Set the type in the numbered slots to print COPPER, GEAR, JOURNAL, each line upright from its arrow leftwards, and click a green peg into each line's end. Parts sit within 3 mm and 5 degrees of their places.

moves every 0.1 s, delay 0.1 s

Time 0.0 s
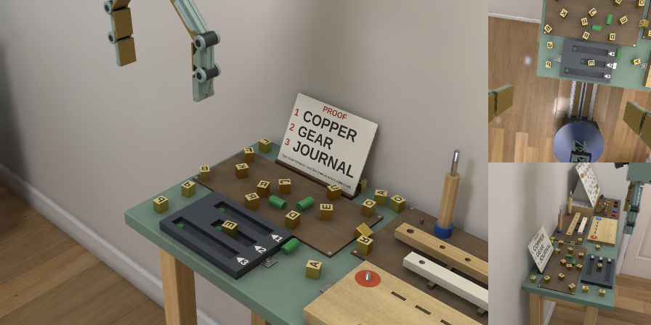C532 R471614500500600500571500430176e423460418

hold
B504500500
B514500500
B528500500
B541500500
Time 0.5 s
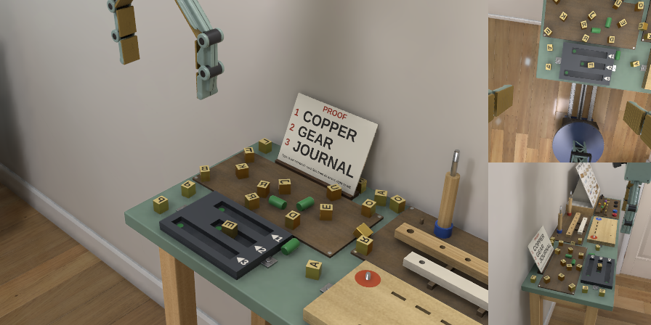C532 R475614504501600500571500430176e427459421

B550500500
B556500500
B558500501
B557500501
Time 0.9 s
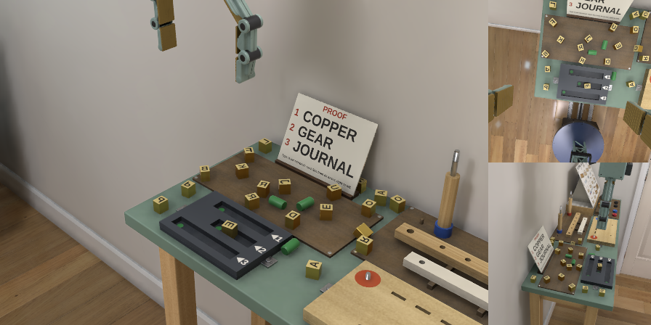C532 R491614521500600500571500430176e443459438

B551500500
B542500500
B529500500
B516500500
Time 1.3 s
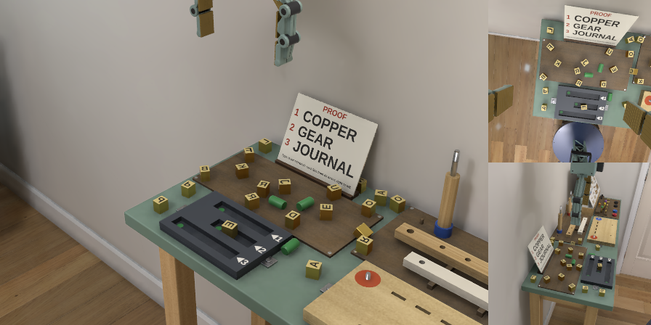C532 R504614534500600499571500430176e456460451

hold
hold
hold
hold
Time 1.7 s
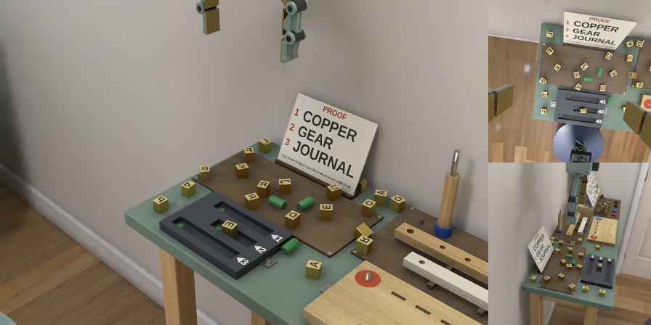C532 R505614535500600500571500430176e457460452

hold
hold
R500502500
R500508500e500508500
R500517500e500517500
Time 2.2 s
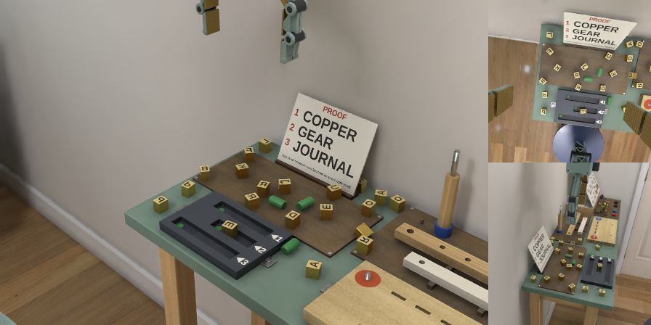C532 R505615535500600500571500430176e457461452

R500524500e500523501
R500527500e501523502
R500524500e501522501
R500521500e500521500
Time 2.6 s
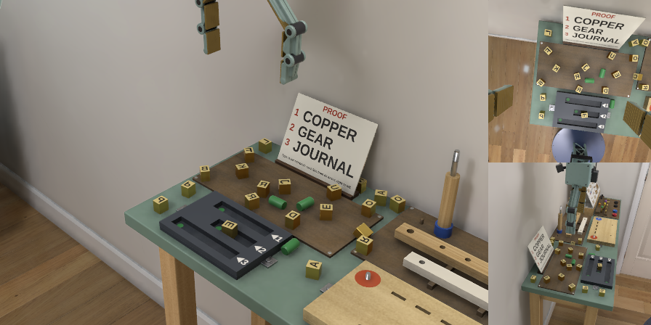C532 R505625535500600500571500430176e458468453

R500519500e500520499
R500519500e500520499
R500514500e498519497
R500506500
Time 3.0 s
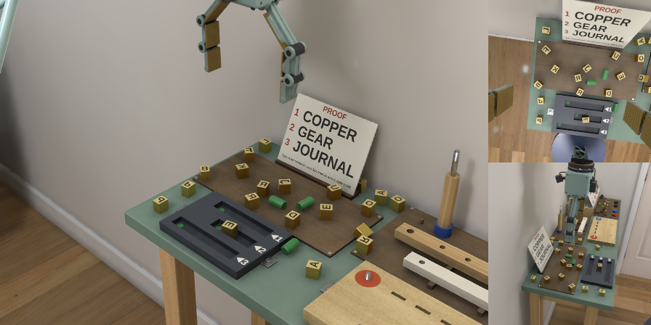C532 R505633535500600500571500430176e457477453

hold
hold
hold
hold
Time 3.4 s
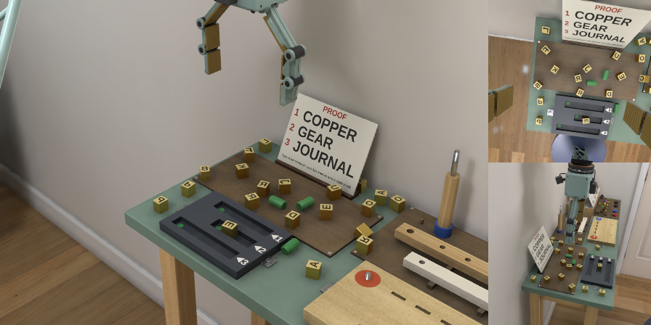C532 R505634535500600500571500430176e457480452

R503503497499497499460
R508507495498492498460
R515513490495485496460
R522518485492477495460
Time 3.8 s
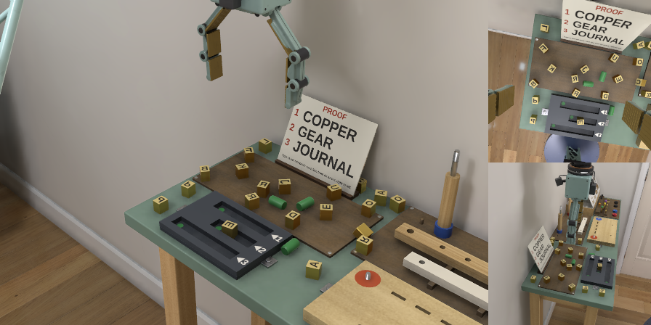C532 R507636533502600498577497436167e458480453

R530526479489468493460
R537531474486462493460
R540534472482458493460
R542535472480456494460
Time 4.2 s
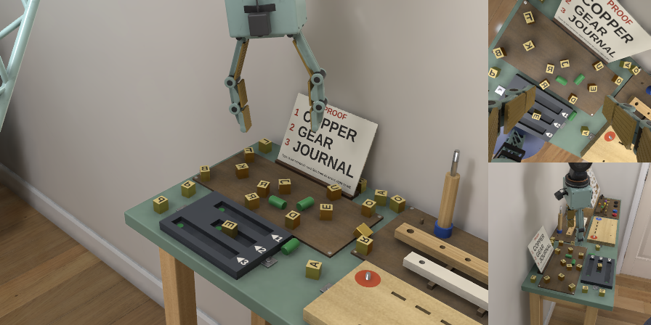C532 R521647524514598485597483481110e462485459

R542535472478456496460
R542534471478457498460
R537533475479462499460
R531531478481469499473
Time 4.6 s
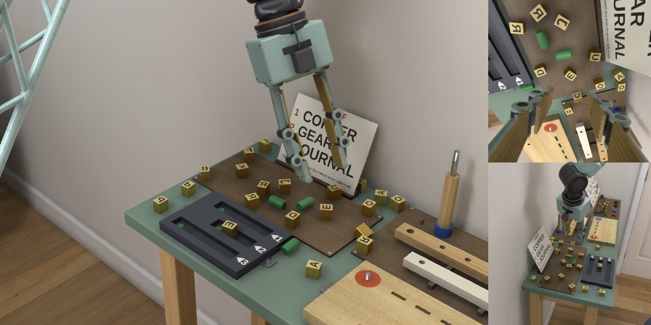C532 R538662512530591471587487548052e470495469

R523529484486478499500
R517526488491485499500
R510519493495492499500
R504512497498497499500
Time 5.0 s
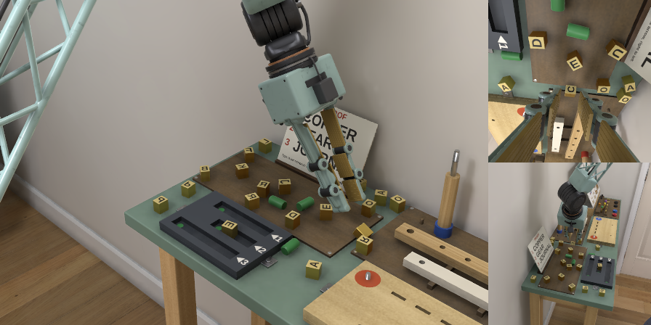C532 R547673505539585465569498572032e477504477

R501505499
R500502500
hold
hold
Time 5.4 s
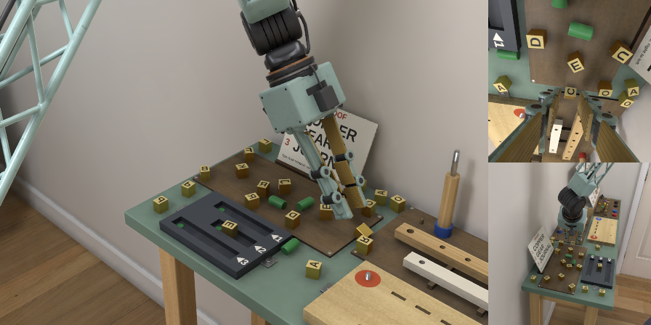C532 R548676505540585465568498573032e479506478

R502503499
R504507498499501501500
R507513496499502502500
R509516495
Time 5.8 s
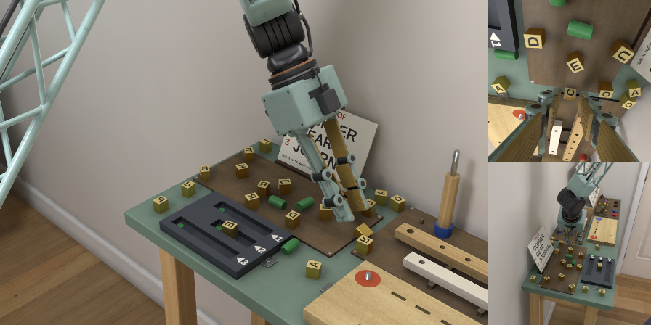C532 R549678504539585464569500573032e480508479

R507513494500501500500
R504509496
hold
hold
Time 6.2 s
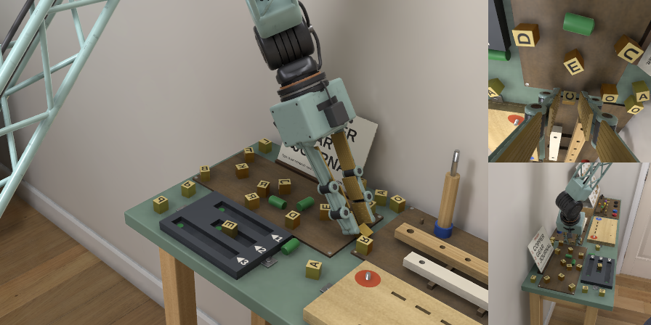C532 R552683502538585463570500572032e484512481

hold
R500500500
R500500500500500500467
hold
R500500500
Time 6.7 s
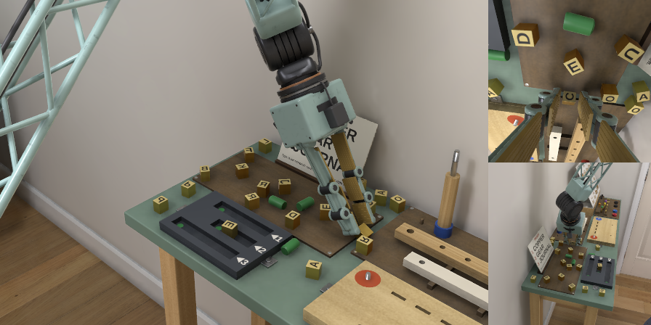C532 R552683502538585463570500572032e484512481

hold
hold
hold
R500500500
R498495502
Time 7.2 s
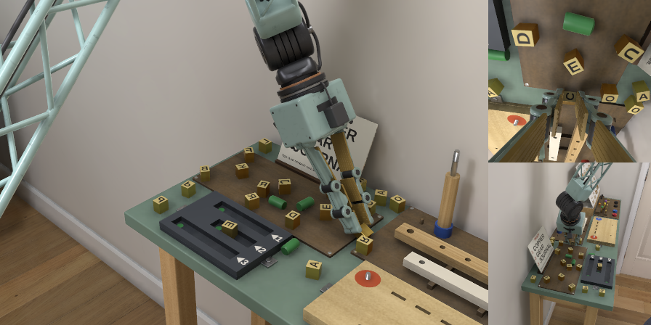C532 R552683502538585463570500572021e484512481

R496489504
R494476505500500501500
R493467504500500502500
R490463501502501507500
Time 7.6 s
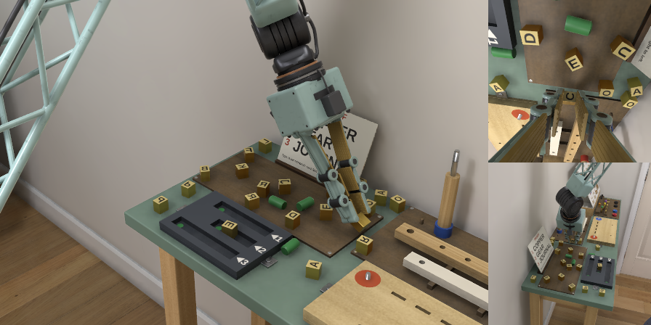C532 R550676504538585463569500572021e481508479

R486468497504502513500
R483480495506502518500
R480492496508501520500
R480500496509501520500
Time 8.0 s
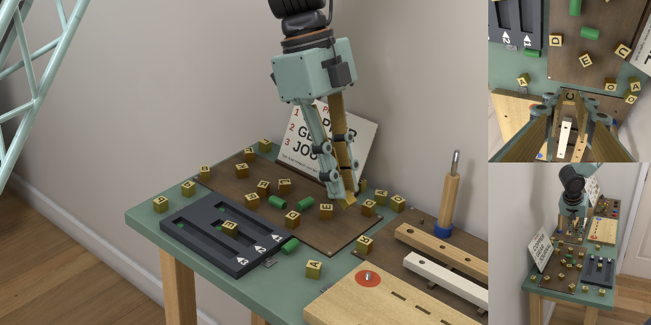C532 R543664503521593469570508571021e479498468

R479500495511501520500
R479501495513501519500
R479500495514501518500
R480500496515502517500
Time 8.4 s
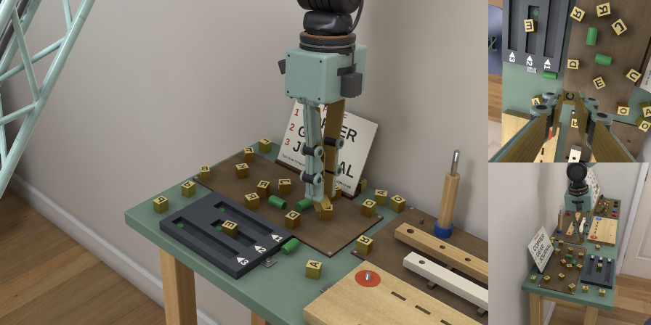C532 R534664501496599484567515573021e484494457

R479500495515502516500
R480500495516502514500
R479500496516503513500
R480500496516503511500
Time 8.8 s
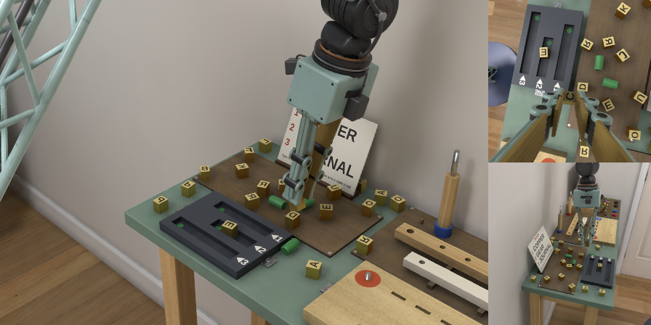C532 R525664499476597505566512575021e489491447

R480501496516503510500
R481503495515504508500
R484508495514505506500
R488515496510504504500
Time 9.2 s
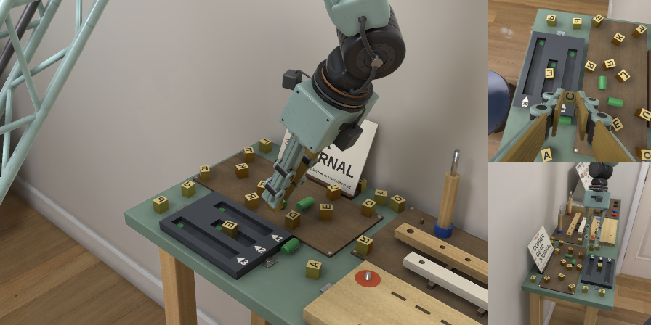C532 R517665497466590527568504573021e494489438

R492519497505502502500
R496518499502501501500
R499512499
R500506500
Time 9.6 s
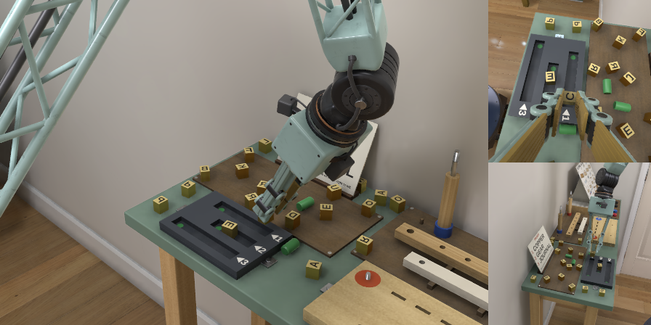C532 R514672497464586536571500571021e501493437

hold
hold
hold
R499505499
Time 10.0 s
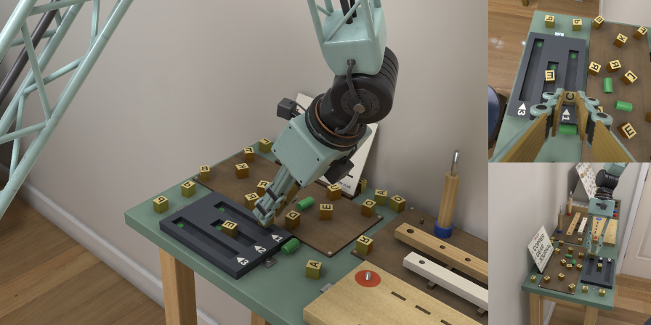C532 R514673497465587535571500571021e501494438

R499510499
R500513500
R500513499
R500511499
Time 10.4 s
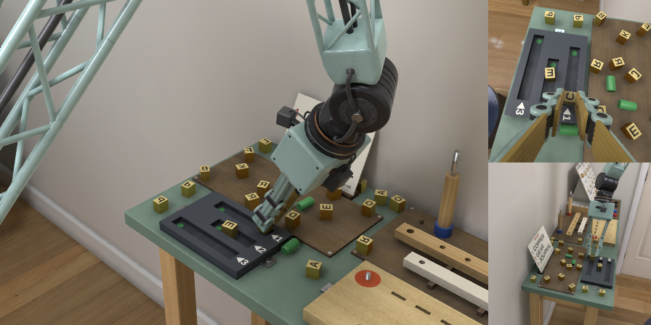C532 R514677496464587535571500571021e503496439

R501508499
hold
hold
R500501500
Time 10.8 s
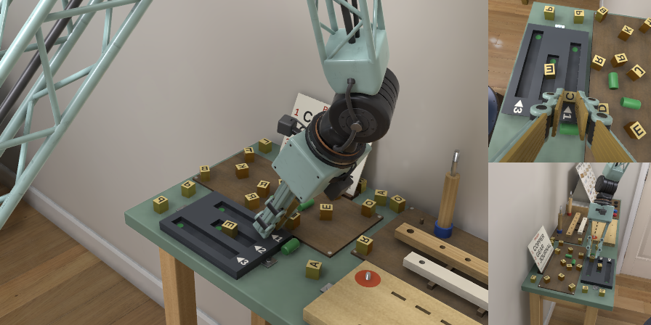C532 R514680496464586536571500571021e506498440

hold
R500502500500500500511
hold
hold
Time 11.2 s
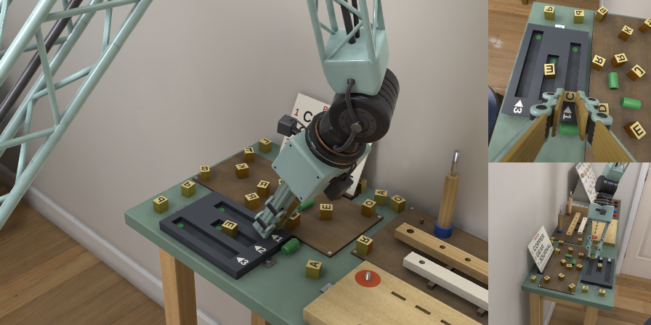C532 R514680496464586536571500571029e506498440

R499500500
hold
R500494500
R501488500499499500500
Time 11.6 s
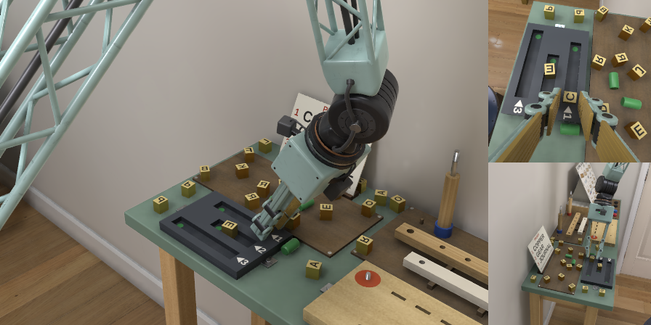C532 R514680496464586536571500571033e506498440

R504479502499499499500
R510474505498498498500
R522478510495497496500
R535486516492495493500
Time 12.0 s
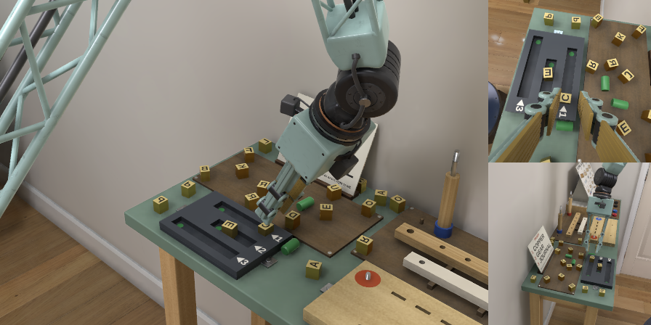C532 R519670498467589532569500573033e499492438

R544495521490495491500
R547499522489495489500
R549502523489497487500
R548502523489498486500
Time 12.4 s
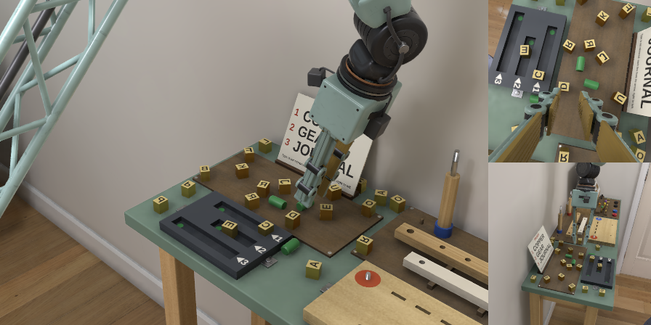C532 R538668507477596515563503577033e498496447

R543502520490499486500
R538503519492500486500
R531503515494500488500
R524505512496500490500
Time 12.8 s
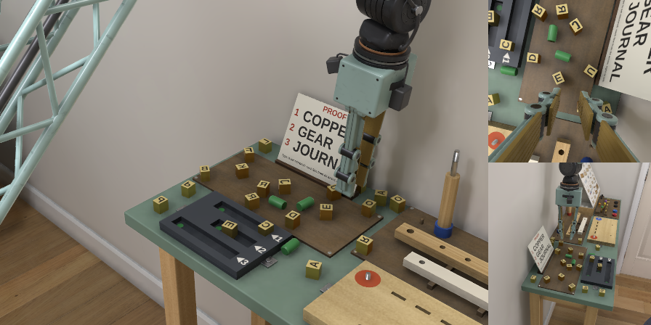C532 R553669514492600504563503578033e498500454

R516508507498501493500
R508508503499501495500
R503506501
R500502500
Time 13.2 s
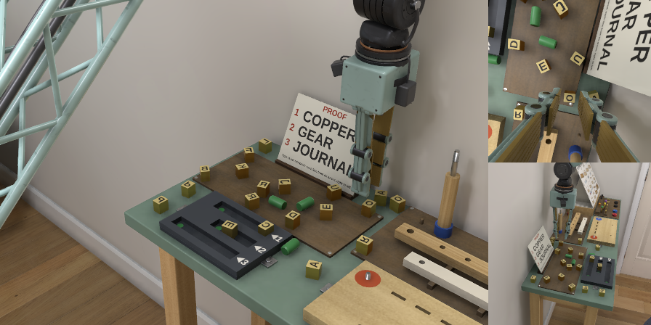C532 R559671517499600500564501577033e499504458

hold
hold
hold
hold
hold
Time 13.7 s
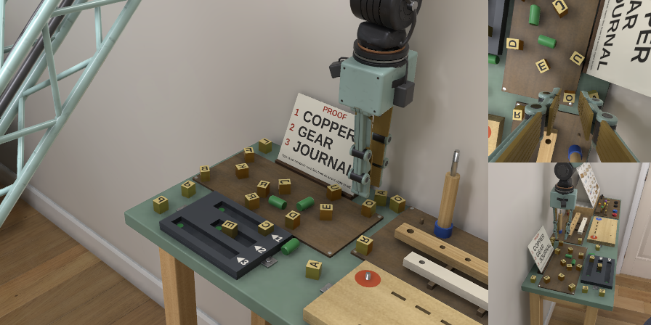C532 R559672517500600500564500577033e498504459

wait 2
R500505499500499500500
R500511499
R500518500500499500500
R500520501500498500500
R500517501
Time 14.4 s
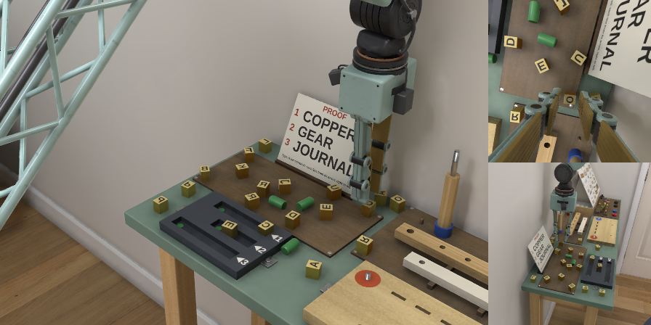C532 R558676516500600500563500578033e500506460

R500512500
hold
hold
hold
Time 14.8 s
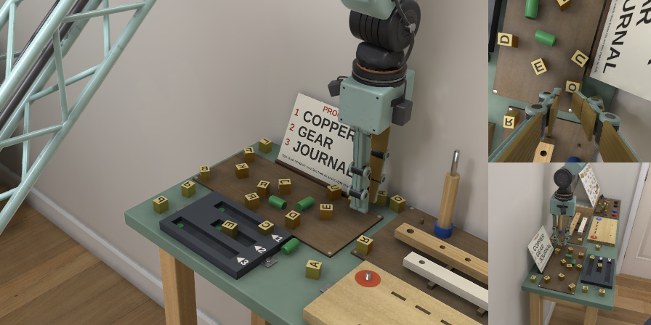C532 R558680517499600500561500579030e502508462

hold
R500499500
R500494500
R501487500
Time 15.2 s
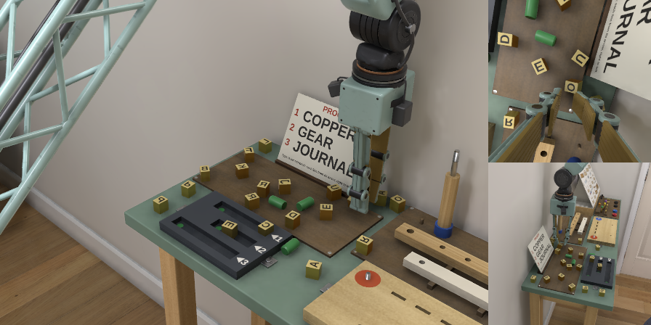C532 R558680517499600500561500579031e501508461

R501482500
R500484500
R500490500
R500495500
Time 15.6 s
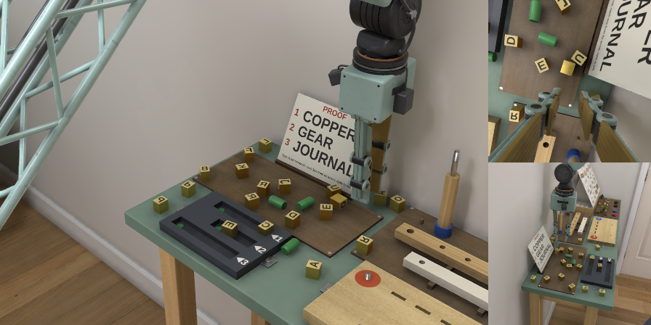C532 R559674517500600500561500579033e499504459

hold
hold
hold
R500496500501500501497
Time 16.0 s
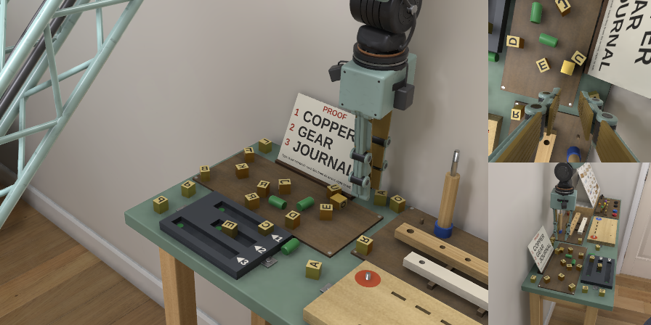C532 R559673517500600500561500579033e499504459

R499491499502501503500
R498490496505503508500
R498493495508504513500
R498497493512505517500
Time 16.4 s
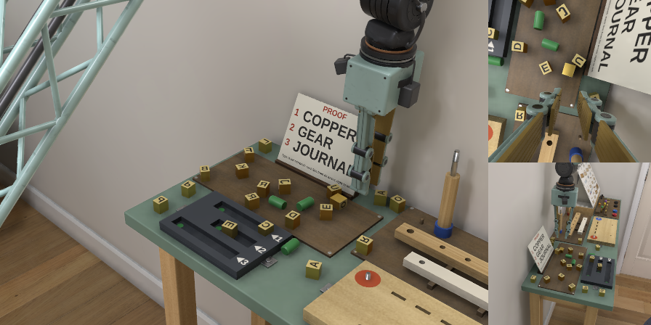C532 R558670516493600505564501577030e500503456

R497498494515506519500
R497500494518507519500
R498502496519507517500
R497508497516507514500
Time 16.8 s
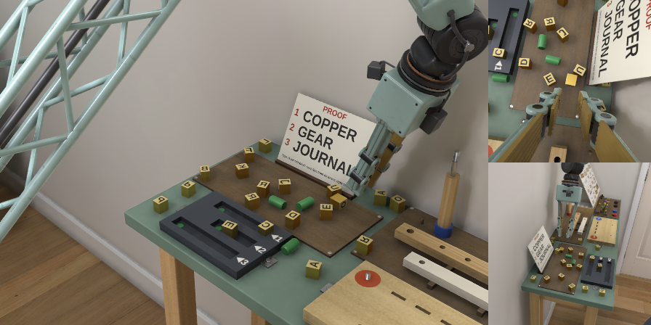C532 R556669513470592526570502572030e511506446

R497514499513506510500
R497516501508503506500
R498512501504501503500
R499507501
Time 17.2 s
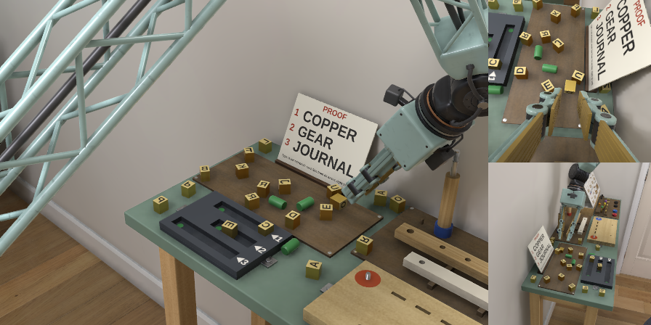C532 R555675513462582542574500567030e523513441

hold
hold
hold
R498505502
R496509504
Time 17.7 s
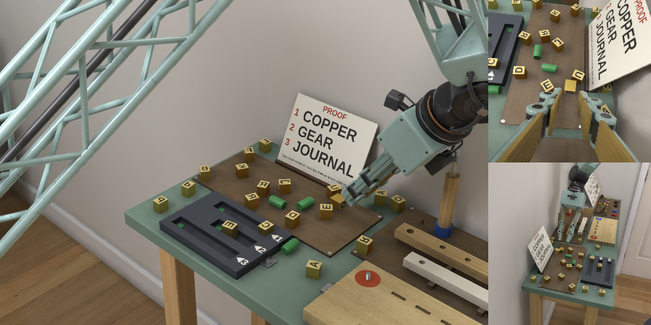C532 R555675513462582542574500567030e523514441

R493515507
R492516508
R494514508
R496509505
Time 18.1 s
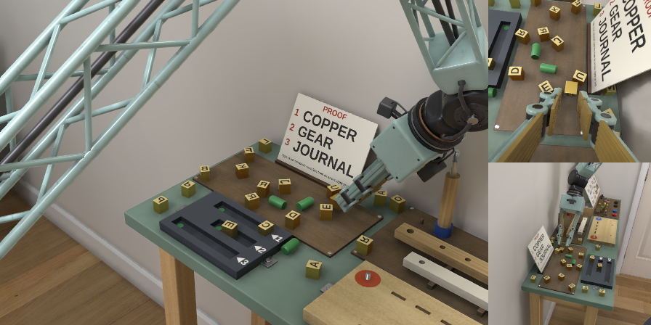C532 R553681516461582542574500567030e524517444

R498504502
hold
R500500500
hold
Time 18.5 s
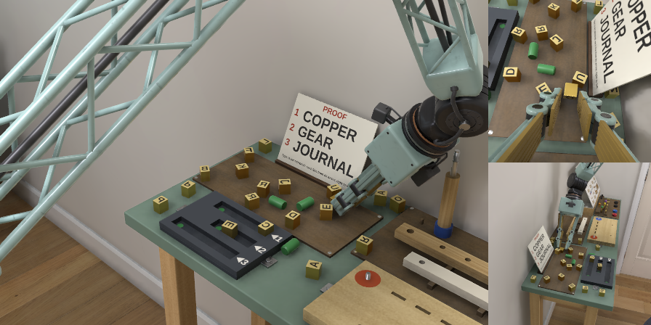C532 R551683517462582542574500567030e525518445

R500500500500500500470
hold
hold
hold
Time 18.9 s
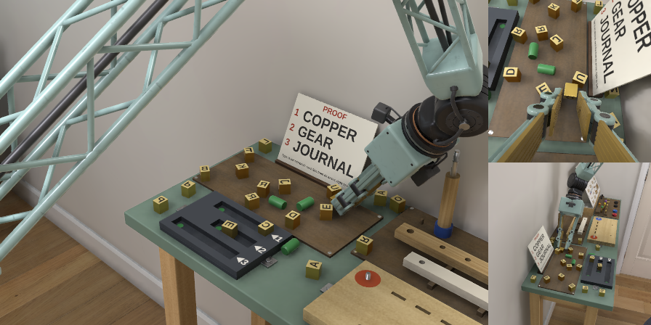C532 R551683517462582542574500567023e525518445

hold
hold
hold
R502495498
R504489495
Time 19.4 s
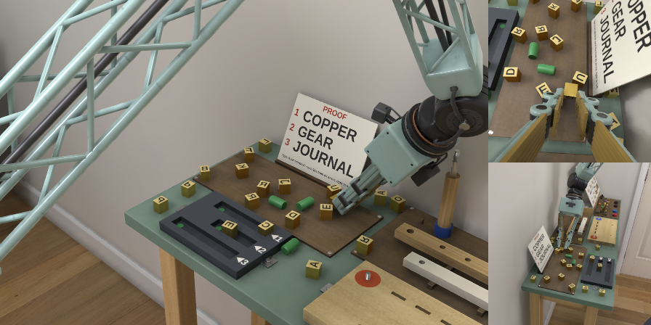C532 R551683517462582542574500567021e525518445

R504476494
R501466495498499501500
R491464495491498501500
R481471496483497501500
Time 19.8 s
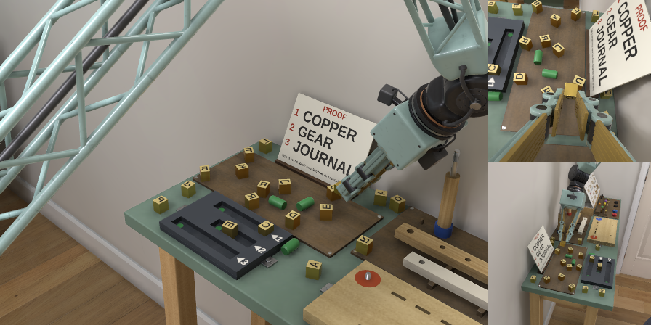C532 R553672514462583541574501567021e521512442

R473484497477496500500
R471494496474496498500
R470500495473496495500
R470499495473496492500
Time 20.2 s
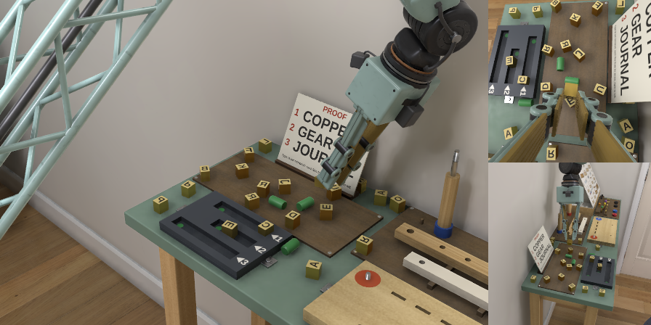C532 R541666512462592511572522566021e509506449

R470499495474496489500
R470500495474496486500
R470500495474496482500
R471499495475496480500
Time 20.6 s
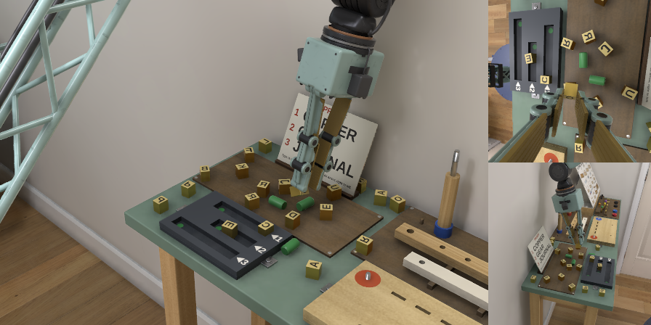C532 R529666510479595476574532560021e493504464

R472499496478495478500
R473499496480494477500
R473499496483492476500
R474498496484490475500
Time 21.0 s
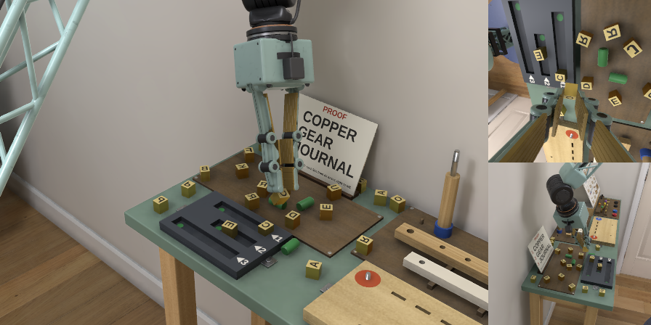C532 R518665508511585448579524556021e473505480

R474500496487489474500
R475505497489488474500
R479512498492489479500
R485518499495491486500
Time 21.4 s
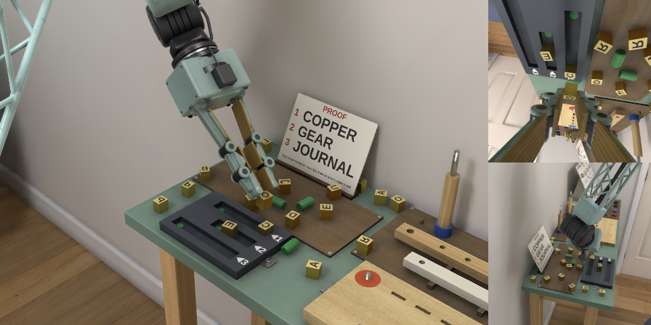C532 R507666506548565441574505567021e452510494

R492519499498495493500
R496515499
R499508499500500500500
R500504500
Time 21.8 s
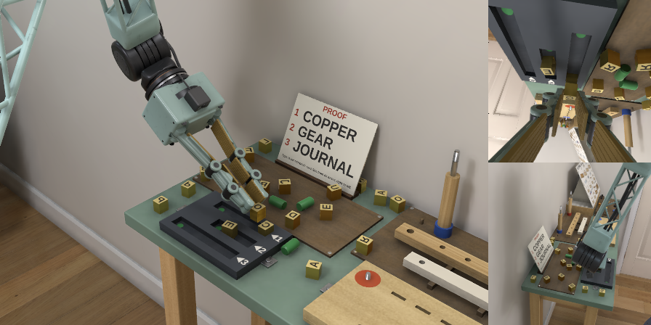C532 R504673506559557442570500571021e443518504

hold
hold
hold
R500505500
R500510501
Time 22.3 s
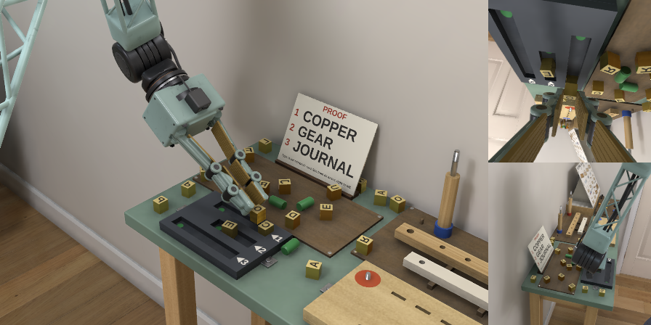C532 R504674506558557443570500571021e444519504

R500513501
R500513501
R500511500
R501508499
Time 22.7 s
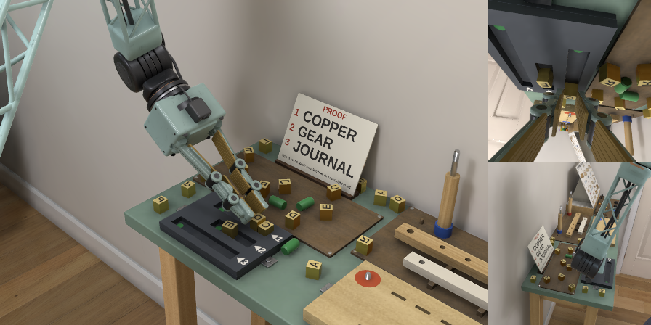C532 R504679506558557442570500571021e444523507

R501504499
hold
hold
R500503499501501500511
hold
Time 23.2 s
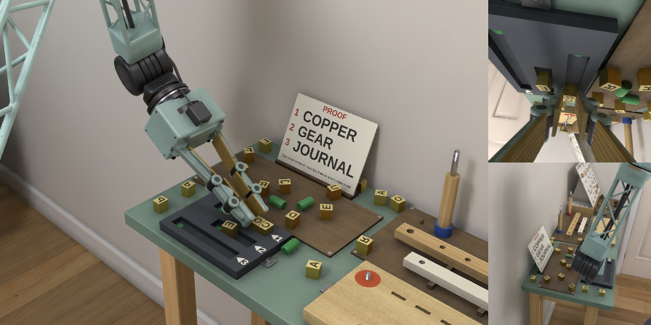C532 R504680506559557442570500571021e444524508

hold
hold
hold
R501500500
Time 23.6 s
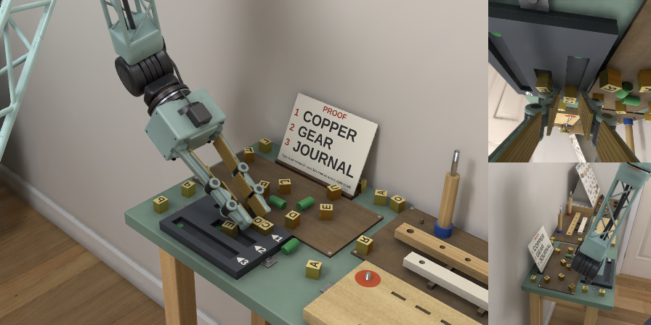C532 R504681506558557442571500571033e445524509

R501496500
R500491500
R498482501501500501500
R495473502502500503500
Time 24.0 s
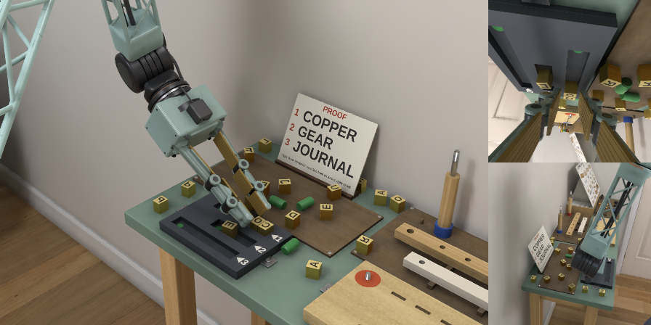C532 R504678506558557442571500571033e445523507

R487472504505501509500
R476480508511503516500
R468490512515504521500
R464497515517503523500
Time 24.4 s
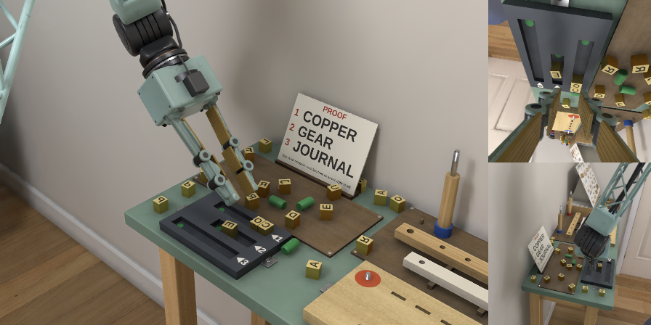C532 R497669508547572449572503570033e443508496

R462500517519502523500
R461501516519502522500
R461500516519502520500
R462501517519501518500
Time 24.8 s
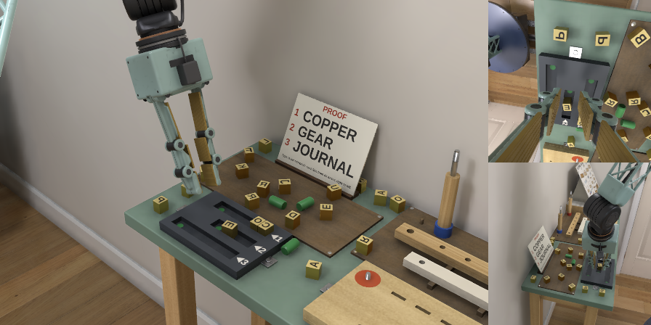C532 R481668515522592469571507570033e444494479

R464500516518500515500
R468501514516500512500
R474504512513500509500
R480508508510499507500
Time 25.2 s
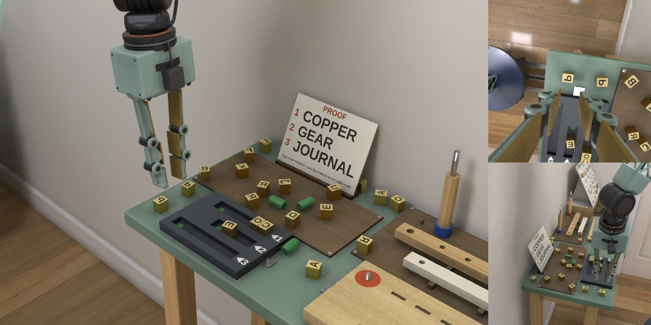C532 R466669521506599491570502571033e443486468

R486511506507499505500
R493511503504500503500
R497509501
hold
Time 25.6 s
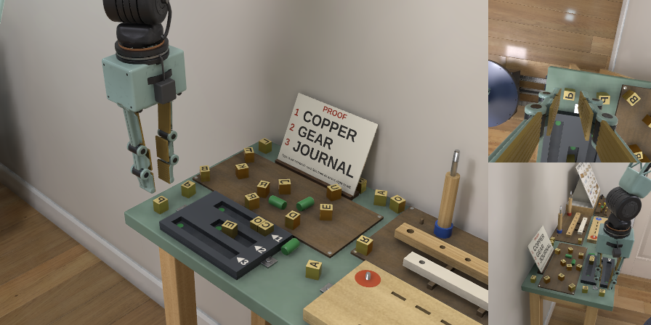C532 R461673523501600499569500572033e443485468

hold
R500500500501500501500
hold
hold
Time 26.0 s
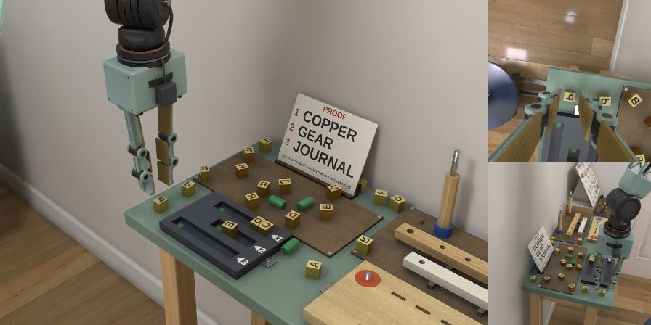C532 R461673523500600500569500572033e443486468

hold
R500505501
R500511501
R500517501
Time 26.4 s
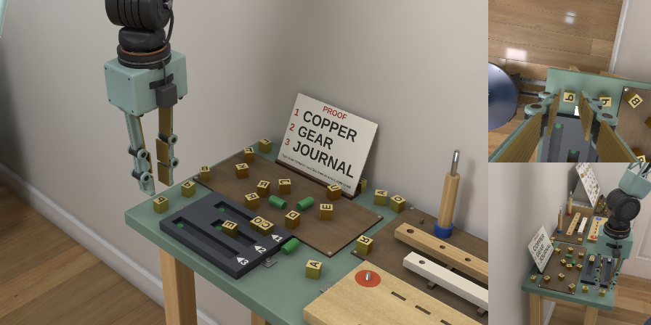C532 R461675523500600500569500572033e444486469

R499520500500501500500
R500517501
R500511501
R500504500
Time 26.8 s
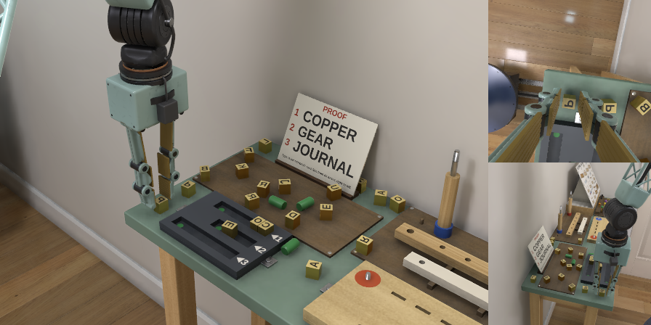C532 R461682524500600500570500572033e445491475

hold
R500500500
hold
R500500500500500500467
hold
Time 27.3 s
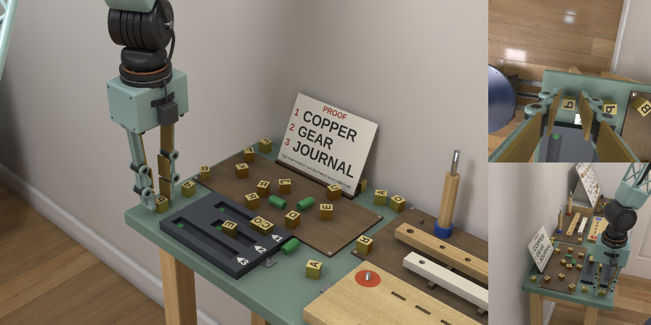C532 R461683524500600500570500572033e446491476

hold
hold
hold
hold
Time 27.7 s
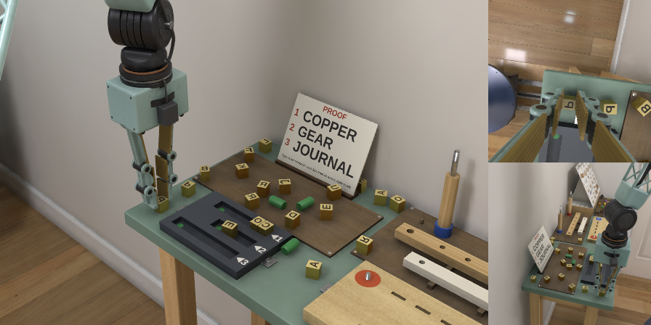C532 R461683524500600500570500572022e446491475

hold
R500495500
R500487499
R503475498
R510467496
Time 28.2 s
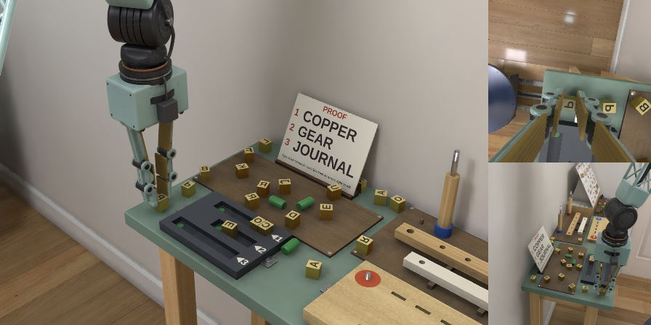C532 R461680524500600500570500572021e445490473

R527470490
R544480483
R555491479499501500500
R557497477
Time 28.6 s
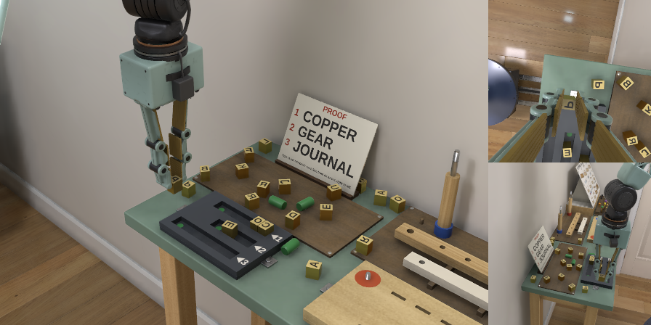C532 R471668519499600501570500572021e449483462

R555502478
R551504479
R540508484
R530512488
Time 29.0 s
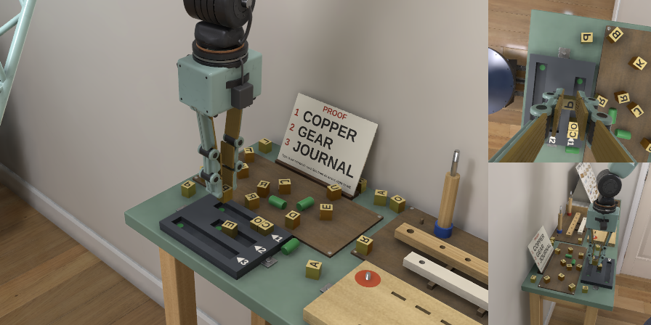C532 R494668510498600501570501571021e463484456

R517513493
R507510497
R501506500
hold
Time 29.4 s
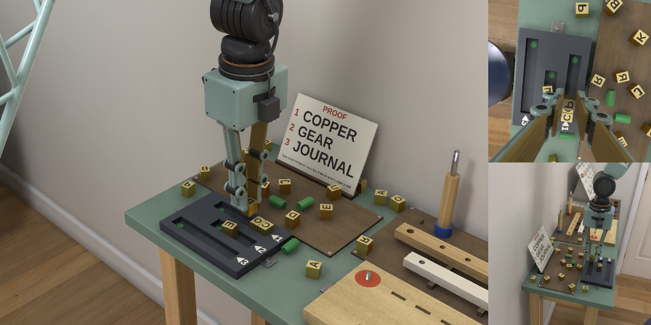C532 R503673507499600500570500571021e469487457

R500500500500501500500
hold
R500501500
R500505500
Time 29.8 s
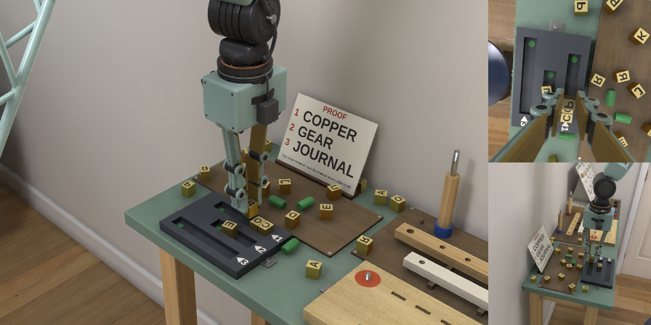C532 R503673507500600500571500571021e469487458

R500510500
R500513500
R500513500
R501511500
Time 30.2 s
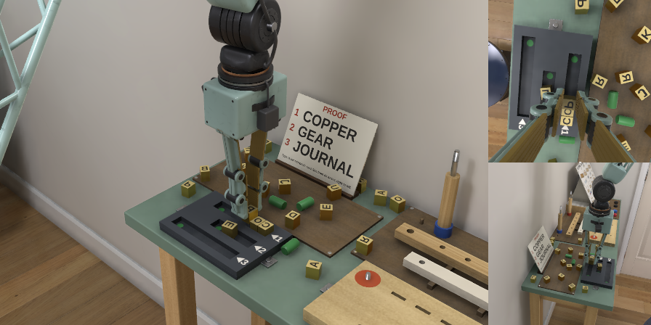C532 R503677507500600500571500571021e471489460

R501508499
hold
R500501500
hold
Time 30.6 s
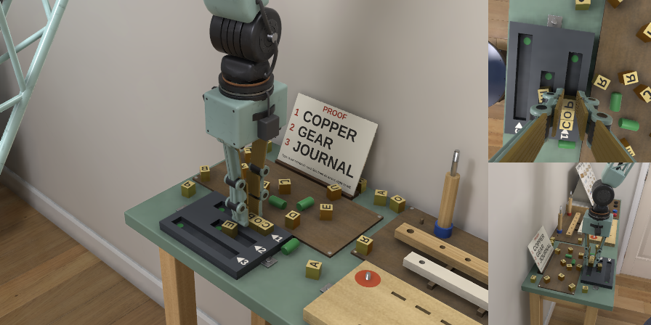C532 R503681507500600500571500571021e473491462

hold
R500501500500500500511
hold
hold
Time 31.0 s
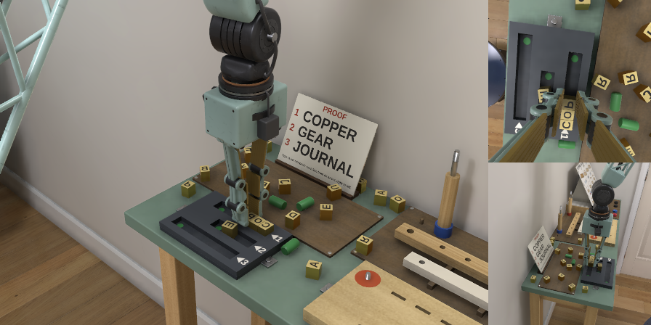C532 R503681507500600500571500571021e473491462

hold
R500496500
R500491500
R496484504501499500500
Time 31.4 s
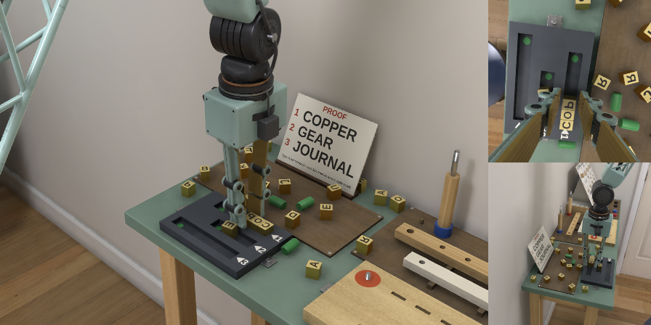C532 R503680507500600500571500571033e472491462

R488478512500498500500
R477480523500496500500
R466488535500494500500
R460496540499494500500
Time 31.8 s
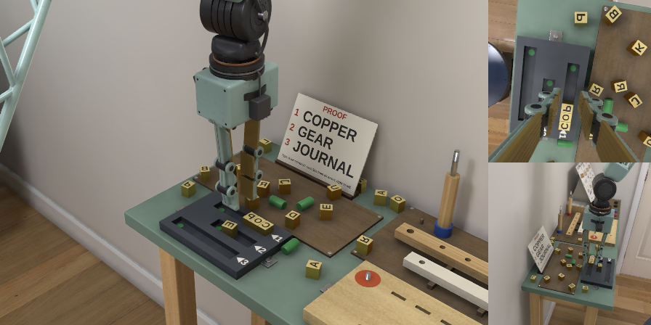C532 R498672512500600500569499573033e466487460

R459500541500494501500
R464503536501494501500
R472506529501495501500
R480508519501497502500
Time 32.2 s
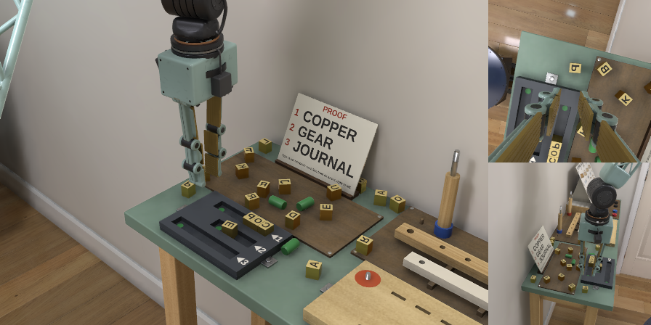C532 R481672530502600499561500579033e453490471

R490509510
R496507504502499501500
hold
hold
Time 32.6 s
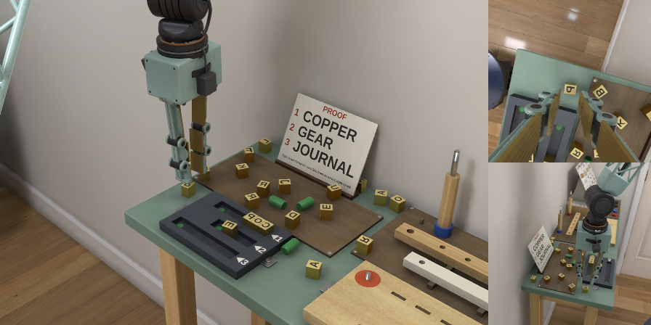C532 R476675534501600500559500581033e452492474

R500500500
hold
hold
R500508500
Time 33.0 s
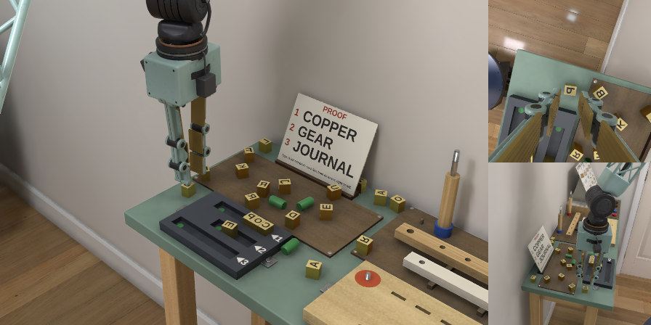C532 R476675534501600500559499581033e452492474

R500516501
R500520501
R500516500
R500509500500500500500
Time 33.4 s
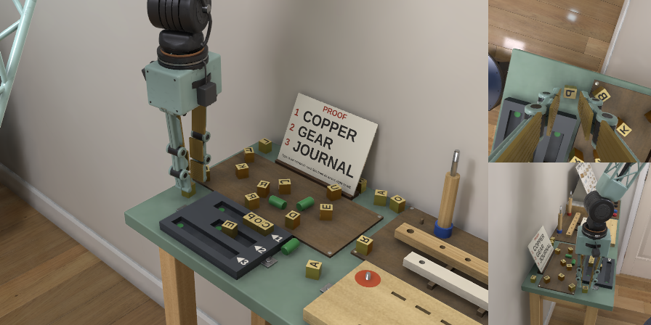C532 R476681534500600500559500581033e454495477

hold
hold
hold
R500500500500500500467
hold
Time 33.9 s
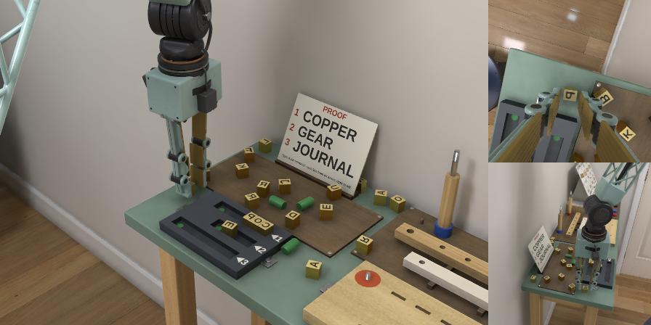C532 R476683534500600500559500581033e454496479

hold
hold
hold
hold
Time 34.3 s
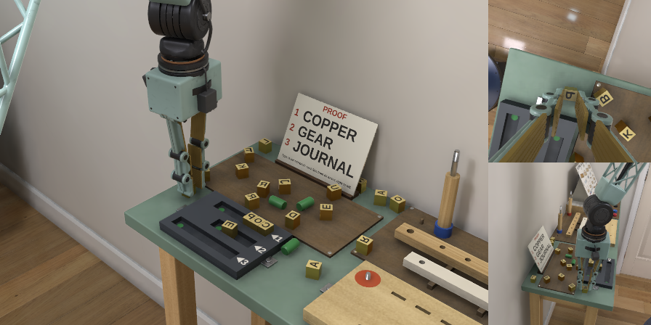C532 R476683534500600500559500581022e454496479

R500496500
R500490500
R500479499500503500500
R502467498500508500500
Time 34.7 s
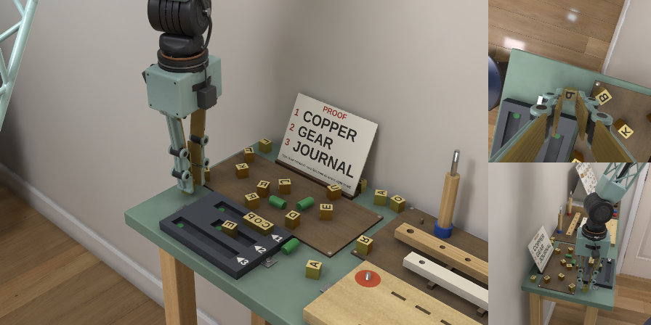C532 R476680534500600500559500580021e454495478

R505466496500518500500
R508477492500531501500
R510490490499540501500
R511496489499543501500
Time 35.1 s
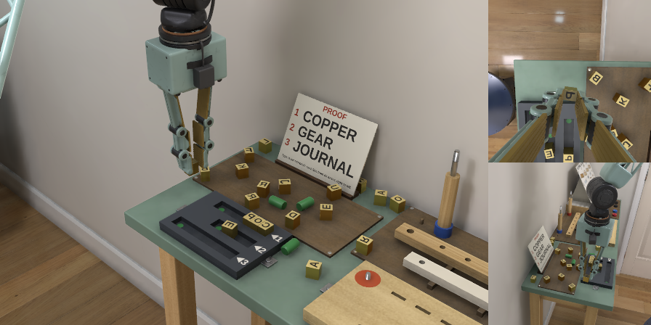C532 R478668532500600501583500555021e452488468

R511499489499543500500
R511500489499543499500
R511500489500543499500
R511500489500544500500
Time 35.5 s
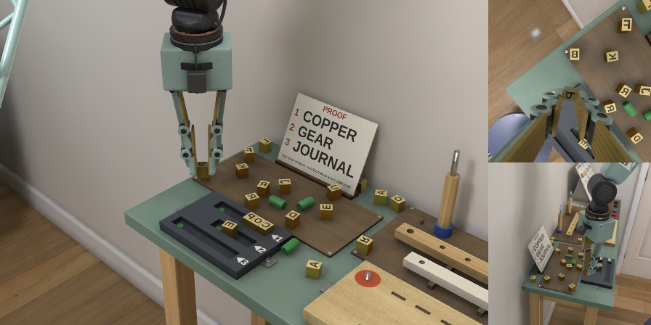C532 R483668527500600500600500494021e455487465

R511500489500543500500
R511500489499543500500
R511500489499543500500
R511499489499543500500
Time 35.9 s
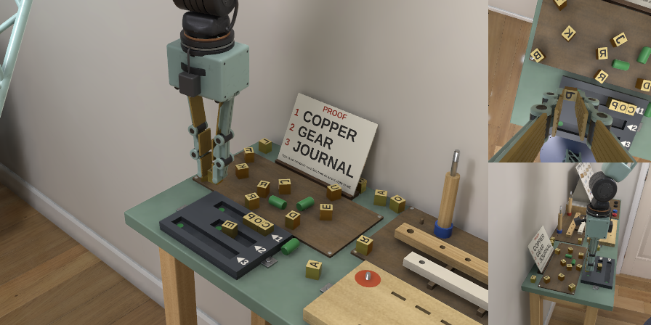C532 R488668522500600500575500434021e458486463

R511499489499543499500
R511500489500544499500
R510500489500544499500
R510499488500543500500
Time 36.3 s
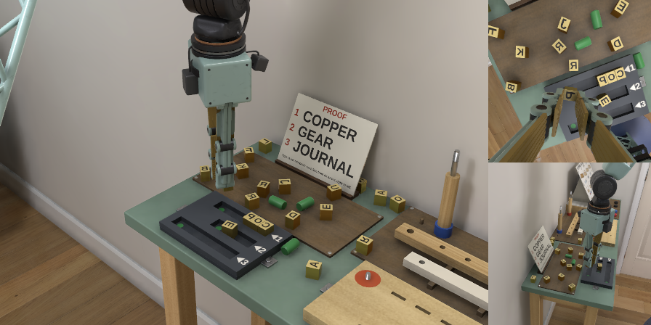C532 R493668518500600500520500402021e460485460

R511500489499543500500
R511501489499543500500
R510503490499541500500
R509507491500534499500
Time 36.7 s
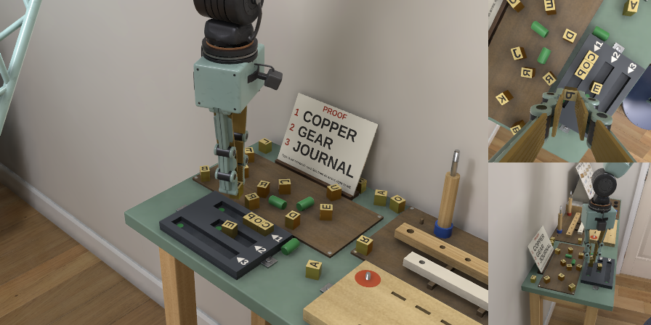C532 R497668513499600500457499410021e463485458

R507511494500526499500
R504512497500515499500
R501510498500506499500
R500506499500502500500
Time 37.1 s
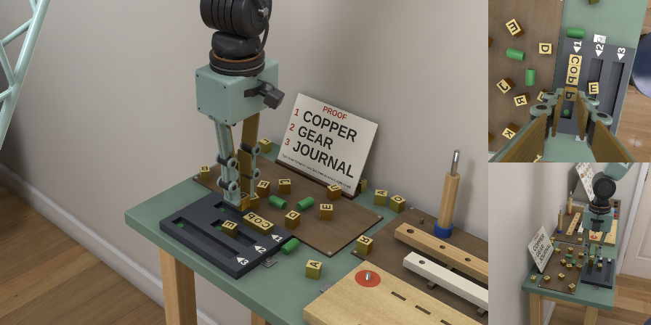C532 R500673510500600500430500429021e467487459

hold
hold
R500504500
R500510500
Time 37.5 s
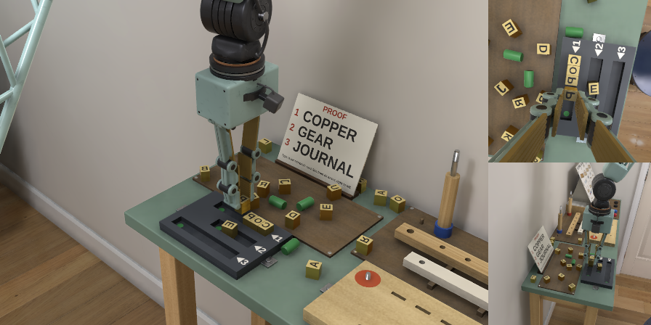C532 R500674510500600500429500429021e467488460

R500513500
R500512500
R500511499
R501509499
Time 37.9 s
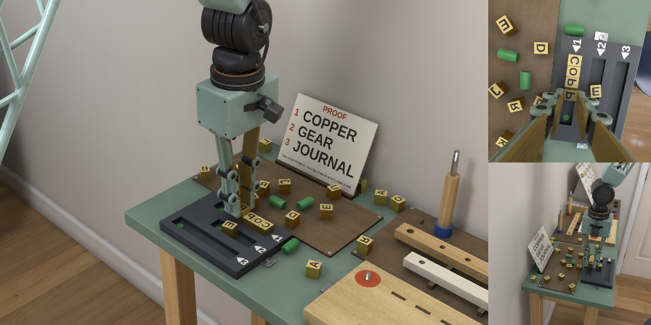C532 R500679510500600500430500429021e469490463

hold
hold
R500500500
hold
R500500500500500500511
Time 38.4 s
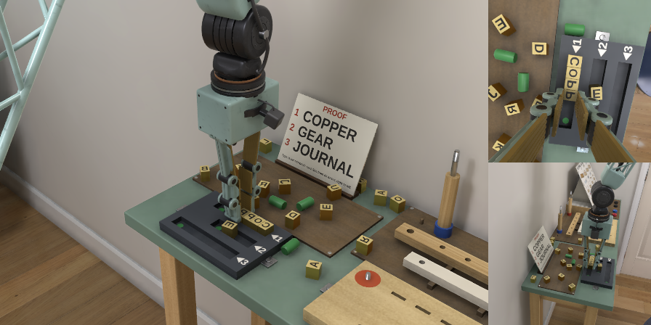C532 R500681510500600500430500429021e470491464

hold
hold
hold
R500499500
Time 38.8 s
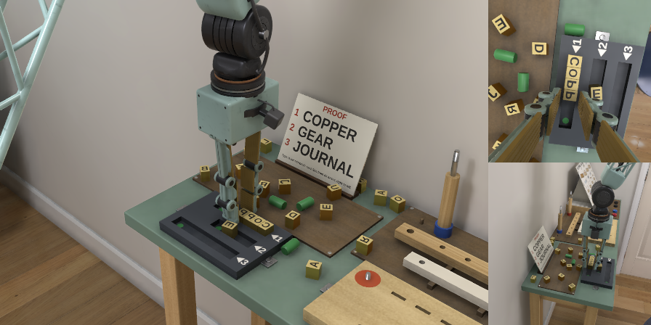C532 R500681510500600500430500429033e470491464

R500493500
R502485500500502500500
R513478501500509500500
R527478503500517500500
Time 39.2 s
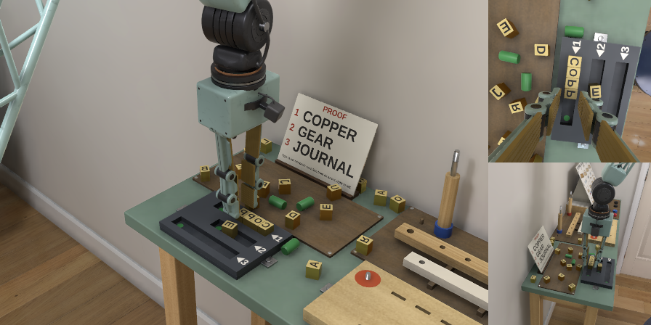C532 R501676510500600500428500431033e469490462

R545485505500528500500
R556493507500536500500
R560499507500538500500
R555501506500535499500
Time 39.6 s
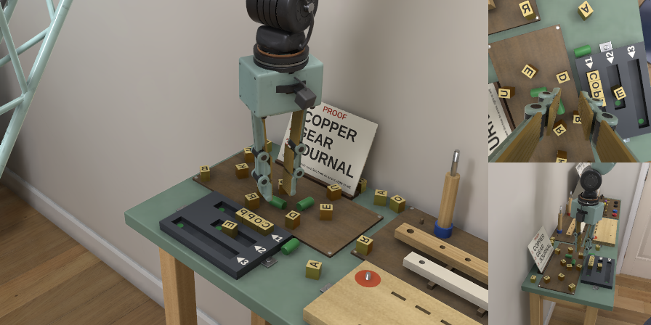C532 R521671512499600500405499468033e476490458

R546502505500529498500
R535505504500522498500
R522507502500514498500
R512508501500507498500
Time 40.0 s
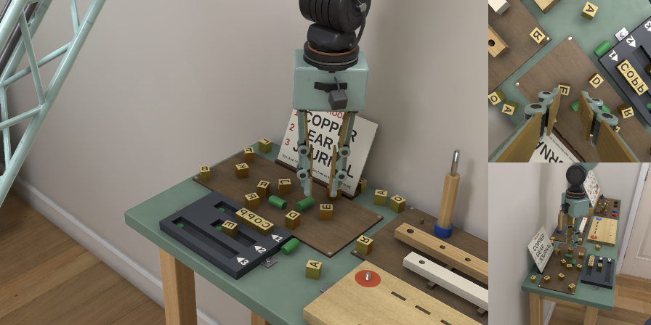C532 R538672515498600500400498507033e487496458

R505505500500503498500
hold
hold
hold
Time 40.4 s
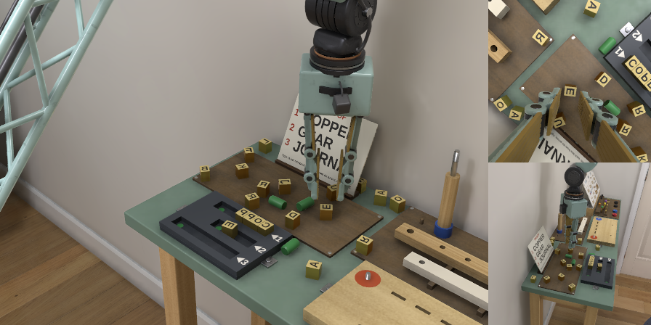C532 R540673514500600500401500512033e489498459

R499509501500500500494
R499517501
R500520501
R500516500
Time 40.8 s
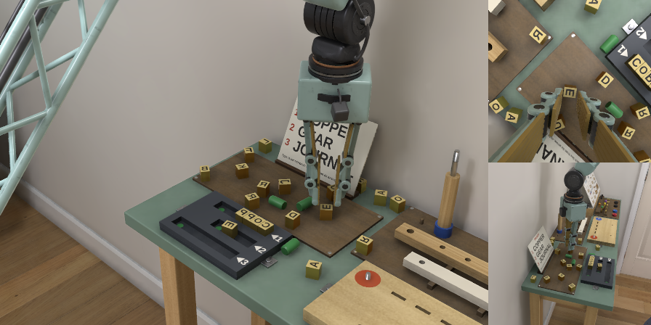C532 R540678515500600500401500512027e490500461

R500509500
hold
hold
hold
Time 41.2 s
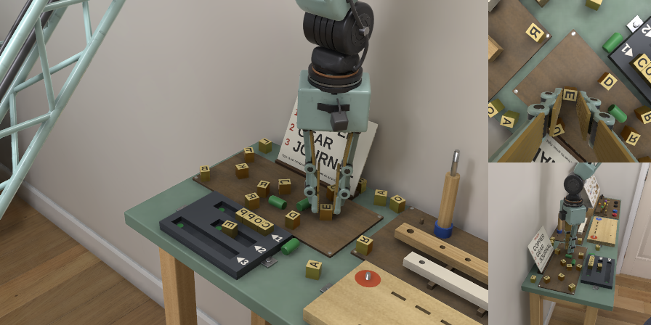C532 R540681515500600500401500512027e492502463

R500500500500500500473
hold
hold
hold
hold
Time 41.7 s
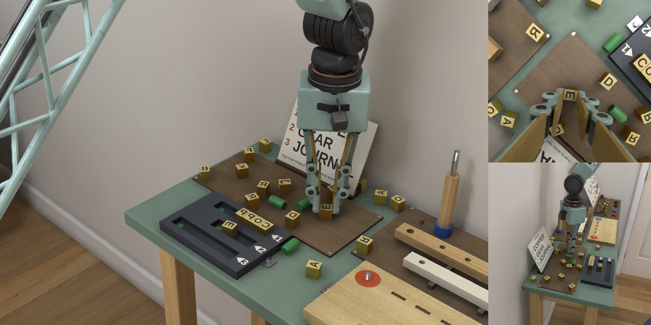C532 R540681515500600500401500512022e492502463

hold
R500499500
R500494500
R499486500500499500500
R495475500500497500500
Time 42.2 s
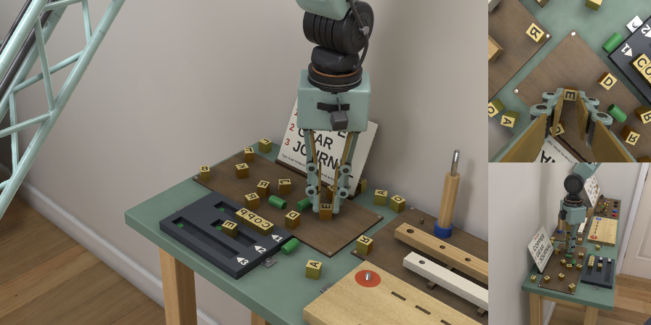C532 R540680515500600500401500512021e492502462

R487468499500493500500
R469473499500482500500
R452484499500472500500
R442494500499467500500
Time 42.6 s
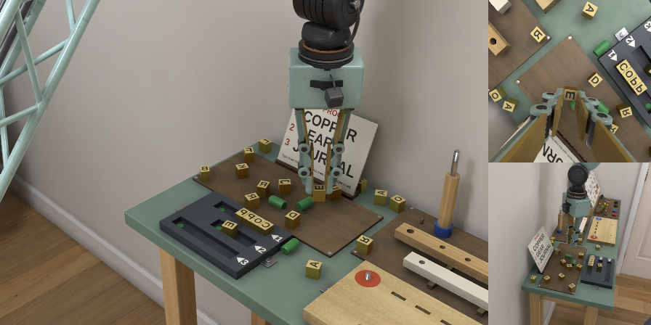C532 R534669515500600501400500498021e484494457

R440498499499465501500
R445502499499467502500
R452503499499472503500
R462507500499478503500
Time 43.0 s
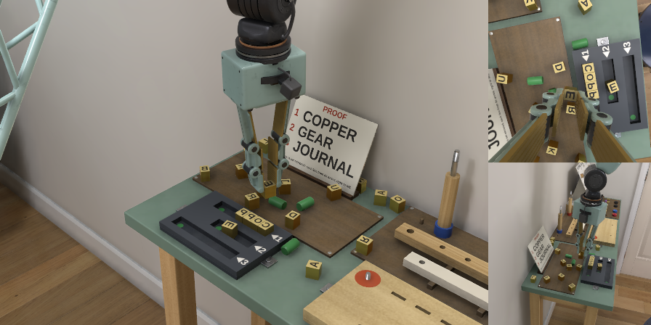C532 R507668514502600501416502446021e466486458

R472511500499484502500
R484513500500490502500
R494511500
R499507500
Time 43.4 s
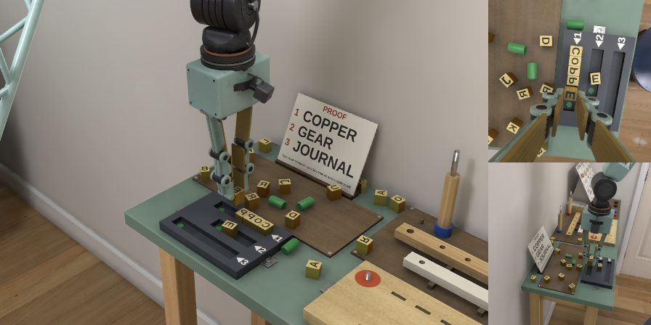C532 R497672514501600500429501430021e464487461

hold
R500500500500500500500
R500499500
R500500500
R500505500
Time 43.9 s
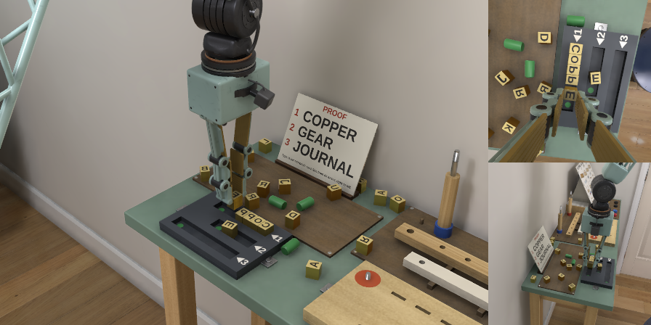C532 R496674514500600500429500429021e465488462

R500510500
R501513500
R500512499
R501511499
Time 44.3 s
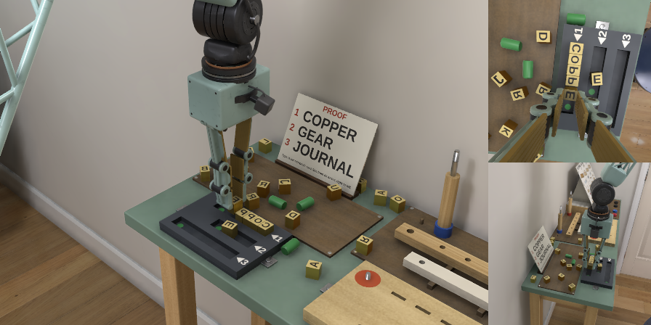C532 R496678514500600500429500429021e467491465

R501508499
R501504499
hold
hold
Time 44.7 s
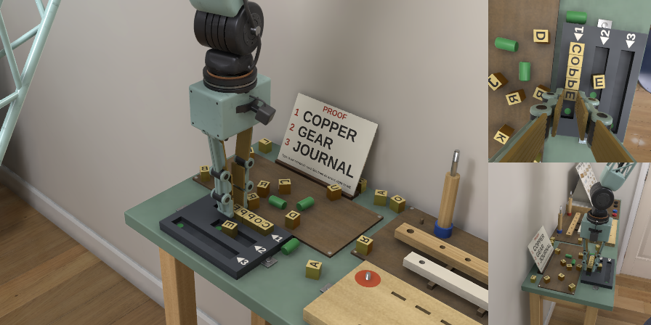C532 R497681514500600500429500429021e468492466

R500500500500500500511
hold
hold
hold
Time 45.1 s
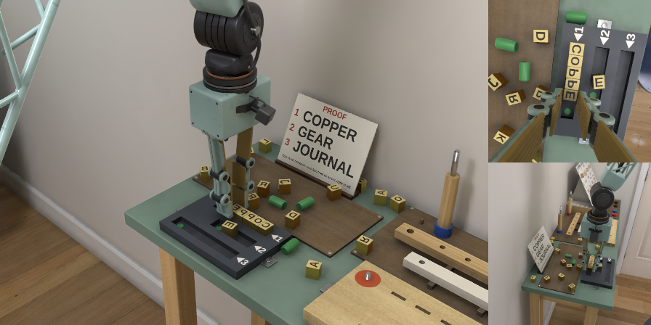C532 R497681514500600500429500429033e468492466

R500497500
R500491500
R503483505500497500500
R508477513500492500500
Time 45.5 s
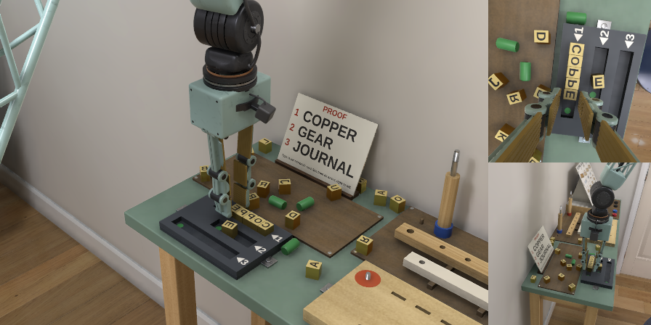C532 R497679514500600500429500429033e467491465

R515479524500487500500
R522488533500481500500
R524498536500480500500
R521503531500483500500
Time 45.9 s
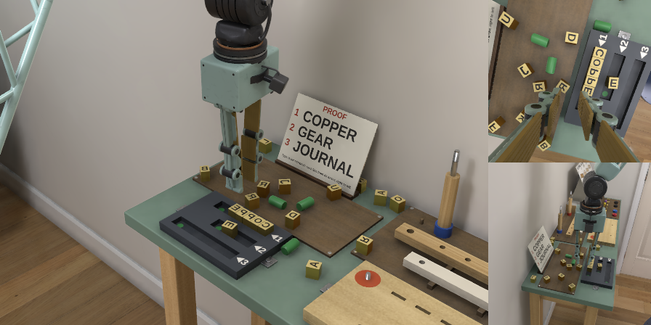C532 R504671525500600500447500415033e468492466

R515505523501487499500
R509507513501492499500
R504507506
hold
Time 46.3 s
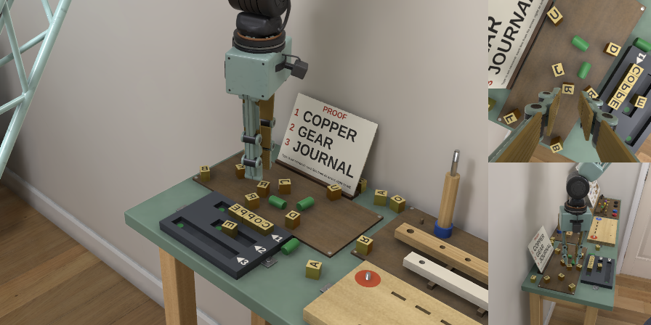C532 R509673533499600499461499408033e471497471

R500501500501500499500
hold
hold
R500508500500500500497
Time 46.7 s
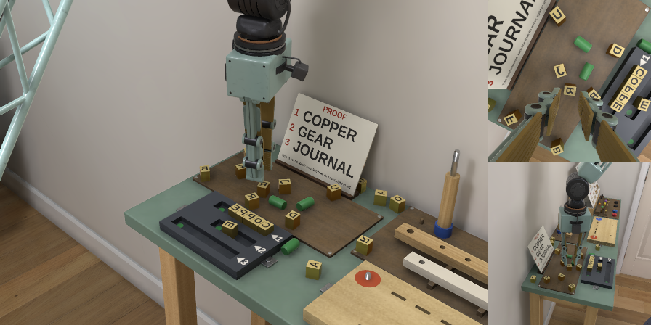C532 R509673533500600500462500408033e471496471

R500516500
R501519501
R500515500
R500509500
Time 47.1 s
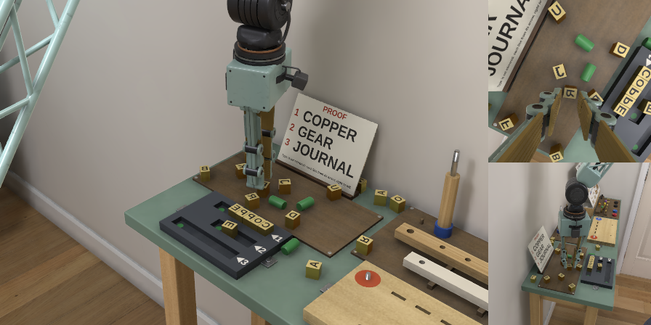C532 R510679533500600499462499408030e473499473

hold
hold
hold
R500500500500500500470
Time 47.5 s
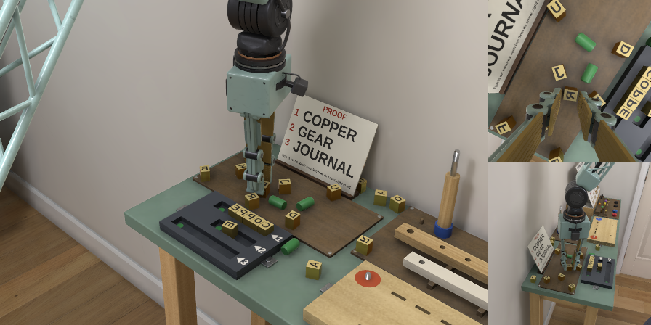C532 R510681533500600500462500408030e474501475

hold
hold
hold
hold
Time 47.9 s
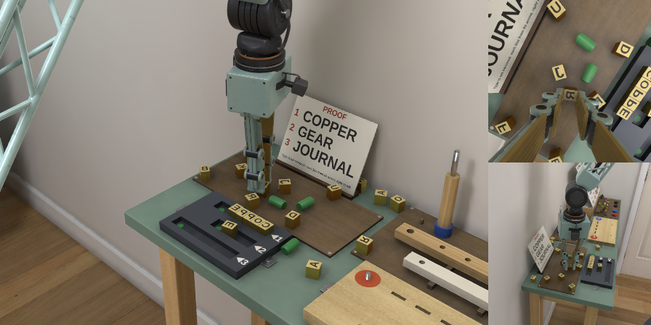C532 R510681533500600500462500408022e474501475

hold
R500499500
R500493500
R499485499
R494473494500504500500
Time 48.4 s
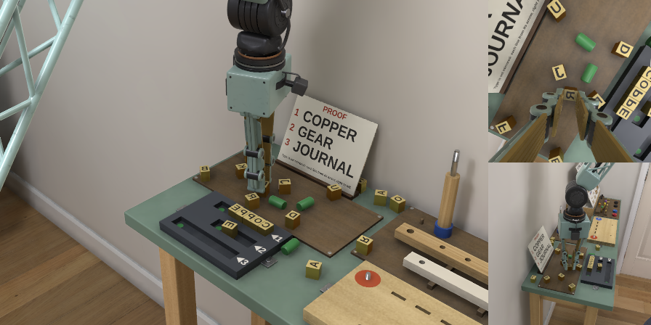C532 R510680533500600500462500408021e473500474

R487467488500509500500
R476473477500516500500
R467489469500521500500
R468504470499521501500
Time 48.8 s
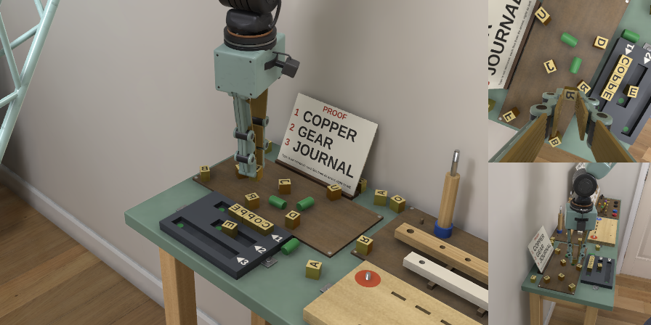C532 R504668528501600501450501414021e466491465

R474510476498517502500
R486513486498510502500
R494512493
R499508498499501501500
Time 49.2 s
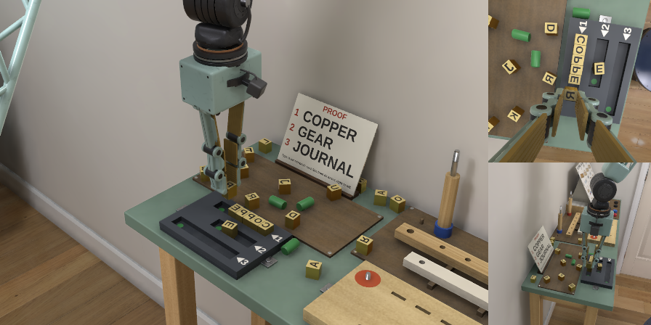C532 R493671518501600501430501429021e462487462

hold
R500499501
hold
hold
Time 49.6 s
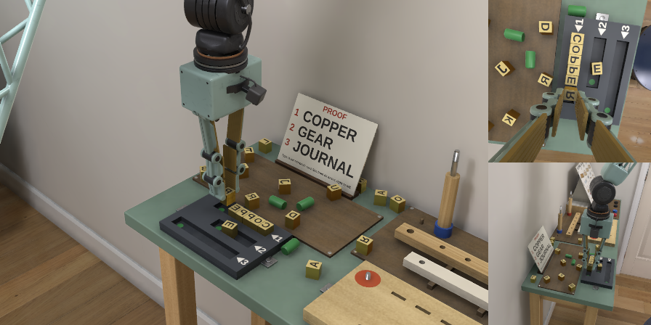C532 R493673517500600500429500429021e463488464

hold
R500505500
R500510499
R500514500
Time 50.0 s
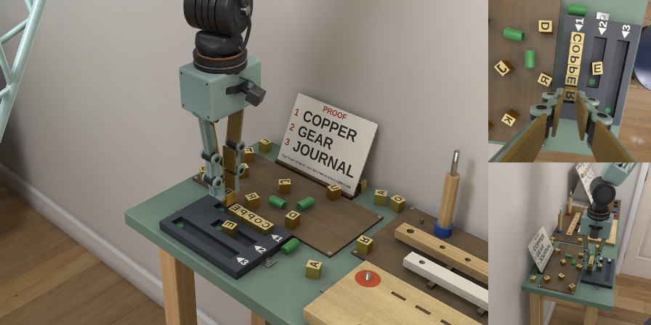C532 R493675517500600500429500429021e463488464

R500513500
R501512499
R501508499
R501503499
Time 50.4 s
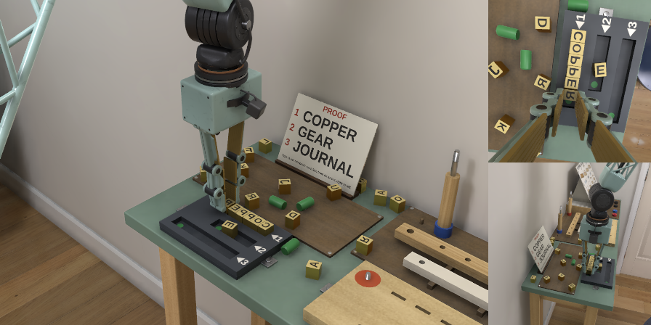C532 R493680517500600500429500429021e465492468

hold
hold
R500501500
R500501500500500500511
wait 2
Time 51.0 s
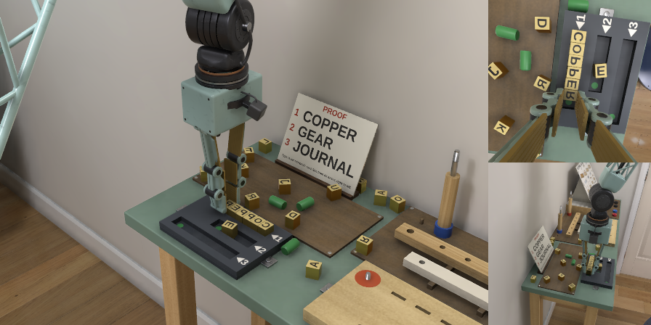C532 R493680517500600500429500429021e466492468

hold
R500499500
R500494500
R501487501500501500500
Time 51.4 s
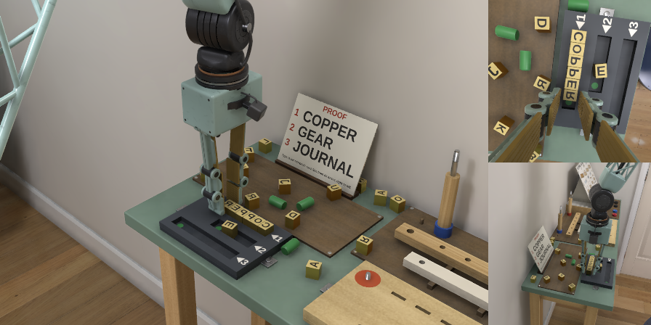C532 R493681517500600500429500429033e466492468

R508480505500506500500
R518477512500513500500
R531483521500523500500
R541492528500531500500
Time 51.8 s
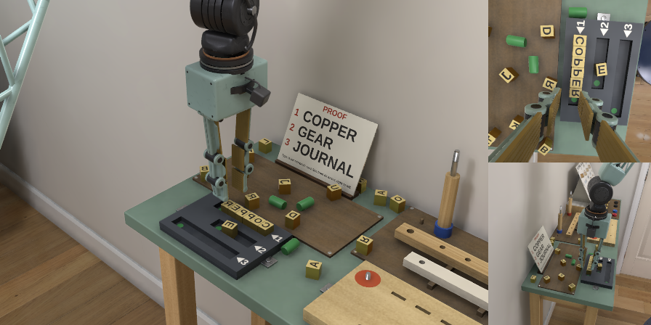C532 R498672520500600500420500440033e466490464

R543499530500532500500
R540500528500530500500
R533502523501524499500
R526505517501519498500
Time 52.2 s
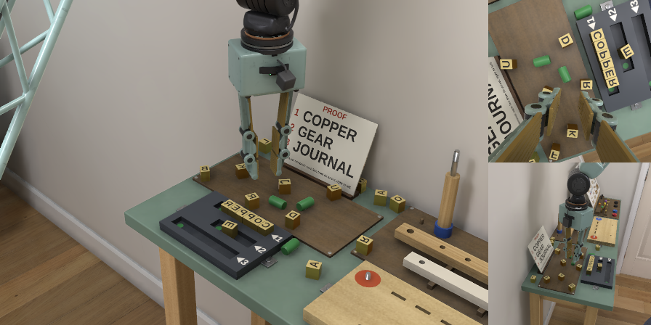C532 R514671531499600499403498476033e473496468

R516507511501512498500
R508507506501506498500
R503505502
hold
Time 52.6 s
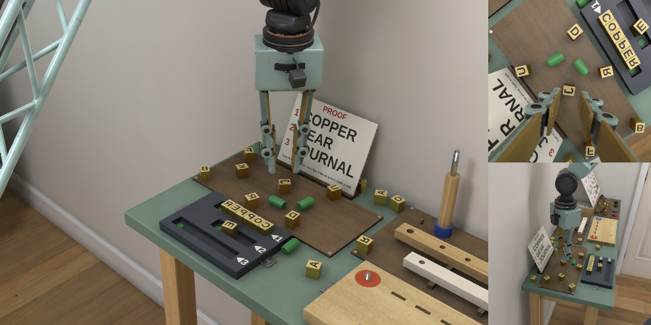C532 R522673536499600499400499496033e478500472

hold
hold
R500509500
R500517500
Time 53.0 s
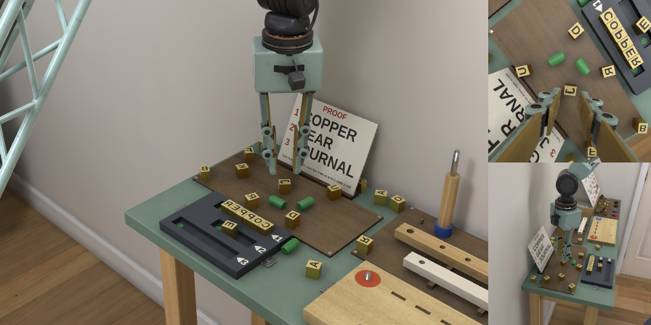C532 R522673536500600500400500496033e478500472

R500520500
R499515500
R499509500
hold
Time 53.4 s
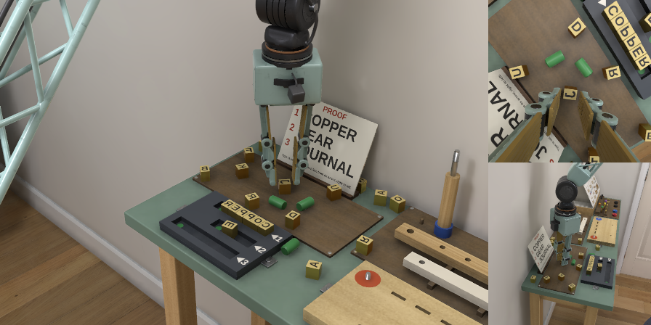C532 R522680536500600500400500496033e480504475

hold
hold
hold
R501500500500500500467
hold
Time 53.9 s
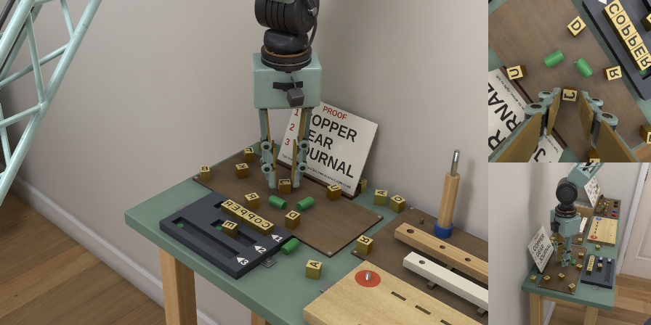C532 R521681536500600500400500496033e480504475

R500500500
hold
hold
hold
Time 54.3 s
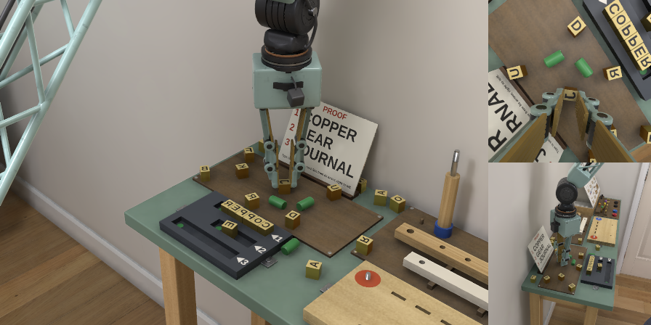C532 R522681536500600500400500496022e480504475

R500497500
R500491500
R499481498
R497471494500498500500
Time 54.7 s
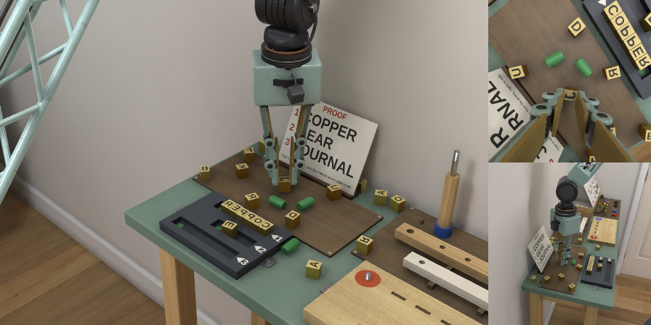C532 R522677536501600500400501496021e479502473

R490470481500492501500
R481478464500485501500
R474489452500480500500
R471495446499478500500
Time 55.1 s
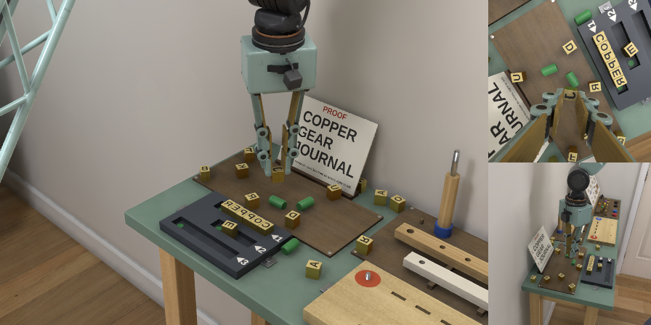C532 R516668526501600502402501480021e474494465

R471499445497478501500
R471501445497478502500
R472501448497478502500
R474502452497480501500
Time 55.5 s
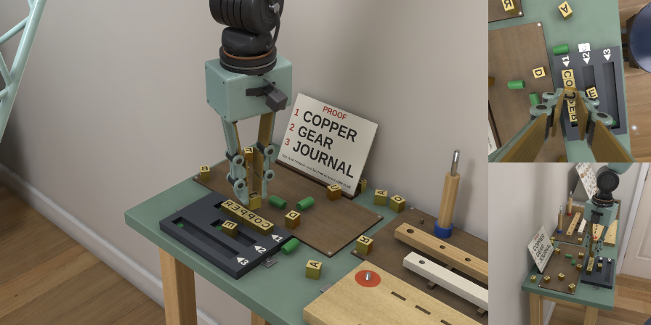C532 R502668500501600502416502446021e466481450

R479505460497483501500
R484510469498487501500
R489512480498492501500
R495512490498496501500
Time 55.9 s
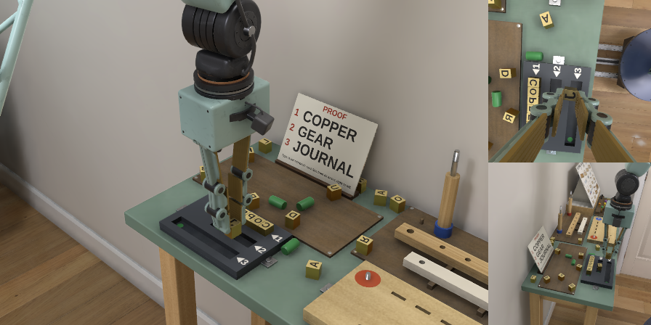C532 R495671487501600502428502431021e465479445

R499508497
R500504499
hold
hold
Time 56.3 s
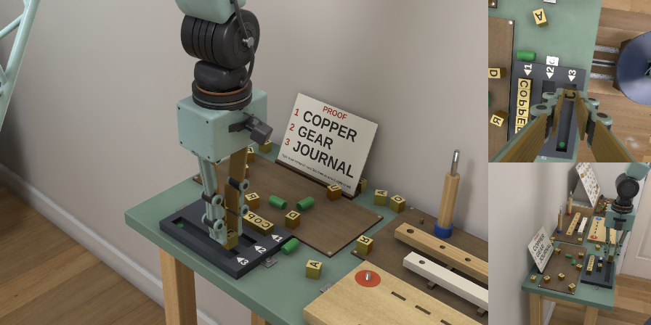C532 R494674485500600500429500429021e466480448

hold
R500505500
R501510500
R501514500
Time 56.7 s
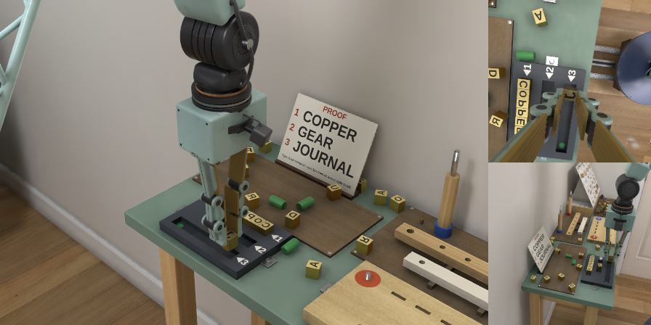C532 R494675485500600500429500429021e467481448

R500513500
R500510499
R501507499
R501504499
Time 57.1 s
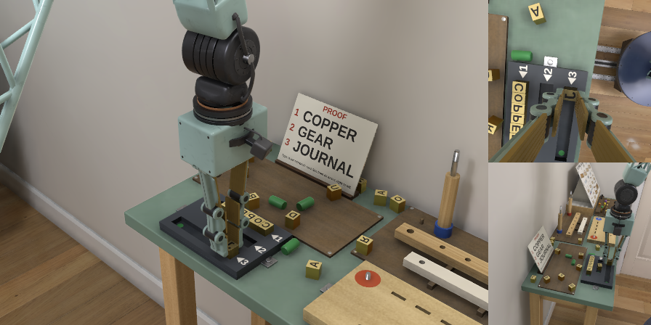C532 R495680485500600500429500429021e470484452

hold
hold
R500501500500500500511
hold
hold
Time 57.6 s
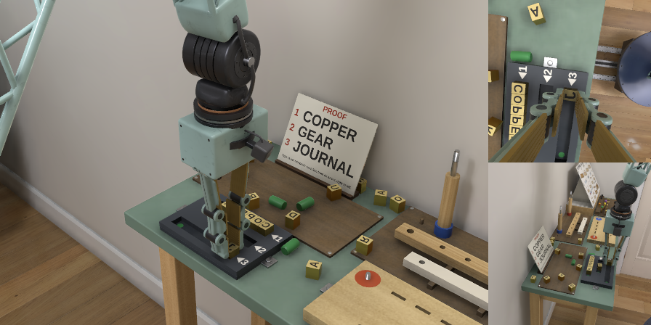C532 R495681485500600500429500429021e471485453

hold
hold
hold
R500496500
R500489500
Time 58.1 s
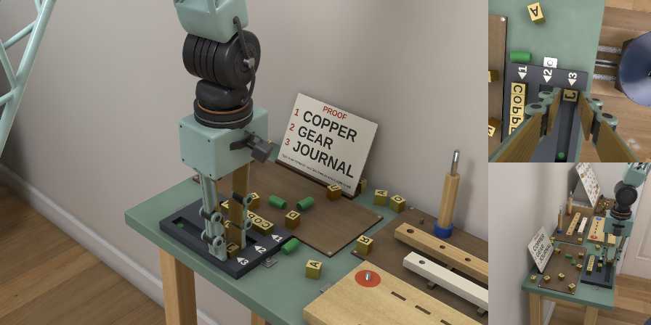C532 R495681485500600500429500429033e471485453

R506481502501499500500
R517475507
R533477513502498501500
R549486520504496502500
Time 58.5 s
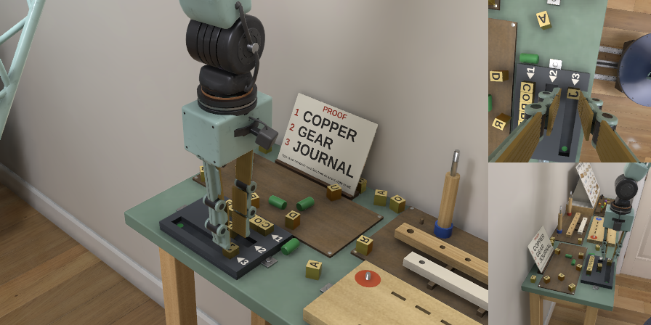C532 R498674486500600501430501429033e468481447

R560495524505495502500
R564499525506495502500
R564498526507495501500
R565499525508494500500
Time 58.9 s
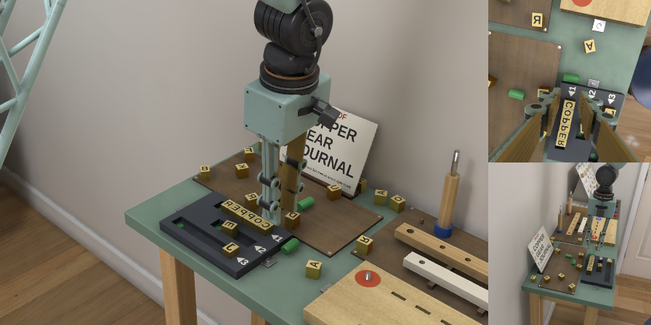C532 R521669495496600507435503424033e480485445

R563499526509494499500
R564499526510494498500
R562500525511494498500
R558501524511494498500
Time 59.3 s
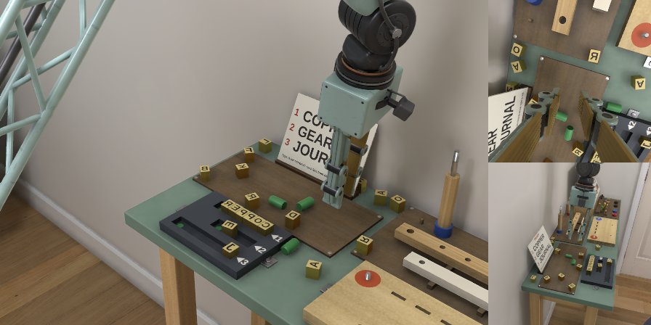C532 R548668506493598517442510419033e496494445

R550506521510495498500
R538512518508496498500
R523516512506498498500
R511515507
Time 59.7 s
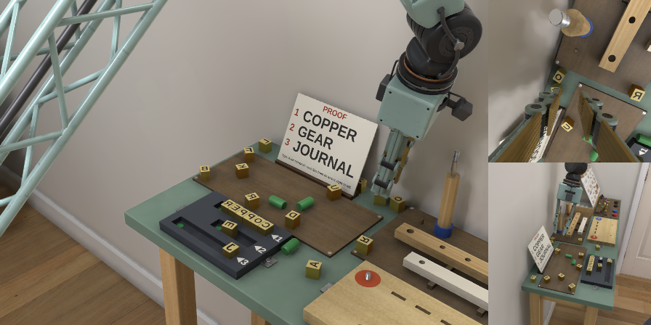C532 R569670515490596527449519416033e510504445

R503510503
R500506502501500498500
hold
hold
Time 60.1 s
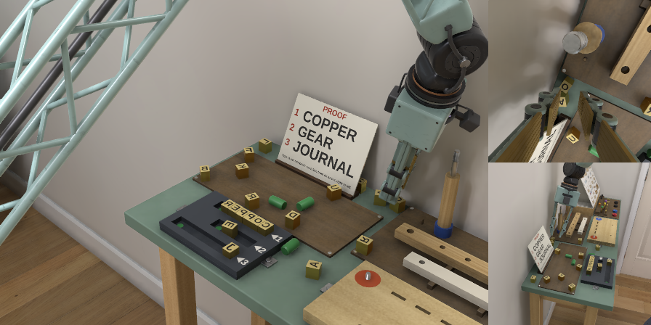C532 R571675517491595530449522417033e513507446

hold
R500507502
R499514504
R499516504
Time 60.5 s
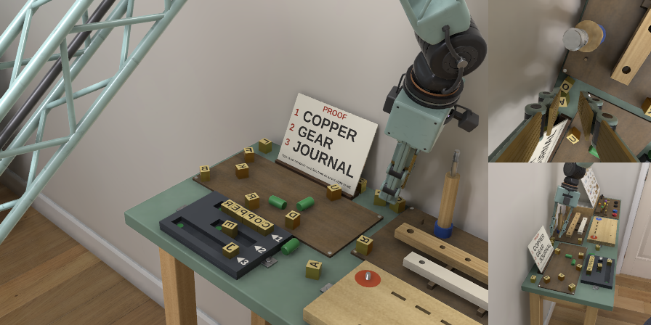C532 R571676517492595530449522417033e513508447

R499511502
R497506498
R494503495
R491501491
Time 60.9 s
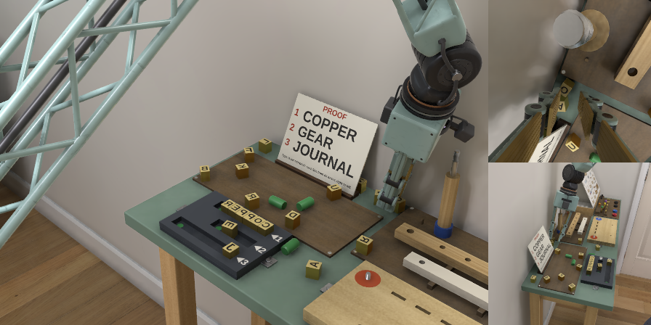C532 R571681518492595530450522417033e515510449

R490501489
R490501490
R492500493
R496496497
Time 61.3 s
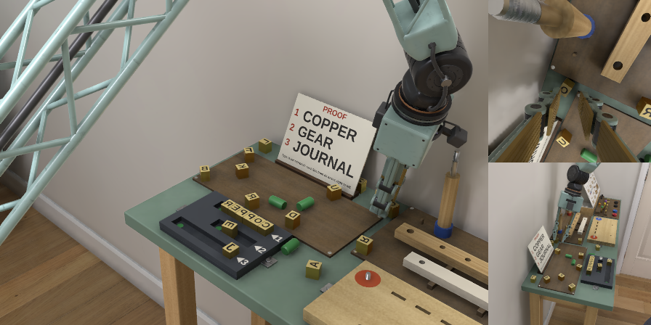C532 R567681514493595531450523417033e513508447

R499489499500499501500
R500478500499494499500
R501471500497486496500
R501475502494472492500
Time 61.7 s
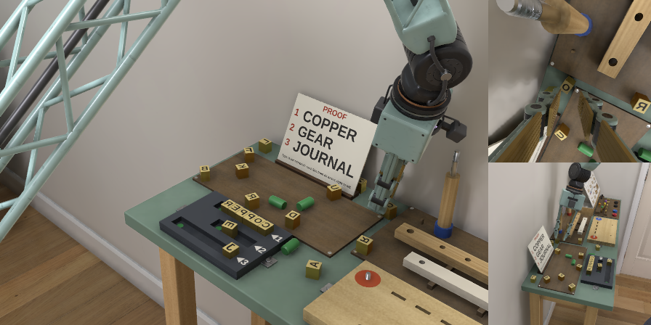C532 R566676513492595530453523415033e511505445

R503487502491459489500
R503498502489451488500
R503503502488451489500
R503508502489458491500
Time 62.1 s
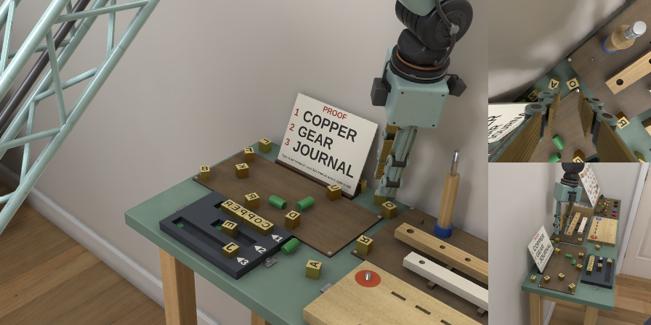C532 R567669514493598516507516402033e506503449

R503512502491467493500
R502511501494479495500
R501510500497490497500
hold
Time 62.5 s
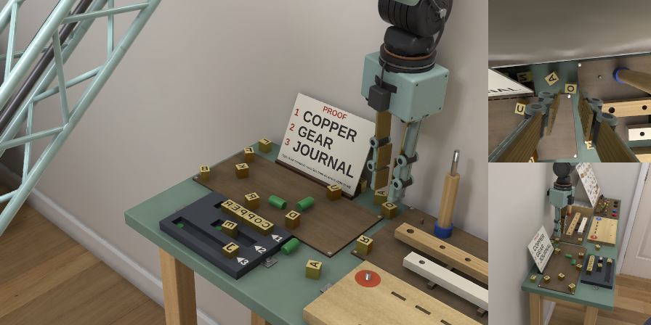C532 R568673514499600501556501417033e504507457

R500502500
R499500501500500500500
hold
R500501500500500500497
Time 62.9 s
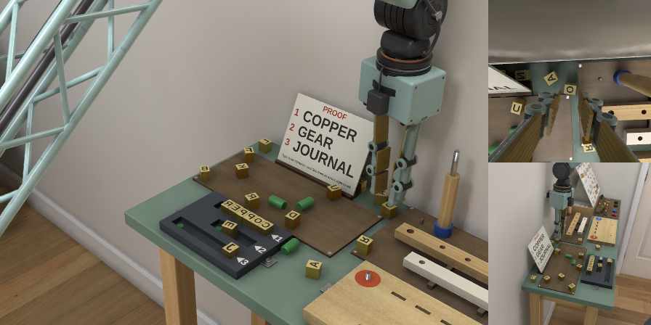C532 R568674514500600501557501418033e504507458

R501504500
R501508501
R501514501500501500500
R500517501
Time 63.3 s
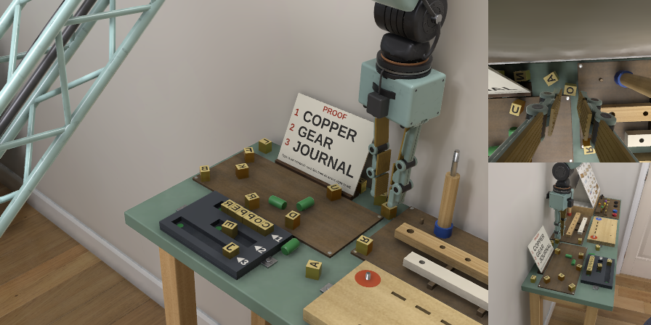C532 R568676514500600501557501418030e505509458

R500516500
R500511500
R500504500
hold
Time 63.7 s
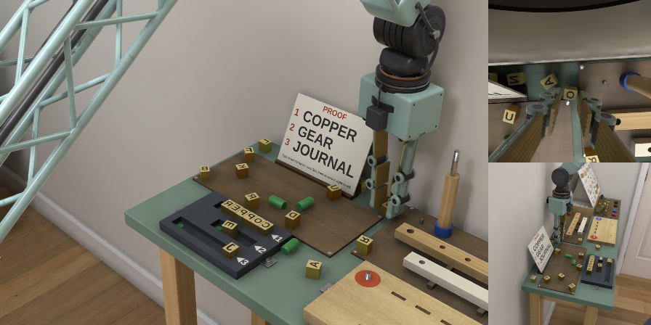C532 R568682515500600500556500417030e507512460

hold
hold
R500500500500500500470
hold
hold
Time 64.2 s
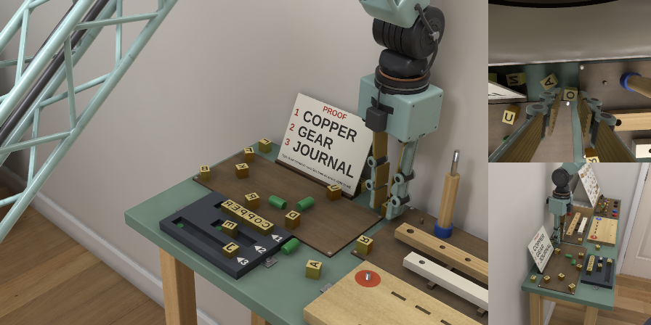C532 R568683515500600501556501417030e507512460

hold
hold
hold
R500499500
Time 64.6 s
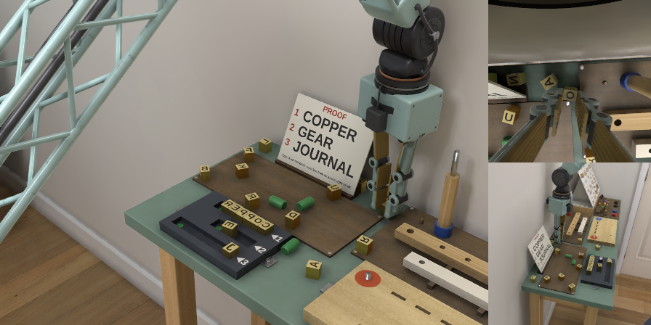C532 R568683515500600501556501417021e507512460

R500493500
R499485499
R493472498500503500500
R485464495499508500500
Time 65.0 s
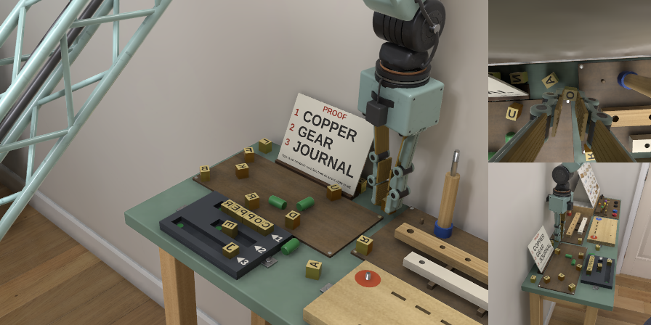C532 R568678514500600501556501417021e506510459

R465469488499518500500
R447483482499527501500
R437495479500531501500
R435498478499532502500
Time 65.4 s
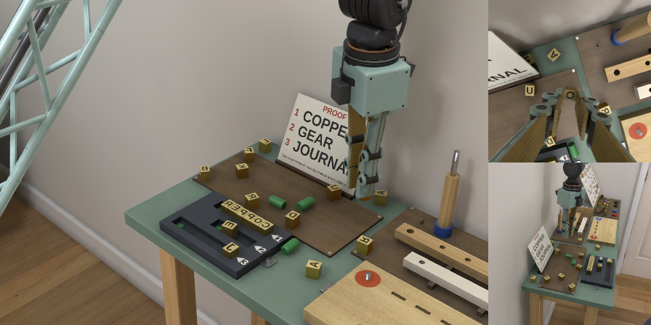C532 R551668509502600501528501404021e494497454

R435500478499533503500
R435500478499534503500
R435501478499534503500
R435501478499533503500
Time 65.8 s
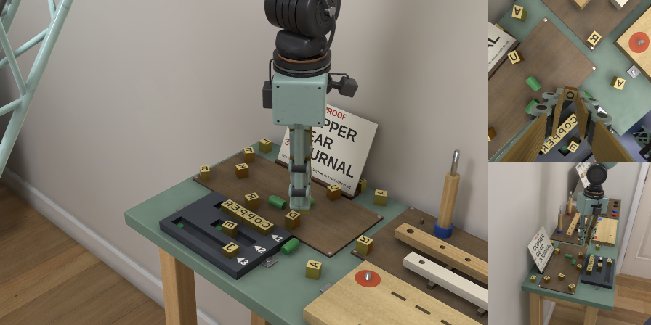C532 R523668499503600501478502402021e479486449

R439501480499530503500
R445502481499528503500
R456506485499523503500
R467511489499517503500
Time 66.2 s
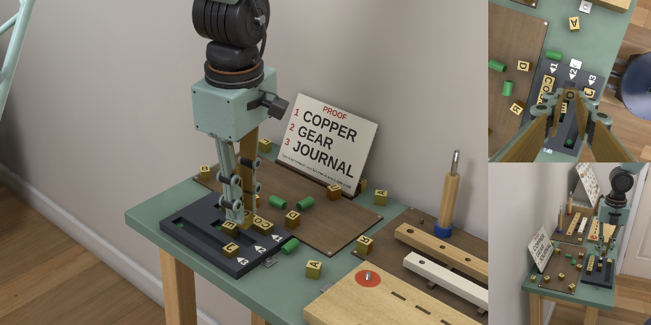C532 R498668491503600501439502421021e465479446

R481513494499510503500
R492512497
R498507499500501501500
R500503500
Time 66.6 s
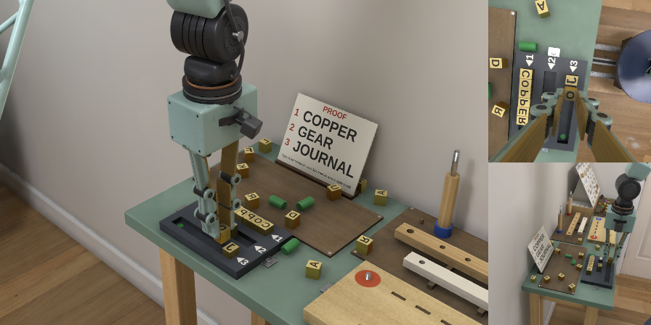C532 R491673488500600500429500429021e464480449

hold
hold
R500505500
R500510500
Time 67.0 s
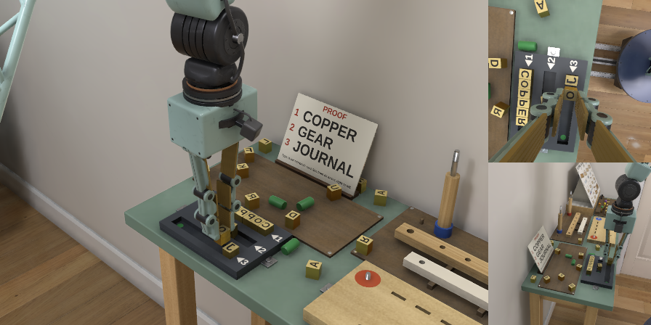C532 R491674488501600500429501429021e464481450

R500514500
R501513500
R501510500
R501508499
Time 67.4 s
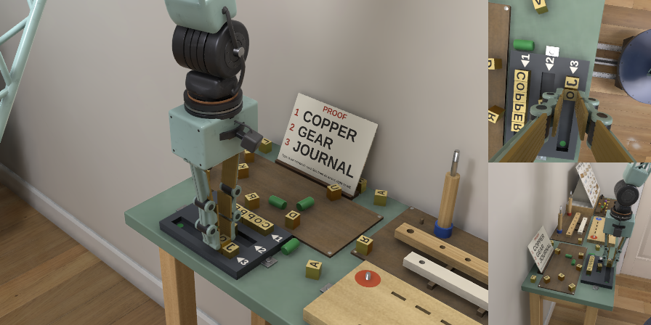C532 R491679488500600500429500429021e467484454

hold
hold
hold
R500501500500500501511
hold
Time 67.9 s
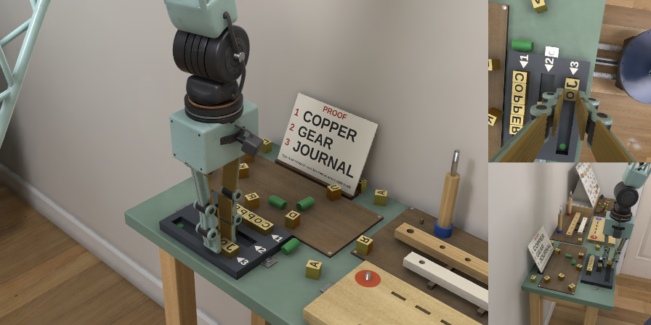C532 R491680488501600500429500429021e468485455

hold
R500501500
R500497500
R500491500
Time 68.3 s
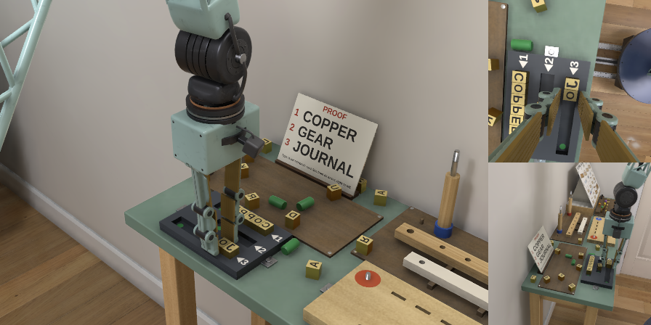C532 R491681488500600500429500429033e469485455

R505483503500501500500
R514476510501503500500
R527478519502506501500
R540486529503508502500
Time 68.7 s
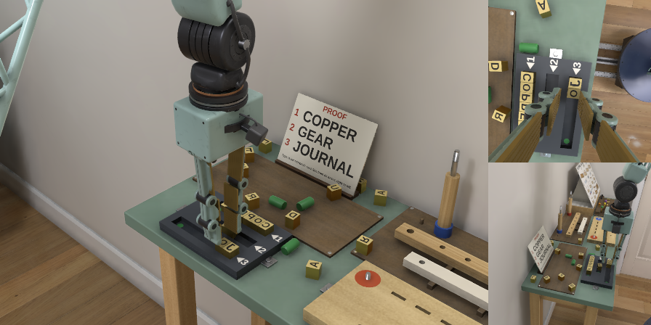C532 R494674490500600501428501431033e466482450

R549495537503510502500
R552499539504510502500
R553500538505510502500
R554500539507510502500
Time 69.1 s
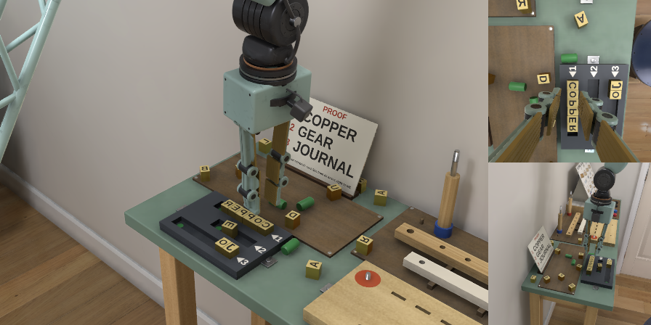C532 R513670504497600505419500441033e475486451

R551500538507510502500
R548501536507509502500
R543503532507508502500
R535505527506506501500
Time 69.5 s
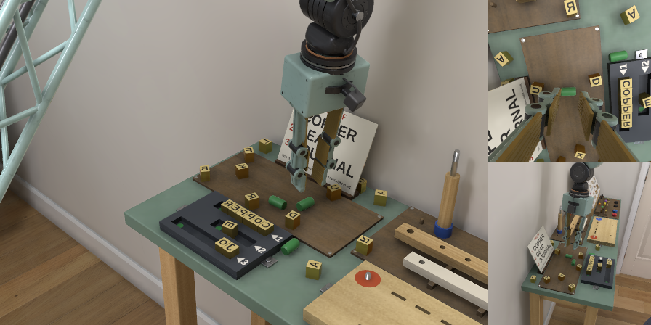C532 R534670520492599512412499453033e489495455

R523507519505504500500
R512509512504503499500
R505508505
R501504502
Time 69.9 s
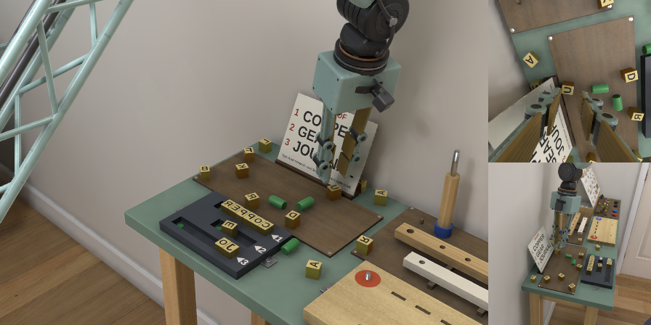C532 R545672528491598517409499458033e496502458

hold
R500500500
hold
R500505501500500500494
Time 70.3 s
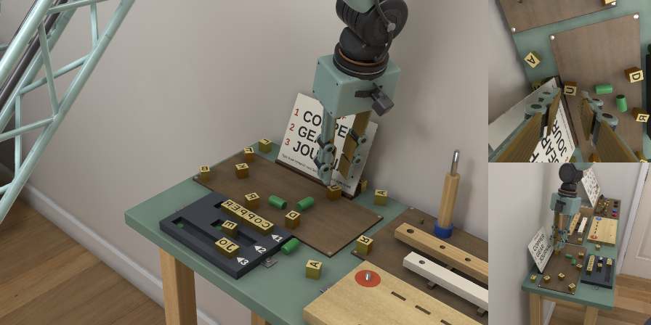C532 R546673529492598519409500459033e496502458

R499512502
R499518504
R499518503
R499512502
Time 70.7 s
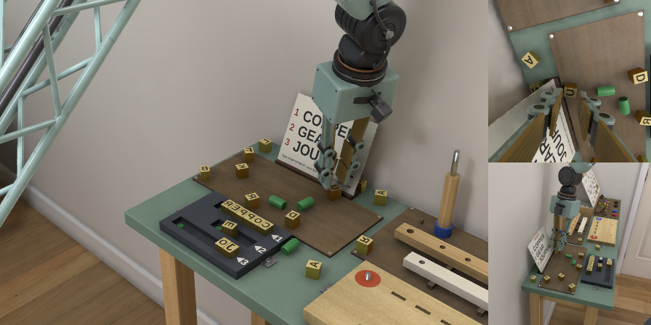C532 R545678530492598519409500459027e498505460

R499505501
hold
hold
hold
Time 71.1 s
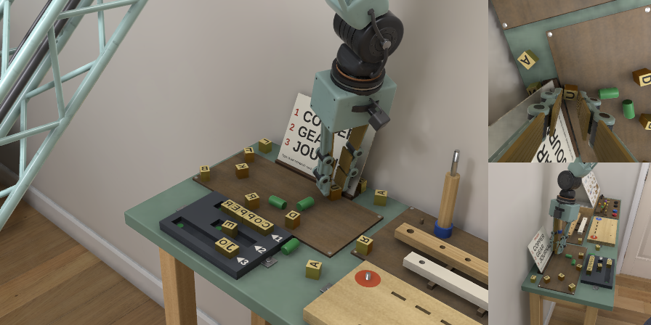C532 R545681530492598519409500459027e499507462

R500500500500500500473
hold
hold
hold
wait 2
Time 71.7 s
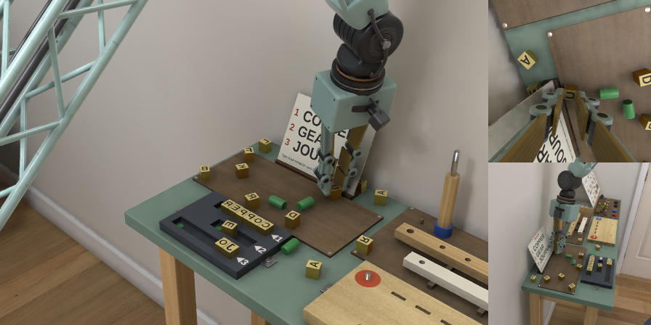C532 R545681530492598519409500459022e499506462

R500496499
R501490498
R497479495500499500500
R490467491500498500500
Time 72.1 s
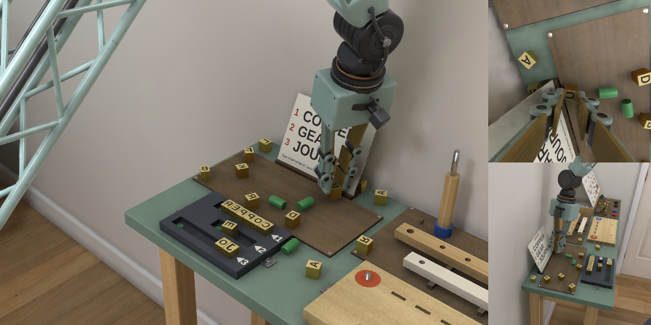C532 R545679530492598519409500459021e498505461

R475467482500496500500
R458479471500492501500
R446493465500490501500
R441498462499489502500
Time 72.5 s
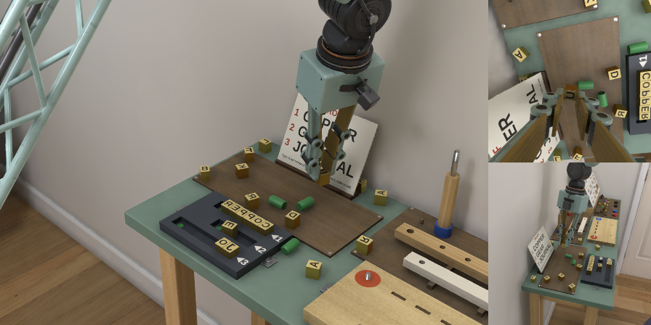C532 R532667520491598520413502451021e486491450

R440500462498489502500
R441501462498489502500
R443501463498489502500
R446502465498490503500
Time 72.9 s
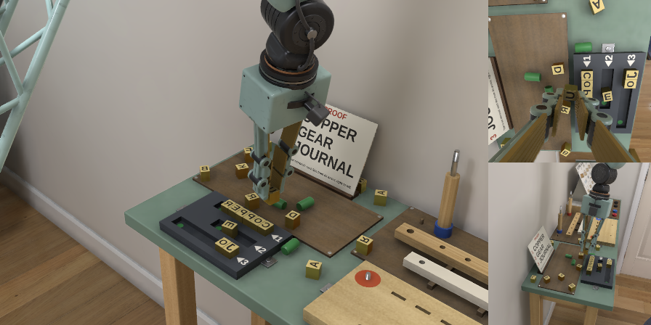C532 R510667506490598519420503440021e477484445

R453506470498491503500
R465511477498493502500
R478513487498495502500
R489513494
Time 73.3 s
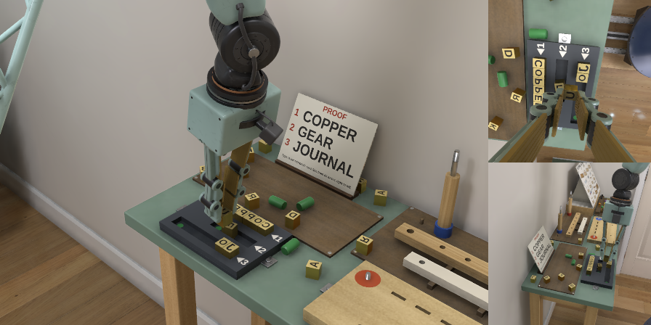C532 R491669493487598517428503431021e470479442

R496509498
R499504499
hold
hold
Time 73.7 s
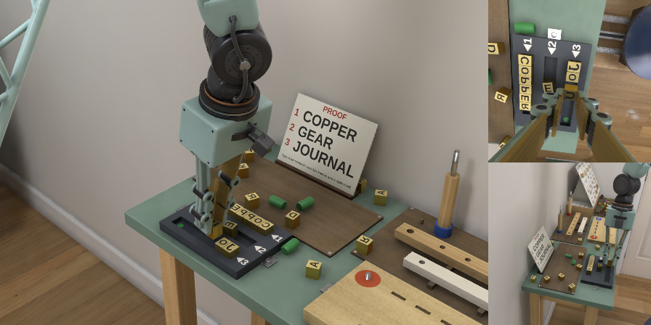C532 R488673491485598515429500429021e471481445

R500505499
R501511499
R501514499
R500513500
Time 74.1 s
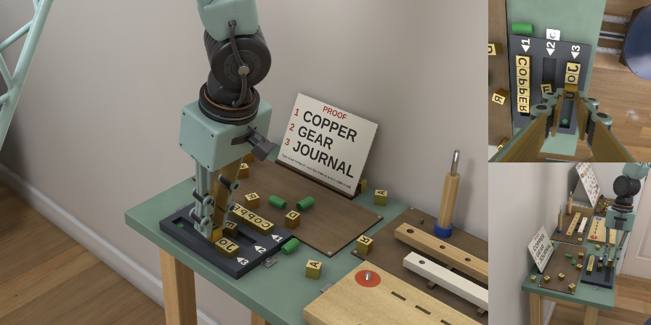C532 R488676491485598515429500429021e474483448

R500511499
R501508499
R501503499
hold
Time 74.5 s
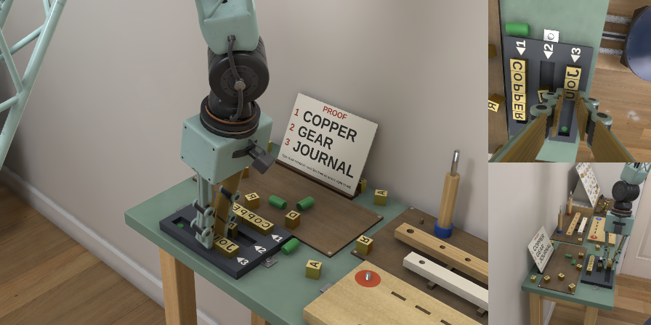C532 R488680491485598515429500429021e476486450

R500501500
hold
R500501500500500500511
hold
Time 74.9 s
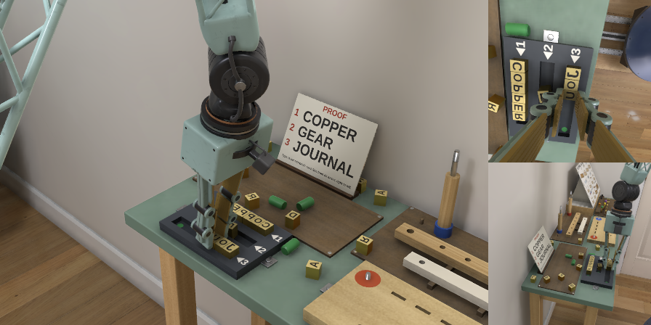C532 R488680491485598515429500429021e476486450

hold
hold
hold
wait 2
R500496500
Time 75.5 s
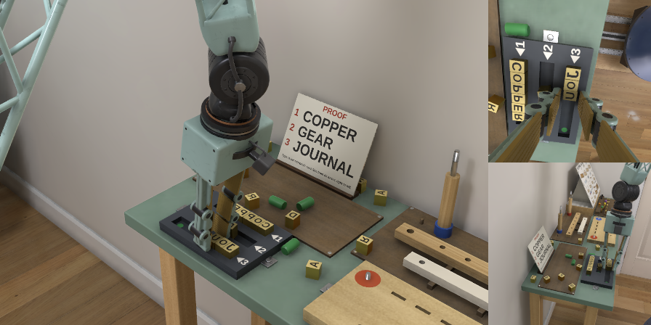C532 R488681491486598515429500429033e476486450

R501490500500499500500
R507480500500495499500
R516474500501489498500
R536479499502475495500
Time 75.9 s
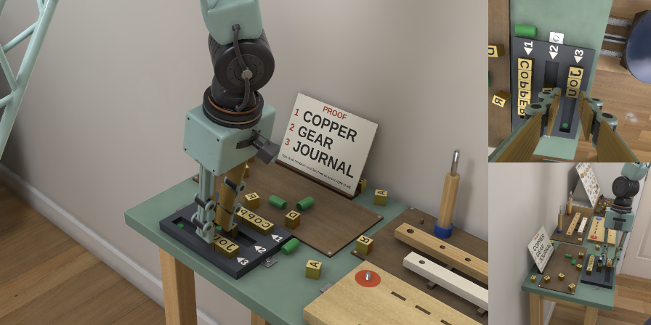C532 R492673491486598515435502424033e473481444

R555489499503461492500
R566497499502454491500
R568500498502452490500
R569502498501451490500
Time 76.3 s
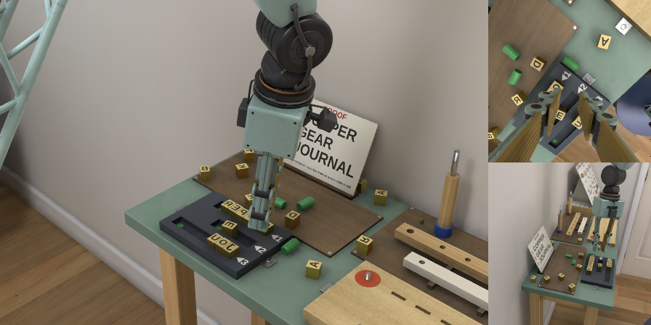C532 R513670491488599512484510402033e479483441

R568503498499452489500
R564502499498455490500
R557502498497460491500
R548504499497467492500
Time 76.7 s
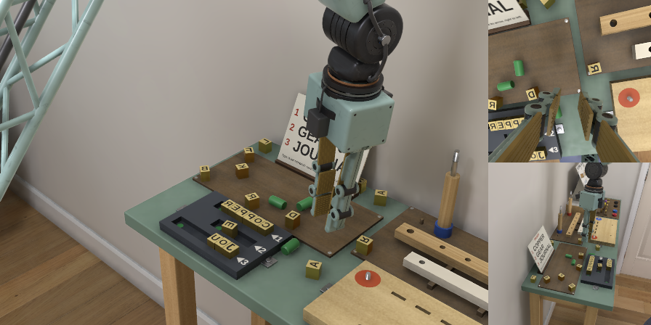C532 R541670490493600506551508415033e492489441

R536506499497475493500
R523507499497484494500
R512508500498491496500
R504506501
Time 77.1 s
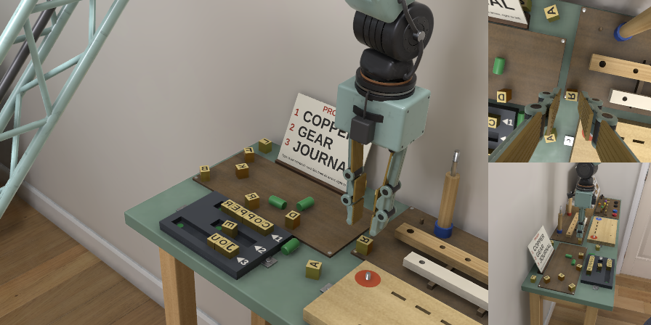C532 R555673490498600500577501436033e499495444

R501503500
hold
hold
R500508500
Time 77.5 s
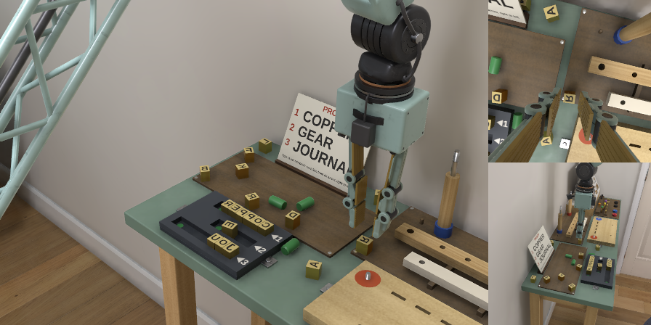C532 R555674490500600500577500437033e499495445

R501516500
R501520500
R501516500
R500508500
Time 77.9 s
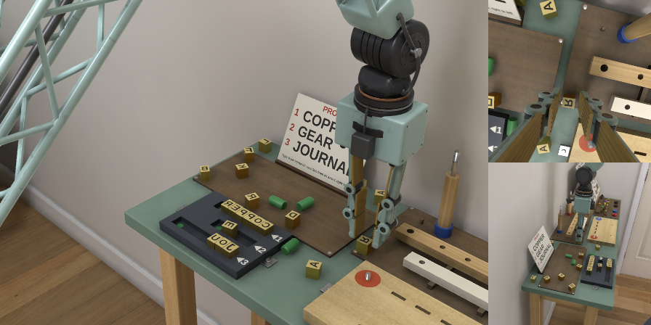C532 R556680490500600500577500437033e501499447

hold
hold
R500500500
R500501500500500500467
hold
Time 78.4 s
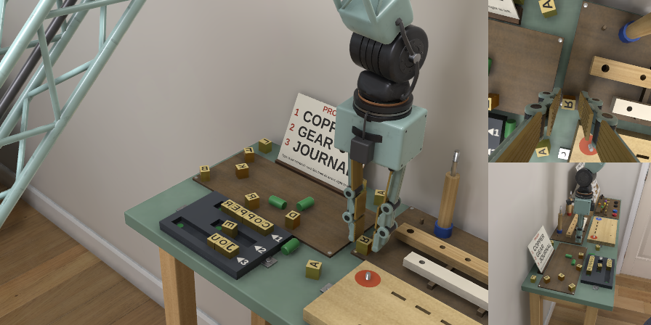C532 R555681490500600500577500437033e502500448

R500500500
hold
hold
hold
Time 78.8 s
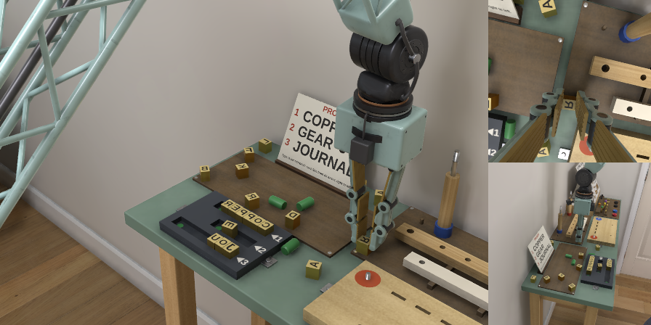C532 R555681490500600500577500437021e502500448

R500499500
R500494500
R499486500
R494475500500497500500
R487468501500492500500
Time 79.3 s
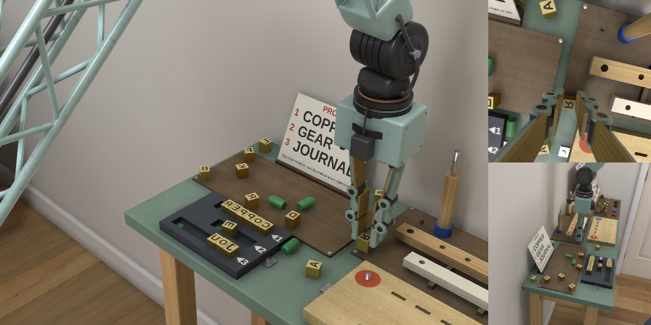C532 R555679490500600500577500437021e501498447

R469473502500482500500
R452485504499472500500
R441494505499465500500
R438498505499463501500
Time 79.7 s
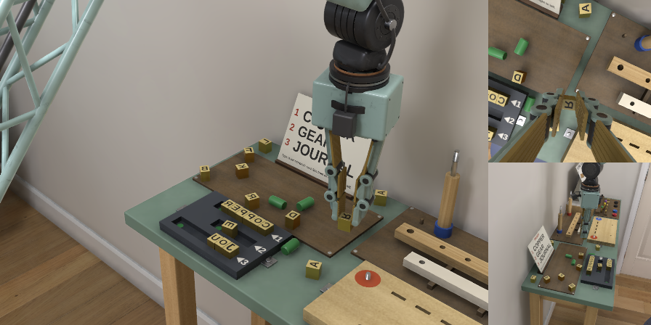C532 R543668491501600501591499458021e489489444

R437500505499463502500
R437501506499463503500
R437500505499463503500
R439500505500464503500
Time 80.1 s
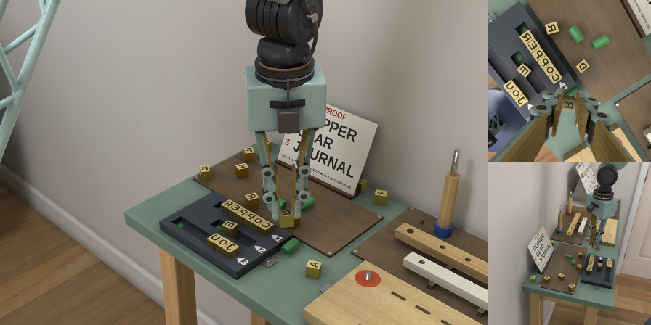C532 R516668493503600500599497512021e473483446

R444501504500467503500
R452503503499471503500
R462507503499477503500
R472511502500484503500
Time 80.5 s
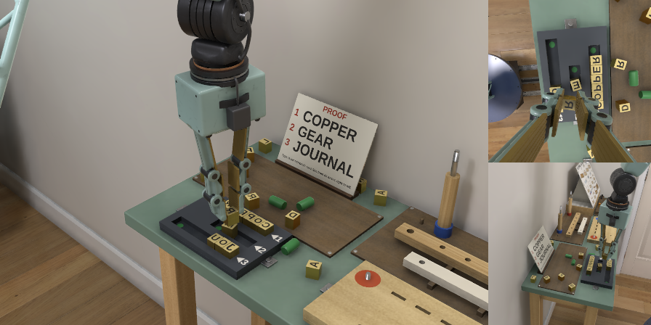C532 R493668494502600500581498558021e461479449

R484513501500491502500
R494511501501496502500
R498507501
R500503500500500501500
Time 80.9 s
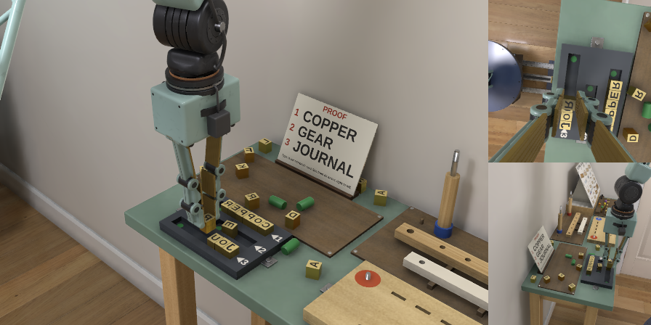C532 R484673495500600500571500571021e460481453

R500500500
hold
hold
R500505500
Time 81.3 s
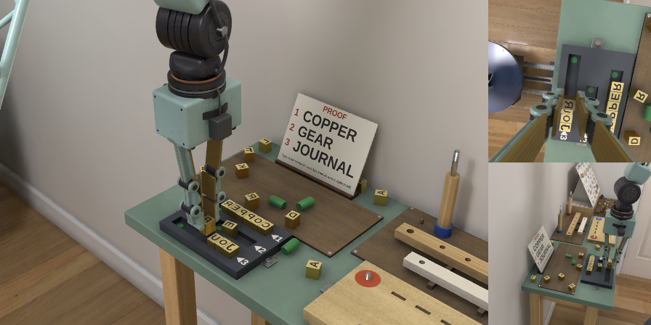C532 R484674495500600500571500571021e460481454

R500510500
R501514500
R500513500
R501511500
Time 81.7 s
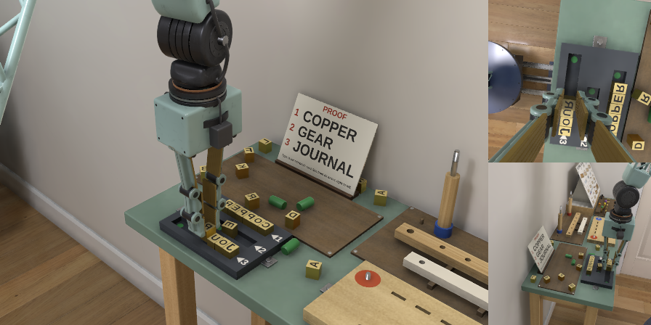C532 R485678495500600500571500571021e462483457

R501507499
R501503499
hold
hold
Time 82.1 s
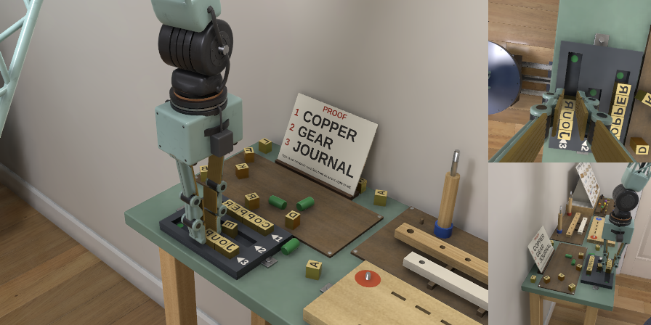C532 R485681495500600500571500571021e463486459

R500501500500500500511
hold
hold
hold
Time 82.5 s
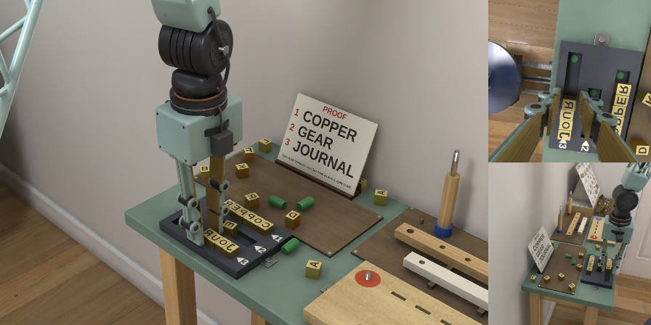C532 R485681495500600500571500571033e463486459

R500496500
R500489500
R507481502501502499500
R518476506501507499500
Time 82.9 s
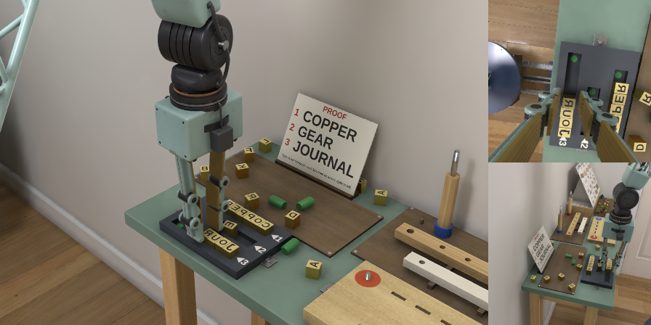C532 R485678495500600500571500570033e462484458

R535479512501513499500
R551488518502519499500
R561497521502523499500
R565500522502524498500
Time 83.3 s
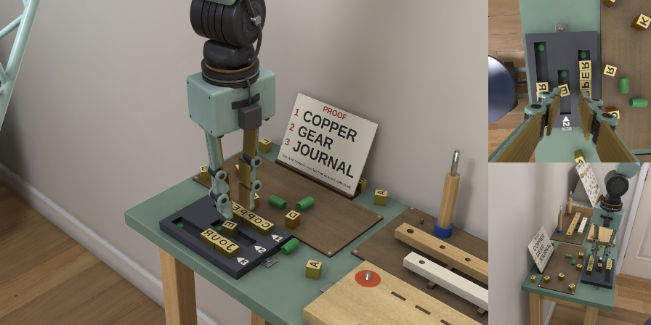C532 R502670501501600503585497553033e465482452

R566499522503524497500
R566499522504524496500
R566500522504525496500
R566500523504525496500
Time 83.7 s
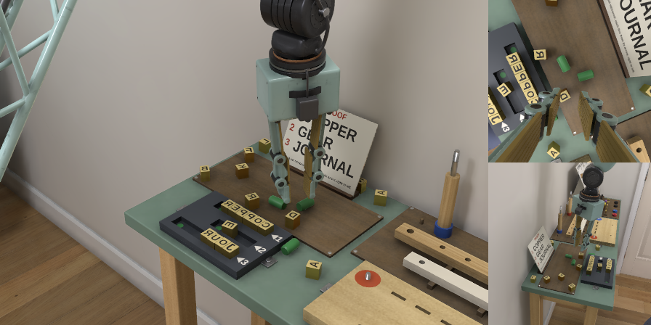C532 R533670511504600505599495515033e482491454

R564501522503524496500
R561501520503522496500
R552504518504519496500
R542508514504515496500
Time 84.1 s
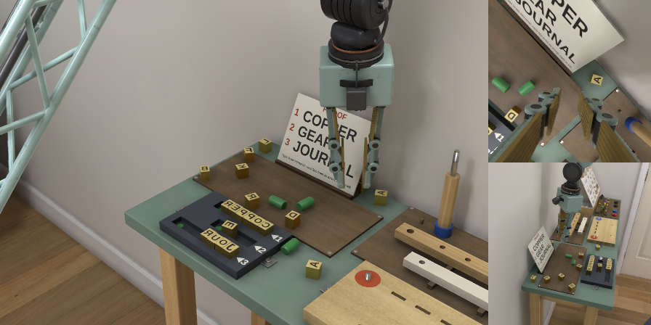C532 R555670519507600506599494486033e491498457

R528511510503510497500
R516512506501505497500
R507510502501502497500
R502505501501501498500
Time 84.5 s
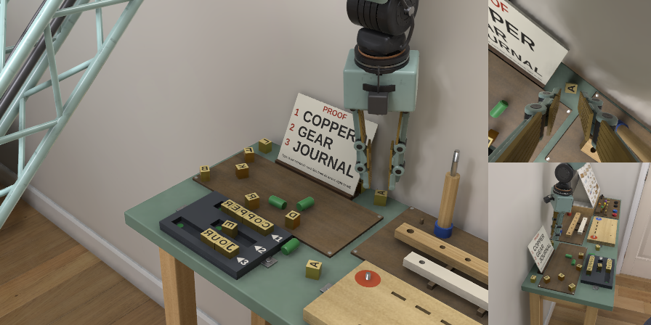C532 R566674523510599507596492474033e498504460

R500501500
hold
hold
R501504500
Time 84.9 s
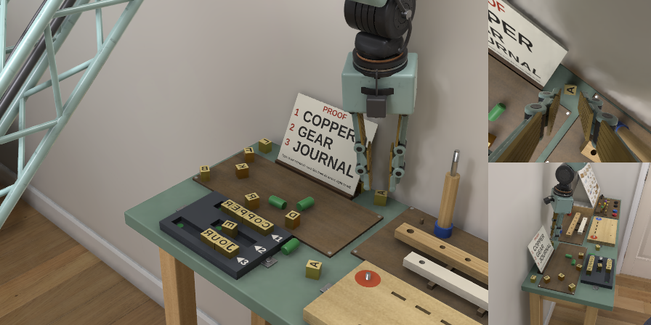C532 R566675523511599508596491473033e498505460

R501509501
R502515501
R502517502
R502514502
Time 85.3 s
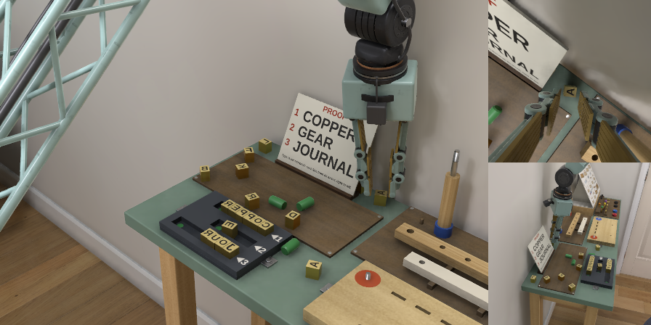C532 R566679523511599508596491473033e500507461

R501509501
R500503500
hold
hold
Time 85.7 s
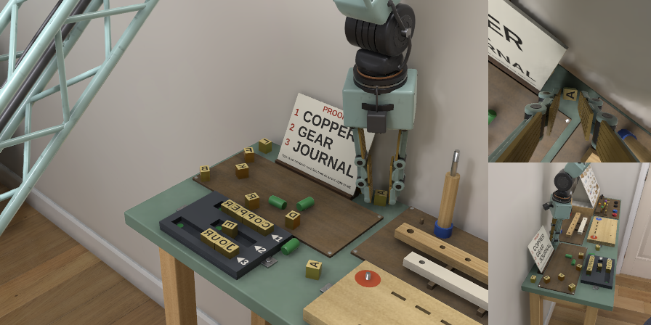C532 R567682524511599508596491473033e502509463

hold
R500500500500500500467
hold
hold
hold
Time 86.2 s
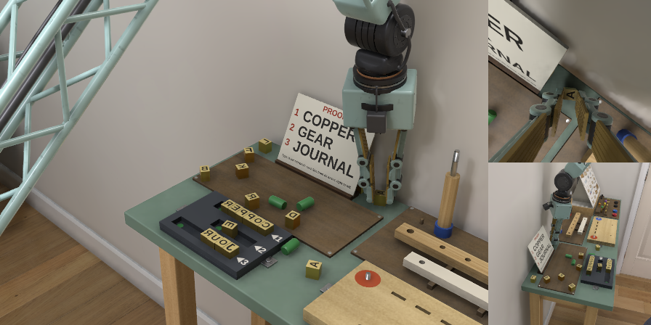C532 R567682524511599508596491473022e502509463

hold
hold
R500497500
R499491499
R496479498500501500500
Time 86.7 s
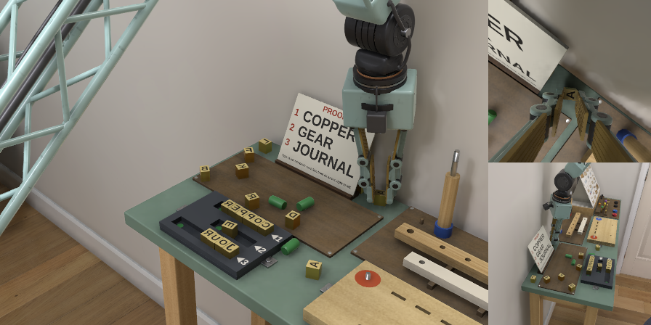C532 R567682524511599508596491473022e501509463

R492466498500504500500
R480464496500512502500
R463474493500523504500
R451487491500531505500
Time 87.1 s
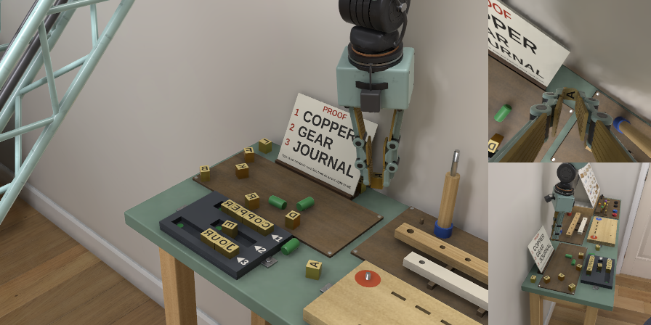C532 R563670523511599508593492465022e495501458

R447495491500533505500
R447499491499534506500
R448501490498534506500
R448501490498533505500
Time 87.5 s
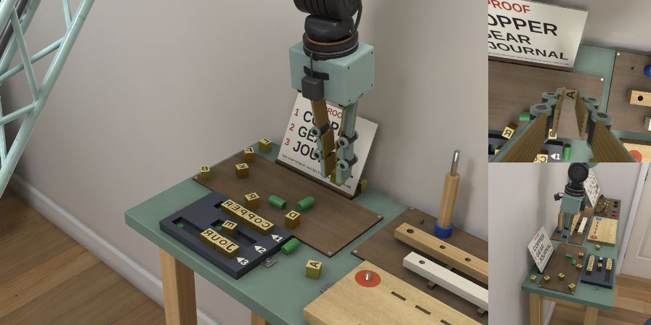C532 R538666518509600504562497421022e480492457

R448501490498533504500
R447500491498534504500
R448501491498533504500
R449501491497532503500
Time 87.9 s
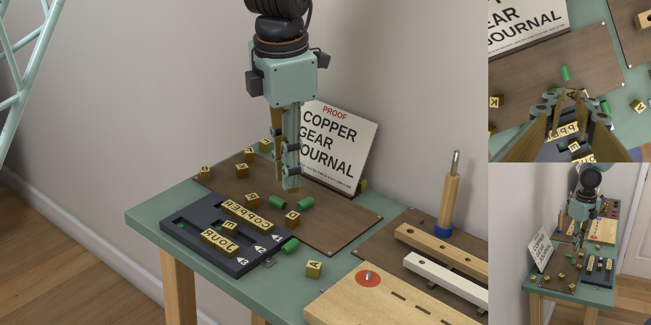C532 R519667514506600499523498403022e472488457

R450501490497532502500
R450501491497533501500
R450500491497532501500
R451501491496531501500
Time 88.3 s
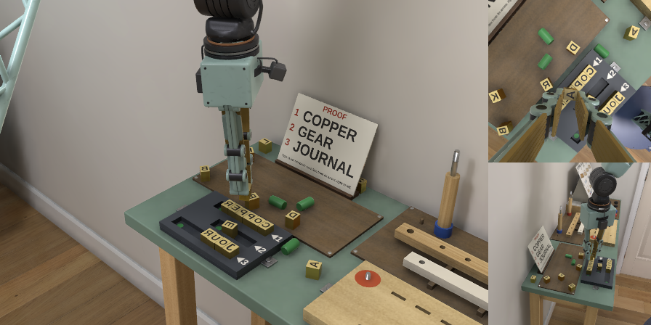C532 R498667510505600494475495403022e461484458

R454503491496530500500
R462508493497525500500
R471513495498518500500
R483515497498511501500
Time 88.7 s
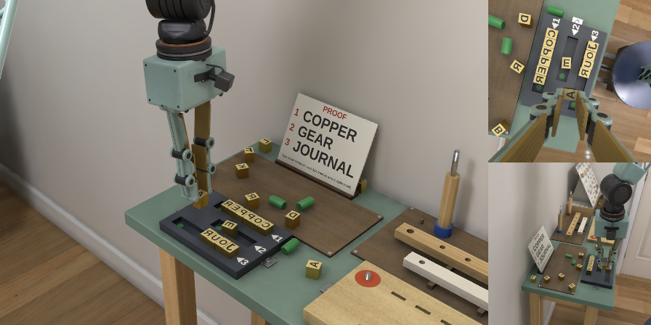C532 R479668507503599488437493422022e451483461

R491513499499505501500
R498508499500502501500
hold
R500500500
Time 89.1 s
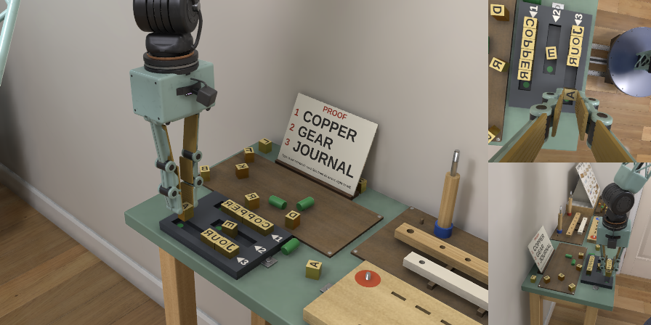C532 R474673506502599487429492430022e451486465

hold
hold
hold
R500505500
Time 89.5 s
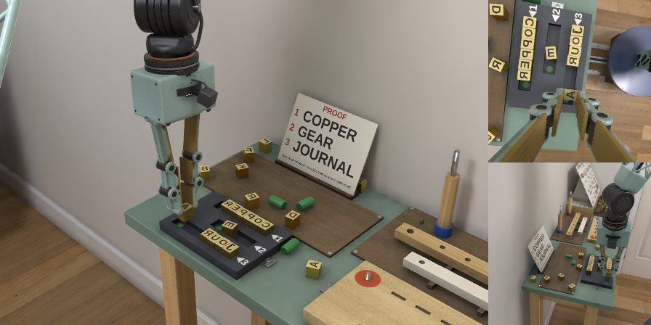C532 R474673506502599487430492430022e451486465

R500510500
R500513500
R500513499
R500511499
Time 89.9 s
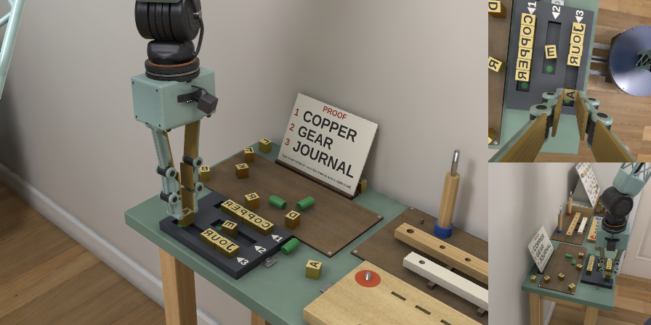C532 R474677506501599487429492430022e452488468

R501508500
hold
R500501500
hold
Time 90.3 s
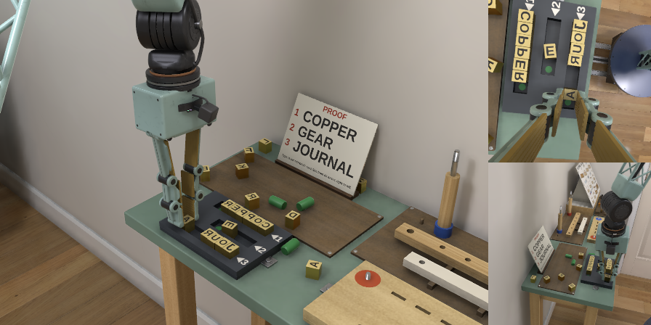C532 R474680506502599487430492429022e453490470

hold
R500501499500500500510
R500501500500500500506
hold
R500501500
R500497500
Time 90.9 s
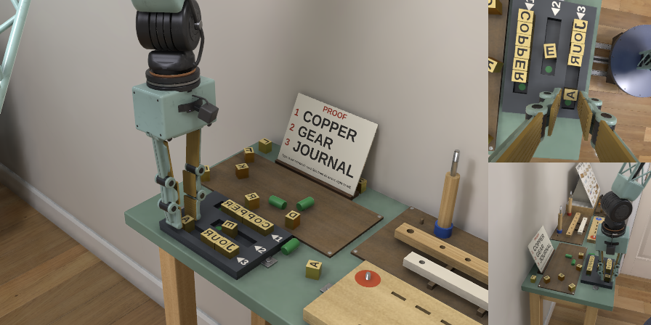C532 R474681506502599487430492429028e454490470

R500492500
R500485500
R500478501
R500477501
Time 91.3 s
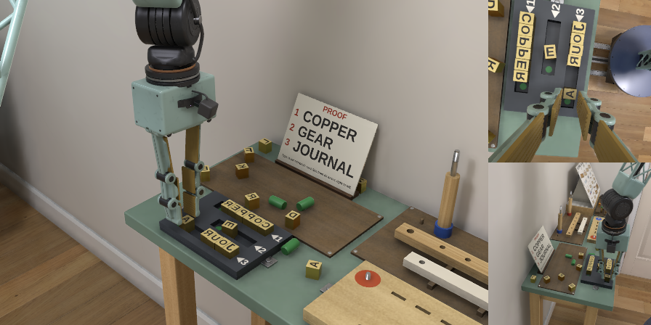C532 R474677506502599487430492429028e452488468

R500484501
R500492501
hold
hold
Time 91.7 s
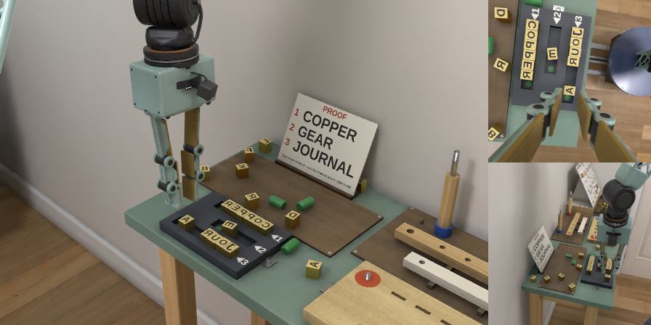C532 R474670506502599487430492429028e450484463

hold
R500500500
R500496500500500500540
R500490501500500500540
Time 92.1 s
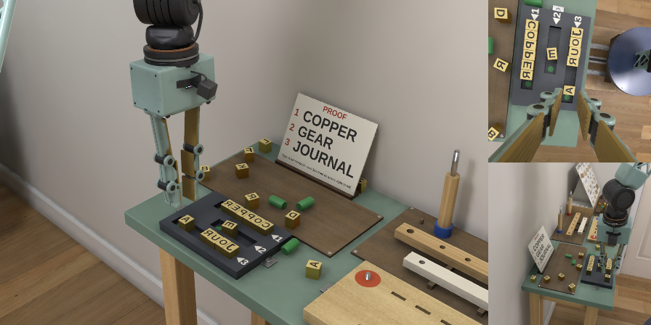C532 R474670506502599487430492429028e450484463

R496483497500500500540
R489478491500500500540
R478478478500501501540
R468486464501501503530
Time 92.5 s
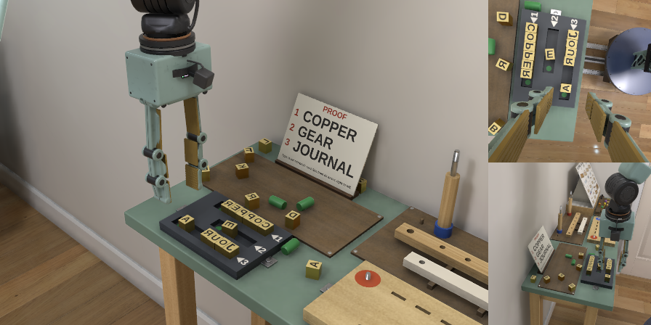C532 R472663505502599487430492429067e447480457

R473495463504502506500
R490498475507505509500
R508500488508506512500
R517500497509506512500
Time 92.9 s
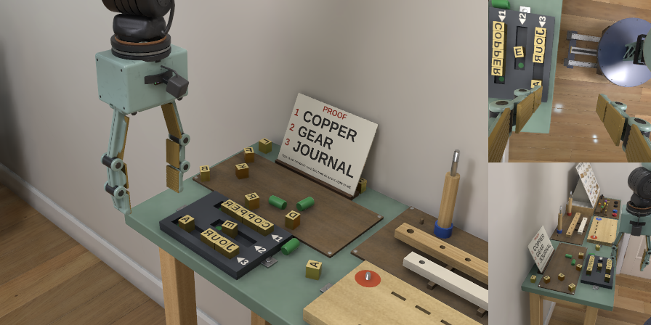C532 R463660491495600494427493432096e443472444

R522501501510505509500
R523500501510505507500
R523500501511504506500
R524501501511504504500
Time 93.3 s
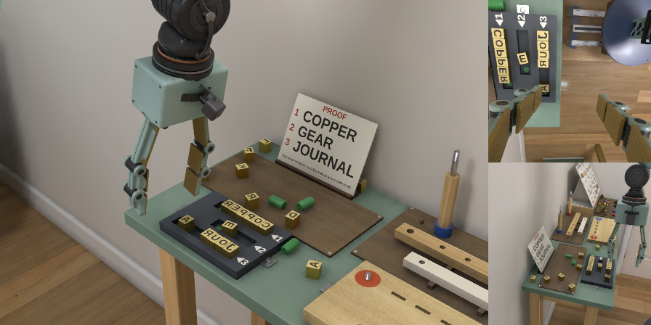C532 R471660491481598509423491436096e455473438

R526501501511504504500
R527501501512505504500
R529501501513505505500
R530500501514505506500
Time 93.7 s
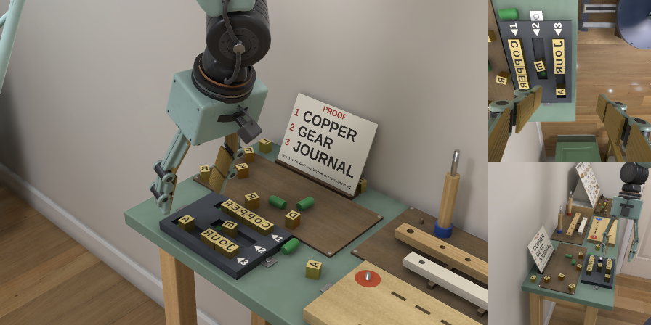C532 R483660492474592529419496441096e471475431

R532500502515505507500
R532501502516505508500
R533501502517505509500
R535500502518505509500
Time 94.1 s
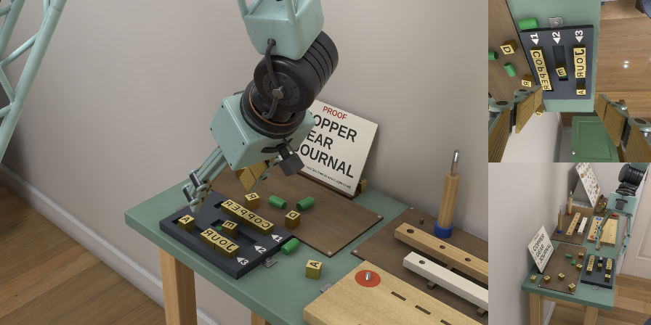C532 R495660492468582547416499445096e486481428

R537500502520505510500
R538501502522504510500
R540502502522503509500
R539501504522503509500
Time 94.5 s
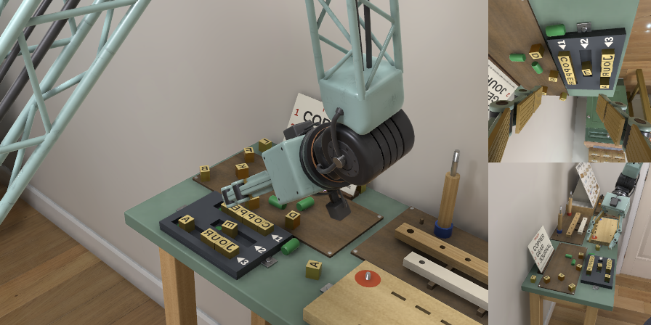C532 R511660493461561569413501451096e512495421

R541505511519502507500
R545513524514501504500
R545519537508500502500
R544522543
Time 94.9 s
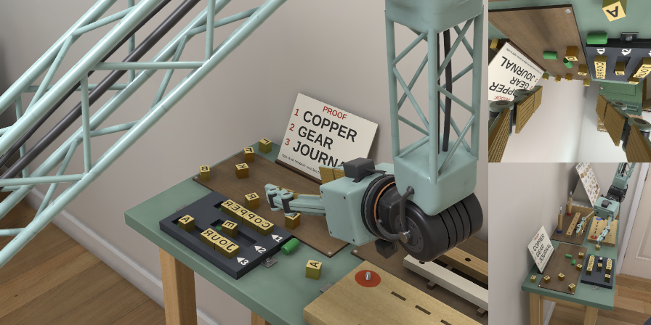C532 R529662498458538582412505453096e535516419

R541523543
R538523541501503500500
R532523535
R525522528
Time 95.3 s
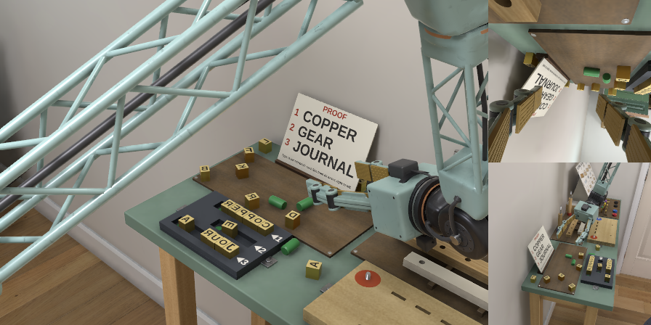C532 R548672516455535583413504451096e544533430

R516519520
R509515512
R503508506
R500504503
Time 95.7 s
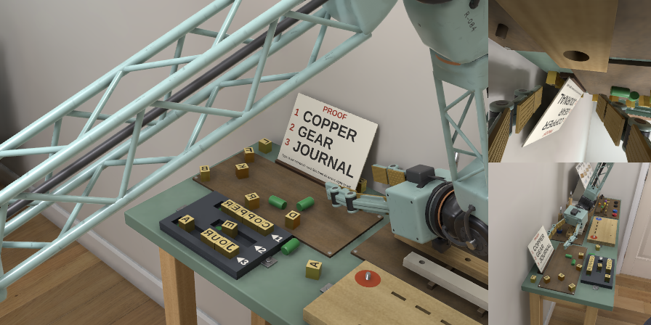C532 R556680524456534583412505452096e548543435

hold
R499501500500501500500
hold
hold
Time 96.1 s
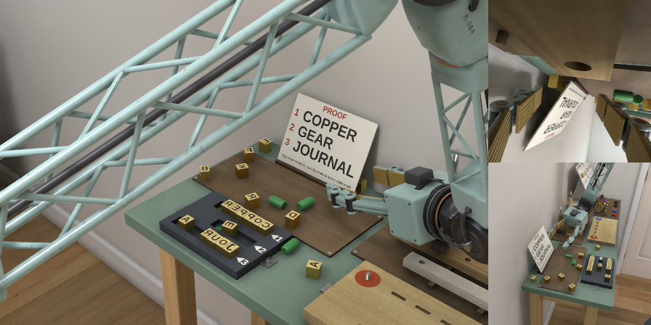C532 R556681525458534584411505454096e548544435

R495499502498498499500
R491499504497497498500
R486499510497496498500
R485500514498495499500
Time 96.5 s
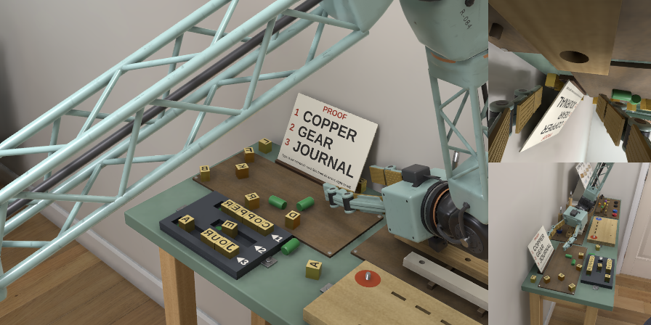C532 R554680526457536583412505452096e547542436

R488503512
R495505505
R498504501
hold
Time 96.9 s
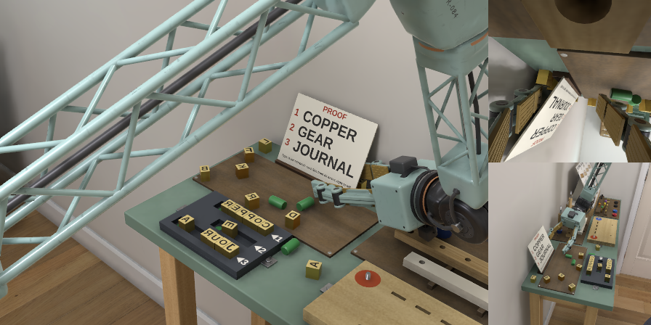C532 R550681530453538580415505448096e545542441

hold
hold
R504502497
R508503493499501501500
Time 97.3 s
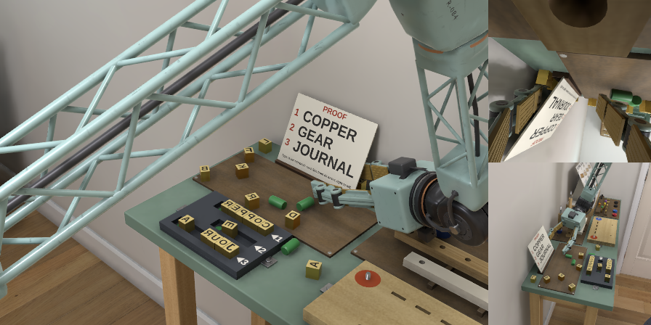C532 R550681530454538580415506448097e545542441

R511503488499503501500
R511503484499503501500
R510503481499502501500
R507503480
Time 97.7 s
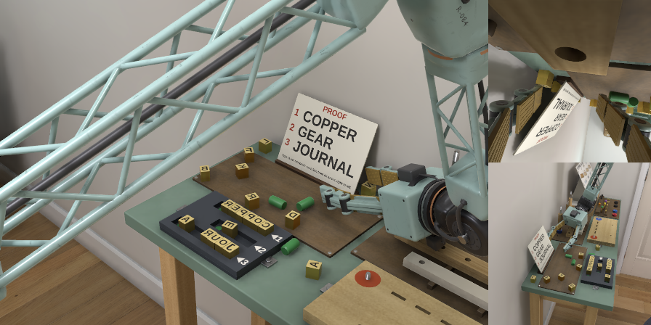C532 R554681524456537582413506451097e547542437

R504503480
R504502482
R503497489
R501492495
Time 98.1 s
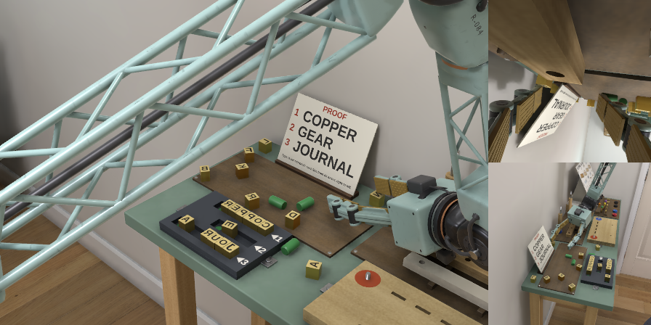C532 R556681517457537582413507452096e549542431

R500488498
R500488499
R500492500
hold
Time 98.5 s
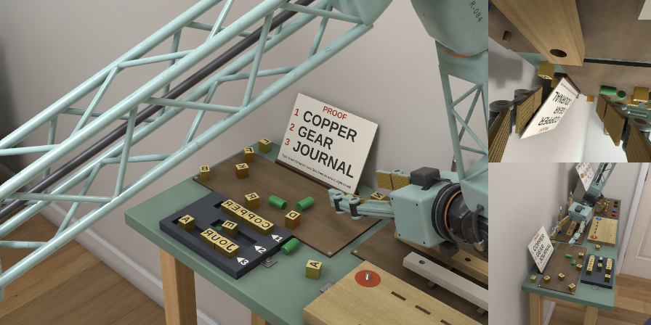C532 R556677516457538582413505451096e547538429

hold
hold
R500494500500500500460
R500487500500500499460
R500479501499497492460
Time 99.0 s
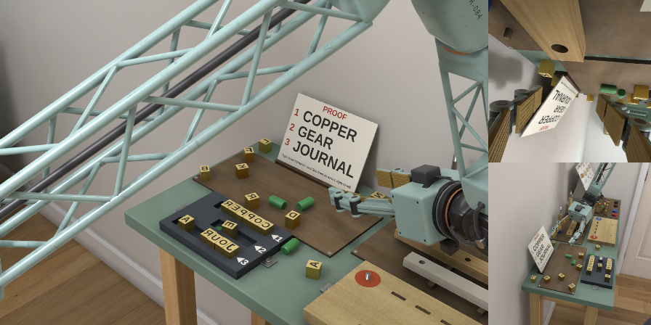C532 R556676516456538582413505451097e547537429

R502477502498493484460
R503483503495486470460
R505495504493479459465
R505499505491472453500
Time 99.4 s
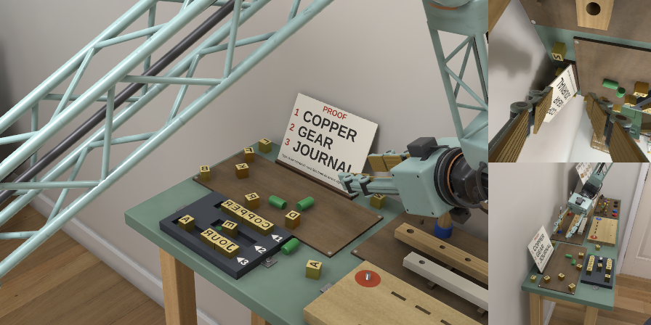C532 R557668517459550576422524442054e537523430

R506501505490468453500
R505499505488468458500
R506500504487469464500
R505499504487470470500
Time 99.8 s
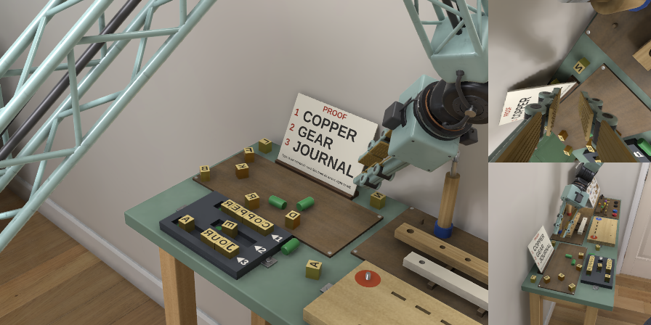C532 R560668519475583550488549414033e515505440

R505500504487472475500
R504500503487475479500
R503501502487476482500
R503500503487477484500
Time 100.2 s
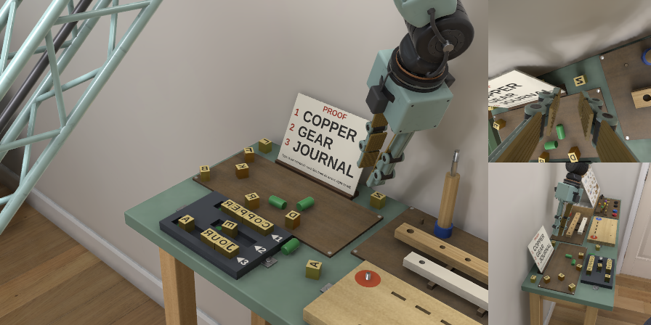C532 R562667520488594531533533412033e506502446

R504501503487478484500
R503507502488480486500
R502512502490484489500
R502515502494490493500
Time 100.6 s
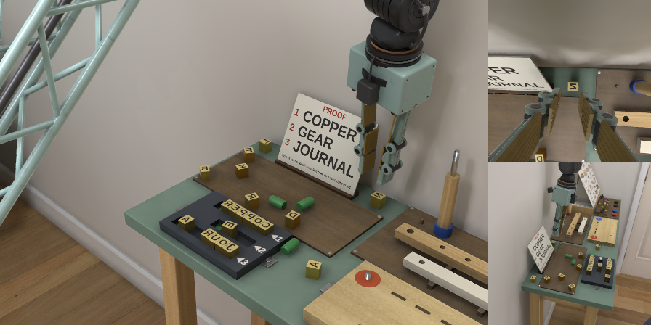C532 R563669521503599511568506427033e498502456

R501513501
R500508500
hold
hold
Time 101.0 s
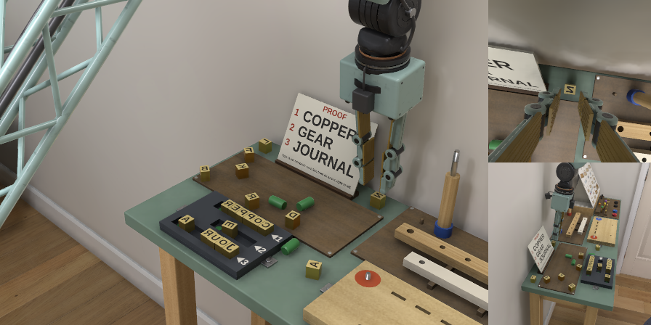C532 R564673521507599508572501430033e498504458

hold
R500505500
R501511500
R502518501
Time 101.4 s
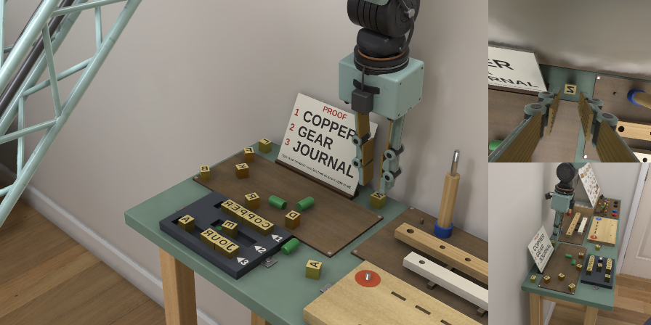C532 R563674521507599508572500430033e499504459

R502520502
R501517502
R501511501
R501504500
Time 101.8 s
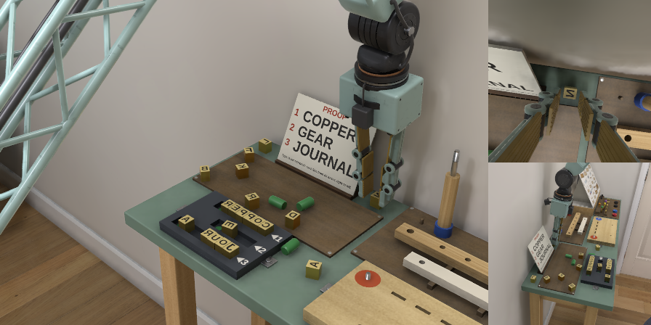C532 R564681522507599508572500430033e502508462

hold
hold
hold
R500500500500500500467
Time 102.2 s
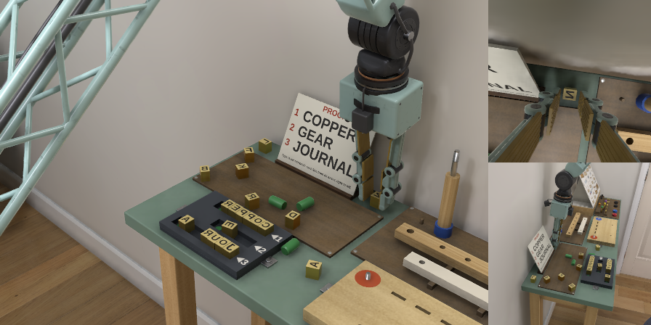C532 R564682522507599508572500430033e502509462

hold
hold
hold
hold
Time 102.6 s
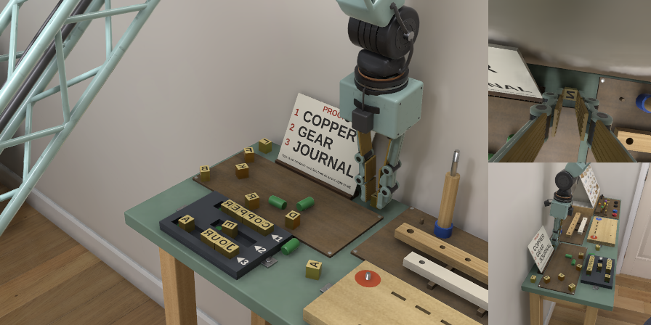C532 R564682522507599508572500430021e502509462

hold
R499497500
R499490499499500500500
R496478498499501500500
R492466497499504500500
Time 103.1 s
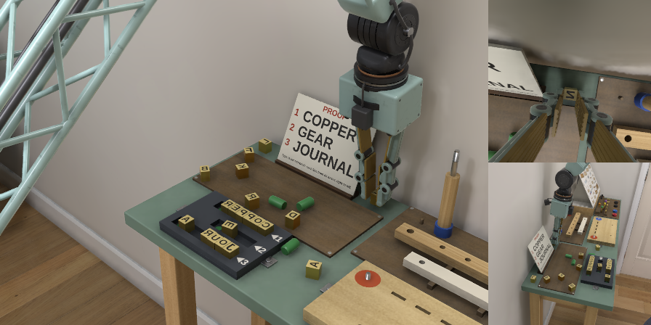C532 R564680522507599507572500430021e501508461

R478465493500511501500
R460475489499522502500
R448488486499529502500
R443496486498531502500
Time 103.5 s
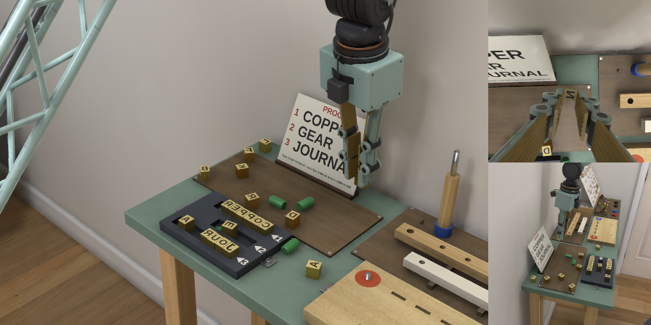C532 R552668518508599506554501416021e491497456

R443500485498531503500
R444501485498530504500
R444501484498530504500
R444500485498530503500
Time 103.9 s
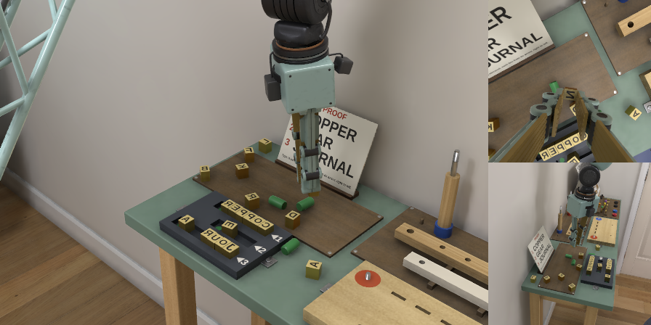C532 R528667512509600502511501401021e478489455

R445500486499530502500
R446500486499529501500
R446501485499529501500
R447501486498528501500
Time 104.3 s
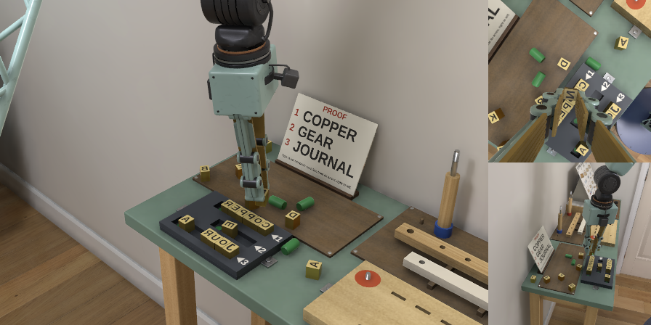C532 R505667505509600498467501405021e465483454

R450502486498527501500
R456506488499523501500
R466511491499518501500
R478514495499512501500
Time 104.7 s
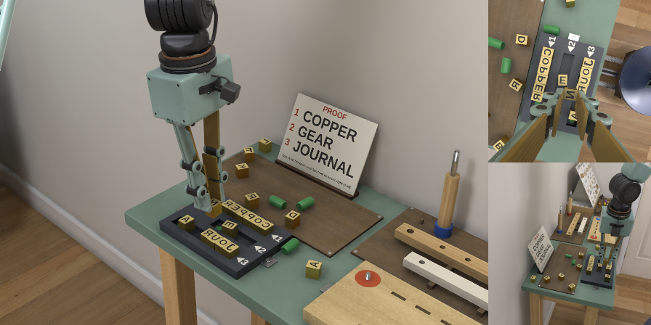C532 R485669500509599494436502424021e453480455

R490514497499506502500
R497510499500502502500
hold
R499500500
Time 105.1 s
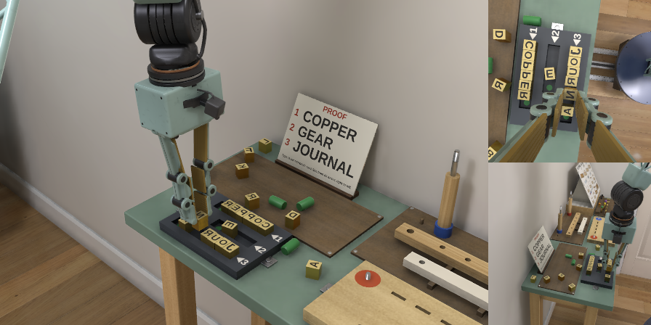C532 R481673499507599493429500429021e453482459

hold
hold
R500505500
R500511500
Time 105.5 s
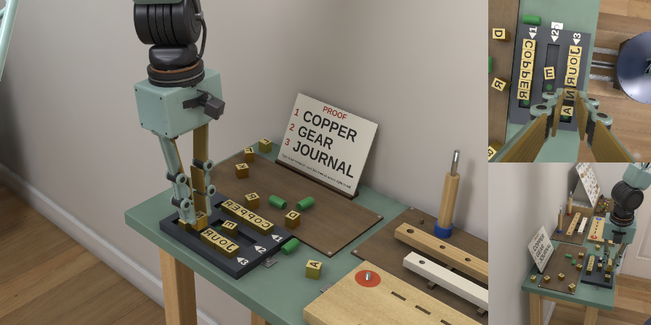C532 R480673499507599493430500429021e453482459

R500514500
R500513500
R501511499
R501508499
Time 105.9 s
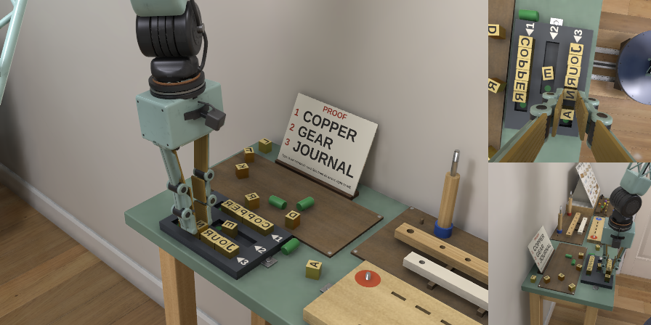C532 R480679499507599493430500429021e455486464

R501504499
hold
hold
R500501500500500500511
hold
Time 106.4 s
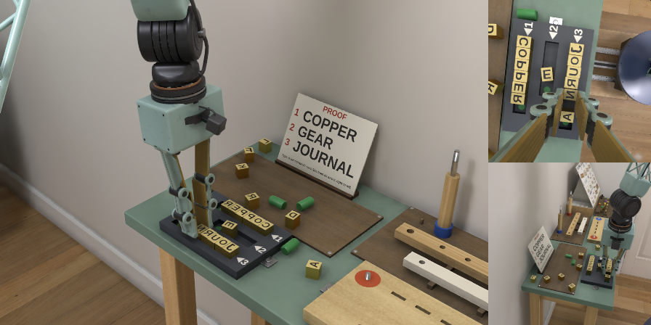C532 R481680499507599493429500429021e456487465

hold
hold
R500497500
R500492500
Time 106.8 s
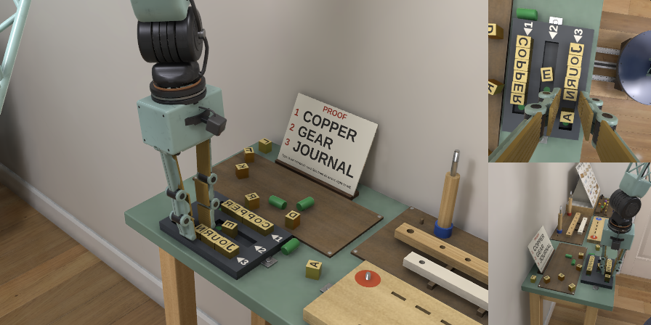C532 R481681499507599493429500429033e456487465

R501484503500498500500
R504477510500495500500
R509478522500488500500
R515486537500478501500
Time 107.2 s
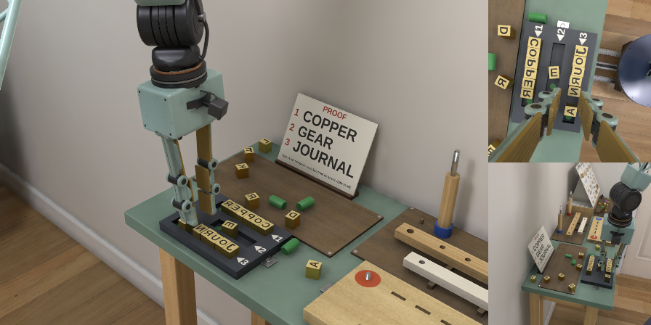C532 R483672503508599494436500423033e453483460

R519494549500472501500
R522498554500469501500
R523500556501468500500
R523501556502468500500
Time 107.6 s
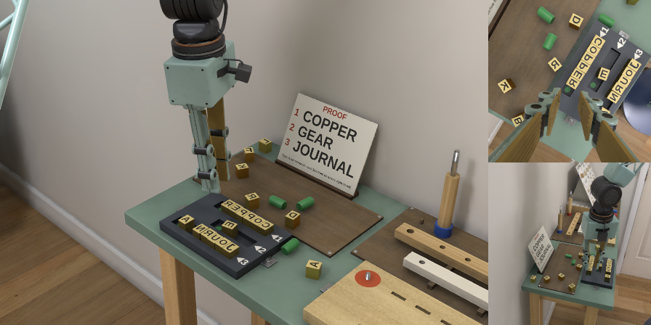C532 R490670522508600496470498405033e455487465

R522501556502467500500
R523501556503467499500
R523501556503467499500
R523500555503468499500
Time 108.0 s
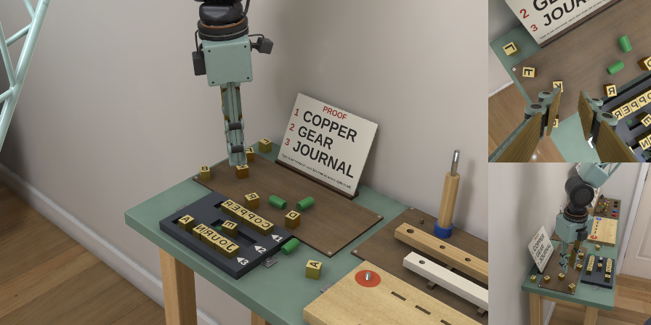C532 R499670546508600500518498402033e460495475

R521501552503470498500
R519502547503473498500
R516504539503477498500
R513509530503482498500
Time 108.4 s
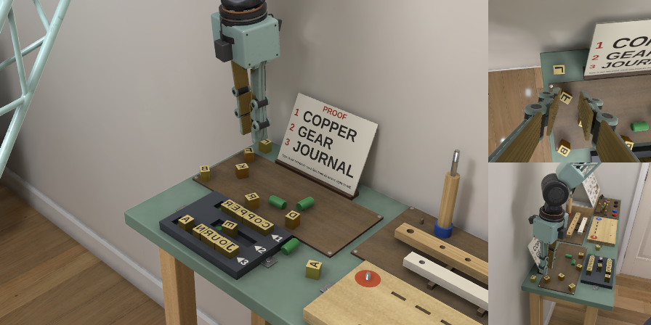C532 R508670567507600504557499418033e465505484

R509510520503488498500
R505510512503494499500
R502508505
hold
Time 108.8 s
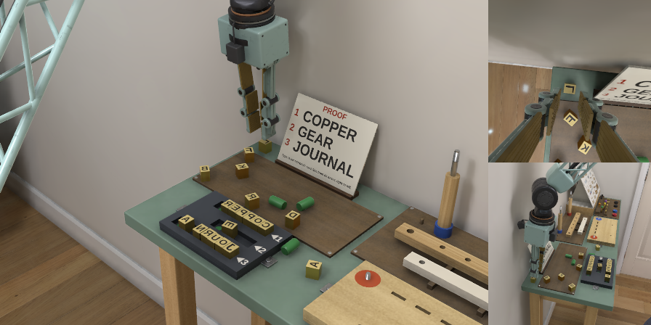C532 R511674574507600506569500428033e467511489

hold
hold
hold
R501509500
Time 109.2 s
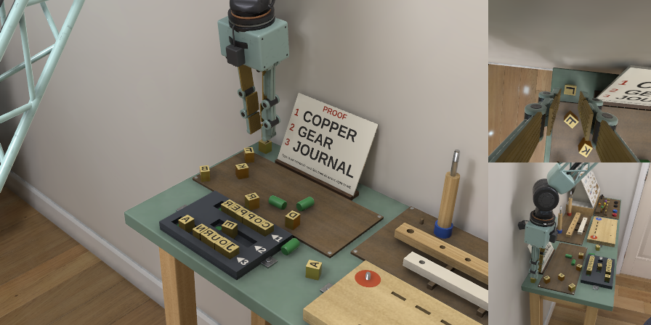C532 R511675574508599507569500427033e467511489

R502516501
R502520502
R501515501
R501509501
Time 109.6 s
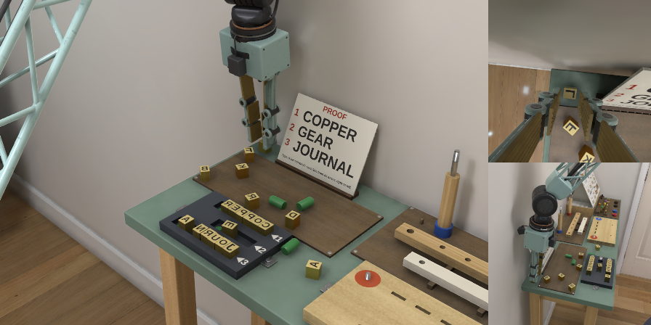C532 R512682575507599507569500427033e469515492

hold
hold
hold
R500500500500500500467
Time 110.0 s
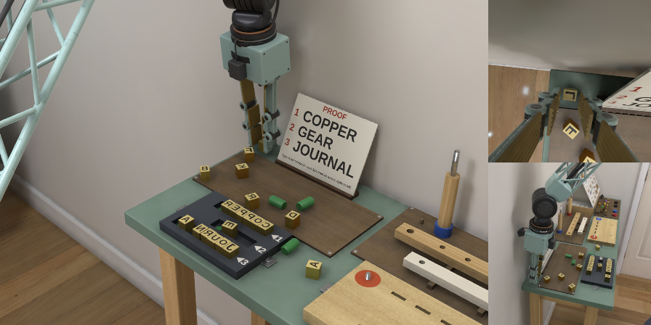C532 R512683575508599508569500427033e469516493

hold
hold
hold
hold
hold
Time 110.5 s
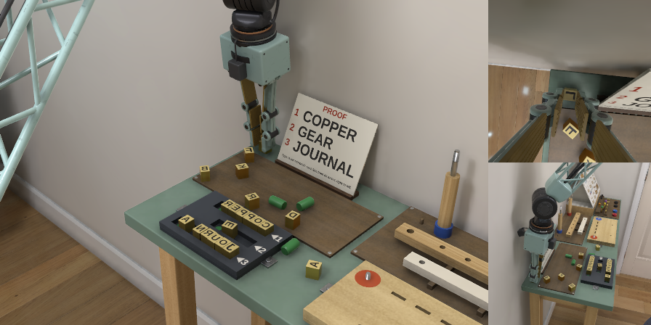C532 R512683575508599508569500427022e469516493

R500499500
R499494499
R499486498
R497474496500501500500
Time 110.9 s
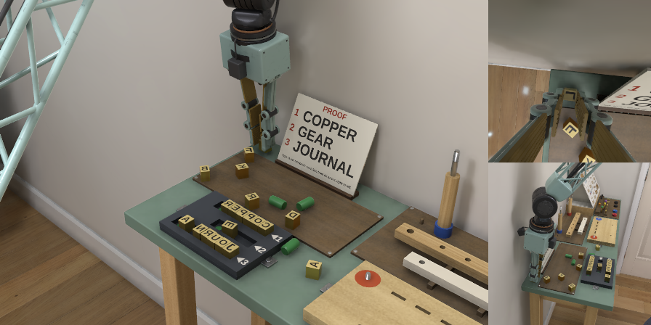C532 R512681575508599508569500427021e469515492

R494466492499505500500
R486468478499515501500
R477479464499524502500
R471490454499530502500
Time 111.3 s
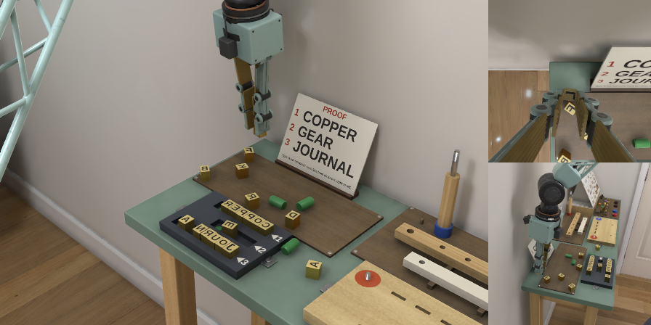C532 R508669568508599507557501418021e465506485

R468496451498533502500
R468500450497535502500
R469501450497534502500
R468501449497534502500
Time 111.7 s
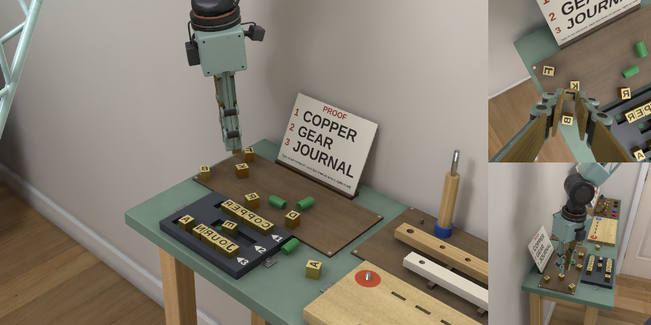C532 R494667548509600503511502401021e457494475

R468500449497534502500
R469500450497534501500
R470500451497533501500
R472502456497530501500
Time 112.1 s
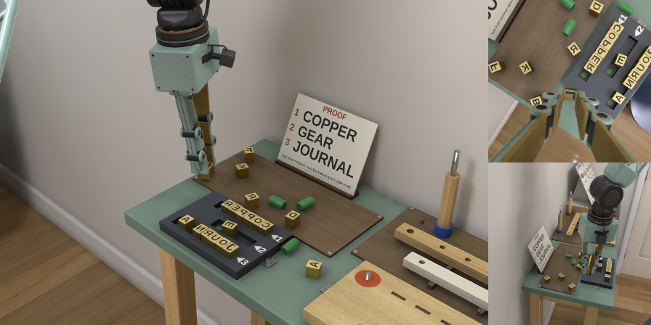C532 R481667526509600498462502408021e450486466

R476504462497525500500
R482509471497519500500
R487512479498514501500
R493513488499508501500
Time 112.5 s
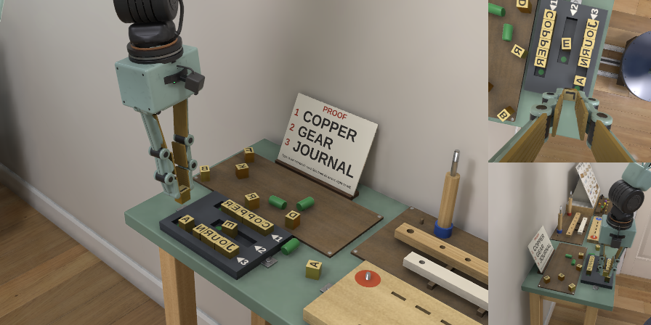C532 R471669511509599494433501425021e445482462

R497511495499504501500
R499506499
hold
R500500500
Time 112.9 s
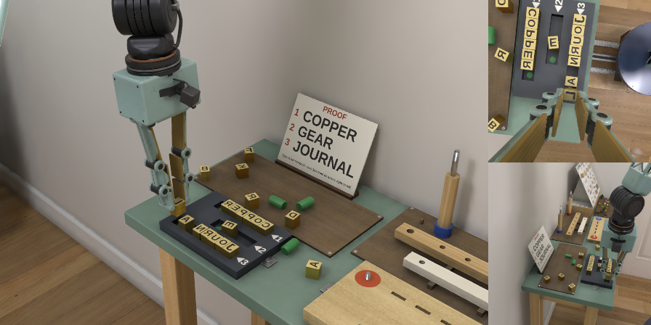C532 R470673509507599492429500429021e446484465

hold
R500501500
R500504499
R501508499
R502510499
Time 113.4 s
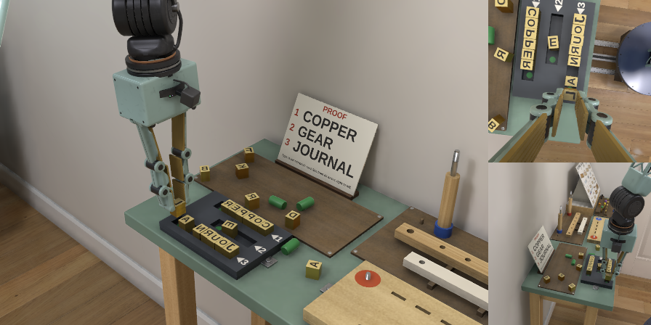C532 R470674509507599493429500429021e446484465

R502508499
R502508498
R502508497
R504507496
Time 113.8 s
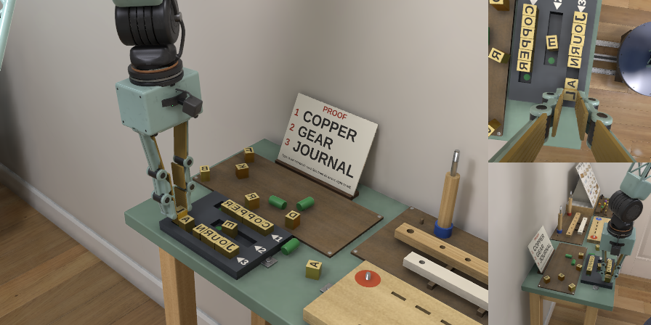C532 R471678508507599493429500429021e448487468

R506503494
R507501493
R506501494500500499500
R504501496
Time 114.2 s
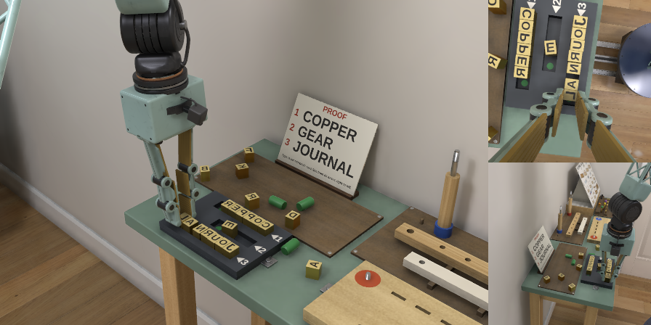C532 R473680506507600493429500429021e450487468

R502501498
hold
hold
R500501500500500500511
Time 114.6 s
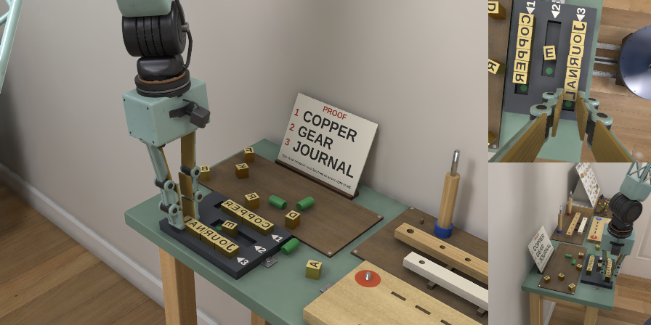C532 R474680505508599493429500429021e451488468

hold
hold
hold
R500499500
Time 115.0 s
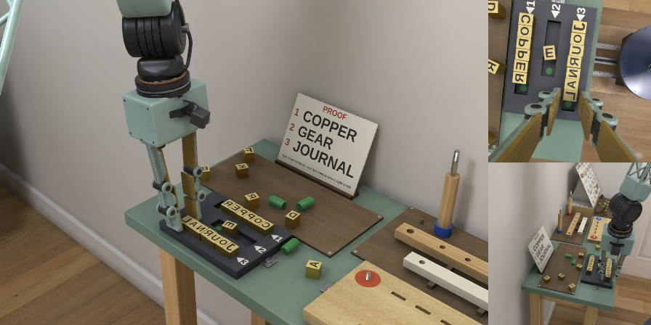C532 R474681505508599493429500429033e451488469

R500494500
R500488500
R499481501
R499478501
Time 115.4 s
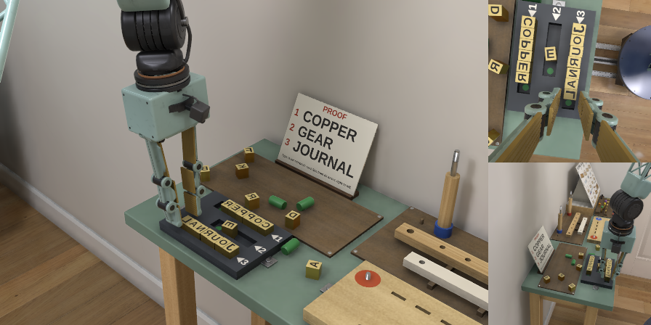C532 R474676505508599493429501429033e449485465

R499480500
R500487500
R500495501
R500499500
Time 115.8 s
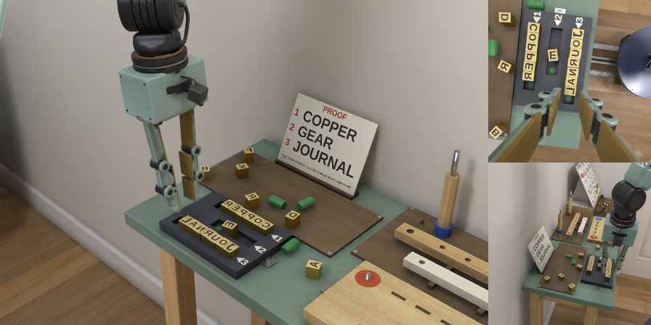C532 R474670505508599493429501429033e447481460

hold
hold
R501497502499496500539
R503494505497491500500
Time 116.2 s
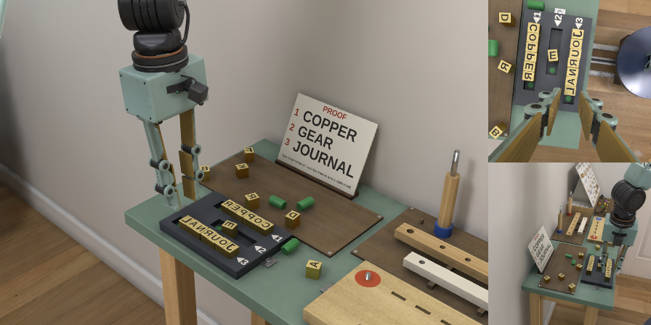C532 R474670505508599493430500429033e447481460

R506493510494481500500
R509495515491471501500
R512497521487461501500
R514498524483454501500
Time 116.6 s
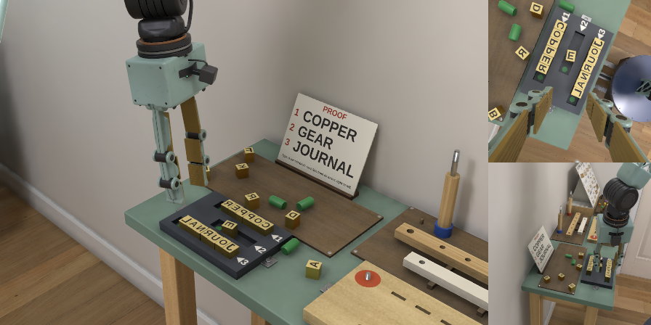C532 R478667511511598484465489407072e447484465

R515499527481451502500
R516499527479451502500
R516499527478453503500
R515499527477454503500
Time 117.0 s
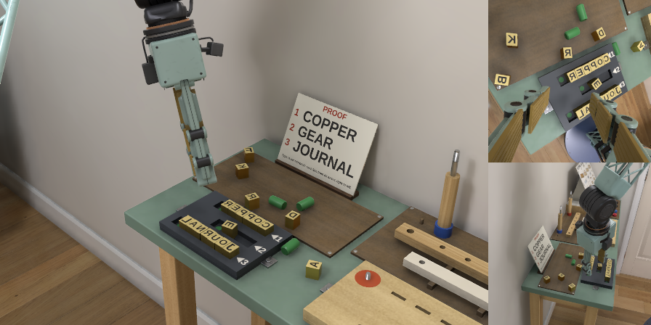C532 R484666521522593469527464411072e445492477

R516498526475455504500
R516499527473457504500
R516500527471460505500
R516499526469462506500
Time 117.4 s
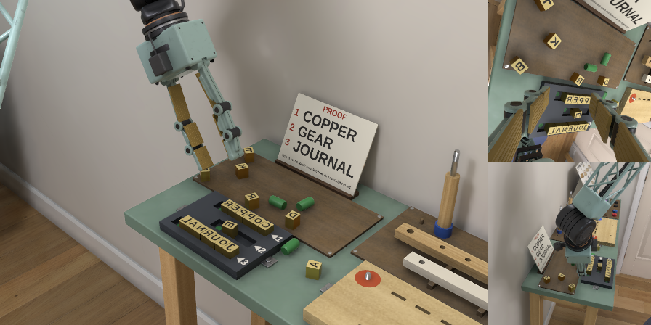C532 R491665534540579454578444472072e441510497

R516498526467464506500
R516499527466466506500
R515499527465469506500
R516499526464472506500
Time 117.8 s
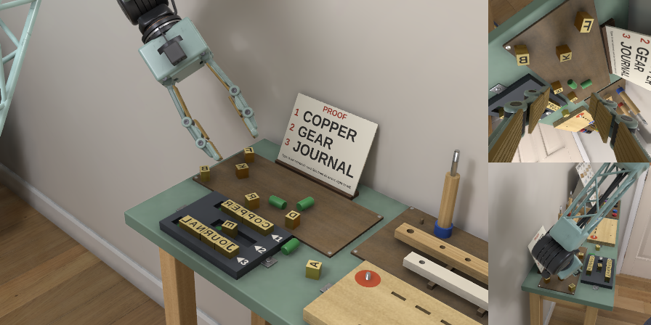C532 R497664544555562444583455532072e438523509

R516499527462476507500
R516499527462479507500
R516499527462483507500
R516499526462486507500
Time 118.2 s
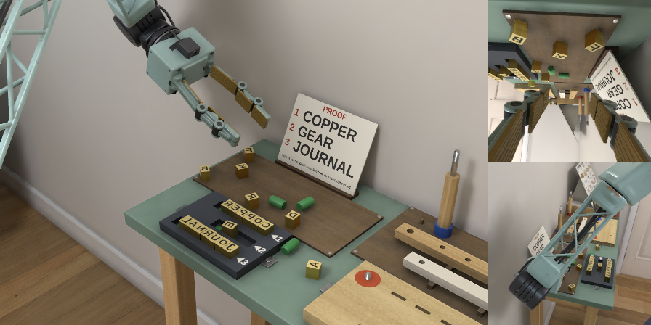C532 R504663557568536436568502573072e435552526

R516502526463489507500
R515505524466492506500
R514516519473495504500
R513527514481498502500
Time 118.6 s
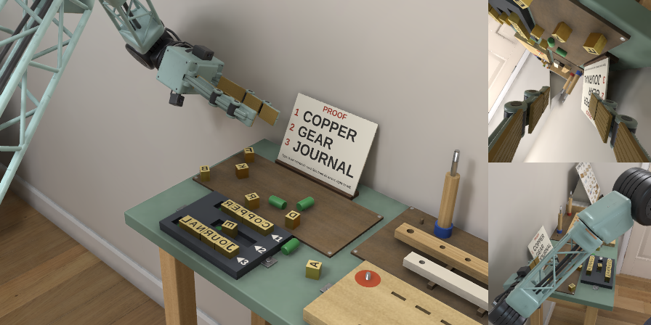C532 R510665567571514431558545568072e437578536

R510532507489498500500
R507531503495498499500
R504523500
R503516500
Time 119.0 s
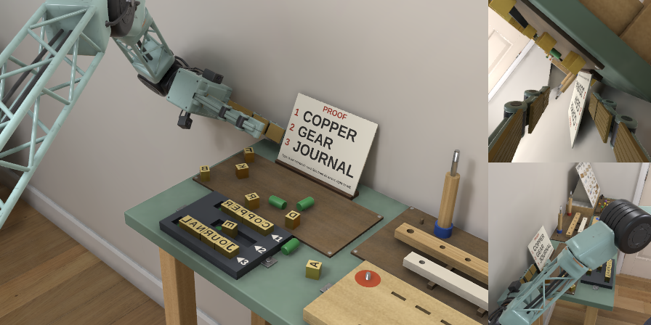C532 R513676569571507430557552563072e439594538

R501507500
hold
hold
hold
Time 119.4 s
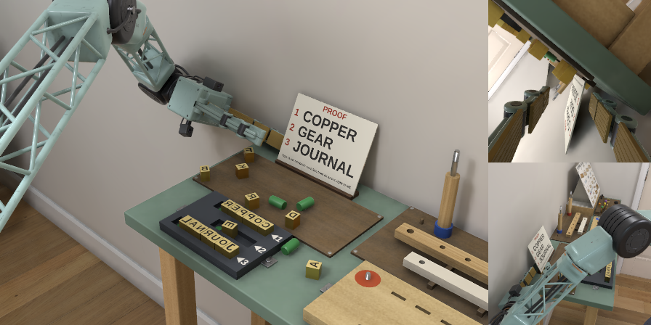C532 R513679569572506431557552564072e439597539

R501501500504500498500
R501501499508501496500
R501500497514502494500
R502500496518503493500
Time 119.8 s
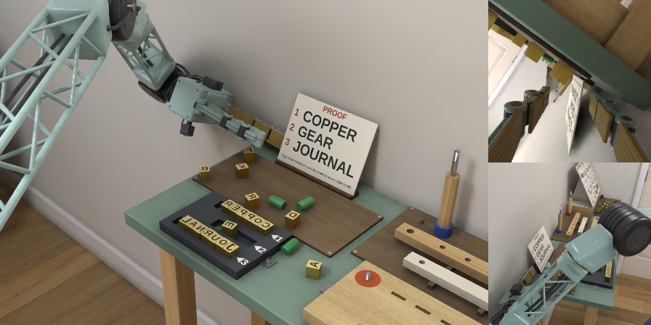C532 R514680569572510431560541569072e440594538

R506500493517503493500
R511501490513503494500
R515501486507503496500
R518500484503503497500
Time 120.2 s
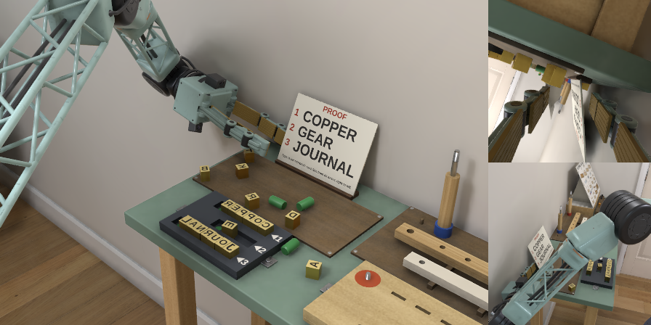C532 R517680566571516431566522572072e442588537

R519501483501502497500
R518500482500502498500
R517499482500502498500
R518499482500502498500
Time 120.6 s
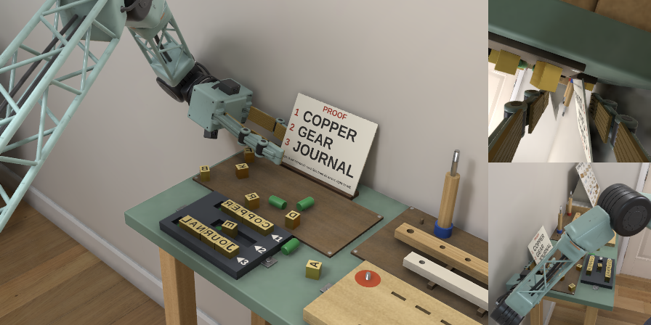C532 R525680558569514429568518571072e448586535

R518499482501501498500
R518498482
R518498482501501499500
R516499483
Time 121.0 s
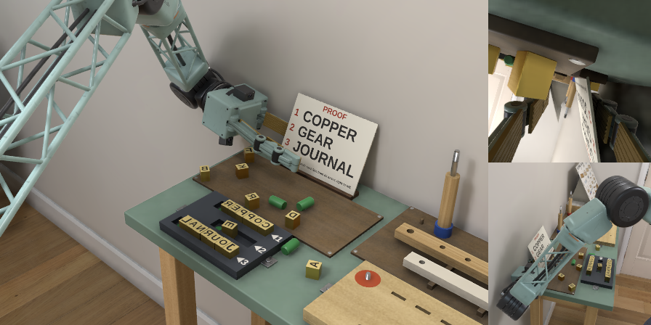C532 R533679550569513429570516570072e454582533

R515500484500501499500
R515500485
R515501486
R512501488501500500500
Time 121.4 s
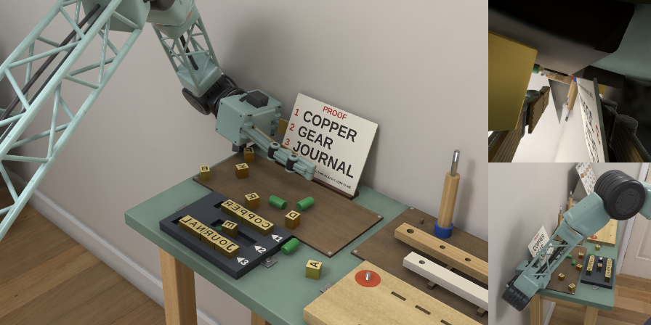C532 R540679543568512428571515569072e461579530

R506504493
R501506497
hold
hold
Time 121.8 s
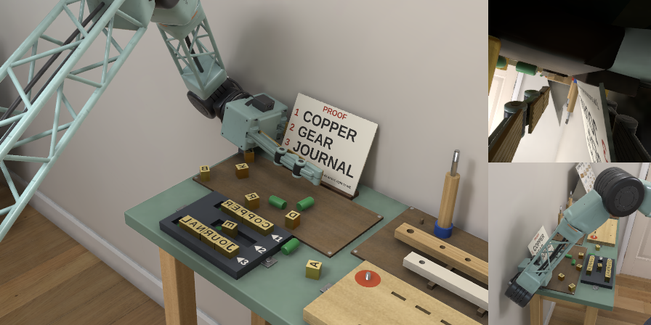C532 R542680541568512428571513569072e462578530

hold
R496504504
R491504509499500502500
R486504514
R484503516
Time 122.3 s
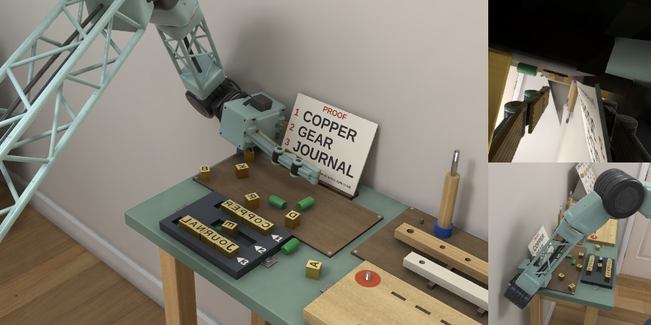C532 R540680543568512428571513569072e461579531

R483504517
R482503517498499503500
R483503517
R483503517498499503500
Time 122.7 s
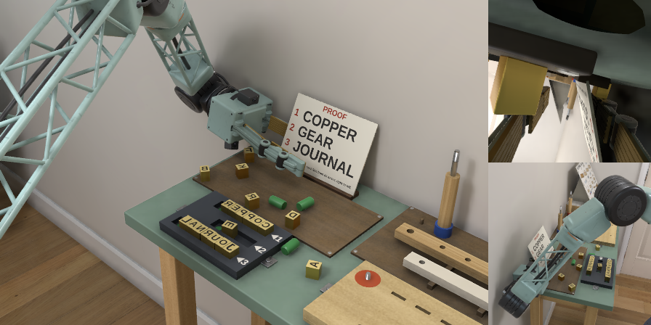C532 R533680549568512428571513569072e456583533

R483503517499499504500
R483503516499499504500
R483503516499498504500
R483503517499498504500
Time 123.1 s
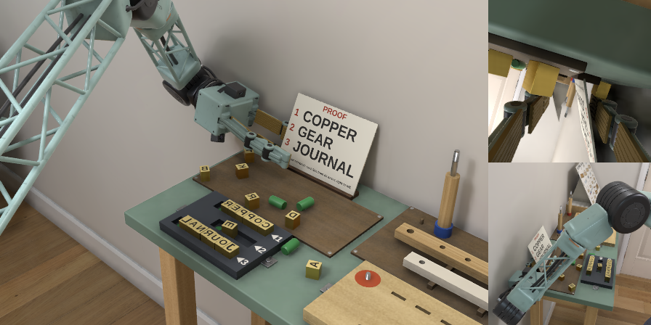C532 R526680556569514429570516570071e450585535

R483502517498499504500
R483502516498499504500
R482502516499498504500
R482502515499498505500
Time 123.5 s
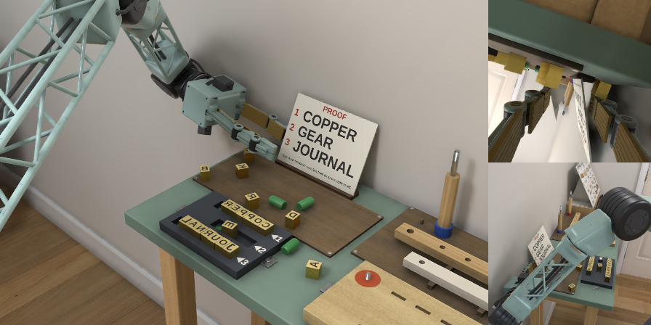C532 R519680563569515429568519571071e445588536

R483502514498497506500
R484501512498497506500
R485501511498497506500
R487500510498497506500
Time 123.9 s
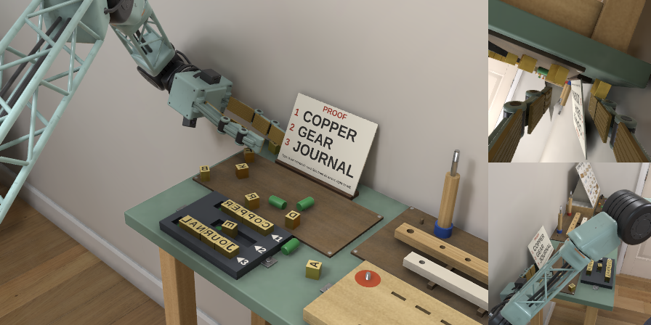C532 R512679569571519432564524573071e439587537

R492497506
R496492503
R499488501
R499487501
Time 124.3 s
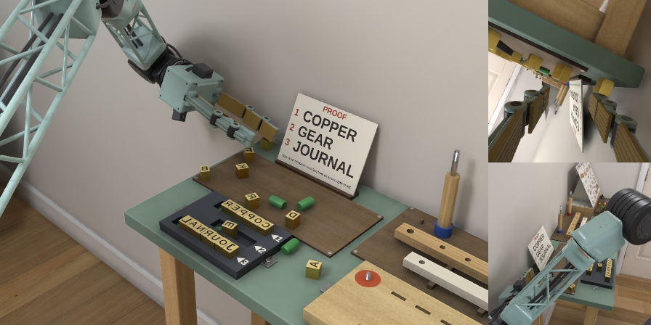C532 R509677572571521433561528574072e436583537

R499492500
hold
R500500500
hold
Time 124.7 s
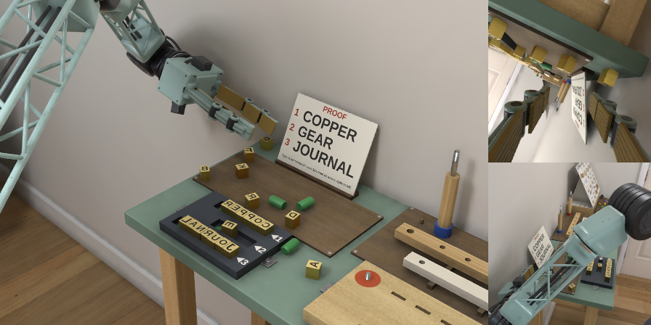C532 R508674572571522433561528574072e436581537

R500499500500500500461
R500495500
R499490499502501500500
R497485498509502501500
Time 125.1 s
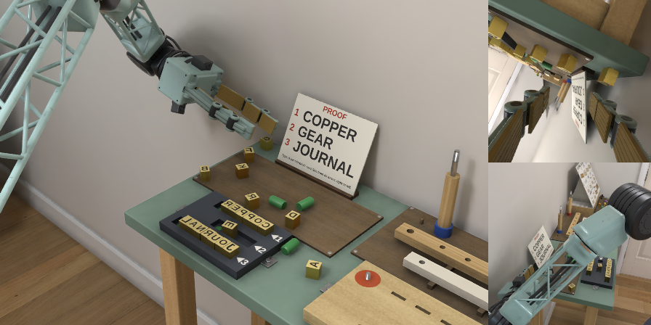C532 R508673572571522433561528574070e436581536

R495483496517504502500
R493487493525508503500
R492496492531512505500
R491499491536517505500
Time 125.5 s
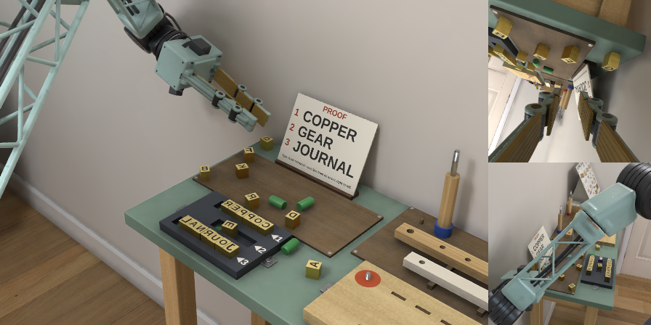C532 R506667570568537436564513575033e436564531

R492499493538522505500
R494500497539526505500
R500500502540531505500
R504500506539535505500
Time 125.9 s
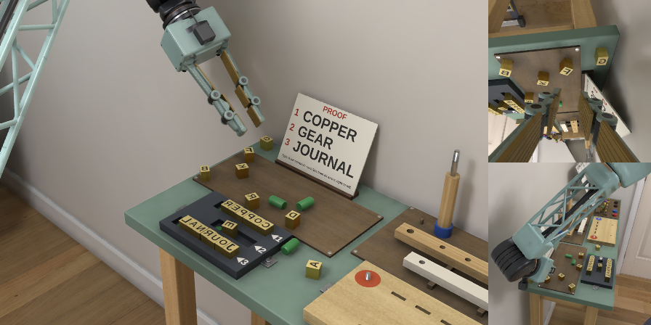C532 R503667567549570448583480552033e443538518

R508500509537537506500
R509499511535538506500
R510498512532539506500
R510499511529539506500
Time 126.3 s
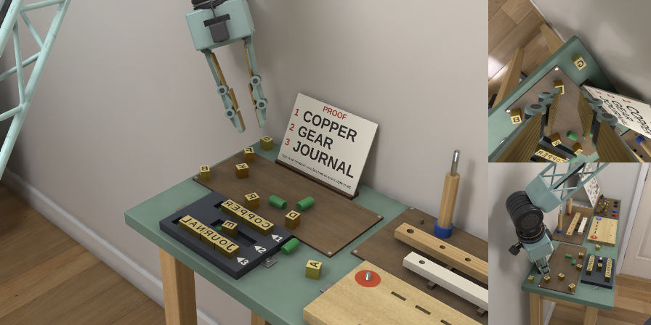C532 R506667571523595477594473481033e458517499

R510501510525536506500
R508503508521531506500
R507509507515524505500
R505512505510516503500
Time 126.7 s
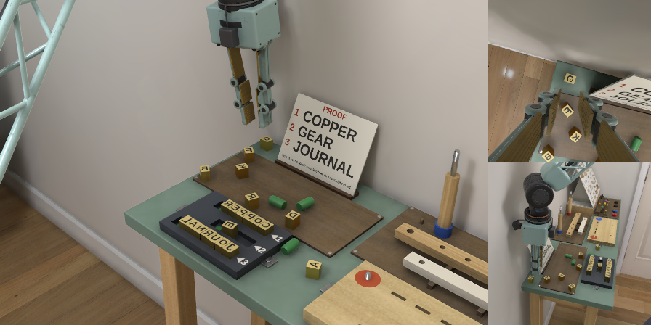C532 R509668575511599499576491436033e463511491

R503513503506508502500
R501509501503503501500
R501505500
hold
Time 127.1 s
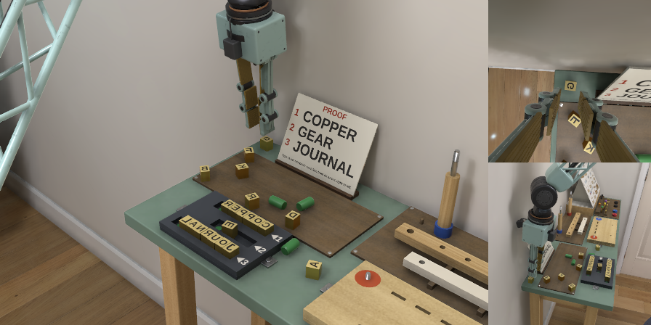C532 R510673576508599507565500424033e466511490

hold
hold
R501505501
R503510502
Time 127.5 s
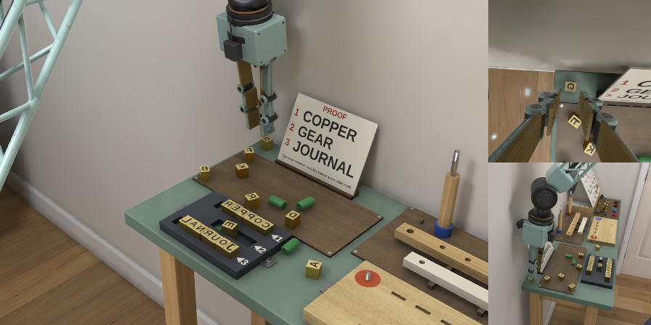C532 R511673576508599507565500424033e466511490

R505517503
R505520503
R503518503
R501512502
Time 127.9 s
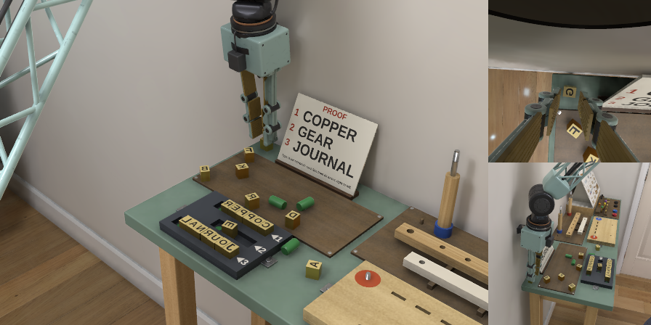C532 R512682577508600506565500424033e469517494

R500504501
R500501500
hold
hold
R500500500500500500467
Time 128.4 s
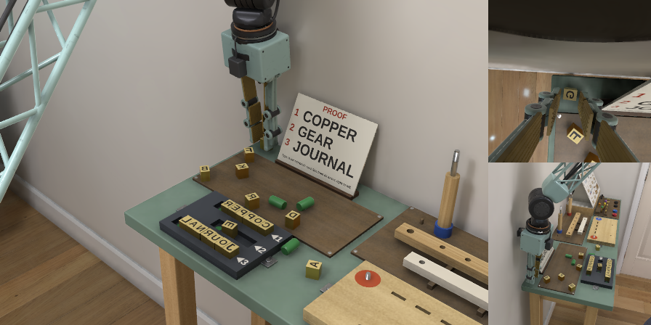C532 R513683578508599507565500424033e469517494

hold
hold
hold
hold
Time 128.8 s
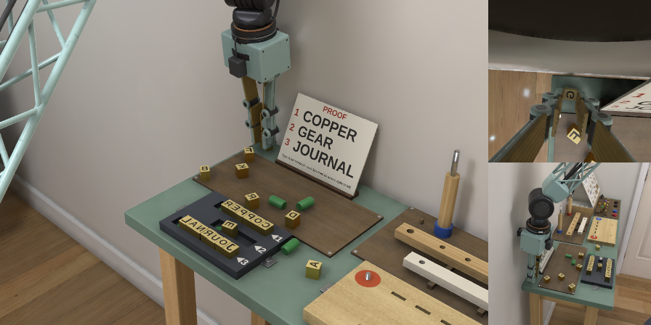C532 R513683578508599507565500424022e469517494

hold
R499497499
R499491499
R499479497500501500500
R498467493500503500500
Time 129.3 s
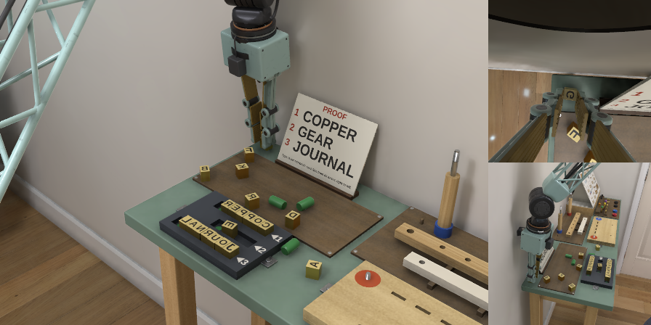C532 R512681577508599507565500424021e469516493

R497465480500510501500
R495474461499520501500
R493486446499527501500
R492494439499531501500
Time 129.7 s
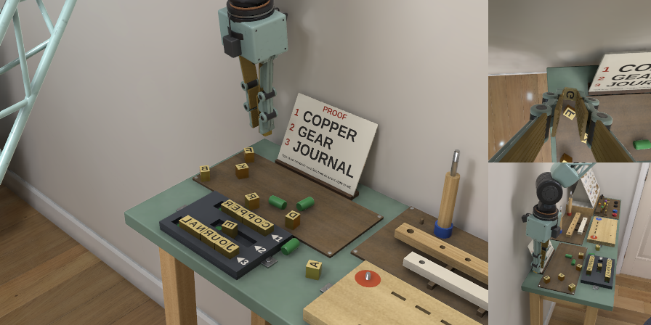C532 R511668566509599506548501412021e465501480

R493499436498533502500
R493501436497533502500
R492501436497533502500
R492500436497533501500
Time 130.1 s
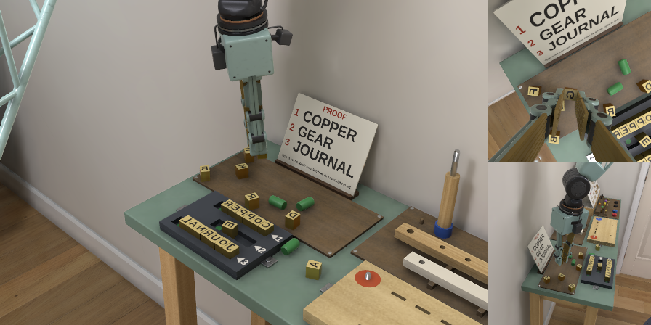C532 R508667542510599504508503400021e464493471

R492500436497532501500
R492500437497532501500
R493501440497530501500
R493502446497527500500
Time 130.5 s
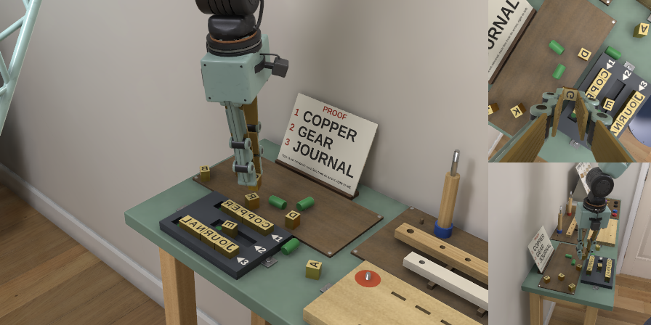C532 R504667515509600499462503408021e463485459

R494506456497523500500
R496511467497517500500
R498514479497511500500
R499513489498506500500
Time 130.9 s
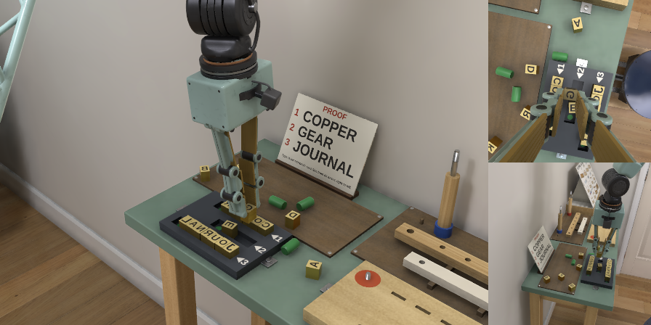C532 R502670495508600494432501427021e464482453

R500509496
hold
hold
hold
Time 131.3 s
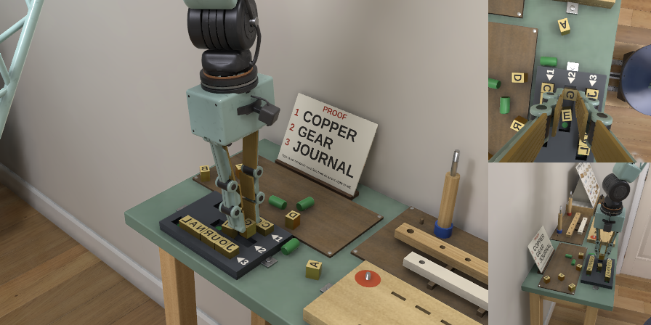C532 R502673493508599493429500429021e465484455

hold
R500505500
R500511500
R500514500
R500513500
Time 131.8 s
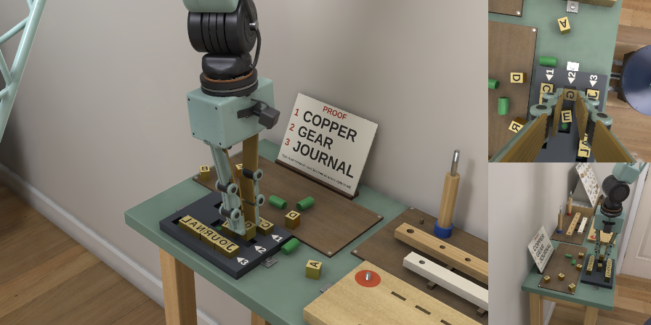C532 R502676493508599493430500429021e467485456

R501510500
R501508499
R501504499
hold
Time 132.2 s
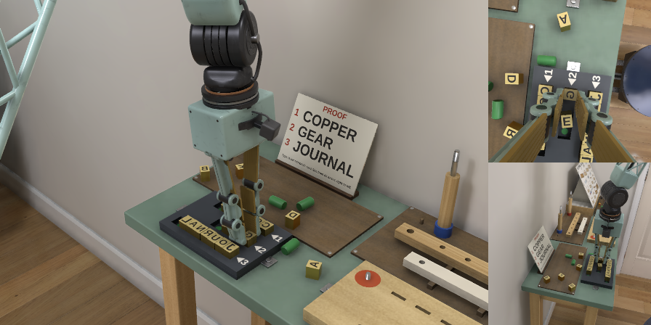C532 R502680493508599493430500429021e469488460

hold
R500501500500500500511
hold
hold
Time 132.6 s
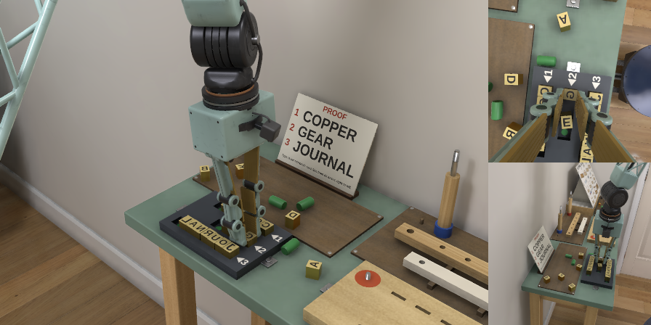C532 R502680493508599493430500429023e469488460

hold
R500499500
R500494500
R499488500500499500500
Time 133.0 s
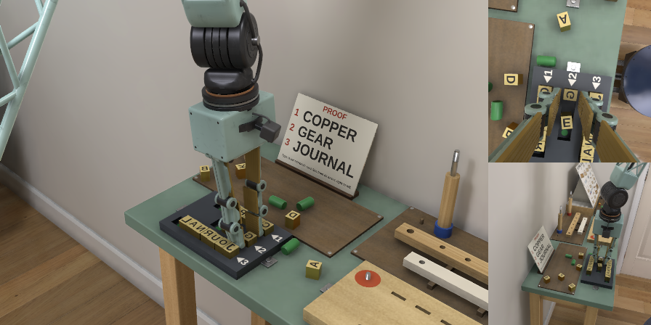C532 R502681493508599493430500429033e469488460

R498480500500494501500
R498477501499487502500
R497481502499477503500
R496490504499469504500
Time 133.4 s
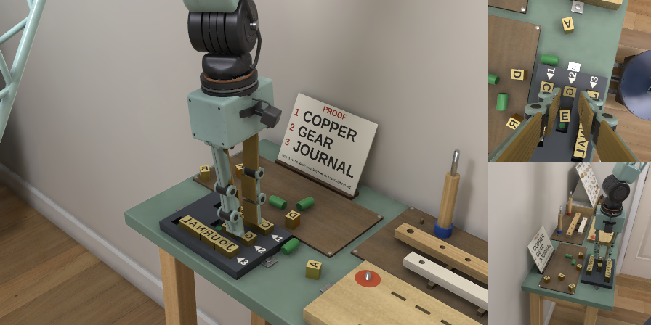C532 R502673493507599493437499423033e466484454

R495497504499465504500
R494499504499464504500
R494499503500464503500
R495500503500464503500
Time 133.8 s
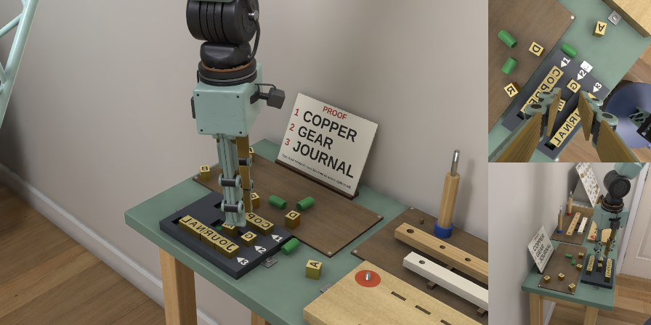C532 R499670494505600495481496402033e464482452

R495500503500463503500
R495500504500463503500
R494499503501464503500
R494500503501465503500
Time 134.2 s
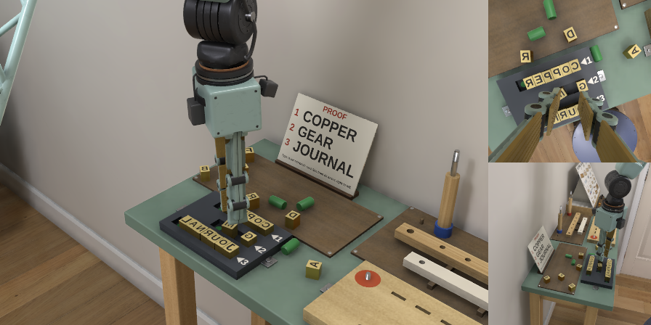C532 R497670496503600497536496407033e463482452

R495501503501466503500
R496503503501470502500
R497505502501477501500
R498507502501485501500
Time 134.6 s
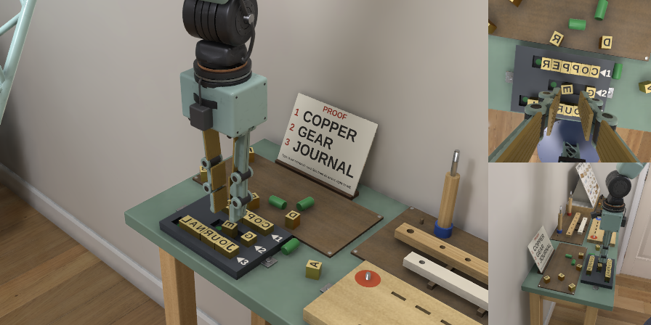C532 R495671497501600499576499435033e464482452

R499506501501492501500
hold
R499501499500500500500
hold
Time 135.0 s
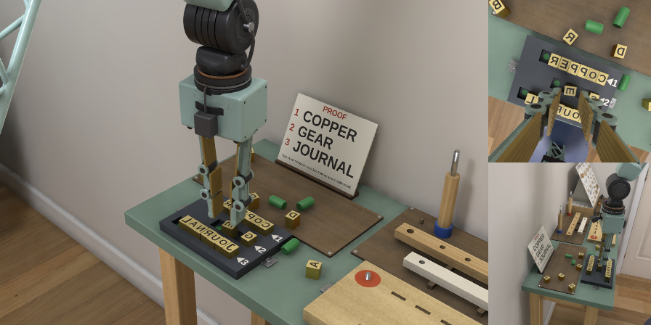C532 R494673498500600500585500447033e465483453

hold
R500508500500500500497
R500516500
R501519501
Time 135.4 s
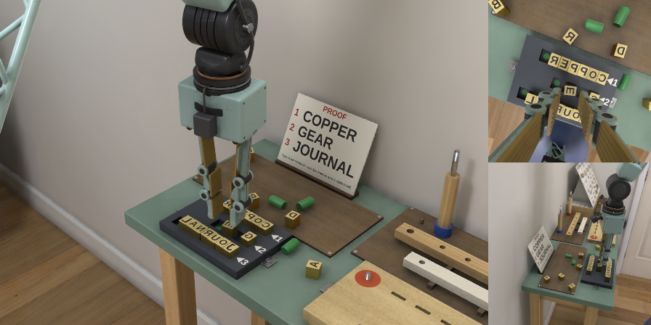C532 R494675497500600500585500447033e466485456

R501516500
R500509500
hold
hold
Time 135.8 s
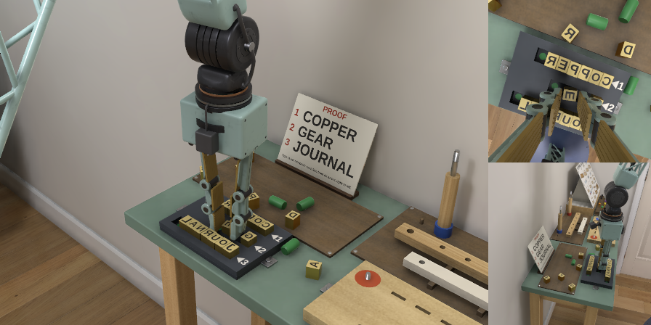C532 R494681498500600500585500447030e469488459

hold
hold
hold
R500500500500500500470
hold
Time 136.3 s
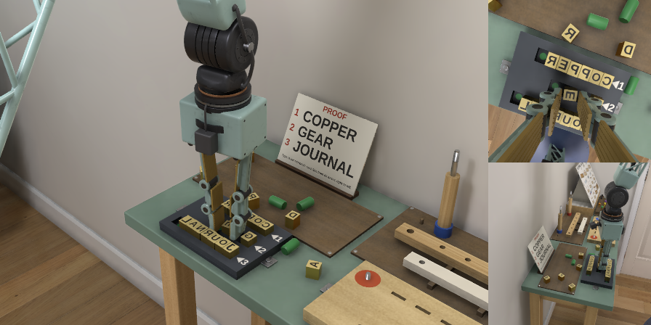C532 R494681498500600500585500447030e468487459

hold
hold
hold
hold
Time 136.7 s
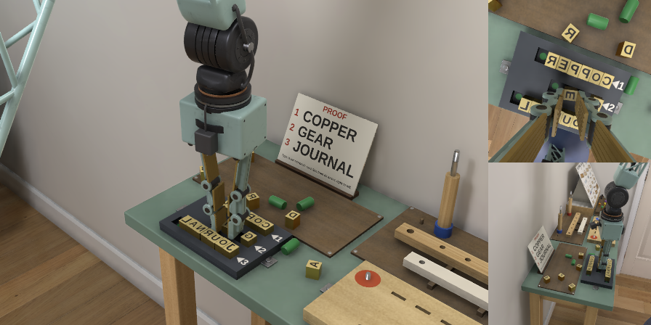C532 R494681498500600500585500447021e468487459

R500497500
R500491500
R500480500500504500500
R501470500500510500500
R502471499500520500500
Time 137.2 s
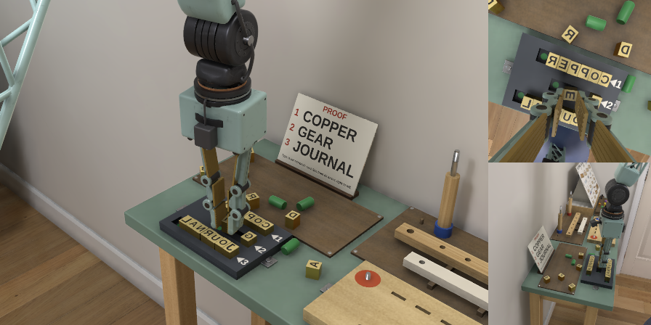C532 R494677498500600500584500445021e466485456

R503482499500531500500
R504493499500538500500
R504497499499540501500
R503499499500541500500
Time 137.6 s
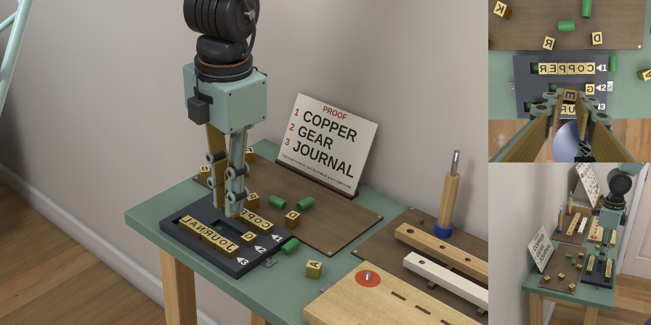C532 R495668497500600500554500416021e463480449

R503500499500541500500
R503500499500541500500
R504500499500541500500
R504501499500541500500
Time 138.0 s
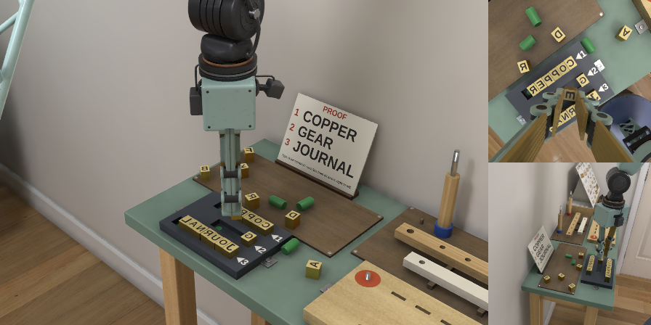C532 R497668497500600500487500401021e464480449

R504502499500540499500
R503507499500534499500
R502511499500527500500
R502513499500516500500
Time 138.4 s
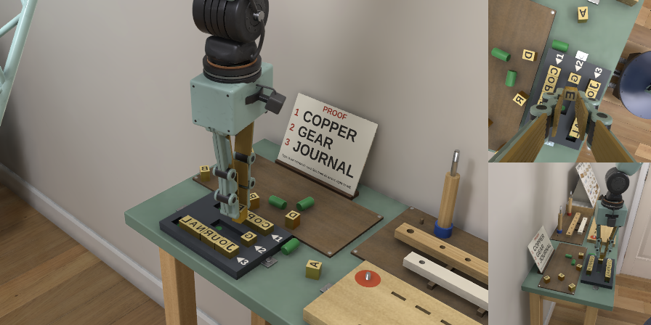C532 R498669496500600500442500419021e465481450

R501510499500507500500
R500505500
hold
hold
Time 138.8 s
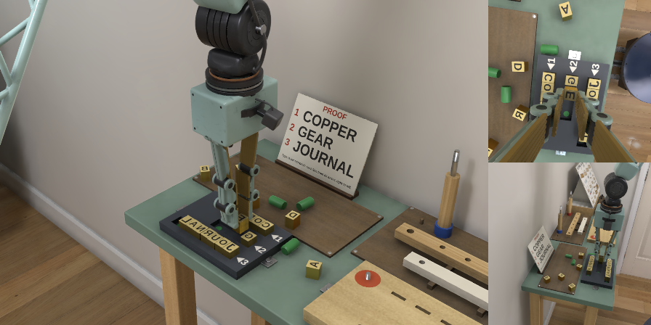C532 R499673496500600500430500429021e468484453

R499505501
R499511501
R500514501500501500500
R501513500
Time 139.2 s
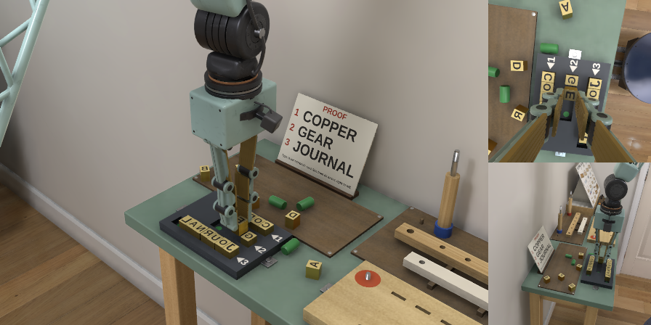C532 R498676496500600499430500429021e469485454

R501510499
R501508498
R500504499
R500501500
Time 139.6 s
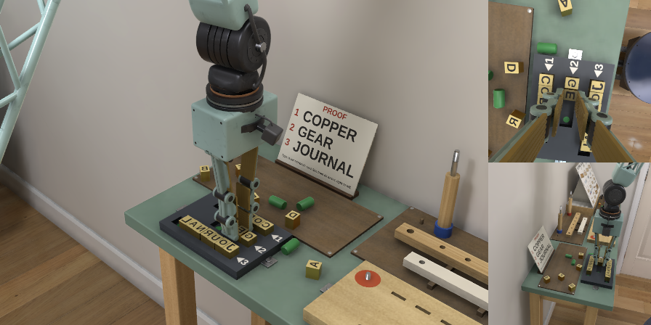C532 R499681496500600500429500429021e471488458

hold
hold
R500500500500500500511
hold
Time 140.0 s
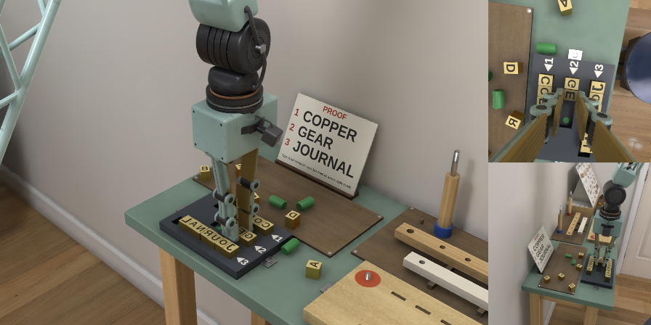C532 R499681496500600500429500429022e471488458

hold
hold
R500496500
R500490500
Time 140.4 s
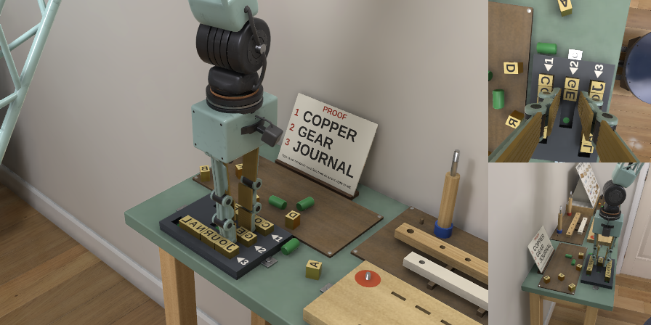C532 R499681496500600500429500429033e471488458

R503482497500494500500
R509477493500482500500
R515480488500472500500
R519490486500467500500
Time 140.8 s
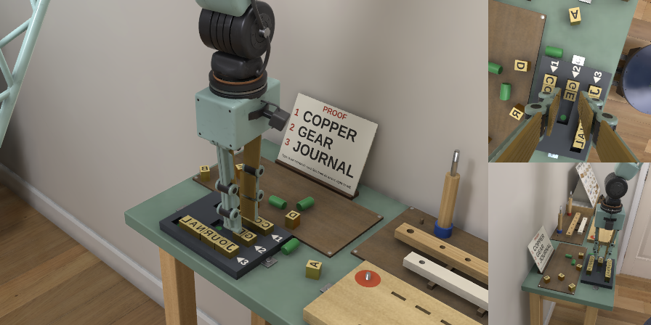C532 R502672493500600500448500415033e469482450

R520498486500465500500
R520500485499465500500
R520499485499464499500
R520500485499464499500
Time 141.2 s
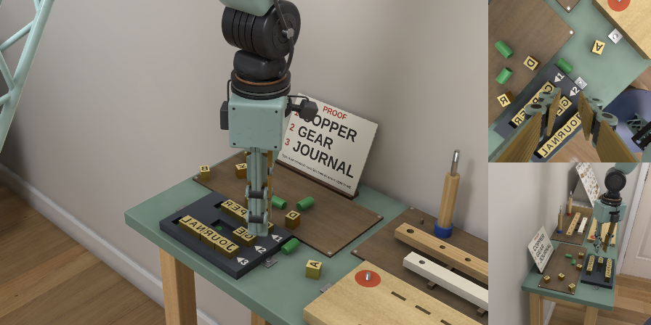C532 R510671488500600500491500400033e473482446

R519500485499464499500
R519500485499464499500
R519500485500464499500
R520500484500464499500
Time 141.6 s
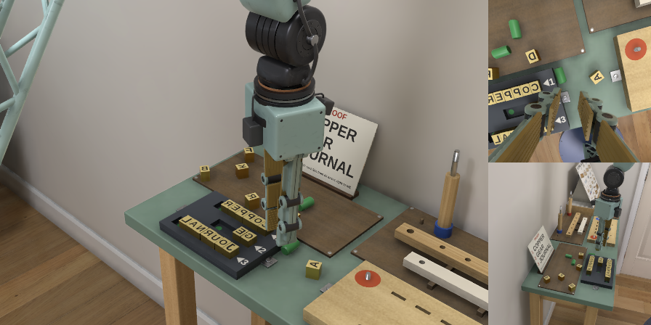C532 R518671481500600500544501410033e478482442

R520501484499464499500
R519501485499465499500
R517504487499468499500
R515507489499473499500
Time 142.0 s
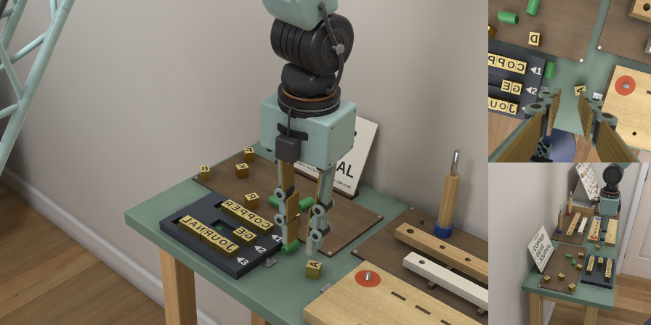C532 R527671475500600501583501444033e483483438

R509509493499483499500
R504508496499492499500
R501505499500497499500
hold
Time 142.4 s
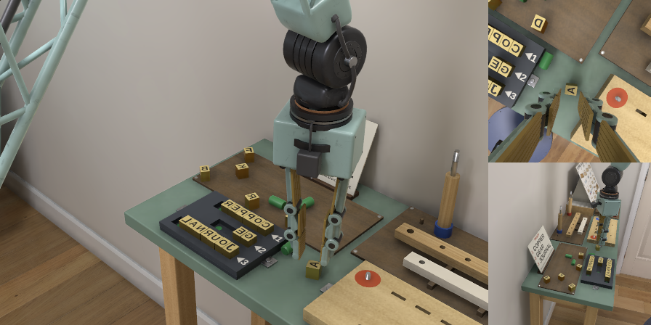C532 R530675472500600500594500465033e488486438

hold
R500499500
hold
hold
hold
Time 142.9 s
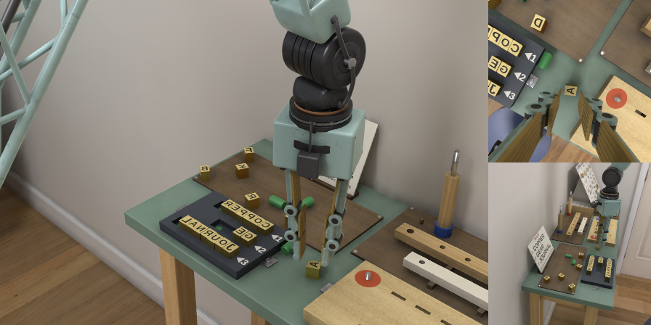C532 R530675472500600500593500464033e487485438

R501499500
hold
R500500500
hold
R500501500
R500504500
R500510500
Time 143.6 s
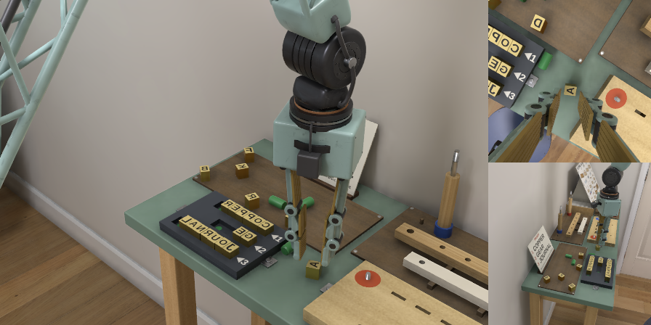C532 R530675472500600500593500464033e488486438

R500516500
R500517500
R500514500
R500508500
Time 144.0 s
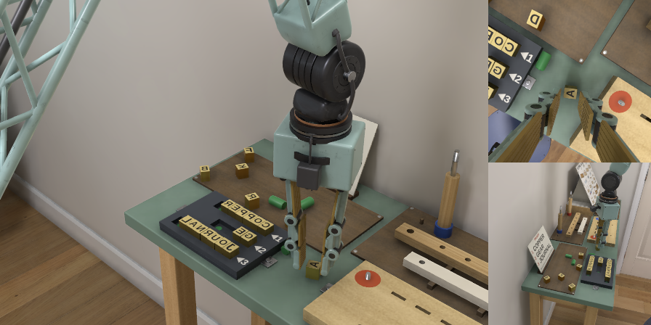C532 R530681472500600500593500464033e492490441

hold
R500501500
hold
hold
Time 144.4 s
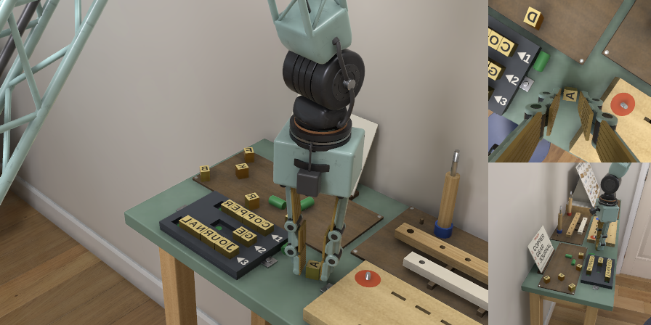C532 R530683472500600500593500464033e493490442

hold
R500500500500500500467
hold
hold
hold
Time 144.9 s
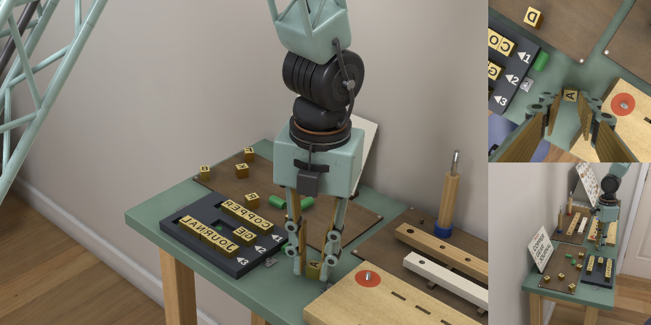C532 R530683472500600500593500464025e493490442

hold
hold
hold
R500495500
R500489500
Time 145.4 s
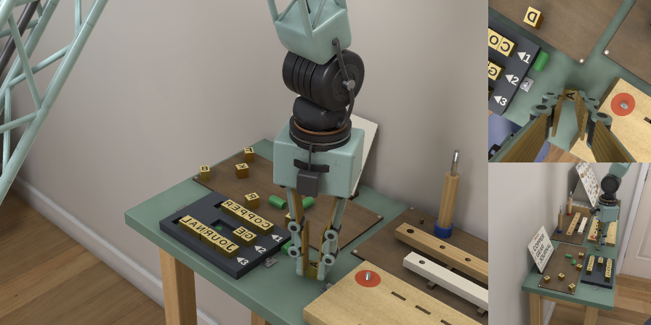C532 R530683472500600500593500464021e493490442

R498477501500503500500
R496466503499506500500
R489467507499516500500
R483480513500527501500
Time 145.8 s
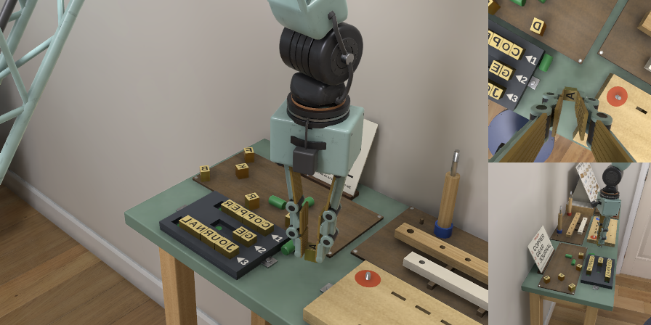C532 R529671473501600500591499458021e486485438

R480491517500533501500
R479495518500535501500
R478498518501536501500
R478500518501536501500
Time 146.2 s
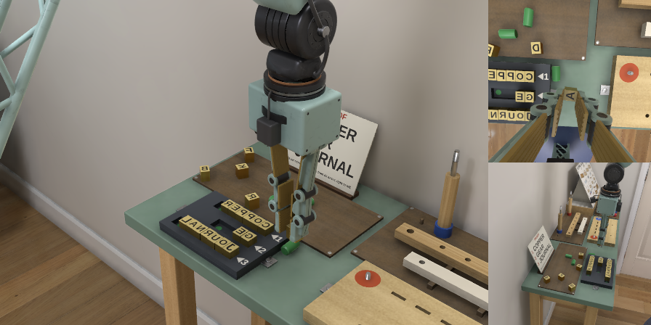C532 R519668481501600499554499416021e476481440

R478500517501536501500
R478500517501536501500
R478500517501536501500
R478500517501536501500
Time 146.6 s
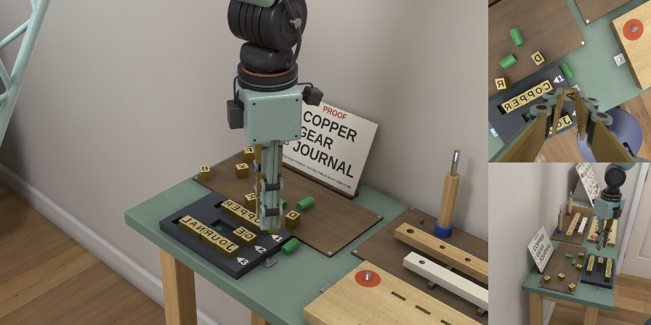C532 R511667487501600499510499400021e472481443

R478500517501536501500
R478501517501536501500
R478502517501535501500
R481505515501531501500
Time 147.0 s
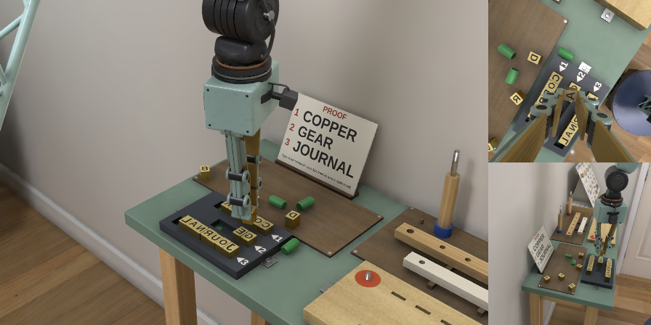C532 R501668495501600499457500410021e467481448

R484510512501526501500
R490512508501517501500
R495511504501508501500
R499507501
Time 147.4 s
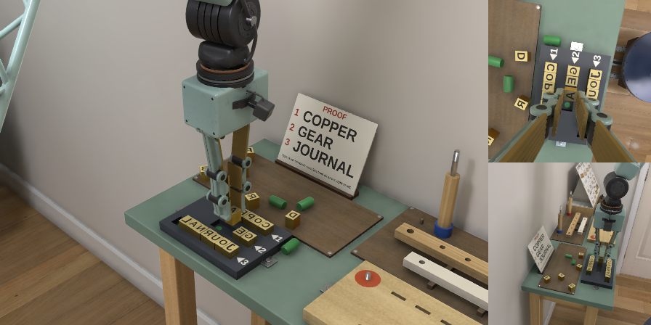C532 R495672499500600499430500428021e464483453

hold
R500500500500500500500
hold
hold
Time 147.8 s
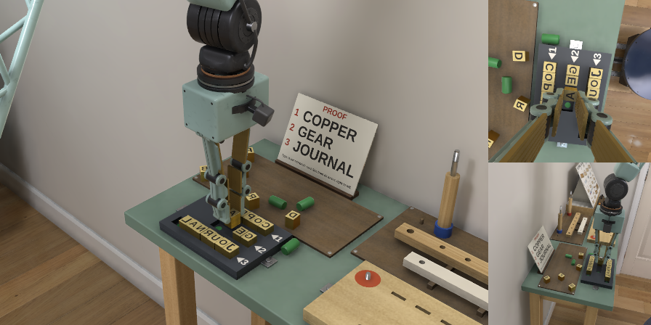C532 R495673499500600500429500429021e466484454

hold
hold
R500505500
R500511499
R500514500
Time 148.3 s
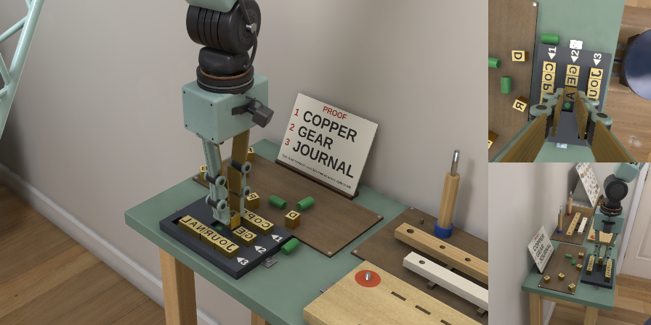C532 R495676499500600500429500429021e467485456

R501513500
R501511500
R501508499
R500504499
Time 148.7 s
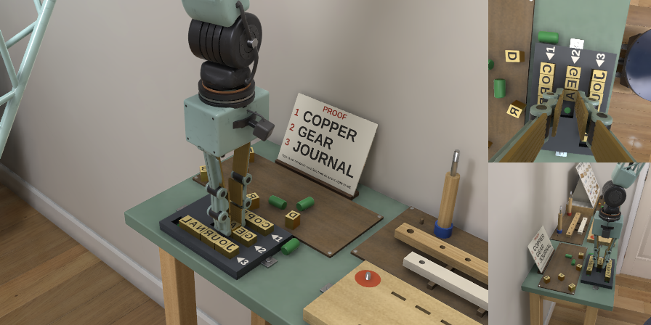C532 R496680499500600500429500429021e469488459

hold
hold
R500501500500500500511
hold
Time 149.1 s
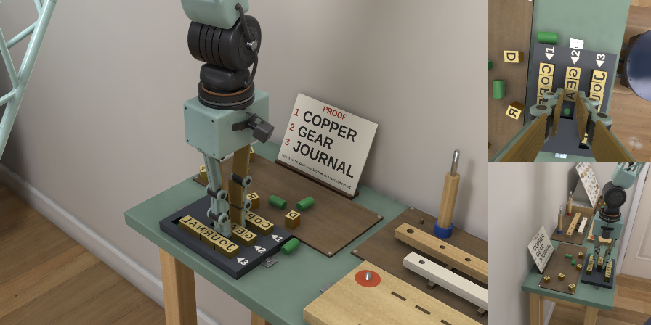C532 R496681499500600500429500429021e469488460

hold
hold
hold
hold
R500496500
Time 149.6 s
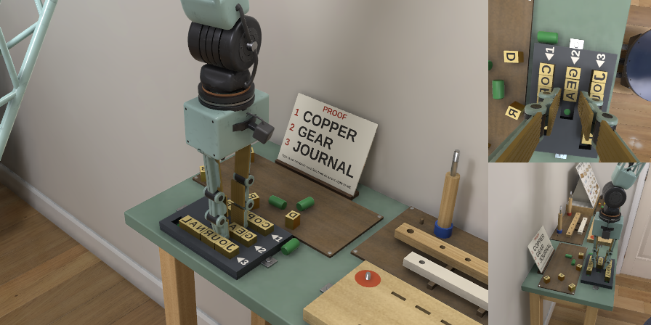C532 R496681499500600500429500429033e469488460

R500490500
R503482506500503500500
R507476517499507501500
R512478531498511503500
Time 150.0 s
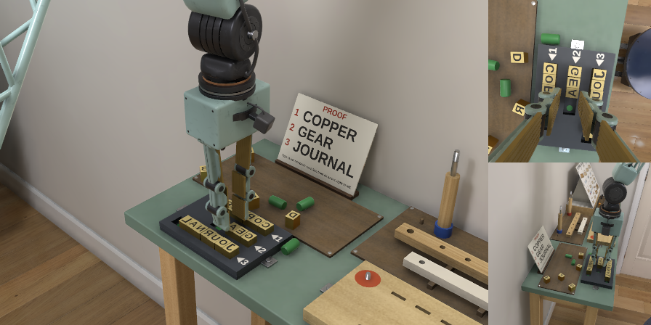C532 R496675501500600500427500431033e467486457

R518487543497516504500
R519498546497517504500
R516504540498515504500
R511506529500511502500
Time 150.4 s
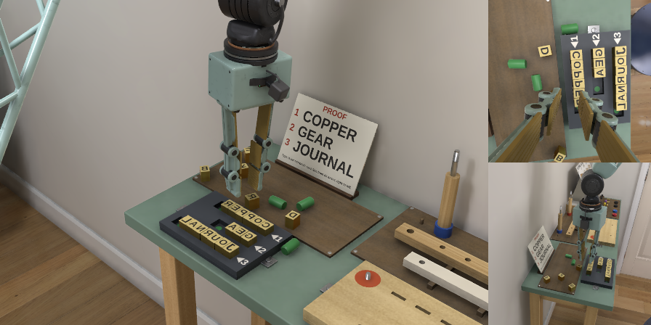C532 R503671518494600496414493449033e469490462

R507508517501506501500
R503507508501503500500
hold
R500501500
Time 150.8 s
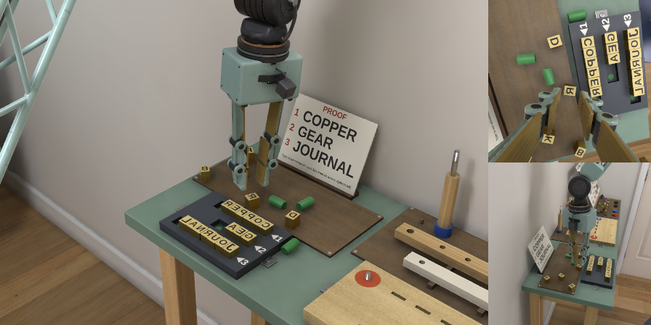C532 R506673524492600495410491457033e473495468

hold
hold
hold
R500508500500500500495
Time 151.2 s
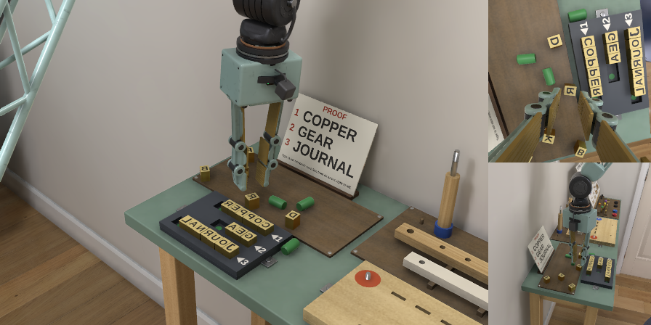C532 R506673524492600496410491457033e473495468

R499516499
R498520499
R498516499
R500508500
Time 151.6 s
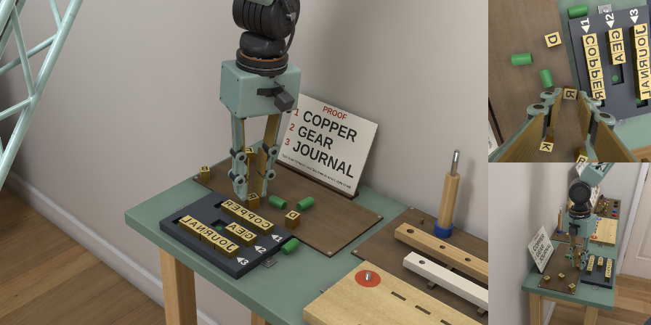C532 R505680524492600496410491457028e475498471

hold
R500500500
hold
hold
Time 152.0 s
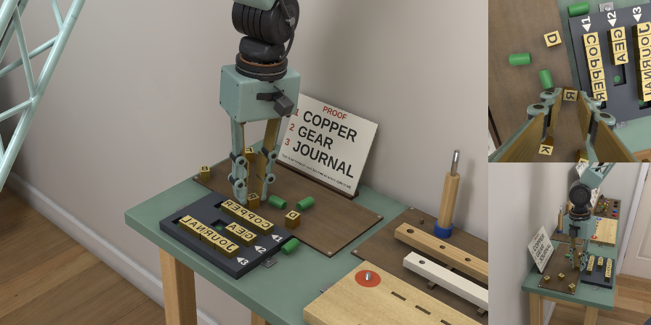C532 R505681524492600496410491457028e475499472

hold
R500500500500500500472
hold
hold
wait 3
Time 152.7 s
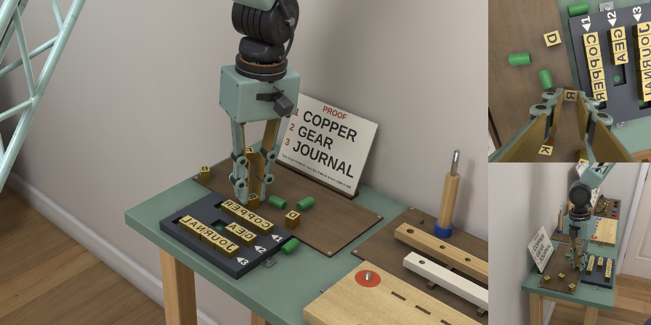C532 R505681524492600496410491457022e475499472

R501496500
R501489501
R499478497500498500500
R494468490500495500500
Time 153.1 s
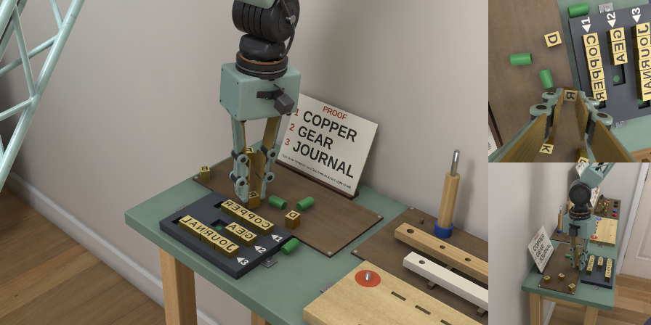C532 R505679524492600496410491457022e475498471

R486468477500490500500
R476481462500483500500
R472497457499481500500
R476507463498484501500
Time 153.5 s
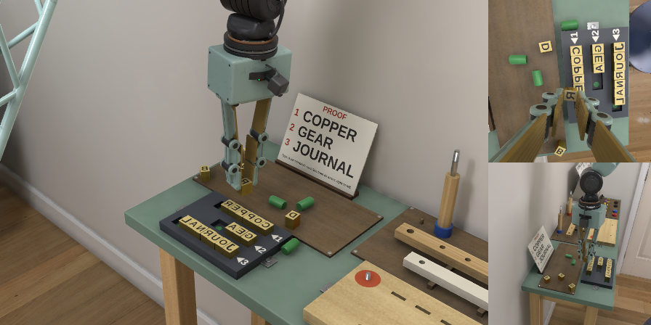C532 R500668515494600496418493443022e468488460

R484512476497489502500
R492514488497494502500
R497510496
R499505499
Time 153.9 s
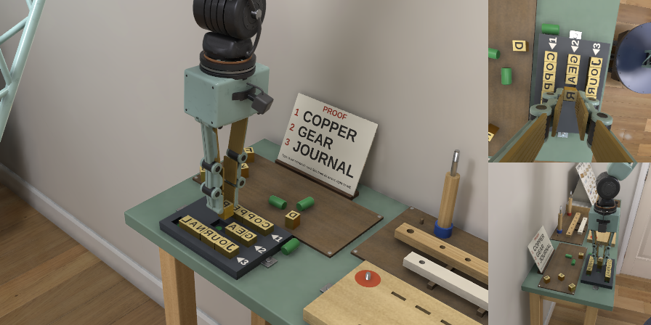C532 R492672503494600494429492430022e465486458

hold
R500500500
hold
hold
hold
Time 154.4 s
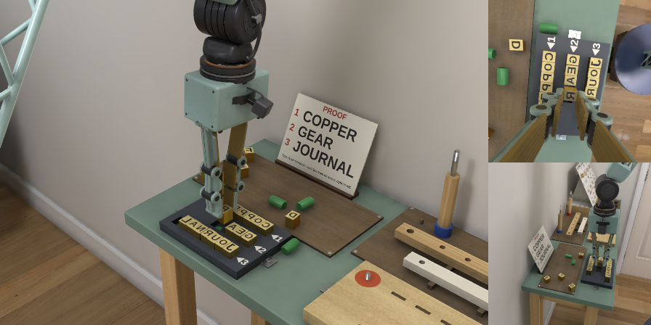C532 R492673503494600493429491430022e466487459

R500501500
hold
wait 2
R500505501
R500510500
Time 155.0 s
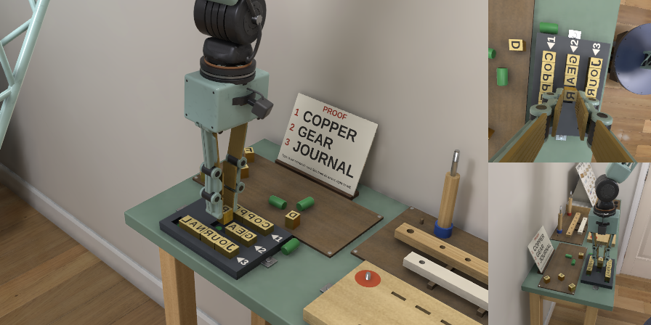C532 R492674503494600493429491430022e466487459

R500513500
R500512499
R501511500
R501508499
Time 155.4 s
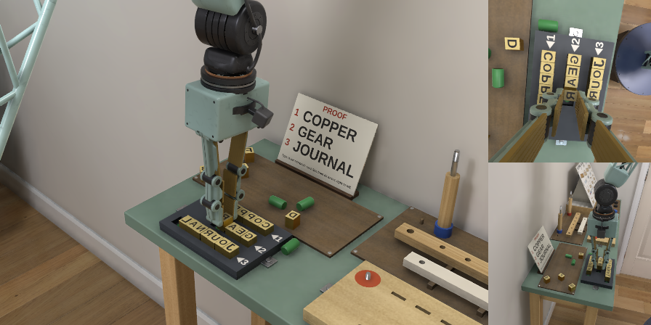C532 R492679503494600493429491430022e469490463

R501504499
hold
hold
R500501500500500500512
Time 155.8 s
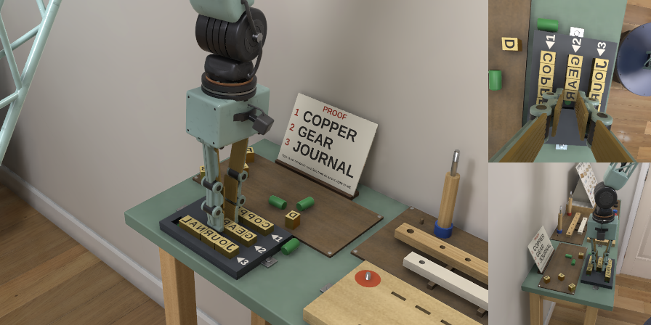C532 R493681503494600494429491430022e469491464

hold
hold
hold
hold
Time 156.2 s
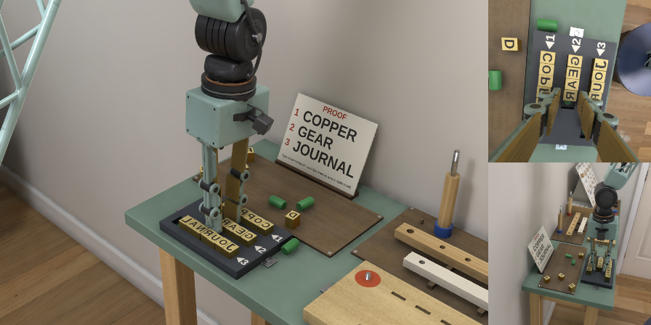C532 R493681503494600494429491430034e469491464

hold
R500497501
R500490501
R501479503499499499500
R503469506496499499500
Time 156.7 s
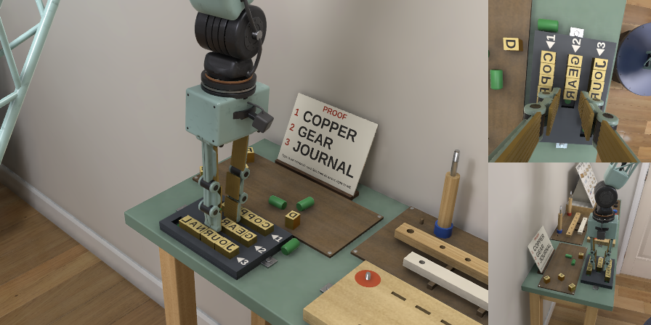C532 R493678503494600494429491430034e467488461

R505471515490497497500
R510483524483496493500
R512496531477495486500
R514500533475495480500
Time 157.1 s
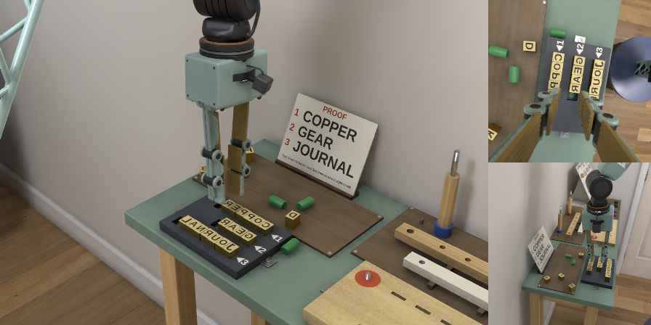C532 R496668510502597477432484429034e461492471

R514501533477494475500
R514502532479494471500
R513503530482494469500
R512507527485494469500
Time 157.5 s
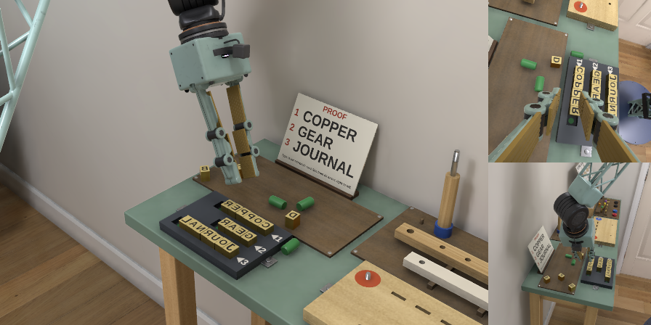C532 R501668524534579450431485429034e449512497

R512511522488493470500
R510520515491494477500
R508526507495495484500
R507524501
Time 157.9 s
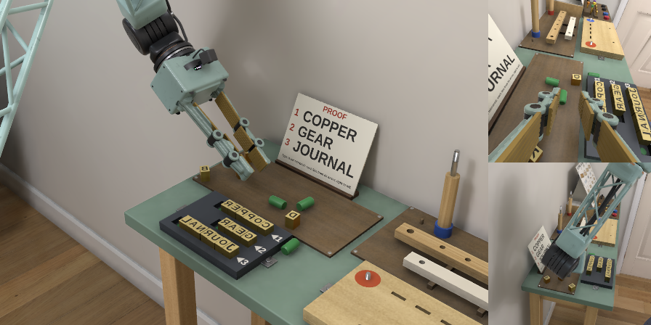C532 R505672532560556442432496427034e442529512

R503516499499498496500
R501508499500499499500
hold
hold
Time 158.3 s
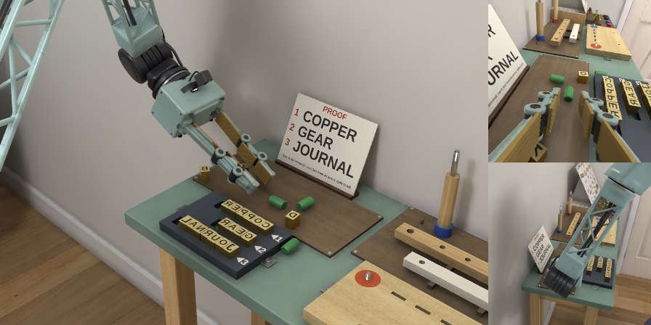C532 R507679532565549442434500425034e441538518

hold
R503503497500500500497
R507505494
R511508490
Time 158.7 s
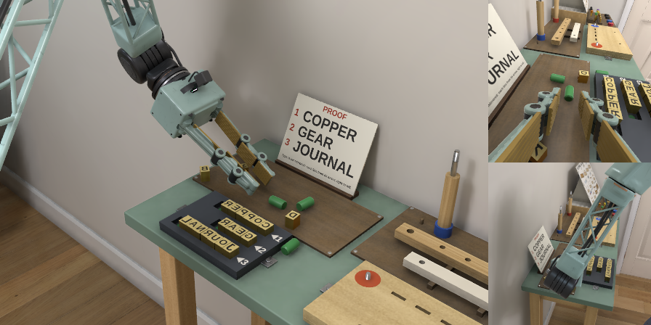C532 R507680531565550443434500425033e441538518

R512510488
R510509491
R507506494
R503502497
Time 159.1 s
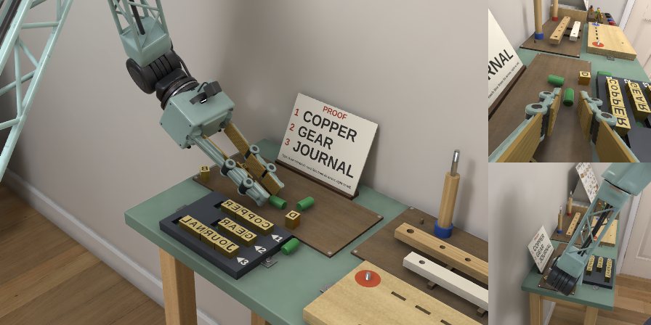C532 R512684527565550443434500425031e445539518

hold
hold
hold
R500500500500500500469
hold
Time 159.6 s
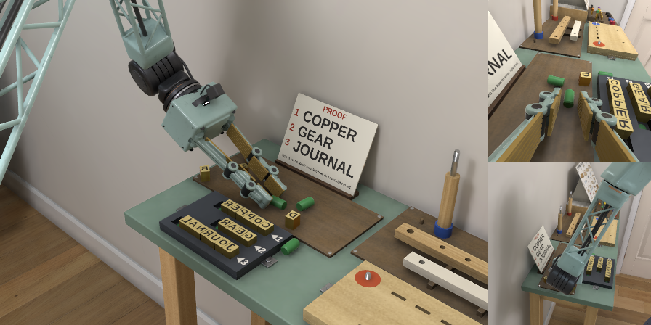C532 R513684526565550443434500425031e446539518

hold
hold
hold
hold
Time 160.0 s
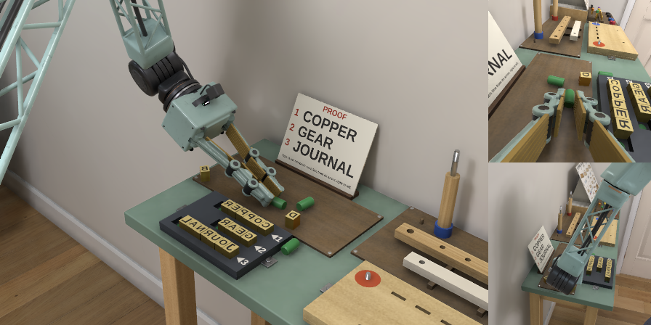C532 R513684526565550443434500425017e446539518

R500499500
R500493500
R500486500500500501500
R498474499498498504500
R497466497494495508500
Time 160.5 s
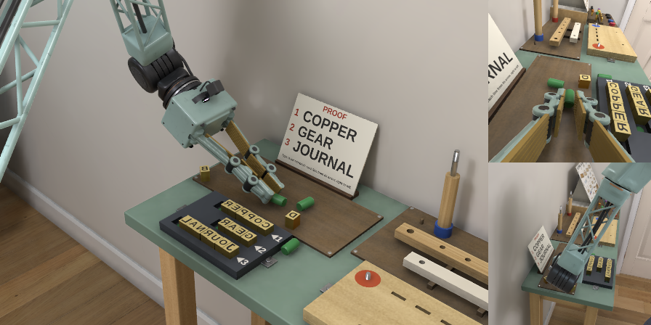C532 R513680526565550443434499424017e445534515

R493470495488489515500
R491481494483483522500
R489490493480480526500
R489495492480480526500
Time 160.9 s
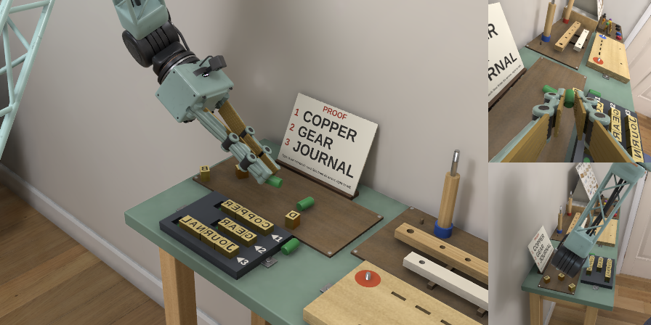C532 R510670525563555445451474417017e443524508

R489498492481479526500
R489498492481478526500
R489498492482477526500
R490498493483477525500
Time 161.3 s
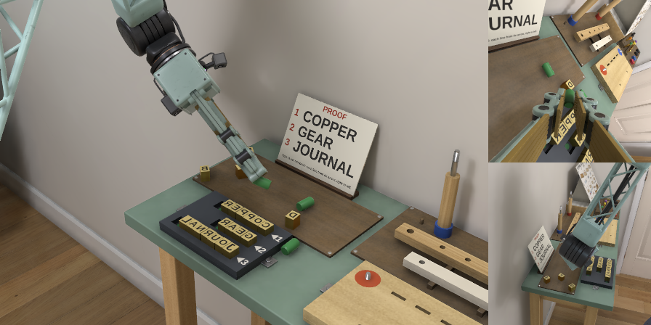C532 R505668521558563449501436423017e442514501

R489498492484477525500
R489499492484475525500
R489498492484474524500
R489498493485474523500
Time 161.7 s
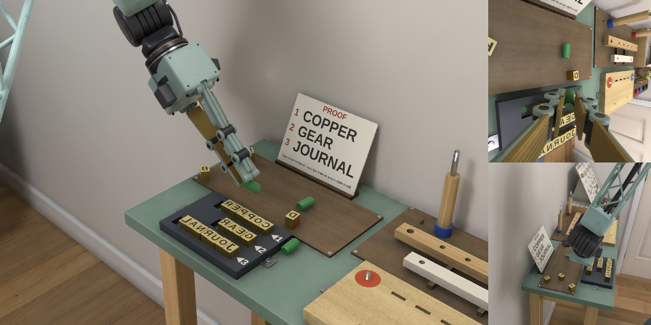C532 R501667518553570452545429446017e442509496

R489498492485474523500
R489499492486473523500
R489498492487472522500
R489498492488472521500
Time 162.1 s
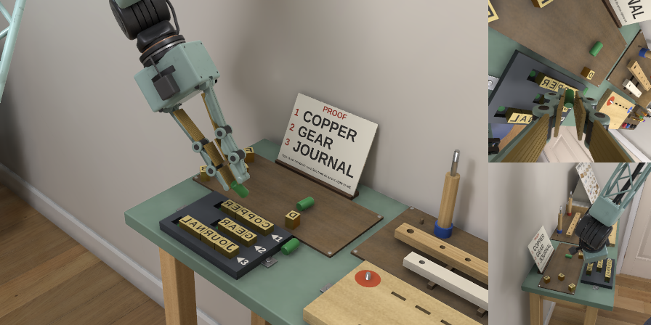C532 R495667514547577456584445493017e441501488

R489498492488472521500
R489499492488471521500
R489499492488470521500
R490502493489470519500
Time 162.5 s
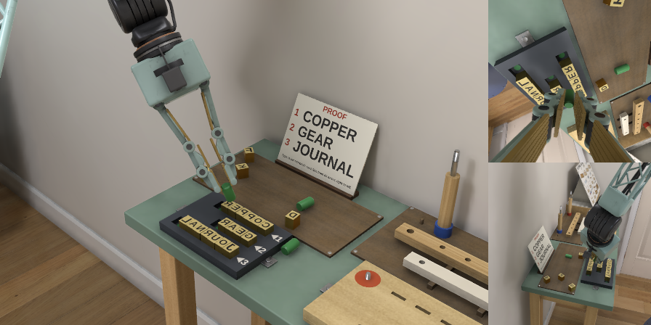C532 R491666511541582461590471533017e441497483

R491509493491474516500
R493514495494480512500
R496515498497489507500
R498511499499496503500
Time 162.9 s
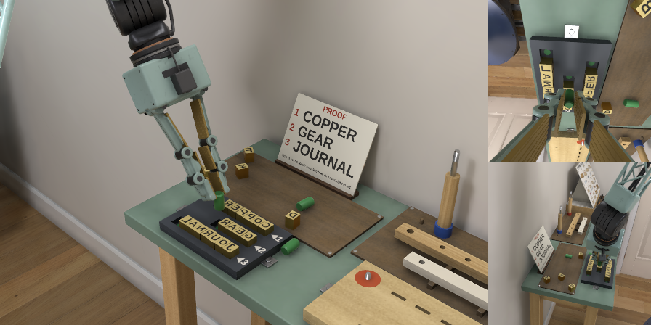C532 R487669508537586464573497568017e442495481

R499506500
hold
R500500500
hold
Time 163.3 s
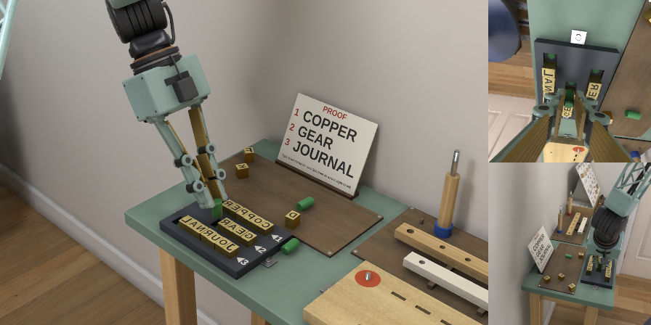C532 R487672508536587465571500571017e442496482

R500502500
R500506501
R501511501
R501514501
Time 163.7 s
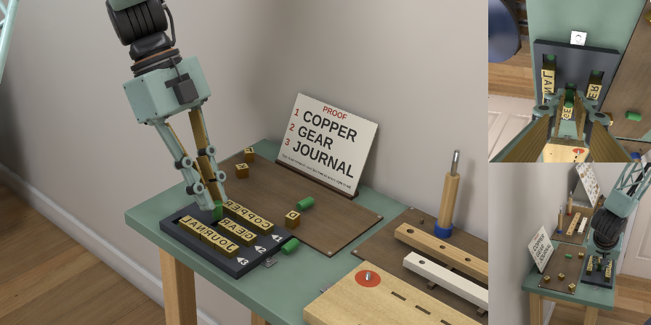C532 R487674508535587465571500571017e443497483

R500514500
R500512499
R500510499
R501509499
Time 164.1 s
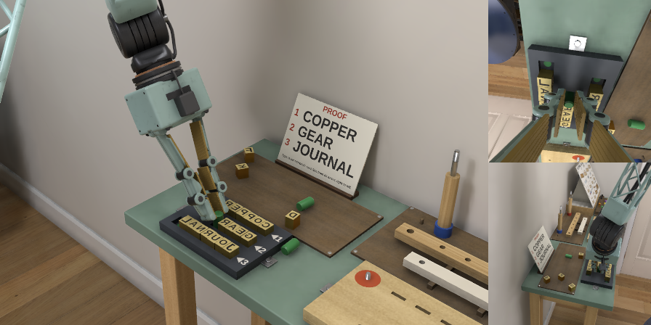C532 R487680508536586464571500571017e444500487

R501511499
R502513498
R502515498
hold
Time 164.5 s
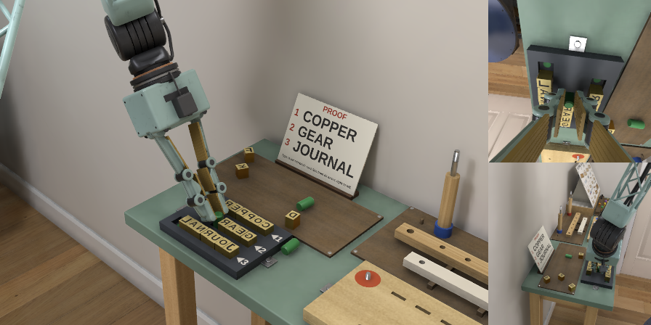C532 R487680508537585464571499571017e443501489

hold
R502511498
R501506499
R501502500
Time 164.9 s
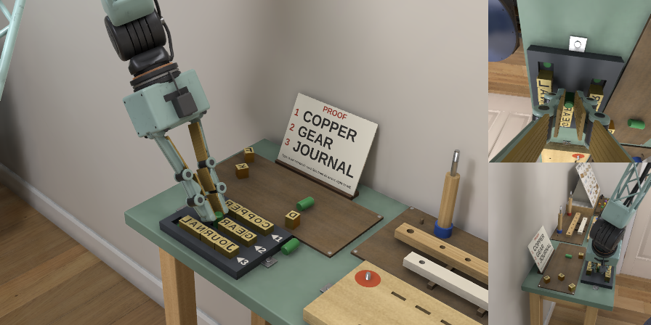C532 R487680508537585463571499571017e443502489

R500499500
R500498500
hold
hold
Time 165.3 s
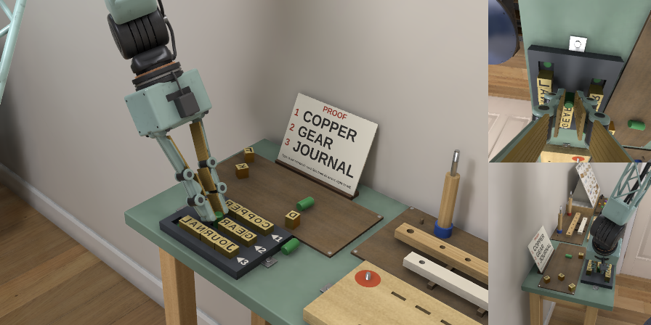C532 R487680508536587465571499571017e444500487

R500498500500500500514
hold
hold
hold
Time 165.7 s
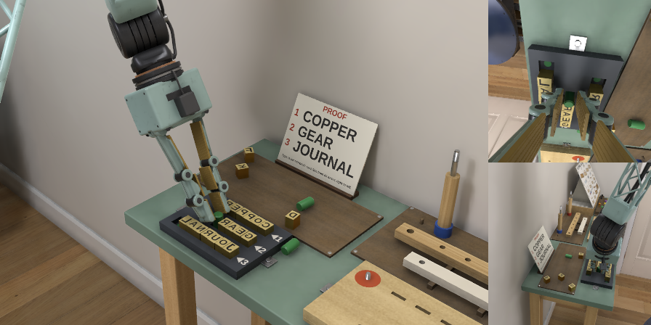C532 R487679508535587465571499571031e444500487

hold
hold
R500498501
R499493502
R500484503501502500500
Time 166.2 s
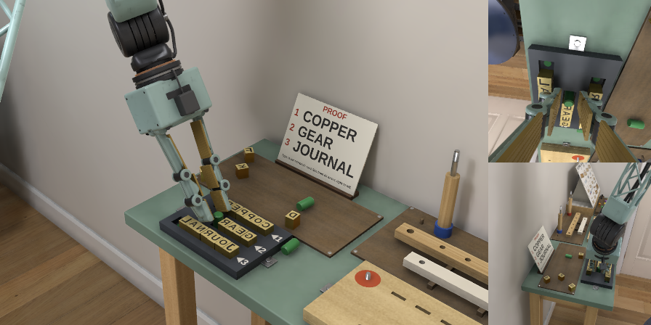C532 R487678508535587465571500571031e443499486

R505475504502507500500
R518475507506519500500
R535485512511534499500
R548495515513545499500
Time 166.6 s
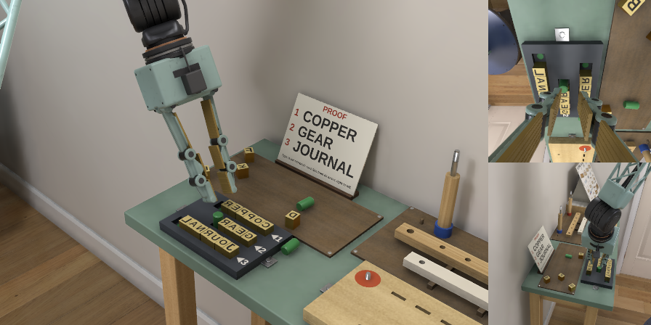C532 R494669512527590465587493549031e450495479

R553499516514550500500
R554501516513550500500
R555501516513550500500
R552502516511548500500
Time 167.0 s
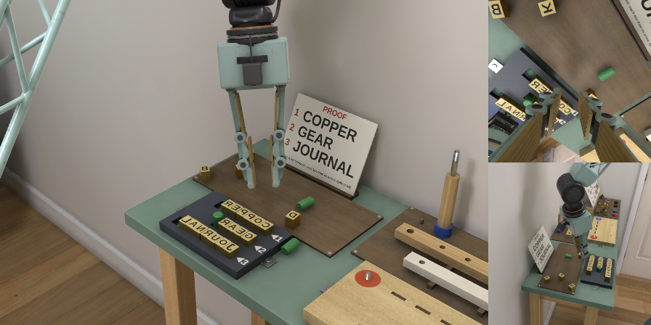C532 R517669519501596471596491475031e474501475

R547503514510542501500
R538507513508535501500
R529511508506526501500
R519513505505517500500
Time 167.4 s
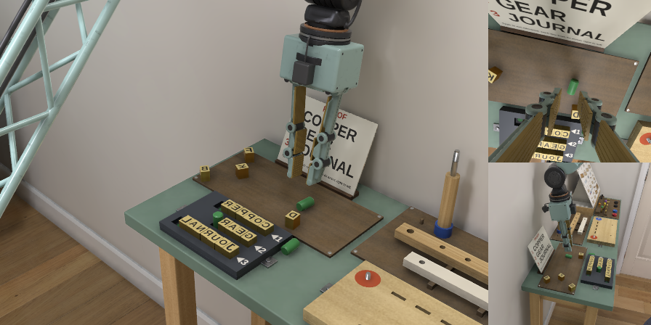C532 R532670524487598483572498431031e487506471

R509513502503509499500
R502510501
R500505500501500499500
hold
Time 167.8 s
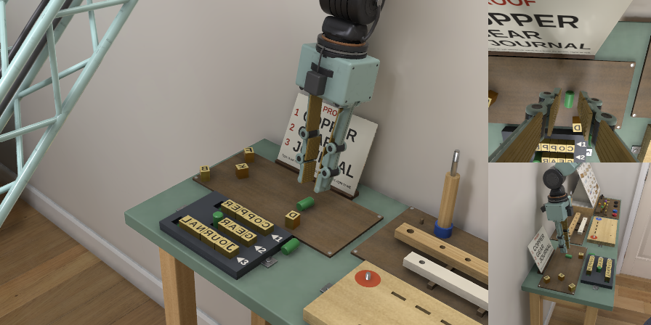C532 R536675525485598488564500423031e493509471

hold
R500500500500500500500
hold
hold
R499505500
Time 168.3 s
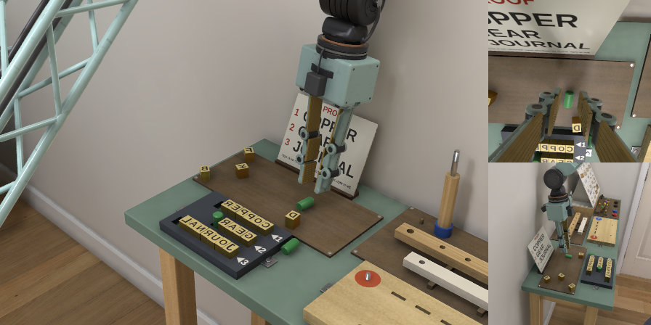C532 R536675525485598488564500423031e493509471

R499510499
R498516498
R497519497
R498517498
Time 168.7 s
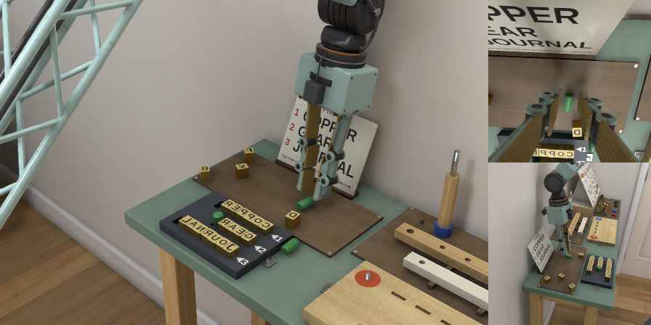C532 R535680524485598488564500423031e494511472

R499511499
R499504499
hold
hold
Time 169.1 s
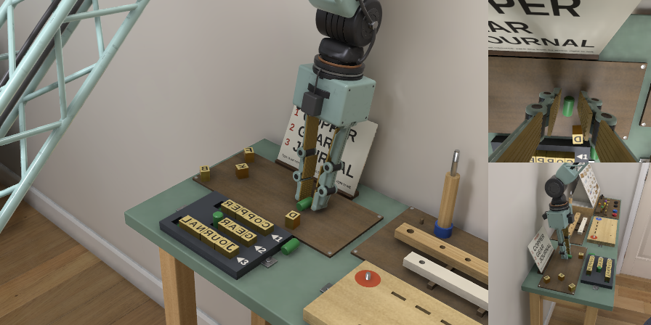C532 R535684524485598488564500423031e496513473

hold
R500500500500500500469
hold
hold
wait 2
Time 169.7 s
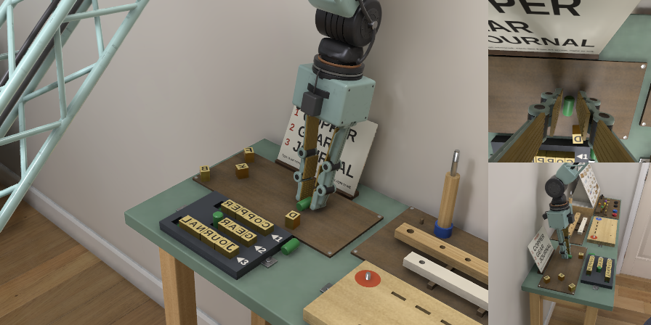C532 R535684524485598488564500423019e496513473

hold
R500499500
R500494500
R500486500
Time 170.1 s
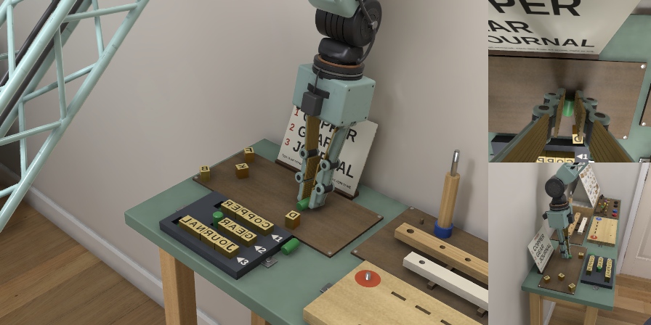C532 R535684524485598488564500423017e496513473

R499472500499501499500
R497463500497503498500
R490466499492510494500
R483477500486516490500
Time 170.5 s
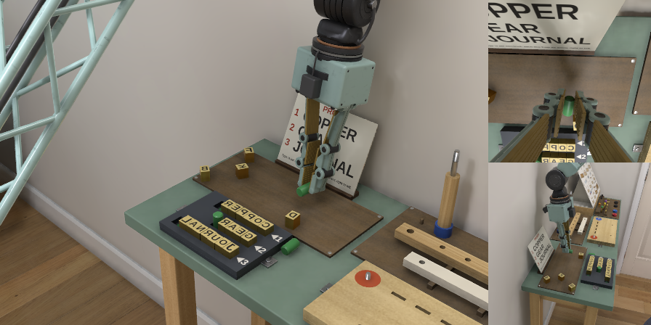C532 R534673524487598487562498422017e491507470

R478489500483518487500
R479497500483518484500
R479501500485517482500
R478500501487517481500
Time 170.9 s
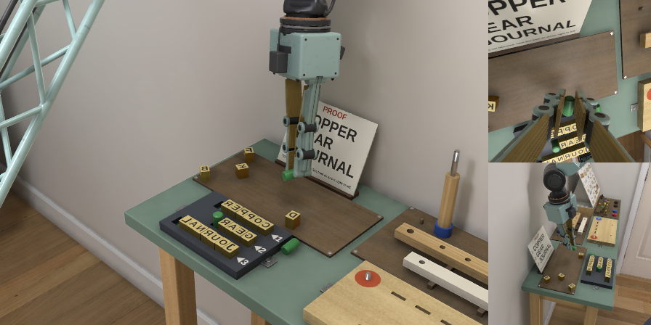C532 R526667523499595470538473412017e480505476

R478500500487517479500
R478501500488518477500
R477501500489517475500
R476499500489517474500
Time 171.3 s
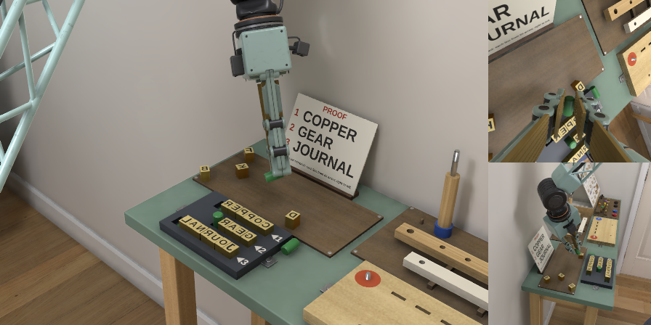C532 R517666523516586453502452413017e467510488

R475500500490517472500
R475500500490516470500
R473500500491515468500
R472500500492514466500
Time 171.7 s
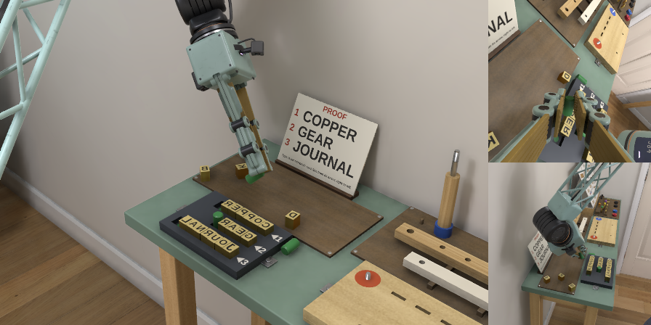C532 R506666523536566434456450425017e451523506

R472500499493512463500
R473501499494511463500
R474503500495508465500
R478507500496506469500
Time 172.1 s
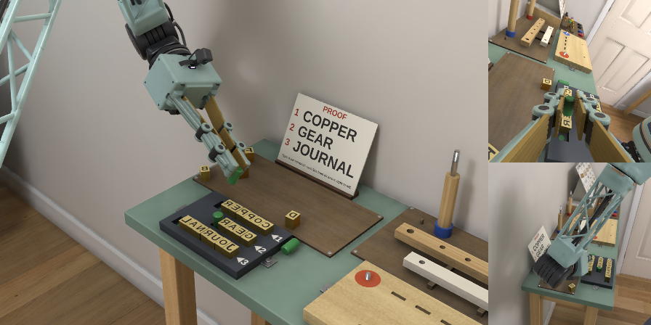C532 R496665523550541424426474437017e441536517

R485515499497504478500
R492521499498502487500
R496520499499501495500
R498514499
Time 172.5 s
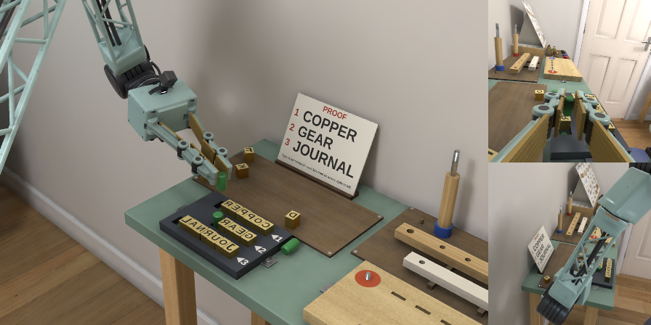C532 R489671523556520420418499442017e434554527

R500506499
R500502500
hold
R500500500500500500500
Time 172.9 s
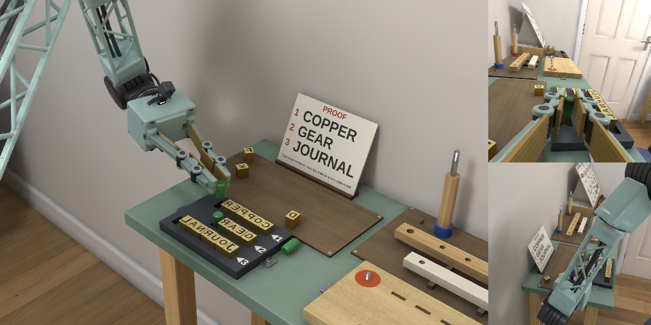C532 R488674523556519420418500443017e433557529

R500502500
R500507500
R500512500
R500514500
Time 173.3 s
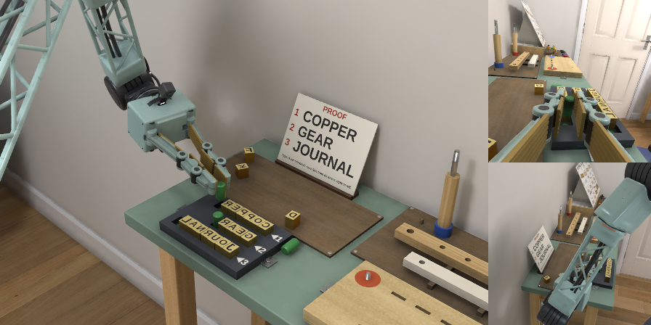C532 R488675523556519420418500443017e433558529

R500515500
R500513500
R500511500
R500509499
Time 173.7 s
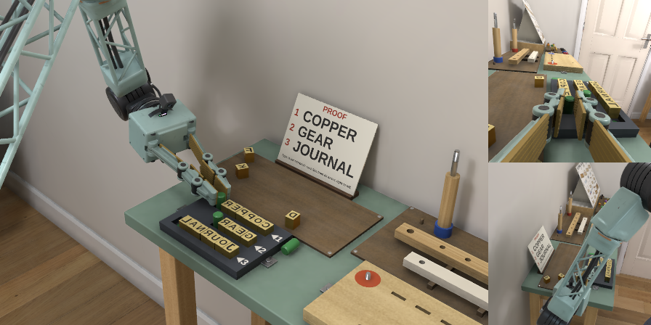C532 R488681523556519420418500443017e434564531

R501511499
R501511498
hold
R501509498
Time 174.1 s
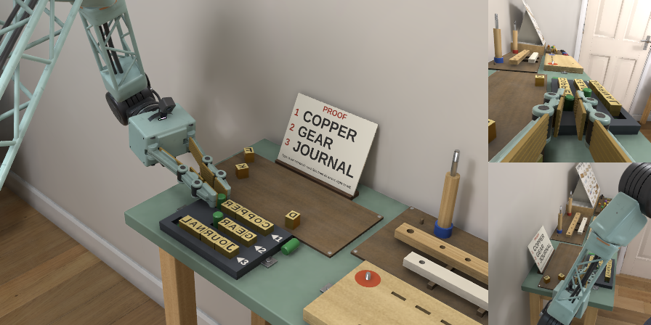C532 R488682523557517419418500442017e433566532

hold
R501508498
R501506498
R501503498
R501501499
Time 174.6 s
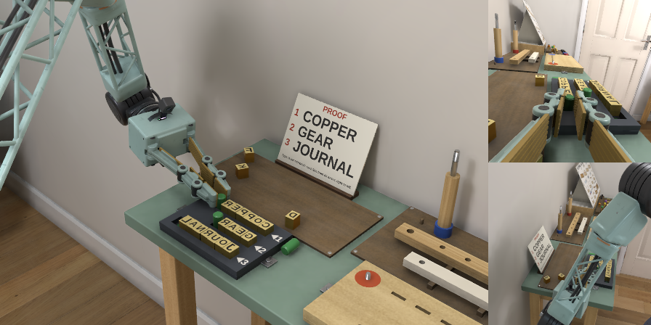C532 R488682523557517420418500442017e433565532

R500499499
hold
R500499499
hold
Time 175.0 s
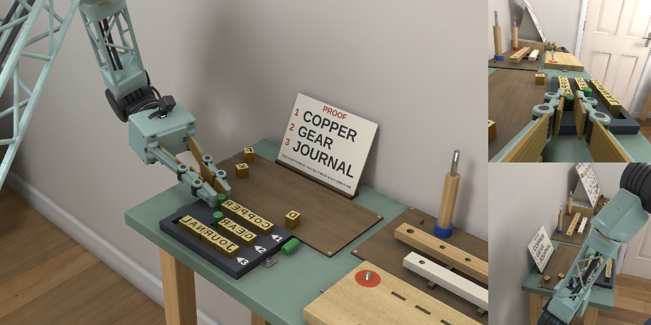C532 R488682523557519420418500442017e433564531

hold
R500499499500500500514
hold
hold
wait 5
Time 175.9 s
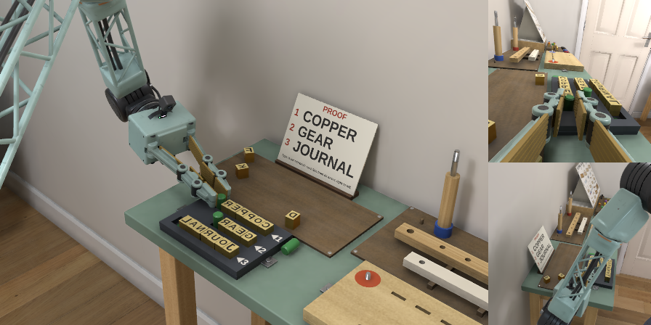C532 R488682523557519420418500442023e433564531

hold
hold
R498495503
R496488506
R496477506501500501500
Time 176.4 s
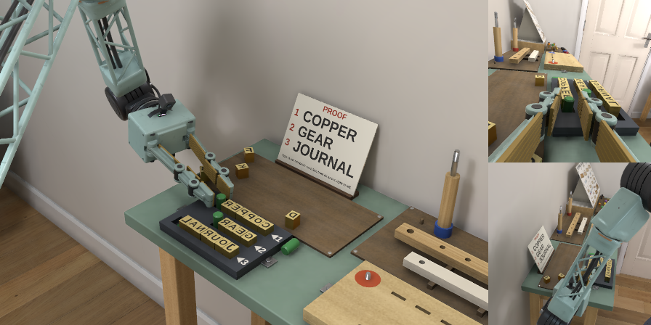C532 R488680524557519420418500442031e433563531

R500470501502500503500
R508473492506499510500
R516484485509498516500
R520492480512497519500
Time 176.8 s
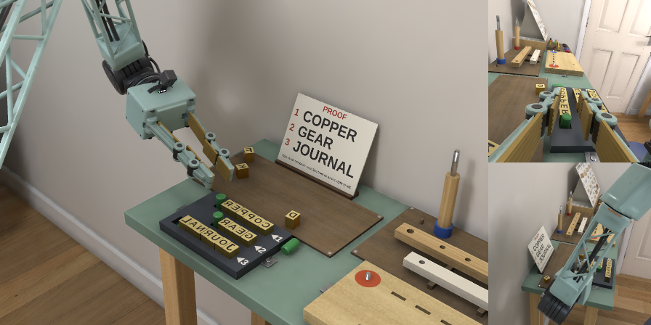C532 R489670523555529422419495441031e433550526

R521497480515497521500
R522498479517497521500
R523499479518498520500
R523499478519498520500
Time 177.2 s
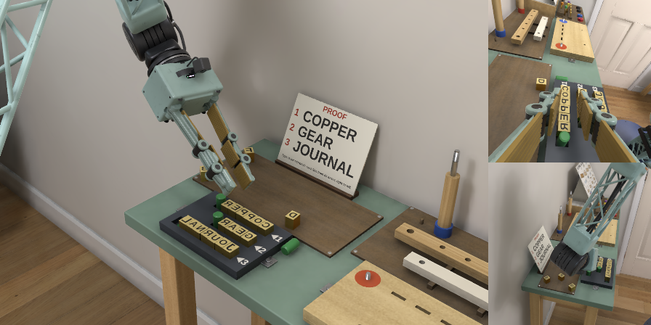C532 R499669514546559434426486435031e443524508

R524498476521498520500
R523498476522499520500
R521498479520500518500
R520498481519501517500
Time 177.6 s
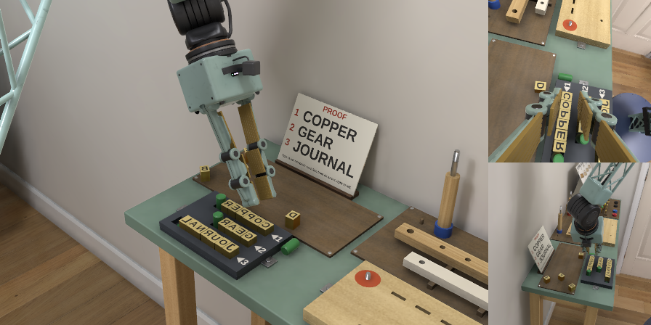C532 R510669502525588459432485428031e461497477

R519499482518502515500
R520499481518502513500
R518499483518502511500
R518499482517501509500
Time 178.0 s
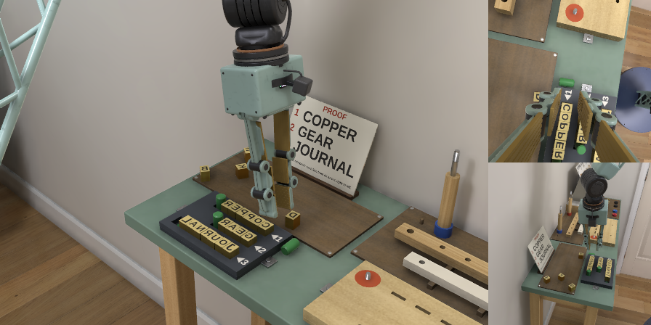C532 R517668496508598479433490426031e470489461

R516503485515501506500
R513512489511501503500
R508517493506500501500
R503516496
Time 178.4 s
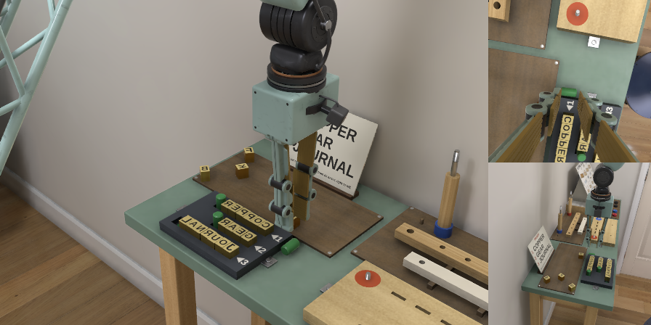C532 R523671490500600499432499426031e479486447

R500511498
R500505500500500499500
hold
hold
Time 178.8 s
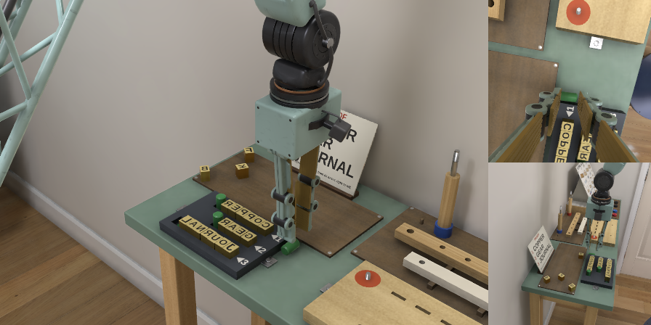C532 R524675489500600500433500426031e483488448

hold
R500500500500500500512
hold
hold
hold
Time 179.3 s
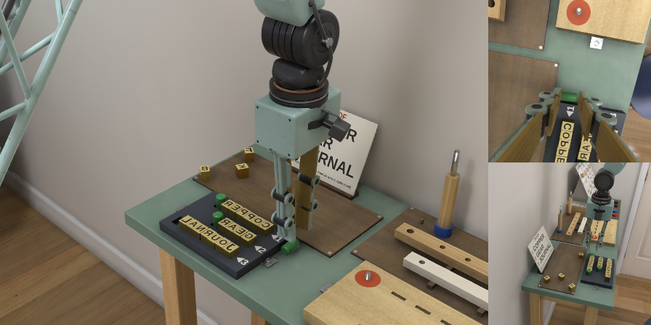C532 R524675489500600500433500426033e483488448

hold
hold
R500502500
R500506500
R500512500
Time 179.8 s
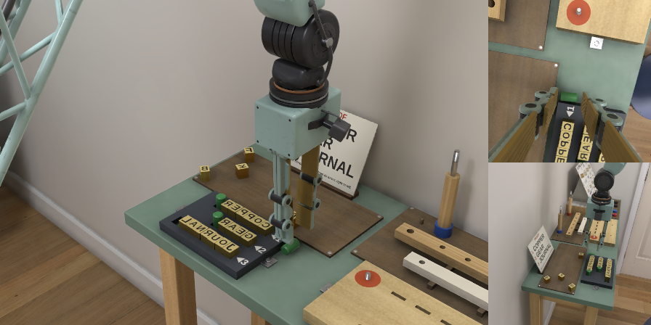C532 R524675489500600500433500426043e483488448

R499517500
R499519500
R500515500
R500509500
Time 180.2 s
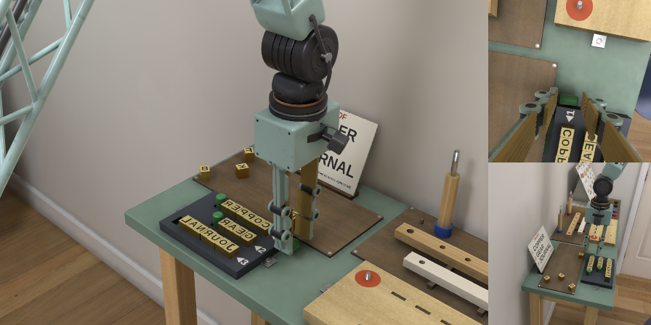C532 R523682489500600500433500426043e486492452

hold
hold
hold
hold
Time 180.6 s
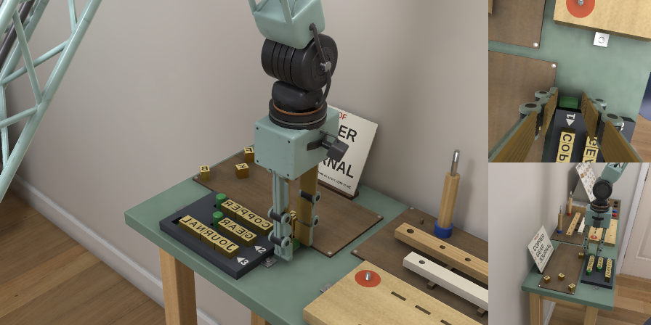C532 R523684489500600500433500426043e487493453

R500500500500500500460
R500500500500500500460
R500500500500500500460
R500500500500500500464
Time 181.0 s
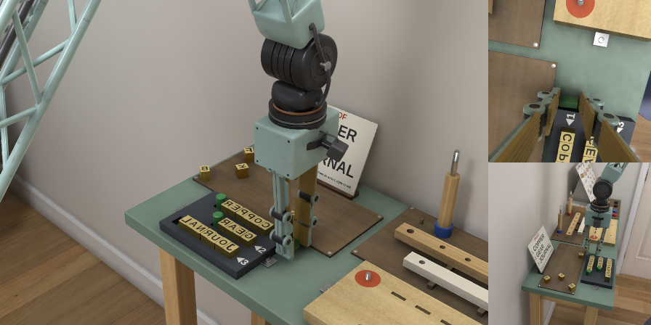C532 R523684489500600500433500426032e487493453

hold
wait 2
R500495500
R500489500
R500478499500497500500
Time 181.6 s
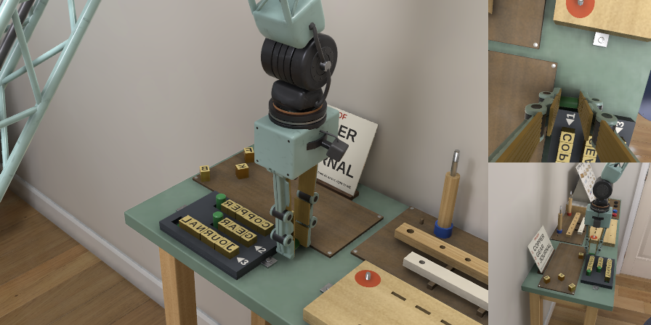C532 R523683489501600500433500426032e486492452

R501470499500493501500
R502470498500481501500
R504478497500469500500
R505488496499462500500
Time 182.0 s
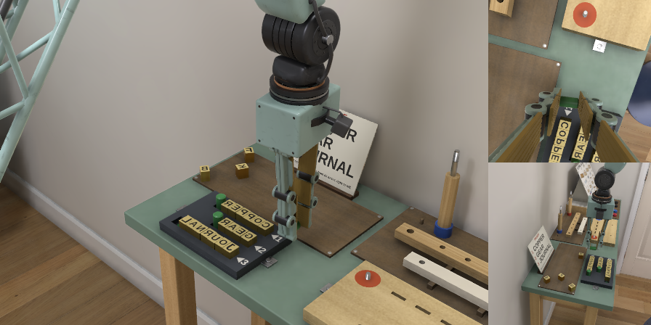C532 R524672489500600501444501417032e481486446

R506495496499460500500
R506500497500460500500
R505500496500460500500
R505500495500460500500
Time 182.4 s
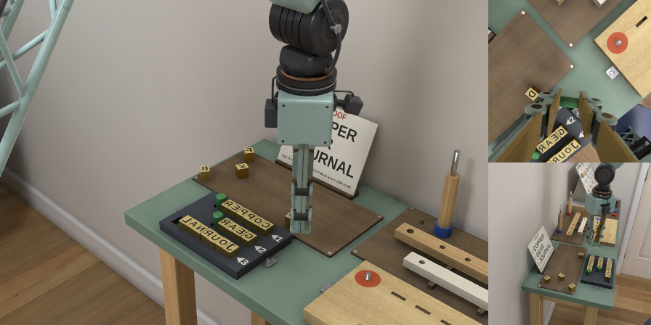C532 R526669487500600500499500400032e481485443

R505503495500461499500
R505508496499462499500
R504514497499470499500
R503519499500479500500
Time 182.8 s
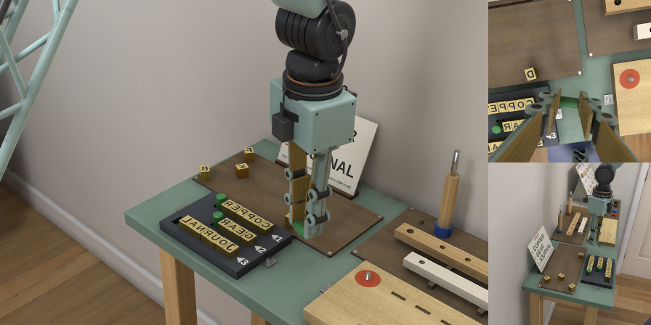C532 R528671485500600500554500416032e483485443

R501518499500489500500
R501513499500496499500
R500506500500498499500
R500502500500499500500
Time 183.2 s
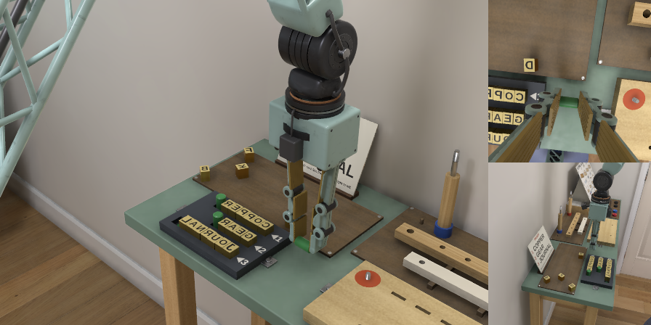C532 R529678485500600500570500429032e487490446

hold
hold
R500507500
R500513500
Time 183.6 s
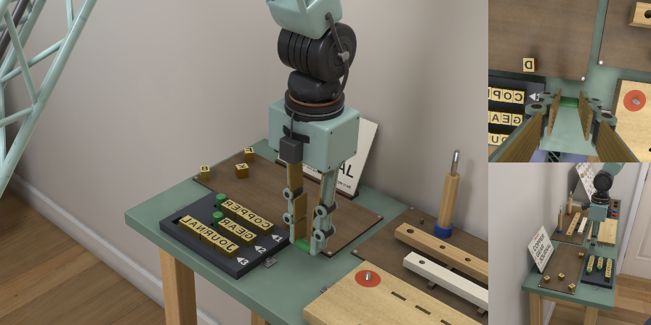C532 R529678485500600500571500429032e488490447

R501515501
R501511500
R500507500
hold
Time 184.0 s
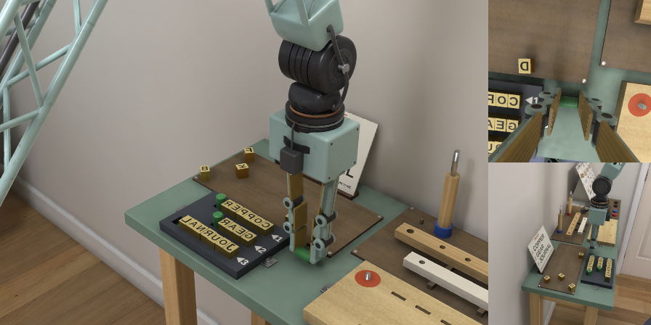C532 R529684485500600500571500429032e491493450

hold
R500500500501500500511
hold
hold
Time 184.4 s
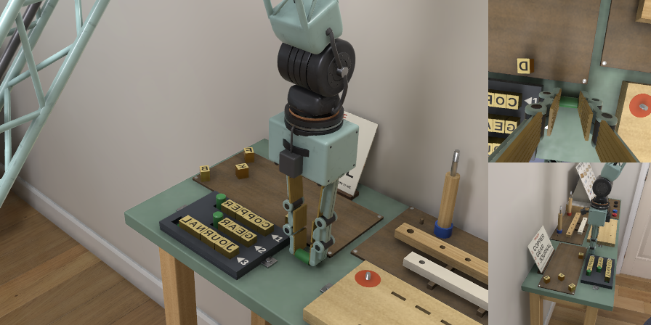C532 R529684485500600500571500429032e491493449

hold
hold
hold
R500497500
R500491500
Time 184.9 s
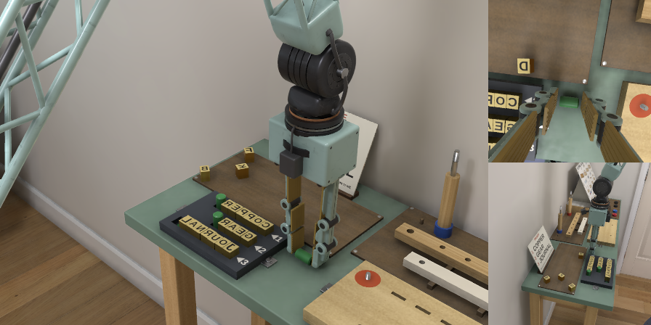C532 R529684485500600501571500429043e491493449

R500481500500501501500
R501470499499502501500
R503466496499510505500
R505471492499524512500
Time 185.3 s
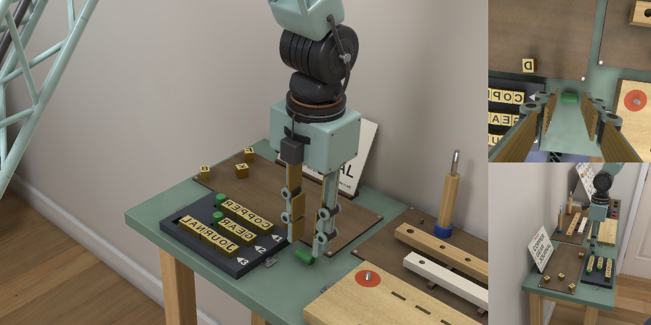C532 R529677485500600500570500428043e487489445

R509483488500535520500
R510493487501541526500
R511500487502542529500
R510501488503540531500
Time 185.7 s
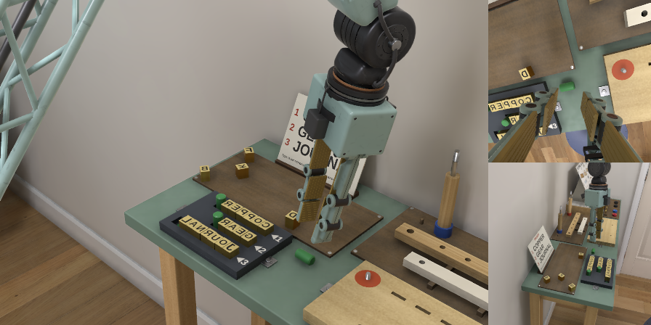C532 R532668480477597505529512405043e496489436

R510501489504538531500
R510501489505537532500
R509502489507535532500
R508509491508531530500
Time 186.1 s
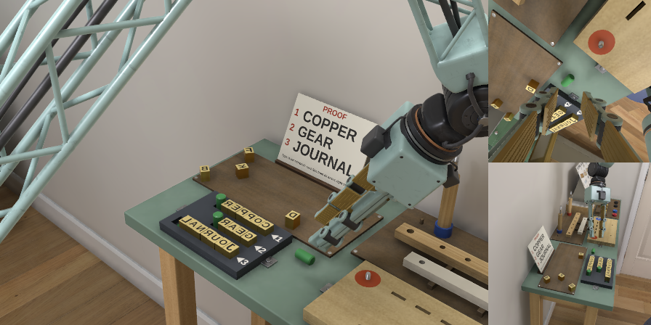C532 R537668475445576535461513409043e526507420

R506518494507526527500
R502525498506518520500
R499528500504510512500
R497522502502505505500
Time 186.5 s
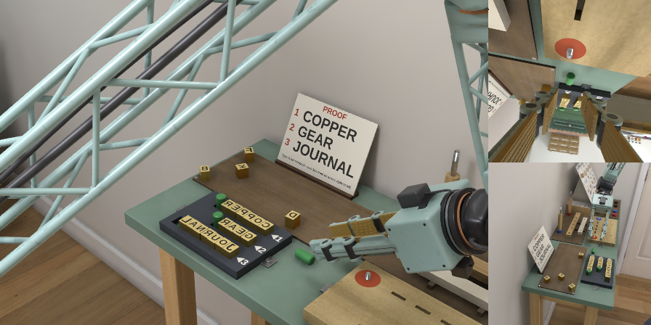C532 R539674473439554558432502426043e541521411

R499515502
R499507500
hold
hold
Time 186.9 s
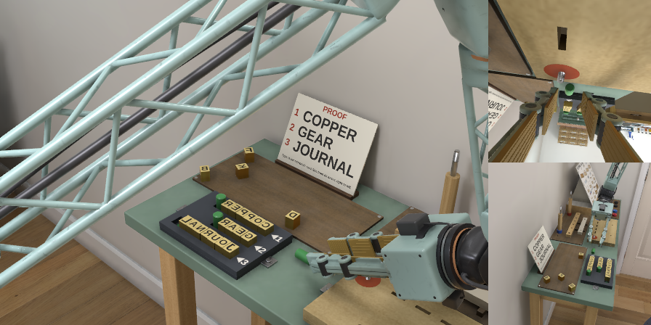C532 R538681473439549562429500429043e547529411

hold
R498502503500500500488
R495505506500499500500
R491509510
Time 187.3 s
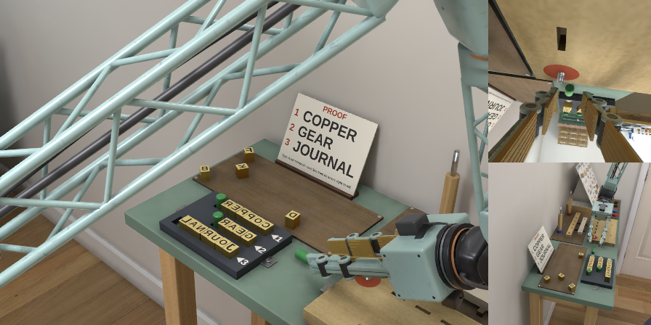C532 R537682474439550562429500429038e547530412

R488510512
R489509511
R493505507
R497502503
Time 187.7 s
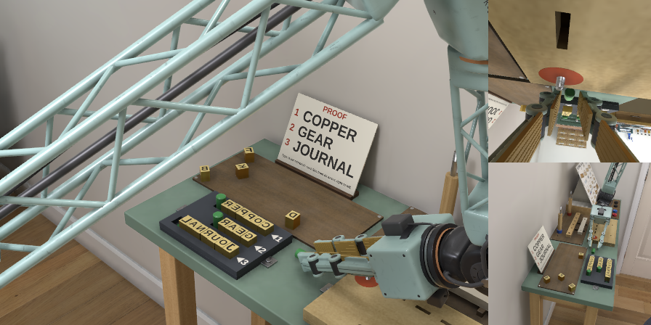C532 R533685479438550561430500429031e548532417

hold
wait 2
R501500500500500500469
hold
hold
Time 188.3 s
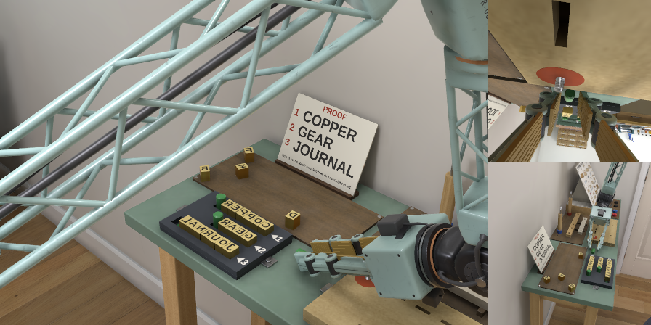C532 R532686479438550561430500429031e547532417

hold
hold
hold
R500496500
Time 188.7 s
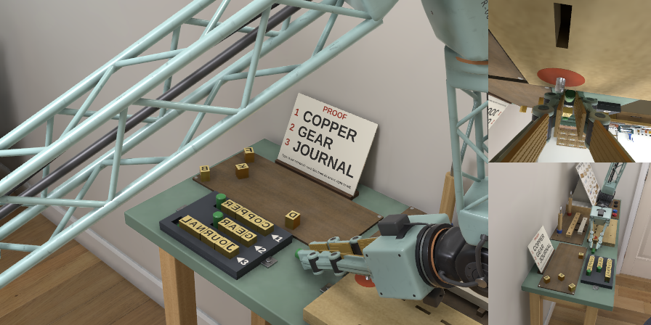C532 R532686479438550561430500429017e547532417

R500490500
R498479500499499500500
R497467501497499500500
R489462505491495500500
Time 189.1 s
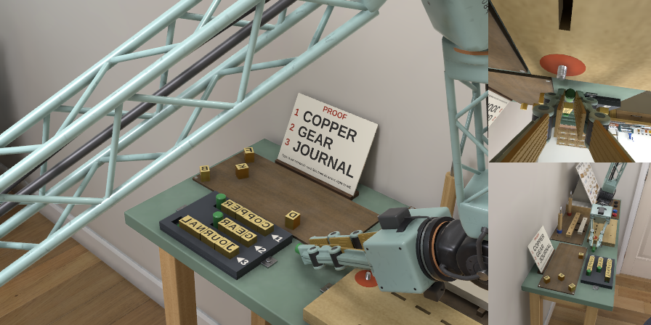C532 R532681479438550561430500429017e545528416

R477465511481490500500
R470476515474488499500
R470488515473488496500
R471497515475489494500
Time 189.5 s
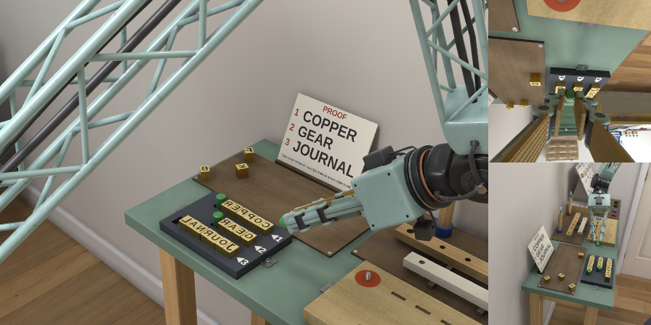C532 R524667483434563540437483424017e527510426

R471500515476491492500
R472499514477493490500
R474498513479494488500
R474499512481494487500
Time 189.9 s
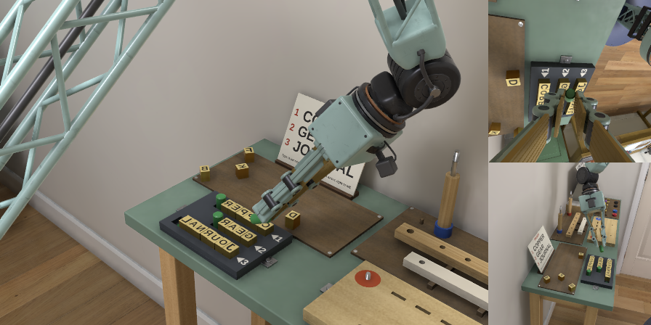C532 R512666488439579506444463426017e508502444

R474499512482494486500
R474498513484495485500
R474498513485496483500
R474498513488496482500
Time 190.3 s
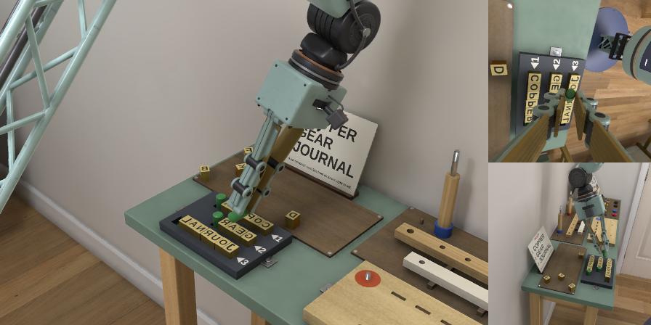C532 R501666494457588480441456433017e489497458

R474499514490496481500
R474498513491496481500
R473498513493496481500
R473498513496496480500
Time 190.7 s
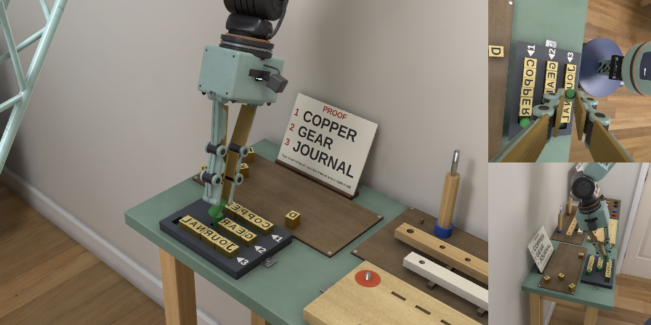C532 R489665500488592462432464436017e462493471

R473498514497496480500
R473499514499496480500
R472502515502496480500
R474507513504496482500
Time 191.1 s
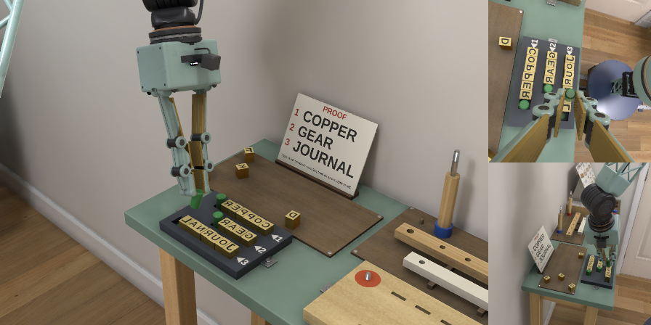C532 R479664505514590459428481433017e446491475

R479514511504497487500
R487518507503498492500
R494517503
R498511501
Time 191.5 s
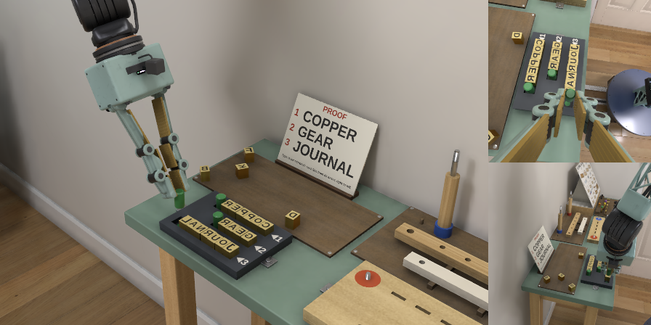C532 R470669510535586464429499429017e431494482

R501505500
hold
hold
hold
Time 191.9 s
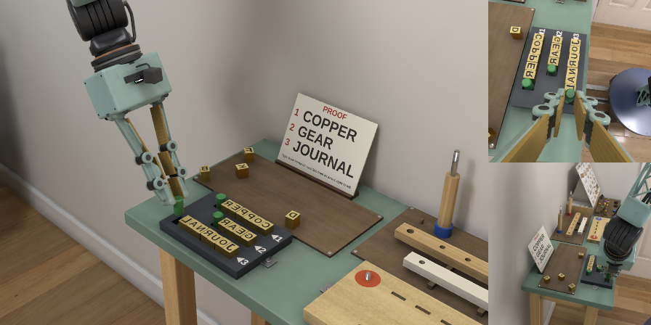C532 R469672510535587465429500429017e431495484

R500505500
R499510501
R500514501
R500514500
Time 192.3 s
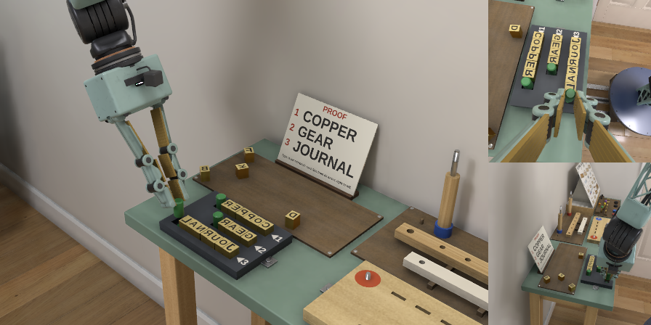C532 R469674510535587465429500429017e431497486

R501512499
R500510499501500500500
R500509499
R501510499
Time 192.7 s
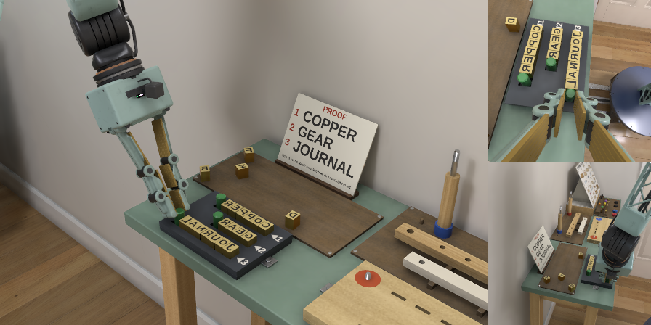C532 R469679510535586464429500429017e432500489

R502513499
R502515498
hold
hold
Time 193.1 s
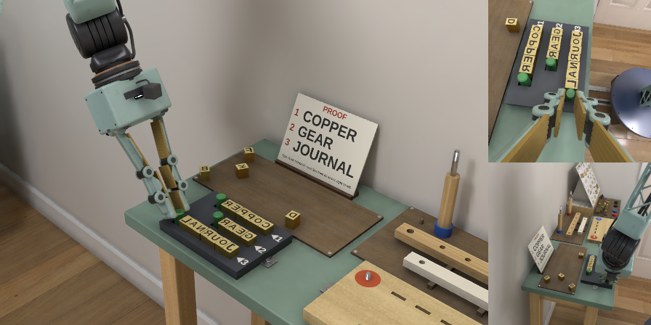C532 R469680510537585463429500429017e431501491

R502510498
R501506499
R500502500
R500499500
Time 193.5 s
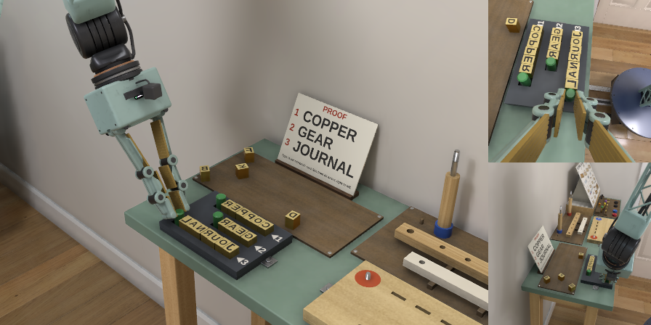C532 R469680510537586464429500429017e431501490

R500498500
hold
hold
R499498500500500500514
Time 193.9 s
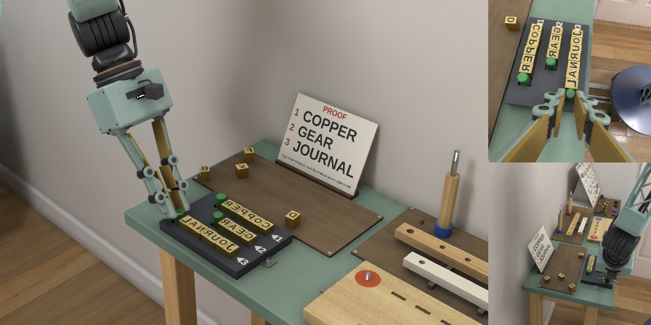C532 R469680510535587465429500429017e432500489

hold
hold
hold
hold
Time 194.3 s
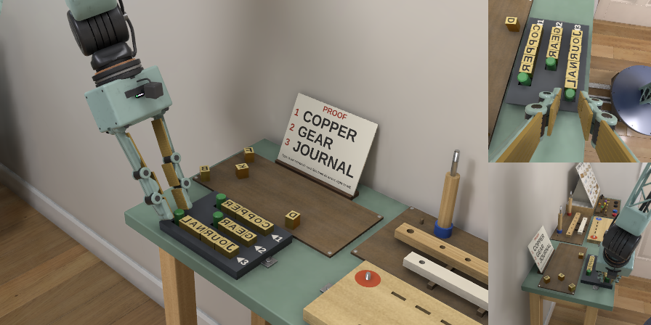C532 R469679510535587465429500429031e432499489

hold
R500497501
R499492502
R496481503
R494469506
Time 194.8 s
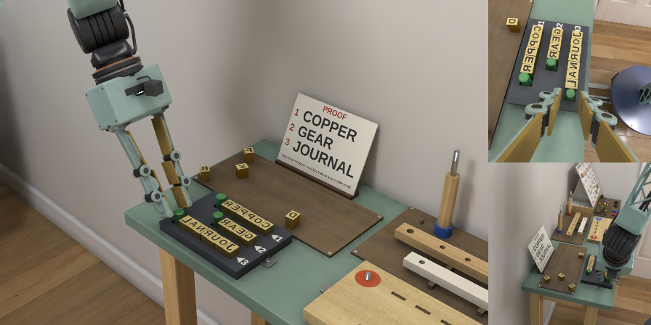C532 R469678511535587465429500429031e431499488

R493463507
R494465507
R495472505
R496481504
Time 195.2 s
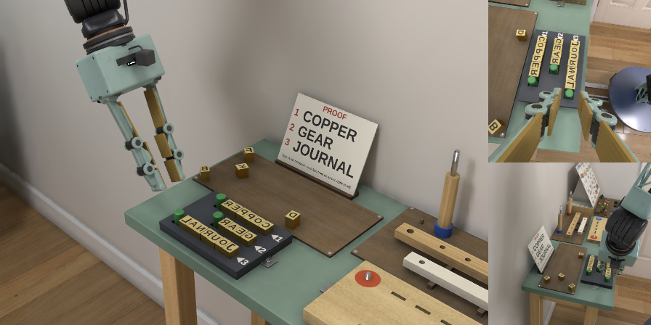C532 R466664513535587466430501429031e428491478

R498491503
R500497501
hold
hold
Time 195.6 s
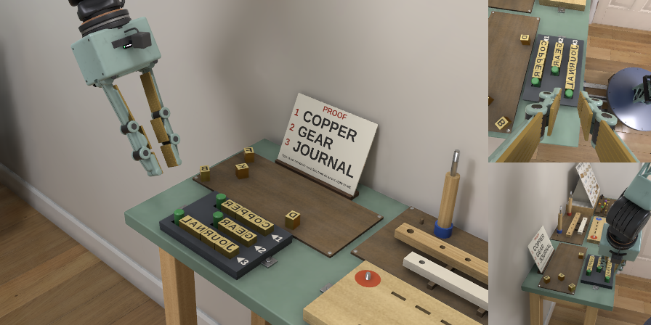C532 R465658514535587465429500429031e427488475

hold
hold
hold
hold
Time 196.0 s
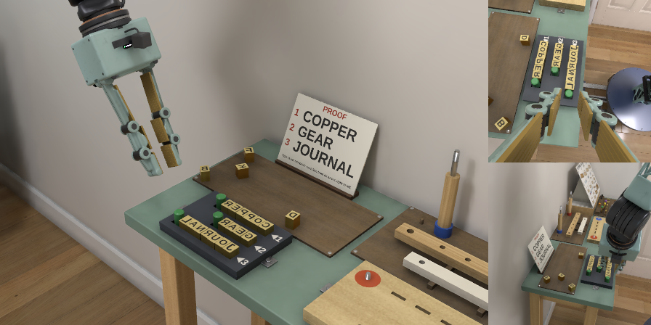C532 R465658514535587465429500429031e427488476

hold
hold
hold
hold
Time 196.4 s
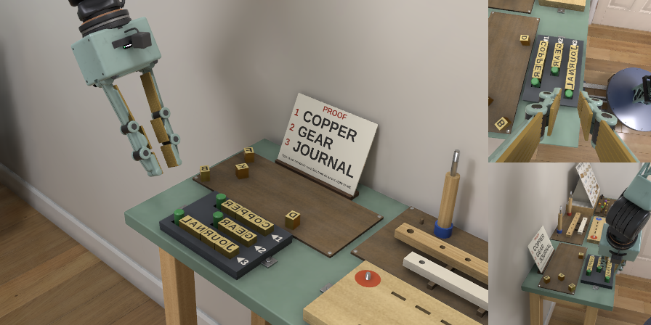C532 R465658514535587465429500429031e427488476

done
